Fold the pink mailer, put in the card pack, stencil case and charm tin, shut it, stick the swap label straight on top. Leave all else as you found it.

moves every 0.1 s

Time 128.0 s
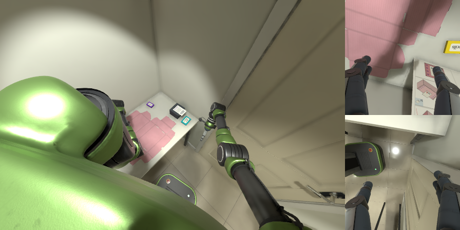C556 R567708351500600500553500585126t500425646i512574647m488574647e565626284 L398708359500600500447500415126t500575645i512426647m488426647e448652298 E532556

R500499498t500501500i500499500m500499500 L500499499t500499500i500501500m500501500
R499498500504506497500t500509500i500491500m500491500 L502495509507497503500t500491500i500509500m500509500
R496494502510516493500t500512500i500488500m500488500 L504490525516491508500t500488500i500512500m500512500
R494490501515526490500t500511500i500489500m500489500 L507483540526486512500t500489500i500511500m500511500
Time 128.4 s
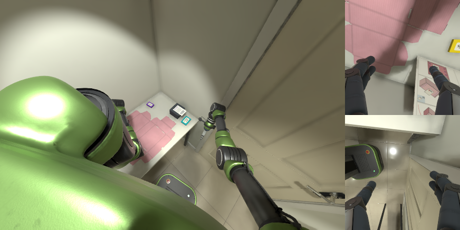C556 R567707351503600503557496582115t500433646i512565647m488565647e564629281 L398707362497600505450503414116t500567646i512434647m488434647e449652297 E532556

R494483497518534490500t500510499i500490499m500490499 L509477550533481513500t500489500i500511500m500511500
R497477489517539492500t500511500i500489500m500489500 L512471553537478512500t500489500i500511500m500511500
R501473480516542496500t500511500i500489500m500489500 L514466553538477510500t500489500i500511500m500511500
R506470471513544500500t500512500i500488500m500488500 L517462550538476507500t500489500i500511500m500511500
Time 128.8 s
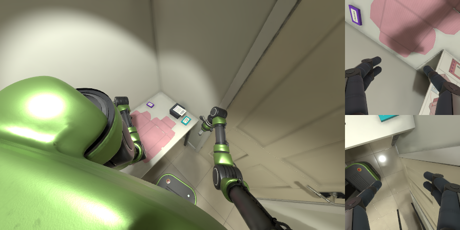C556 R566701350517597517582477552089t500446646i512553647m488553647e561642264 L401699379479590538467530410090t500554646i512447647m488447647e452653295 E532556

R512470462510545503500t500502500i500499500m500499500 L519458547539475503500t500489500i500511500m500511500
R517470454507545506500t500512500i500491500m500491500 L522456542539474500500t500489500i500511500m500511500
R521471447505545508500t500504500i500496500m500496500 L524454536538474496500t500489500i500511500m500511500
R524473441503545509500t500504500 L526453530537473493500t500489500i500512500m500512500
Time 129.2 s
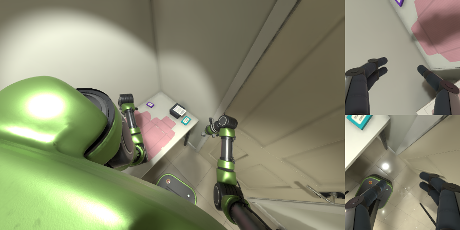C556 R571691336521596516598479500070t500456646i512544647m488544647e560651246 L408684396461566565492567427061t500539646i512462647m488462647e455654292 E532556

R526474434502546509500t500509498i500492499m500492499 L527452524537473489500t500488500i500512500m500512500
R526475429500545509500t500500499i500499500m500499500 L529453518536473486500t500488500i500512500m500512500
R525476425499545509500t500498500 L530455513534474482500t500487500i500513500m500513500
R521476422498543509500i500503500m500503500 L532457509532475479500t500487500i500513500m500513500
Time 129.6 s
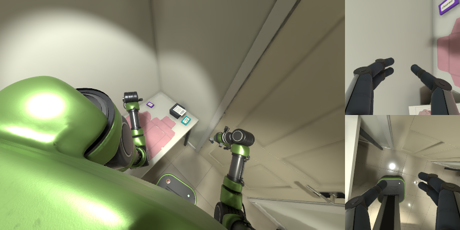C556 R579683314517598507588489453067t500457645i512542647m488542647e558655227 L416669403449546573521589459031t500525646i512476647m488476647e457655289 E532556

R518477420497542508500 L534460504531476476500t500487500i500513500m500513500
R513476420497541507500 L536462500529476473500t500495499i500504499m500504499
R509475419496540506500 L537465497527477471500t500487495i500510496m500510496
R505477430497534505500 L539468494525478468500t500495500i500505500m500505500
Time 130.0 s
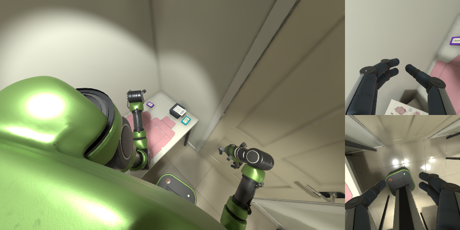C556 R583676290510600499560493420069t500456646i512543646m488543646e551656210 L427658403442539572553585496008t500512644i512487645m488487645e459655286 E532556

R502485452497523503500 L542471491523479466500t500489496i500509498m500509498
L544473489520481463500t500483491i500514494m500514494
R501498491 L547476487518483461500t500501500i500500501m500500501
L549478486515484460500t500497499i500504499m500504499
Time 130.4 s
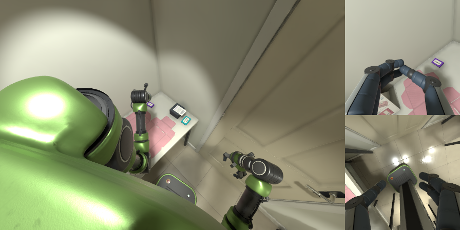C556 R583673281507600496548493412069t500456646i512543646m488543646e546655203 L439650401443545569576561523000t500503640i512494643m488494643e461656283 E532556

L552479484513486458500t500509505i500495503m500495503
L554478481511488457500
L557478478508490456500
L559478476506491455500
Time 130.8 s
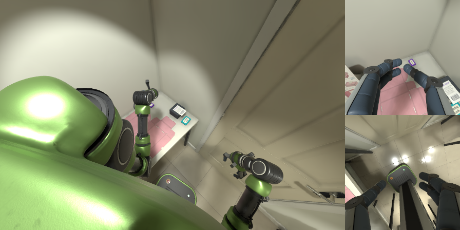C556 R583673281507600496548493412069t500456646i512543646m488543646e546655203 L458643395460561568590513542004t500511645i512490646m488490646e461656279 E532556

L561477475504493454500
L554480478502495460500
L537486484501498473500
hold
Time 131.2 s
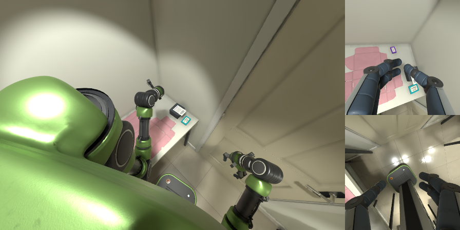C556 R583673281507600496548492413069t500456646i512543646m488543646e546655203 L474638389482571568585477546004t500511645i512490646m488490646e461656276 E532556

hold
hold
hold
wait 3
R499499497 L499499498
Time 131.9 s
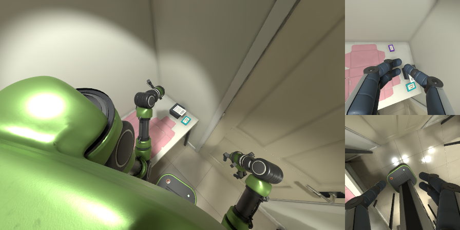C556 R583673281507600496548492413069t500456646i512543646m488543646e546655203 L475638388484572568585474546004t500511645i512490646m488490646e461656275 E532556

hold
hold
L499499498
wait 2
R500501499 L499500498
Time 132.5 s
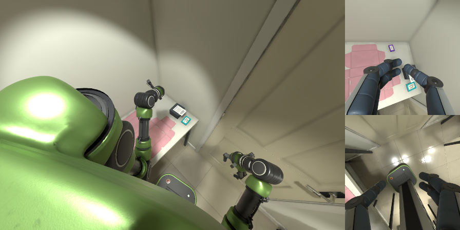C556 R583673281507600496548492413069t500456646i512543646m488543646e546655203 L475638388484572568585475546004t500511645i512490646m488490646e461656275 E532556

R500504499e500505500 L499504499e500505500
R500510499e500511500 L499510499e500511500
R500518499e500519500 L500517499e500519501
R500525499e500524499 L500524499e500524499
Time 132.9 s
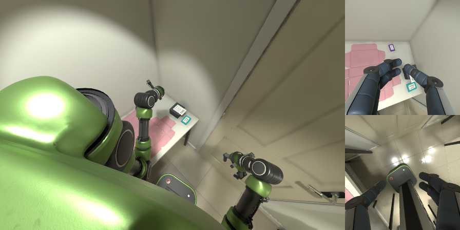C556 R583673281508600496548493413069t500456646i512543646m488543646e546654203 L475638388484572568585475546004t500511645i512490646m488490646e461655275 E532556

R500531499e498527497 L500531499e500527496
R500533499e498528497 L500533499e499528495
R499531499e499528498 L500531498e500528497
R499529499e499528499 L499529498e500528499
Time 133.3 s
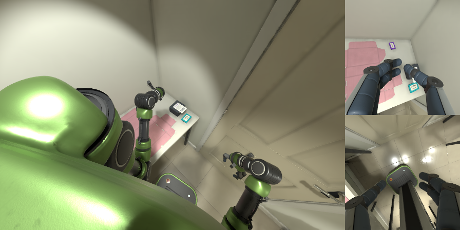C556 R583675281507600496548492413069t500456646i512543646m488543646e546654202 L475639388484572568585475546004t500511645i512490646m488490646e461655274 E532556

R499528499e499528499 L499528498e500528499
R500527499e500528499 L499527499e500528500
R500526499e500528500 L500526499e500528501
R500527499e500528500 L500526499e500528501
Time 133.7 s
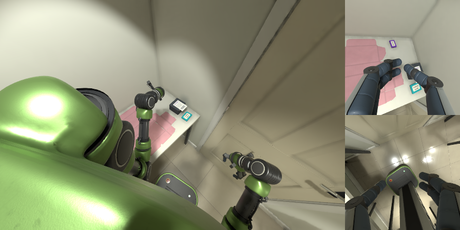C556 R583675281508600496548492413069t500456646i512543646m488543646e546655202 L475639388484572568585475546004t500511645i512490646m488490646e461656274 E532556

R500528499e500528499 L500527499e500528500
R499527499e500528499 L499527499e500528500
R499527498e500528499 L499527499e500528500
R499526498e500528500 L499526499e500528501
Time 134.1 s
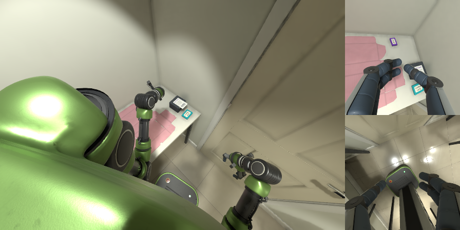C556 R583675281508600496548493413069t500456646i512543646m488543646e546654202 L475639388484572568585475546004t500511645i512490646m488490646e461655274 E532556

R500527499e500528500 L500527498e500528500
R500527499e500528500 L500527498e500528500
R500527499e500528500 L500527498e500528500
R500527499e500528500 L500527499e500528501
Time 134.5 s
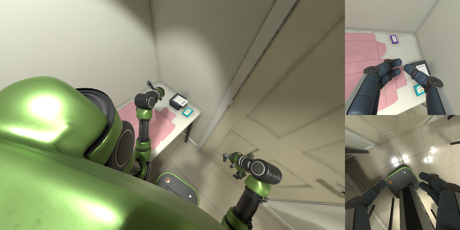C556 R583675281507600496548493413069t500456646i512543646m488543646e546655202 L475639388484572568585475546004t500511645i512490646m488490646e461656274 E532556

R500525499e500528501 L499525499e500528502
R500521499e502528503 L499520499e501528506
R499514499e502521502 L499513499e501521505
hold
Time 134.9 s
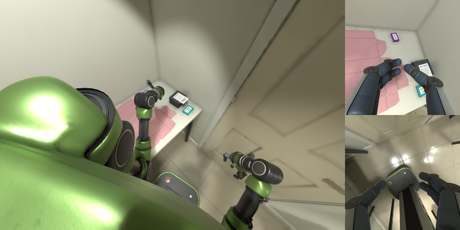C556 R583673281507600496548493412069t500456646i512543646m488543646e546655203 L475638388484572568585475546004t500511645i512490646m488490646e461656275 E532556

hold
hold
R500500499
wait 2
B500499502
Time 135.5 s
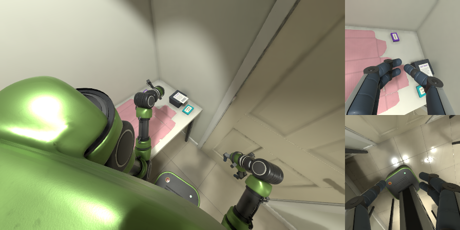C556 R583673281507600496548492413069t500456646i512543646m488543646e546655203 L475638388484572568585475546004t500511645i512490646m488490646e461656275 E532556

B501498507
B502495514
B502492523
B503489531
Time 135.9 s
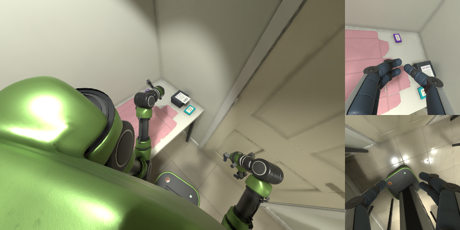C556 R583673281508600496548492413069t500456646i512543646m488543646e547655203 L475638388484572568585474546004t500511645i512490646m488490646e461656274 E532556

B504487538
B505484545
B506482552
B507480559
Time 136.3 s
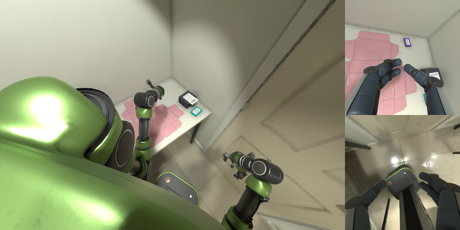C556 R583673281508600496548492413069t500456646i512543646m488543646e548655204 L475638388484572568585474546004t500511645i512490646m488490646e461656274 E532556

B508478565
B508476570
B509475574
B510474578
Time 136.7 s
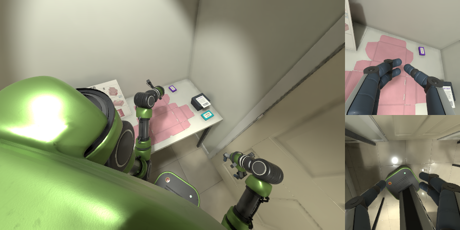C556 R583673281508600495548492413069t500456646i512543646m488543646e548655204 L475638388484572568585474546004t500511645i512490646m488490646e461656274 E532556

B510473581
B510472584
B510471586
B511470587
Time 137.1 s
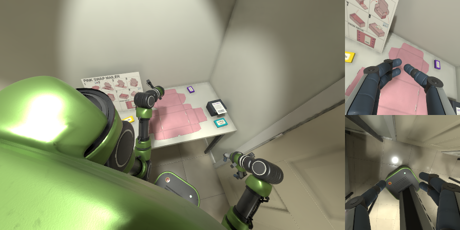C556 R583673281508600495548492413069t500456646i512543646m488543646e546655203 L475638388484572568585474546004t500511645i512490646m488490646e461656275 E532556

B511470587
B511471587
B511471586
B511472584
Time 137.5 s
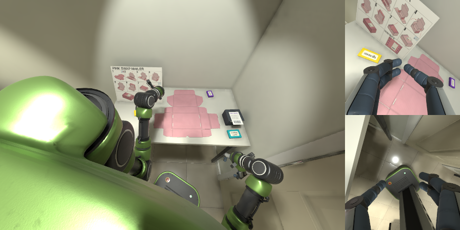C556 R583673281507600496548493413069t500456646i512543646m488543646e546655203 L475637388484572568585474546004t500511645i512490646m488490646e461656275 E532556

B510473581
B509474578
B509475574
B508477569
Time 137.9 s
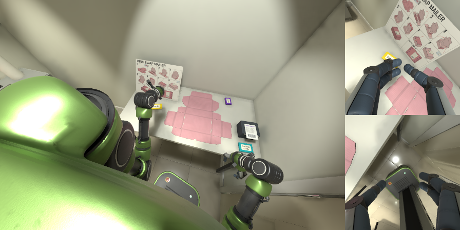C556 R583673281507600495548492413069t500456646i512543646m488543646e548655204 L475638388484572568585474546004t500511645i512490646m488490646e461656274 E532556

B507479563
B506480557
B506482551
B505485544
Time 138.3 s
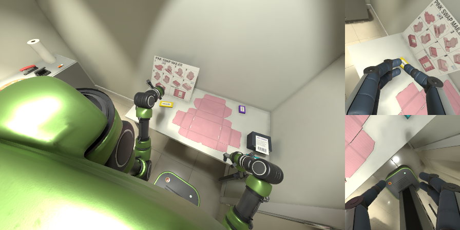C556 R583673281507600495548492413069t500456646i512543646m488543646e546655203 L475638388484572568585474546004t500511645i512490646m488490646e461656275 E532556

B504488537
B503490530
B502492522
B502495513
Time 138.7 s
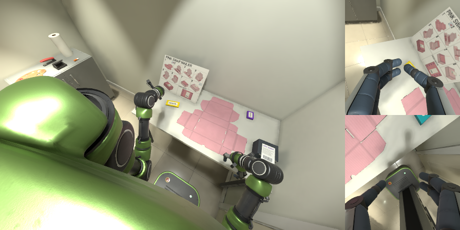C556 R583673281507600495548492413069t500456646i512543646m488543646e547655203 L475638388484572568585475546004t500511645i512490646m488490646e461656275 E532556

B501498506
hold
hold
hold
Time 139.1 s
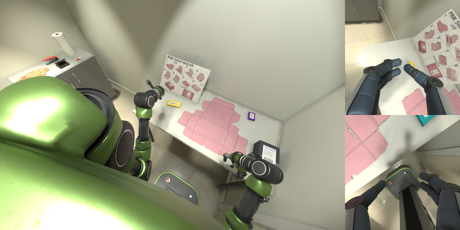C556 R583673281507600496548492413069t500456646i512543646m488543646e546655203 L475638388484572568585475546004t500511645i512490646m488490646e461656275 E532556

hold
hold
E491500
E468500
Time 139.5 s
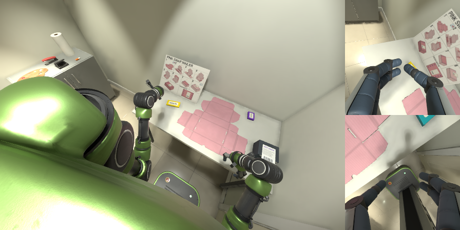C556 R583673281507600496548492413069t500456646i512543646m488543646e546655203 L474638388484572568585475547004t500511645i512490646m488490646e461656275 E531556

E435499
E407499
E395499
E404499
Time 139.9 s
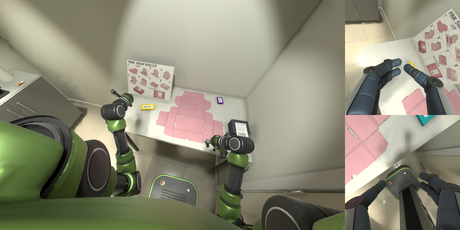C556 R564673304509600498573492432069t500456646i512543646m488543646e554655219 L428638372464572560566475571004t500511645i512490646m488490646e450656260 E513556

E434499
hold
hold
hold
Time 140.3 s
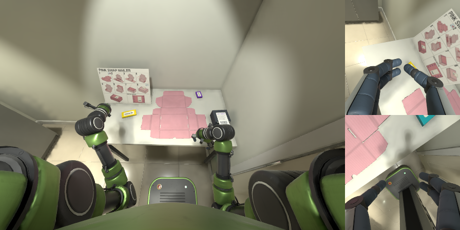C555 R547673317509600500587492450069t500456646i512543646m488543646e556655231 L399638352451572550548475584004t500511645i512490646m488490646e446656248 E500556

hold
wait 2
R498508522503496500500 L507512518497506501500
R496517546506492500500 L514525538494512502500
R494524567508489500500 L522536555491517503500
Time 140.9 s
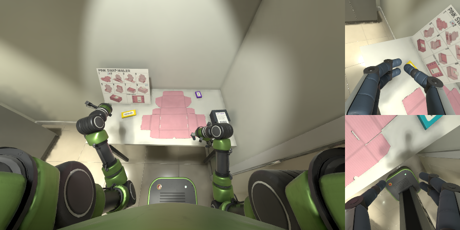C555 R546675322509600503588493453069t500456646i512543646m488543646e556656235 L400640356453572550552477582004t500511645i512490646m488490646e445656251 E500556

R493525577509487500500 L526540562490520503500
R492523578509487500500 L530539561490521502500
R492520577510487500500 L533538558491521502500
R491516576510488501500 L538536556492521502500
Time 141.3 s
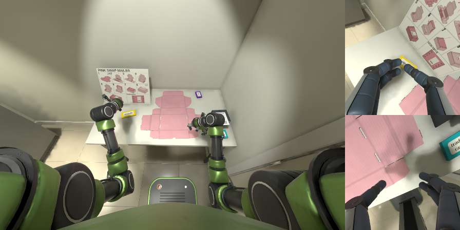C555 R544683346508599512594497465069t500456646i512543646m488543646e557656251 L409653374461577551569487572005t500511645i512490646m488490646e441655261 E500556

R491514576511488501500 L542536554492522502500
R491511578511488500500 L545535553492523502500
R491509578511488500500 L548534550492523501500
R490506578512488499500 L551533547493523501500
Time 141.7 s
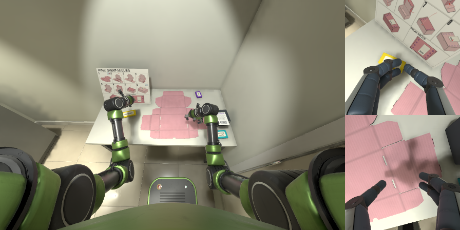C555 R541687370505597523597500477069t500456646i512543646m488543646e556653269 L422665391471580552584495554005t500511645i512490646m488490646e440652274 E500556

R489503578512488499500 L554531544493523501500
R489499577513489499500 L558529540493523501500
R489495578513489499500 L561528537494523500500
R488491578513489499500 L565526533494523499500
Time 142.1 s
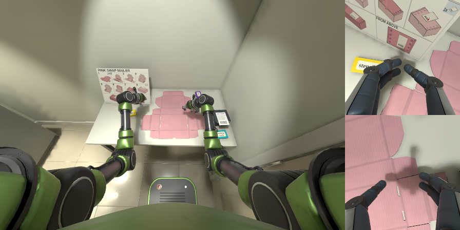C556 R538688395503593536599501490069t500456646i512543646m488543646e556647287 L440675405482584551594500533005t500511645i512490646m488490646e442647286 E500556

R488488575513489499500 L567525529494523499500
R491489555510492499500 L570523525494523499500
R495492531 L569520520495523499500
L552514512497517499500
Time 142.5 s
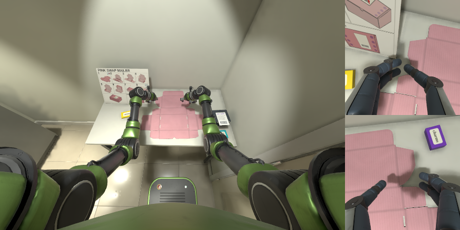C556 R535685414500589545600500499069t500456646i512543646m488543646e555638301 L461683413495588548600501509005t500511645i512490646m488490646e446640298 E500556

R500498502502499500500 L530506505498510499500
R500498500
L503499500
hold
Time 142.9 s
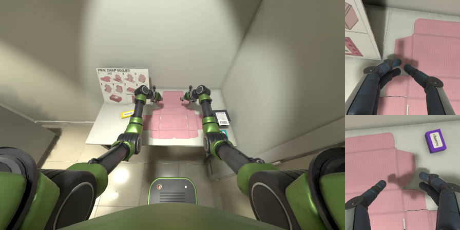C556 R534685415500588547600500500069t500456646i512543646m488543646e555637302 L469684415500588547600500500005t500511645i512490646m488490646e448638302 E500556

hold
hold
hold
hold
hold
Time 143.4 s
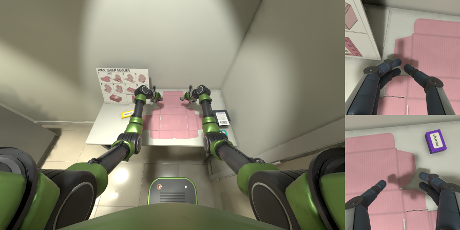C556 R534685415500588547600500500069t500456646i512543646m488543646e555637302 L469685415500588547600500500005t500511645i512490646m488490646e448638302 E500556

hold
R497514500 L497514499
R494528500 L495529499
R493537500 L494538498
R494536499 L495537498501499500500
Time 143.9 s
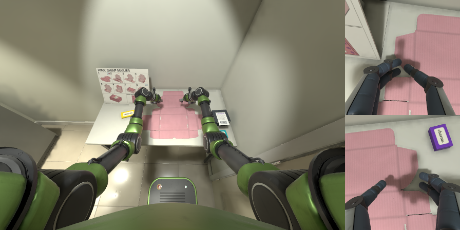C556 R533690416500588547600500500069t500456646i512543646m488543646e554637303 L468690415500589546600500500005t500511645i512490646m488490646e448638303 E500556

R497530499 L496530498
R499524498 L498523498
R500515498 L499514498
hold
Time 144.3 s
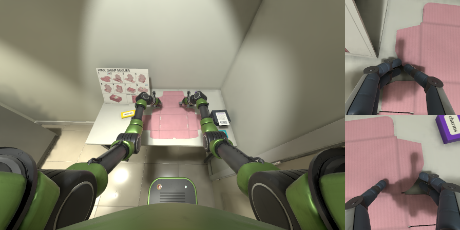C556 R532699416500588547600500500069t500456646i512543646m488543646e554636304 L467699415500588547600500501004t500511645i512490646m488490646e447637302 E500556

hold
Lm500499501
hold
L501504498m500498502
Rm500500501
R499502493 L502502493m500497502
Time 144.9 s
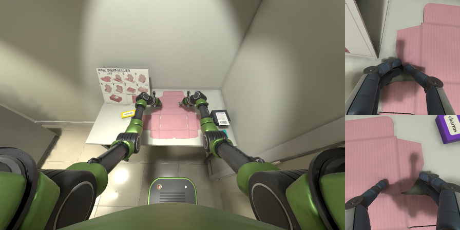C555 R532700416501588547600499500069t500456646i512543646m488543646e554636305 L466699416499588548600500501004t500511645i512490646m488491646e448637304 E500556

R498501488 L504501489499501500500
R497501482500502501500m500501501 L504500487499503500500m500497502
R498500478500504501500m500500501 L503500487499504500500m500497502
R499501482 L502500491500504500500m500497502
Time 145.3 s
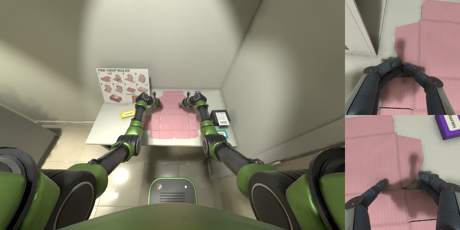C556 R532699412501588547600499499070t500456646i512543646m488544647e553639300 L467699413500588547600500499005t500511645i512490646m488490647e448639300 E500556

Lm500497502
hold
Lm500498501
hold
hold
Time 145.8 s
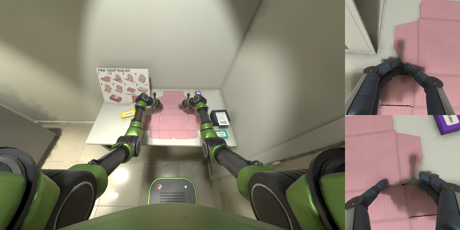C555 R532699410502588548600499497070t500456646i512543646m488544647e553641297 L468699412501588548600501497005t500511645i512490646m488489647e447640300 E500556

B496501500
Rm500499500 Lm500498500 B486505500
R499501496 B471511501
B458516501
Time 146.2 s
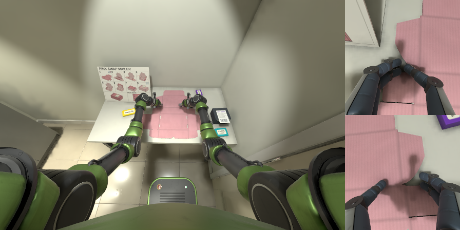C556 R531699409502588548600499497071t500456646i512543646m488545646e553641296 L467699411501588547600501497004t500511645i512490646m488491646e447640299 E500556

Rm500497501 B449518501
Rm500496501 L498500495500500499500 B446519500
B448518500
Rm500498500 L501501501 B457516500
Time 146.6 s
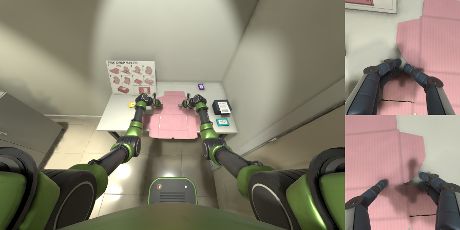C555 R532699410502588548600499497069t500456646i512543646m488542647e555642300 L468699413502588548600500497005t500511645i512490646m488488647e449640303 E500556

B470511501
Rm500500499 B486505500
Lm500501500
hold
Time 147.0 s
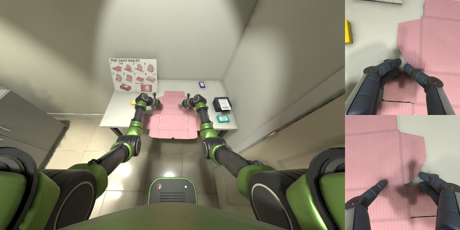C555 R532699411502588547600500497069t500456646i512543646m488541646e554641298 L468699413502588548600500497005t500511645i512490646m488488647e448639301 E500556

Rm500501500
Rm500502501 Lm500501500
Rm500503501
Rm500503501
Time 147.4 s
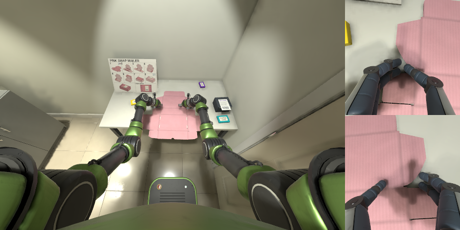C555 R532699410502588547600500497069t500456646i512543646m488542646e554641297 L468699412502588547600500497004t500511645i512490646m488490646e447640300 E500556

Rm500503501
hold
hold
R501488503498500500500m500503500 L501485502m500499501
R499478505495501501500 L503473501500501500500
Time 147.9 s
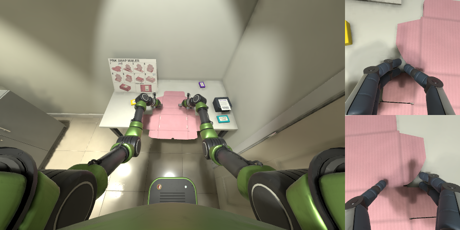C556 R532698410502589546600500497070t500456646i512543646m488544647e553641297 L468698412502588547600500497005t500511645i512490646m488489647e447640300 E500556

R490476500489501501500 L507468486502505499500
R478483490482501501500m500499500 L511474464504508499500
R468492481477500501500 L514485442506511498500m500501499
R464496477475500501500 L516493430507513498500
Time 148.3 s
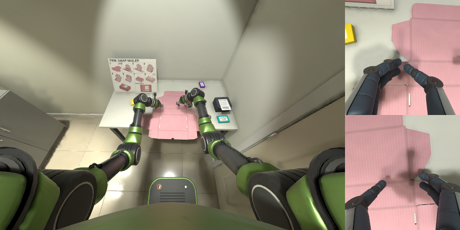C556 R525694407501596530600500496070t500456646i512543646m488544647e551637302 L471690401507586551599499488005t500511645i512490646m488489647e447645291 E500556

R462498476474500501500 L517499424508514497500
R463500477474500501500 L517502422508514497500
R467505480476500501500 L517502422508514497500
R474510484481500501500 L517502422508514497500
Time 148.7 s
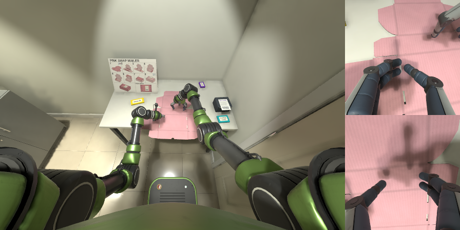C556 R514695400500600503600500496070t500456646i512543646m488543647e546628312 L477691378517581556596498474004t500511645i512490646m488490646e447654268 E500556

R483514488487500500500 L517502422508514497500
R491517493 L517502422507514497500
R497519496 L517502422507514497500
R500519498 L517502422508514497500
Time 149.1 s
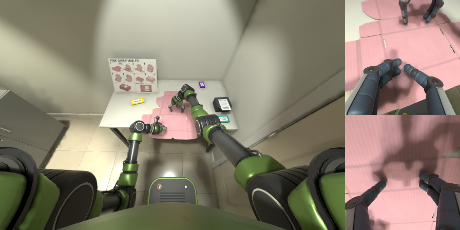C555 R511700398500600494600500496070t500456646i512543646m488543647e543621318 L482691354528576559591498460004t500511645i512490646m488490646e446656245 E500556

R501515498 L517503423508514497500
L517505425508513498500
L517515437506512498500
Ri500499501m500499500 L516526451505510498500
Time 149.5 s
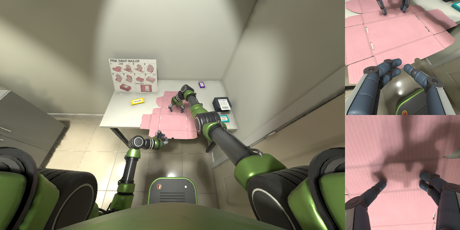C555 R511700401500600495600500496070t500456645i512544646m488544647e543618323 L487694334538570561585500447004t500511645i512490646m488490646e444653225 E500556

Ri500499502 L514538471
L512546487
L511551499
L509550504
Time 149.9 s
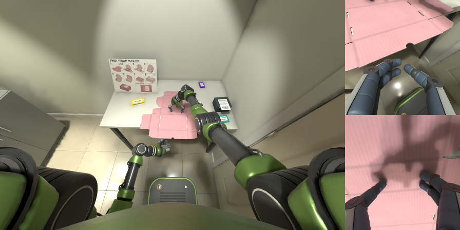C555 R511700400500600495600499496070t500456645i512544646m488544647e543618322 L491707328541568561583500444004t500511645i512490646m488490646e443652221 E500556

Rt500499501 L507537505
hold
Ri500498502m500498500 L502509502
Rt500498501m500499500
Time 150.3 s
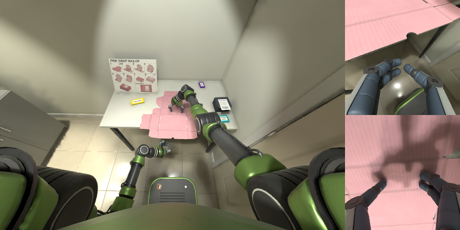C555 R510700400500600496600500496069t500457645i512544646m488543647e543619322 L493714329541568561583500444004t500511645i512490646m488490646e442653224 E500556

Ri500498503
hold
hold
hold
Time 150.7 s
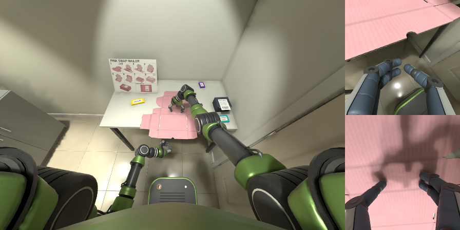C555 R511700401501600496600499496069t500457646i512543647m488543647e543619322 L493715329541568561583500444004t500511645i512490646m488490646e442653224 E500556

Ri500498502 L500501503
Rt500497500 L501502504
hold
hold
L500501503
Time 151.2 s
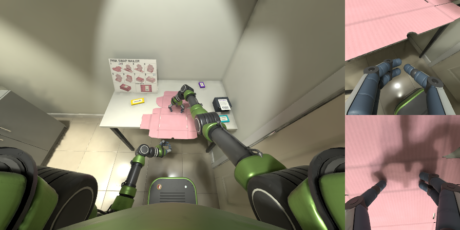C555 R511700401501600496600499495069t500456645i512543647m488543647e543619322 L493715330541568561583500444004t500511645i512490646m488490646e442653225 E500556

hold
hold
Ri500498501
L500501503
Rt500497501 L501503512
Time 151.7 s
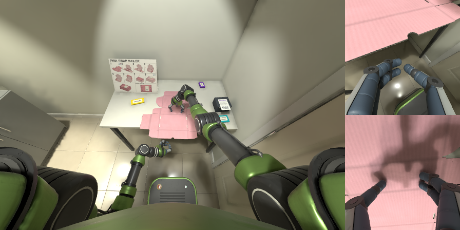C555 R511700400501600496600499495069t500456645i512543646m488543647e543619322 L493715330541568561583500444004t500511645i512490646m488490646e442653225 E500556

L501503523500501500500
L501494526
L500482521
L500469512
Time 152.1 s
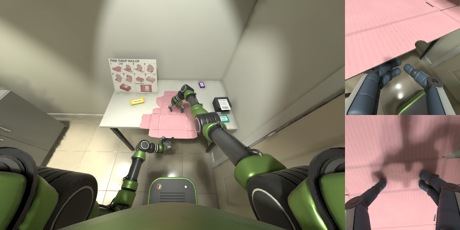C555 R511700400500600496600499495070t500456646i512543646m488543647e543619322 L493712336542568560582500443004t500511645i512490646m488490646e444655230 E500556

L500460507
L500453508
L501449511
L501446516
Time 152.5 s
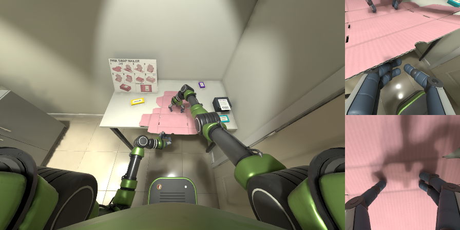C555 R511700401500600496600499495070t500456646i512543646m488543647e543619322 L493698339542568560582500443004t500511645i512490646m488490646e444655230 E500556

L502446519
L505449525
L509454531
L515462539
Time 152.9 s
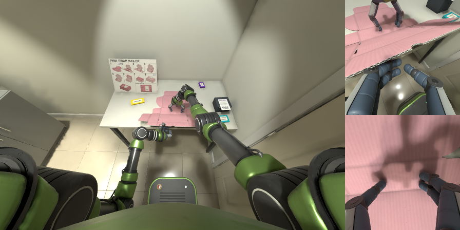C555 R511700401500600496600500495070t500456646i512543646m488543647e543619322 L495682346542568560582500443004t500511645i512490646m488490646e445656237 E500556

R501513496 L519472545
L522483550i500499501
Rt500497500 L523492552
L522495554
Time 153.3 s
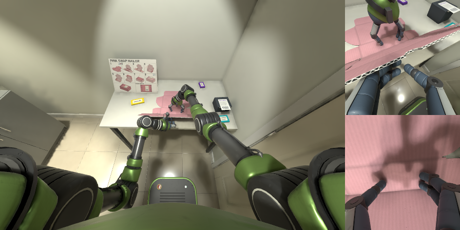C555 R511700401500600496600499495070t500456646i512543646m488543647e543619322 L501676361542568560582500443005t500511645i512489647m488490646e447656253 E500556

L520495554
L515491552
L509489547
L505490533
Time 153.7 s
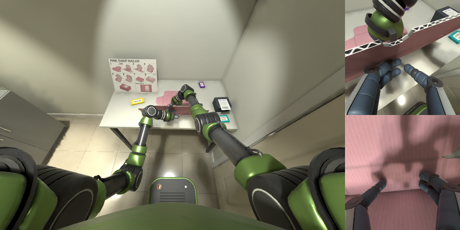C555 R510700401501600496600499495070t500456645i512543646m488543647e543619321 L506674376542568560582500443005t500511645i512489647m488490646e450654269 E500556

L502494519
Li500500499
Ri500498502
hold
Rt500498500 L500501499
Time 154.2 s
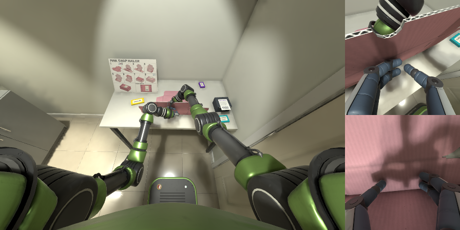C555 R510700401501600496600499495070t500456645i512543646m488543647e543619321 L506673379542568560582500443004t500511645i512490646m488490646e451653273 E500556

L498505484
L495511466
L487518452i500498501
L479523446
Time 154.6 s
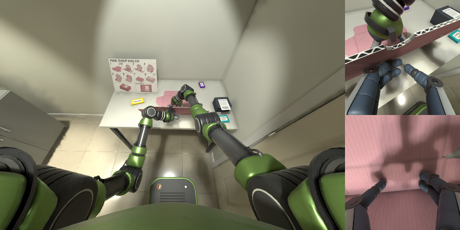C555 R510700400501600496600499495070t500456645i512543646m488543647e543619321 L505674373542568560582500443004t500511645i512491646m488490646e450655265 E500556

Rt500498501 L474526446
L473529448
L476532450
Ri500498502 L480535452
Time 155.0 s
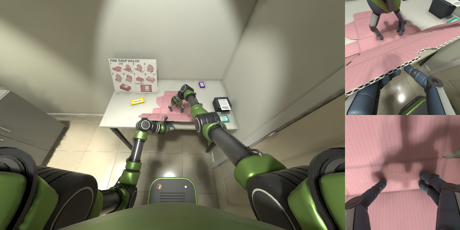C555 R510700401501600496600499495069t500456645i512543647m488543647e543619322 L497684355542568560582500443005t500511645i512489647m488490646e446656247 E500556

Rt500497501 L485536457
L489537463i500501500
L493537474
L496536485
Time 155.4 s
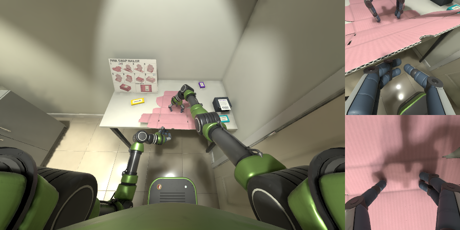C555 R510700401501600496600499495069t500456646i512543647m488543647e543619322 L492695342542568560582500443005t500511645i512489647m488490646e444655233 E500556

L498527493
hold
hold
hold
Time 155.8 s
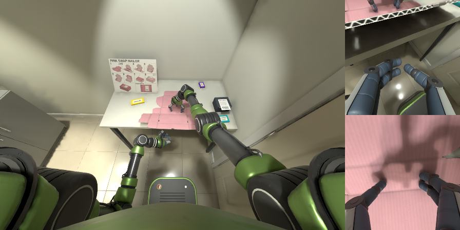C555 R510700401501600496600499495069t500456646i512543647m488543647e543619322 L492701340542568560582500443004t500511645i512490647m488490646e444655232 E500556

Rt500497500
hold
R501512495
R501502495500499501500
R501489495501499501500
R501476494502499501500
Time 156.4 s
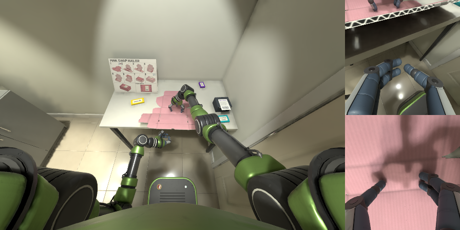C555 R511700400501600497600499495070t500455646i512543647m488543647e543621319 L492701340542568560582500443004t500511645i512490647m488490646e444655231 E500556

R501465492503500501500t500501500i500499500
R503462478505499501500i500500499
R505468461506498500500t500502500i500501499
R506484448506497500500i500502499
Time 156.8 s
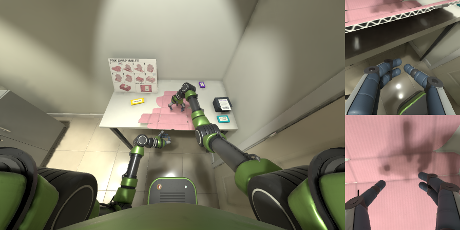C555 R511689394500600501600500497070t500455646i512542647m488543647e545632308 L492701339542568560582500443004t500511645i512490647m488490646e444655230 E500556

R506499445506497500500
R505517454505497500500
R503529468504498500500
R501532481
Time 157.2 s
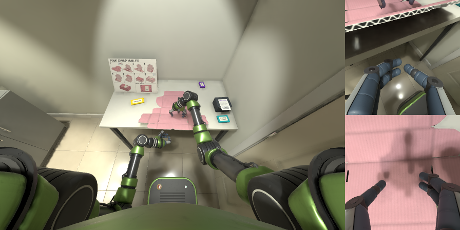C555 R512690381500600507600500499070t500455646i512543647m488543647e547644292 L492701339542568560582500443004t500511645i512490647m488490646e444655230 E500556

R500529490
R500525495m500501500
R500525497
R501522497500499500500 Li500499500
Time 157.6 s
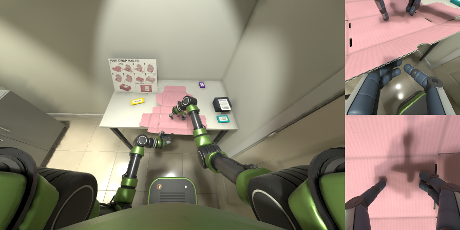C555 R512698379501600509600499500070t500455646i512543647m488543645e548645290 L492702340542568560582499443004t500511645i512490647m488490646e444655231 E500556

R501518497t500501500m500501502
hold
Rt500501500
Li500498500
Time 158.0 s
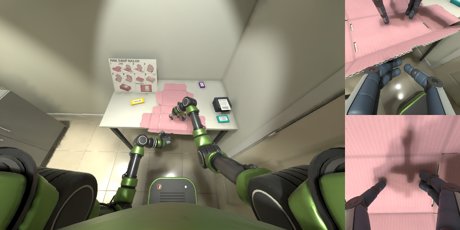C555 R512700379501600509600499500070t500456645i512543647m488543645e548645290 L492702340542568560582500443004t500511645i512491646m488490646e444655231 E500556

Rm500501502
L500498501
Rm500501503 L501487505i500497501
Rm500502503 L501474511
L501468523i500497501
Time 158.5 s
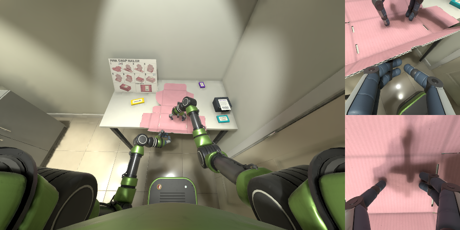C555 R512700379501600509600499500070t500456645i512543647m488542646e547645290 L492699341542568560582500443004t500511645i512490646m488490646e444655232 E500556

L502471534
L503480543
L505489548i500497501
L507496546
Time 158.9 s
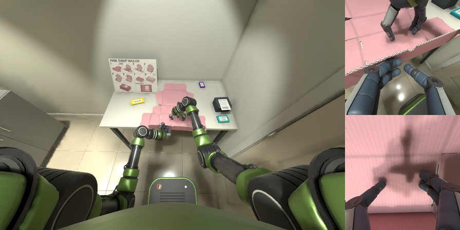C555 R512700379502600509600498500070t500456645i512543647m488542646e547645291 L493692352542568560582500443004t500511645i512491646m488490646e446656243 E500556

Rt500501501 L509500542
L508505534i500495502
Rm500503502 L506509526
L503510516i500495502
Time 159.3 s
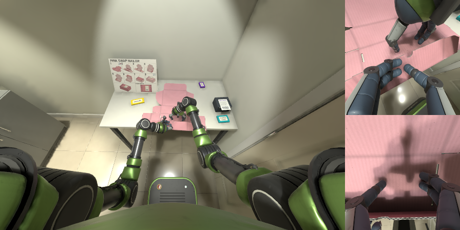C555 R512700379501600509600499500070t500456646i512543647m488543647e547645290 L495692363542568560582500443003t500511645i512490646m488493645e447656254 E500556

Rt500501500 Lm500496502
Li500494503m500493504
Lm500491505
Li500492503m500489505
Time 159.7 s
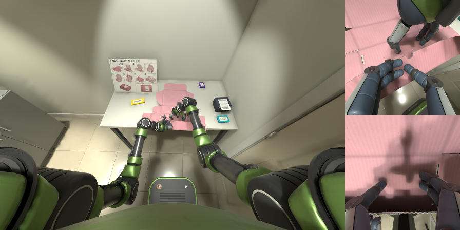C555 R512700380502600509600498500069t500456646i512543647m488543647e548645291 L495693365542568560582500443000t500511645i512492645m488496643e447656256 E500556

Lm500488506
Li500491504m500486507
Lm500485507
Rt500499500 Li500490504m500484507
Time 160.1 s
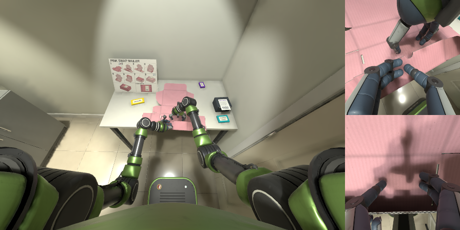C555 R512700380502600509600498500069t500456646i512543647m488543647e547645291 L495693365542568560582500443001t500511645i512491646m488495644e447656256 E500556

Lm500483508
Rm500503501 L501505503t500504500i500486503m500478507
L498502489t500512500i500476502m500466506
L493498472t500520500i500467500m500455503
L489496456t500524500i500458497m500445499
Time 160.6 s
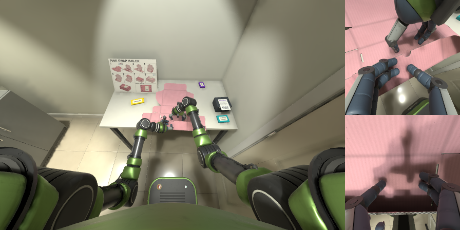C555 R512700380501600509600499501070t500455645i512543647m488542646e547645291 L495692363542568560582500443017t500518645i512481647m488487646e447656253 E500556

L485495446t500517500i500466495m500451495
R502511498500500501500t500501501 L476493444499498500500i500494499m500467493
Rm500504502 L465491447499496501500i500509501m500494498
R502511498m500504502 L455491459496488502500i500515502m500519503
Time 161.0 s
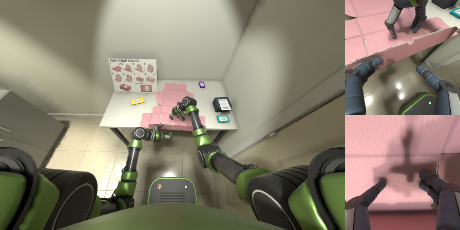C555 R512700379501600509600499500070t500456646i512543647m488543646e547645290 L488690345541568561583500445078t500538645i512452645m488435643e446655235 E500556

Rt500501500 L449494472494479503500m500526504
L449498487492471504500m500521502
Rm500504502 L452501496491467504500i500502500
L454502502490465505500m500505500
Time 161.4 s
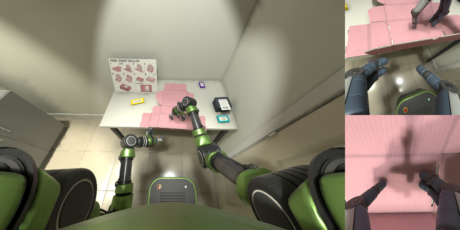C555 R512700379501600509600499500070t500456645i512543647m488543646e547645291 L472689338522574564594500467061t500539645i512462646m488460646e448653223 E500556

L456503505490464505500
Rm500504502 L456503506490464505500
L458502506491465505500
L468501505493474504500
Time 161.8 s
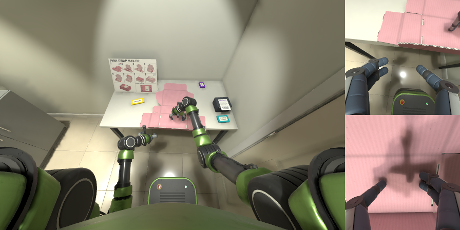C555 R512700379501600509600499500070t500456645i512543647m488543647e547645291 L457690340495581558600503504060t500539645i512462646m488462646e448652221 E500556

Rt500500501 L482501503496484503500
Rt500499500m500505501
hold
L500500500
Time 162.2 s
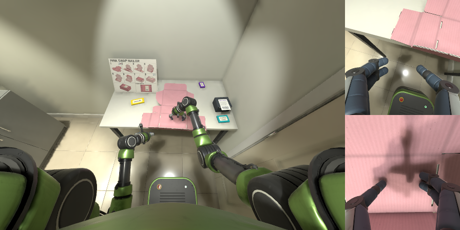C555 R512700379501600509600499500070t500456645i512543647m488543646e547645291 L452690340485583554598506518060t500539645i512462646m488462646e448653222 E500556

hold
Rm500505502
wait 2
L500500499
Rt500500501
hold
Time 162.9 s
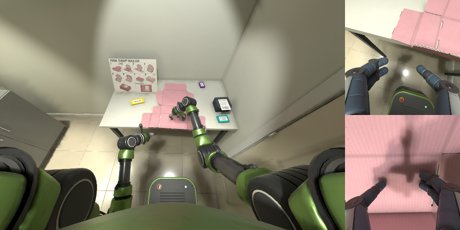C555 R512700379501600509600499500070t500456645i512543647m488543646e547645291 L452690340485583554598506518060t500539645i512462646m488462646e448652221 E500556

hold
hold
L494507517500501501500
L488514533499502501500
L490515545499501499500
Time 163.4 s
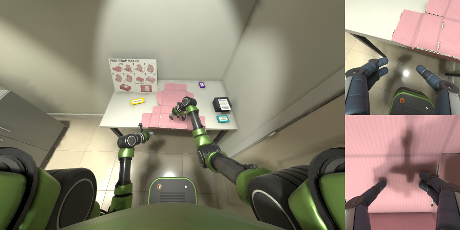C555 R512700380501600509600499500070t500456646i512543647m488543647e547645291 L451691342485583554598506518060t500539645i512462646m488462646e448653225 E500556

Rm500506502 L496512547498497496500
L505505542496492492500
Rt500499500 L512499536494488488500
L518496528493485486500
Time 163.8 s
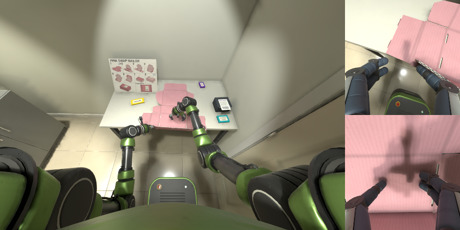C555 R512700379501600509600499500069t500456646i512543647m488543647e548645290 L450694355487585551598502521059t500539645i512462646m488462646e447656239 E500556

L522495521492483485500t500501500
L526495515491482485500
L529496510490482486500
Rm500506501 L533497505490481487500t500502500
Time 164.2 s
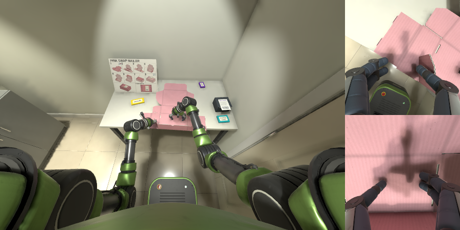C555 R512700379502600509600498500069t500456646i512543647m488543647e548645290 L458693362493591540590489541059t500538645i512462646m488462646e446656247 E500556

L536497499489481489500
L539499490490481490500t500503500
Rt500498500 L540500482491483492500
L536503475492486495500
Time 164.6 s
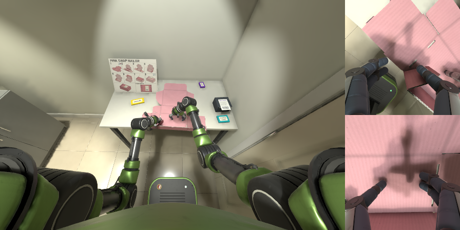C555 R512700379501600509600499500069t500456645i512543647m488543646e547645290 L467693361497595530580485558060t500539645i512462646m488462646e447656249 E500556

L531505472493490496500
L520505478495494498500
L511503487
hold
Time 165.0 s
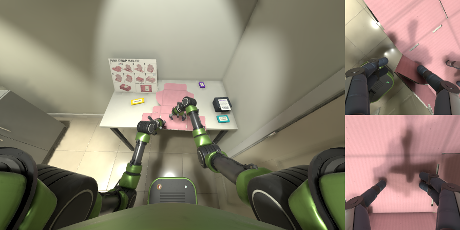C555 R512700379501600509600499500070t500456645i512543647m488543646e547645291 L476694353498597523572486568061t500540645i512462646m488462646e446656246 E500556

L500500500t500501501
L491492513501500500500t500500501
L480482525
L469470533502500500500
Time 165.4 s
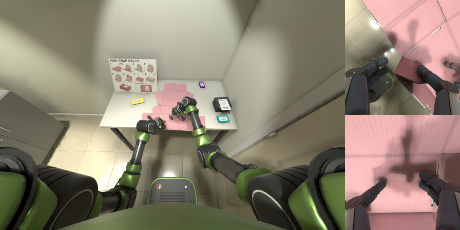C555 R512700379501600509600499500070t500456645i512543647m488543646e547645291 L475693354498597523572486568062t500541646i512462646m488462646e446656247 E500556

L462462535t500499500
L461461540500499500500
L463467547498497499500t500499499
L470478558496495498500
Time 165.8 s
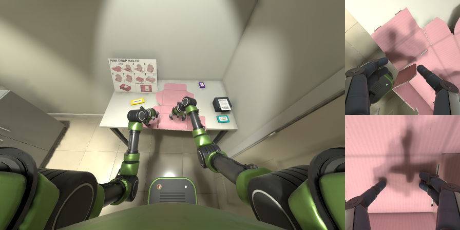C555 R512700379501600509600499500070t500456645i512543647m488543646e547645290 L464682365498597524572485568061t500540646i512462646m488462646e447655260 E500556

Rm500507502 L477489566494493497500
L483497571493492497500
L487502572493491498500
Rt500498501 L494509571491490502500
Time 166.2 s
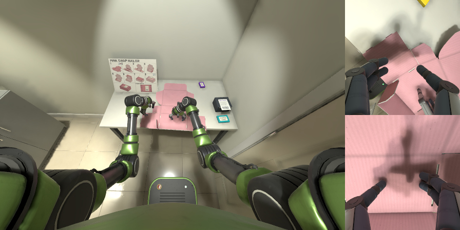C555 R512700379502600509600498500070t500456645i512543647m488543646e547645290 L456679388500599516565488575060t500539645i512462646m488462646e446649283 E500556

L501516566490489507500
L507526554489490510500
L511535538491492511500
L511543521493495510500
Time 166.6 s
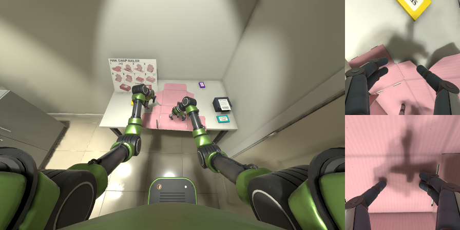C555 R512700379501600509600499500070t500456646i512543647m488543647e547645290 L456686406491600504557502582060t500539645i512462646m488462646e448638303 E500556

L510545508496498507500
L506536497
Rt500498500 L503523488502501500500
L500507482505502495500
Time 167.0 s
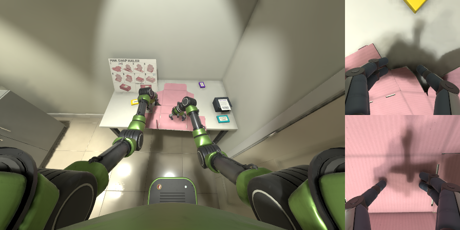C555 R512700379501600509600499500070t500456646i512543647m488543647e547645290 L458697407486599500556508583060t500539645i512462646m488462646e451636306 E500556

L499497478508504491500
L498496472509505489500
L499500465509507489500
L501502459507506492500
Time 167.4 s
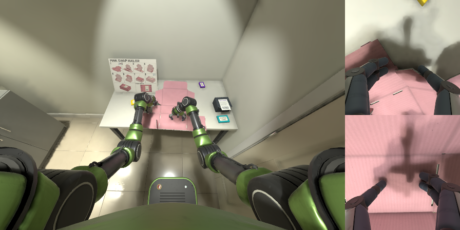C555 R512700379501600508600499500070t500456646i512543647m488543647e547645290 L458696400496599510559494580063t500542645i512462646m488462646e448644294 E500556

Rm500507501 L506500457504506495500t500496500
L515491465502510498500
L524481478501514501500t500496500
Rm500505501 L532478494500520502500
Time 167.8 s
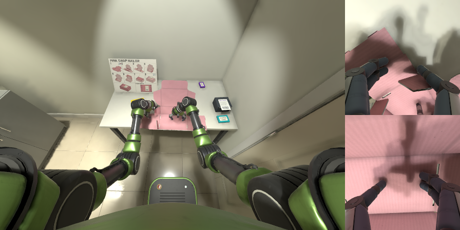C555 R512700379501600509600499501070t500456646i512543647m488544647e548645290 L461694389501599514566488575060t500539645i512462646m488462646e447650282 E500556

L537483507500523503500t500498501
L538493516500524503500
L537505521499523503500
Rt500498500 L533516523500520503500
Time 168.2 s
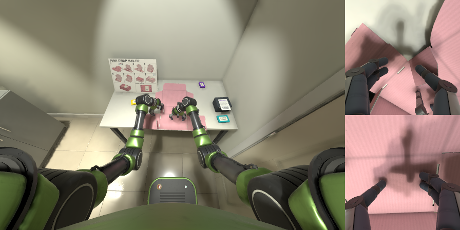C555 R512700379501600509600499500071t500456646i512543647m488544646e547645290 L472691392501599514582491556057t500536646i512462646m488462646e450647289 E500556

Rm500504502 L527521523500517502500t500502500
L518518516500511501500t500503500
Rt500498500 L510511509
Lt500503500
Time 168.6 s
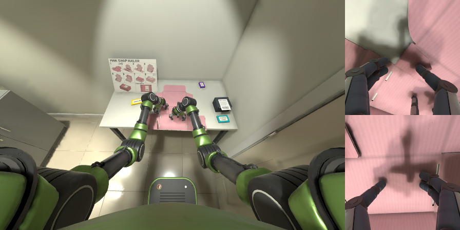C555 R512700379501600508600499500071t500455645i512543647m488544646e547645290 L479696398501599513590493544058t500537646i512462646m488462646e452642297 E500556

hold
Lt500503499
hold
Rm500504502 Lt500502500
hold
Rt500499501m500503502
hold
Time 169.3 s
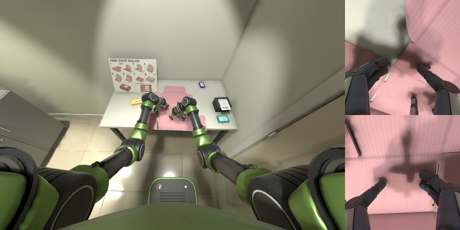C555 R512700379502600509600498500071t500455645i512543647m488544647e547645290 L479696398501599514590493543061t500540645i512462646m488462646e452642297 E500556

R502509498t500504501i500496500m500498501 L499499500500501501500t500506500i500495500m500495500
R501501499t500505500i500495500m500496500 L491489495500504501500t500507500
R501489499500500500500m500495500 L482476490501508502500t500507500
R502472499 L473464488501512502500
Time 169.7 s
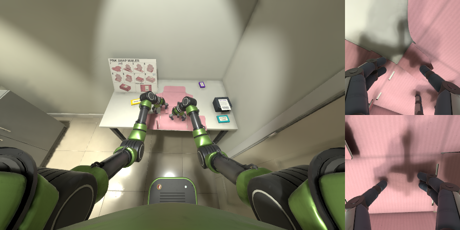C555 R512700378501600508600499501066t500458646i512539647m488542647e547645289 L477694396501599514591493540071t500546645i512458646m488458646e451642295 E500556

R503454498t500501500m500499500 L469457488502515503500
R505440495t500512498i500490498m500491499 L473454487503519503500t500499500
R509437491502499500500t500501500i500499500m500499500 L482456486503521504500t500497500
R518445480506498499500m500499500 L505467479502523504500
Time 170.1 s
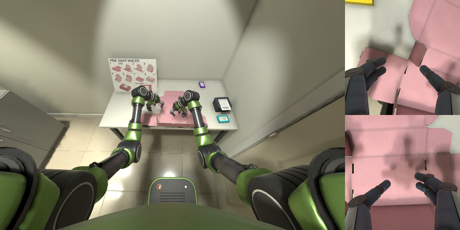C555 R514684377501600509600499501052t500466645i512534646m488536646e548645289 L469680393501599517597495523072t500546645i512457646m488457646e448643294 E500556

R529458467510496499500 L528479471501524504500
R539474455514497498500 L547490463500525504500
R545485449516500498500 L554497460500523504500
R547495447517506497500 L550511463500519504500
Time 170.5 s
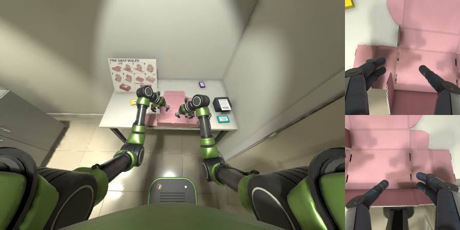C556 R525673364502597524600497503059t500461646i512537647m488538647e552651275 L481676381501598518600500494070t500544645i512457646m488457646e451645291 E500556

R547502448517511497500 L540525470500513503500
R546507449516515497500 L529538477
R546509450516517496500 L522545483
R546510450516518496500 L517548486
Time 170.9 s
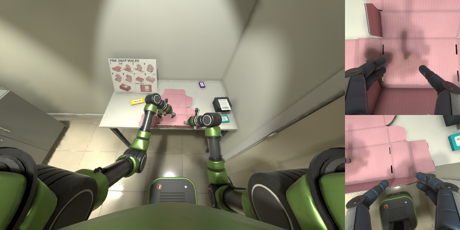C555 R540675349510591540599495487059t500461646i512537647m488538647e556656249 L491687375500598518599502486070t500544645i512457646m488457646e454648285 E500556

R544509452516517496500 L514546488
R532506464512513497500 L509539491
L505531494
R507501491 L502525498
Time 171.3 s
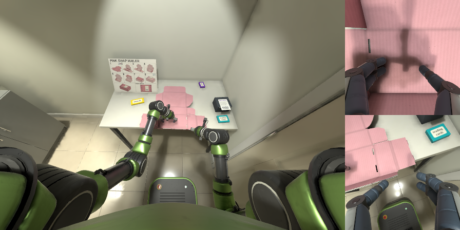C555 R549676340518585549596495473059t500461646i512537647m488538647e556654226 L494698373500598518599502486070t500544645i512457646m488457646e455649282 E500556

L501522499
L500515500
L499515499
Lm500501502
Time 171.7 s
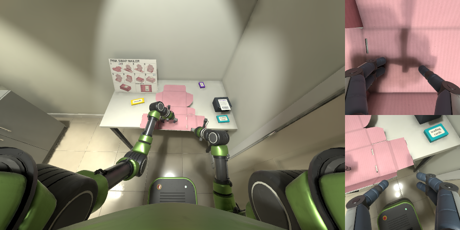C555 R550677340519585549596494472059t500461646i512537647m488538647e556654226 L494700374501598518599502486070t500543645i512457646m488456645e455649283 E500556

Lm500502502
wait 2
Lt500502501m500503502
R500500502 Lm500503503
R500500503
R500501505 Lt500502502m500503503
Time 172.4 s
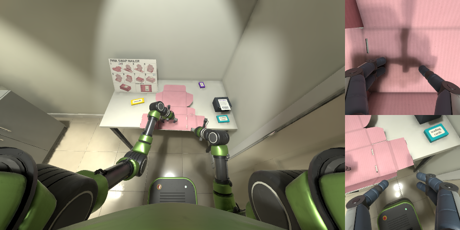C555 R550677340519585549596494472059t500461646i512537647m488538647e556654226 L494700374500598518599502486070t500544645i512457646m488456646e455649283 E500556

R500502505 Lm500503503
hold
hold
hold
R504521500501500499500 Lm500503502
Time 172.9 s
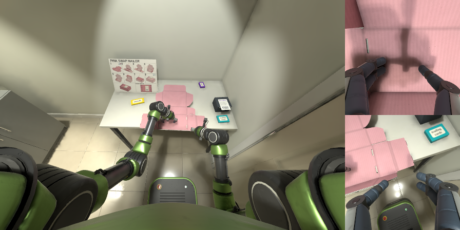C555 R550677341519585549596494472059t500461646i512537647m488538647e556654227 L494700374500598518599502486069t500543646i512457646m488456647e455649283 E500556

R508540499502500499500 Lt500503500
R511553503503500498500
R510551510
R506536523501503502500 Lm500503501
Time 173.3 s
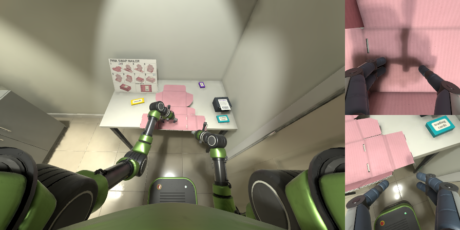C555 R552688341520584551596494472058t500462645i512537647m488538647e556653223 L494700374500598518599503486070t500544646i512457646m488457647e455649284 E500556

R502520533499506506500
R496505536497511510500 L499516499499501499500
R491497533496514513500
R485494526494516515500 Lm500504502
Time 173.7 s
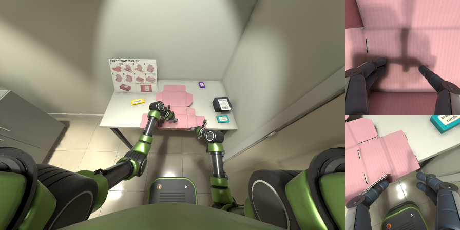C555 R552694350518586548593501464059t500462646i512537647m488538647e556655232 L494700374500598518599502486070t500544645i512457646m488457646e455649283 E500556

R480494521493516516500t500499500
R476495516493517515500
R473496513492518514500t500498500
R469497509491518513500 Lt500503501
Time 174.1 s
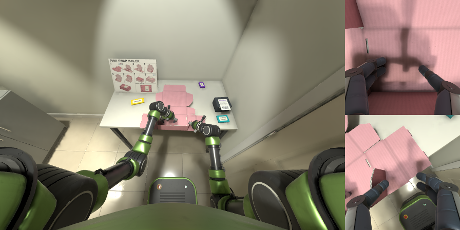C555 R546692356511591539584512447058t500462645i512537647m488538647e557656240 L494700374500598518599502486070t500544645i512457646m488457646e455649284 E500556

R465498503491519512500
R461500495491518510500t500497500
R460502487492517508500
R462505481493513506500 Lt500504500
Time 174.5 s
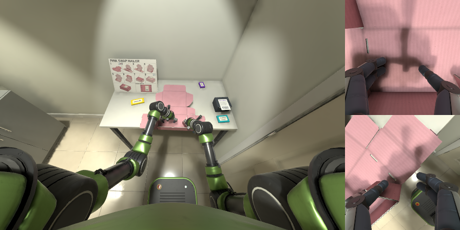C555 R535692354507596528570515430060t500461645i512537647m488538647e557656243 L494700374500598518599502486070t500544646i512457646m488457646e455649283 E500556

R468508478494509505500
R478507483496505503500
R488505490 Lm500504502
R495502497499501501500
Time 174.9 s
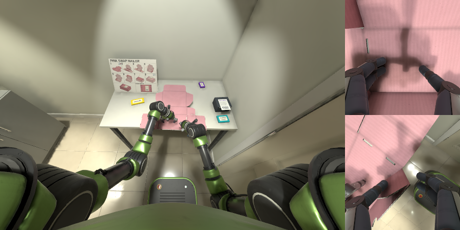C555 R526694349505597523564514424061t500460645i512537647m488538647e558656241 L494700374500598518599503486070t500544645i512457646m488457646e455649284 E500556

R501500502
R512491512500500500500 Lt500503501
R524481522501500500500t500501500
R536468528
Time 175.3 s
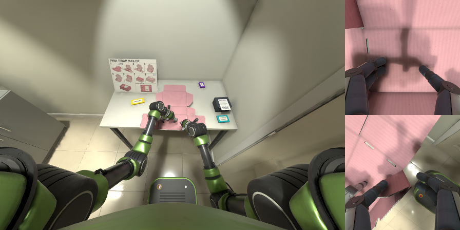C555 R528693350505597523563514424061t500459645i512537647m488538647e558656243 L494700374500598518599503486070t500544645i512457646m488457646e455649284 E500556

R543461529
R544461536500501500500t500501500
R542468544498503501500
R536480555496505502500
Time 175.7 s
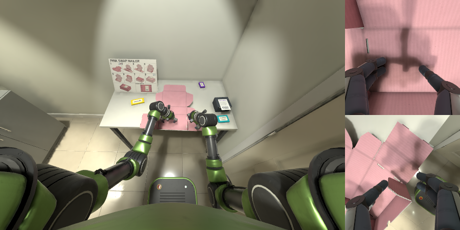C555 R542680361505597523562515423060t500460645i512537647m488538647e556656254 L494700374500598518599502486070t500544646i512457646m488457646e455649284 E500556

R531491564495507503500
R526499570494508504500
R523504573494509503500
R516510572492510500500
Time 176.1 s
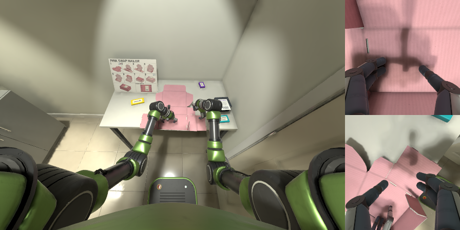C555 R551678381502599517556513418060t500461645i512537647m488538647e557652275 L494700374500598518599502486070t500544646i512457646m488457646e455649283 E500556

R509517569489511495500
R501527557488510492500
R495535544489508490500
R493543526491505491500
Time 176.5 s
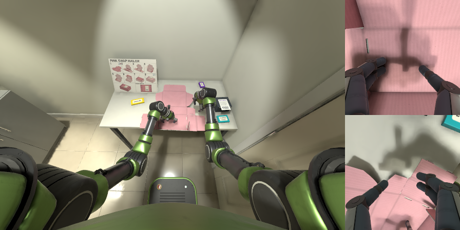C555 R553684398508600505548501412060t500461645i512537647m488538647e556642297 L494700374500598518599502486070t500544646i512457646m488457646e455649283 E500556

R492545512
R494538499
R496526489501500500500
R498510483505498504500
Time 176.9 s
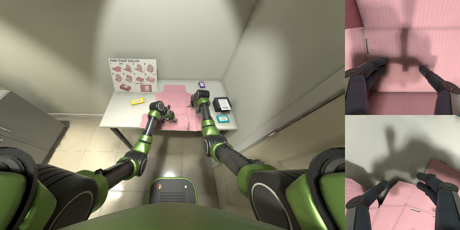C555 R551697401514599499545493411060t500461645i512537647m488538647e555640300 L494700373500598517599502486070t500544646i512457646m488457646e455649283 E500556

R499499479508496507500
R499497473510495509500
R497501466511493510500
R494503460508494508500t500503500
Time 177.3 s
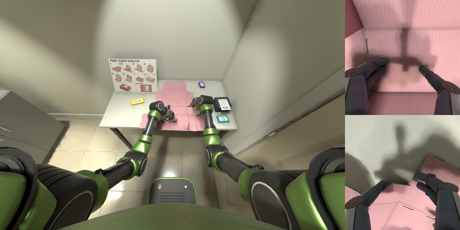C555 R551696394506599509548505413063t500458645i512537647m488538647e556647288 L494700373500598517599502486070t500544646i512457646m488457646e455649283 E500556

R490500459505494505500t500504500
R482491468502491502500t500505500
R474481480501486499500t500504500
R468478497500480498500t500504500
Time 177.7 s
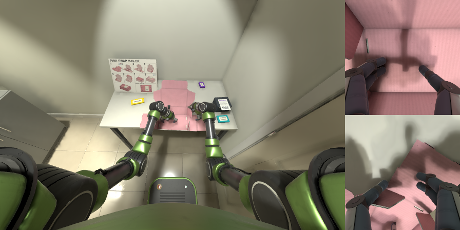C555 R546694384501599514555512418059t500461645i512537647m488538647e556652276 L494700374500598518599502486070t500544646i512457646m488457646e455649283 E500556

R465482511499477497500
R465494522499476497500t500501500
R467506526499477497500
R471517528500479497500t500499500 Lt500503500
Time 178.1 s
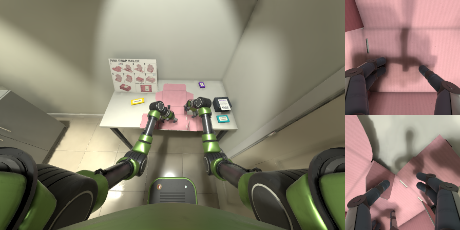C555 R536691388501599514574509433056t500464645i512537647m488538647e554649284 L494700374500598518599502486070t500544646i512457646m488457646e455649283 E500556

R476522526500483498500t500498500
R484519519500489499500t500497500
Rt500496500
R497505505
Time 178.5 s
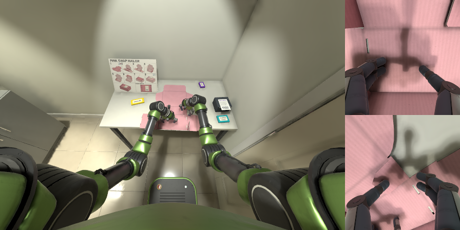C555 R530696395501599514583507445057t500463645i512537647m488538647e552645292 L494700374500598518599503486070t500544645i512457646m488457646e455649283 E500556

Rt500497501
Lt500503501
Rt500498500
Rt500498500
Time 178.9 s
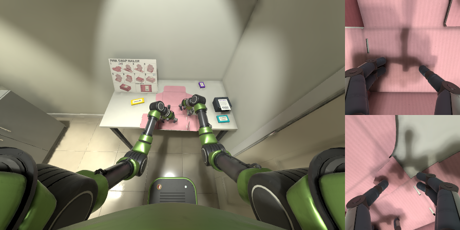C555 R530696395500599514584507446060t500460646i512537647m488538647e552645292 L494700374500598518599503486070t500544645i512457646m488457646e455649283 E500556

hold
hold
Rt500499500
hold
R500502500
Rt500500499
hold
Rt500501500
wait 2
R509488494500495499500t500508500i500495500m500495500
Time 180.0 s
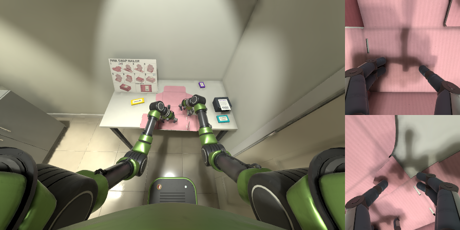C555 R530696395500599514584508446060t500460645i512537647m488538647e552645292 L494700374500598518599502486070t500544645i512457646m488457646e455649283 E500556

R519475489500489498500t500511500 Lt500502501
R528461487501484497500t500505500i500495500m500495500
R531456489501481497500t500505500i500494500m500495500
R527456493502479496500m500495500
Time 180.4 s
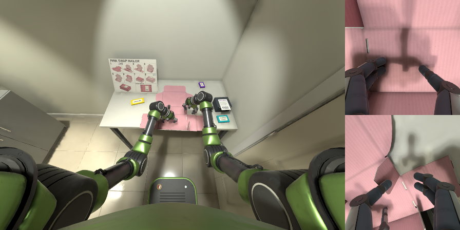C555 R537685391501599516592506460045t500469645i512531647m488532647e555646291 L494700374500598518599502486070t500544646i512457646m488457647e455649283 E500556

R517459497504478495500t500504499i500497499m500497499
R498469502506477495500t500513497i500490498m500491498
R482480507508477494500t500503499i500496499m500497499
R474497509507480495500t500497501i500501500m500500501 Lm500504501
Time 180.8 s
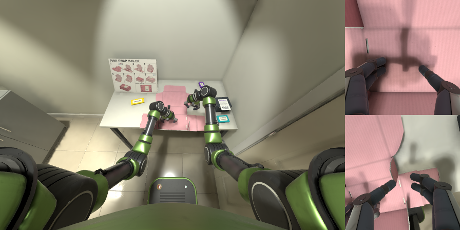C555 R538676391502598522598503481030t500478644i512524646m488525645e556645293 L494700374500598518599502486070t500544646i512457646m488457647e455649283 E500556

R475512509506484496500i500504501
R483527508504490498500
R492534507
R497528504 Lm500504502
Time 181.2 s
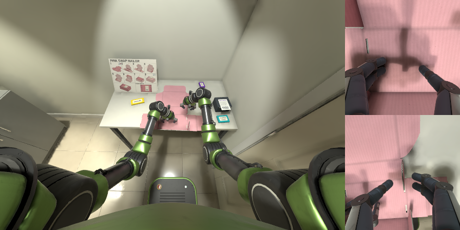C555 R532681394502596527600500495039t500471645i512528647m488528647e554644294 L494700374501598518599502486070t500544646i512457646m488457646e455649283 E500556

R500518502500499500500
R500508501
hold
R500501501
Lt500503500
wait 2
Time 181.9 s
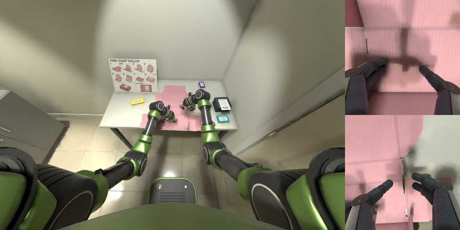C555 R532686394501596527600500495040t500471645i512528647m488528647e554644293 L494700374500598518599502486070t500544645i512457646m488457646e455649283 E500556

R501502501t500505500i500495500m500495500
R502503501500501500500
Rt500505500i500495500m500495500 Lm500504503
Rt500505500i500495500m500495500
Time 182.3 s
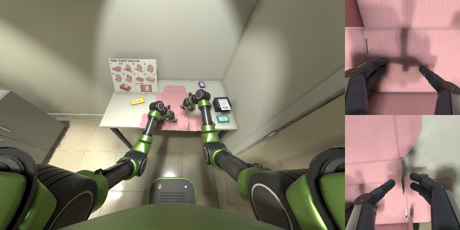C555 R532686394501596527600500495031t500476645i512524647m488524647e554644293 L494700374500598518599502486070t500544645i512457646m488457646e455649283 E500556

Rt500505500i500495500m500495500 Lt500502501
R500501501t500505500i500495500m500495500
Rt500505500i500495500m500495500
Rt500505500i500495500m500495500 Lm500504502
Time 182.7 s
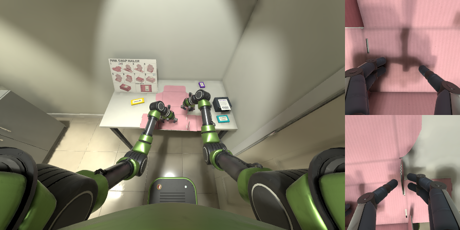C555 R532686394502596527600500495018t500482645i512517647m488517647e554644293 L494700374500598518599503486070t500544645i512457646m488457647e455649283 E500556

Rt500505500i500495500m500495500
Rt500505500i500495500m500495500
Rt500505500i500495500m500495500
Rt500505500i500495500m500494500
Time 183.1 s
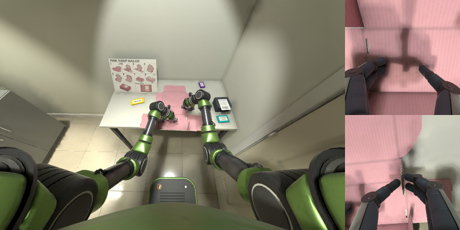C555 R532686394502596527600500495006t500488645i512512647m488512647e554644293 L494700374500598518599503486070t500544645i512457646m488457647e455649283 E500556

Rt500505500i500495500m500494500
Rt500505500i500495500m500494500
Rt500505500i500495500m500498500 Lt500503501
Rt500503498i500498498m500497498 Lm500504501
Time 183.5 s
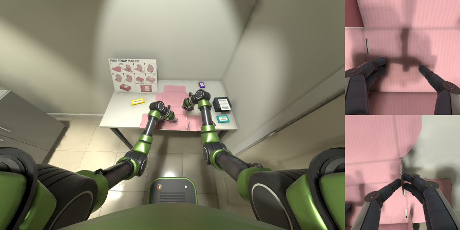C555 R532686394502596528600500495000t500491646i512508648m488508648e554644293 L494700374500598518599503486070t500544646i512457646m488457647e455649283 E500556

R500501501t500507496i500494497m500493496
Rt500512493i500491495m500489495
hold
R499500496500502500500t500510495m500491496
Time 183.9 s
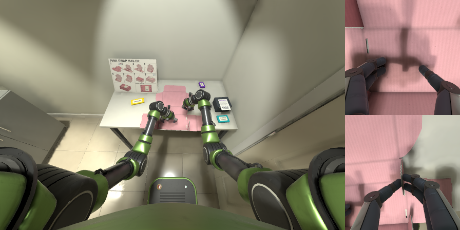C555 R532686394502596527600500495000t500492645i512508646m488508647e554644293 L494700374501598518599502486070t500544646i512457646m488457646e455649283 E500556

R497500488500505500500t500508496i500493497
R495501482499510500500t500508497i500494498m500492497
R492503481498516501500t500507497i500495498m500493497 Lm500504502
R491505484497521501500
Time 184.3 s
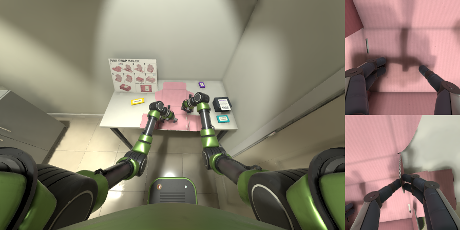C555 R531686390504596526599500483000t500492645i512507646m488508647e553647288 L494700374501598518599502486070t500544646i512457646m488457646e455649283 E500556

R489506488497524501500t500507497i500496499
R488506491497525501500i500497499
R488507493497525501500m500491496
R488508494497525502500t500506497i500498500
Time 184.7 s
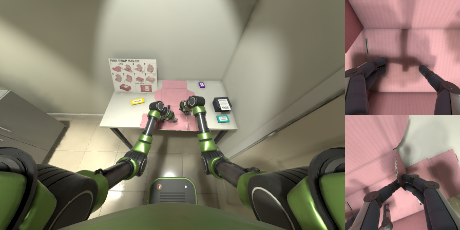C555 R528688386510597522591500458000t500492645i512506645m488510647e551649284 L494700374501598518599502486070t500544646i512457646m488457646e455649283 E500556

R488509495497525502500
R489509497497525502500i500499500
R489509498497525502500
R490511498497524502500
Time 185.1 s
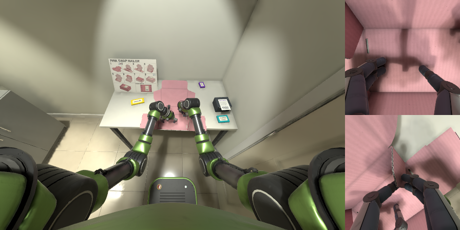C555 R524690385513598516577500436000t500491645i512506646m488510647e549649283 L494700374501598518599502486070t500544646i512457646m488457646e455649283 E500556

R491514499498523502500 Lt500502500
R493518498498518502500
R496522498
R499524497
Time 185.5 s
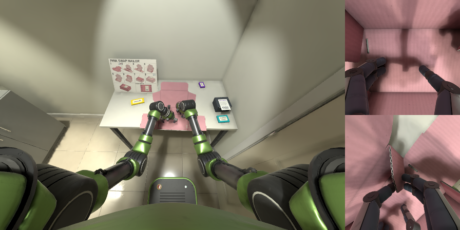C555 R522695385513598512564500423000t500491645i512507646m488508646e548649282 L494700374500598518599502486070t500544645i512457646m488457646e455649283 E500556

R500525497
R502524498
R502523499t500507498m500495499
R502522500
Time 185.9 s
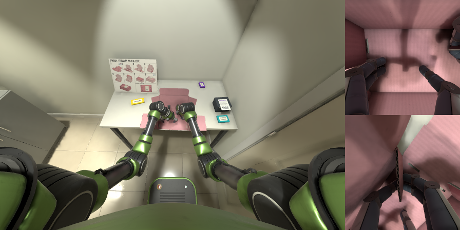C555 R522700384513598512563501423000t500491645i512508646m488506645e548650282 L494700374500598518599502486070t500544645i512457646m488457646e455649284 E500556

R502522500 Lm500504503
R502522500i500495498 Lt500502501
hold
Lm500504502
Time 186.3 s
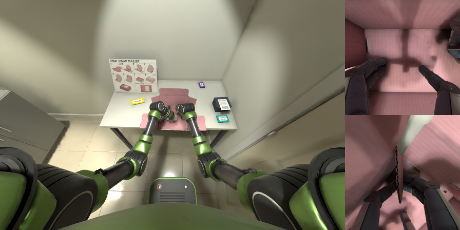C555 R521700385513598513564502423000t500492645i512508646m488507644e548650283 L494700375500598519599503486070t500544646i512457646m488457647e455649285 E500556

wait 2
L500506499499501499500t500499500i500502500m500504500
L500494499500500500500t500490499i500508500m500507499
L499476499t500479497i500516499m500515498
L497457500t500472494i500521497m500521497
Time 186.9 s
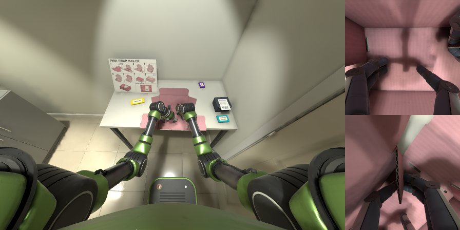C555 R521700385512598512564502423000t500492644i512508646m488507644e548650282 L494698373499598518599503486054t500535645i512464646m488463646e455649283 E500556

L494442498501499500500t500507500i500495500m500496500
L490441494502498500500t500516502m500490501
L491458494502498500500
L494477496
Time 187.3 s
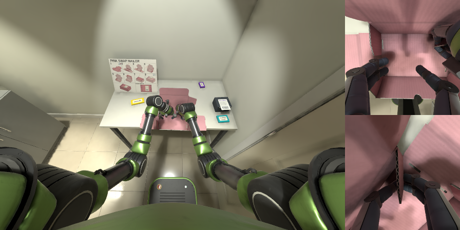C555 R521700385512598512564502423000t500492644i512509646m488507644e548650282 L492682372499598521599503487057t500537645i512463646m488463646e455650283 E500556

hold
hold
hold
R500502502500500500500
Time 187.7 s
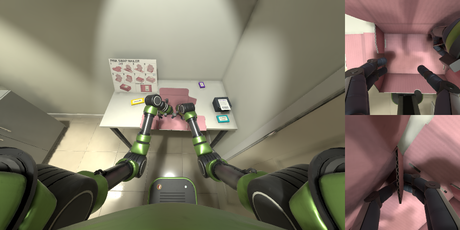C555 R521700385512598512564502423000t500492644i512509646m488507644e548650282 L491678371499598521599503488064t500541645i512460646m488460647e455650282 E500556

hold
hold
hold
hold
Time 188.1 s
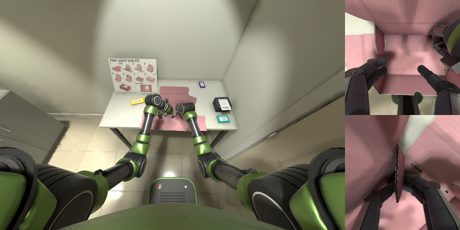C555 R521699384512599512564502423000t500492645i512509646m488506646e548650280 L491678370499598521599503488064t500541645i512460646m488460647e455649281 E500556

hold
R503511496499500499500 L485501474509492499500
R504518495498501498500 L469501449518484497500
R505524493 L456501429525477496500
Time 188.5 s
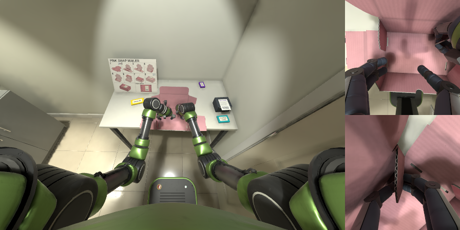C555 R521700384512598512563502423000t500491645i512508646m488505645e547650279 L488679365499596527600503494064t500541645i512460646m488460647e452653271 E500556

R505524493 L453501426526476495500
L457506435525478496500
R505524494 L465518451524483497500
L474529468523488499500
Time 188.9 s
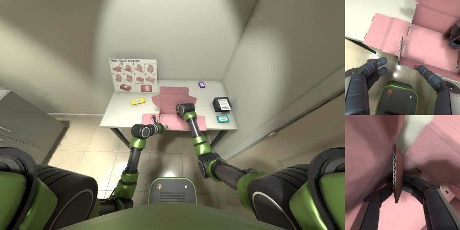C555 R522700385513598514563503422000t500490645i512507646m488504644e548650282 L475680346494586551598496518064t500541645i512460646m488460647e443655234 E500556

L483534489519492501500
L490531506515496502500
L496521522509498502500
L500511529
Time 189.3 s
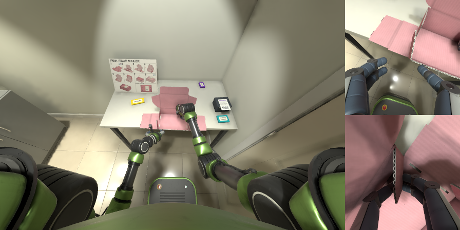C555 R522700385512598514563503422000t500490645i512507646m488504644e548650282 L470689345490575565597493523064t500541645i512460646m488460647e440652221 E500556

L501503525
L499501513
L491504492502500501500
L480508478504500501500
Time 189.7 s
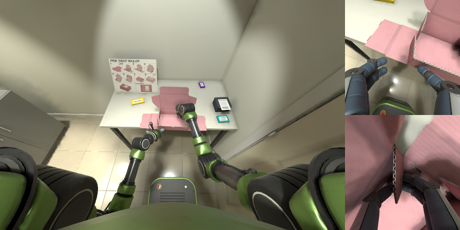C555 R522700385512598514563503422000t500490645i512507646m488504644e548650281 L470690350489574566597493523064t500541645i512460646m488460647e441653224 E500556

L467512476506500503500
L459515483507500504500
L458523495508500505500
L462532504509500505500
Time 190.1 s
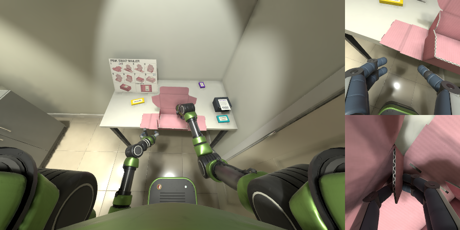C555 R522700385512598514563503422000t500490645i512507646m488504644e548650281 L460693343488569571597494522064t500541645i512460646m488460647e445650214 E500556

L469541511510500505500
L476544516510500504500
L484536523508500503500
L490523529506501503500
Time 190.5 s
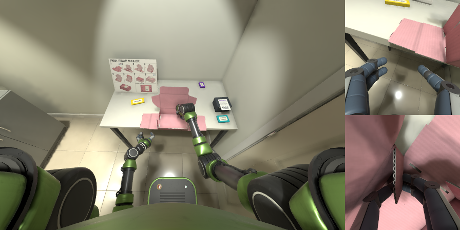C555 R522700385512598514563503422000t500490645i512507646m488504644e548650281 L450706347485560579598496522064t500541645i512460646m488460647e450651217 E500556

L495505530503503503500
L497489528501507503500
L499473524499511502500
L502462519496513500500
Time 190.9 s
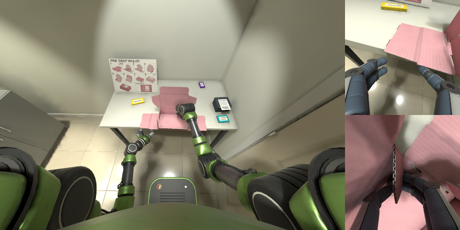C555 R522700385512598514563503422000t500490645i512507646m488504644e548650281 L448706355487557581598498517064t500541645i512460646m488460647e450653225 E500556

L507455515492510494500
L513454511488503487500
L518456505486494479500
L523461500486486475500t500502501
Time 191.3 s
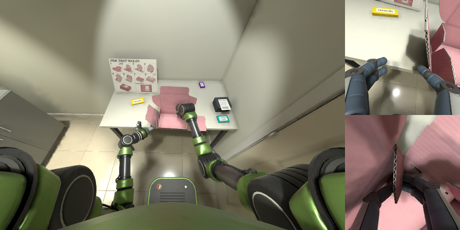C555 R522700385512598514563503422000t500490645i512507646m488504644e548650281 L452692358500566575599490510063t500540645i512460646m488460647e450655230 E500556

L526465495488481473500
L529469493490478472500
L529474493492476472500t500503500
L528482493493476471500
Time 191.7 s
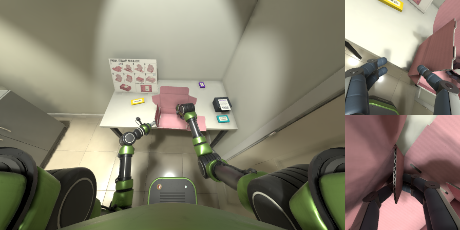C555 R522700385512598514563503422000t500490645i512507646m488504644e548650281 L459682356504574567587465533064t500541646i512460646m488460647e448654228 E500556

L525492494495477471500
L523501494497477470500
L521506494498478470500
L519508495498479472500
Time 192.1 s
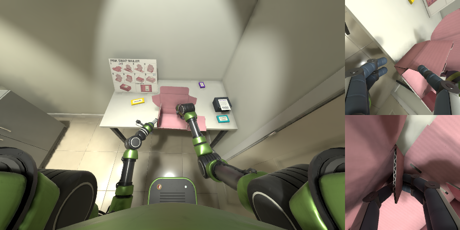C555 R522700385512598514563503422000t500490645i512507646m488504644e548650281 L466680354510575566565445552065t500542646i512460646m488460647e445653222 E500556

L514506497499486480500
L509504499499492488500
hold
hold
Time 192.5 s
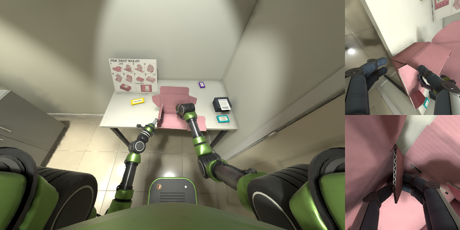C555 R522700385512598514563503422000t500490645i512507646m488504644e548650281 L470681353516573567543434562065t500542646i512460646m488460647e443652220 E500556

hold
hold
L506505509497502495500
L510507516495503491500
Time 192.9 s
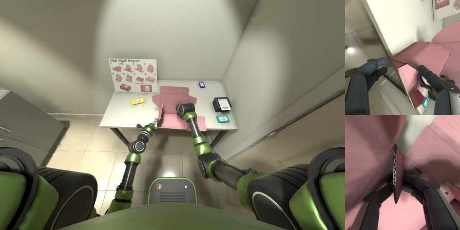C555 R522700385512598514563503422000t500490645i512507646m488504644e548650281 L470682353517573566541433562065t500542646i512460646m488460647e443652220 E500556

L512508522494503491500t500502499
L510506525495503495500
L508505526496503500500
L506503525497503503500
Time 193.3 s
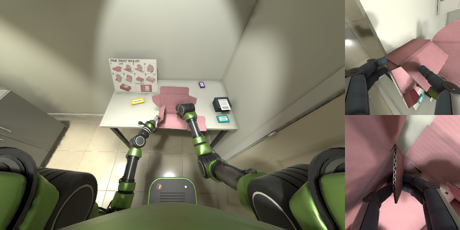C555 R522700385512598514563503422000t500490645i512507646m488504644e548650281 L473683358525574563537433564066t500543645i512460646m488460647e444654228 E500556

L504503520t500500501
hold
L502503507499501502500t500499501
hold
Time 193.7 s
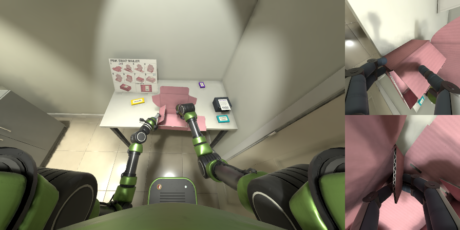C555 R522700385512598514563503422000t500490645i512507646m488504644e548650281 L474683363525576561539435565067t500543645i512460646m488457646e445655233 E500556

Lm500503500
Lt500499500m500504500
hold
Lt500499500
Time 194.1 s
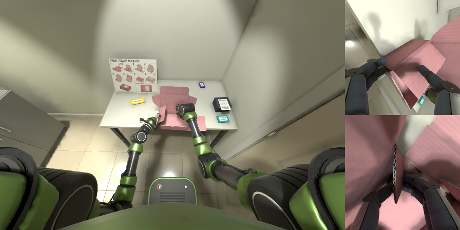C555 R522700385512598514563503422000t500490645i512507646m488504644e548650281 L474683363524576561540435565066t500542645i512460646m488458646e445655233 E500556

Lm500505500
L501503504499501501500t500499500m500505501
L502505507496507500500
L502506510492513498500m500505501
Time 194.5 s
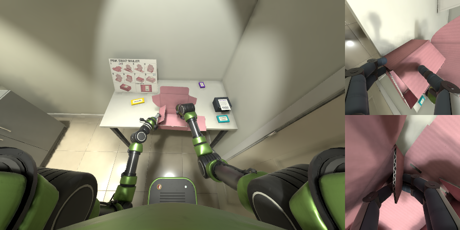C555 R522700385512598514563503422000t500490645i512507646m488504644e548650281 L474683364524576560540435565066t500542645i512460646m488458646e445655234 E500556

L504508511488519496500m500506500
L505509510485523494500
L505510509482524492500
L505511509480523491500t500499501
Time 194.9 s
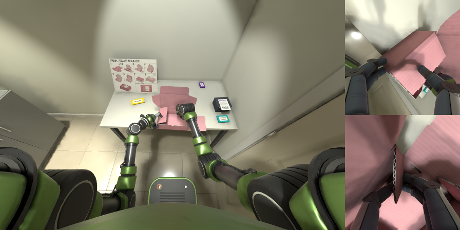C555 R522700386513598514563503422000t500490645i512507646m488504644e548650281 L475685365538581545549441564065t500541645i512460646m488459646e447656246 E500556

L505512508477519493500m500506501
L504513508477515497500
L503511506482510500500
hold
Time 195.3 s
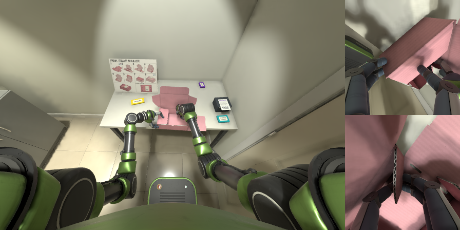C555 R522700385513598514563503422000t500490645i512507646m488504644e548650281 L477688366551584517557452566064t500541646i512460646m488459647e446655261 E500556

Lt500501500
Lm500505500
hold
hold
L501505502500502504500i500505501m500501500
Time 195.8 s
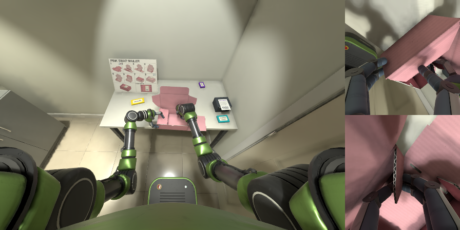C555 R522700385512598514563503422000t500490645i512507646m488504644e548650281 L477688366551585510560457568065t500542646i512460646m488460647e445655264 E500556

L502506501501503507500
L502507500501504510500i500505500m500500499
L502508499502504512500t500493499i500503499m500505499
L502508498500504512500
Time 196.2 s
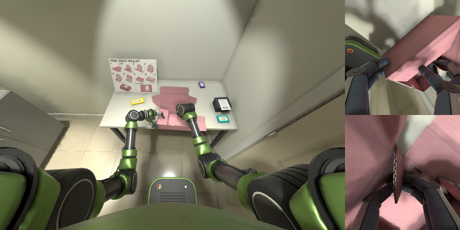C555 R522700385512598514563503422000t500490645i512507646m488504644e548650281 L477689366545589510564460566064t500543646i512463647m488460646e446655264 E500556

L501508498499504513500i500501500
L500508498497504513500
L500508498496504513500
L499508498496503512500t500494500i500504500m500504500
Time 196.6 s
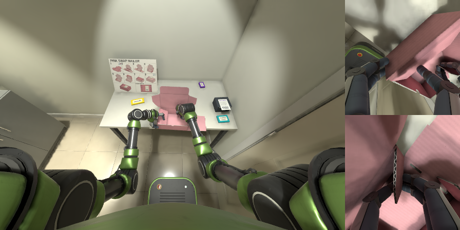C555 R522700385512598514563503422000t500490645i512507646m488504644e548650281 L477691365533594507571470564058t500539645i512464647m488464646e446655265 E500556

L499507498496503511500t500494500i500505500
L498506498496503511500t500494500m500504500
L498506498497502510500t500494500i500504500m500504500
L498505498497502510500t500494499i500504499m500504500
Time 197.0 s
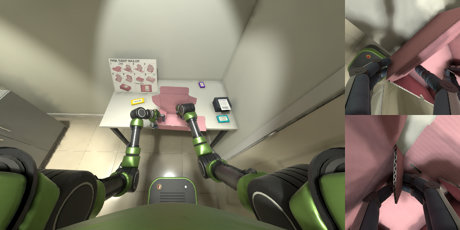C555 R522700385512598514563503422000t500490645i512507646m488504644e548650281 L477692364523597503575481563050t500535645i512468647m488467646e447655267 E500556

L498505499498502510500t500494499i500504499m500504500
L498504498499502511500m500504500
L499504498500501512500t500494500i500502500
L499503498500501514500t500494500i500502500m500503500
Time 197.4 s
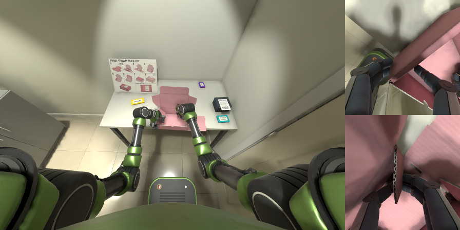C555 R522700385512598514563503422000t500490645i512507646m488504644e548650281 L476693363512599501578490562044t500533645i512472646m488471646e448654267 E500556

L499503498500502515500i500502500
L499502498499503517500t500495500i500503500m500503500
L500502498499503517500t500495499i500503500
L500502499499502513500t500495499i500503500m500503500
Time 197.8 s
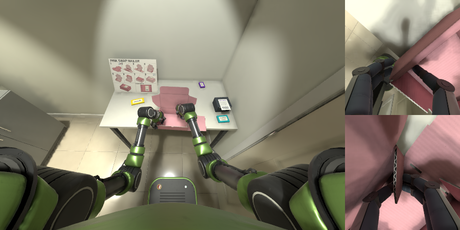C555 R522700385512598514563503422000t500490645i512507646m488504644e548650281 L475694362495600501580503560038t500530645i512475646m488474646e450654268 E500556

L500502500499501509500t500494499m500503500
Li500502500
Li500502500m500502500
Lt500495500i500502500m500502500
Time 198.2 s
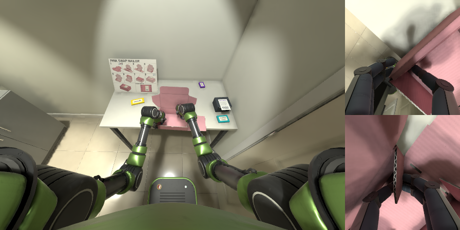C555 R522700385512598514563503422000t500490645i512507646m488504644e548650281 L475694362487599501580510559034t500528645i512477646m488476646e451654269 E500556

Li500502500
R500501501500500500500 L500501501t500495499m500502499
Lt500495499i500502500m500503499
Lt500494499i500502500
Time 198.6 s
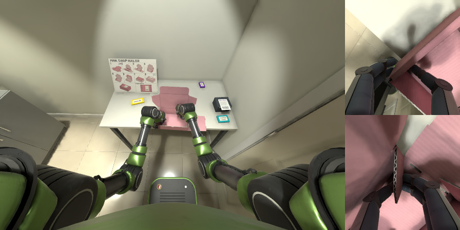C555 R521700384512598514563503422000t500490645i512508646m488504645e548650280 L475694361487599500580510559030t500525645i512479646m488477646e451654268 E500556

Lm500504499
Lt500494499i500503499m500506499
R502505499t500512494i500491496m500493497 Lt500494499m500507499
R503515496498500498500t500521488i500483492m500486493 L499499498501499500500t500493498i500504499m500508498
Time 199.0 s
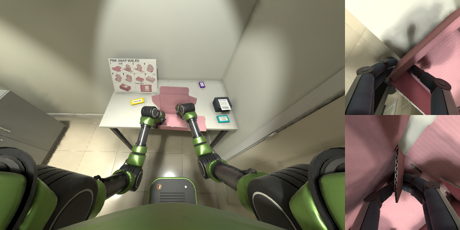C555 R521700384512598514563503422000t500491645i512508646m488505645e548650279 L475694361487599500580510559026t500523645i512482645m488478646e450654267 E500556

R505522494497499497500t500529481i500476487m500479488 L499498497501499499500t500492498i500504499m500508498
R504522494 L499498497t500492498i500504500m500509498
Ri500478488m500480490 Lt500492498i500504499m500509498
Lt500491497i500505499m500509498
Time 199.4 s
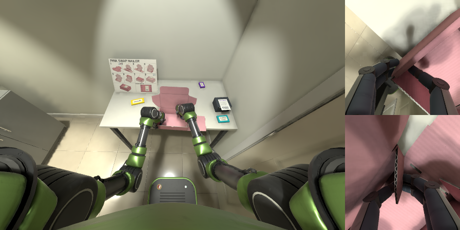C555 R521700385513598514563502422000t500492644i512507645m488504643e548650281 L475694361488599501580509559019t500519644i512485645m488482645e450654267 E500556

R504521495497500499500i500478489 Lt500490497i500506498
Lt500490497i500507498m500509497
Lt500491497i500507498m500511497
Lt500501503i500500503m500499500
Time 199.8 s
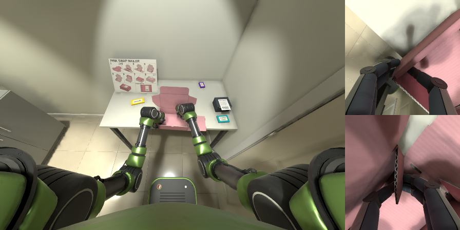C555 R522700385513598513563502422000t500492644i512507645m488504643e548650281 L475694361488599501580509559010t500514643i512488644m488486645e450654268 E500556

Lt500503505i500502503m500486501
Lt500502505i500503502m500487500
Lt500503505i500503502m500487500
Lt500500502m500485499
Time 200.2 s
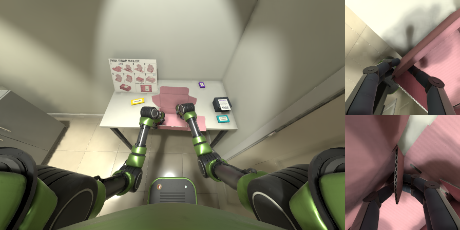C555 R522700385513598513563502422000t500492644i512507645m488504643e548650282 L475693361488599501580509560020t500518649i512487648m488474645e450654268 E500556

Lt500498499i500503499
Lt500495494i500503496m500492500
hold
hold
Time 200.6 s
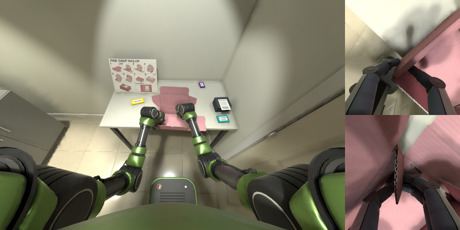C555 R522700385513598513563502422000t500492644i512507645m488504643e548650281 L475693361488599501580509559025t500518646i512487647m488463645e450654268 E500556

hold
L500500501
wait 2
L500500505505509496500
L500500508510519492500
L499500512514527492500
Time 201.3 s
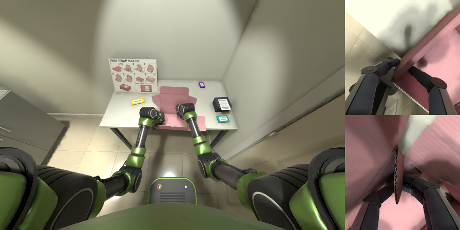C555 R521700385513598513563502422000t500492644i512507645m488504643e548650281 L475693362491599506584504554024t500516644i512487646m488462645e450654267 E500556

L500501515517531495500
L500501518520531500500
L501502520522530505500
L501503523524526508500
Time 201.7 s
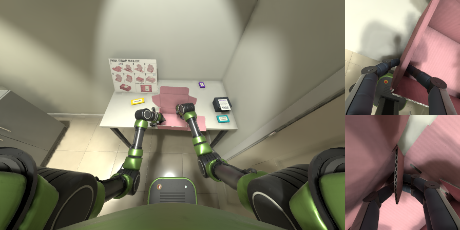C555 R522700385513598513563502422000t500492644i512507645m488504643e548650281 L475693367499596527597494523024t500515644i512487646m488462645e448655264 E500556

L501503527526522509500
L502503530528518508500
L502503532529515507500
L502503533529513507500
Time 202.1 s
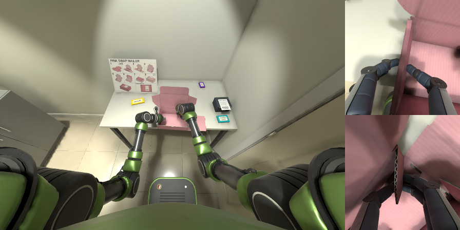C555 R522700385513598513563502422000t500492644i512507645m488504643e548650282 L475694376500585553600500501024t500516644i512486646m488462645e448655262 E500556

L502503532528511507500
L501502524520508505500
L501502515512504503500t500500501i500502500
Lt500500503i500503501
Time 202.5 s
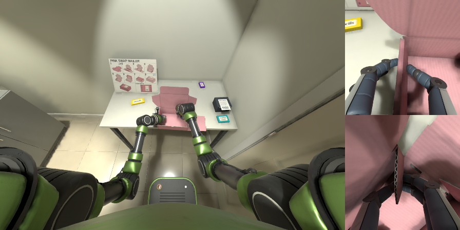C555 R522700385513598513563502422000t500492644i512507645m488504643e548650282 L475694384501570572599507492025t500516644i512486646m488462645e448656260 E500556

Lt500500503i500504500
Lt500498503i500506500
Lt500496500i500507498
Lt500495498i500503499m500504501
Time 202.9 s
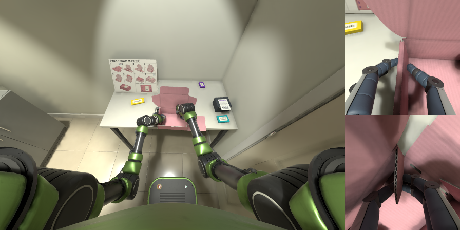C555 R522700385513598513563502422000t500492644i512507645m488504643e548650282 L475694385501568573599507492026t500517648i512486648m488462645e448656260 E500556

L500503502499500499500m500505501
L500504503499499498500i500502499
L500504503499498497500m500504501
L500505503499498497500m500505501
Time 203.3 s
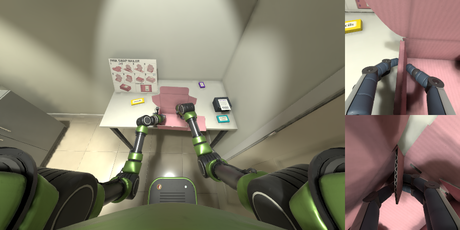C555 R522700385513598513563502422000t500492644i512507645m488504643e548650281 L475694385502569573600505493021t500515647i512486648m488467646e448656261 E500556

Lm500505500
Lm500505500
Lm500506500
Lm500505500
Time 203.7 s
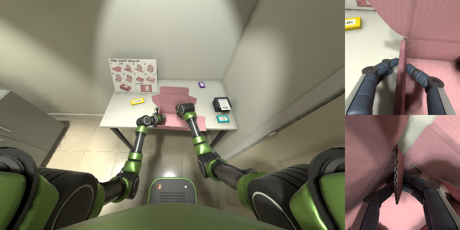C555 R522700385513598513563502422000t500492644i512507645m488504643e548650282 L475695385502569573600503494018t500515646i512486647m488472647e448655261 E500556

Lm500505500
Lm500506500
L500500502m500505500
L500498502m500506500
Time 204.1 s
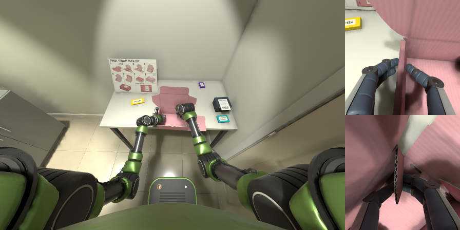C555 R522700385513598513563502422000t500492644i512507645m488504643e548650282 L475695385502569573600503494015t500515646i512486647m488479647e448655261 E500556

L500495502m500506500
L500494502m500506500
Lm500506500
L500497501m500506500
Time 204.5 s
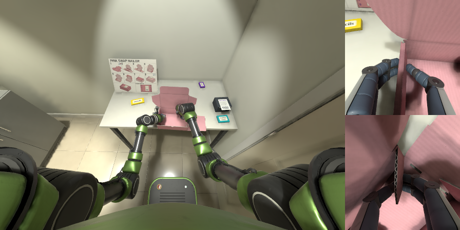C555 R522700385513598513563502422000t500492644i512507645m488504643e548650281 L475693385502569572600503494012t500515647i512486647m488486647e448655261 E500556

Lm500506500
Lt500491496i500507497m500505497
Lt500479490i500516493m500513493
Lt500470483i500523489m500521489
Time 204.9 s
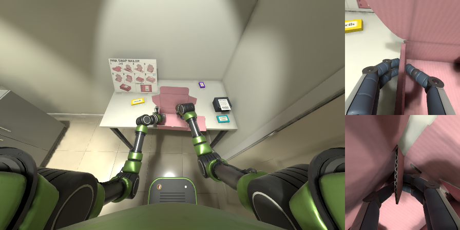C555 R522700385513598513563502422000t500492644i512507645m488504643e548650281 L475693385502569572600503494007t500513645i512488647m488488646e448655261 E500556

Lt500470482i500524488m500523488
Lt500474484i500524488
hold
L500502500t500478488i500519491m500518491
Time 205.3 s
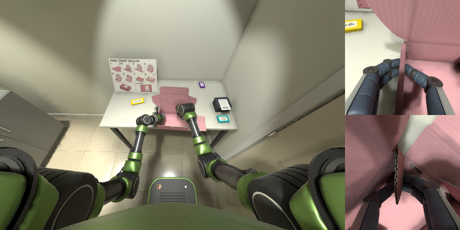C555 R522700385513598513563502422000t500492644i512507645m488504643e548650281 L475693386502569572600503494003t500509644i512489646m488489646e448655261 E500556

L500507500501499500500t500482491i500516493m500515493
L500512500502499500500t500484493i500514494m500514494
L499517499502499501500t500486493m500512494
L499522499502499501500t500488494i500513494m500512495
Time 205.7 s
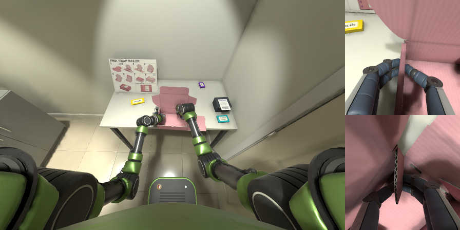C555 R522700386513598514563502422000t500491644i512507645m488504643e548650282 L475694386501567574600504495003t500510644i512489646m488489646e448656261 E500556

L499526499501498501500t500488495i500512495m500511496
L499530499501498501500i500510496m500509497
L499529500501499501500
L498526500501499501500t500488495i500509497m500508497
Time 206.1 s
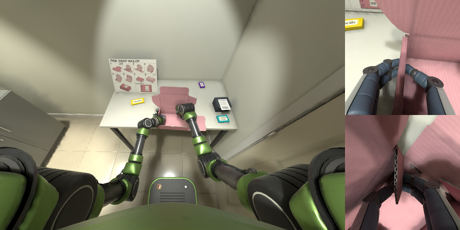C555 R521700386513598514563503422000t500491644i512507645m488504643e548650282 L475698386499564577600505497004t500510644i512489646m488490645e447656259 E500556

hold
hold
hold
hold
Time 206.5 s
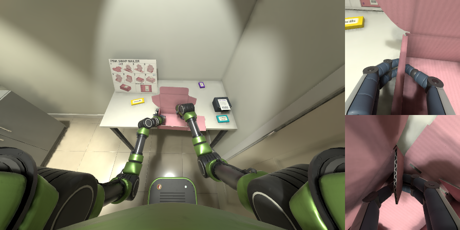C555 R521700386513598514563503422000t500491644i512506645m488503643e547650283 L474698387498566575600505498004t500511644i512489646m488490645e447656261 E500556

hold
hold
hold
L499518501501501500500t500491497i500507498m500506498
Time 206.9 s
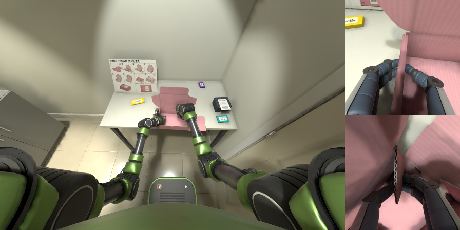C555 R521700386512598514563503422000t500491644i512506645m488503643e547650283 L474699387498566575600505498004t500511644i512489646m488490645e447656261 E500556

L500515501500500500500t500497499i500502499m500502499
Lt500501500i500499500m500499500
Lt500502500i500498500m500498500
Lt500503500i500497500m500497500
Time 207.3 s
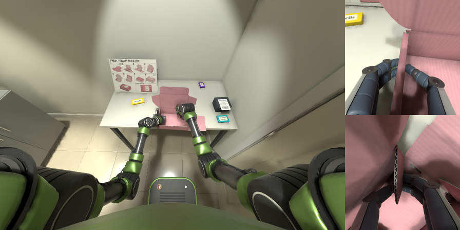C555 R521700386513598514563503422000t500491644i512507645m488503643e548650282 L475699386497568573600505499008t500513645i512488646m488488646e448656261 E500556

L500510501t500504500i500496500m500496500
L499497494t500514500i500487500m500487500
L499483486t500520500i500481500m500481501
L498469479
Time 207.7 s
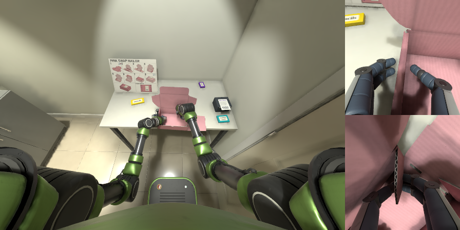C555 R522700385513598514563503422000t500491644i512507645m488504643e548650281 L474697383497568573600506498038t500529645i512474646m488474646e448656258 E500556

L499457476503502499500t500509500i500490500
L502454477498502500500
L506457480493502500500
L512466489486503501500m500499500
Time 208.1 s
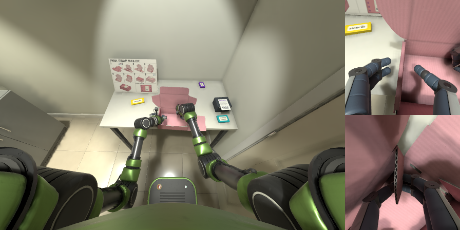C555 R522700385513598514563503422000t500491644i512507645m488504643e548650281 L475683376499569572600505496049t500534645i512468646m488468647e447656252 E500556

L517476496481504501500
L520485503477505502500
L521490507475505502500
L522493508474506502500
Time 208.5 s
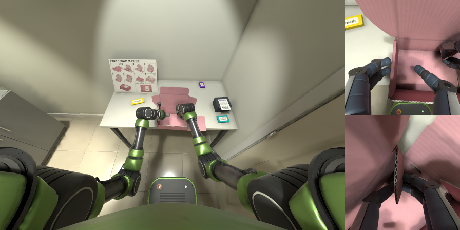C555 R522700385513598514563503422000t500491644i512507645m488504643e548650281 L481678375501584554599505490049t500534645i512467646m488467647e449655264 E500556

L523495509474506502500
L524498510474506502500
L525503510475505502500
L524515509479504502500
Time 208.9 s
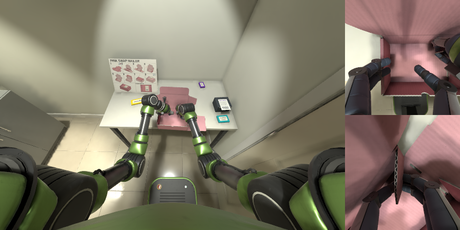C555 R522700385513598514563503423000t500491644i512507645m488504643e548650281 L489678377502596529598504483049t500534645i512467646m488467647e453650282 E500556

L523528508483504501500
L520541506489503500500
L516547505
L512547503
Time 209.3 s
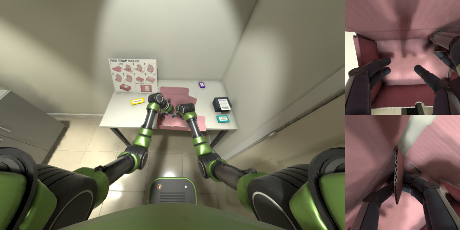C555 R521700385513598514563503423000t500491644i512507645m488504643e548650281 L494688379502598518598502479049t500534645i512467646m488467647e456646290 E500556

L508542503
L505535502
L503529501
L501525501
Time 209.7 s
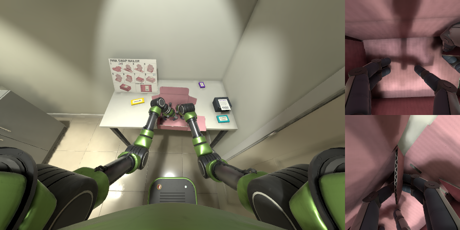C555 R522700385513598514563503423000t500491644i512507645m488504643e548650281 L496700379502598517598502479049t500534645i512467646m488467646e457646290 E500556

L500522500
L500522500
L500521500499500500500t500501501m500500502
Lt500501501m500499502
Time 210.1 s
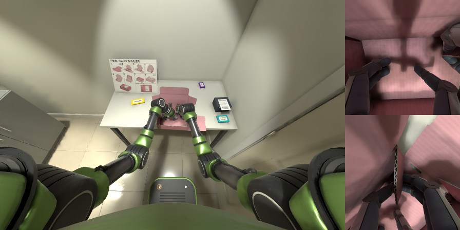C555 R522701386513598514563503422000t500491644i512506645m488503643e548650283 L497700381502598518598502479049t500533644i512467646m488466644e457646292 E500556

L499521500t500496501i500504500m500503502
Lt500492499i500507499m500507501
Lt500489499i500509499m500509501
R503519495t500522488i500484492m500486494 Lt500491499i500505499m500508501
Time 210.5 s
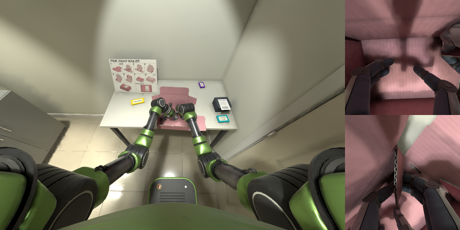C555 R522700386513598514563503422000t500491644i512506645m488503643e548650283 L497700380502598518598502479045t500532644i512474645m488465644e457645292 E500556

R502510494498500499500t500508497i500494498m500495498 Lt500494500i500499500m500507501
R502498493t500499500i500501500m500501500 Lt500497501i500496501m500506502
R501482492499500499500t500498500i500502500m500502500 Lt500499501m500505502
R499465491500500499500t500498500i500504500m500503500 Li500496500
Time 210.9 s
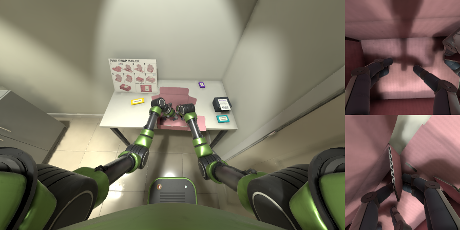C555 R522700383513598513563502422001t500488645i512507645m488506644e548650280 L497700380502599517598502479046t500531644i512472646m488464644e457645291 E500556

R498446491502499499500t500497499i500505500m500503499 Lt500500501i500497500m500504502
R500440485502498499500t500487500i500515501m500515501 Lt500501501
R508449470506491495500t500479501i500522501m500525502 Lt500501502
R517463455510484491500t500480501i500522501m500525503 Lt500498501i500501500m500505502
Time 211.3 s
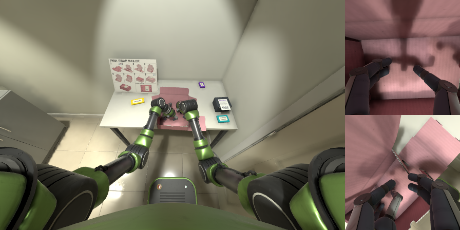C555 R523681377515597519566504425033t500473645i512524646m488523645e548652276 L497700380502599517598501479047t500532644i512469646m488465644e457645291 E500556

R524477442514477487500 Lt500496501i500502500m500506502
R529485436516474485500i500508500 Li500503500
R533493435518474484500 Li500502500
R536500437518476485500 Lt500497501
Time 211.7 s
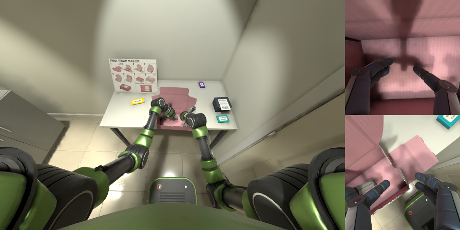C555 R531675358521589540584504446053t500464645i512535646m488535647e555656253 L496700380502599517598501479046t500531644i512472646m488465644e457645291 E500556

R541512444518481487500m500501500 Lt500498501i500499500m500505502
R545524452518485489500 Lt500499501i500498500m500504502
R547536461518489490500 Lt500500501i500497500
R544544469518492492500 Lm500503503
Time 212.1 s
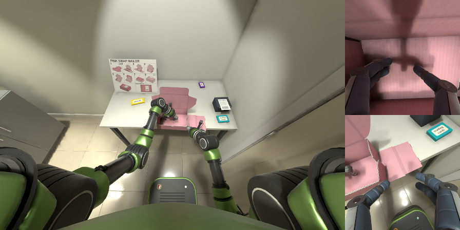C555 R545682343522576561593503462053t500464645i512535646m488535647e561653222 L496700380502598517598501479047t500531644i512470646m488465644e457645292 E500556

R534550481516495493500t500499500 Lt500501502
R523553493514498494500 Lt500499501i500500501m500504502
R513556503512499495500 Lt500497501i500502500m500505502
R507556509511499496500
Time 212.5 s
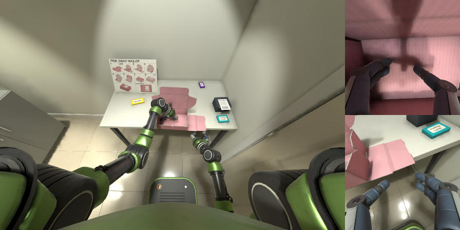C555 R552698340524565572594503466054t500464645i512535646m488535647e558648210 L496700380502598517598501479047t500532644i512470646m488465644e457645292 E500556

R506549515509499496500 Lt500498501i500501500
R506539522507500497500 Lt500499501i500499500m500504502
R505526529505500498500 Lt500500501
R505513533503499499500 Li500498500m500503502
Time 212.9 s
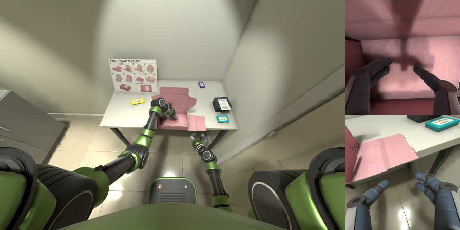C555 R554709346526558577594503467054t500464645i512535646m488535647e557650215 L496700380502598517598501479047t500532644i512470646m488465644e457645291 E500556

R505496530501496498500 Lt500501501
R504480524499491497500
R501465518497486498500 Lt500499501i500501500m500504502
R498455514494484499500 Lt500497501i500502500m500505502
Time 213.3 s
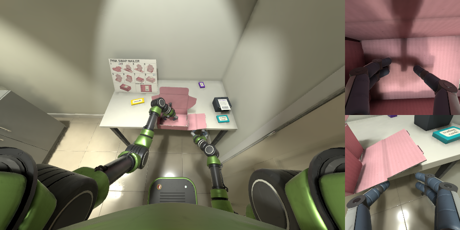C555 R554703353519558579597500476054t500464645i512535646m488535647e555652221 L496700380502598518598501480047t500532644i512469646m488465644e457645291 E500556

R494449513492483499500t500499501 Lt500496501i500503500m500506502
R489447511490484499500 Lt500497501
R485450509490487498500t500499501 Lt500498501i500500499m500504502
R482454508491491499500 Lt500500501i500499500
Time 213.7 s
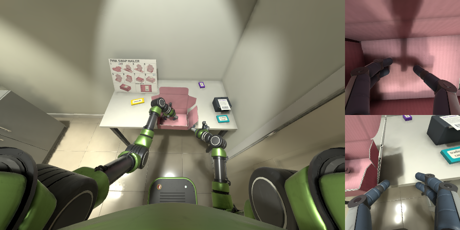C555 R551687355507565576600498493053t500464646i512535646m488535647e553654226 L496700380502598518598501480046t500531644i512471646m488465644e457645291 E500556

R479459506492494499500 Li500498500m500503502
R477463506494497500500t500498500 Lt500501502i500498501
R472470505495501502500
R468479505496505505500 Li500498500
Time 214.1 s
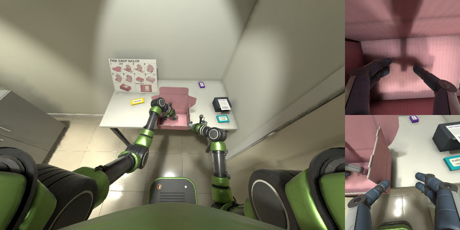C555 R545677356504569572600497497054t500464646i512535646m488535647e555655232 L497700380502598518598501480047t500531644i512469647m488466644e457645291 E500556

R465493508497509508500t500498500 Lm500502503
R465505512498511510500 Lt500502501
R469515519499510509500
R475520525500507507500
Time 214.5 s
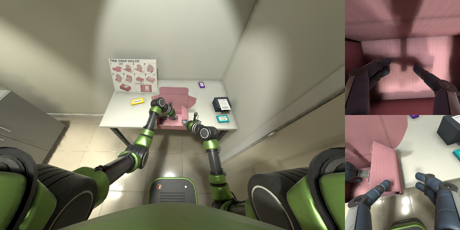C555 R533677360506571570599507485053t500465645i512535646m488535647e558655235 L496700381502598518598501480048t500532644i512468646m488466644e457645291 E500556

R482521531501502502500t500496500 Lt500500501i500501500m500502502
R489519534502497497500 Lt500498501i500502500m500504502
R493518535503493493500t500496500 Lt500497501i500503500m500505502
R496516534503492491500
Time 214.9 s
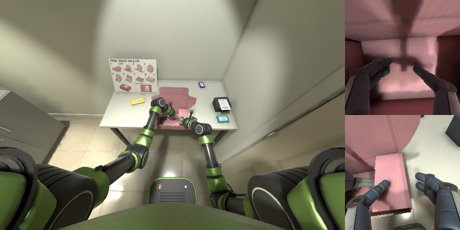C555 R530682369505569572599505488056t500462645i512535646m488535647e557656242 L497700380502598518598501480047t500532644i512470646m488466644e457645291 E500556

R498512526502493493500 Lm500504502
Lt500499501i500499500m500503502
Rt500500501
Rt500501500 Lt500500501i500498500m500502502
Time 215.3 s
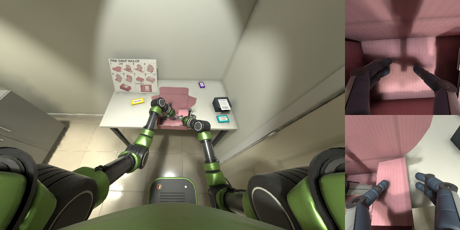C555 R529684374505568573600500493057t500461646i512535646m488535647e556656248 L497700380502598518598501480047t500532644i512470646m488466644e457645291 E500556

Rt500502500
Rt500502500 Lt500501501
Rt500502500 Li500499500
Rt500502500 Lt500500501
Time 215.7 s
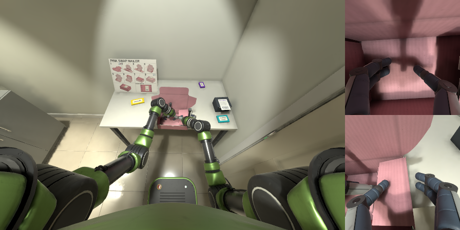C555 R529684374505568573600500493055t500462646i512535646m488535647e556656248 L497700380502598518598501480047t500532644i512469646m488466644e457645291 E500556

Rt500503500i500498500m500497500 Lt500498501i500501500m500503502
R500505506499500500500t500505500i500495500m500495500 Lt500497501i500503500m500504502
R500509510498501500500t500505500m500495500 Lm500505502
R501513514t500505500i500495500m500495500 Lm500504502
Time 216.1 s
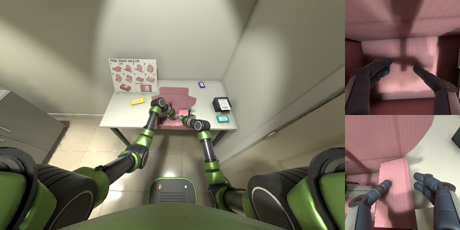C555 R529685375505568573600500493048t500466645i512532646m488532647e556656249 L497700380502598518598501480046t500532644i512470646m488466644e457645291 E500556

R502515515t500505500i500495500m500495500 Lt500498501i500499500
R502517515t500505500i500495500m500495500 Lt500499501m500503502
R502518513t500505500i500495500m500495500 Lt500500501i500498500
R502518512500500499500t500505500i500495500m500495500 Li500498500m500502502
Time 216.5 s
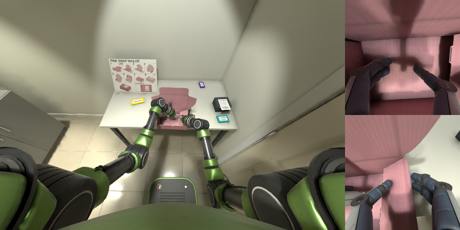C555 R530689379505569572600500492038t500470646i512525646m488525647e556656253 L497700380502598518598501480047t500532644i512470646m488466644e457645291 E500556

R502517510500500498500t500502500i500495500m500495500 Lt500501501
R502514508500500497500t500499500i500495500m500495500
R501512506499500496500i500495500m500495500 Lt500499501i500501500m500503502
R501510504499500496500i500495500m500495500 Lt500497501i500502500m500504503
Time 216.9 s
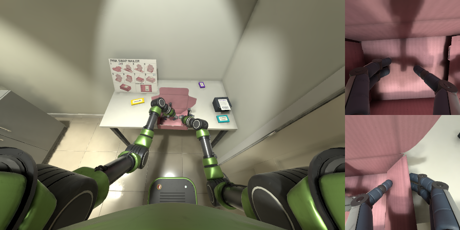C555 R530693381507569572600498493033t500470645i512520647m488520647e556656254 L497700380502598518598501480047t500532644i512469646m488466644e457645291 E500556

R501509503499500496500i500500501m500495500 Lt500496501i500503500m500505503
R502507502t500510498i500494498m500494498
R502505502499500497500t500522493i500486494m500486494 Lt500498501i500501500m500504502
R502504502t500532487i500477490m500479490 Lt500499501i500499500m500503502
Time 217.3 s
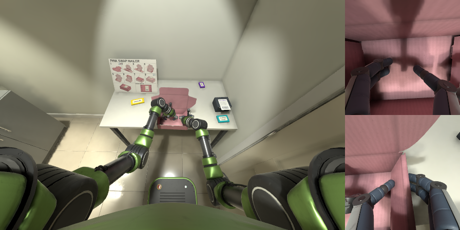C555 R531694381509569572600494493018t500480643i512515645m488515645e555656255 L497700380502598518598501480046t500531644i512471646m488466644e457645291 E500556

R502503502t500526488m500479491 Lt500500501i500498500
R502502501500500499500t500521491i500477491m500478491 Lm500502502
R502502501500500499500 Lt500501501i500498500
hold
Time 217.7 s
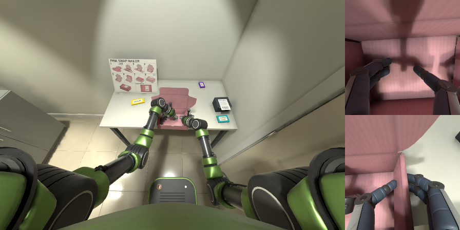C555 R532694381510569572599493492014t500481643i512513645m488512645e555656255 L497700380502598518598501480047t500532644i512469646m488466644e457645291 E500556

R501501501t500522490i500479490
R501500501 Lt500500501
R501498501 Lt500498501i500501500m500503502
R501496501 Lt500497501i500502500m500504502
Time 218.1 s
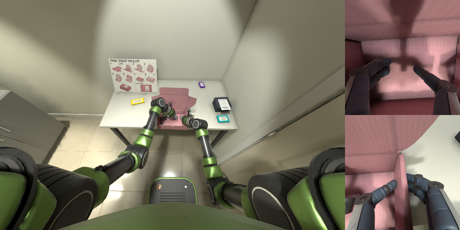C555 R532694381510569572599493492013t500482642i512512645m488511645e555656255 L497700380502598517598501480047t500532644i512469646m488466644e457645291 E500556

R500494501
Rt500522490i500479490m500479490
Rt500520491i500479490m500480490 Lt500499501i500499500m500504502
Rt500517493i500479490m500480490 Lt500500501m500503502
Rt500518492m500479489 Lt500501501
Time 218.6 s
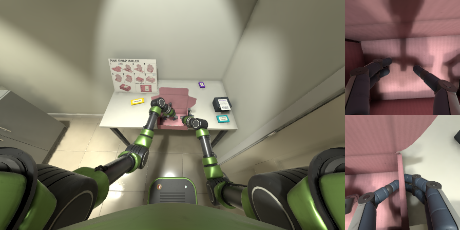C555 R532694381511569571599493492003t500488641i512509645m488508645e555656255 L496700380502598517598501480046t500531644i512470646m488465644e457645291 E500556

Ri500479489 Li500499500
Li500499500m500502503
Rt500517492i500480490
R498499501501500500500t500513495i500484492m500483491 Lt500500502m500503503
R498504501502501500500t500509497i500486494m500486493 Lt500499502i500501500
R498510501503502500500t500507498i500487494m500487494 Lt500499501m500504502
R498515501503503501500t500506499i500489495m500489495 Lm500503502
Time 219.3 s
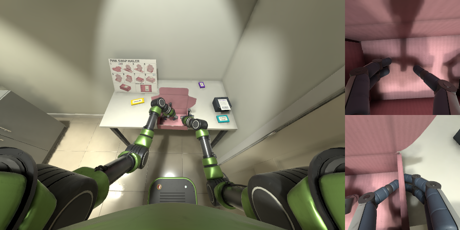C555 R532694381511568572599493491004t500487642i512508645m488508645e555656254 L496700380502598518598501480047t500531644i512469646m488466644e457645291 E500556

R498520501503503501500t500505499 Lt500500501i500499500
R498524501502503501500t500504499i500490496m500490496 Lt500501501
R497526502502502500500i500492497m500491496 Lm500502502
R497524502502502500500t500504499
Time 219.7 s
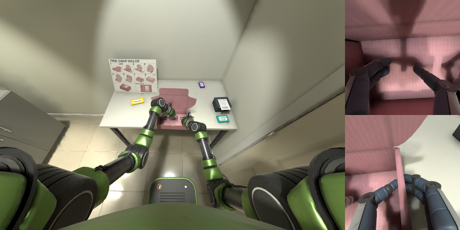C555 R532698381513565575599494488004t500486643i512508645m488508645e555656253 L496700381502598518598501480047t500531644i512469646m488466644e457645292 E500556

R497523501t500506498i500494498m500493498
R498522501501501500500
hold
Lt500500501m500503502
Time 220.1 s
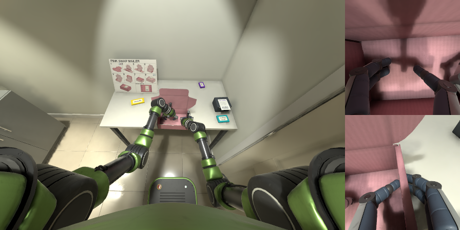C555 R532700382516566573599493485004t500488643i512510645m488510646e556656255 L497700381502598518598501480047t500532644i512469646m488466644e457645292 E500556

Rt500504498 Lt500498501i500501500m500503502
Rm500492497 Lt500497501i500502500m500504502
Li500503500
Li500502500
L498520498t500499501i500499500m500503502
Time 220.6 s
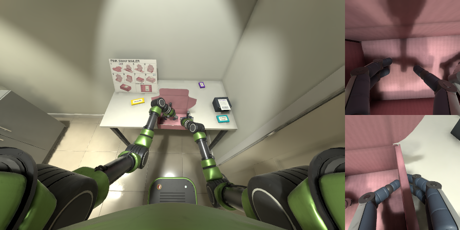C555 R532700382517565574598493484004t500488642i512510645m488510645e556656254 L497700381503598518598501480046t500532644i512471646m488466644e457645292 E500556

L498510497499500501500t500500501
R499516501 L498498497499499501500m500502502
R499514501500498501500 L497481497t500500501i500498500
R500511502499500500500 L496464497t500500501
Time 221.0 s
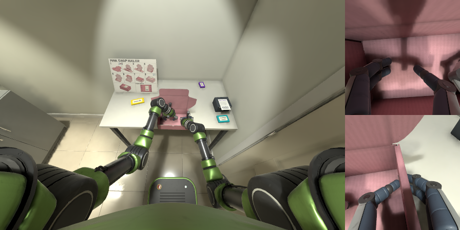C555 R532700381517565574598493484004t500488642i512509645m488510644e556656253 L496699379502599517598502480047t500532645i512469646m488468645e457646290 E500556

L495445501500499500500t500502500i500498500m500499501
L493436500t500502500
R500510506 L491439499
L492458498
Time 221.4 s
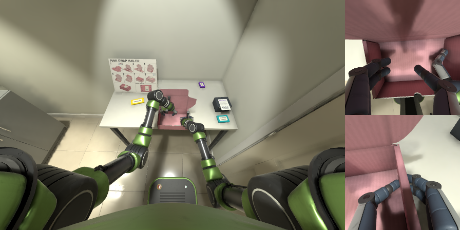C555 R532700381518565574598492483004t500487642i512509645m488509644e555656253 L494679379502598518598502481050t500534645i512468646m488467646e456645291 E500556

R500510506t500504499 L494478498
hold
hold
L500500501
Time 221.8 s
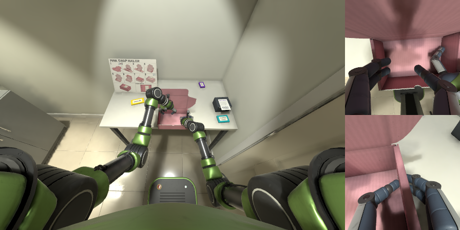C555 R532700382517565574598492484004t500487642i512508645m488509644e555656254 L493675378502598517598502481050t500534645i512467646m488467646e456645291 E500556

hold
R500500501500500500500
L500501500
hold
R500501500
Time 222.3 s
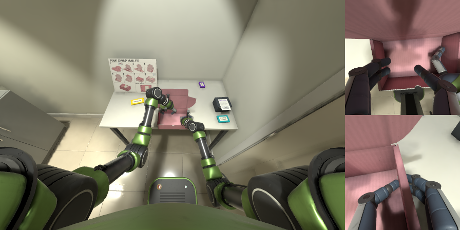C555 R532699382518566573598492484005t500486642i512508645m488509645e555656253 L493676378501599517598502481050t500534645i512467646m488467646e456645291 E500556

hold
R500502501 L498494497
R501502508 L492480494
R501503516 L484466488
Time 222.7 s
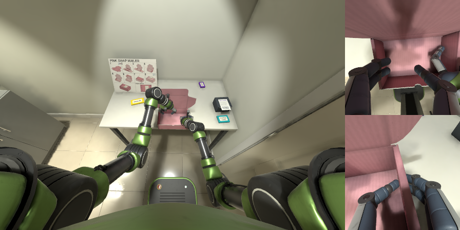C555 R532699382518565574598492484005t500486643i512508645m488508645e555656253 L492674377501599517598502481050t500534645i512467646m488467646e456645290 E500556

R502504523 L473461479
R501505527 L468466474
R502506527t500506498m500492498 L474478478
R502506527
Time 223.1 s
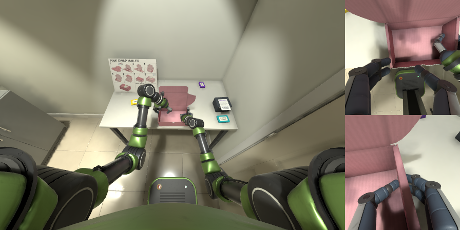C555 R533700390517565574598492484005t500486643i512508645m488508645e554655261 L484663371502598518598502481050t500534645i512467646m488467646e453647288 E500556

R503507527
R503508528
R503509528 L500501500
R502509526
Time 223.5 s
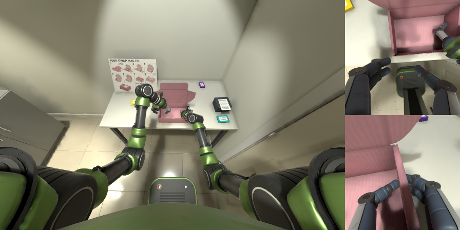C555 R533700398518565574598492484004t500486643i512508645m488508645e553654270 L482662370502598517598502481050t500534645i512467646m488467646e453647288 E500556

R502509518
hold
hold
hold
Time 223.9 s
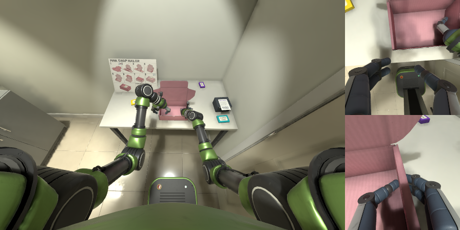C555 R534700403518565574598492484004t500486643i512508645m488508644e553652274 L482662370502599517598502481050t500534645i512467646m488467646e453647288 E500556

R501509500m500494498
R500509499t500503499i500497499m500497499
R500509498500500500500t500499500i500501500m500500501
Rt500498500i500502500m500502500
Rt500497500i500503500m500503501
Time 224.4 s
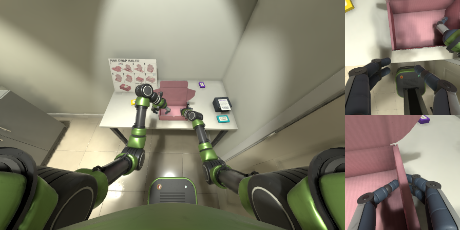C555 R534700402518565574598492483007t500484643i512509645m488508644e553652274 L482662370502599517598502481050t500534645i512467646m488467646e453647288 E500556

R500506497t500496500i500504500m500505501
R500494490t500488502i500515501m500517503
R499479482t500481502i500521501m500529503
R499465475t500485502i500519501m500532502
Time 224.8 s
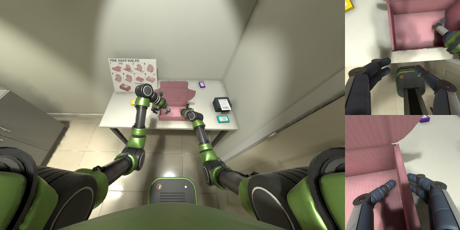C556 R534699399518566573598491484030t500473644i512521646m488521646e553653270 L482662369502599517598502481050t500534645i512467646m488467646e453647287 E500556

R499453474t500493501m500517501 L500499498501500500500
R499451472m500503500
R498450473m500496500 L500499498
R498446473
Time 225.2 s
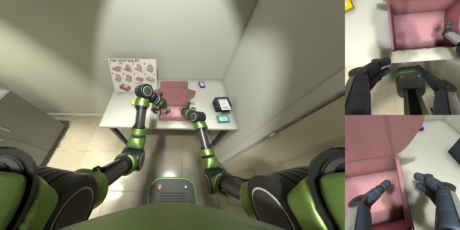C555 R533684392518565574598492484050t500466645i512532646m488536646e554655263 L482662369502598518598502481050t500534645i512467646m488467646e452647287 E500556

R499445474m500497500
R500457479
hold
hold
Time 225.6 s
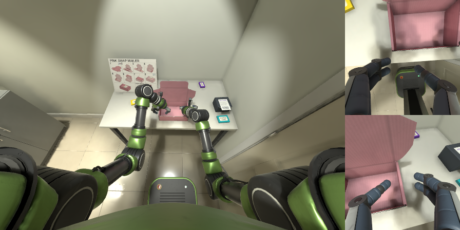C555 R533670385518565574598492484049t500466645i512532646m488533646e554655259 L482662369502598518598502481050t500534645i512467646m488467646e452647287 E500556

hold
hold
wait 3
R499498498
R499498497
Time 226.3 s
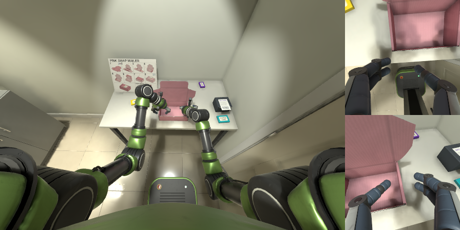C555 R533670385518565574598492484049t500466645i512532646m488533646e554655259 L482662369502598518598502481050t500534645i512467646m488467646e452647287 E500556

hold
hold
R500499499
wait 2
R522499495494510504500
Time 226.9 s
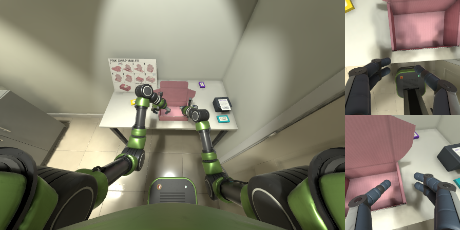C555 R532669384518565574598492484049t500466645i512532646m488533646e554655258 L482662369502598518598502481050t500534645i512467646m488467646e452647287 E500556

R544499491489521507500
R560497491485530512500
R565496494485535516500
R564495499486536519500
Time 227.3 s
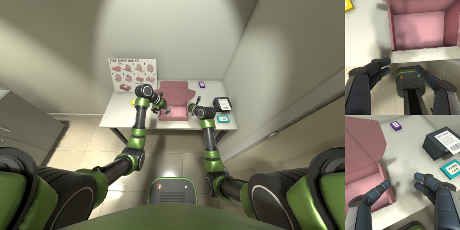C555 R545669382526574562593497464049t500466645i512532646m488533646e555655261 L482662369502598518598502481050t500534645i512467646m488467646e452647287 E500556

R563496503487537521500
R562498505488536522500
R564502506488536523500
R566507505488535523500
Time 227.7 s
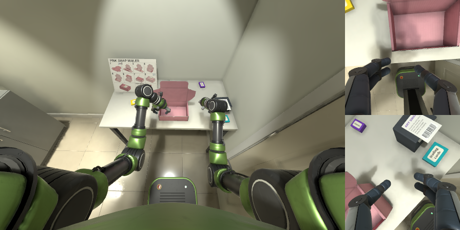C555 R567669383526589536568510428049t500466645i512532646m488533646e558653269 L482662369502598518598502481050t500534645i512467646m488467646e452647287 E500556

R568512502487535522500
R570517497486535521500
R571520492485534520500
R568522488485532519500
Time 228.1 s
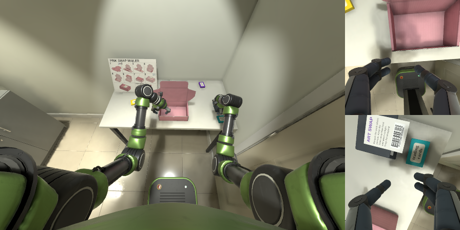C555 R588674382513598515534510407049t500466645i512532646m488533646e565650279 L482662369502598518598502481050t500534645i512467646m488467646e452647286 E500556

R561521485486529516500
R543515488490520511500
hold
hold
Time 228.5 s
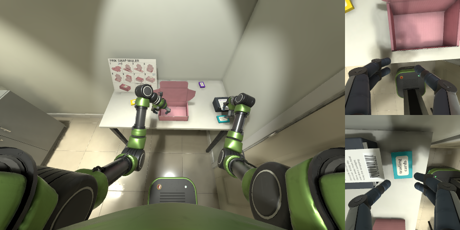C556 R603680378500600501509501400049t500466645i512532646m488533646e572647283 L482662369501598518598502481050t500534645i512467646m488467646e452647286 E500556

hold
hold
hold
R501510499500501499500t500495500i500505500m500504500
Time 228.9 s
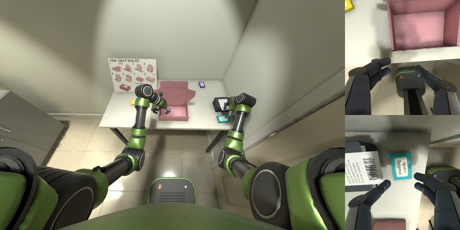C555 R604680378499600500508500400049t500466645i512532646m488533646e573647284 L482662369501598518598502481050t500534645i512467646m488467646e452647286 E500556

R502522500t500487500i500513500m500513500
R503532500t500481500i500520500m500520500
R503535500m500516500
R502539501t500481500
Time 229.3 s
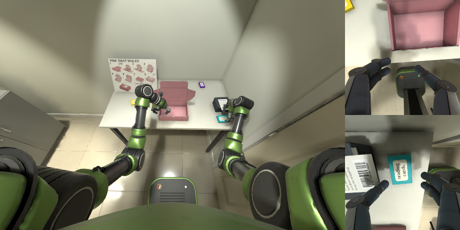C555 R606687378500600501507501400070t500462645i512549647m488549647e573648283 L482662369502598518598502481050t500534645i512467646m488467646e452647287 E500556

R501541503t500478500
R500541504t500474499
R500544504t500471498
R500543505t500469498
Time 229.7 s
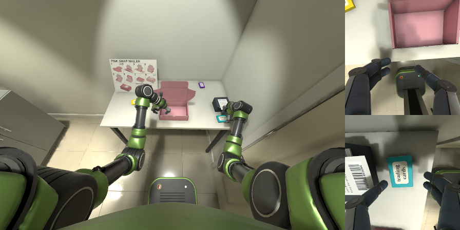C555 R607690381501599510507510401076t500459645i512553646m488552646e573649283 L483661371502598519598502481050t500534645i512467646m488467646e454647291 E500556

R503506507498500500500t500478499i500492500m500493500 B500500500
Rt500479500
hold
Rt500481499
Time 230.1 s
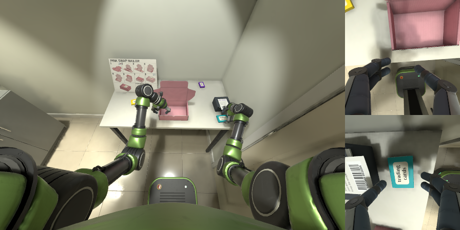C555 R606690379501599515508515401071t500458646i512546646m488546646e571651277 L483662370502598518598502481050t500534645i512467646m488467646e453647289 E500556

R502504507492501500500
R501504506t500475498m500499500
Rt500475498 L501501502
R501504506t500475497
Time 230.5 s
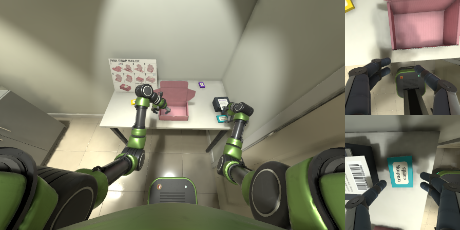C555 R606689379501599512508512401072t500456646i512545646m488545646e571650278 L483662370502598518598502481050t500534645i512467646m488467646e453647289 E500556

R501504506
R501504505t500476496
R501503505
R501503504
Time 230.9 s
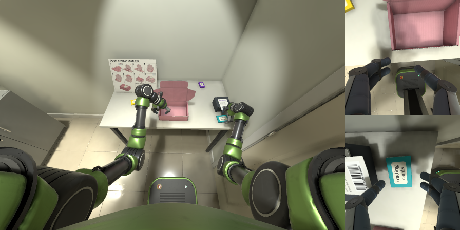C555 R606690378500599511508511401075t500453646i512545646m488545646e571650278 L482662370502598518598502481050t500534645i512467646m488467646e453647289 E500556

R501502504
R501502504
R500501503t500476495i500504500m500504500
R497499499497500499500t500476495
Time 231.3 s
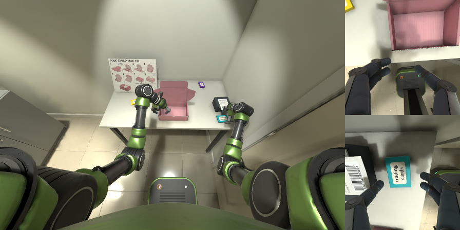C555 R606690377501599510508510401078t500450646i512545646m488546646e571650277 L482662370502598518598502481050t500534645i512467646m488467646e453647288 E500556

R493498495496500497500i500504500
R486498496494497492500t500479495
R480500499491495487500t500489496
R481505503491495487500t500510502
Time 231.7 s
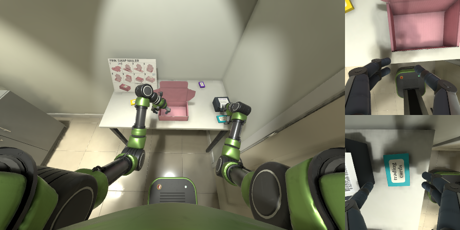C556 R604690375505600506510506401103t500429642i512549646m488549646e568651275 L482662369501598517598502481050t500534645i512467646m488467646e452647287 E500556

R487510510494496490500t500519504
R494516513497498494500t500518504
R499521514t500511502
R502523510t500505501
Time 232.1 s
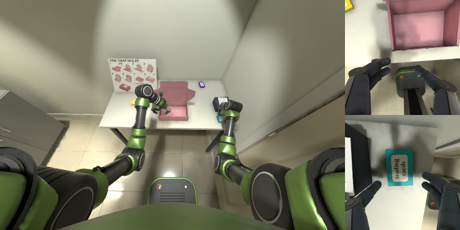C555 R600694378516599500514498401085t500447645i512549646m488549646e567650279 L482662369501598518598502481050t500534645i512467646m488467646e452647287 E500556

R502521505
R502515502t500501500
hold
hold
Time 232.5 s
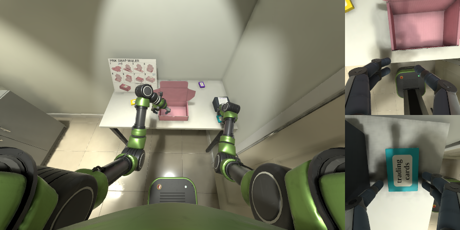C555 R601700380516599501515498401082t500450646i512549646m488549646e568649280 L482662369502598518598502481050t500534645i512467646m488467646e452647287 E500556

hold
R500499499
hold
Rt500502500i500496500m500496500
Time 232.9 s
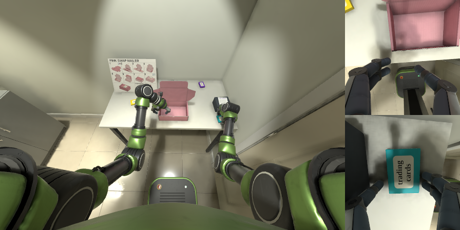C556 R601700379516599500514498401081t500450646i512549646m488549646e567649280 L482662369501598518598502481050t500534645i512467646m488467646e452647286 E500556

Rt500504500i500495500m500494500
Rt500505500i500495500
Rt500505500i500495500m500495500
Rt500505500i500495500m500495500
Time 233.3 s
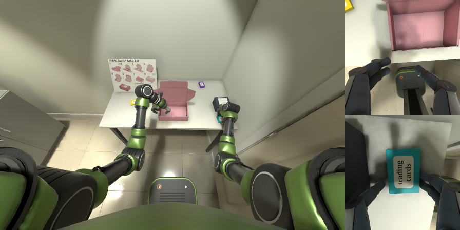C555 R601700380516599500514498401072t500455646i512544646m488543646e567649280 L482662369501598518598502481050t500534645i512467646m488467646e452647286 E500556

Rt500505500i500495500m500495500
Rt500505500i500495500m500495500
Rt500505500i500495500m500495500
Rt500499500i500500501m500499500
Rt500505499i500497500m500497500
Rt500510498i500492499m500493499
Rt500515498i500489499m500490499
Rt500513498i500489499m500489499
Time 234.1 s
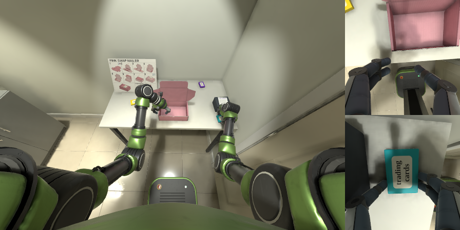C555 R601700379516599500514498401060t500461645i512539647m488538646e567649280 L482662369501598518598502481050t500534645i512467646m488467646e452647286 E500556

Rt500514498i500488498m500488498
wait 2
L488508481499492501500
L477517462497485502500
L467523446495479502500
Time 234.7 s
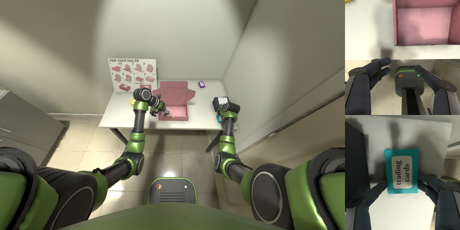C556 R601700379516599500514498401060t500461645i512539646m488538646e567649279 L478665363499599516599503490050t500534645i512467646m488467646e451649282 E500556

L464524439495476502500
L464521437495475502500
R499497499 L466518435495474502500
R498489494 L468513434495474501500
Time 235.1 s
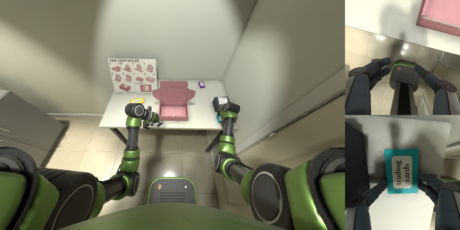C555 R601700380516599500514498401060t500461645i512539646m488538646e568649280 L467672344494599510598505517050t500534645i512467646m488467646e447655262 E500556

R497477489 L470509432495474501500
R495464482 L472504429495473501500
R493453479500499500500 L475501430495474501500
R485446484501496502500 L483499448496481500500
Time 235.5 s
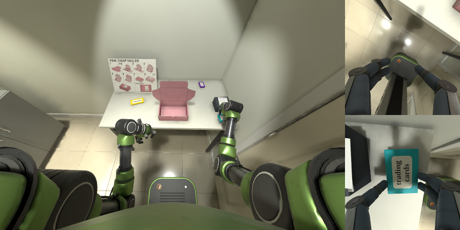C555 R600689375516599501515498401060t500461645i512539646m488538646e567650277 L459673322491600502590507543050t500534645i512467646m488467646e446656239 E500556

R474446492501491504500 L490498470498489500500
R456457504503483506500 L496499488
R439470513504475507500
R427482517504470507500
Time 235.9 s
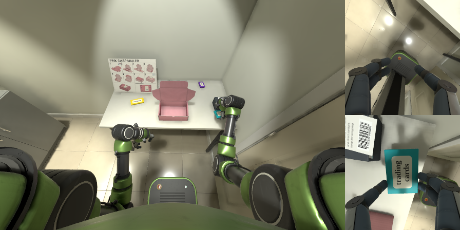C555 R589677376511599505528502404060t500461645i512539646m488538646e565651278 L457673318492600501587507549050t500534645i512467646m488467646e446655231 E500556

R421487517503468506500
R420491515502467504500
R419493514501467501500
R418496512500466499500
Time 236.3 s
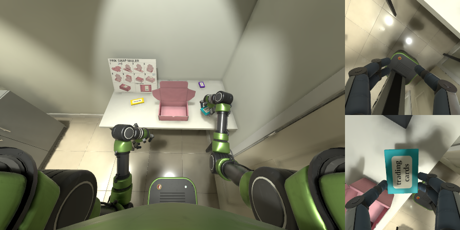C555 R561674382503599510563506422060t500461645i512539646m488538646e561649281 L457673317491600501587507549050t500534645i512467646m488467646e446655231 E500556

R417498511500466497500
R417500509499466496500
R417501508500466495500
R416501506500466495500
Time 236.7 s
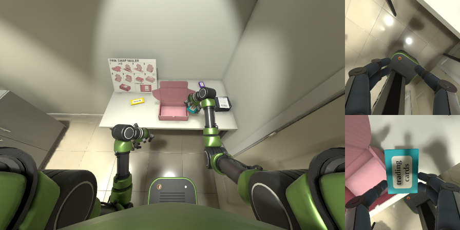C555 R536674385505599511587501450060t500461645i512539646m488538646e555647287 L457673317491600501587507549050t500534645i512467646m488467646e446655231 E500556

R415501505500467495500
R416501505501467496500
R417501505501468497500
R420499505502470499500
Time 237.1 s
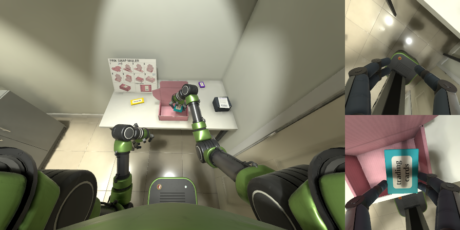C555 R510675387505599513599497483060t500461645i512539646m488538646e545642295 L457673317491600501587507549050t500534645i512467646m488467646e446655231 E500556

R427498505502473500500
R448497503502481501500
R471498501
hold
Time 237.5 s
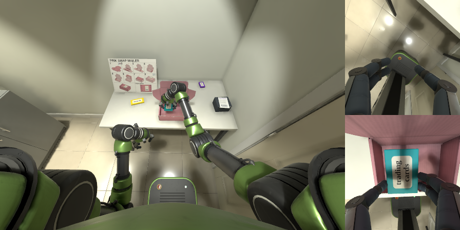C555 R494674388503599515600497503060t500461645i512539646m488538646e538637300 L458673317492600501587507549050t500534645i512467646m488467646e446655231 E500556

hold
R500499499
hold
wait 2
L501499498
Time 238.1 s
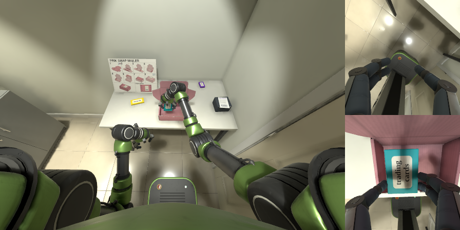C555 R493674389502599516600497504060t500461645i512539646m488538646e538637300 L458673317492600501587507549050t500534645i512467646m488467646e446655231 E500556

hold
hold
L500499498
hold
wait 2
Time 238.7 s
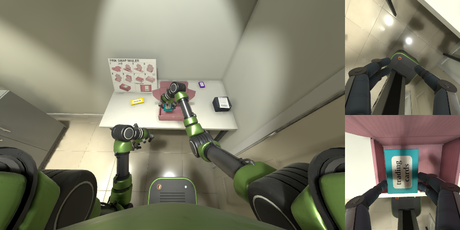C555 R493674389502599516600497504060t500461645i512539646m488538646e538637301 L457673317492600501587507549050t500534645i512467646m488467646e446655230 E500556

R500513498
R501528498
R501541497
R501545498
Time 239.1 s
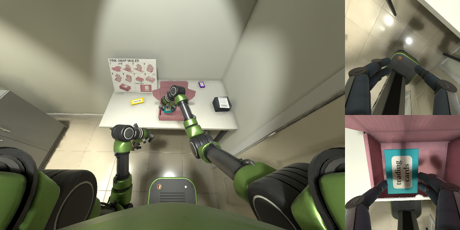C555 R493681388502599515600497504060t500461645i512539646m488538646e538637300 L457673317492600501587507549050t500534645i512467646m488467646e446655230 E500556

R501547498501501501500
R501546498
R501538499
R501528499
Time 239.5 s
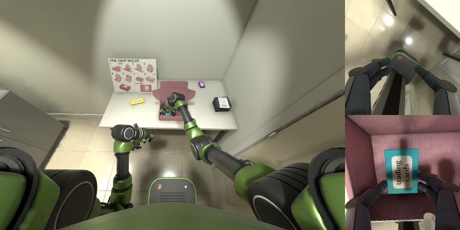C555 R493697388502599516600498503060t500461645i512539646m488538646e539639298 L457673317491600501587507549050t500534645i512467646m488467646e446655230 E500556

R500516499
hold
hold
R500500499
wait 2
Rt500510499i500491499m500492499
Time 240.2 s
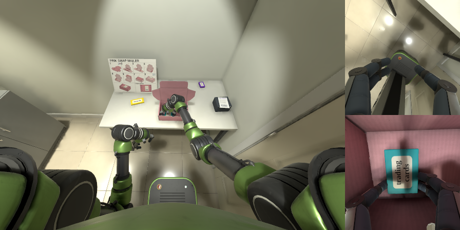C555 R493700388501599516600498503060t500461645i512539646m488538646e538639298 L457673317491600501587507549050t500534645i512467646m488467646e446655231 E500556

Rt500503500i500497500m500497500
Rt500499500i500501500m500501500
Rt500498500i500502500m500502500
Rt500497500i500503500m500503500
Rt500497500i500504500m500504500
Rt500497500i500503500
Ri500501500m500504500
Rt500497499
hold
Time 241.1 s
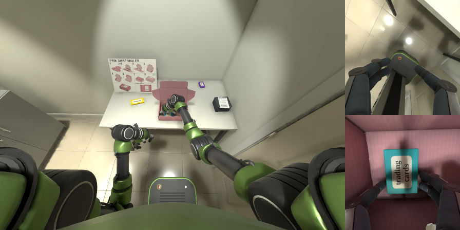C555 R493700388501599516600498503070t500456645i512544646m488542646e539639298 L457673317491600501587507549050t500534645i512467646m488467646e446655231 E500556

Rm500502501
Rt500499500
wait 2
R500485499m500502500
R500469500499499500500
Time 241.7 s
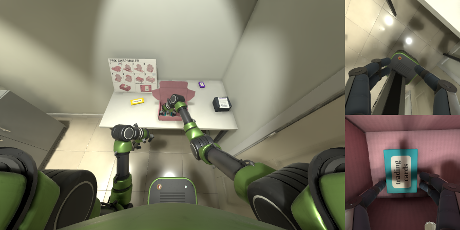C555 R493698388501599516600498503071t500455645i512544646m488544647e538639298 L457673317491600501587507549050t500534645i512467646m488467646e446655231 E500556

R500450500m500501500
R500437499500500500500m500499500
R496430496501504501500t500500501m500499500
R491428490502510503500
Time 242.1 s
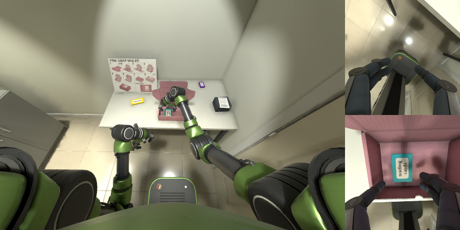C555 R493682388501599516600498503072t500455645i512544646m488544646e538638299 L457673317492600501587507549050t500534645i512467646m488467646e446655230 E500556

R486434479502519507500
R485447466501526510500t500501500
R493476453498530510500
R504506444493530509500
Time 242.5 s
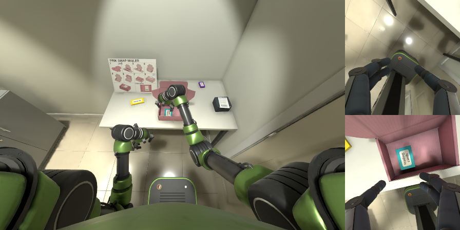C555 R489665378496598517597508476071t500455646i512544646m488544646e538642292 L458673317492600501587507549050t500534645i512467646m488467646e446655231 E500556

R516533443489526505500
R524548445487521503500
R529556449487517500500
R532560451487514498500
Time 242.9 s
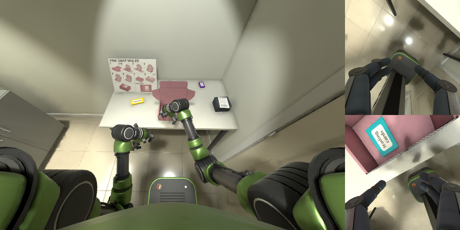C555 R494677363496600507589507455071t500455645i512544646m488544646e544651276 L457673317492600501587507549050t500534645i512467646m488467646e446655231 E500556

R533561452487512496500
R534562452486511495500
R535561451486510495500
R535560450487509494500
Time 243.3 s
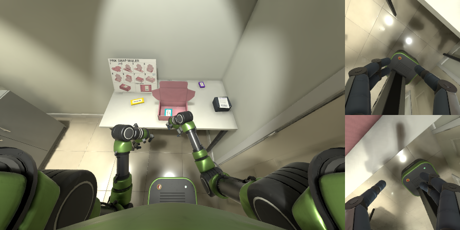C555 R505696348500600492582496444071t500455645i512544646m488544646e550655263 L457673317492600501587507549050t500534645i512467646m488467646e446655231 E500556

R535558449487508494500
R535557447488507494500
R536556446487506494500
R536554444488506494500
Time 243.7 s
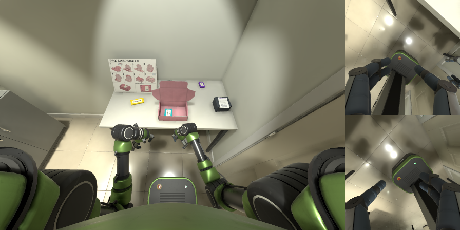C555 R516714332505598478577483439071t500455645i512544646m488544646e555656251 L457673317492600501587507549050t500534645i512467646m488467646e446655231 E500556

R535552442488505494500
R535550440488505494500
R535548438488504494500
R534546437488504493500
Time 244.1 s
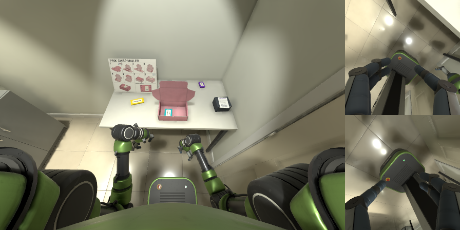C555 R528732311509593464572468438071t500455645i512544646m488544646e558656241 L457673317491600501587507549050t500534645i512467646m488467646e446655231 E500556

R533544435488504493500
R532542433488504494500
R532540431488503494500
R531538430488503495500
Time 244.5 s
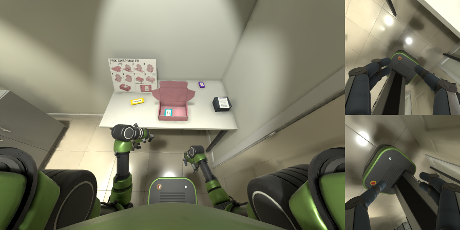C555 R537744293513587453567457439071t500455645i512544646m488544646e560655231 L457673317491600501587507549050t500534645i512467646m488467646e446655231 E500556

R530536428489502495500
R529534427489502495500
R528532425490501495500
R527530425490501495500
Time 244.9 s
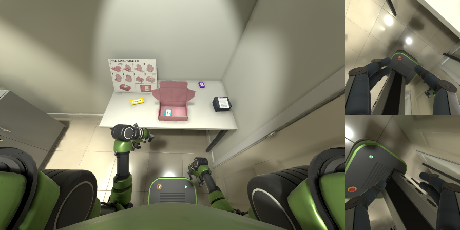C555 R546755270516580442563447444071t500455645i512544646m488544646e561653222 L457673317491600501587507549050t500534645i512467646m488467646e446655231 E500556

R525529423490501495500
R524528423491500495500
R523527422491499495500
R523527423493498495500
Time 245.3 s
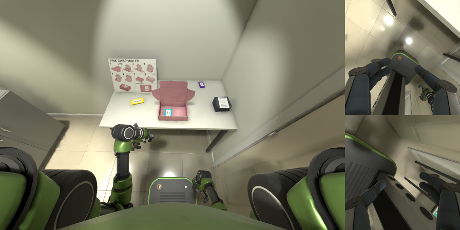C555 R554763246520573434560438450071t500455645i512544646m488544646e560650214 L457673317491600501587507549050t500534645i512467646m488467646e446655231 E500556

R524531429497497495500
R525536443502495494500
R524538481509493493500 L500500500
R522535517515492493500
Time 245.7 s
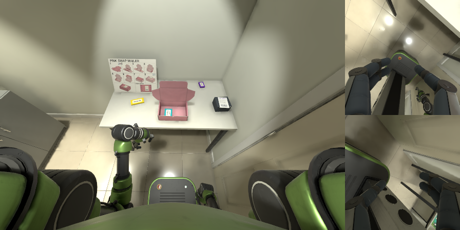C555 R562776229528572436558434452071t500455645i512544646m488544646e556649212 L457673318491600501587507549050t500534645i512467646m488467646e446655232 E500556

R516525530514493495500
R510513523
hold
hold
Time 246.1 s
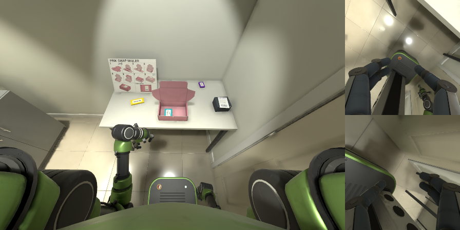C555 R566780235534576445558437448071t500455645i512544646m488544646e555651216 L457673317491600501587507549050t500534645i512467646m488467646e446655231 E500556

hold
hold
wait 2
R500501500
hold
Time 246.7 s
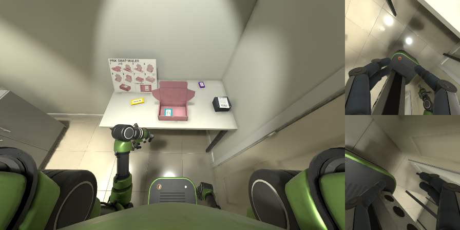C555 R566780236534577445558437448071t500455645i512544646m488544646e555651216 L457673317491600501587507549050t500534645i512467646m488467646e446655231 E500556

hold
hold
B501500499
B507496494
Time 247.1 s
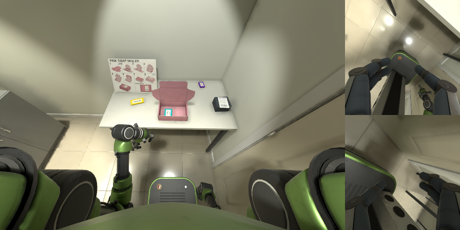C555 R566781236534577445558437448071t500455645i512544646m488544646e555651216 L457673318491600501587507549050t500534645i512467646m488467646e446655232 E500556

B517490483
B529482470
B540475459
B548469452
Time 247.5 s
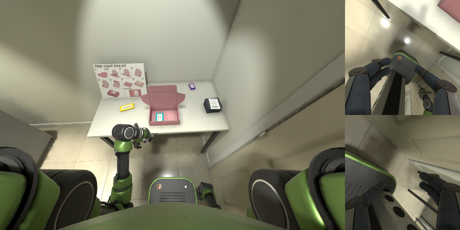C555 R567781237534577446558437448071t500455645i512544646m488544646e554651216 L458673318492600501587507549050t500534645i512467646m488467646e445655229 E500556

B553466447
B553466446
B550468448
B544472454
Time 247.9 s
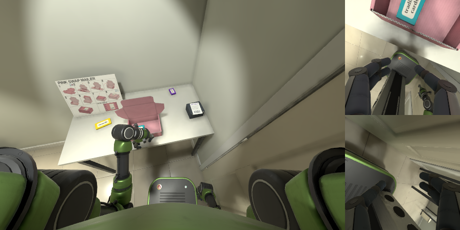C556 R565781235534576445558437448071t500455645i512544646m488544646e553651214 L457673317491600500587507549050t500534645i512467646m488467646e444655227 E500556

B536477463
B526484474
B513492487
hold
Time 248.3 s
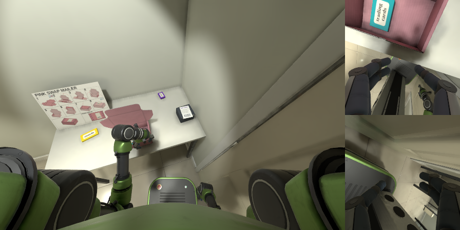C556 R565781234534577445558437448071t500455645i512544646m488544646e553651214 L457673316491600500587508549050t500534645i512467646m488467646e444655229 E500556

hold
hold
hold
hold
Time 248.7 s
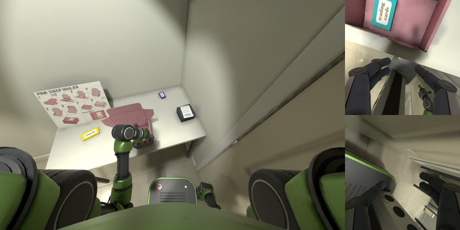C555 R566781236534577446558437448071t500455645i512544646m488544646e555651217 L458673318492600501587507549050t500534645i512467646m488467646e446655232 E500556

hold
hold
hold
L474493505501487502500
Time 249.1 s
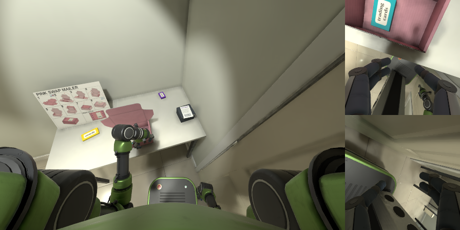C555 R566781236534577445558437448071t500455645i512544646m488544646e555651216 L457673318491600501587507549050t500534645i512467646m488467646e446655232 E500556

L449487511503474505500
L427482515504463507500
L418481514504459508500
L415482509504458508500
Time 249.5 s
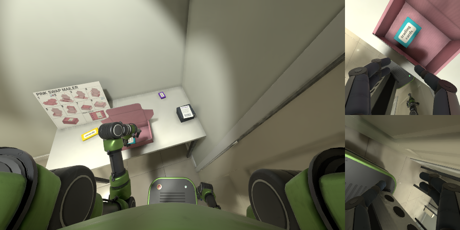C555 R566781236534577445558437448071t500455645i512544646m488544646e555651216 L436668322485599500563510577050t500534645i512467646m488467646e448655235 E500556

L413482505504458509500
L413483500504459509500
L413484496504460510500
L414487492504461510500
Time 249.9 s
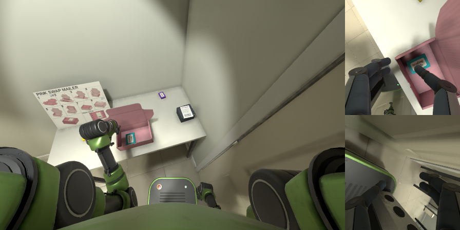C555 R566781236534577445558437448071t500455645i512544646m488544646e555651216 L409663322478597496524510597050t500534645i512467646m488467646e448656243 E500556

L415489490503462511500
L415492490503464512500
L416497493502467513500
L419505501502472513500
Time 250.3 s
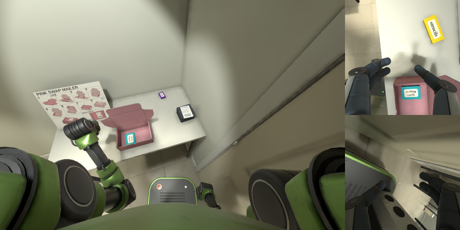C555 R566781236534577445558437448071t500455645i512544646m488544646e555651216 L383661320470595489485507599050t500534645i512467646m488467646e444656250 E500556

L424514513501477511500
L434524528501483508500
L444532542502487503500
L453538553505488497500
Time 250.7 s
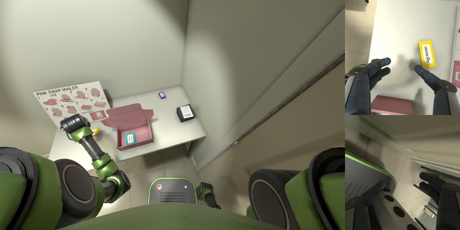C555 R566781236534577445558437448071t500455645i512544646m488544646e555651216 L363669328467593483466505594050t500534645i512467646m488467646e437655259 E500556

L457539558508487491500
L456533554512483484500
L456523546515480480500
L466513531513483484500
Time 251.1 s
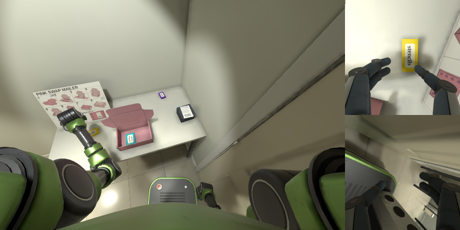C555 R566781236534577445558437448071t500455645i512544646m488544646e555651216 L349679344485598489450502587050t500534645i512467646m488467646e424650272 E500556

hold
hold
L499499502
hold
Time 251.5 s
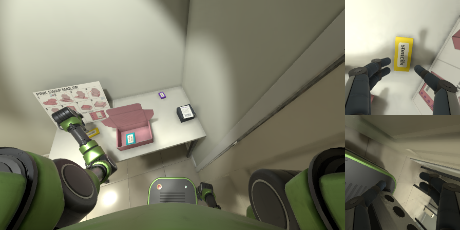C555 R566781236534577445558437448071t500455645i512544646m488544646e555651216 L346680347491599494445500583050t500534645i512467646m488467646e419647276 E500556

hold
L500510500501500500500t500505500i500495500m500496500
L499522501t500513500i500487500m500487500
L499532500t500516500i500484500m500484500
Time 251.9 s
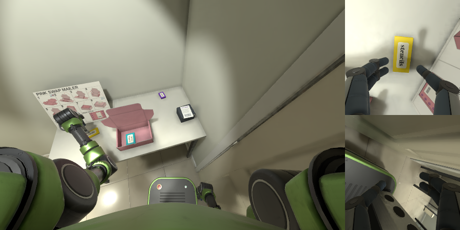C555 R566781236534577445558437448071t500455645i512544646m488544646e555651216 L346684348491599494444500583065t500542645i512460647m488460647e419647276 E500556

L498535501501499500500m500488500
L499535500t500506500
L500535500
L501530499500500500500
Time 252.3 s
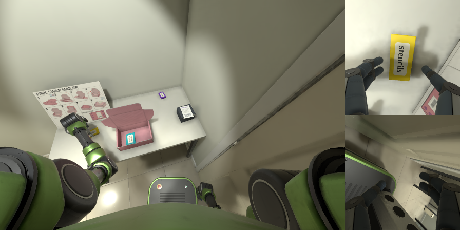C555 R566781236534577445558437448071t500455645i512544646m488544646e555651216 L345695348491599495444500583082t500550645i512451646m488451647e420648275 E500556

L501523499
L501513499
hold
hold
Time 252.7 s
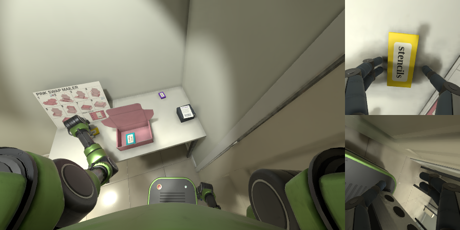C555 R566781236534577445558437448071t500455645i512544646m488544646e555651216 L345700348492599494444500583082t500550645i512451646m488451647e420648275 E500556

L501500499
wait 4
L501498499
hold
hold
hold
Lt500495500i500505500m500504500
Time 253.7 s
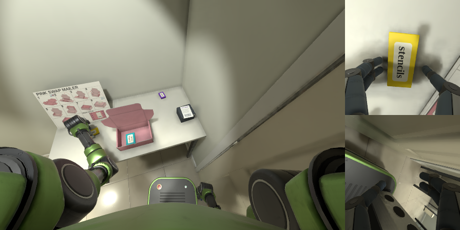C555 R566781236534577445558437448071t500455645i512544646m488544646e555651216 L346700348492599494444500583082t500550645i512451646m488451647e420648274 E500556

Li500506500m500505500
Lt500495500m500505500
Lt500495500i500505500m500505500
Lt500495500i500505500m500505500
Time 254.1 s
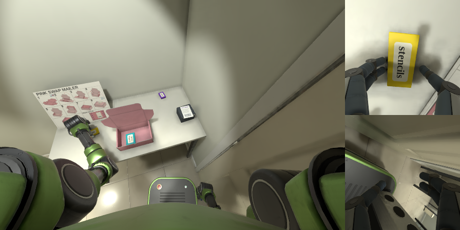C555 R566781236534577445558437448071t500455645i512544646m488544646e555651216 L346700348492599494444500583069t500544645i512458646m488457647e420648274 E500556

Lt500495500i500505500m500505500
Lt500495500i500505500m500505500
Lt500495500i500505500m500505500
Lt500495500i500505500m500505500
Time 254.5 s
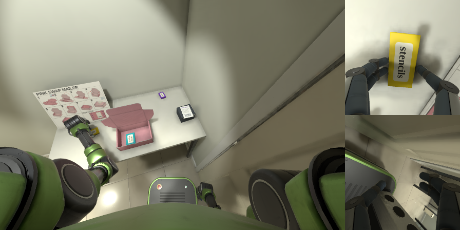C555 R566781236534577445558437448071t500455645i512544646m488544646e555651216 L346700348492599494444500583059t500539645i512462646m488462647e420648274 E500556

Lt500495500i500505500m500505500
Lt500499500i500505500m500505500
Lt500497500i500502500m500502500
Lt500492498i500505499m500505499
Lt500486497i500508498m500508498
Lt500486497i500509498m500509498
Lt500486497i500511498m500511498
Lt500487498
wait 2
L501486499
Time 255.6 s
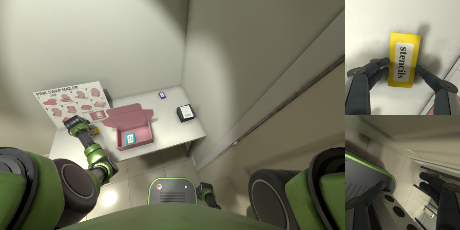C555 R566781236534577445558437448071t500455645i512544646m488544646e555651216 L346700348492599494444500583053t500535645i512465646m488465646e420648274 E500556

L500472499
L500453498
L503442495499501501500
L513444481498506504500
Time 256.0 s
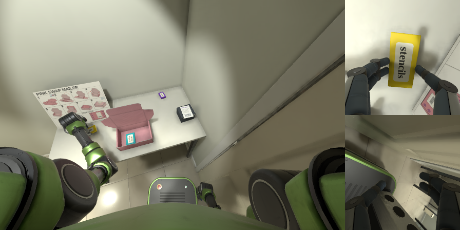C555 R566781236534577445558437448071t500455645i512544646m488544646e555651216 L345689348491599494444500583053t500535645i512465646m488465646e420648275 E500556

L527454466496511506500
L543469455495515506500
L556478453495518505500
L565484456495520503500
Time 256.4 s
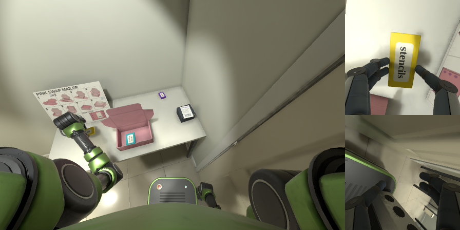C555 R566781236534577445558437448071t500455645i512544646m488544646e555651216 L356677337484598492456500590053t500535645i512465646m488465646e428652267 E500556

L571487461496521501500
L574489466496523499500
L576490470496525498500
L578490476495529497500
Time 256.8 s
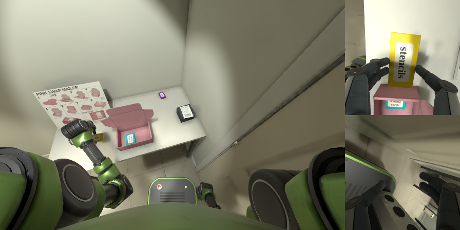C555 R566781236534577445558437448071t500455645i512544646m488544646e555651216 L377673326481598493478503598053t500535645i512465646m488465646e441656253 E500556

L579490481495533496500
L578492488496537495500
L575495495496539495500
L571498504497541495500
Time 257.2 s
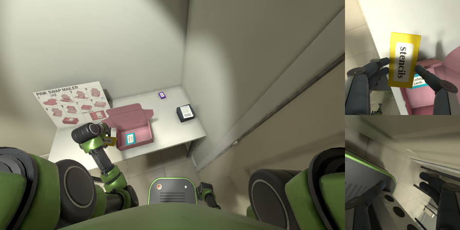C555 R566781236534577445558437448071t500455645i512544646m488544646e555651216 L398670321482598495510507599053t500535645i512465646m488465646e449656243 E500556

L567501512498543495500
L563503520499544494500
L560505527500544494500
L559507533501543494500
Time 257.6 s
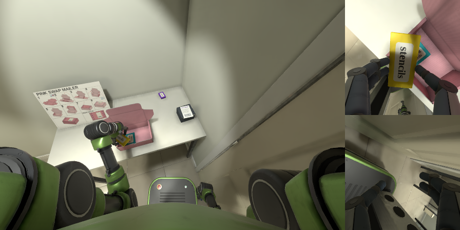C555 R566781236534577445558437448071t500455645i512544646m488544646e555651216 L421671326485599501557508582053t500535645i512465646m488465646e448656242 E500556

L558507538502543494500
L557507541502541494500
L553506540503537494500
L539504530502527495500
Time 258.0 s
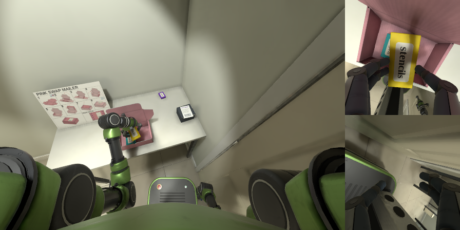C555 R566781236534577445558437448071t500455645i512544646m488544646e555651216 L439673338492599507587503549053t500535645i512465646m488465646e445656251 E500556

hold
L510501507
hold
L501500500501500499500
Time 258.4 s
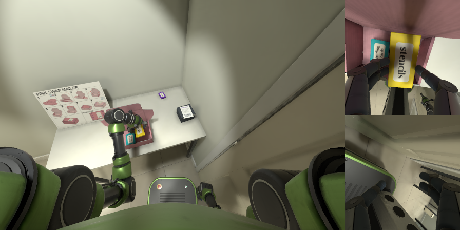C555 R566781236534577445558437448071t500455645i512544646m488544646e555651216 L444674342496600509593501537053t500535645i512465646m488465646e445656255 E500556

L500500500501500499500
hold
hold
L500514499
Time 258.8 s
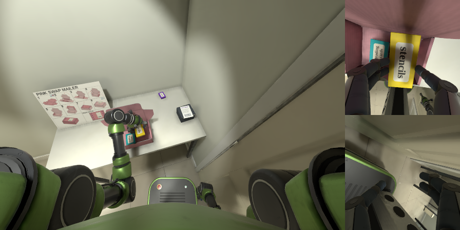C555 R566781236534577445558437448071t500455645i512544646m488544646e555651216 L444674343497599510593500537053t500535645i512465646m488465646e445656254 E500556

L500529499
L499542499
L499546499500500501500
L499547500
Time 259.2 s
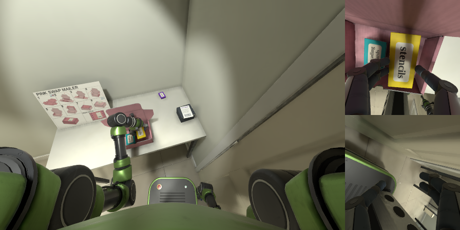C555 R566781236534577445558437448071t500455645i512544646m488544646e555651216 L444682343497599510593499537053t500535645i512465646m488465646e445656251 E500556

L500547499
L500539499
L501529499
L500517499
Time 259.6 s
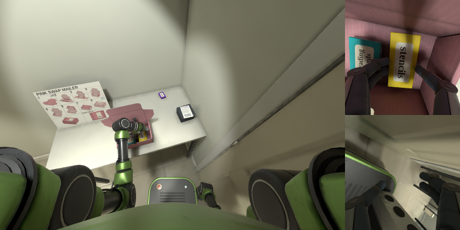C555 R566781236534577445558437448071t500455645i512544646m488544646e555651216 L444696343496600509593500537053t500535645i512465646m488465646e446656247 E500556

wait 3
Lt500490499i500508499m500509499
Lt500497500i500503500m500503500
Lt500501500i500499500m500499500
Lt500502500i500498500m500498500
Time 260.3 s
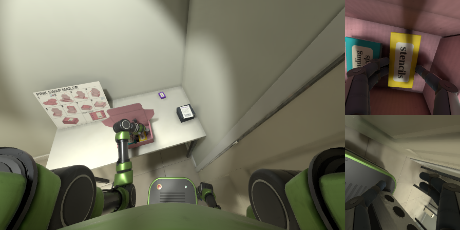C555 R566781236534577445558437448071t500455645i512544646m488544646e555651216 L444699343496599510593500537055t500536645i512464646m488464646e446656247 E500556

Lt500503500i500497500m500497500
Lt500503500i500496500m500496500
Lt500503500i500497500m500497500
hold
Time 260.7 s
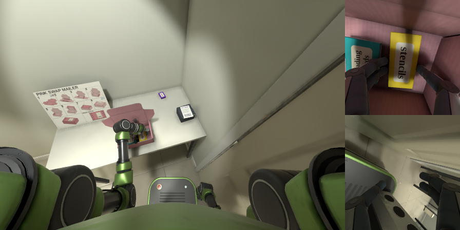C555 R566781236534577445558437448071t500455645i512544646m488544646e555651216 L444699343496599509593500537062t500539645i512461646m488460646e446656247 E500556

Lt500502500i500499500
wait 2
R497482518499492504500 L501485500500499500500
R493464536499484508500 L501469500t500501499
R488450552500479510500 L501450500
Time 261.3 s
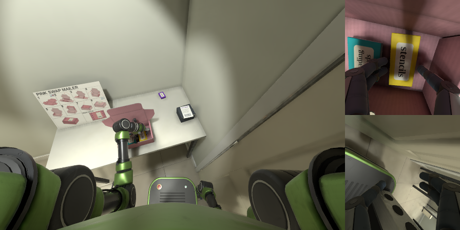C555 R565777240535577447563439452071t500455645i512544646m488544646e556651214 L444696343496599509593500538063t500541645i512461646m488460646e446656247 E500556

R484445557501480510500 L502439497t500501500
R481445559503482510500 L509440488500501500500t500500501
R479444559505485510500 L517448478
R478444559507487509500 L523463471499500500500
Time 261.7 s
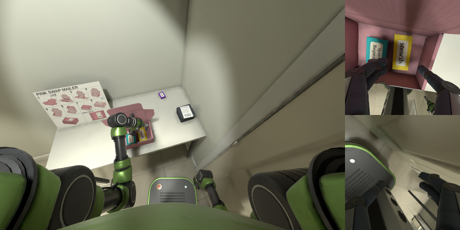C555 R560760258536583457578448465071t500455645i512544646m488544646e560649211 L446678340496599510593500537064t500541645i512461646m488460646e446656250 E500556

R477442559509488509500 L525476468498498501500
R476441558510489509500 L522486468497495501500
R475439557510489509500 L519492468496492502500
R475438555511489509500 L516498459495490502500
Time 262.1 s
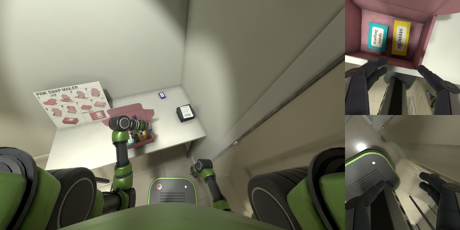C555 R554745275533589468585457470071t500455645i512544646m488544646e562649211 L453672332495600508592502540063t500541645i512461646m488460646e446656243 E500556

R475437553512490508500 L515503452494490503500
R475435551513490508500 L511504459495493502500
R475434549513490508500 L507502474
R475433547514490508500 L503500489498498500500
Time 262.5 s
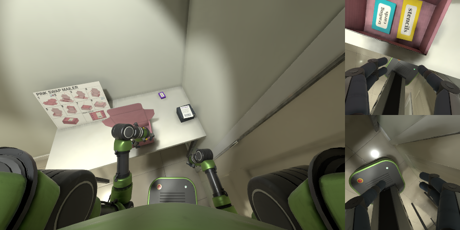C555 R546725292528595484592469475071t500455645i512544646m488544646e563650214 L457673319491600502587507548063t500541645i512461646m488460646e446655232 E500556

R476433546514490508500 L501500497499499500500
R476431544515490508500
R477430541515490508500
R477428539516489507500
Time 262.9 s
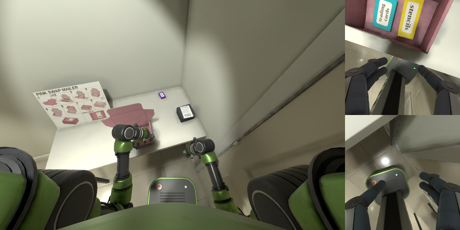C555 R537701308519598504597482482071t500455645i512544646m488544646e563652219 L458673317491600501587507549063t500541645i512461646m488460646e446655231 E500556

R478427537517489507500
R478425535518488506500
R479427532518488506500
R485445523513491504500
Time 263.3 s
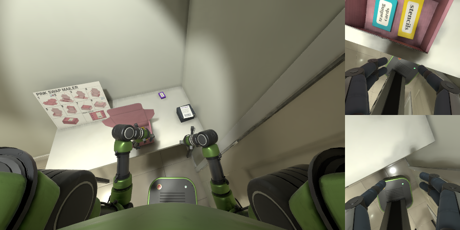C555 R530679320511596524599491492071t500455645i512544646m488544646e561654228 L458673317491600501587507549063t500541645i512461646m488460646e446655231 E500556

hold
hold
R499496500
hold
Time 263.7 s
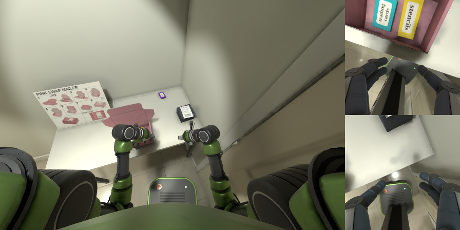C555 R528671324508595530600493496071t500455645i512544646m488544646e560655231 L458673317491600501587507549063t500541645i512461646m488460646e446655231 E500556

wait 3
L499500499
L499501499
hold
hold
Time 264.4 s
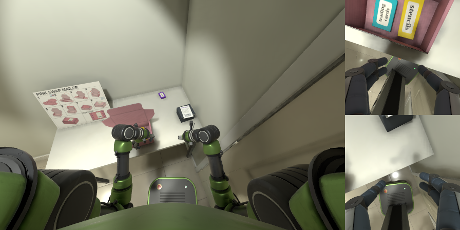C555 R528671324508595530600493496071t500455645i512544646m488544646e560655231 L457673317491600501587507549063t500541645i512461646m488460646e446655231 E500556

hold
B500500501
B503500507
B507501520
B512502535
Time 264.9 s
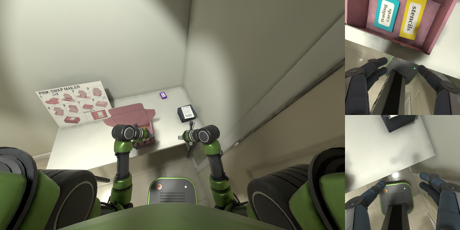C555 R528670324508595531600493496071t500455645i512544646m488544646e560655232 L457673318491600501587507549063t500541645i512461646m488460646e446655232 E500556

B516504548
B520505559
B523505568
B525505574
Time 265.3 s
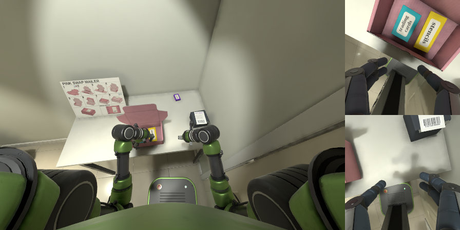C555 R528671324508595530600493496071t500455645i512544646m488544646e560655231 L457673317491600501587507549063t500541645i512461646m488460646e446655231 E500556

B526506577
B526506577
B524506574
B522505567
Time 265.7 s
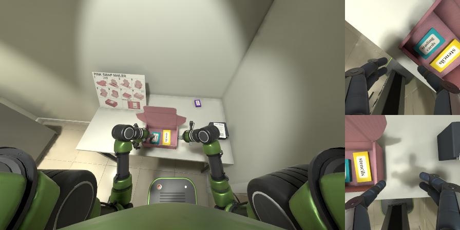C555 R528671324508595530600493496071t500455645i512544646m488544646e560655234 L457673317491600501587507549063t500541645i512461646m488460646e445655231 E500556

L500499498 B519505558
R500499498 B516503547
B511502533
B506501518
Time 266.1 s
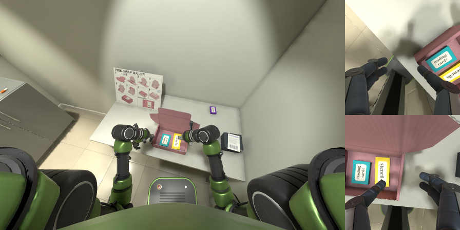C555 R528671323508595530600493496071t500455645i512544646m488544646e561655231 L458673317492600501587507549063t500541645i512461646m488460646e446655230 E500556

hold
hold
hold
hold
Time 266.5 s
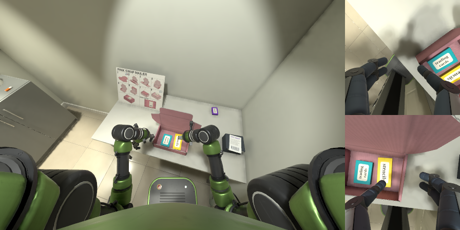C555 R528671324508595530600493496071t500455645i512544646m488544646e560655232 L457673317491600501587507549063t500541645i512461646m488460646e446655231 E500556

hold
R524488500498512501500
R548476500495524503500
R570467500493535505500
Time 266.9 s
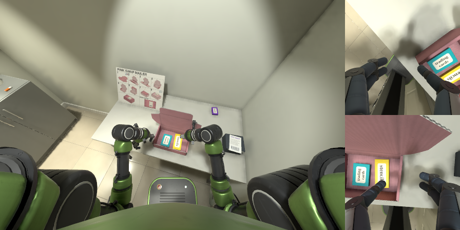C555 R533668324509596528599494487071t500455645i512544646m488544646e559655231 L457673317491600501587507549063t500541645i512461646m488460646e446655231 E500556

R579467500491540506500
R582475506490542508500
R582486516490541510500
R574502533492532511500
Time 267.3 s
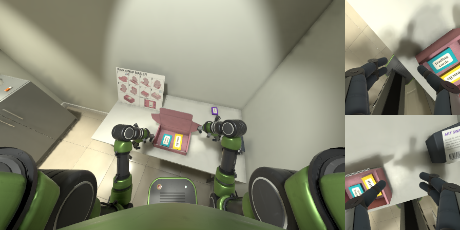C555 R558660325509599514585499448071t500455645i512544646m488544646e555656240 L457673317491600501587507549063t500541645i512461646m488460646e446655231 E500556

R564515548495519510500
R550522558502500506500
R537523561509484500500
R524515554516471494500
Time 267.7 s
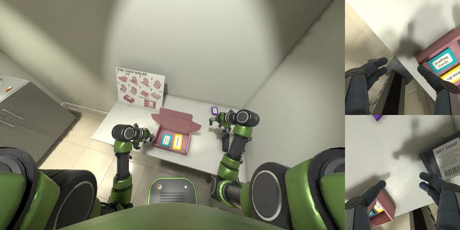C555 R575665341502599512579505440071t500455645i512544646m488544646e560656256 L457673317491600501587507549063t500541645i512461646m488460646e446655231 E500556

R515505546519464490500
R513499545520460487500
R515497549518461486500
R520505560511469489500
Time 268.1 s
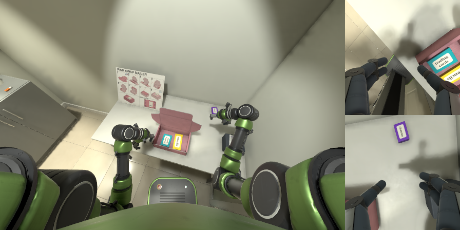C555 R580666357505594532597503476071t500455645i512544646m488544646e564654265 L457673317491600501587507549063t500541645i512461646m488460646e446655231 E500556

R524514570503478493500
R527523576494489498500
R527527577488497501500
R524528573484503503500
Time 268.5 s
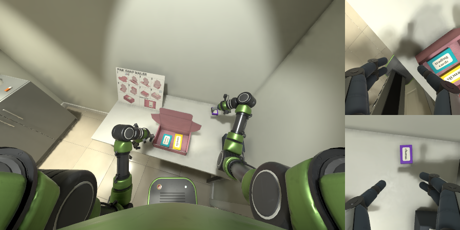C555 R588673379503595532600498495071t500455645i512544646m488544646e572646285 L457673317491600501587507549063t500541645i512461646m488460646e446655231 E500556

R518526566483506503500
R511518546487506502500
R505509525492504501500
hold
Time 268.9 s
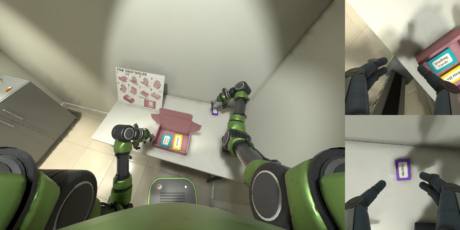C556 R593680395501599516599500490071t500455645i512544646m488544646e579633304 L457673317491600501587507549063t500541645i512461646m488460646e445655230 E500556

hold
hold
hold
R500510502t500498500i500502500m500502500
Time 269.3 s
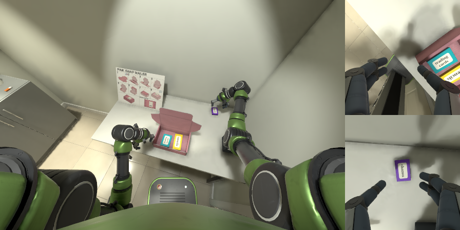C555 R593680396501599515599500489071t500455645i512544646m488544646e579632305 L457673317491600501587507549063t500541645i512461646m488460646e446655230 E500556

R501521504
R501531504
R501534503
R500536502
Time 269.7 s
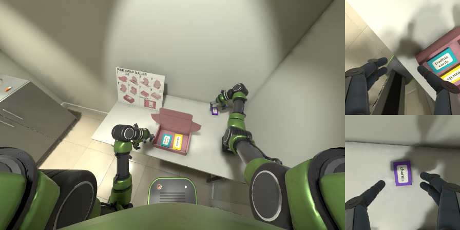C555 R593688398501599515599500489074t500454645i512545646m488545646e579631306 L457673317491600501587507549063t500541645i512461646m488460646e446655230 E500556

R500535501
R500530500
R500523499
hold
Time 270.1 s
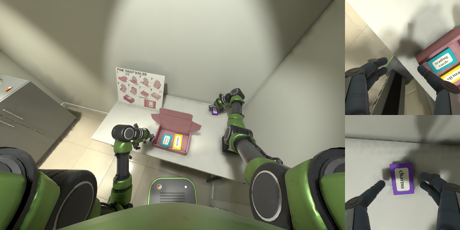C555 R594697398501599515599500489074t500454645i512545646m488545646e580629308 L457673317491600501587507549063t500541645i512461646m488460646e446655230 E500556

R499506498
hold
hold
hold
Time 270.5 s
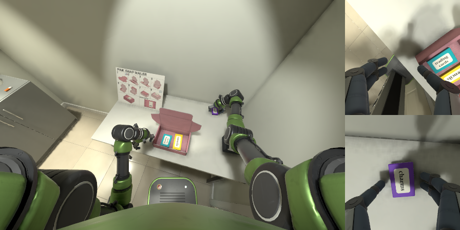C555 R594700398502599515599500489074t500454645i512545646m488545646e580629308 L457673317491600501587507549063t500541645i512461646m488460646e446655230 E500556

hold
hold
R499498499
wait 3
Rt500504500i500496500m500496500
Rt500505500i500495500m500495500
Rt500505500i500495500m500495500
Rt500505500i500495500m500495500
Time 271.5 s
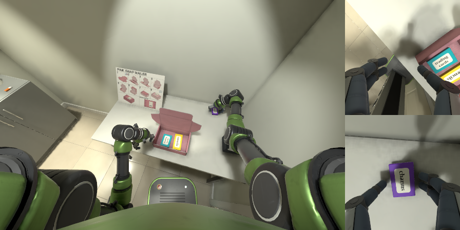C555 R593700398502599515599500489066t500458645i512541646m488541646e580629308 L457673317491600501587507549063t500541645i512461646m488460646e446655230 E500556

Rt500505500i500495500m500495500
Rt500505500i500495500m500495500
Rt500505500i500495500m500495500
Rt500505500i500495500m500495500
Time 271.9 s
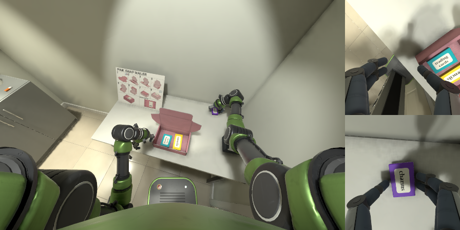C555 R593700398502599515599500489055t500463646i512536646m488536647e580629308 L457673317491600501587507549063t500541645i512461646m488460646e446655230 E500556

Rt500505500i500495500m500495500
Rt500505500i500495500m500495500
Rt500505500i500495500m500495500
Rt500502500i500499500m500499500
Rt500507498i500495499m500495499
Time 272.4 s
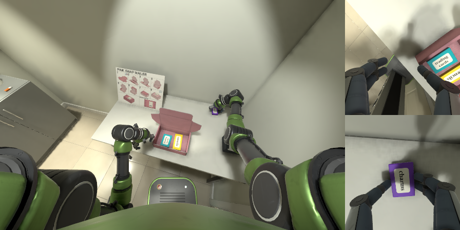C555 R593699398502599515599500489047t500468646i512532647m488532647e580629308 L457673317491600501587507549063t500541645i512461646m488460646e446655230 E500556

Rt500512497i500491498m500491498
Rt500514496i500490498m500490498
Ri500489498m500489498
hold
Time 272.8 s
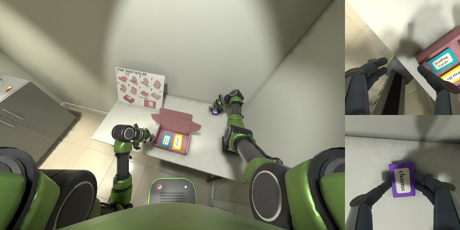C555 R593700398502599515599500489045t500470645i512532646m488532647e580629308 L457673317491600501587507549063t500541645i512461646m488460646e446655230 E500556

Rm500488498
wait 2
R500486499501501499500
R500471499
R498452499
R493439499502501499500
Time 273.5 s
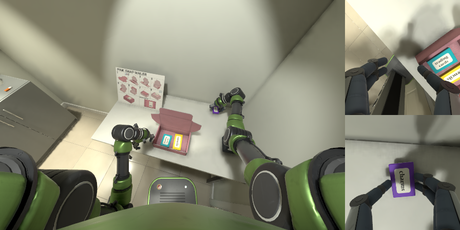C555 R594695398502599516599500488045t500470645i512532647m488532647e579631306 L457673317491600501587507549063t500541645i512461646m488460646e445655230 E500556

R478433502506502496500
R462432504511504492500
R447435503515505490500
R439437500519507489500
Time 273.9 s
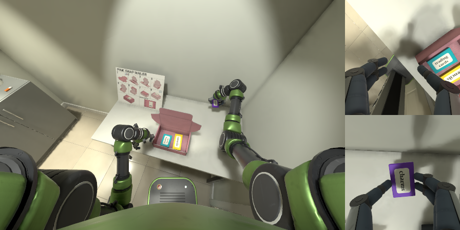C555 R585673400509596525599494485045t500470645i512532647m488531647e573636302 L457673317491600501587507549063t500541645i512461646m488460646e445655230 E500556

R436438494521507491500
R436437489522507492500
R439436482523507494500
R442436477523507495500
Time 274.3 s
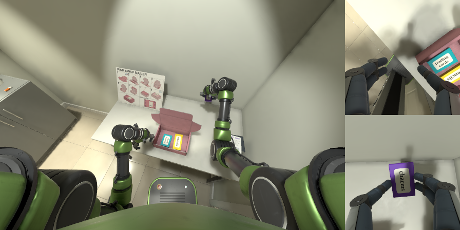C555 R568656399520588542597489477045t500470645i512531647m488531647e562643293 L457673317491600501587507549063t500541645i512461646m488460646e446655230 E500556

R446436472524507496500
R449435469525507496500
R451434467525506495500
R453433466525506495500
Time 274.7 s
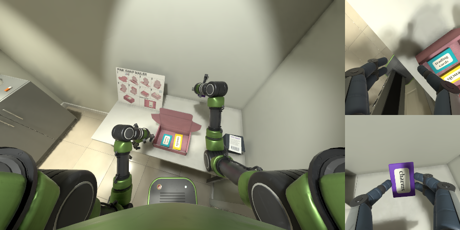C555 R550633390529571564594492466045t500470645i512531647m488531647e554648284 L457673317491600501587507549063t500541645i512461646m488460646e446655231 E500556

R453434465523506494500
R451436465520505495500
R446444462513503498500
R441454459505500502500
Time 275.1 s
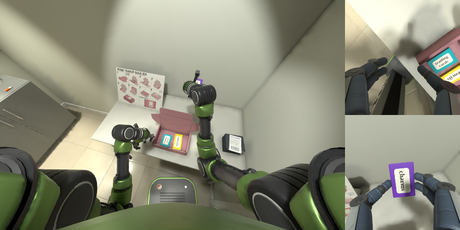C555 R534613380537554576591495459045t500470645i512531647m488531647e546649280 L457673317491600501587507549063t500541645i512461646m488460646e446655231 E500556

R438468454496497508500
R437481449489494513500
R439495444483492516500
R442507440479490517500
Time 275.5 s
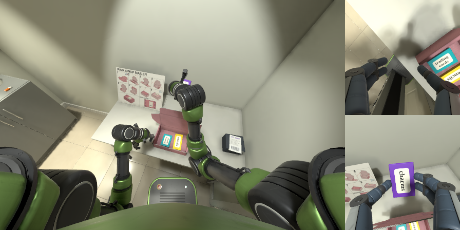C555 R515605365527562573593503463045t500470645i512531647m488531647e536646283 L458673317491600501587507549063t500541645i512461646m488460646e446655231 E500556

R448521440476489516500
R453533442474489514500
R459548449473490511500
R464560457473491508500
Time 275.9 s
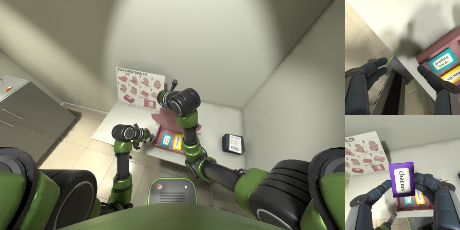C555 R500612350510580560595509471045t500470645i512531647m488531647e533647280 L458673317491600501587507549063t500541645i512461646m488460646e446655231 E500556

R471571467475493505500
R478578476477496503500
R485582482480498501500
R491583487483500500500
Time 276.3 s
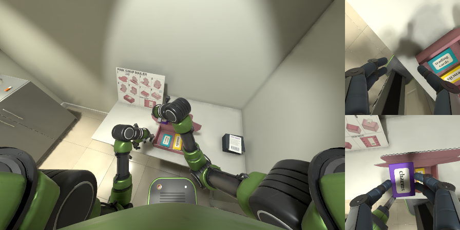C555 R490634339502593537597507476045t500470645i512531647m488531647e539651270 L458673317491600501587507549063t500541645i512461646m488460646e446655231 E500556

R497580488486501499500
R501575489488501499500
R504571489490502499500
R505565490491502499500
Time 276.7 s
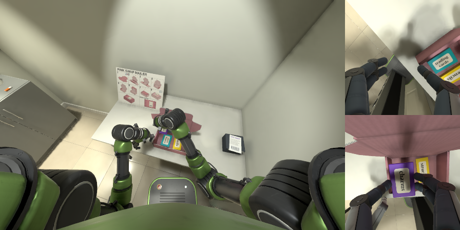C555 R489661335504598521597502474045t500470645i512531647m488531647e546655261 L458673317491600501587507549063t500541645i512461646m488460646e446655231 E500556

R504548492
hold
hold
hold
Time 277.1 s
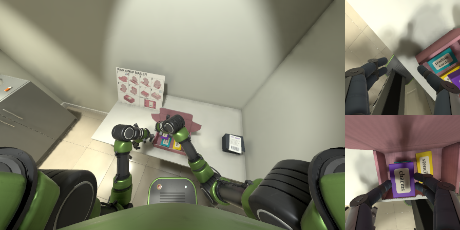C555 R490673333505599516596500472045t500470645i512531647m488531647e549655256 L457673317491600501587507549063t500541645i512461646m488460646e446655231 E500556

R501500499500500500500
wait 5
R501500499
hold
hold
R501512499
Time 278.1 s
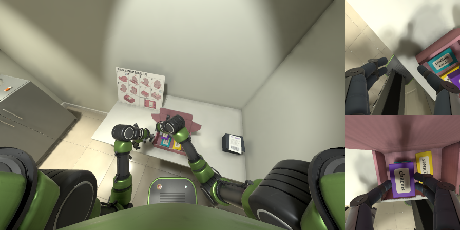C555 R490674333505599515596500472045t500470645i512531647m488531647e550655256 L457673317491600501587507549063t500541645i512461646m488460646e446655231 E500556

R501525499
R501537499
R501540499
R501541499500500501500
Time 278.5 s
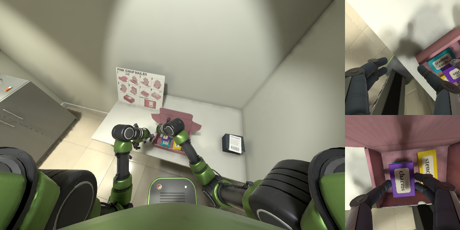C555 R490683333505599515596499472045t500470645i512531647m488531647e552656253 L457673317491600501587507549063t500541645i512461646m488460646e446655231 E500556

R501539499
R501532499
R501524499500500500500
R501514499
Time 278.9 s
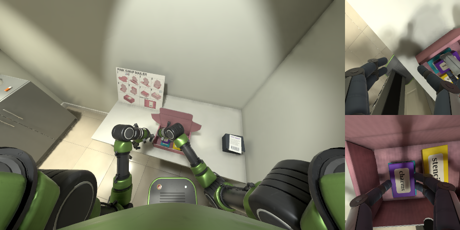C555 R491694333504599515596500472045t500470645i512531647m488531647e554656251 L457673317491600501587507549063t500541645i512461646m488460646e446655231 E500556

R500507499t500512498i500488497m500488497
hold
hold
hold
Rt500506499i500495499m500494499
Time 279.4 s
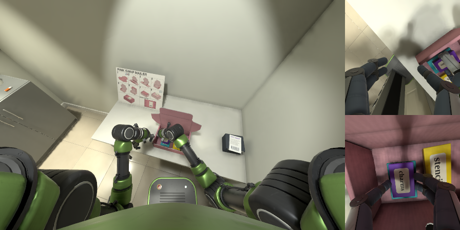C555 R490696333504599515596500472046t500468645i512532646m488532647e554656251 L457673317491600501587507549063t500541645i512461646m488460646e446655231 E500556

Rt500501500i500500501m500500501
Rt500499500i500502500m500502500
Rt500497500i500503500m500503500
Rt500496500i500503500m500503500
hold
Rt500497500
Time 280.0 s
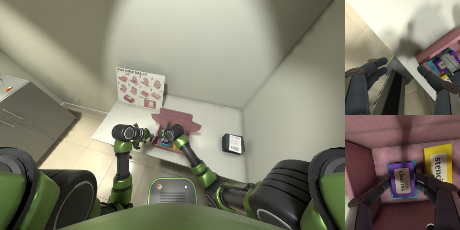C555 R490696333504599515596500472053t500464645i512535647m488535647e554656251 L457673317491600501587507549063t500541645i512461646m488460646e446655231 E500556

hold
Ri500501500
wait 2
R500491499 Lt500497500i500502500m500502500
R500481499 Lt500486498i500510499m500510499
R500467500 Lt500496500i500503500m500503500
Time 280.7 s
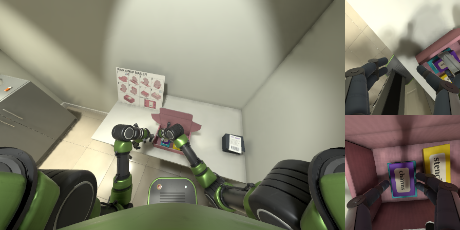C555 R490694333504599515596500472055t500463645i512536647m488535647e554656251 L457673317491600501587507549057t500537645i512463646m488463646e446655231 E500556

R500457500 Lt500485497i500513499m500513499
R500450499 Lt500504501i500498501m500499501
R500449499500499500500
R500461499
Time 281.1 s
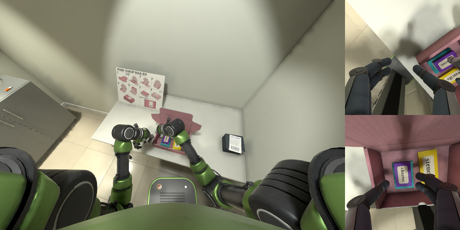C555 R490680333504599515596500473055t500463645i512536647m488535647e551656254 L457673317491600501587507549049t500533645i512467646m488467647e446655231 E500556

hold
hold
hold
hold
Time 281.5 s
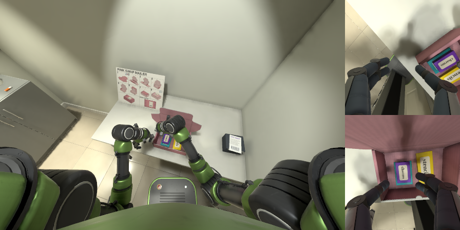C555 R490674333504599515596500473055t500463645i512536647m488535647e550656256 L458673317491600501587507549054t500536646i512465647m488465647e446655231 E500556

hold
B497502498
B490507492
B480515483
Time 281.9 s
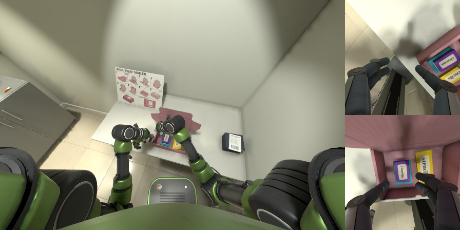C556 R490675333504599515596500473055t500463645i512536647m488535647e549655256 L457673316491600500587508549054t500536646i512465647m488465647e446655230 E500556

B469523474
B460530466
B453536461
B450540457
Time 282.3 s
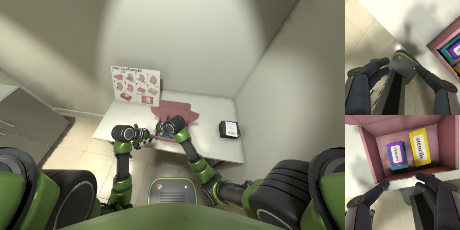C555 R490674333504599515596500473055t500463645i512536647m488535647e551656259 L457673317491600501587507549054t500536646i512465647m488465647e447655232 E500556

B448541455
B449540456
B452537459
B458532464
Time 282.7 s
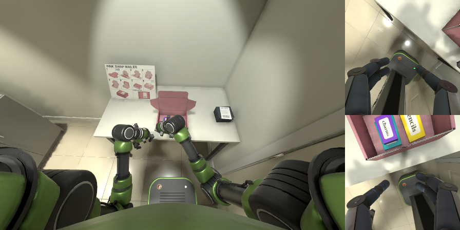C555 R490674334504599515596500473055t500463645i512536647m488535647e551656260 L458673318491600501587507549054t500536646i512465647m488465647e448655233 E500556

B466526470
B475519478
B485511487
hold
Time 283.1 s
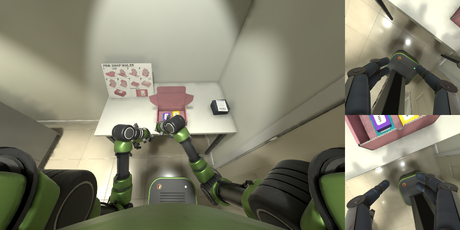C555 R491674334504599516596500473055t500463645i512536647m488535647e551656258 L458673318492600501587507549054t500536646i512465647m488465647e447655233 E500556

hold
hold
hold
hold
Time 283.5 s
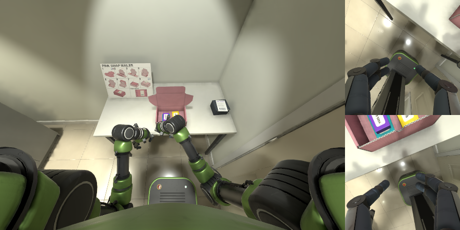C555 R490675333504599515596500473055t500463645i512536647m488535647e549655256 L457673317491600500587507549054t500536646i512465647m488465647e446655230 E500556

hold
R500498498 L500498498
R501493500e500494500 L501493500e500494501
R501486500e500486500 L501486500e500486501
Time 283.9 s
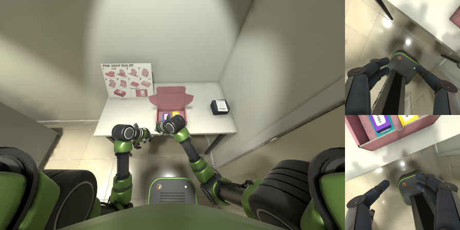C555 R490674333504599515596500473055t500463645i512536647m488535647e550656256 L458673317491600501587507549054t500536646i512465647m488465647e446655231 E500556

R501476500e500478501 L501476500e500478501
R500468499e499473502 L500468499e500474502
R500466498e499471502 L500466498e500472503
R500466499e499471502 L500466498e500472503
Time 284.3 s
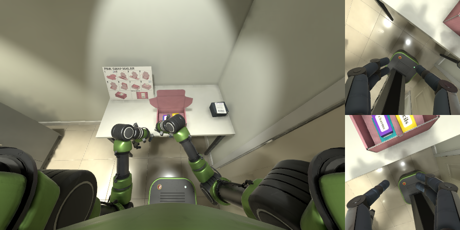C555 R490673333504599515596500473055t500463645i512536647m488535647e550657257 L458672317491600501587507549054t500536646i512465647m488465647e446656232 E500556

R500469499e499471501 L500469499e500472502
R501470499e500471500 L501470500e500472501
R501472499e500471500 L501472500e500471500
R501472499e500471499 L501472499e500471499
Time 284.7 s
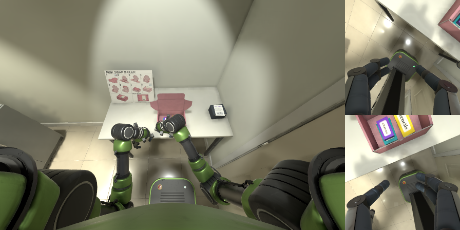C555 R490673333504599515596500473055t500463645i512536647m488535647e549657257 L458672317491600501587507549054t500536646i512465647m488465647e446656232 E500556

R500472499e500471500 L500472499e500471499
R500471499e500471500 L500471498e500471500
R500473499e500471499 L500473499e500471499
R500479499e502473498 L500479499e500472497
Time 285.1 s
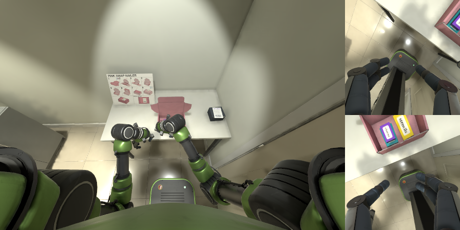C555 R490673333504599515596500473055t500463645i512536647m488535647e549657257 L458672317491600501587507549054t500536646i512465647m488465647e446656232 E500556

R501487499 L500487499
hold
hold
hold
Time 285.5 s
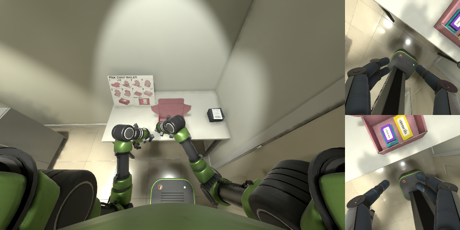C555 R490675333504599515596500473055t500463645i512536647m488535647e550656256 L457673317491600501587507549054t500536646i512465647m488465647e446655231 E500556

R502499502501499500500 L501500503501502500500
R515501517503494497500 L499505523505511503500
R529504534505488493500 L496511546509522505500
R541506548507483491500 L495514566513531507500
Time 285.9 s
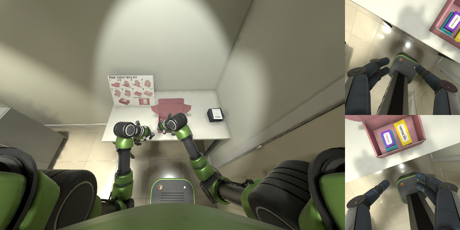C555 R495675340507598519598497480055t500463645i512536647m488535647e550655258 L457675326489599507592508538054t500536646i512465647m488465647e446655235 E500556

R547507554508480491500 L494514577515535507500
R550506556509478492500 L496511581516536506500
R552505554510477493500 L497508581517536505500
R553503552511477495500 L499503580518536504500
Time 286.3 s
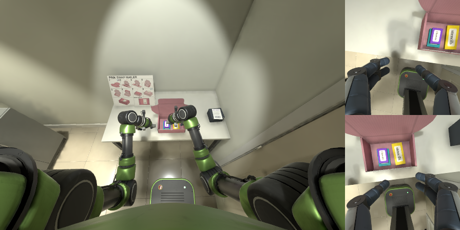C555 R511677357509595529599489503055t500463645i512536647m488535647e550654264 L455679351489595528599511502054t500536646i512465647m488465647e446656252 E500556

R554502550511476496500 L501499580519537503500
R556501550512476497500 L503494581520538502500
R558500549513475498500 L504490577520536501500
R561497547514474500500 L503491557516527501500
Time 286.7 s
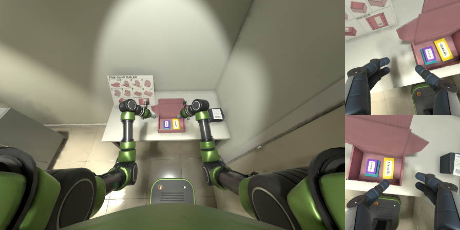C555 R528678373502590543595485527055t500463645i512536647m488535647e553653271 L456678376502588548593516466054t500536646i512465647m488465647e445653271 E500556

R560495542515474501500 L502493532
R545495528512481501500
R526496514
R510497504
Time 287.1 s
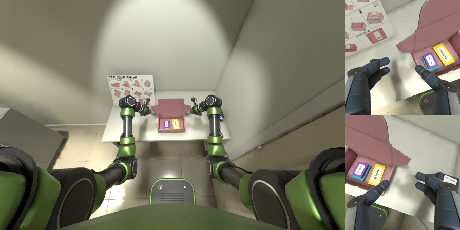C556 R541677382492585553588482543055t500463645i512536647m488535647e557651277 L456677381507585553589519459054t500536646i512465647m488465647e443651276 E500556

hold
hold
L500500500
hold
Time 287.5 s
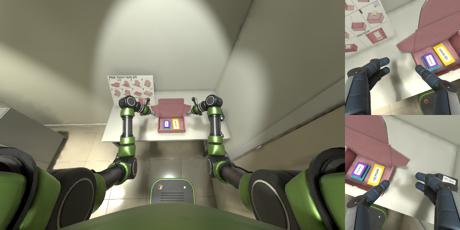C555 R541677382492584553588481543055t500463645i512536647m488535647e558651277 L457677382507584553589519459054t500536646i512465647m488465647e444651276 E500556

hold
hold
L501499499
L501499499
hold
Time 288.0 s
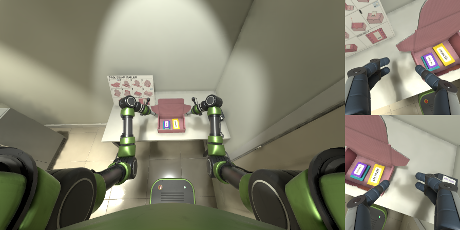C555 R541677382492584553588481543055t500463645i512536647m488535647e558651277 L457677382507584553589519459054t500536646i512465647m488465647e444651277 E500556

hold
R499499514500493497500 L501499513500506503500
R498498528500487493500 L501498527499513507500
R497498541499481490500 L502498540499518509500
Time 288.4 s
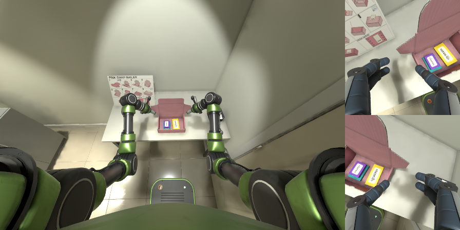C555 R541677386491585553585479548055t500463645i512536647m488535647e558649282 L457677385507585553587521455054t500536646i512465647m488465647e444650281 E500556

R495501546499480489500 L503501544498520510500
R492508541498482491500 L507508539498517509500
R488516531497486493500 L511516529497513507500
R484524519496491496500 L515523517496508504500
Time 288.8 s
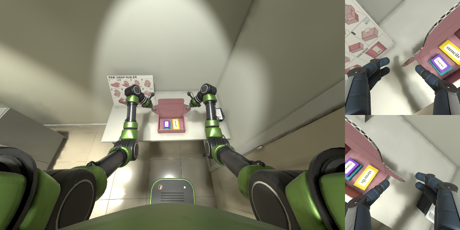C556 R538680399490587548571472565055t500463645i512536647m488535647e557641296 L459680398508587549573528438054t500536646i512465647m488465647e444642294 E500556

R483527510496496498500 L516526509496504502500
R487521504 L512521504
R493512501
hold
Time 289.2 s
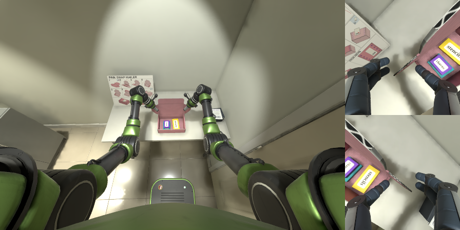C556 R534686401490589545569473568055t500463645i512536647m488535647e555638301 L463686400508589546571527435054t500536646i512465647m488465647e446640299 E500556

hold
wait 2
R500499498t500504500i500496500m500495500 L501499499t500496500i500504500m500505500
Rt500505500i500495500 Lt500495500i500505500
R499499498t500505500i500495500m500495500 L501499500499500500500t500495500i500505500m500506500
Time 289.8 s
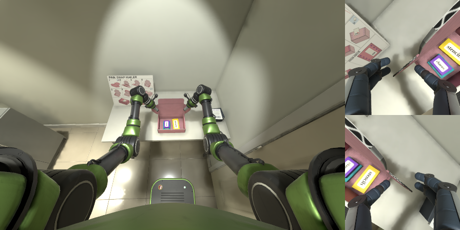C556 R534687401490589545569473567050t500466645i512533647m488532647e555638301 L463687400508589546571527435049t500534646i512467647m488468647e446640299 E500556

Rt500505500i500495500m500494500 L500499499t500495500i500505500m500506500
Rt500505500i500495500m500494500 L500499499t500495500i500505500m500506500
R500499499t500505500i500495500m500494500 Lt500495500i500505500m500506500
Rt500505500i500495500m500494500 Lt500495500i500505500m500506500
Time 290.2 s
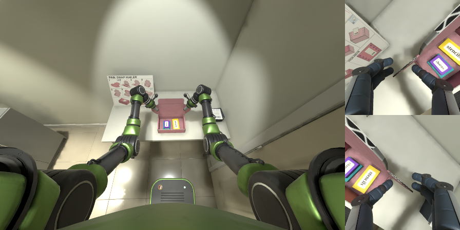C556 R534687401490589545569473567038t500472645i512528647m488526647e555638301 L463687400508589545571526435037t500528646i512473647m488475647e446639300 E500556

Rt500505500i500495500m500494500 Lt500495500i500505500m500506500
Rt500505500i500495500m500494500 Lt500495500i500505500m500506500
Rt500505500i500495500m500494500 Lt500495500i500505500m500506500
Rt500505500i500495500m500494500 Lt500495500i500505500m500506500
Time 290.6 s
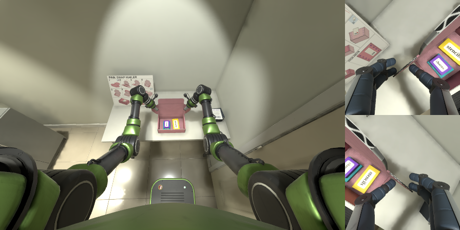C556 R534687401490589545569473567027t500477645i512523647m488520647e555638301 L463687400508589545571526435026t500523646i512478647m488481647e446639300 E500556

Rt500505500i500495500m500494500 Lt500495500i500505500m500506500
Rt500505500i500495500m500494499 Lt500497500i500505500m500506500
R500499498t500499500i500495500m500499499 L500499498t500500499i500505500m500501499
R500499495499501500500t500499500i500495500 L501499496500499500500i500505500
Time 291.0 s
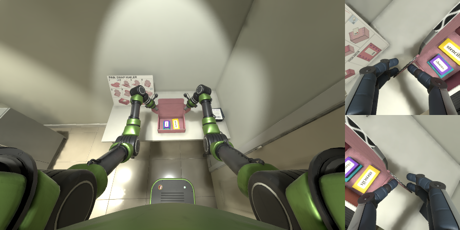C556 R534687401490589545569473567017t500481646i512516647m488516647e555638301 L463687400508589545571526435018t500519646i512484647m488485648e446639300 E500556

R499499492i500495500 L501499492499498499500i500505500
R498499490498502501500i500495500 L502499490499497499500i500506500
R498499488498503501500i500495500 L502499488498497499500t500501501i500506500
R498499488497504501500i500495500 L502499488498496499500i500506500
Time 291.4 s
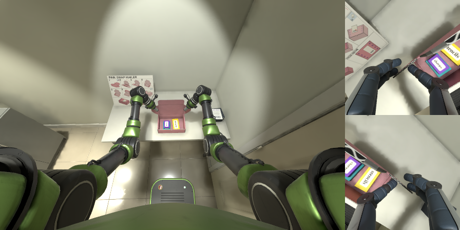C556 R534687399490589544570475567016t500480646i512511647m488517647e555639299 L463687398508589544573525436016t500520645i512490647m488484647e446641298 E500556

R498499488497505501500i500495500 L503499488497495499500i500506500
R497500488497507502500t500501500i500499500 L503500488497493498500t500491497i500506497m500508498
R496500488497509502500t500512496i500493496m500491497 L504500488497492498500t500485494i500509495m500512496
R495500488496511503500t500519492i500488493m500485494 L505500488497489497500m500512495
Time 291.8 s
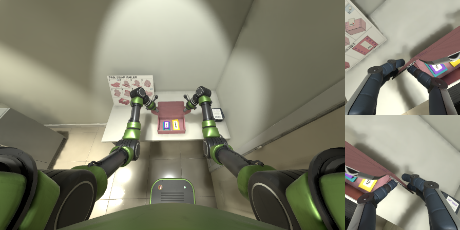C556 R533687396492591542575478563012t500482645i512506646m488517647e554641297 L464687394507591542577522440007t500516644i512498645m488486647e446642295 E500556

R495500487496513504500t500513495i500492496m500488496 L506500488496487496500t500488494i500507496m500514494
R494500488496516505500t500511495i500494497m500486494 L507500488496484495500t500488495i500507496m500517493
R493500488496518506500t500512494i500493496m500483493 L508500488496482494500t500486494i500509495m500518492
R491501489497521507500t500514493i500490495m500481492 L509501489497480493500t500484493i500511494m500519491
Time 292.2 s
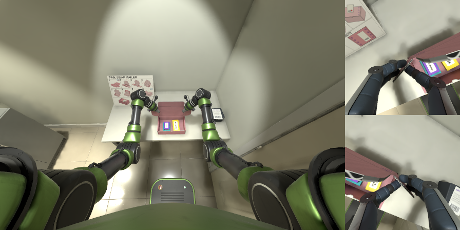C556 R532687392494592539585484551001t500490642i512501643m488514645e554643293 L466687391505592539586516452000t500511642i512500643m488489645e447644292 E500556

R490501489498523508500t500515492i500487493m500481491 L510502489498478492500t500483491i500514491m500520490
R489501490499524508500t500517491i500484491m500481491 L510502490499476492500t500482491i500517490
R489502490499525509500t500518490i500483490 L511502490499475491500t500481490i500520488m500519491
R489502490499525509500t500519490i500480489m500482492 L511502491500474491500i500521488m500517492
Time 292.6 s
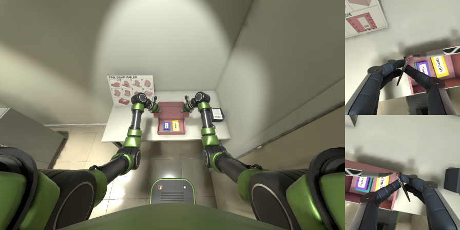C556 R530688390496593538594491532000t500491642i512502643m488509644e554646287 L468688389503593538595509472000t500510642i512498643m488492644e447647286 E500556

R489502490499525509500i500479488 L512503491500474491500i500522487
R489503490499525509500m500484493 L512503491500475491500m500515493
R488503491499525509500i500478487 L512503491500475491500
R488503492499525509500 L512503492500475491500
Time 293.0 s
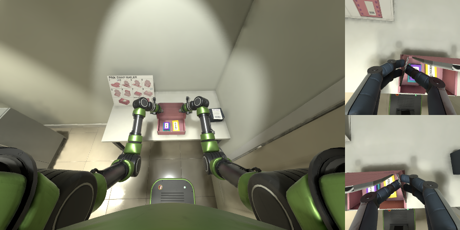C555 R527689387498593538600501501000t500491642i512503644m488507644e553649281 L471688386500593538600498503000t500510642i512498644m488494643e448650279 E500556

R487503492500525509500i500477486m500487494 L513504493500475491500t500482491i500524486
R487504493501524510500 L513504494501476490500
R486505493503522510500 L513505494503478490500i500525485m500512494
R488510487507515508500 L511510488507485492500
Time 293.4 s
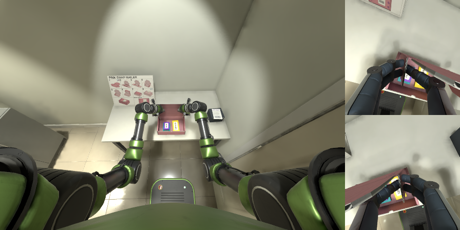C555 R524689386500592539596511474000t500491642i512505644m488506644e553652275 L473689385499592539595489529000t500510642i512497644m488496643e449653273 E500556

R491516481511508505500i500474485 L509516482511492496500
R494522475515501502500t500520488i500479491m500485492 L507522476515499499500t500479487i500520490m500514492
R495527474518497500500 L506526475518502501500
R496531475520495498500 L504530476520505502500
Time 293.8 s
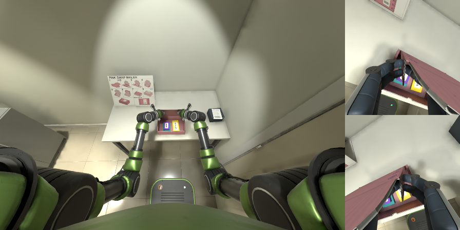C555 R523693381499585552594519470000t500492641i512507644m488506644e554655262 L475693380498585552592481534000t500509641i512495644m488496643e448655261 E500556

R497532478522494497500 L503531478522506503500
R498533481522494496500 L502532480522507505500
R499534483521494495500 L501533482522507506500
R500534485521494494500 L501533485521507507500t500481489
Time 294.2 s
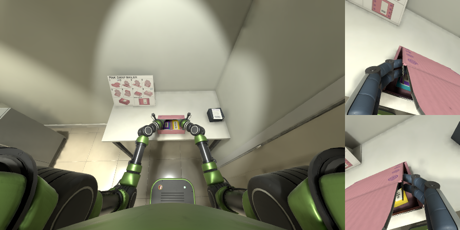C555 R524700376499572570595522479000t500493641i512507645m488506644e556656248 L475700375499572569594478525000t500509641i512494644m488495643e446656246 E500556

R500532487519494494500 L500531487519506507500
R500525491513495495500 L500523490514505506500
R500516495507497497500 L501515494
hold
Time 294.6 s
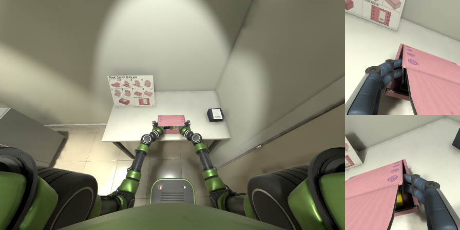C555 R524707372499555583598519489000t500493641i512507645m488506644e557656242 L474708371498556583597481515000t500509641i512494645m488495643e445656241 E500556

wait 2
R498504500
hold
Rt500514492i500482492m500488494 Lt500486493i500518492m500511494
Rt500505498i500494498m500496498 Lt500495498i500506498m500504498
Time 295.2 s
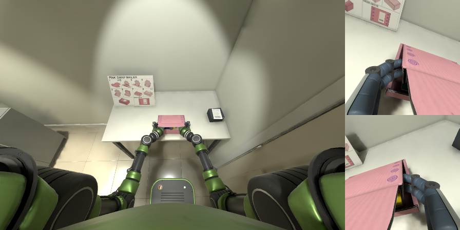C555 R524708372499554584598519489000t500493641i512507645m488507644e557656242 L474708371498555583597481515000t500509641i512494645m488495644e445656240 E500556

Rt500499500i500501500m500501500 Lt500501500i500499500m500499500
Rt500498500i500502500m500502500 Lt500502500i500498500m500498500
Rt500497500i500502500m500502500 Lt500503500i500498500m500498500
Rt500496500i500503499m500503499 Lt500504500i500497499m500497499
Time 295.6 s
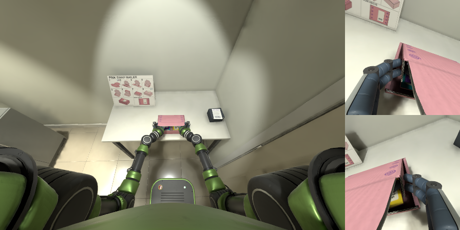C555 R524709371498556583598519489003t500490641i512510646m488511645e557656242 L475709370499556583597481514003t500511641i512491645m488491644e445656240 E500556

Rt500490502i500511500m500509500 Lt500509502i500489500m500489501
Rt500491503i500510501m500511501 Lt500508503i500490501m500486502
Rt500492503i500509501m500508502 Lt500506503i500490501m500490502
Lt500504502i500494501
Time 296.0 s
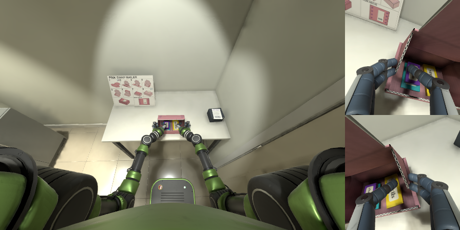C555 R524709371498556583598519490023t500480644i512521646m488520646e557656242 L475709370499556583597481514023t500520644i512479646m488480646e445656240 E500556

Rt500497501i500502500 Li500497501m500499501
Rt500498501 Lt500502501i500500501
Ri500499500
hold
Li500501500
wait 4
L499499499
hold
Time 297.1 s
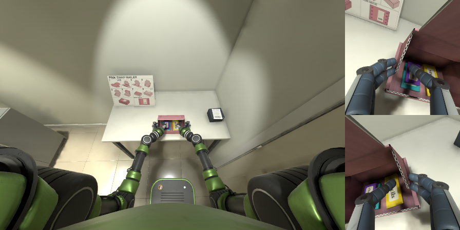C555 R524709371498556583598519490026t500478645i512521646m488521646e557656242 L475709370499556583597481514026t500522645i512479647m488479647e445656240 E500556

hold
L500500499
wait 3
R501494488t500495500i500505500m500505500 L499494487t500504500i500496500m500496500
R503489477t500488500i500512500m500512500 L496488475t500513500i500488500m500488500
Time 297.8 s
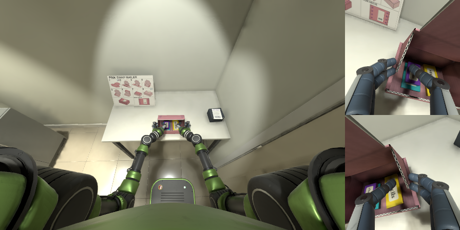C555 R524709371498556583598519490026t500478645i512521646m488521646e557656241 L474709370499556583597481514026t500522645i512479647m488479647e445656239 E500556

R503485467500499499500 L492483464499500500500t500520500i500480500m500480500
R501481463500497496500 L484480463496499499500t500525500i500475500m500474500
R495478464501492488500 L468479471490498498500t500524500i500476500m500475500
R489474466502487479500 L451479483484497497500
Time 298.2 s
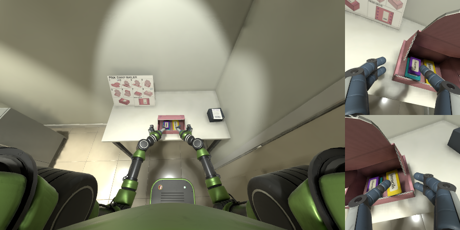C555 R524704361498556583599515492049t500466645i512532646m488532646e560655231 L470703360499559581597481515078t500549646i512453647m488453647e444654229 E500556

R485473470503483471500 L440480498477496495500i500491499m500492499
R482473473504481467500 L438484512472495494500
R481473475504480466500 L452491534469494491500
R480472477503480465500 L469497554468494490500
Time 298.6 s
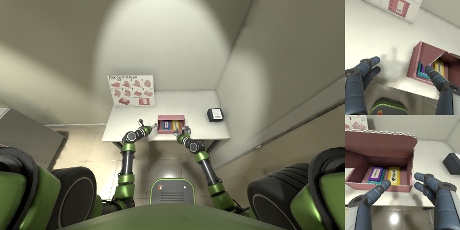C555 R519695352499553585598482512049t500466645i512533646m488533646e564654226 L453699362501578563595480524095t500557646i512445647m488445646e447656237 E500556

R479473479503480465500 L484501569468494488500
R478473483503480465500 L494502575469494488500
R475475489503479465500 L504504575471495488500
R472475496502480465500 L515505570474496489500
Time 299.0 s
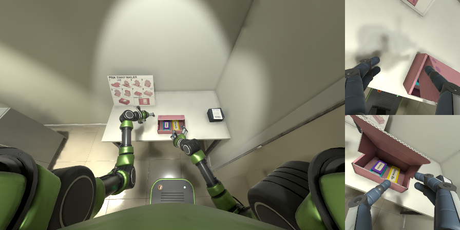C555 R512687346500550586579448531049t500466645i512533646m488533646e567654227 L450701383509593534590478537095t500557646i512444647m488445646e442653271 E500556

R468477502502480464500 L534507554481497491500
R465477507502480464500 L550510537488498495500
R464478510502480464500 L559518521
R463478512501481465500 L558525511
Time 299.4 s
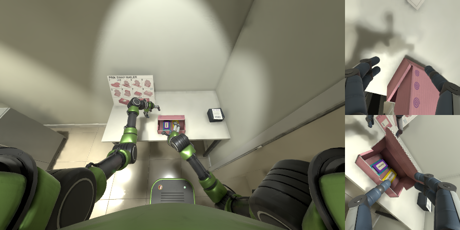C556 R501680347500548588545422543049t500466645i512533646m488533646e562656239 L462704397516597517588478543095t500557646i512444647m488445646e444644293 E500556

R463478513501481465500 L546534505
R464480512501482466500 L533537501
R473485509501486475500 L518530499
hold
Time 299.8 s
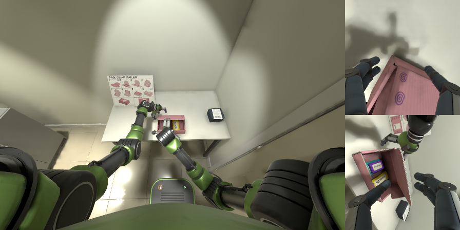C555 R490674351500547588506412547050t500466645i512533646m488533646e551656252 L475715398516597517587478543095t500557646i512444647m488445646e448641297 E500556

R494496501500497494500 L503506498
R499498499
hold
hold
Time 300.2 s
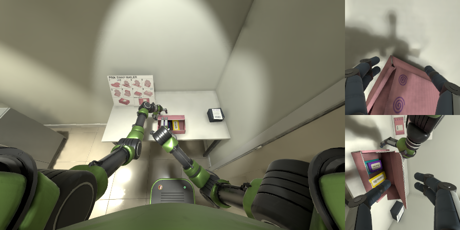C555 R489673352500547588500412547050t500466645i512533646m488533646e549656254 L475717398516597518587478543095t500557646i512444647m488445646e448641298 E500556

hold
hold
hold
R501500500
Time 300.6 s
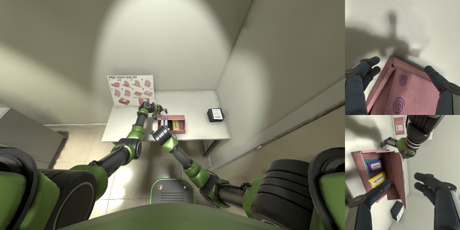C555 R489673352500547588500412547050t500466645i512533646m488533646e549656254 L475717398516597518587478543095t500557646i512444647m488445646e448641297 E500556

hold
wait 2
R500504505 L501505495
R499508512 L501510491501501499500
R499511518 L501511486
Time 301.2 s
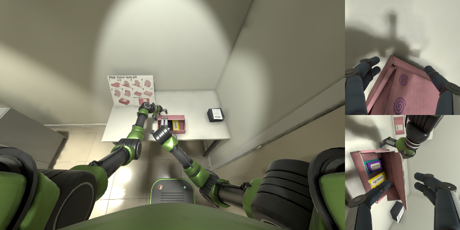C555 R489674354500547588500412547050t500466645i512533646m488533646e548655254 L475718397516597518588478543095t500557646i512444647m488445646e448642297 E500556

R499513520500501500500 L500507485
R500513520 L500503489
R500513519
R500509514
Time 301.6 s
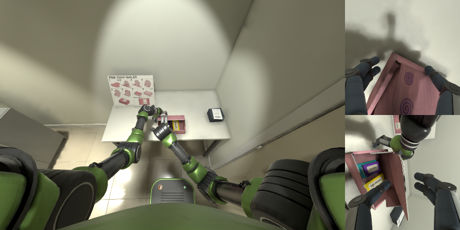C555 R488679360501547588500412547050t500466645i512533646m488533646e546655258 L475720394517597518588477542095t500557646i512444647m488445646e448644293 E500556

Lt500499500
hold
hold
hold
L500499498
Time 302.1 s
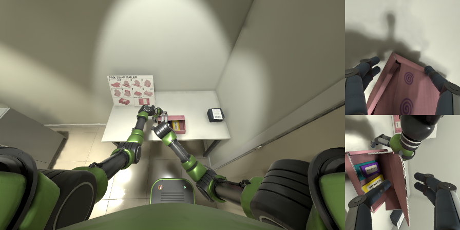C555 R488680362501547588500412547050t500466645i512533646m488533646e545655259 L475720394517597518588477542095t500557646i512444647m488445646e448644293 E500556

hold
hold
R501499498
hold
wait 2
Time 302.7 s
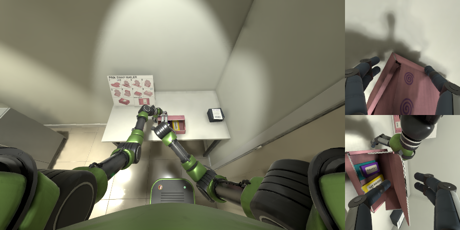C555 R488680362501547588500412547050t500466645i512533646m488533646e545655258 L475720393517597518588477542095t500557646i512444647m488445646e448644293 E500556

hold
R500500498501500500500t500505500i500495500m500496500
R500502498502500500500 Lt500499499
R500503497t500505500m500495500
R500503497503500500500t500505500i500495500m500496500
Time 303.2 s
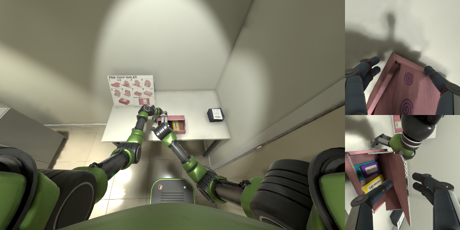C555 R488681362501546589500411546040t500471645i512528646m488529646e546655258 L475720393517597518588477542094t500556645i512444647m488445646e448644293 E500556

R500503497t500505500i500495500m500496500
R501503496503500500500t500505500m500496500
R501503496t500505500i500495500m500496500 Lt500500501
R501503496502500500500t500505500i500496500m500496500
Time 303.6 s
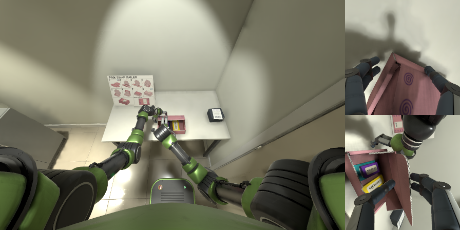C555 R488682361501544590500410544029t500477645i512523646m488524646e547655257 L475720393517597518588477542095t500556645i512444647m488445646e448644293 E500556

R500503497502500500500t500505500i500495500m500496500
R500503497503500500500t500505500i500496500m500496500
R500503497t500505500i500496500m500496500
R500503497503500500500t500505500i500495500m500496500
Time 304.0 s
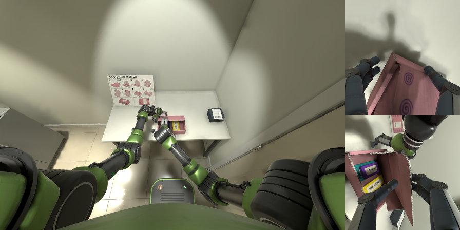C555 R488683361501541591500409541020t500482645i512519647m488520646e547655256 L475720394517597518588477542095t500556646i512444647m488445646e448644293 E500556

Rt500505500i500501500m500496500
Rt500505500m500496500
Rt500505500i500502500m500501500
R501500499t500505500m500501500
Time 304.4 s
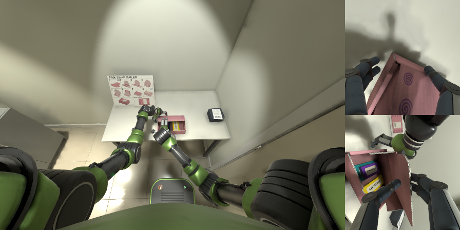C555 R488683360501540592500408540014t500488645i512520647m488518647e548655255 L475720394517597518588477542095t500556646i512444647m488445646e448644293 E500556

Rt500505500
Rt500505500
Rt500503499i500497499m500497499
Rt500511494i500489497m500489497 Lt500501500
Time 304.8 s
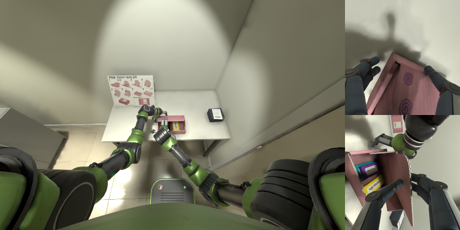C555 R488683360501540592500408540007t500494645i512519646m488518646e548655255 L475720394517597518588477542095t500556646i512444647m488445646e448644293 E500556

Rt500520488i500480493m500480493
R500502498503500500500t500524483i500477490m500476490
R501508498510501500500t500521485
R501513497518501500500t500521486 Lt500499500
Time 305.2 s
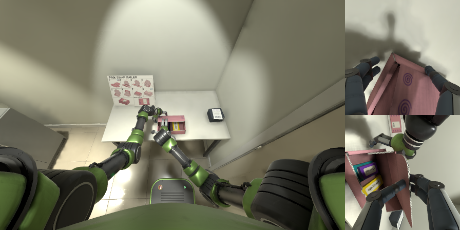C555 R488684360501537593500407537000t500500641i512513645m488514645e548656254 L475720393517597518588477542095t500557646i512444647m488445646e448644293 E500556

R501516499523500500500t500520487i500480491m500479490
R501517502526500500500 Lt500499500
R501518505527499500500t500519488
R501519508527499500500
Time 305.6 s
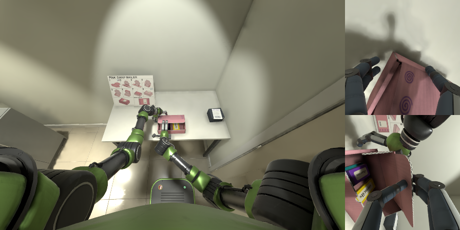C555 R488687361502512599500401512000t500502640i512515645m488515645e552656251 L475720395516597519587477543097t500558645i512444647m488445646e448644295 E500556

R501521511527499500500t500516490i500478490m500476489
R501523514526500500500t500516490m500476490 Lt500497500
R501524517524500500500 Lt500496500
R501523517519499500500 Lt500495500
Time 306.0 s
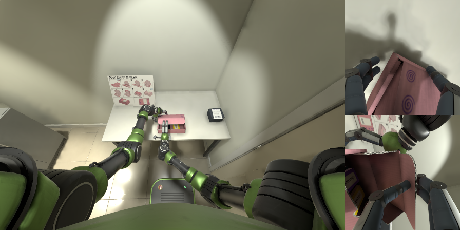C555 R488692364502479598499402479000t500508636i512519646m488519647e549656253 L475720395516597519587478544098t500560645i512444647m488445646e448643295 E500556

R501518513512499500500t500510494 Lt500494501
Lt500493501
R501506505t500514491i500473489
Lt500494501
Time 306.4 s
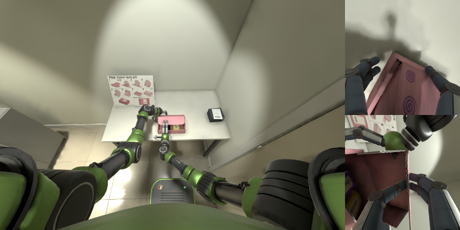C555 R488695366501471596500404471000t500505639i512520647m488519647e545655257 L475720395516597518587477544096t500558645i512444647m488445646e448644294 E500556

R501502502t500516488i500474489m500474488 Lt500494501
hold
R501503503497500500500t500510493i500484494m500483494
R501507507494500500500t500502499i500497499m500497499
R501510509490500501500t500499500i500501500m500501500 Lt500494500
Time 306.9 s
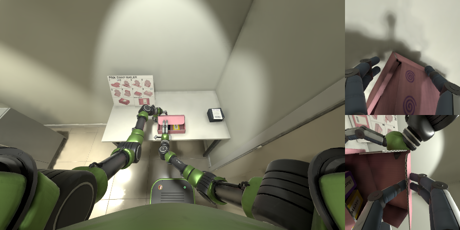C555 R488696367501473596500404473001t500504639i512522647m488522647e545655257 L475720395516597519587477543095t500557646i512444647m488445646e448644294 E500556

R501510508487500501500t500497500i500501500m500501500
R501508505485500501500t500497500i500501500m500501500
R501506502483500500500t500490501i500503499m500502499
R501505500481500500500t500473504i500510499m500510499
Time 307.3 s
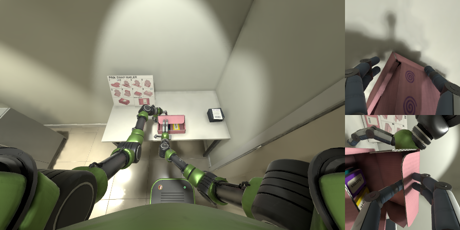C555 R488699368501486599500401486012t500498641i512527647m488527648e546655256 L475720394516597518587477543094t500556645i512444647m488445646e448644294 E500556

R501504499478500500500t500467504i500510499m500510499 Lt500495501
R501503498476500500500t500479503i500508499m500508498
R500502498475500500500t500493501i500504499
R500502498475500501500m500500499 Lt500497501
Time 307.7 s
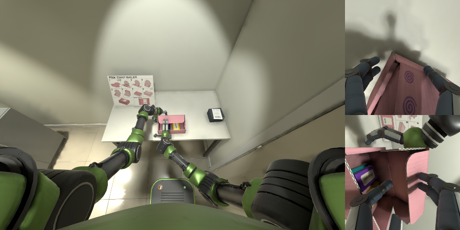C555 R489701368501509600500400509052t500470645i512540646m488539646e547655255 L475720394516597518587477543093t500555646i512444647m488445646e448644294 E500556

R500503498474500501500t500501501i500497500m500497500
R500503497474500501500i500495501m500494501
R500502497474500500500i500493501m500493500 Lt500498500
R500502497477500500500i500491501m500493500
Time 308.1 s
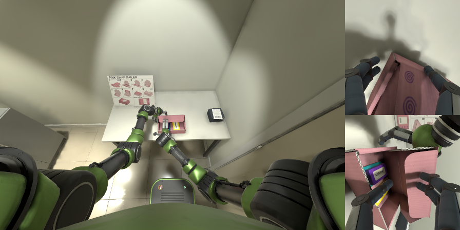C555 R489702366501537593501407537051t500471646i512543646m488535646e546655257 L475720394517597518587477543094t500556646i512444647m488445646e448644294 E500556

R500501499483500500500i500488501m500495500
R500502500i500488501m500496501 Lt500498500
Ri500491500m500495501
Ri500494500
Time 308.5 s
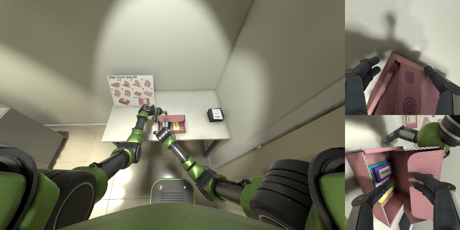C555 R488703366501547588501412547042t500471646i512531646m488530647e545655259 L475720394517597518587477543094t500556646i512444647m488445646e448644294 E500556

R500500500m500497500 Lt500499500
Ri500499501
Ri500501501
hold
R500500495499500500500i500503500
R500499481496500500500i500504500
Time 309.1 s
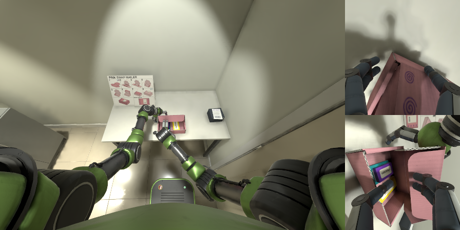C555 R488703365501548588501412548041t500471646i512531647m488528647e545654259 L475720394517597518587477543094t500556645i512444647m488445646e448644293 E500556

R500499466494500500500i500504500 Lt500499500
R500497456492500500500i500503500
R500489456492500500500i500502500
R500472467492501500500
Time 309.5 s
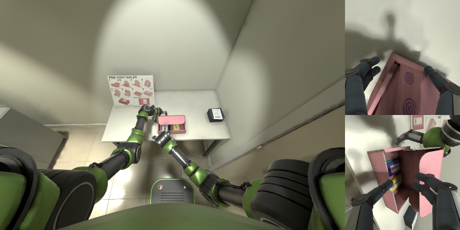C555 R488702354501553585501415553043t500471646i512535647m488528647e548655254 L475720394517597518587477543094t500556645i512444647m488445646e448644293 E500556

R500456481492500500500i500499500
R500444495492500500500i500497500 Lt500500501
R501445508492500500500i500495500
R501457523492501500500i500494500
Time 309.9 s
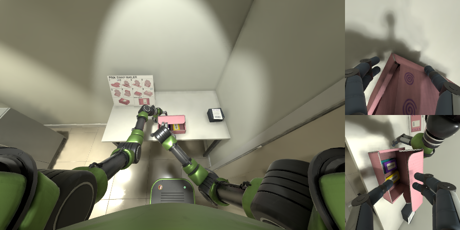C555 R488688350500560580501420560042t500471646i512533647m488528647e547655256 L475720394517597518588477542095t500556646i512444647m488445646e448644293 E500556

R501471536492501500500
R501483545493500500500
R501492545492500500500
R501504537491500500500 Lt500500499
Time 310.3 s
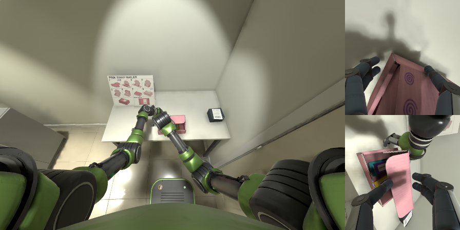C555 R488682364501568573501427568041t500470646i512529647m488528647e540652267 L475720394517597518588477542095t500556646i512444647m488445646e448644293 E500556

R501513527490500500500
R500518521490500500500
R500520516491500501500t500505499
R500521511491500501500t500506499
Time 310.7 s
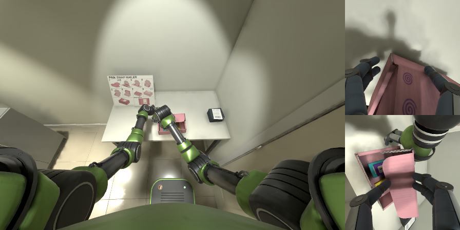C555 R489687370501575566500434575045t500466646i512529647m488528647e536649276 L475720394517597517588477543095t500556645i512444647m488445646e448643294 E500556

R500522506491500501500t500507499
R500529503490500500500t500508498i500497500m500497500
R500535501489500500500t500515496i500489499m500489499
R500539501488500499500t500525492i500481497m500481497
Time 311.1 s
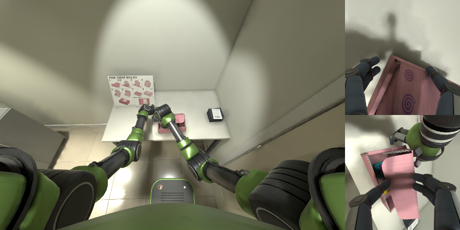C555 R488691371500579561501439579046t500465646i512528643m488528643e535648280 L474720397515597519586478546098t500560645i512444647m488445646e448643297 E500556

R500541501488500499500t500535486i500476495m500476495
R501539503489500499500 Lt500495501
R501536504490500499500i500481498m500487498 Lt500493501
R502532503491500498500i500483501m500497500 Lt500491501
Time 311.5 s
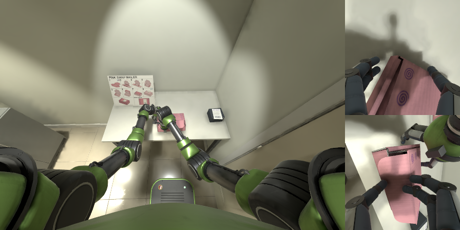C555 R488698367499584554503446584038t500458646i512522637m488506639e536648279 L474720397514597519585479548101t500563645i512444647m488445646e448643296 E500556

R502530503491499498500t500543486i500485503m500500502 Lt500489501
R502527505491499498500 Lt500488501
R502523507492499497500 Lt500487501
R501517509494500497500 Lt500486501
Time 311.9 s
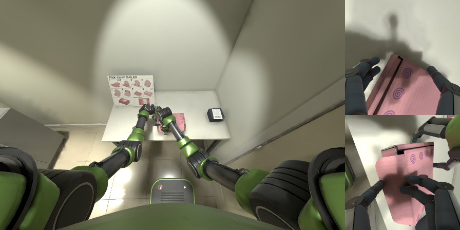C555 R488706364499589545502455589038t500453646i512516636m488501637e535647281 L475719397514597519585478548100t500562645i512444647m488445646e448643295 E500556

Lt500485501
Lt500484501
Lt500483500
Lt500482500
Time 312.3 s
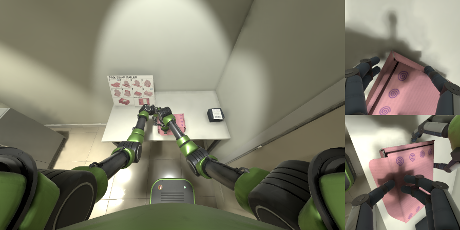C555 R488708366499590544502456590014t500475643i512511639m488503639e534646283 L475720395515597518585478547094t500556645i512444647m488445646e448643294 E500556

Rt500496502i500516508m500524508
Rt500473511i500519507m500523507 Lt500501500
R501501496t500470511i500517505 Lt500506501
R501502495498499499500t500470503i500516501m500517501 Lt500509501
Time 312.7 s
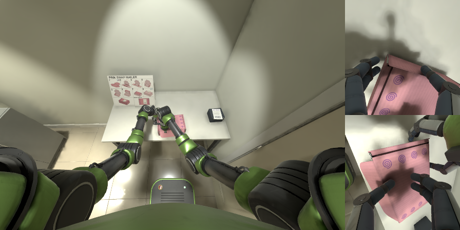C556 R488708367501590544501456590035t500474645i512526647m488526647e533645285 L475720393517597518587477543088t500550646i512444647m488445646e448644292 E500556

R501504494497499499500t500471500i500513500m500513500 Lt500508500
R501505493496499499500t500472499
R501506490496500499500t500477499
R501508489t500479499
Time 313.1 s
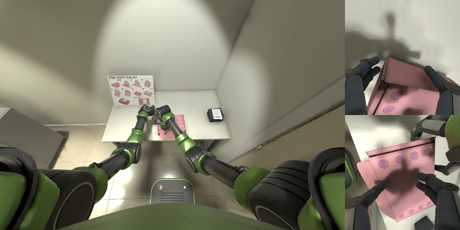C555 R488707366501592540500460592062t500458645i512537646m488537647e532644286 L475720394517597518588477542094t500556645i512444647m488445646e448644293 E500556

R501510488 Lt500501500
R500512488t500486500
R499514490503500500500t500492501
R500517491504500500500t500497501i500497500m500498500
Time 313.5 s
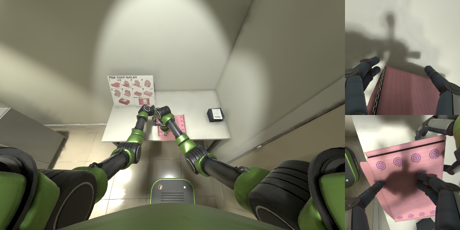C555 R488708364501592539500461592070t500451644i512540646m488537647e533645286 L475720394517597518588477542095t500557645i512444647m488445646e448644294 E500556

R500520492505500500500t500517500i500486498m500488498
R500524494t500530496i500476496m500478496
R500526497506501500500t500533493i500476495m500478495
R501526499506501499500t500489504i500510502m500511502
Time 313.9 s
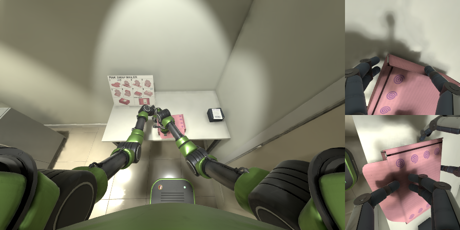C555 R488712363501591541500459591017t500486638i512520643m488520643e533646284 L475720394517597518588477542095t500557646i512444647m488445646e448644295 E500556

R502521497505501499500t500472508
R503520496505500500500t500462510
R503524495t500457509m500508500
R503524496502500499500t500451509
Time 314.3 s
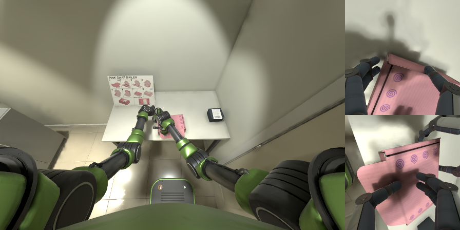C555 R487713364501589547500453589030t500490636i512537647m488538647e534647283 L475720395517597519588477542095t500557646i512444647m488445646e447644295 E500556

R503524496t500446508
Rt500443506
Rt500441505
hold
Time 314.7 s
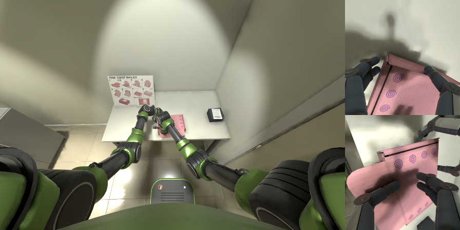C555 R487713364501588548501452588034t500487637i512537647m488538647e534647282 L475720395517597518588477542095t500557646i512444647m488445646e448644295 E500556

hold
hold
hold
hold
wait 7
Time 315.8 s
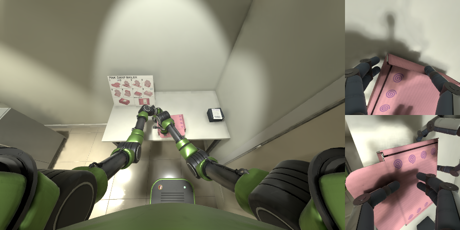C555 R487713364501588548501452588034t500486637i512537647m488538647e534647282 L475720395517597518588477542095t500557646i512444647m488445646e447644295 E500556

hold
hold
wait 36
R503515497499498499500t500448506i500496500m500495500
R503505500499497499500
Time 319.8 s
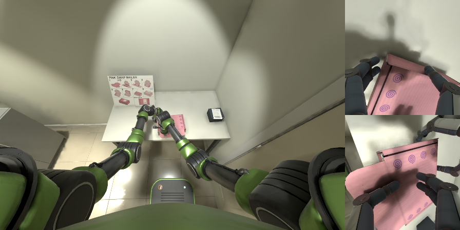C555 R487713364501588547500453588034t500486637i512537647m488538647e534647282 L475720395517597518588477542095t500557646i512444647m488445646e448644295 E500556

R502495504500496499500i500496500
R502488505500495499500
R501483505501495499500t500457502
R501479505502495499500
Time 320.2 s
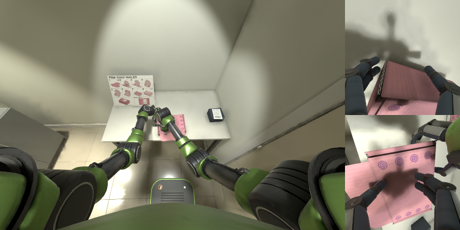C555 R488707365499589546496454588061t500456645i512534647m488534647e534646282 L475720394517597518588477542095t500557646i512444647m488445646e448644294 E500556

R501471501507497500500t500479499
R502460496512498501500t500500501
R503453486515499501500t500518503
R504453479518500501500t500524502
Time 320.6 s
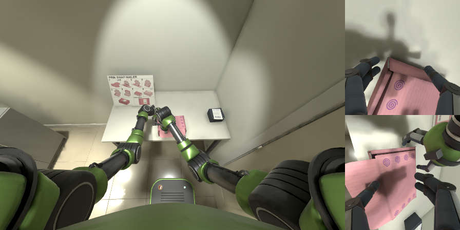C556 R488695364497583556493444583070t500446646i512533647m488534647e536648277 L475720393517597518588477542095t500557646i512444647m488445646e448644292 E500556

R504458470521500501500t500523501
R505467461524500502500t500515499
R505478451527500502500
R506488444528500502500
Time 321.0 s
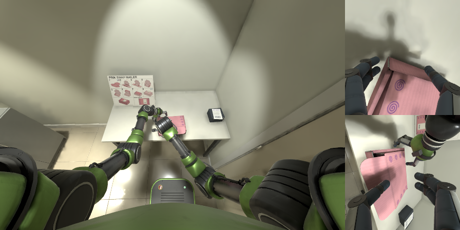C555 R489685355496569572494428569052t500464646i512533647m488534647e544654262 L475720393517597518588477542095t500557646i512444647m488445646e448644293 E500556

R506495439529500502500
R506498441528500502500t500501500
R505499456521500502500
R503499475
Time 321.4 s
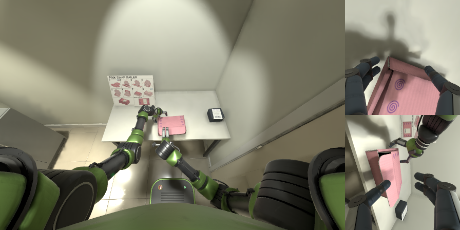C555 R491683338496544590496410544050t500466645i512533647m488533647e559656245 L475720394517597518588477542095t500557646i512444647m488445646e448644294 E500556

hold
hold
hold
R500500498
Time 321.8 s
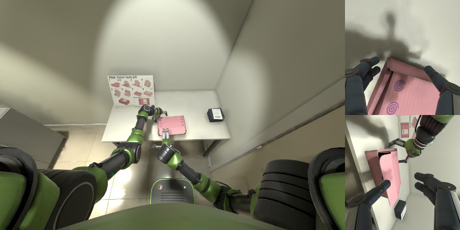C555 R491683336495542591496409541050t500466645i512533647m488533647e562656242 L475720394517597518588477542095t500557646i512444647m488445646e448644293 E500556

R500503497502499500500
R500520496508500501500 L500499494500499501500
R499540496515501502500 L499499490500497501500
R498553500519501502500 L498500487500496501500
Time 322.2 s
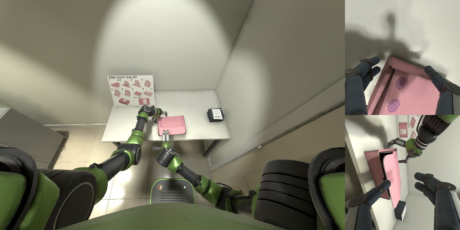C555 R490690336496533594497406533050t500466645i512533647m488533647e564656241 L475720392516597518587478544095t500557646i512444647m488445646e448645292 E500556

R498554504521500503500 L497499486500495500500
R498543512518499502500
R498530519514499502500
R498516524510499501500 L499500497
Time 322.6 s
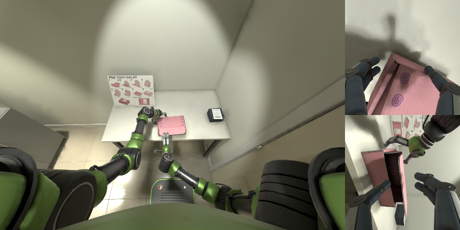C555 R490701339495516599499401516050t500466645i512533647m488533647e563656242 L474720390515597519585478547095t500557645i512444647m488445646e448647287 E500556

R499508525
R499503518504500500500
hold
hold
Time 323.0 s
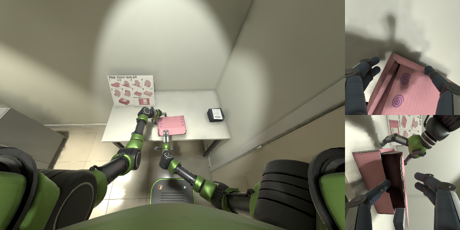C555 R490704346495510599499401510050t500466645i512533647m488533647e560656244 L474720389515597519585478547095t500557645i512444647m488445646e448647287 E500556

R500499500
Lt500499500
hold
hold
R500499500501500500500t500505500i500495500m500495500
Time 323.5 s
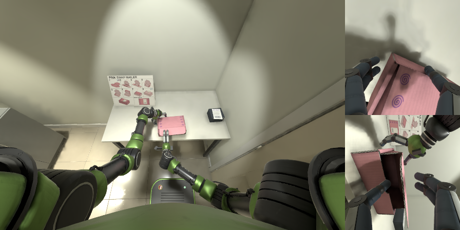C555 R490703346495510599499400510050t500466645i512533647m488533647e560656244 L474720389515597519585478547095t500557645i512444647m488445646e448647287 E500556

R500499500503500501500
Rt500505500i500494500m500495500
Rt500505500i500494500m500495500
Rt500505500i500494500m500495500
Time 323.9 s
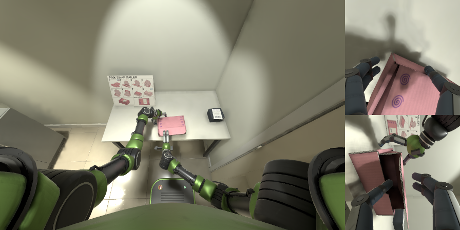C555 R489703346495508600500400508039t500472645i512527647m488528647e559656244 L474720389515597519585478547095t500556645i512444647m488445646e448647287 E500556

R501500499t500505500i500494500m500495500
Rt500505500i500494500m500495500
Rt500505500i500494500m500495500
Rt500505500i500494500m500495500
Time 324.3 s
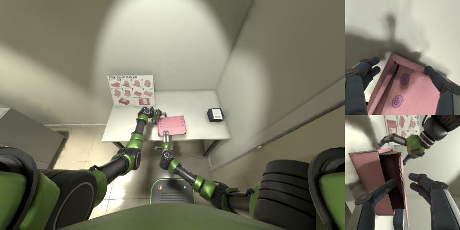C555 R490703346495507600500400507026t500478645i512520647m488522647e560656244 L474720389515597519585478547095t500556645i512444647m488445646e448647287 E500556

Rt500505500i500494500m500495500
Rt500505500i500494500m500495500
Rt500505500i500494500m500495500
Rt500505500i500494500m500495500
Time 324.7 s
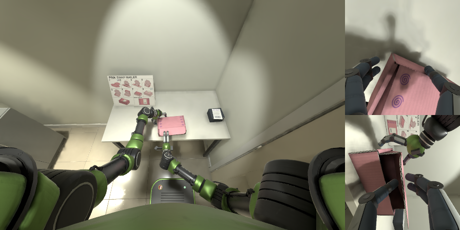C555 R490703346495507600500400507015t500483645i512514647m488517647e560656244 L474720389515597519585478547095t500556645i512444647m488445646e448647287 E500556

R501500499t500505500i500494499m500495500
R502500498500499500500t500505500i500494499m500495500
R503501498t500505500i500494500m500495500
R504501498501498499500t500505500i500495500m500495500
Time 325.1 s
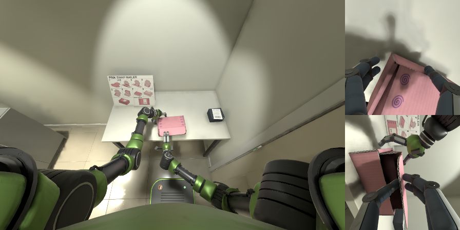C555 R490703346495507600500400507004t500489645i512508647m488512647e560656244 L474720389515597519585478547095t500556645i512444647m488445646e448647287 E500556

R504501498501498499500t500501500i500500499m500495500
R504501497t500499500i500500499m500495500
Rt500510495i500490496m500494497
R502500498500499500500t500522488i500481491m500486492
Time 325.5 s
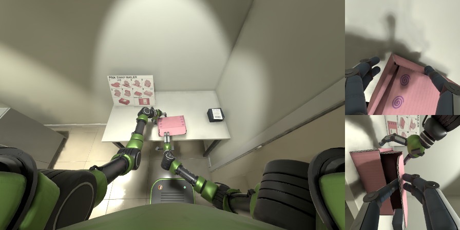C555 R491704346493507600499400507000t500490646i512507647m488507647e561656243 L474720389515597519585478547095t500556645i512444647m488445646e448647287 E500556

Rt500531480i500475486m500479487
Rt500529481i500475486m500479488
Rt500528482
hold
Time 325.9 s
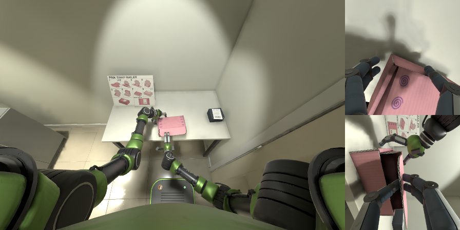C555 R491704346492507599499400507000t500492644i512506646m488506646e562656243 L474720389515597519585478547095t500556645i512444647m488445646e448647287 E500556

hold
R501492502499500500500
R501485505
R500478508498500500500
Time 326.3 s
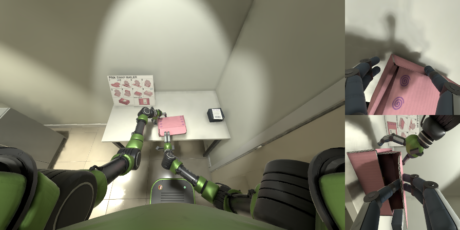C555 R491702347492507599499400507000t500493644i512506646m488506646e562656242 L474720389515597519585478547095t500556645i512444647m488445646e448647287 E500556

R500476509498500500500
R499476511498500500500
R499477513
R499480516501500500500
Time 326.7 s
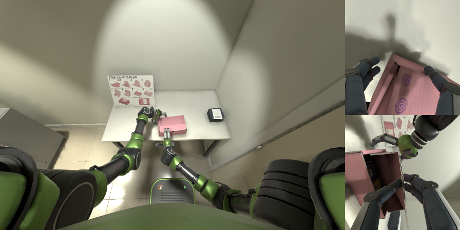C555 R491694350492510599499400510000t500493644i512506646m488507646e561656243 L474720389515597519585478547095t500556645i512444647m488445646e448647287 E500556

R499483519504500500500
R499490521511501501500t500526484i500474486
R499498521516501501500
R499507520521501502500
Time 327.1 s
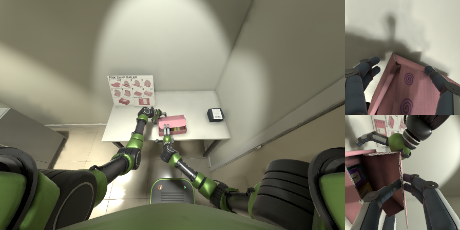C555 R490691357493498600500400498000t500493644i512507646m488507646e559656245 L474720390515597519585478547095t500557645i512444647m488445646e448647288 E500556

R499513519523500502500
R499517518522500501500
R498519517519499501500
R499515512513499501500
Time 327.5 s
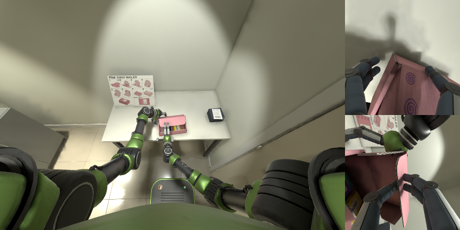C555 R490694362493474596502403474000t500492645i512507647m488506645e553656250 L474720390515597519585478548096t500558645i512444647m488445646e448647288 E500556

R499511507
hold
Lt500497500
Lt500497501
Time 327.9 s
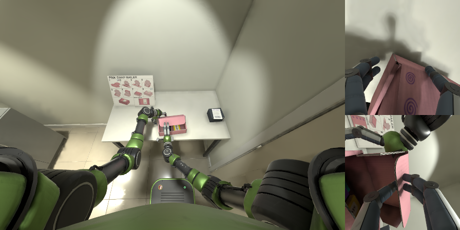C555 R490695363492469595503405469000t500491645i512507647m488507646e550656252 L474720390514597519585478548096t500558645i512444647m488445646e448647288 E500556

hold
R500504501497500499500t500522487i500479489m500484492
R501506502493498498500t500508497i500492497m500494498 Lt500497500
R502508502488497498500t500499500i500501500m500501500
R502509503485497498500t500498500i500502500m500502500 Lt500497500
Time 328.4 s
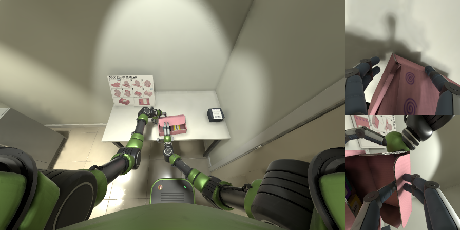C555 R490696363491473596503404473002t500490646i512509647m488508646e551656251 L474720390515597519585478548096t500557646i512444647m488445646e448647288 E500556

R502509502484498498500t500498499i500502500m500502500
R501509502483499498500t500497499i500501499m500502499 Lt500496500
R501508501482500498500t500489499i500509498m500509499
R501507501479500498500t500481499i500515498m500516499
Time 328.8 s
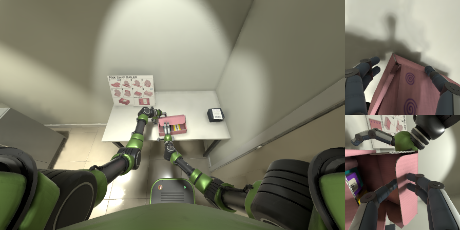C555 R490699364488487598501401487014t500485646i512517648m488515647e553656250 L474720390515597519585478548095t500557645i512444647m488445646e448647287 E500556

R501505501477500497500t500482499i500515498m500517499
R500504499476500497500t500492500i500512498m500514499
R499504498475500497500t500501500m500508499 Lt500497501
R499503497475500497500t500503500i500501499
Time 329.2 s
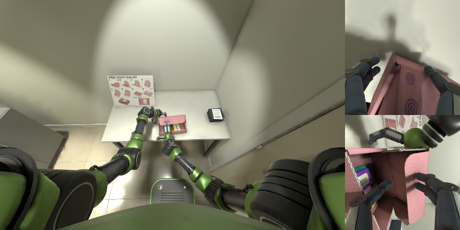C555 R491701364489510599498401510049t500468645i512535646m488534645e554656249 L474720390515597519585478548095t500556645i512444647m488445646e448647287 E500556

R499503498475499497500t500502500i500496500m500500501
R499502498474499497500i500493500m500497501
R499502498475499498500i500491501m500494501
R499502499481500498500i500490501m500492501
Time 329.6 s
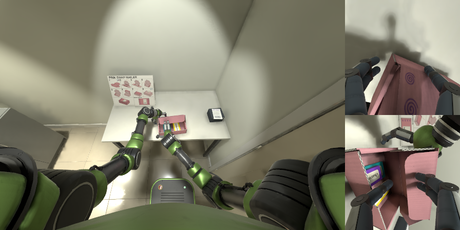C555 R490702363489538592495408538047t500471645i512533645m488538646e551656253 L474720390515597519585478548095t500556646i512444647m488445646e448647287 E500556

Ri500494501m500490501
Ri500497500m500492500
Ri500500501m500494500 Lt500498500
Rm500496500
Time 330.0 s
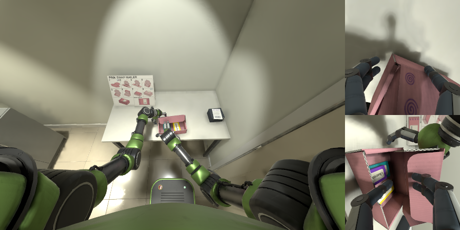C555 R490703363490547588494412547040t500471645i512527646m488528646e549656255 L474720390515597519585478547095t500556646i512444647m488445646e448647287 E500556

hold
Rm500501500
hold
R500500498499500500500
R503501486496500500500
R506500471494500499500
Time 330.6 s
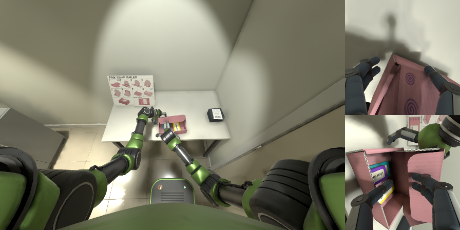C555 R490703362489548587494412548040t500471645i512528647m488527646e550656254 L474720390515597519585478547095t500557646i512444647m488445646e448647287 E500556

R509499458491500499500
R510495452490500499500
R509487451490500499500
R508481453490500498500
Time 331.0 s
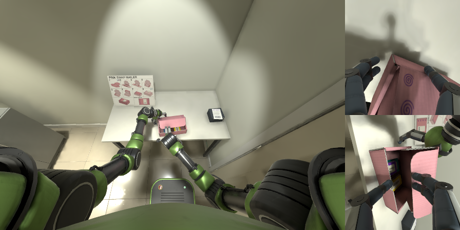C555 R493702349490556582493417556040t500471645i512529647m488527646e555656248 L474720389515597519585478547094t500556646i512444647m488445646e448647287 E500556

R506483465
R503489479495500499500 Lt500499500
hold
hold
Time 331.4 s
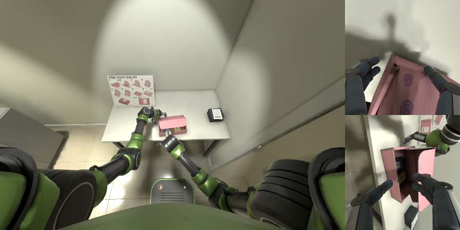C555 R494698340490561578492421561040t500471645i512528647m488527646e558656245 L474720389515597519585478547094t500555646i512444647m488445646e448647287 E500556

hold
Lt500501500
R501496500
R500482505
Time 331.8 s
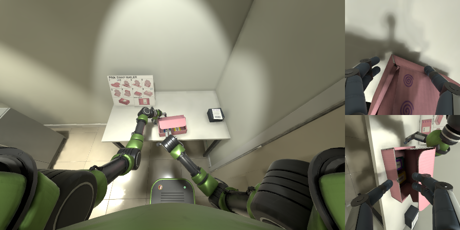C555 R494697340490562578492422562040t500471645i512528647m488527646e558656245 L474720389515597519585478547094t500556646i512444647m488445646e448647287 E500556

R500467511
R499458521499500500500
R498460528
R496472536498499500500
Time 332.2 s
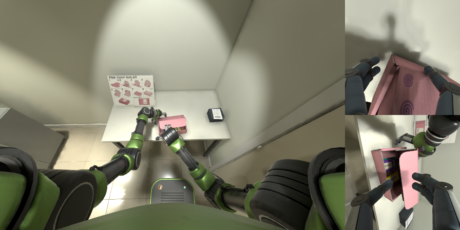C555 R494686347490563577492422562040t500471645i512528647m488527646e554656249 L474720389515597519585478547094t500556646i512444647m488445646e448647287 E500556

R495486540
R495500537498500499500
R496510531497500499500 Lt500501500
R498517523496500499500
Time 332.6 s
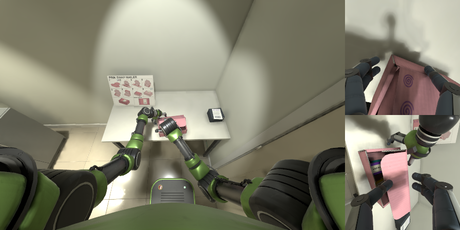C555 R492685357490564576491424564040t500471645i512528647m488528646e547655258 L474720389515597519585478547095t500556646i512444647m488445646e448647287 E500556

R498521516494500499500
R499521514492500499500
R499520515490500499500
R498519515486500498500
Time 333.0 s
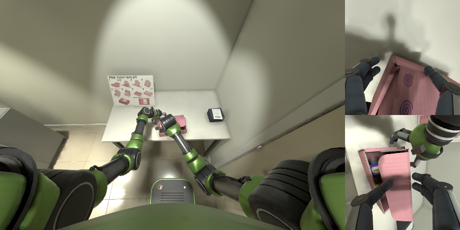C555 R492692362491570571491429570040t500471645i512528647m488528646e544653265 L474720389515597519585478547095t500557646i512444647m488445646e448647287 E500556

R499519514483500498500
R499519509483500498500
R500519505484500498500
R501519500488500498500
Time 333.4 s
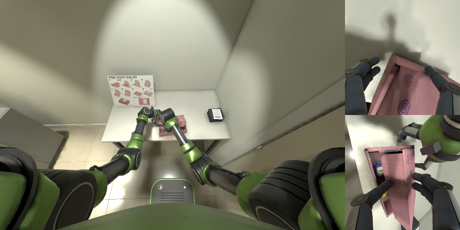C555 R491699365493583555489444582040t500470645i512528647m488528646e539650274 L474720389515597519585478547096t500557646i512444647m488445646e448647287 E500556

R501520497491500499500t500501501
R501519495493500499500 Lt500499500
R501518494494500499500
R501517495494500499500t500502500
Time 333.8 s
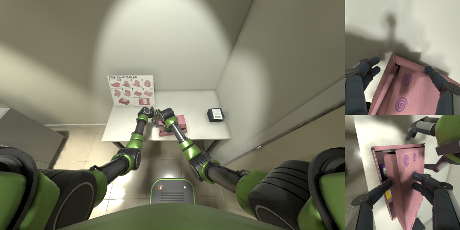C555 R491705364494587548488451587041t500470646i512528647m488528646e537649278 L474720389515597519585478547095t500557645i512444647m488445646e448647287 E500556

R501516495494500499500
R501512496
R501507497497500500500t500504499i500499499 Lt500499500
Rm500500501
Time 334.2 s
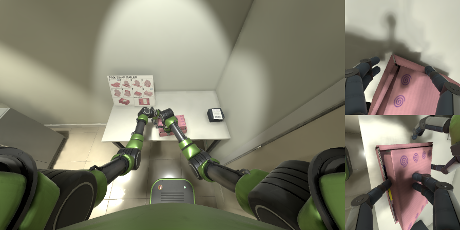C555 R492708363494589544488455589043t500468646i512529647m488528646e537648279 L474720389515597519585478547095t500557645i512444647m488445646e448647287 E500556

Rt500505499
Rt500506499
Rt500506498
Rt500501498i500504500m500504500
R501500497499500500500t500494499i500510500m500510500 Lt500498500
R500499495498501500500t500493499i500511500m500512500
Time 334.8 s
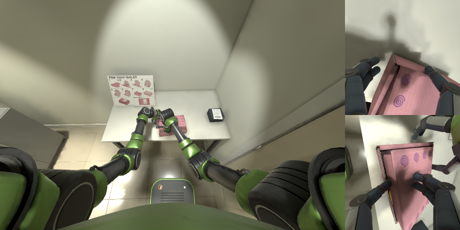C555 R492708363494590544488456589048t500467645i512532646m488533647e537648279 L474720389515597519585478547095t500557645i512444647m488445646e448647287 E500556

R501499493497501499500t500493500m500508500
R501499492497500499500t500495500i500502500m500502500
R501500491497500499500t500498501m500499500
R501501490
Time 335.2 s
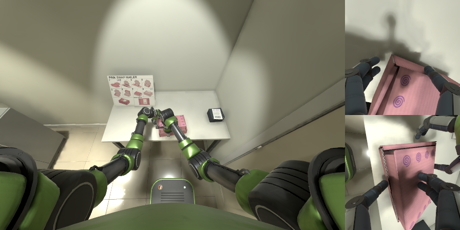C556 R492708361495591541488458590061t500461645i512539646m488540647e537648279 L474720389515597519585478547094t500556645i512444647m488445646e448647286 E500556

R502502490
R502504490500500500500m500499500 Lt500500501
R502507491502500501500
R502511492 Lt500501500
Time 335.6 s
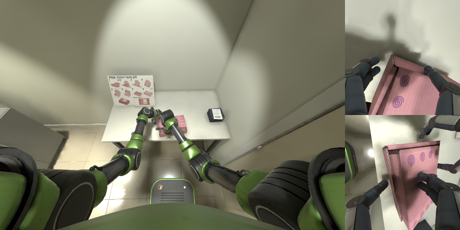C555 R492709358495591540488459591062t500461646i512539646m488540647e538649277 L474720389515597519585478547094t500556646i512444647m488445646e448647286 E500556

R501512494503500501500i500498501m500497500
R501513495503500500500
R501513496503500500500m500496499
R501513497503500500500i500497500
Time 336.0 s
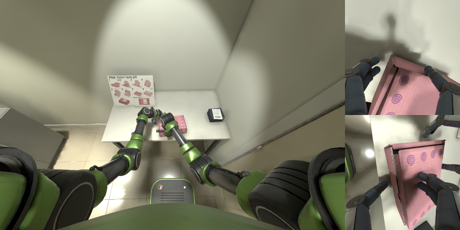C555 R492713357495590543489456589061t500461646i512539647m488539647e539650275 L474720389515597519585478547095t500557646i512444647m488445646e448647286 E500556

R501513498503500501500
R500513498503500501500
R501511498i500497499
R501509498501500500500
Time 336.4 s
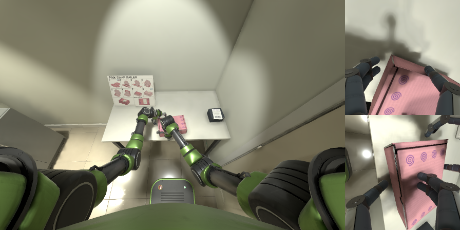C555 R492716357494588547489452587061t500461646i512540647m488539646e540651273 L474720389515597519585478547095t500557646i512444647m488445646e448647287 E500556

hold
Ri500494500m500496501
hold
Ri500493500m500495502
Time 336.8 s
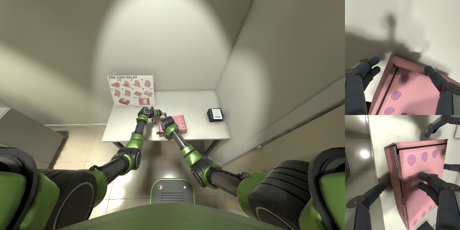C555 R492717357494587549489451586063t500461646i512541646m488540646e540651273 L474720390515597519585478547095t500557646i512444647m488445646e448647288 E500556

Ri500492500m500494502
hold
R501504499498499500500i500491500m500494502 L501498500
R501496498501499500500m500493502 L501492503500496501500
R501486495505499501500 L501482505500492501500
R502475489509500501500i500492500 L497467502500492501500
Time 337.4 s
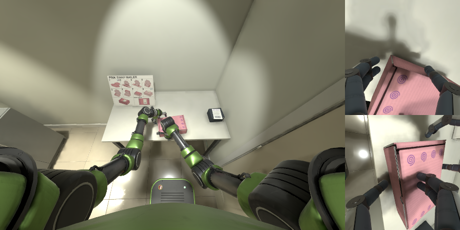C555 R492716357494586550489449586060t500461646i512538647m488538648e541652271 L474719390514597519585478548095t500557646i512444647m488445646e448647287 E500556

R503465481512500502500i500497500m500497500 L492453494500494500500
R504460470513500502500i500503500m500502499 L487446484
R505459462514500502500i500506500m500504499 L482447474
R506459457514500502500m500504499 L479453466
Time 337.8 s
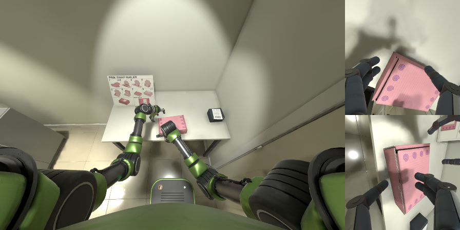C556 R493706350492580560490440579056t500461646i512534647m488535648e547655259 L472705388513597520581478554095t500557646i512444647m488445646e447650279 E500556

R506462458514500502500 L478461462
R505472469510500502500 L483474469
R503483482
L496495492
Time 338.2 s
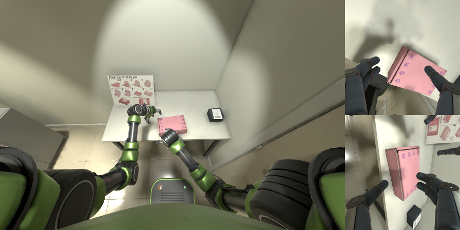C555 R495695339491570570491429570060t500461646i512538647m488538647e555656249 L465693378513597520581478554095t500557646i512444647m488445646e446653271 E500556

hold
hold
hold
R523505508500502502500t500504500i500496500m500496500
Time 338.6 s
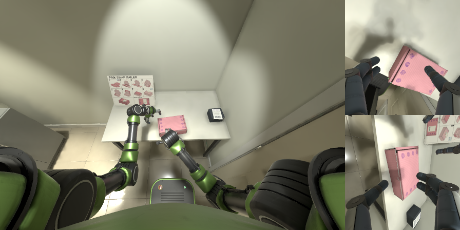C555 R495694338491570571491429570060t500461646i512538647m488538647e555656248 L465693377513597520581478554095t500557646i512444647m488445646e446653270 E500556

R545510517499504504500t500512500i500488500m500488500
R565515525499506506500t500512500
R573515527500505507500t500508498i500494499m500493499
R576514527505503508500t500503500i500497500m500497500
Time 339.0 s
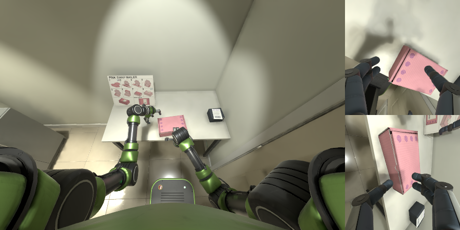C555 R510698345490570570498429571038t500472645i512527647m488527647e558656244 L465693377513597520581478554095t500557646i512444647m488445646e446653271 E500556

R577511525510500507500t500508498i500494499m500493499
R576508525520495504500t500517495i500487497m500486497
R576505526527491500500t500504499i500497499m500496499
R575506530531490495500t500494502i500503501m500504501
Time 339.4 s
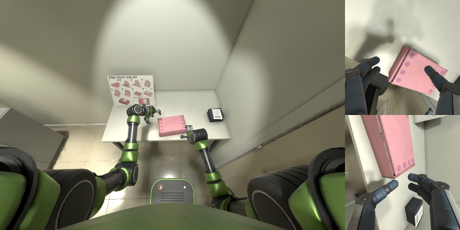C555 R534701354483558580501419559017t500484642i512519645m488518645e559656235 L465693377513597520581478554095t500557646i512444647m488445646e445653270 E500556

R573509533530492492500
R573514533525497492500
R573518531519501493500
R574519527513506495500
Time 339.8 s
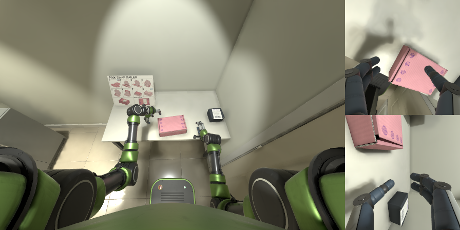C555 R556704365480535592492406534034t500474645i512525646m488525647e555656235 L465693377513597520581478554095t500557646i512444647m488445646e445653271 E500556

R575519522509509497500
R576518517506511500500
R575517512505512501500
R570514508504512502500
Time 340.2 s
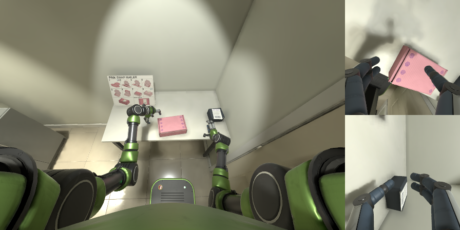C555 R580710371490527596494404526034t500474645i512525646m488525647e555656244 L465693377513597520581478554095t500557646i512444647m488445646e445653271 E500556

R565512504503511502500
R560510502502510502500
R555508500501510502500
R540505500
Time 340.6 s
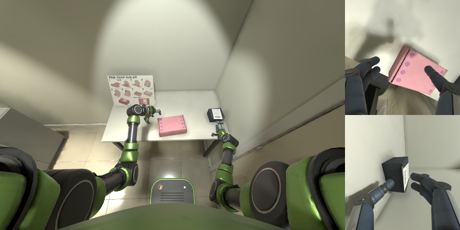C555 R597713372498524597498403524034t500474645i512525646m488525647e559656251 L465693377513597520581478554095t500557646i512444647m488445646e445653270 E500556

R523503499500505501500
hold
hold
R500499499
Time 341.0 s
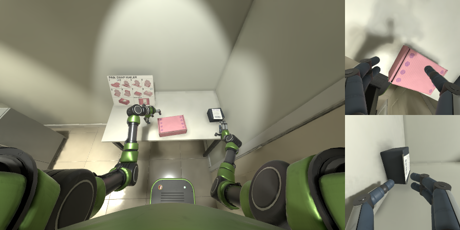C555 R605714372503524597500403524034t500474645i512525646m488525647e560656253 L465693377513597520581478554095t500557646i512444647m488445646e445653270 E500556

hold
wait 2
R499499499
R498499500
hold
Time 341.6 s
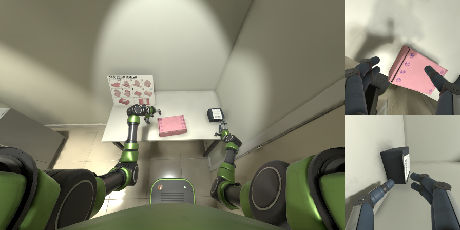C555 R605714372504524597501403524034t500474645i512525646m488525647e560656253 L465693377513597520581478554095t500557646i512444647m488445646e445653270 E500556

hold
hold
R500499499
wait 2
R498499504492500501500t500492500i500509500m500508500
R495499509484500501500t500490500i500511500m500510500
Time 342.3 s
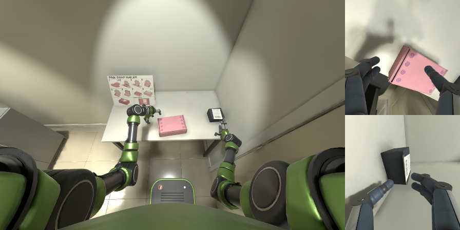C555 R605714373503525597501403525037t500472646i512526647m488526647e560656253 L465693377513597520581478554095t500557646i512444647m488445646e445653271 E500556

R494499514478500501500t500491500m500509500
R494499516475501501500
R496500520474501501500
R497500524474501501500
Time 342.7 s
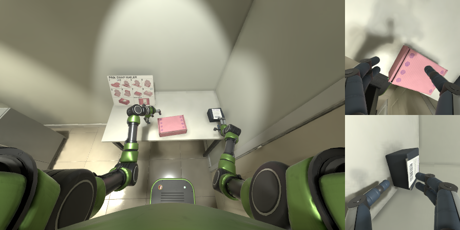C555 R603715378503551586502414551054t500464646i512535646m488535647e564655261 L465693377513597520581478554095t500557646i512444647m488445646e445653270 E500556

R498501527475501501500
R499501528478500501500
R500503523484500500500
R500505517490500500500
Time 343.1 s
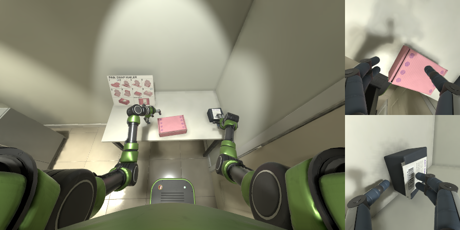C556 R603717386503568573503427568055t500464646i512536646m488535647e569650277 L465693377513597520581478554095t500557646i512444647m488445646e445653270 E500556

hold
R499502504
hold
hold
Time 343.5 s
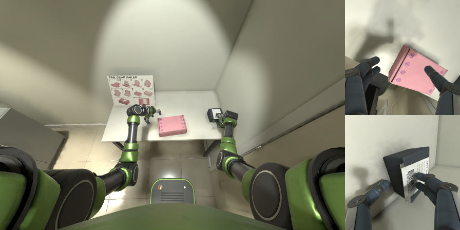C555 R603718388503571571503429570055t500464646i512536646m488535647e570648282 L465693377513597520581478554095t500557646i512444647m488445646e445653270 E500556

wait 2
R500502499
R500503499
R500503499
hold
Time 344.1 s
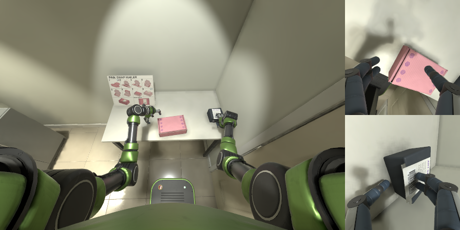C555 R603719388503571571503429570055t500464646i512536646m488535647e571648282 L465693377513597520581478554095t500557646i512444647m488445646e445653270 E500556

R499500499
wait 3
R500500499
hold
hold
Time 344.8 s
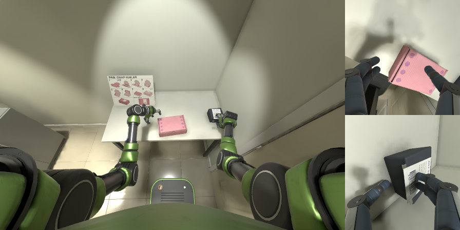C555 R603719388503570571503429570055t500464646i512536646m488535647e571648282 L465693377513597520581478554095t500557646i512444647m488445646e445653270 E500556

hold
R500500497
R500500495
R500500492
R500500490i500499500
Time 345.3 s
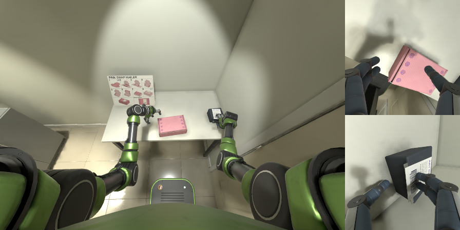C555 R603719387503570571503429570055t500464646i512536646m488536647e570648281 L465693377513597520581478554095t500557646i512444647m488445646e445653270 E500556

R500500488
R500500488
R500499489m500498499
R500499490
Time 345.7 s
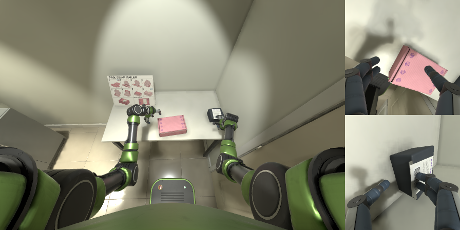C555 R603719384503570571503429570056t500464646i512536647m488536647e570649278 L465693377513597520581478554095t500557646i512444647m488445646e445653270 E500556

Ri500498500
hold
hold
hold
R501493499501500500500t500504500i500499500m500500501
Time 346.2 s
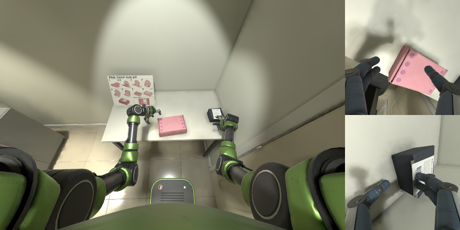C555 R603719382503570571503429570055t500464646i512536647m488536646e569650277 L465693377513597520581478554095t500557646i512444647m488445646e445653270 E500556

R502488499502500500500t500512500i500499500
R504487500505499500500t500512500i500501500
R505490501508499499500t500512500i500501500
R506494501510499499500t500503499i500495499m500495499
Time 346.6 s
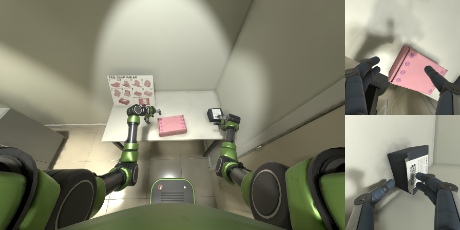C555 R604716383503568574503426568043t500475646i512536647m488536647e569651275 L465693377513597520581478554095t500557646i512444647m488445646e445653270 E500556

R507496501511499499500t500511496i500486498m500486498
R507496502511499500500t500504500i500493500m500493500
R507497502511499500500i500489501m500489500
R507497502511499500500t500500501i500498501m500498500
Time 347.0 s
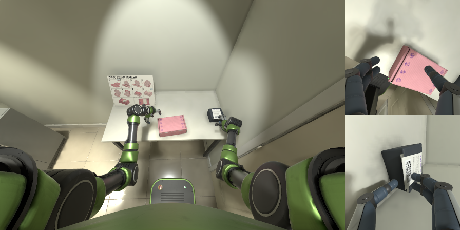C555 R607715384502558582502418558026t500481645i512525647m488524646e569652272 L465693377513597520581478554095t500557646i512444647m488445646e445653270 E500556

R507498502510499500500t500514494i500488497m500487497
R506497503508499499500t500499500i500495500m500496500
R505498504505500499500m500497501
Rt500498502i500500501m500500501
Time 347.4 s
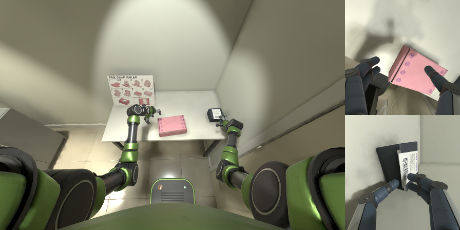C555 R608714385502551586501414551019t500483644i512519646m488519646e569652271 L465693377513597520581478554095t500557646i512444647m488445646e445653270 E500556

Rt500512496i500491497m500491497
Rt500502499i500497499m500498499
Rt500494502i500501501m500501501
Rt500489504
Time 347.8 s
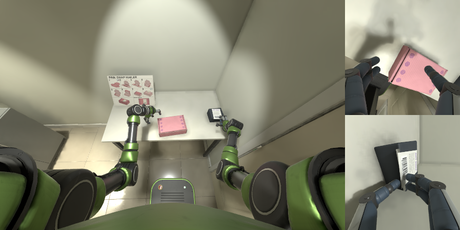C555 R609714386502550586501414550011t500487643i512515645m488516645e569652271 L465693377513597520581478554095t500557646i512444647m488445646e445653270 E500556

Rt500494502
hold
R498499501
R497499503
R497498504
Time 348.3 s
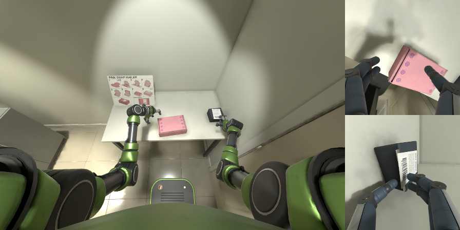C555 R608714386502550586501414550020t500481645i512518647m488518646e569652271 L465693377513597520581478554095t500557646i512444647m488445646e445653270 E500556

R497497504
R498496502
R499495500
R499494499
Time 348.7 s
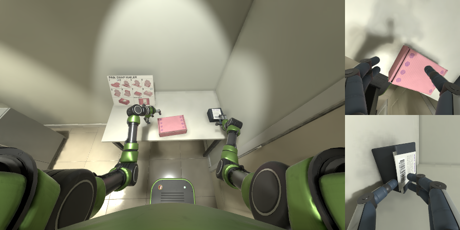C555 R608714387502550586501414550020t500481645i512518647m488518646e569652272 L465693377513597520581478554095t500557646i512444647m488445646e445653270 E500556

R500494498
hold
hold
hold
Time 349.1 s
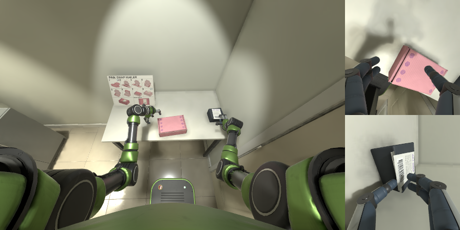C555 R608712387502550586501414550020t500480646i512518647m488518646e569652272 L465693377513597520581478554095t500557646i512444647m488445646e445653270 E500556

hold
R500503498i500495500m500495500
R501506497501500501500
R501507497i500495500m500495500
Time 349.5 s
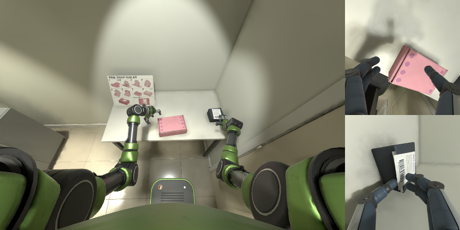C555 R608713387502550586501414550017t500481645i512515647m488515647e569652272 L465693377513597520581478554095t500557646i512444647m488445646e445653270 E500556

R501505497i500495500m500495500
R500503498i500495500m500495500
Ri500495500m500495500
Ri500495500m500495500
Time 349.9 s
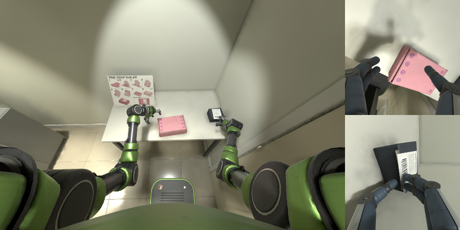C555 R608715387502550587502413550011t500481645i512509647m488509647e569652272 L465693377513597520581478554095t500557646i512444647m488445646e445653270 E500556

Ri500495500m500495500
Rt500503499i500498499m500498499
Rt500506498i500497498m500497498
hold
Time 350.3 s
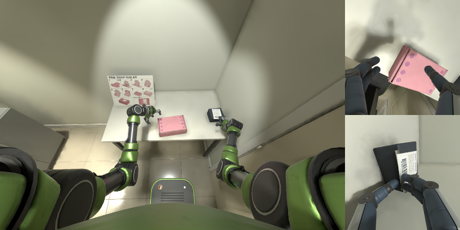C555 R608715387502550587502413550006t500483645i512506646m488506646e569652272 L465693377513597520581478554095t500557646i512444647m488445646e445653270 E500556

Rt500504499i500497499m500497499
Ri500497499
hold
Rt500501500m500497499
hold
Ri500497499
R500499500t500501500
R500499501
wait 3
R499499500i500499500m500499500
R499499499t500501500i500501500m500501500
Rt500498500i500502500m500502500
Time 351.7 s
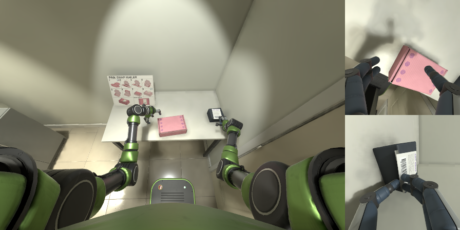C555 R608715387502550587502413550002t500487644i512506646m488506646e569652272 L465693377513597520581478554095t500557646i512444647m488445646e445653270 E500556

Rt500497500i500503500m500503500
R500499500t500496500i500504500m500504500
R500499501
Rt500496501
R499500501i500502500m500502500
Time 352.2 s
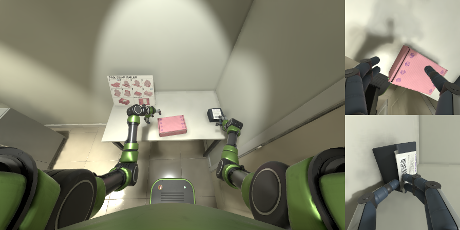C555 R608715387502550587502413550009t500483644i512509646m488510646e570652272 L465693377513597520581478554095t500557646i512444647m488445646e445653270 E500556

Rt500499501i500505501m500505501
Rt500502501i500505501
Rt500502501m500504501
Ri500503500
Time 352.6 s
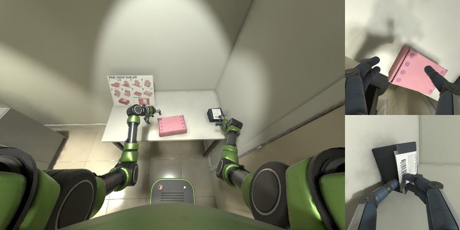C555 R608715387502550587502413550013t500484645i512514647m488514647e570651272 L465693377513597520581478554095t500557646i512444647m488445646e445653270 E500556

Rt500503500i500495500m500495500
Rt500505500
Rm500494500
R500499499t500505500i500494500m500494500
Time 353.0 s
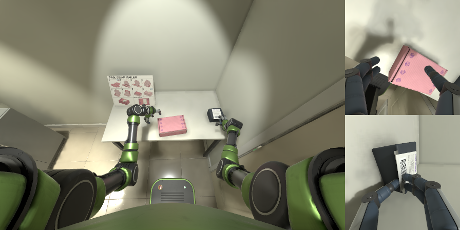C555 R608715387502550587502413550004t500488646i512509647m488509647e570651272 L465693377513597520581478554095t500557646i512444647m488445646e445653270 E500556

Rt500499500i500495500m500494500
Rt500502499i500499499m500498499
Rt500507497i500497498m500496497
Rt500513495i500494497m500494496
Rt500513494i500492496m500492496
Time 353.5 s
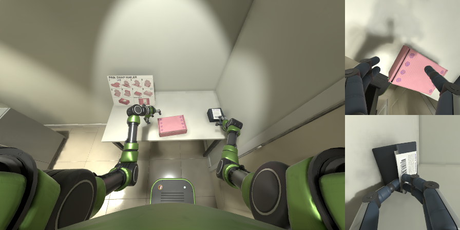C555 R608715387502550587502413550001t500489645i512507646m488506646e570651272 L465693377513597520581478554095t500557646i512444647m488445646e445653270 E500556

Rt500512494i500492496
Rm500492497
hold
hold
Rt500512495
hold
R500497499
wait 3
R500498498
R500498497
R500497495
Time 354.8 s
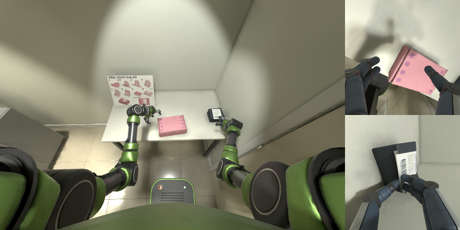C556 R608715387502550587502413550000t500489645i512505645m488505646e570652272 L465693377513597520581478554095t500557646i512444647m488445646e445653270 E500556

R500497494
R500496493
R500496492
R500495492
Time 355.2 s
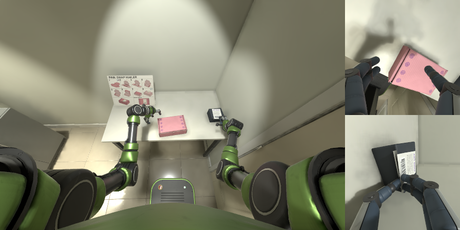C556 R608714386502549587502413549000t500490645i512505645m488505646e569652271 L465693376513597520581478554095t500557646i512444647m488445646e445653270 E500556

R500495492
R500496492
hold
R500498493
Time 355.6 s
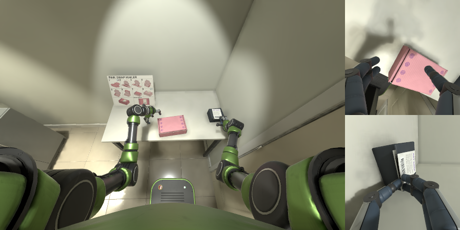C556 R609713385502550587502413550000t500492645i512505645m488505646e569652270 L465693376513597520581478554095t500557646i512444647m488445646e445653269 E500556

hold
hold
Ri500491497m500492497
hold
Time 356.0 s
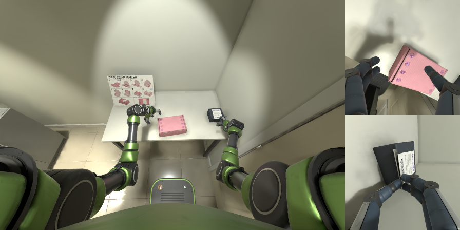C555 R609712385502550587502413550000t500492644i512505645m488505646e569652270 L465693377513597520581478554095t500557646i512444647m488445646e445653271 E500556

hold
R498497499
R498494500
R498491500
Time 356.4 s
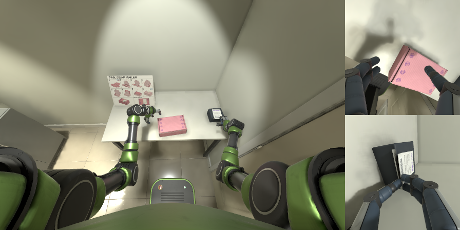C555 R609712385502549587502413549000t500492644i512505645m488505646e569652270 L465693377513597520581478554095t500557646i512444647m488445646e445653270 E500556

R498490500
R499489499
R499488500
R500488500
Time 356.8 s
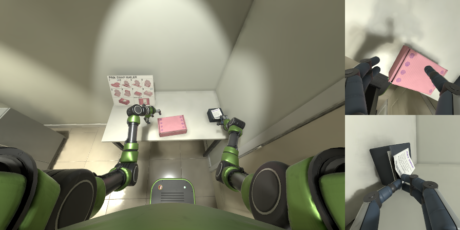C555 R608709385502550587502413550000t500492644i512505646m488504646e569652269 L465693377513597520581478554095t500557646i512444647m488445646e445653270 E500556

R500489501t500506498i500495498m500497498
R500492501
hold
Rm500496498
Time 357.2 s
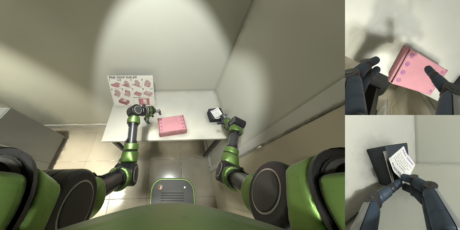C555 R608706386502550587502413550000t500492644i512505646m488505646e568652270 L465693377513597520581478554095t500557646i512444647m488445646e445653270 E500556

hold
hold
R499494500502500499500
R498489501503500499500
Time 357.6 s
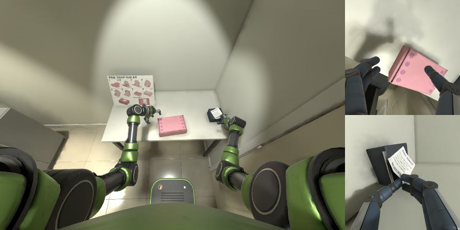C555 R608706386502549587501413549000t500492644i512505646m488505646e568652270 L465693377513597520581478554095t500557646i512444647m488445646e445653270 E500556

R498485502504500499500
R498484503505500500500
R498484503505500500500
R498484503506500500500
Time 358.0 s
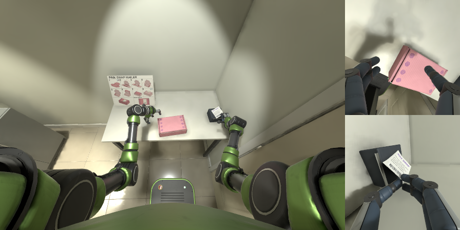C555 R608701387502545589501411545000t500492644i512505646m488505646e568653268 L465693377513597520581478554095t500557646i512444647m488445646e445653270 E500556

R498483502506500500500
R498483502506500500500
R498483502505500499500
R498485502505499499500
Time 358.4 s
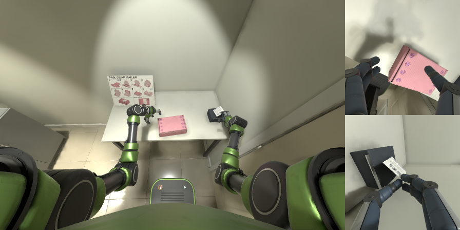C555 R607696388502540592501408540000t500492644i512505646m488505646e567653267 L465693377513597520581478554095t500557646i512444647m488445646e445653270 E500556

R498489502
R499493501
R500496500501500500500
R500498499
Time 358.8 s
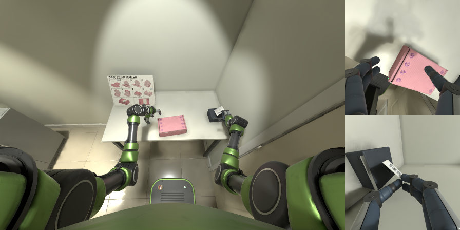C555 R607694389502537593500407537000t500492644i512505646m488505646e567653266 L465693377513597520581478554095t500557646i512444647m488445646e445653270 E500556

Ri500494497
hold
hold
hold
R499494499500503507500 L499499506500509506500t500492500i500509500m500509500
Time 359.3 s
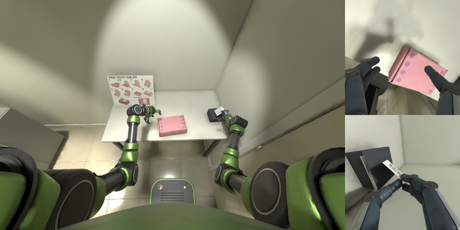C555 R607694389502537593500407537000t500492644i512505646m488505646e567653266 L465693377513597520582478554094t500556646i512445647m488445646e445653270 E500556

R499490499500506514500 L499499512501518511500t500488500i500512500m500513500
R499486500500508520500 L499497519501526515500t500488500i500512500m500513500
R498485500501509523500 L499497523501530516500t500488500i500512500m500513500
R492484500501509524500 L500494524501531515500t500488500i500512500m500512500
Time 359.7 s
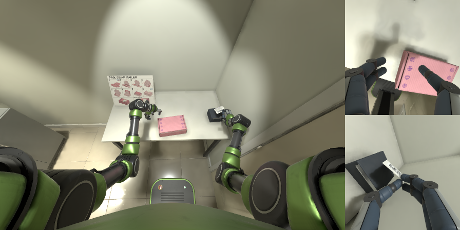C555 R607690389502537593522409536000t500492644i512505646m488505646e568653267 L464693383503598519595492530065t500542646i512459647m488461646e446650279 E500556

R483484499501508524500 L501492524501532514500t500488500i500512500m500512500
R462489500501503517500 L502489522501533513500t500488500i500512500m500512500
R441495500501498509500 L502487521500532511500t500488500i500512500m500512500
R426499500501495502500 L502489515500524508500t500495500i500504500m500503500
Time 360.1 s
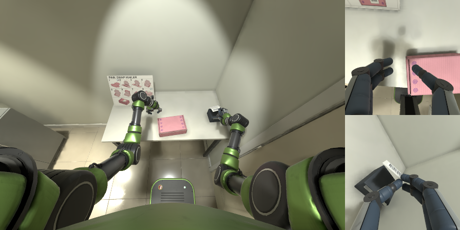C555 R595687389499537593539415534000t500492644i512505646m488505646e566654266 L465690390496598520600505496036t500527646i512473647m488475646e447645292 E500556

R419499499502495498500 Lt500491498i500507499m500506499
R417499496503496498500 Lt500496500i500503500m500503500
R417498492504497498500 Li500505500m500504500
R418496488505498500500 Lt500491497i500507498m500507498
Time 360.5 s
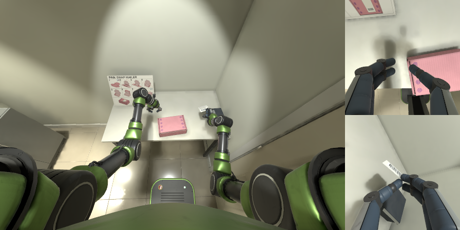C556 R570687388496535594536413534000t500492644i512505646m488505646e560655258 L465689391495598520599508488027t500522645i512478646m488478646e448642296 E500556

R418495485505499503500i500493497m500496499 Lt500499500i500502500m500501500
R419496481505500506500t500505498 Lt500501501
R420497477504501508500t500506497i500493496 Lt500504502
R422500473502502511500 Lm500499501
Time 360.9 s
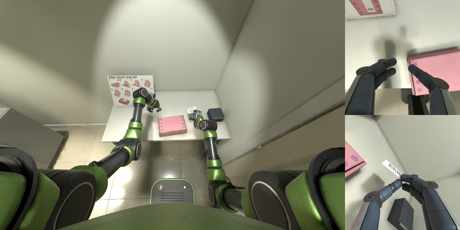C555 R544686383496530595541413529000t500492644i512504645m488505646e556656249 L465689392495598520599508488025t500521646i512479646m488479646e448642296 E500556

R424503470500502512500t500507496i500492496m500495497
R426508466497500514500t500509496m500493497
R428513463495499514500i500491496
R430517460492497513500
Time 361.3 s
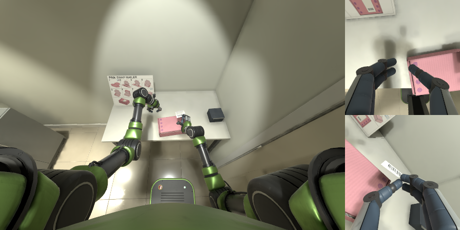C555 R521689373493532594553421531000t500492644i512504645m488504646e557656243 L465689392495598520599508488025t500522646i512479646m488479647e448642296 E500556

R436520460491497512500
R454515469492497509500
R474510481
hold
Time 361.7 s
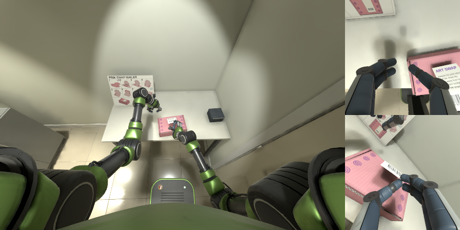C555 R508693365488538592559428538000t500492644i512504645m488504646e559656241 L465689392495598520599508488025t500522646i512479646m488479647e448642296 E500556

R497501497t500505498i500494497m500497498
R500500499500499500500
R500499499
R500501499m500496498 L502499499
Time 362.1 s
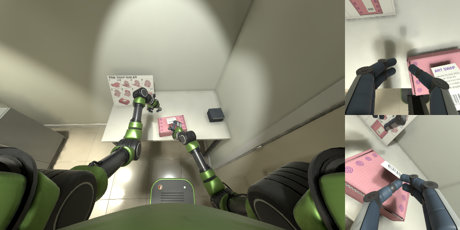C555 R507694364487538591559429539000t500492644i512504645m488505646e559656240 L465689392495598520599508488025t500522646i512479646m488479647e448642296 E500556

R501508499500501500500 L513500500
R502516499500502500500 L525500501
R502521499 L536501502
R502521499501502500500 L541500503
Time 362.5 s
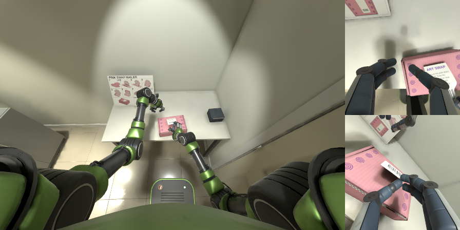C555 R507698364488538592559429538000t500492644i512504645m488505646e559656241 L473689392495598520599508488025t500522646i512479646m488479647e450641297 E500556

R501519499 L543501502
R501516499 L543500502
R500515499 L543501502
R500513499 L542501502
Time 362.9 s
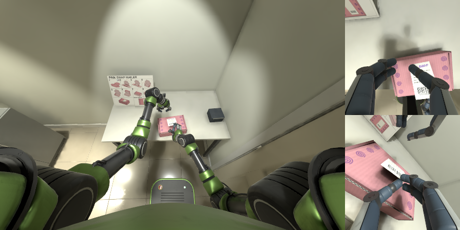C555 R507703364489538592560429536000t500492644i512504645m488505646e559656241 L484690393495598520599508488025t500522646i512479646m488479647e455640299 E500556

R500510499 L540504501
L537508499501500499500
L527514497
L517519495
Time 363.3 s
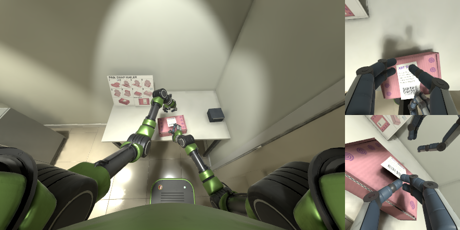C555 R507706364489538592560429537000t500492644i512504645m488505646e558656241 L496693394495598520599507488025t500522646i512479646m488479647e460638300 E500556

L508516494
hold
hold
hold
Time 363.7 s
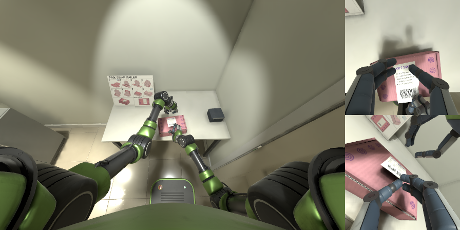C555 R507706364489538592560429537000t500492644i512504645m488505646e558656241 L498696393495598521599507488025t500522646i512479646m488479647e460639299 E500556

L500500499
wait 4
R499500499
hold
hold
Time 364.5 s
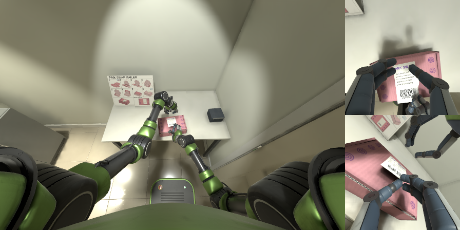C555 R507706364489538592560429537000t500492644i512504645m488505646e558656242 L498696393496598521599507488025t500522646i512479646m488479647e460639299 E500556

R500500499
hold
hold
R499500499494500499500 L500504492
R499501499488501498500 L501509486500499500500
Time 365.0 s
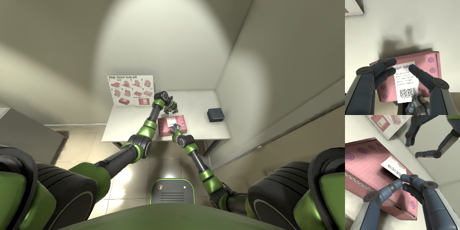C555 R507706364489539592560429537000t500492644i512504645m488505646e558656242 L498697392496598521599507488025t500522646i512479646m488479647e460639299 E500556

R498501499482501498500 L502513480
R498502499480502498500 L503515477
R498502499480502498500 L503515477
R498503499480502498500 L503516477
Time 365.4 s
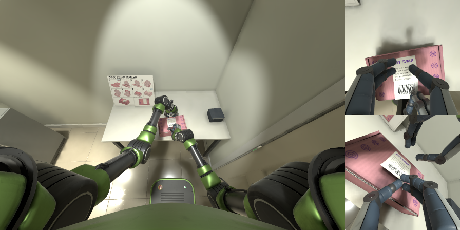C555 R507707364491556583559436549000t500492644i512504645m488506646e556656247 L499701386495598520599507489025t500522646i512479646m488479647e460643293 E500556

R499504499479502498500t500506498i500494497m500493497 L503516479
R499504500480502498500t500508497i500493497m500492497 L503516482
R499503500485501498500t500509496m500490496 L502515486499500501500
L501514490
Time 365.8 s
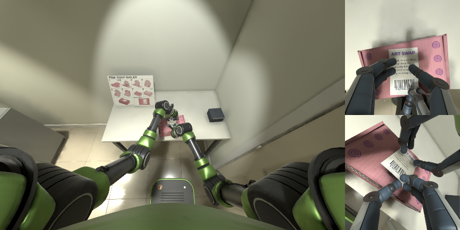C555 R506708364493570571559445559000t500491645i512503644m488507647e553656255 L500706381495598521599507489025t500522646i512479646m488479647e459645289 E500556

Rt500510495 L501510493
Rt500511495 L501506495500500500500
hold
hold
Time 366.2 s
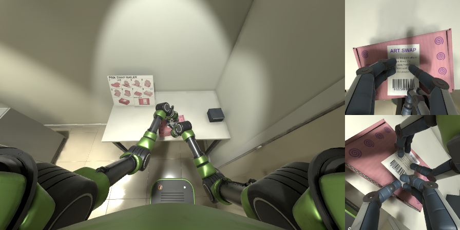C555 R506709364494573568558448562000t500490645i512503644m488507647e552656257 L500709379495598520599508489025t500522646i512479646m488479647e459646288 E500556

hold
R501500499499498500500
R502498499499496500500 Lt500501500
R502497499499495500500i500494498
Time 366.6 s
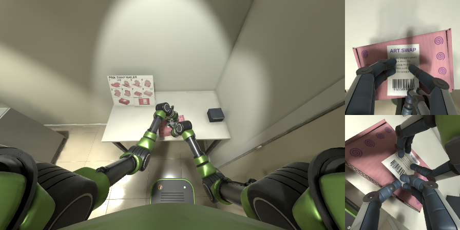C555 R506708364493574567557448564000t500491645i512503644m488506647e552655257 L500709379495598520599507489026t500522646i512479646m488479647e459646287 E500556

R503496499500495500500
R502496499500496500500
hold
hold
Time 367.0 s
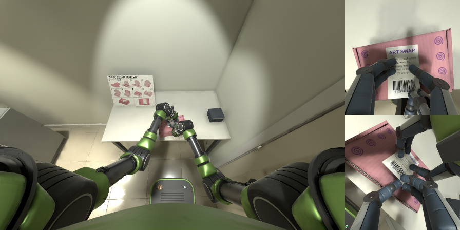C555 R507707364490574567554448566000t500491645i512503645m488506646e552655257 L500709379495598520599507489026t500522646i512479646m488479647e459646287 E500556

hold
Rt500508496i500495498m500492496
Rt500506498i500497499m500493497
hold
R500500499500498501500t500506497
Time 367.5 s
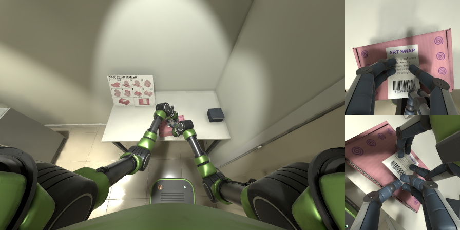C555 R507707364490574567554448566000t500491645i512504645m488506646e552655257 L500709379495598520599507489026t500522646i512479646m488479647e459646287 E500556

R500500500500496501500t500507497
R501501500500495501500 L500502500
R501501501500495500500 L500505500
Rt500508496i500496498m500492496 L499508500
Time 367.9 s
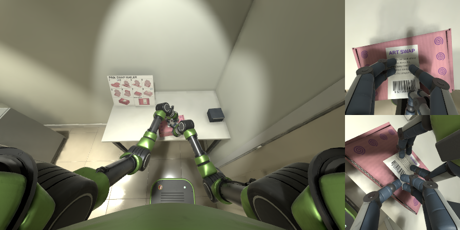C555 R507707364486574566551448568000t500491645i512504645m488506646e552655258 L500709379495598520599507489026t500522645i512479646m488479647e459646288 E500556

R500500500500498500500t500509496i500495498m500491496 L499509499
Rt500511495i500494497m500490495 L499509499500500500500
R500500500i500495498
Lt500502501
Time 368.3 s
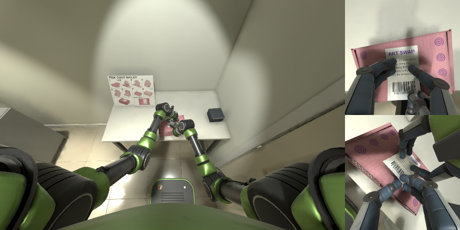C555 R507708364485574566550448569000t500491645i512503645m488506646e552655258 L500710380495598520599507489024t500521645i512479646m488479646e459646289 E500556

Lt500503501
hold
hold
L499500498t500504501
L499494498t500504502
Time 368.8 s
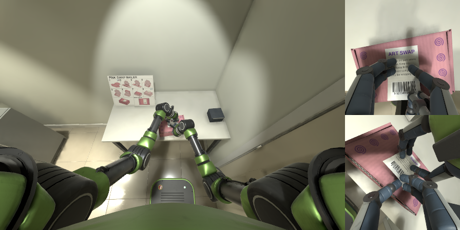C555 R507708364485574566550448569000t500491645i512503645m488506646e552655259 L500710380495598520599507489025t500521645i512479646m488479646e459646289 E500556

L499493498t500504502
hold
L500496498t500501500
Lt500498499
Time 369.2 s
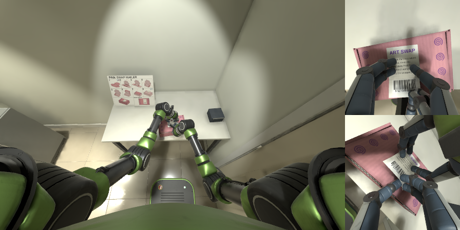C555 R507707364485574566550448569000t500491645i512503645m488506646e552655258 L500708379495598520599507489028t500524646i512479646m488479647e459646287 E500556

hold
hold
R500499499
R500497499
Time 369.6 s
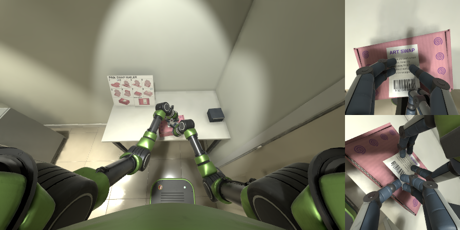C555 R507707364485574566550448569000t500491645i512503645m488506646e552655258 L500708379495598520599507489026t500523645i512479646m488479647e459646287 E500556

R502496499
R504497499
Rt500507497i500498499m500494498
hold
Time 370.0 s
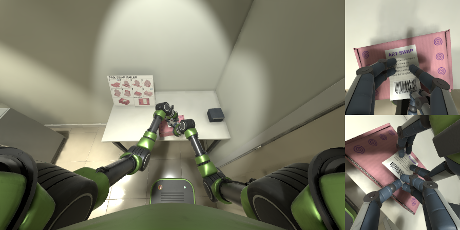C555 R507707364485574566550448569000t500492645i512504645m488505646e553655257 L500708379495598520599507489026t500523645i512479646m488479647e459646287 E500556

R501499499i500497499
hold
hold
R498499499500502500500 L499500505
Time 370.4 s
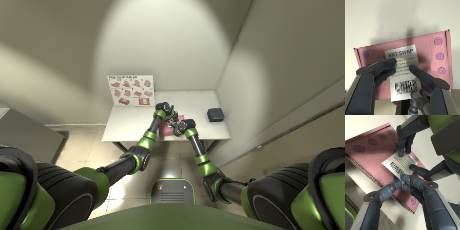C555 R508706364485574566550448569000t500492645i512504645m488505646e553655257 L500708379495598520599507489026t500523645i512479646m488479647e459646287 E500556

R496500498500503500500 L498500511500501500500
R496500498500503500500 L498501516
L497502517
L498503515
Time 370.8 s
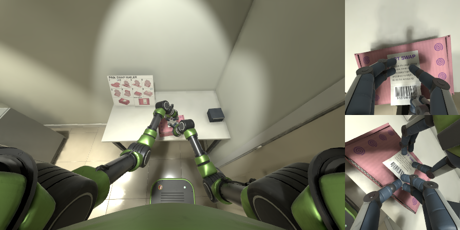C555 R507707364487574566552448568000t500492645i512504645m488505646e552655257 L499709383495598520599507488026t500523645i512479646m488479647e460644292 E500556

L498505510
L499504506501500500500
hold
hold
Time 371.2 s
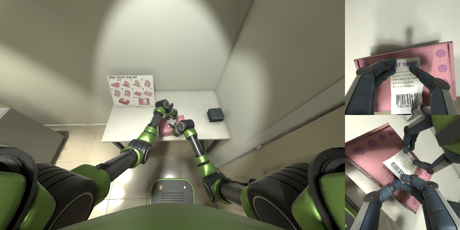C555 R507706364487574566552448568000t500492645i512504645m488505646e552655257 L499710386495598520599507488026t500523645i512479646m488479647e460642294 E500556

hold
R501499499500499500500
R502499499500498500500
hold
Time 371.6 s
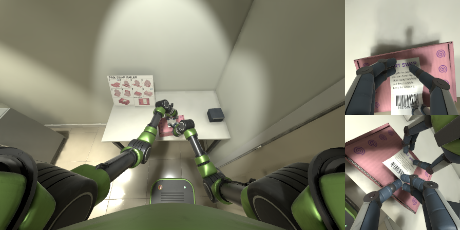C555 R507706364487574566552448568000t500492645i512504645m488505646e552655257 L499710386495598520599507488026t500523645i512479646m488479647e460642294 E500556

hold
hold
R500500499
hold
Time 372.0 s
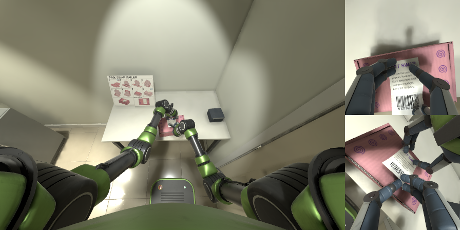C555 R507706364486574566551448569000t500492645i512504645m488505646e553655257 L499710386495598521599507488026t500523645i512479646m488479647e460642294 E500556

hold
L500502499
L500505499
L500507499
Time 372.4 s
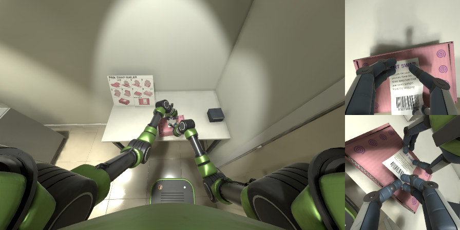C555 R507706364486574566551448569000t500492645i512504645m488505646e553655257 L499711386495598520599507488026t500522645i512479646m488479647e460642295 E500556

L500508498
L499508498500499500500
hold
Rt500508496i500495498m500492497
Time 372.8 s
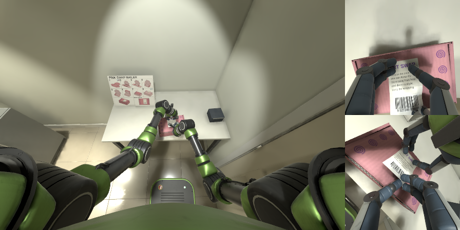C555 R507707364486574566551448569000t500492645i512504645m488505646e552656258 L499711387496598521599507489025t500521645i512479646m488478647e460642295 E500556

Rt500507497i500496499m500493497 Lm500501500
Rt500506497m500494497 Lt500502502
Lt500503502
Rt500505498i500497499m500495498
R501499500t500502499i500499499m500498499
R501499501t500499500i500501500m500501500 Lt500504502
R502498502t500498500i500503500m500502500 Lm500502500
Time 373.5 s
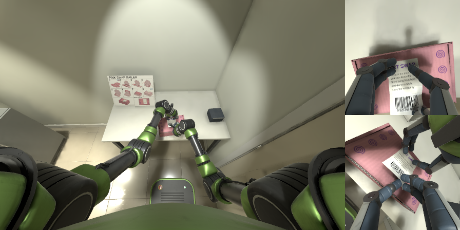C555 R508706364486574566551448569000t500491645i512505645m488506646e552656258 L499711387496598521599506489025t500521645i512479646m488478647e460642296 E500556

R502498503t500497500i500504500m500504500
R502498503t500496500i500505500m500505500 Lt500505502
R502498503t500489500i500511501m500511500
R502498502t500488500i500510501m500510500
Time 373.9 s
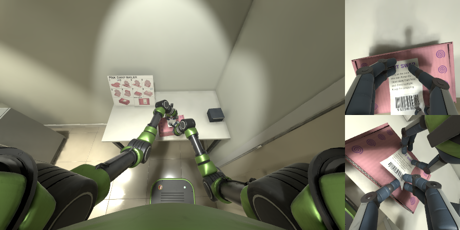C555 R508706365486574566551448569005t500487645i512509645m488510646e552655259 L499711387496598521599506489025t500521645i512479646m488479647e460642296 E500556

R502498502t500488500i500508501
R502498502t500491501 Lt500506502
R501498501t500493501
R501498501i500501500 Lt500506503
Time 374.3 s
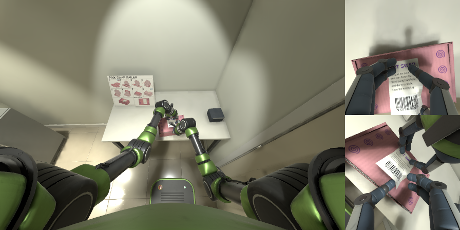C555 R509705366486574566551448569025t500476645i512518646m488518646e552655259 L499711387496598521599506489025t500521645i512479646m488479647e460642295 E500556

R501498502t500500501
Rt500505500 Lt500506503
R501499501t500506500 Lt500507502m500499500
R501500497 Lt500507502
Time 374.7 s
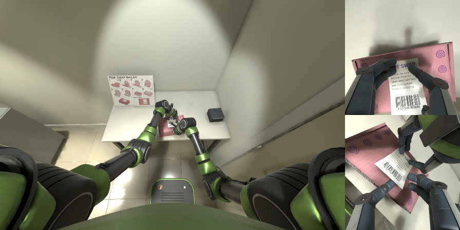C555 R509705367486574566551448569025t500476646i512518646m488519646e552655260 L499711387497598521599506489024t500521646i512479646m488480647e460642296 E500556

R501500492
R502500488t500501500
R502500486 Lt500508502
R502500486
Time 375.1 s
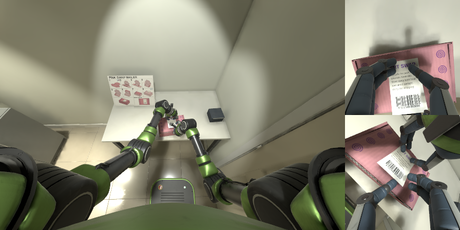C555 R510705364486574566551448569022t500480646i512518646m488519646e553656257 L499711387497598521599506489025t500521645i512479646m488479647e460642296 E500556

R503499485501500500500
R505497480502500501500
R508493475504500501500
R513487470507500502500
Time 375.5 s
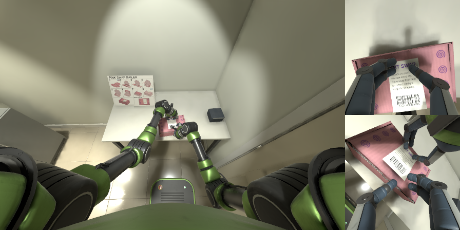C555 R511704358485573567551447568022t500480646i512518646m488519646e555656251 L499711387497598521599506489025t500522645i512479646m488479647e460642296 E500556

R518483468509500502500
R524479467510500502500 Lt500508502
R525478469510500502500
R519482478508500501500
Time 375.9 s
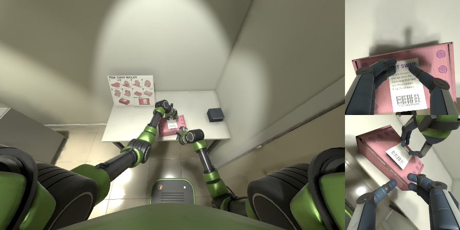C555 R517698348484565574552442563022t500480646i512518646m488519646e560656236 L499711387497598521599506489025t500522645i512479646m488479647e460642296 E500556

R511489488
hold
Lt500509503
hold
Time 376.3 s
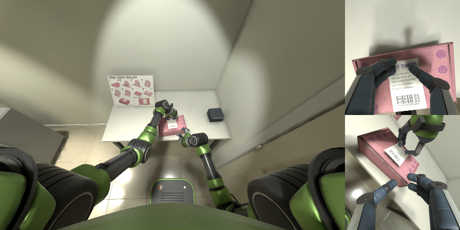C555 R520695345484562577553440560022t500480646i512518646m488519646e561655230 L499711387496598521599506489025t500522645i512479646m488479647e460642296 E500556

hold
hold
hold
R501501500
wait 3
L500506494
L501505489
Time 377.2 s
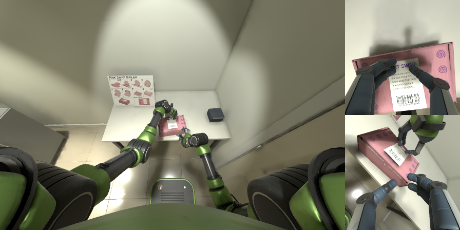C555 R520696345484562577553440560022t500480646i512518646m488519646e561655230 L499711387497598521599506489026t500522645i512479646m488479647e460642296 E500556

L502505483
L503505478
L503506474
L503506472
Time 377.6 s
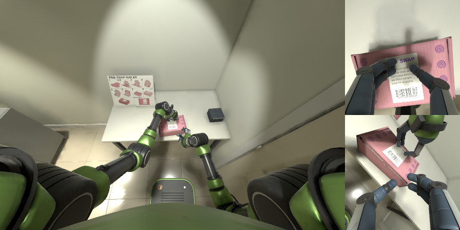C555 R520696345484562577553440560022t500480646i512518646m488519646e561655229 L500710382496598521599506489028t500524646i512479646m488479647e459645290 E500556

R500500499 L503506472
L502507474t500505501
L502507474t500504501
L502507474t500503500
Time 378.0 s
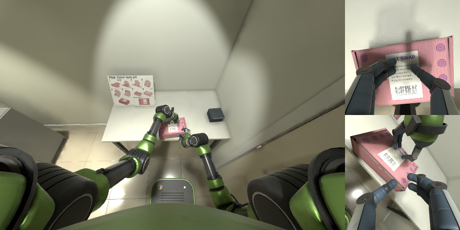C555 R520696345484562577553440560022t500480646i512518646m488519646e561655230 L501710376496598522599506489029t500526647i512479646m488479647e458648284 E500556

L502507473t500502500
L502507473t500501500
L502507476
L502507480t500501501
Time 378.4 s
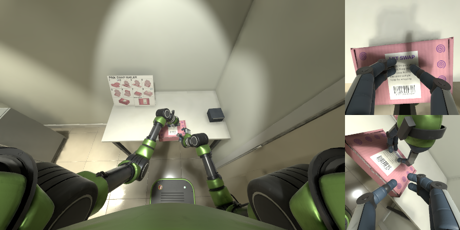C555 R520696345484562577553440560022t500480646i512518646m488519646e561655230 L502711369496598521599506489028t500524645i512479646m488479647e457650278 E500556

L501507485
hold
hold
hold
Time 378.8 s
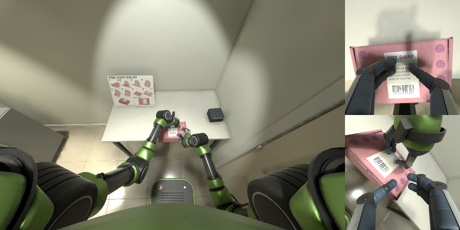C555 R520696345484562577553440560022t500480646i512518646m488519646e561655230 L502711367496598521599506489026t500522645i512479646m488479647e457651276 E500556

L498507495
Lt500503502
R499501498500499499500t500504500i500497500m500497500
R495509490503496492500t500505500i500496500m500496500 L498507495499501500500
R490518482506491483500t500505500i500496500 L498508495499501499500
R485526475509488476500t500501500i500499500m500500501 L497508495499501498500
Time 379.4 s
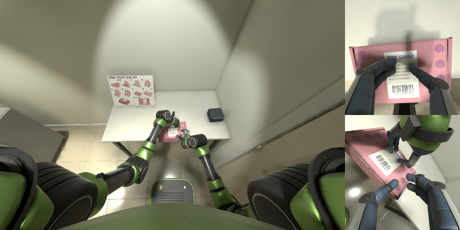C555 R519698343485562577547435560014t500484646i512515646m488516646e562654228 L502711366497598522599505489025t500522646i512479646m488479647e456651275 E500556

R483529472510486472500t500508497i500494498m500495498 L497508495499500498500
R483531470510486471500t500501500i500498500m500498500 L497507495499500498500
R483531472510486471500t500506498i500496499m500495499 L498507495499500498500t500503501
R482533478508488476500t500511495i500492497m500491497 Lt500503500
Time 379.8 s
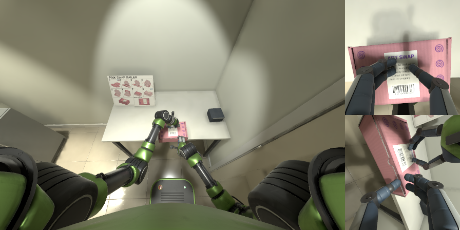C555 R514708335492557582515420557007t500488645i512512646m488513646e569653228 L502711367500598522599502489026t500523646i512479646m488480646e456652275 E500556

R481535485506490481500t500498501i500501501m500500501 Lm500499501
R480536495504494489500
R481534504 Lm500499502
R485526512 Lt500501500m500498502
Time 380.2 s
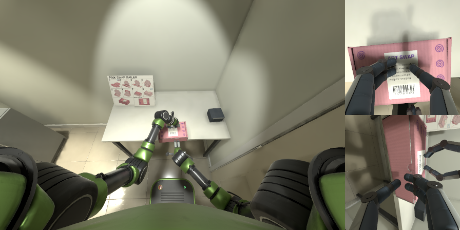C555 R509717332494553584498415553006t500488645i512512646m488511646e569654233 L502711367501598522599502489027t500524646i512479646m488480645e456652275 E500556

R489517517
R494508518
R497503518 L500507495499500499500m500497503
R498501517 Lt500499500
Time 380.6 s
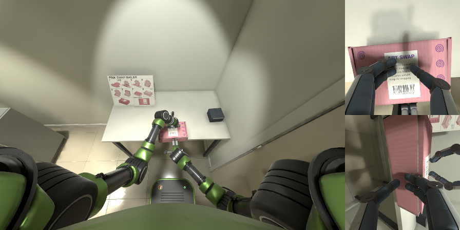C555 R506723337494553584497415553008t500486645i512512646m488511646e564655238 L502711367501598522599502489027t500524646i512479646m488480646e456651275 E500556

R498499518
R498500521i500504502m500505502 L499507495
R497500523i500506503m500507502 Lt500499500m500497502
R497500522i500508504m500508503
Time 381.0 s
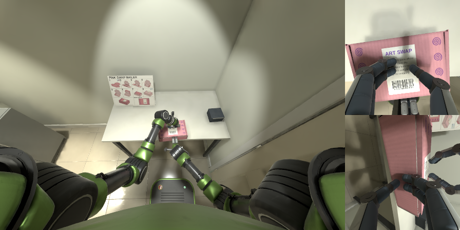C555 R505723342494553584497415553004t500486645i512507644m488508645e561656241 L502710367501598522599502488027t500523646i512479646m488479647e456652276 E500556

R497500522i500509504m500509503
R497500522i500511504m500509503 L499508496
R497499522i500512505m500510503
R497499523i500513505m500510503 L499508496m500499502
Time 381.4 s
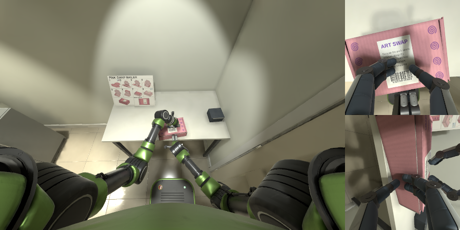C555 R505723347493553584497415553006t500486645i512508644m488511645e559656244 L502710367501598522599502488027t500522646i512479646m488478647e456651276 E500556

R497499522i500514505m500509503
R497499517i500514504
Ri500514504m500503501 Lm500500502
Ri500514505m500501501
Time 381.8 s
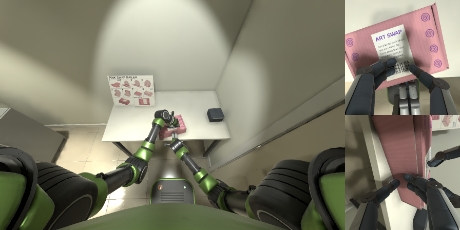C555 R505723351493553584497415553010t500486645i512510645m488516647e557656246 L502710367501598522599502488027t500522646i512479646m488478647e456651276 E500556

Rm500500501
Ri500515505
Ri500516505 Lm500500501
R499499505m500499500 L500508495
R500499499500500500500i500517505 L500502496499500499500
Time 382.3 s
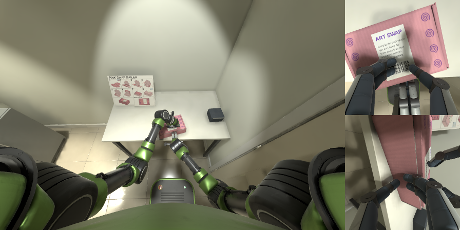C555 R505723352493553584497415553009t500486645i512510645m488515648e557656247 L502710367501598522599502488027t500522646i512479646m488478647e456651276 E500556

R502498492i500518505m500499499 L500496497500500500500
R505496484i500518505m500499499 L500494492500499501500m500501501
R509494478m500499499 L501494485500498502500
R517488473i500503501 L501497481499498502500
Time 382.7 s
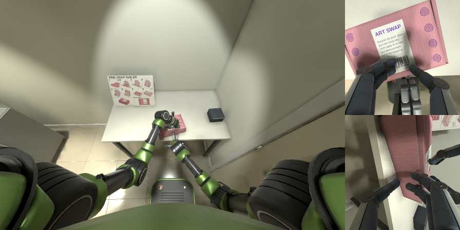C556 R506722347493553584496415553016t500486645i512526650m488513647e559656242 L502709364499598521599503489026t500522646i512479646m488479648e456652272 E500556

R523482471i500490498 L501501481499498502500m500500499
R528478470i500487496 L501506486m500500499
R529478472i500488496 L501508491
R521483480i500494498 L501509496500500501500
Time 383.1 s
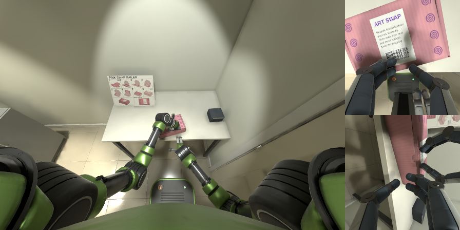C555 R514716339493553584497415553011t500486645i512516647m488513647e566655233 L502710361497598521599505491026t500522646i512479646m488479647e455653270 E500556

R512490488 L500509497
L500511497
L499513498
L499515498
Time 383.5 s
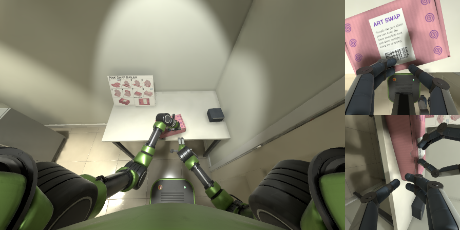C555 R517714336493553584497415553010t500486645i512513647m488513647e569654230 L503710361497598521599505490026t500521645i512479646m488478646e455653271 E500556

L498517498
L498517498m500503501
L498517498t500498500i500502500m500502501
Lt500494499i500505499m500505500
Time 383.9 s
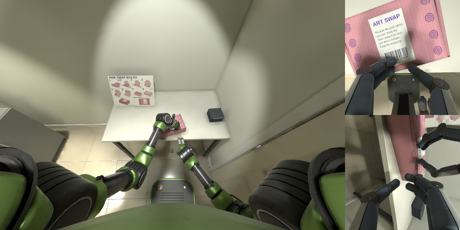C555 R517714337493553585497415553010t500486645i512513647m488513647e569654230 L503710362497598521599505490025t500521645i512480646m488477645e455653272 E500556

Lt500489496i500509497m500509498
Lt500487496i500509497m500511498
hold
Lt500495499
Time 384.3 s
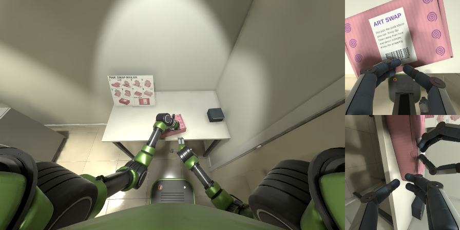C555 R517714337493553584496415553010t500486645i512513647m488513647e569654230 L502711361496598521599506490007t500509641i512489643m488479642e456653271 E500556

Lt500502501i500499501m500507502
Lt500506502i500496501m500504503
Lt500508503i500495502m500503503
R502500501 Lt500509504i500495502m500501504
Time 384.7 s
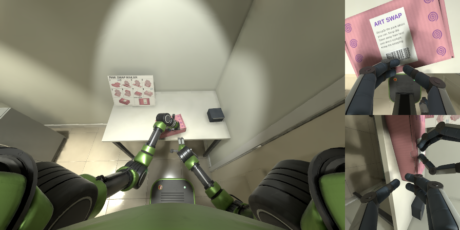C555 R517714337493553584496415553010t500486645i512513647m488513647e569654230 L502711361495598521599507490010t500509641i512485645m488480642e456653272 E500556

Lt500509504i500495502
Lt500510504m500500504
Lt500510504
Lt500510504i500498500m500499504
Lt500510504
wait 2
L501505497i500499500
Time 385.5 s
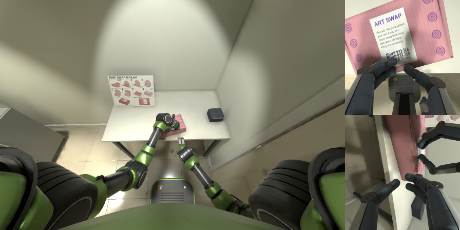C555 R517714337493553584496415553010t500486645i512513647m488513647e569654230 L502711362496598521599506490014t500511642i512480646m488480643e456653272 E500556

L500496498
L495489498500499497500t500510503
L488483498501496493500
L474483496502493487500
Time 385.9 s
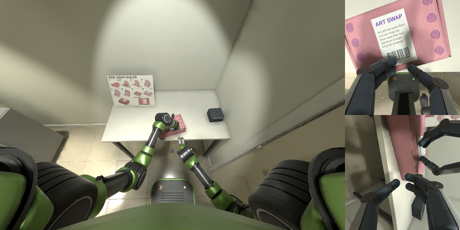C555 R517714336493553584497415553010t500486645i512513647m488513647e569654229 L501709360497598520599505491023t500519645i512480646m488479646e454653269 E500556

R498499499500499500500 L462487493502490481500i500499500
R490500500499497500500 L454493491502488476500
R481501503497494499500 L451497491501486474500
R474502506496491499500 L451499491501486473500
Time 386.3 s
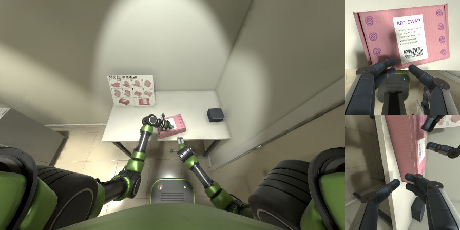C555 R515714337491554584495416554010t500486645i512513647m488513647e568654230 L489705358517596523598482503025t500521645i512479646m488479647e448655260 E500556

R471502507495490499500 L452500492501486473500
R470502507495489499500 L456503493501488473500
R470502507495489499500 L462507493501490472500
R471501508495490499500 L468512494502492472500
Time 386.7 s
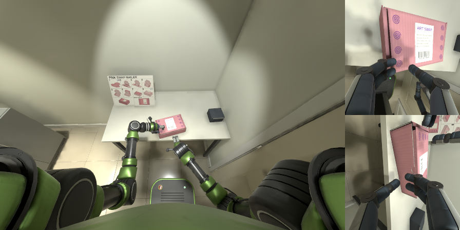C555 R506715339483558579488419557010t500486645i512513647m488513647e564655236 L476706356541587527587454515025t500521645i512479646m488479647e446656253 E500556

R474502510496492499500 L474516495502494471500
R478502512 L479519497502495474500
R482502514498497500500 L484521498502497478500
R485501516 L490521498502498485500
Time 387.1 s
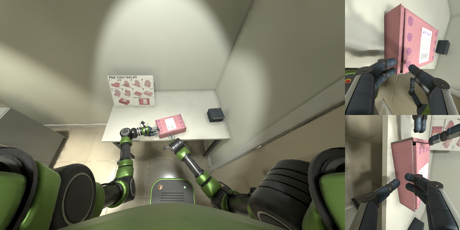C555 R499716342478561576483421559010t500486645i512513647m488513647e560656243 L470710355561573531571432519025t500521645i512479646m488479647e444656255 E500556

R488501515 L495520499
R492501511 L499517498500499497500
L500514499
L501511499
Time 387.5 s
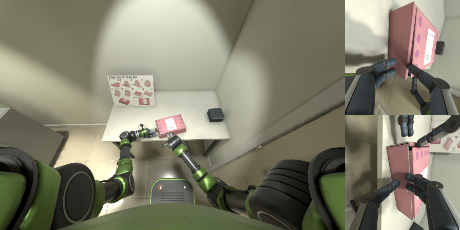C555 R495716347477562575483421560010t500486645i512513647m488513647e556656247 L468717355568566533564425519026t500522645i512479646m488479647e443655259 E500556

L501510499
L502510499
Lt500497500
hold
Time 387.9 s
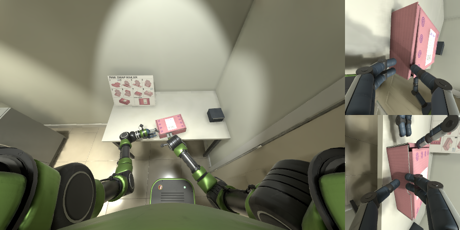C555 R495716347477562575483421559010t500486645i512513647m488513647e556656248 L467718356568565533563424519031t500527645i512479646m488479647e442655261 E500556

Lt500494500
Lt500492500
Lt500491500
Lt500490499
L503505499t500489499
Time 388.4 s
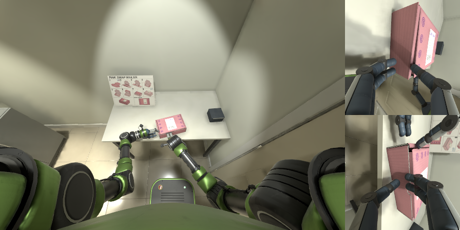C555 R495716347477562575483421559010t500486645i512513647m488513647e556656248 L467718356569564534562424518031t500527647i512479646m488479647e442655261 E500556

L501501499t500488498
L498498498t500488498
L497498498t500487497
L496499498
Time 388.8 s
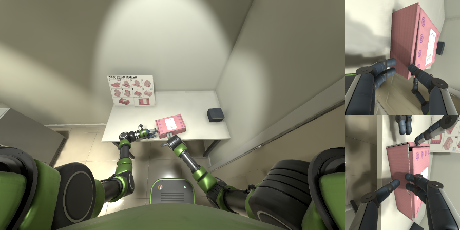C555 R495716347477562575483422560010t500486645i512513647m488513647e556656247 L466717355568565533563425519023t500519646i512479646m488479647e442655260 E500556

L497502498t500494498
R500499499 L498506498
R499498502 L500509498t500497499
R499498505 L501510498t500497499
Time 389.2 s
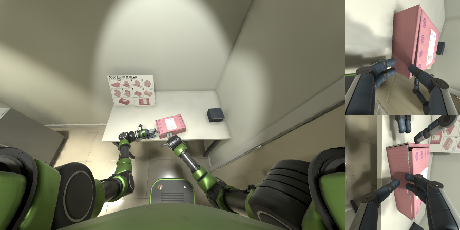C555 R495716347477562575483421560010t500486645i512513647m488513647e556656248 L465718355568565533563425519025t500521646i512479646m488479647e442655260 E500556

R498498507
R498499507 L502508499
R499499506 Lt500493498
R499500505 Lt500492498
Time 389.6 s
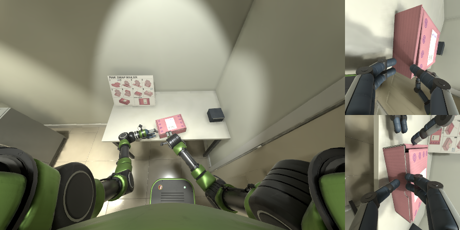C555 R494716350477562575483421559010t500486645i512513647m488513647e555656250 L465719355569565533562424519029t500525646i512479646m488479647e442655262 E500556

R500500504 Lt500491498
R500500504
Lt500490498
hold
Lt500489498
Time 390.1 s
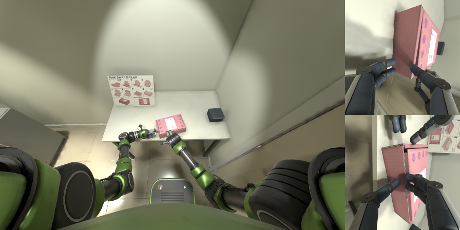C555 R494716351477562575483421559009t500486645i512512646m488512646e554656251 L465719355569565533562424519028t500524646i512479646m488479647e441655262 E500556

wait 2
R500500503m500501501 Lt500488497
R500500504
R500499505 Lt500488497
R500497504i500502501m500502501
R500493504 Lt500487497
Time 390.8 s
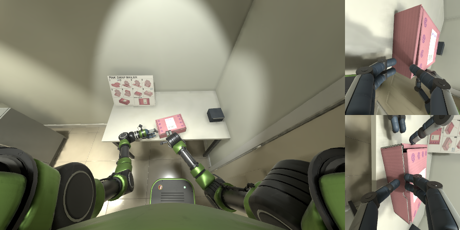C555 R494715351477562575483421559008t500486645i512511646m488511646e554656251 L465718356569565534562424519028t500524646i512479646m488479647e441655262 E500556

R499490503i500503501m500503501
R499486503m500504501
R499484502i500504501 Lt500487497
R500483502i500501500m500501500 Lt500486497
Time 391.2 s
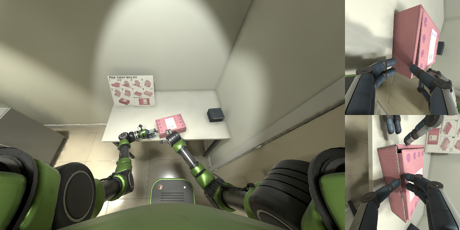C555 R493712352477562575483421560010t500486645i512513647m488514647e554656251 L465718355569565533562424519027t500523646i512479646m488479647e441655262 E500556

R500482502i500499500m500499500
R500481503
R499480504
R499479505 Lt500486496
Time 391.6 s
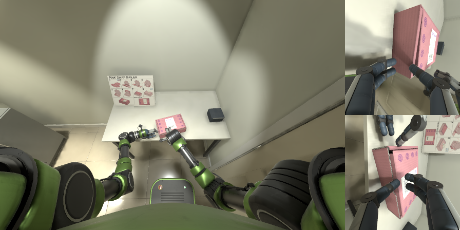C555 R493706353477562575483421559010t500486645i512513647m488513647e553656252 L465718355569564533562424519027t500523646i512479646m488479647e441655262 E500556

R498479506
R498480507 Lt500485496
R498480508
R498482508
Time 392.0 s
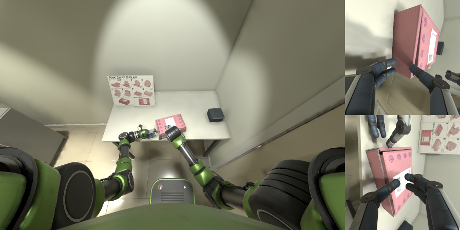C555 R493700355477562575483421560010t500486645i512513647m488513647e552656253 L465718355569564533562424518027t500523646i512479646m488479647e441655262 E500556

R498483508
hold
Lt500485496
hold
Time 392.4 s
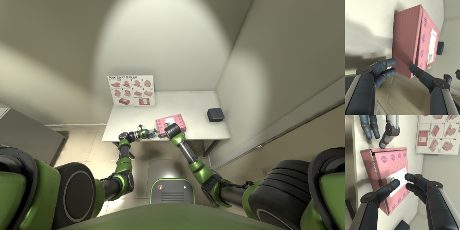C555 R492696357477562575483421560010t500486645i512513647m488513647e551656255 L465718355569564533562424518027t500523646i512479646m488479647e441655262 E500556

Lt500484495
R501499500
hold
R502501500t500496500i500504500m500504500
R509508496502500500500t500490500i500510500m500510500
R518516492503500500500
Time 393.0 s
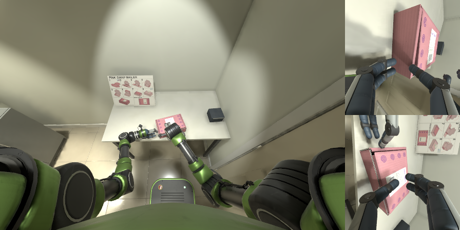C555 R492695357477562575483421559013t500484645i512515647m488515647e551656255 L465718355569564533562424518026t500522645i512479646m488479647e441655262 E500556

R525523490504500500500
R528525490504500501500
R524527493504500501500
R519527497
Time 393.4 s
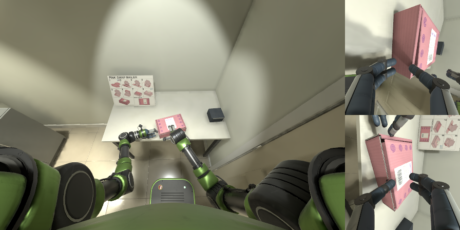C555 R500703354477558578483419556029t500476645i512523647m488523647e556656248 L465718356569564534562424518026t500522645i512479646m488479647e441655262 E500556

R512524503
R506520507 Lt500484496
R502513510
R499507512
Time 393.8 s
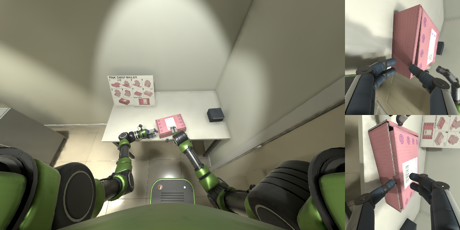C555 R503709355477557579484418555029t500476645i512523647m488523647e556656247 L465718356569564534562424518026t500522645i512479646m488479647e441655262 E500556

R498503511
R498501509
R498500506
hold
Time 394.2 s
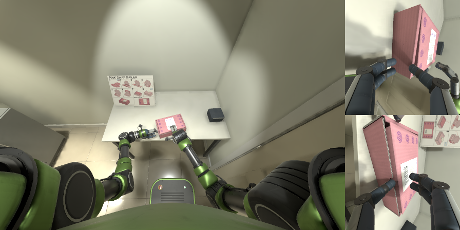C555 R503710358477557579484418555029t500476645i512523647m488523647e555656250 L465718355569564533562424518026t500522646i512479646m488479647e441655262 E500556

hold
hold
Lt500484495
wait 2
R499500500
hold
Lt500485495
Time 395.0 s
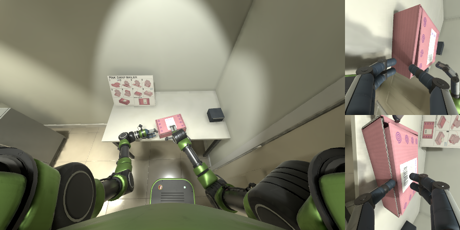C555 R502710359477557579484418555029t500476645i512523647m488523647e555656250 L465718356569564534562424518026t500522646i512479646m488479647e441655262 E500556

hold
hold
R500501501
R500502503
R500502505
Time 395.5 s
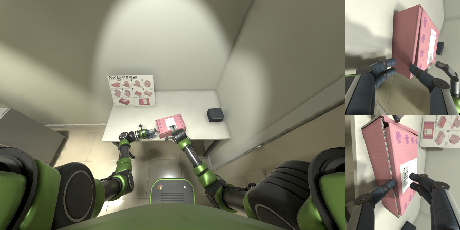C555 R502711359477557579484418555029t500476645i512523647m488523647e555656250 L465718356569564534562424518026t500522645i512479646m488479647e441655262 E500556

R500501505
R499500505
hold
hold
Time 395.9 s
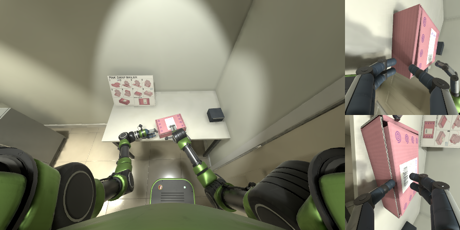C555 R502711360477558578484418555030t500476645i512523647m488523647e554656251 L465718356569564534562424519026t500522645i512479646m488479647e441655262 E500556

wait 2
R499499504
R499498504 Lt500486496
R499497505
R499496505
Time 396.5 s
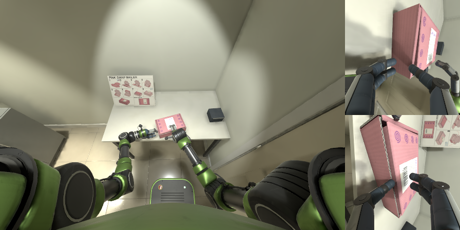C555 R502711360477558578483418555031t500475645i512523647m488523647e554656252 L465718356569564534562424519026t500522645i512479646m488479647e441655262 E500556

R499494504
R499494504t500502500
hold
Rt500503500
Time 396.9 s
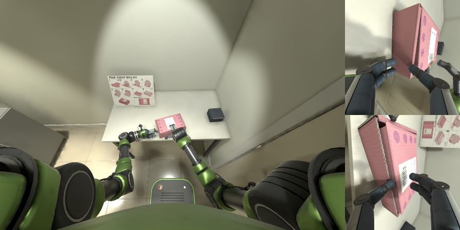C555 R502709361477558578483418555031t500474646i512523647m488523647e554656252 L465718356569564534562424519026t500522645i512479646m488479647e441655262 E500556

hold
Rt500504500
hold
hold
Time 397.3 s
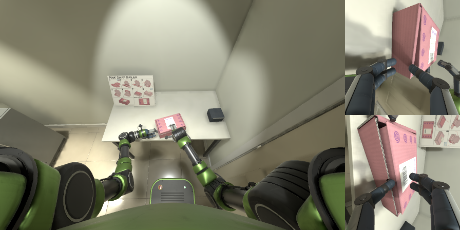C555 R502709361477558578483418555031t500475646i512523647m488523647e554656252 L465718356569564534562424519026t500522645i512479646m488479647e441655262 E500556

Rt500503499
Rt500503499 Lt500487496
R500497502
R500494502500500500500
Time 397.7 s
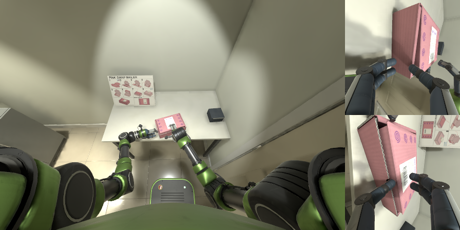C555 R502709361477558578483418555029t500476646i512523647m488523647e554656252 L465718356569564534562424519026t500522645i512479646m488479647e441655262 E500556

R499490503499500499500
R499488503498500499500
R499485504498500499500
R499483505498500499500
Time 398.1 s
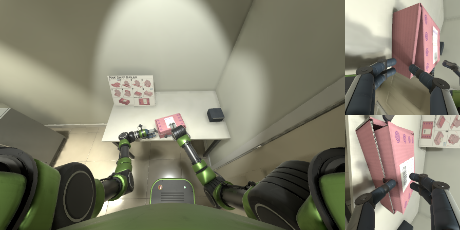C555 R502705361477560577483420557029t500477645i512523647m488523647e553656253 L465718356569564534562424519026t500522645i512479646m488479647e441655262 E500556

R499482506497500499500
R498480507497500499500t500501500
R498479508496500499500 Lt500486497
R498478509496500499500
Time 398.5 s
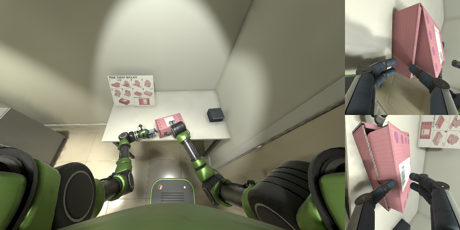C555 R501700363478563575482422560029t500477646i512523647m488523647e552656256 L465718356569564534562424519026t500522646i512479646m488479647e441655262 E500556

R497478510496500499500t500500499
R497478512496500499500 Lt500486496
R496479512496500499500
R496479514497500499500
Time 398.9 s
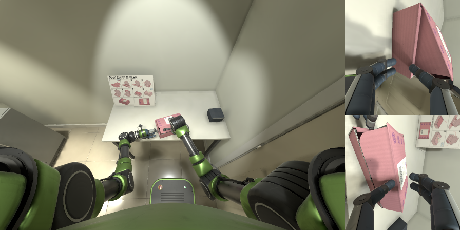C555 R500693366479567572481425564030t500476645i512523647m488523647e549655261 L465718356569564534562424519027t500523646i512479646m488479647e441655262 E500556

R496481514497500499500
R496482515497500499500t500501501
R496485514497501499500
R496486513497501499500t500500501
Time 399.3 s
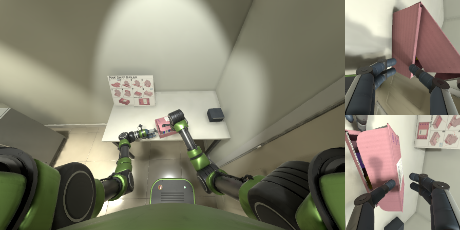C555 R499687369480569569480428566029t500476645i512523647m488523647e546654267 L465718356569564534562424519026t500522646i512479646m488479647e441655262 E500556

R497489511 Lt500485495
R498492509498500499500
R498496507
R499498505
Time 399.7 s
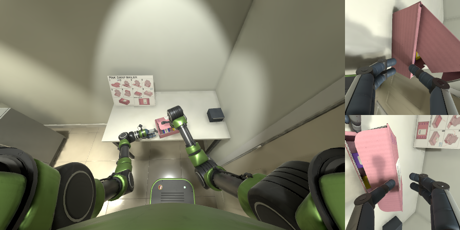C555 R498685371481571567479430568030t500476645i512523647m488523647e544652271 L465718356569564534562424519026t500522645i512479646m488479647e441655262 E500556

hold
Lt500486496
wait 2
R502498495501500501500t500505501i500494500m500494500
R504496488502499501500t500505500
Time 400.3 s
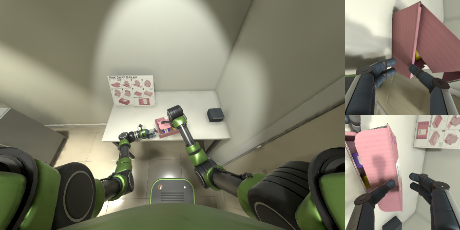C555 R498685371480571567479430568028t500477646i512522647m488522647e544652272 L465718356569564534562424519026t500522645i512479646m488479647e441655262 E500556

R506494481503497500500t500505500i500494500m500494500
R507493477504496498500t500506500i500494500m500494500
R509494471505492494500t500506500i500494500m500494500 Lt500486496
R511497466507488490500t500506500i500494500m500494500
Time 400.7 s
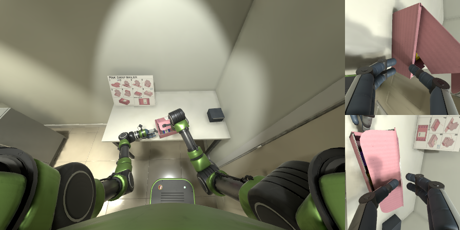C555 R500683366479570569477428566015t500483646i512515647m488516647e547654265 L465718355569564533562424518026t500522645i512479646m488479647e441655262 E500556

R512500467508485486500t500502499i500499499m500498499
R513503472508483483500t500509496i500493497m500493497
R512506479508483482500t500503500i500498500m500498500
R511509484508483481500t500508497i500493498m500494498
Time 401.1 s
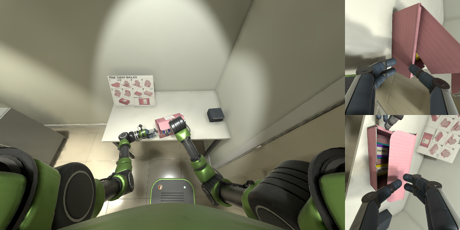C555 R504683356478567571454429553001t500491644i512509645m488509645e552656255 L465718356569564534562424518026t500522645i512479646m488479647e441655262 E500556

R510510489508483482500t500514493i500488495m500488495
R510511493508484481500t500498501i500501501m500501501
R511512495508484481500
R510513497508484481500
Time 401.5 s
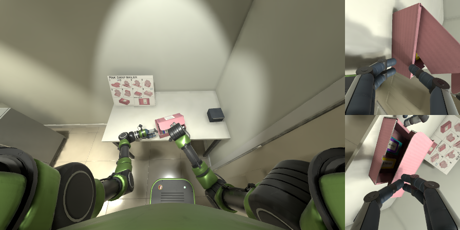C555 R507686353478565573432437537000t500493644i512507646m488507646e555656250 L465718356569564534562424519026t500522645i512479646m488479647e441655262 E500556

R511513497508484481500
R510513497508483482500
R510513497508484481500
R510513497508484481500
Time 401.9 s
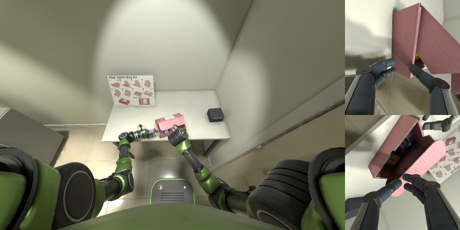C555 R510690352478563574415450518002t500490645i512509647m488509647e558656245 L465718356569564534562424519026t500522645i512479646m488479647e441655262 E500556

R510513497508484481500
R510513497508483482500
R510513497508483482500
R510513497508483481500 Lt500487496
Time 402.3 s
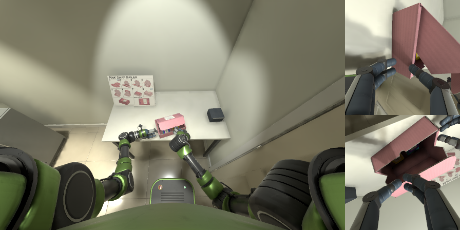C555 R513694351477562575406467498002t500490645i512509647m488509647e561656241 L465718356569564534562424519026t500522645i512479646m488479647e441655262 E500556

R510513498509484481500
R510513498509484481500
R510513497508484482500
R510512497508485483500
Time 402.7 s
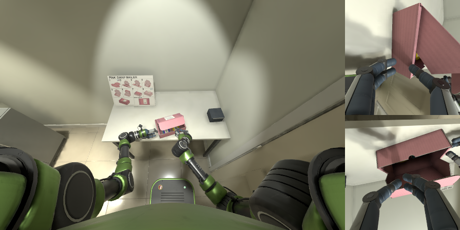C555 R516698351476560577403488479002t500490645i512509647m488509647e565655236 L465718356569564534562424519026t500522645i512479646m488479647e441655262 E500556

R507509498506489487500
hold
hold
R501501500500499499500
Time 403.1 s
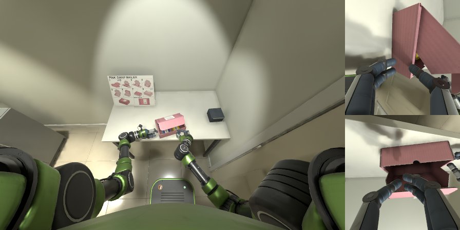C555 R518700350475559577405500470002t500490645i512509647m488509647e566655234 L465718356569564534562424519026t500522645i512479646m488479647e441655262 E500556

hold
hold
hold
R496507513498500500500 Lt500486497
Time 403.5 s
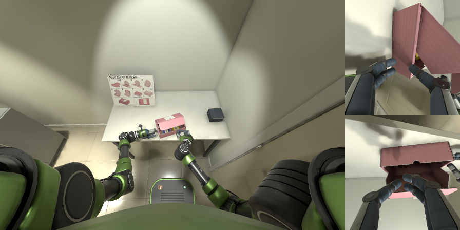C555 R518700350475559577405500469002t500490645i512509647m488509647e566655234 L465718356569564534562424519026t500522645i512479646m488479647e441655262 E500556

R492515526496500499500
R488521538495500499500
R487524541494500498500
R488524538494500498500
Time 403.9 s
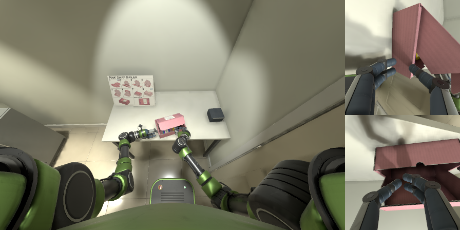C555 R515706359476562574405500469002t500490645i512509647m488509647e560656242 L465718356569564534562424519026t500522646i512479646m488479647e441655262 E500556

R489524533494500498500 Lt500486496
R491525529494500498500
R491525527494500498500
R492525527495500498500
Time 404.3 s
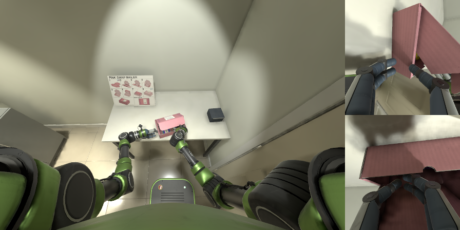C555 R512714369477567570405500469002t500490645i512509647m488509647e552656254 L465718356569564534562424519026t500522646i512479646m488479647e441655262 E500556

R491525526495500498500
R492523523495500499500 Lt500486495
R494521520495500499500
R496518515496500499500
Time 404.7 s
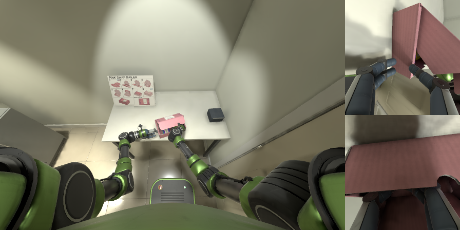C555 R509722377478572566405500469002t500490645i512509647m488509647e547654264 L465718355569564534562424519026t500522645i512479646m488479647e441655262 E500556

R497515511496500499500
R498510506 L502507498
Lt500486496
hold
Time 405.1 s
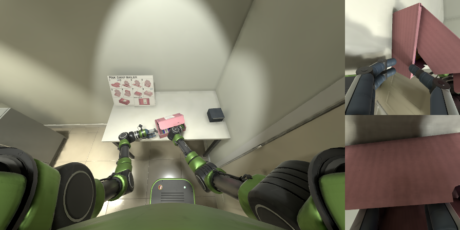C555 R508725379478573565405499469002t500490645i512509646m488509647e544653268 L465718356569564534562424519026t500522645i512479646m488479647e441655262 E500556

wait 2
R500502502501500500500
R499503504503500501500i500501500
R498503506506500501500
R498503508507500502500i500502501
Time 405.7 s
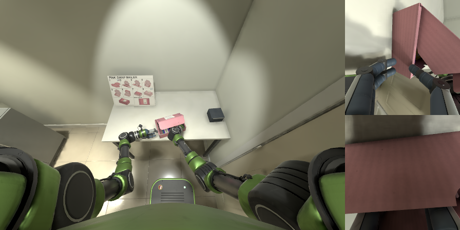C555 R508725380478571566405499469001t500490645i512508645m488509647e544653269 L465718356569565534562424519026t500522645i512479646m488479647e441655262 E500556

R498502508508500502500
R498502508508500502500i500503502 Lt500485497
R498502506506500502500i500504502
hold
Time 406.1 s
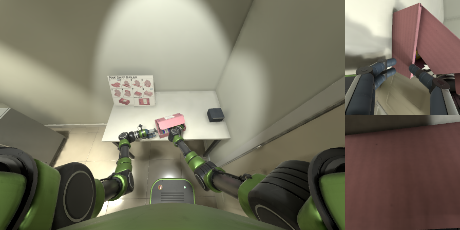C555 R508725383477566572405500469001t500490645i512507645m488509647e543653270 L465718356569565534562424519026t500522646i512479646m488479647e441655262 E500556

Ri500505503
hold
Ri500505503
Ri500506503
Rt500495500i500510502m500504500 Lt500486495
R501499499t500487500i500521501m500513500
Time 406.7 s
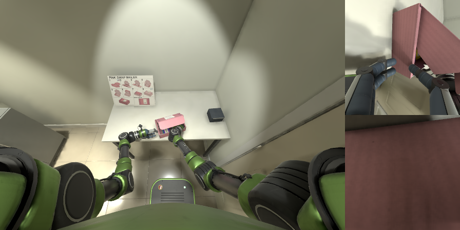C555 R507725383476564573405500469002t500490645i512508646m488509647e543652270 L465718356569564534562424519026t500522646i512479646m488479647e441655262 E500556

R501497497t500479500i500532500m500521500
R501496496499501500500t500475500i500536499m500526500
R501495496499502500500t500479500i500536495m500522500
Rt500485500i500511499
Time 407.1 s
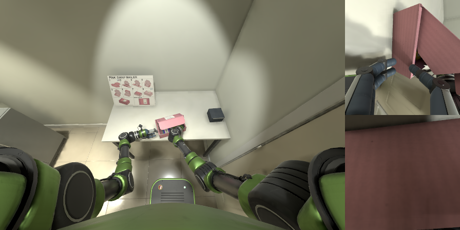C555 R507725382476565573405500469051t500468645i512540647m488532647e544653269 L465718355569564533562424519027t500523645i512479646m488479647e441655262 E500556

R502497499499502500500t500488500i500497501m500506500
R503498499498502500500t500491500i500490502 Lt500485496
R503499499498503500500t500492499
R503499498497503501500i500496500
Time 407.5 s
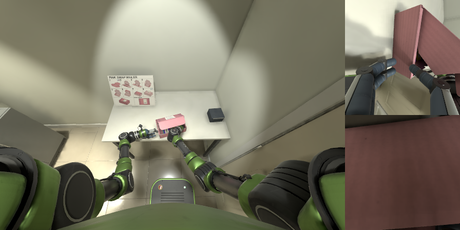C555 R507724381478566572404499472068t500457646i512543647m488541647e543653269 L466718355569565533562424519027t500523646i512479646m488479647e442655262 E500556

R503499497497504501500i500498500 Lt500484495
R503499497496505501500t500497499
R503499496495505501500 Lt500483495
R502500496495506501500t500499500
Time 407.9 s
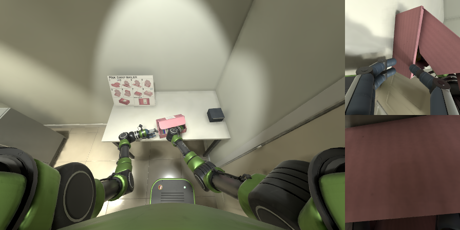C555 R508724381481567571403497477069t500454645i512541647m488541647e543652269 L466718355569565533562424519027t500523646i512479646m488479647e441655261 E500556

R502500495494506501500
R501501495495506501500t500501500 Lt500483495
R501500495495506501500
R501500496495506501500t500502500 Lt500482495
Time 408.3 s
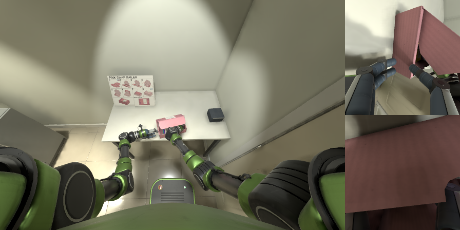C555 R508724379485571569401495484069t500455645i512541647m488541647e542652270 L465718355569565533562424519027t500523646i512479646m488479647e441655261 E500556

R501500496495506501500t500503500
R500500497496505500500 Lt500482494
R500500497496504500500
R500500498497503500500
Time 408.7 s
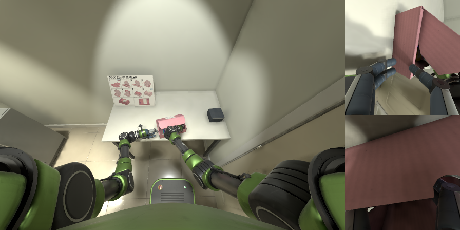C555 R508725378488574566401494489067t500457645i512541647m488541647e541652271 L465718355569565534562424519027t500523646i512479646m488479647e441655261 E500556

hold
R500502500498502500500
R500504501498501500500
R499506502497501500500
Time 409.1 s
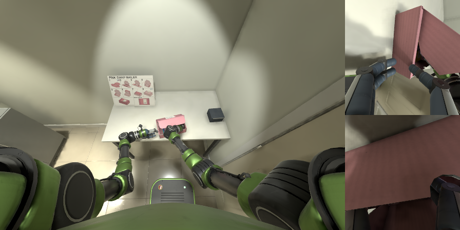C555 R508725378489575565401493491066t500457645i512541647m488541647e540651272 L465718355569564534562424519026t500522646i512479646m488479647e441655262 E500556

R499507503
R499507503497500499500
R499506503
R499505502498500499500
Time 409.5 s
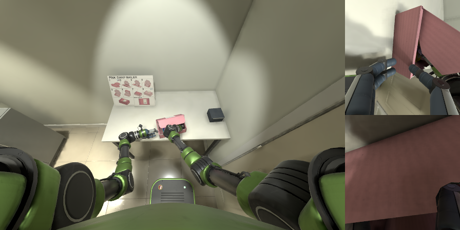C555 R508727379490577563401493492066t500457645i512541647m488541647e539650275 L465718356569565534562424519026t500522646i512479646m488479647e441655262 E500556

R499504502
R499502501499500500500
R500501501
Lt500482494
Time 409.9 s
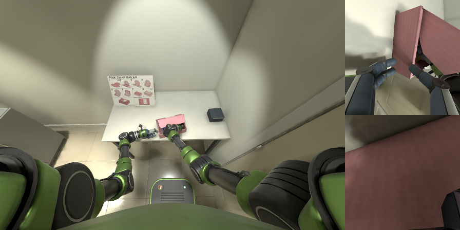C555 R508728379490578562401493492066t500457645i512541647m488541647e538650276 L465718356569565534562424519026t500522646i512479646m488479647e441655262 E500556

hold
hold
Rt500509500i500492500m500492500
R501500499t500502500i500498500m500498500 Lt500507502
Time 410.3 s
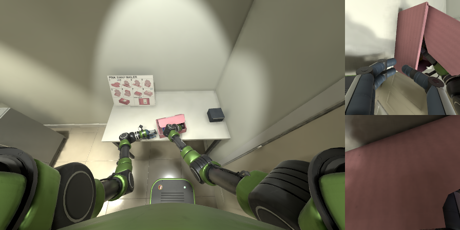C555 R508728379490578562401493492066t500458645i512541647m488541647e538650276 L466720355568566533563425519011t500507641i512479646m488479647e441655261 E500556

Rt500506500i500496500m500496500 Lt500515505
Rt500509499i500493499m500493499 Lt500515505
Rt500511499i500491499m500491499
Rt500499500i500499500m500495500
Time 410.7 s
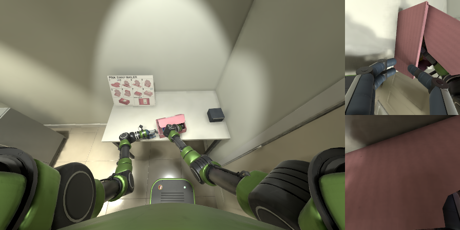C555 R508729379490578562401494492051t500466645i512536647m488532646e538650276 L466720354567566533564425519024t500520645i512479646m488479647e442655260 E500556

Rt500502500i500496500m500501500
Rt500506499i500493499m500499499 Lt500502500
Rt500510499i500491499m500496499 Lt500503500
hold
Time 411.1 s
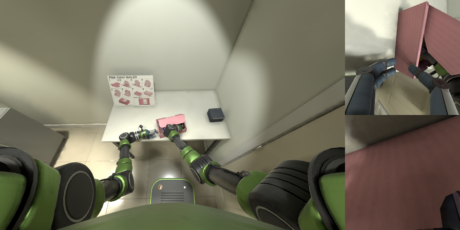C555 R508729379490578562401494492050t500466645i512536647m488530646e538650275 L466720354567566533564426519025t500521645i512479646m488479647e442655260 E500556

Rt500510498i500489498m500496499 Lt500503501
R501499499i500487498m500497500
Rm500497500
R502499499
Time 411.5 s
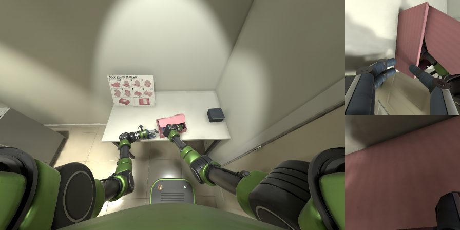C555 R508728379490578562401494492046t500468645i512537647m488525645e538650275 L466720354567566533564426519027t500523646i512479646m488479647e442655260 E500556

hold
hold
R501500500501500500500
R500500500503500500500
R500500502505500501500
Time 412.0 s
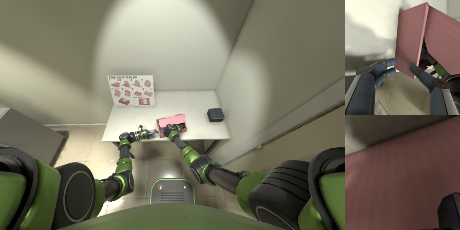C555 R509729379490578562401494492046t500468645i512537647m488524645e539650275 L466720354567566533564426519027t500523646i512479646m488479647e442655260 E500556

R499500503507500502500 Lt500500501
R499500504509500502500 Lt500499500
R499500504509499502500
R499500503509499502500
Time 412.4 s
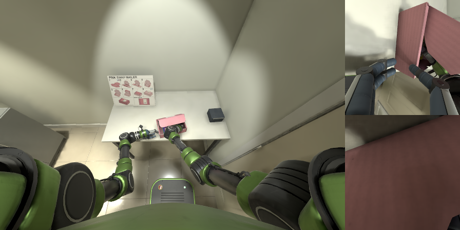C555 R508729380489572568401493491046t500468645i512537647m488524645e539650275 L466720354567566533564426519026t500522646i512479646m488479647e442655260 E500556

R500500503507499502500
R500500502505500501500
hold
R500499500502500500500
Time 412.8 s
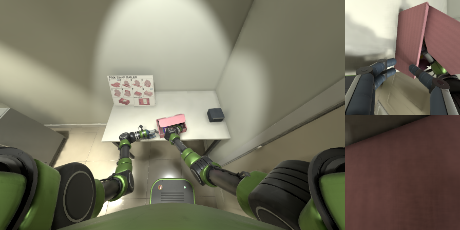C555 R508729381487568572401492490045t500468645i512537647m488524645e539650274 L466720354567566533564426519026t500522646i512479646m488479647e442655261 E500556

hold
hold
hold
R501500499t500506499i500490499 L494493497t500504500i500496500m500496500
Rt500502500i500496500 L488487496t500512500i500488500m500488500
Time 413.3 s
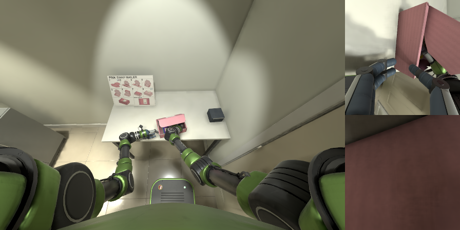C555 R508728382487567573401492490045t500468645i512537647m488524645e539650274 L466720354567566533564426519027t500523646i512478646m488478647e442655260 E500556

Rt500499500i500501500m500501500 L483481497499499502500t500520500i500480500m500480500
R501499498t500498500i500502500m500502500 L481480500498497504500t500525500i500475500m500475500
R501494495498501501500t500497500i500503500m500504500 L481481505496495508500t500524500i500476500m500476500
R501489492497501501500t500496500i500504500m500505500 L482484510494493510500
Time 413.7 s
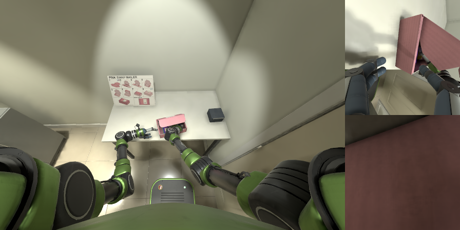C555 R508728381487567573401492490050t500466645i512539647m488526645e539650274 L460714354564569533566428522078t500548646i512453647m488453647e442656257 E500556

R500484488496501502500 L485485513493492512500t500508499
R498481486497499502500 L486487515493491513500
R493480485499498502500i500501500m500504500 L487488515493490513500
R488481484500496502500i500498500m500507501 L487488515493490513500i500499500
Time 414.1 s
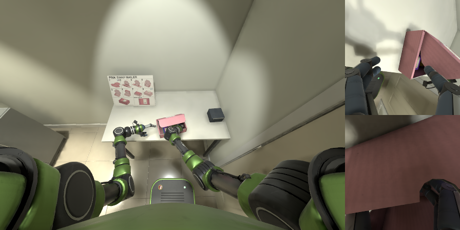C555 R507724378486570570401490491056t500463645i512542647m488530645e542652269 L455711358553578532572438532094t500556645i512445647m488445647e443656256 E500556

R479486484500494502500t500499501i500495500 L488489515492490513500
R472491485499493502500m500505501 L488489516492490513500
R467496486499493502500 L488489516493490514500
R466499486498493502500 L487489516493490514500
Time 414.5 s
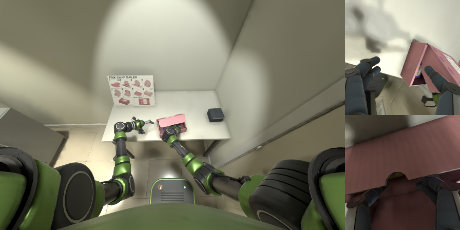C555 R501720374481570569402488485058t500462646i512538647m488536646e542653266 L451708363538587530575452545094t500556645i512445647m488445647e443656257 E500556

R467501487498493502500 L488489516493491514500
R471503488497494501500 L487489516493491513500
R479506492495495500500 L488489516492491513500
R488509497493497499500 L488490515493491513500
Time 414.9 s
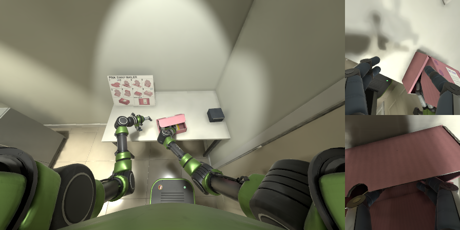C555 R491720370475571566403486479058t500462646i512538647m488537647e540653266 L446705368522594526576467555094t500556645i512445647m488445647e443655261 E500556

R495512500492498498500 L492492511495493510500
R499512501492499498500
R500509501
R501504500497500499500
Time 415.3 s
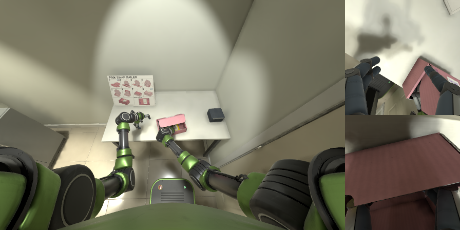C555 R488724369475577559404486478058t500462646i512538647m488537647e537651269 L443703372511597522575477562094t500556645i512445647m488445647e443655264 E500556

hold
hold
hold
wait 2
Rt500509500i500491500m500492500 L511499509
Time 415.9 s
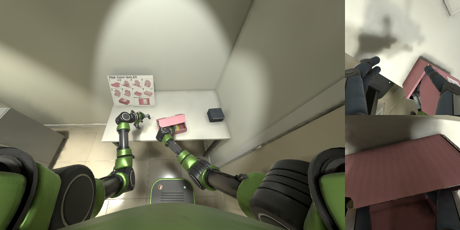C555 R488725370476578558403486478058t500462646i512538647m488537647e537651270 L443703372511597522575478563094t500556645i512445647m488445647e443655264 E500556

Rt500502499i500498499m500498500 L522499519
Rt500506499i500495499m500495500 L531499528
R501500499t500505500i500494500m500495500 L535501530499500499500
Rt500505500i500495500 L537502529
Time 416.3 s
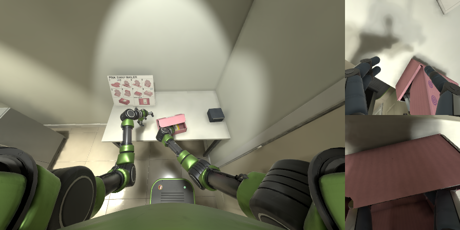C555 R488725370476578558403486478047t500468645i512532647m488532647e537651270 L451703379511597521575478563094t500556645i512445647m488445647e443653270 E500556

Rt500499500i500501500m500495500 L539505526
Rt500503499i500497499m500499499 L541508523
Rt500507499i500494499m500497499 L540510519
R500500501501500501500t500510498i500491499m500495499 L530507513
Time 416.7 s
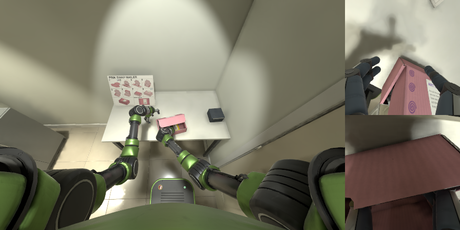C555 R488725370476578558403486478043t500469645i512532647m488527646e537651270 L463706387511597520575478563094t500556645i512445647m488445647e446651278 E500556

R499500503503500501500i500491498
R499500505505500502500t500509498i500489498m500495499
R498499506507500502500t500509498i500488498
R498499507508500503500
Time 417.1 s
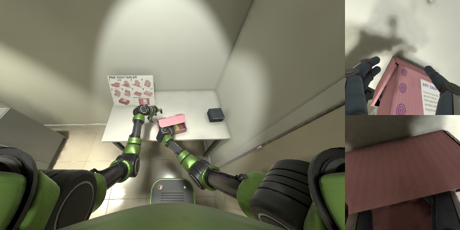C555 R488725371475576560404486478039t500471645i512532647m488523645e536651270 L467707388511597521575478563094t500556645i512445647m488445647e447650279 E500556

R498500507508500503500i500487498
R499500506507500503500
R499499504506500502500
R500499502
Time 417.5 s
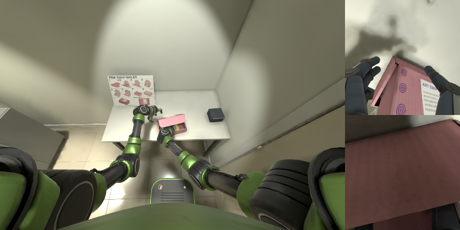C555 R487725373473570566404485476038t500471645i512533647m488521645e537651270 L467707388512597521575478563094t500556645i512445647m488445647e447650279 E500556

hold
hold
hold
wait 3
R501498499
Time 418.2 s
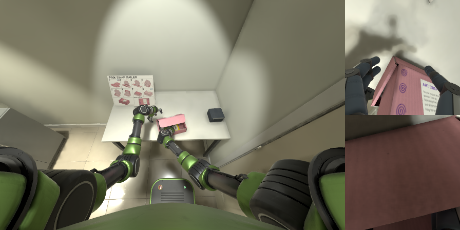C555 R487725374472568568404485476038t500471645i512533647m488521645e536651270 L467707388512597521575478563094t500556645i512445647m488445647e447650279 E500556

hold
hold
hold
Rt500506499i500490498
Rt500502500i500497500
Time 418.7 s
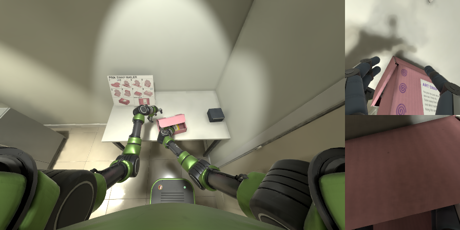C555 R487725374472568568404485476038t500471645i512533647m488521645e537651270 L467707388512597521575478563094t500556645i512445647m488445647e447650279 E500556

Rt500499500i500501500m500501500
Rt500498500i500502500m500502500
Rt500497500i500503500m500504500
Rt500496500i500504500m500505500
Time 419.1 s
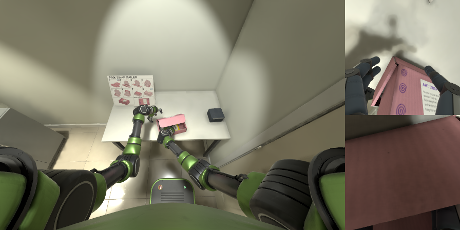C555 R487725374472568568404485476043t500469645i512535647m488523645e537651270 L467707388512597521575478563094t500556645i512445647m488445647e447650279 E500556

Rm500505500
Rt500497500i500500499m500508501
Ri500497499m500507501
Ri500497500m500506501
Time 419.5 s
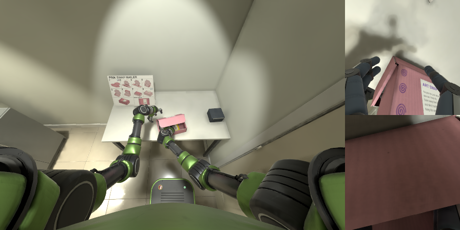C555 R487725374472568568404485476051t500466645i512536646m488531646e537651270 L467707388512597521575478563094t500556645i512445647m488445647e447650279 E500556

Rt500499500
hold
R501498499
R502492496500501501500
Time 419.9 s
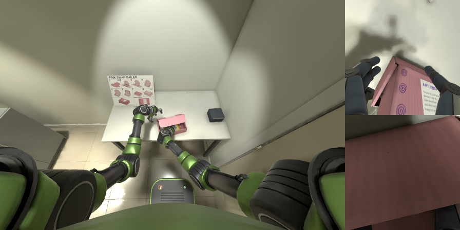C555 R487725374472568568404485476052t500465645i512535647m488534646e537651270 L467707388512597521575478563094t500556645i512445647m488445647e447650279 E500556

R503486491
R505479485501502501500 L501499499
R508475478502502500500
R510471472504503500500
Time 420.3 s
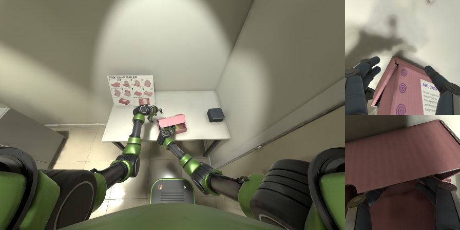C555 R489719369473567569404484478052t500465645i512535647m488534646e540653265 L467707388512597521575478563094t500556645i512445647m488445647e447650279 E500556

R512470467505503500500
R513469464506504501500
R514468463506505502500
R516468461505508506500
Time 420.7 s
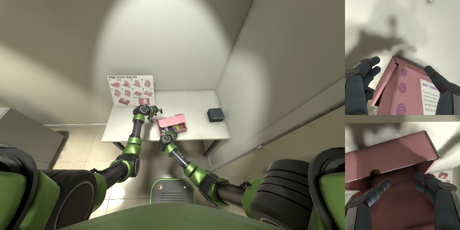C555 R492710360475563573403485481052t500465645i512535647m488534646e548655255 L467707389512597521575478563094t500556645i512445647m488445647e447650279 E500556

R518468459504511510500
R518470461503514515500
R516472464501515519500 L501500499
R513475472500516521500 L504506499
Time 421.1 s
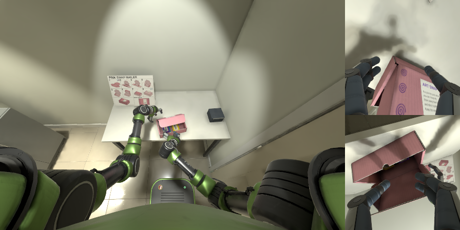C555 R498700347477557579405470494052t500465645i512535647m488534646e557656246 L467707389512597521575478563094t500556645i512445647m488445647e447650280 E500556

R509477480499516521500 L507513499501499501500
R505478488498515521500 L509519499
R502479495497515522500 L510521499501498501500
R500480499496514522500 L509520498
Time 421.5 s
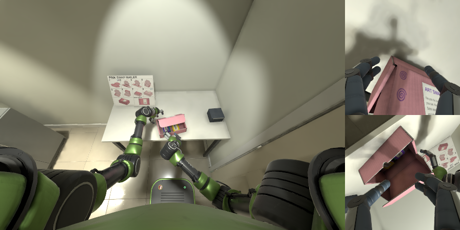C555 R499693344478553582415449511052t500465645i512535647m488534646e561656242 L470713389510597521574478564094t500556645i512445647m488445647e447650280 E500556

R498480502496514523500 L508519497
R497481504496514522500 L505518495
R496481505496514522500 L504516494
R496481506495514522500 L502511495
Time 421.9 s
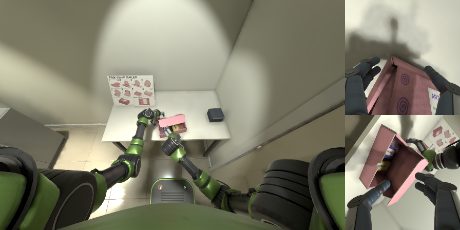C555 R498688345478552583430433523052t500465645i512535647m488534646e560656243 L471718388510597522574478564094t500556645i512445647m488445647e448650280 E500556

R496481506495513523500
R496481506495513523500 L500502498
R495481506496513523500
R495481506496514522500
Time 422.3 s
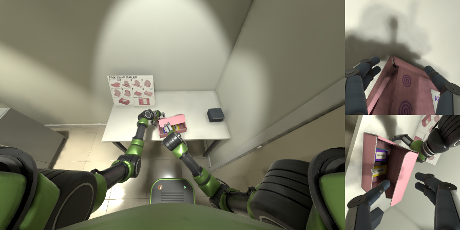C555 R497682347477551583452420536052t500465645i512535647m488534646e558656244 L471719387510597522574478564094t500556645i512445647m488445647e448650279 E500556

R496481506496514522500
R496481506496514522500
R496482506496513521500
R497486504497509516500
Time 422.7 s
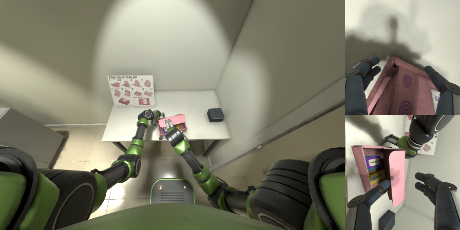C555 R496676349478549585482413546052t500465645i512535647m488534646e557656246 L471720387510597522574478564094t500556645i512445647m488445647e448650279 E500556

L501499499
hold
hold
hold
hold
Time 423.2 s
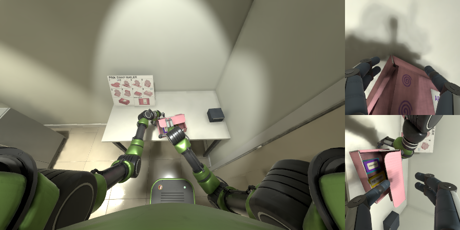C555 R495674350478549585488413547052t500465645i512535647m488534646e557656246 L471719387510597522574478564094t500556645i512445647m488445647e448650279 E500556

R497505510498500500500t500505500i500495499m500495500
R493510522496500499500
R490516531494500499500i500495500
R490519532494499498500t500503500
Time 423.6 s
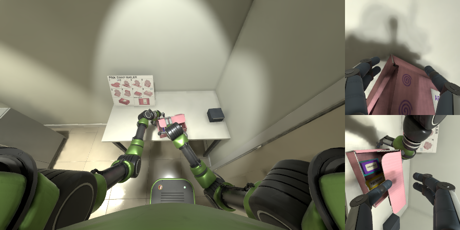C555 R493678356478552583487415551043t500469645i512530646m488529646e553656251 L471719387510597522574478564094t500556645i512445647m488445647e448650279 E500556

R492523524493499498500t500513497i500490498m500491498 L500500497
R495524516493500498500t500503500i500497500m500498500 L501500495
R497524510491500498500t500511497i500491498m500491498 L501500492
R497523510490500497500t500493502i500504501m500503501 L501499492500500499500
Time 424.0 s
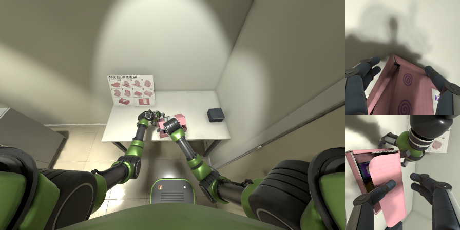C555 R491685362479559578485419557027t500479643i512523645m488523645e549655258 L472720386510597522574478564094t500556645i512445647m488445647e448651278 E500556

R497522511486500496500t500492502i500504501 L501499492
R497522512482500495500t500488503 L501500493
R497522510480500495500t500491502
R498523507480500495500 L502501495499500500500
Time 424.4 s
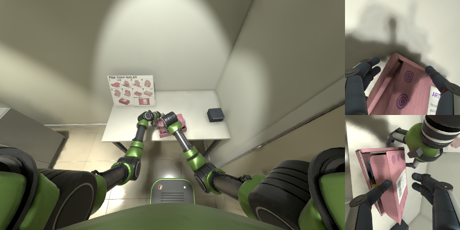C555 R491692364482572567481430569043t500467646i512528647m488527646e543653267 L471720385511597522573477565096t500558645i512445647m488445647e448651277 E500556

R499523503482500495500
R500523500485500496500t500502501 L502500495t500497501
R501522499489500497500t500506500 Lt500496501
R501521498492500498500t500509500 Lt500495501
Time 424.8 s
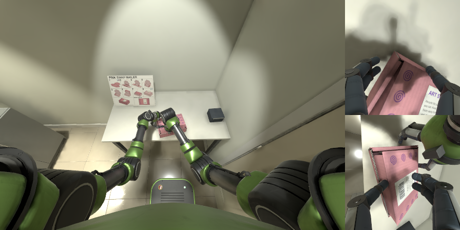C555 R491700363486585551478447582049t500461646i512528647m488527646e539650275 L472720385510597521572478566097t500559645i512445647m488445647e448651276 E500556

R501520497494500499500t500511499
R501519497495500499500t500513499 Lt500494501
R501518497495500499500t500514499
R501517497495500499500t500514499 Lt500494501
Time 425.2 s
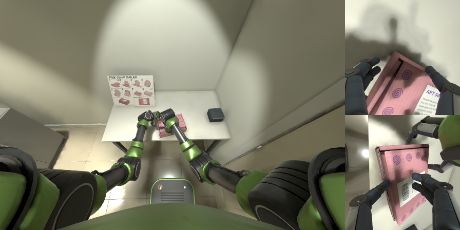C555 R491706362488589545477454586044t500467646i512528647m488527646e538649277 L472719385510597522572478566096t500559645i512445647m488445647e448651276 E500556

R501512499496500499500t500513498 Lt500494501
Rt500512498 Lt500493501
Rt500511498
Lt500493500
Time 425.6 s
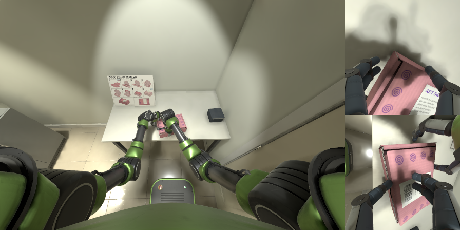C555 R492709361489591541477457587040t500471646i512528647m488527646e538648278 L472719385510597522572478566096t500558646i512445647m488445647e448651276 E500556

Rt500510498
Lt500493500
R499499502t500506498i500504500m500504500
R499498500501501500500t500498499i500510500m500511500
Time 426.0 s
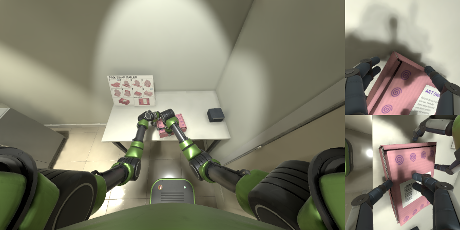C555 R492709361489591541477458587042t500471645i512530647m488529646e538648278 L472719385510597522572478566094t500556645i512445647m488445647e448651276 E500556

R499498498500501500500t500496499
R500498496499501500500t500495500m500507500
R501499494498501499500t500496500 Lt500496501
R501500492498501499500t500497500
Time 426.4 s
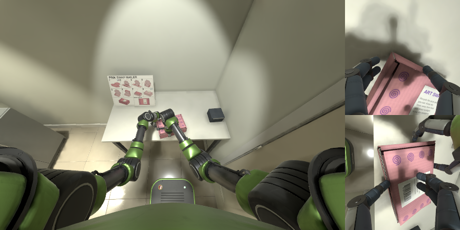C555 R492708360490591540477459588056t500464645i512537647m488538646e538648278 L472720384511597521573478565090t500552646i512445647m488445647e448652276 E500556

R502501491t500497500 Lt500499501
R503502490t500497500 Lt500501501
R503504490 Lt500502500
R503506491502500501500
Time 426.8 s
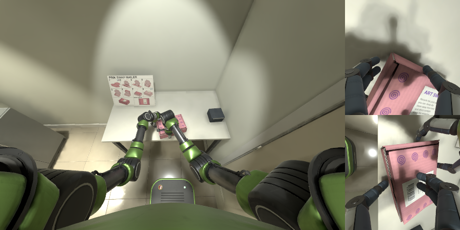C555 R492709357490592539478460589059t500461645i512538647m488538646e538649277 L472720384511597521573478565091t500553646i512445647m488445647e448652275 E500556

R502509493 Lt500502499
R502512495503500501500
R501512496503500501500 Lt500502500
R501513497503499501500 Lt500502500
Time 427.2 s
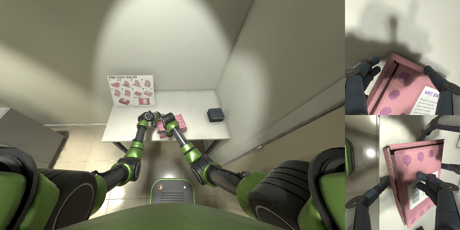C555 R493713356490590542478457588059t500461645i512538647m488538646e539650274 L472720384511597521573478565093t500556646i512445647m488445647e448652276 E500556

R501513497504499501500 Lt500502500
R501513497
R501513497503500501500
R500510498
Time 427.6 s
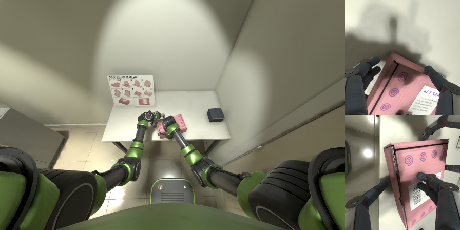C555 R493717355488589545478454586060t500461645i512538647m488539646e540651272 L472720384511597521573478565095t500557646i512445647m488445647e448652276 E500556

R500507499
R500503499501500500500
Rm500499501
hold
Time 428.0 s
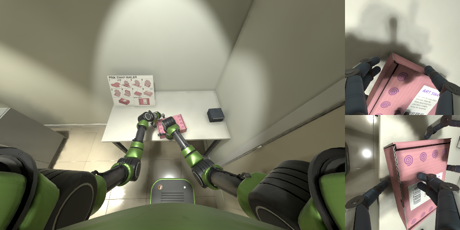C555 R493718355488588546478453585060t500461645i512538647m488539647e541651272 L472720384511597521573478565095t500557646i512445647m488445647e448652276 E500556

hold
R501489498504499501500t500491500i500508500m500508500 L497493503
R503478496508498503500t500485501i500515500m500517500 L493484506501499500500
R512467488511498503500m500515500 L487468505
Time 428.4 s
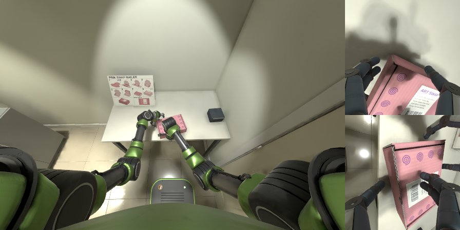C556 R493715355487586550478449583080t500451646i512548647m488549647e542652269 L471717385511597522573478565095t500557646i512445647m488445647e448651276 E500556

R522463480511498503500t500492500m500508499 L482455498
R533463472510499503500 L476448488
R540465467509499503500 L471447479
R545467464508500502500 L465454470
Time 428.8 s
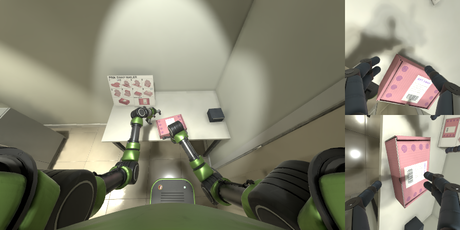C555 R502703347483580558479439577090t500446645i512553647m488553646e551656256 L463702382511597522573477565095t500557646i512445647m488445647e446653272 E500556

R548468464508500502500 L459461464
R551469467507500501500 L456468459
R554471471506500501500 L454470458
R557474476505501501500 L454472457
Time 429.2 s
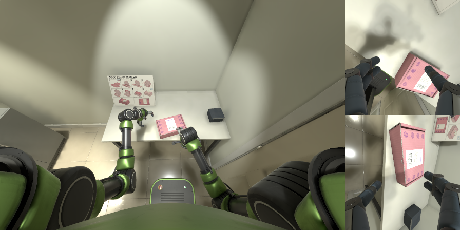C555 R518694337481575564479434572090t500446645i512553647m488553646e560656239 L450692370511597523572477565095t500557646i512445647m488445647e444655263 E500556

R560477482504501501500 L457473459
R562479486504501501500 L468481469
R560481489 L482489482
R545486492
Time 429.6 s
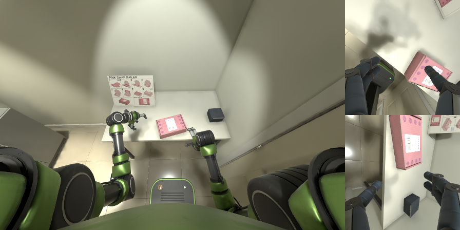C555 R537687333480572566481431570090t500446645i512553647m488553646e561654227 L440686361511597523572477565095t500557646i512445647m488445647e444656257 E500556

hold
hold
hold
hold
L500499498
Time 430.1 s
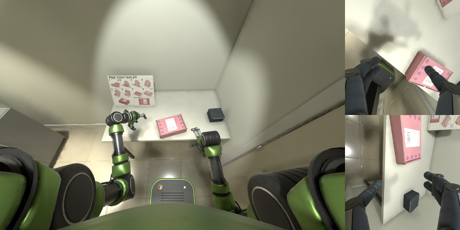C555 R541686333481572567481431569090t500446645i512553647m488553646e560654224 L440686361511597522573477565095t500557646i512445647m488445647e444656256 E500556

hold
hold
hold
hold
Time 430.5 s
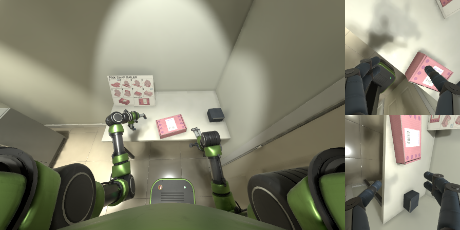C555 R541686333481572567481431569090t500446645i512553647m488553646e560654224 L440686361511597522573477565095t500557646i512445647m488445647e444656256 E500556

hold
hold
hold
hold
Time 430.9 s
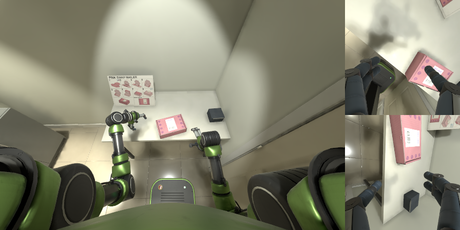C555 R541686333481572567481431569090t500446645i512553647m488553646e560654224 L440686361511597522573477565095t500557646i512445647m488445647e444656256 E500556

done
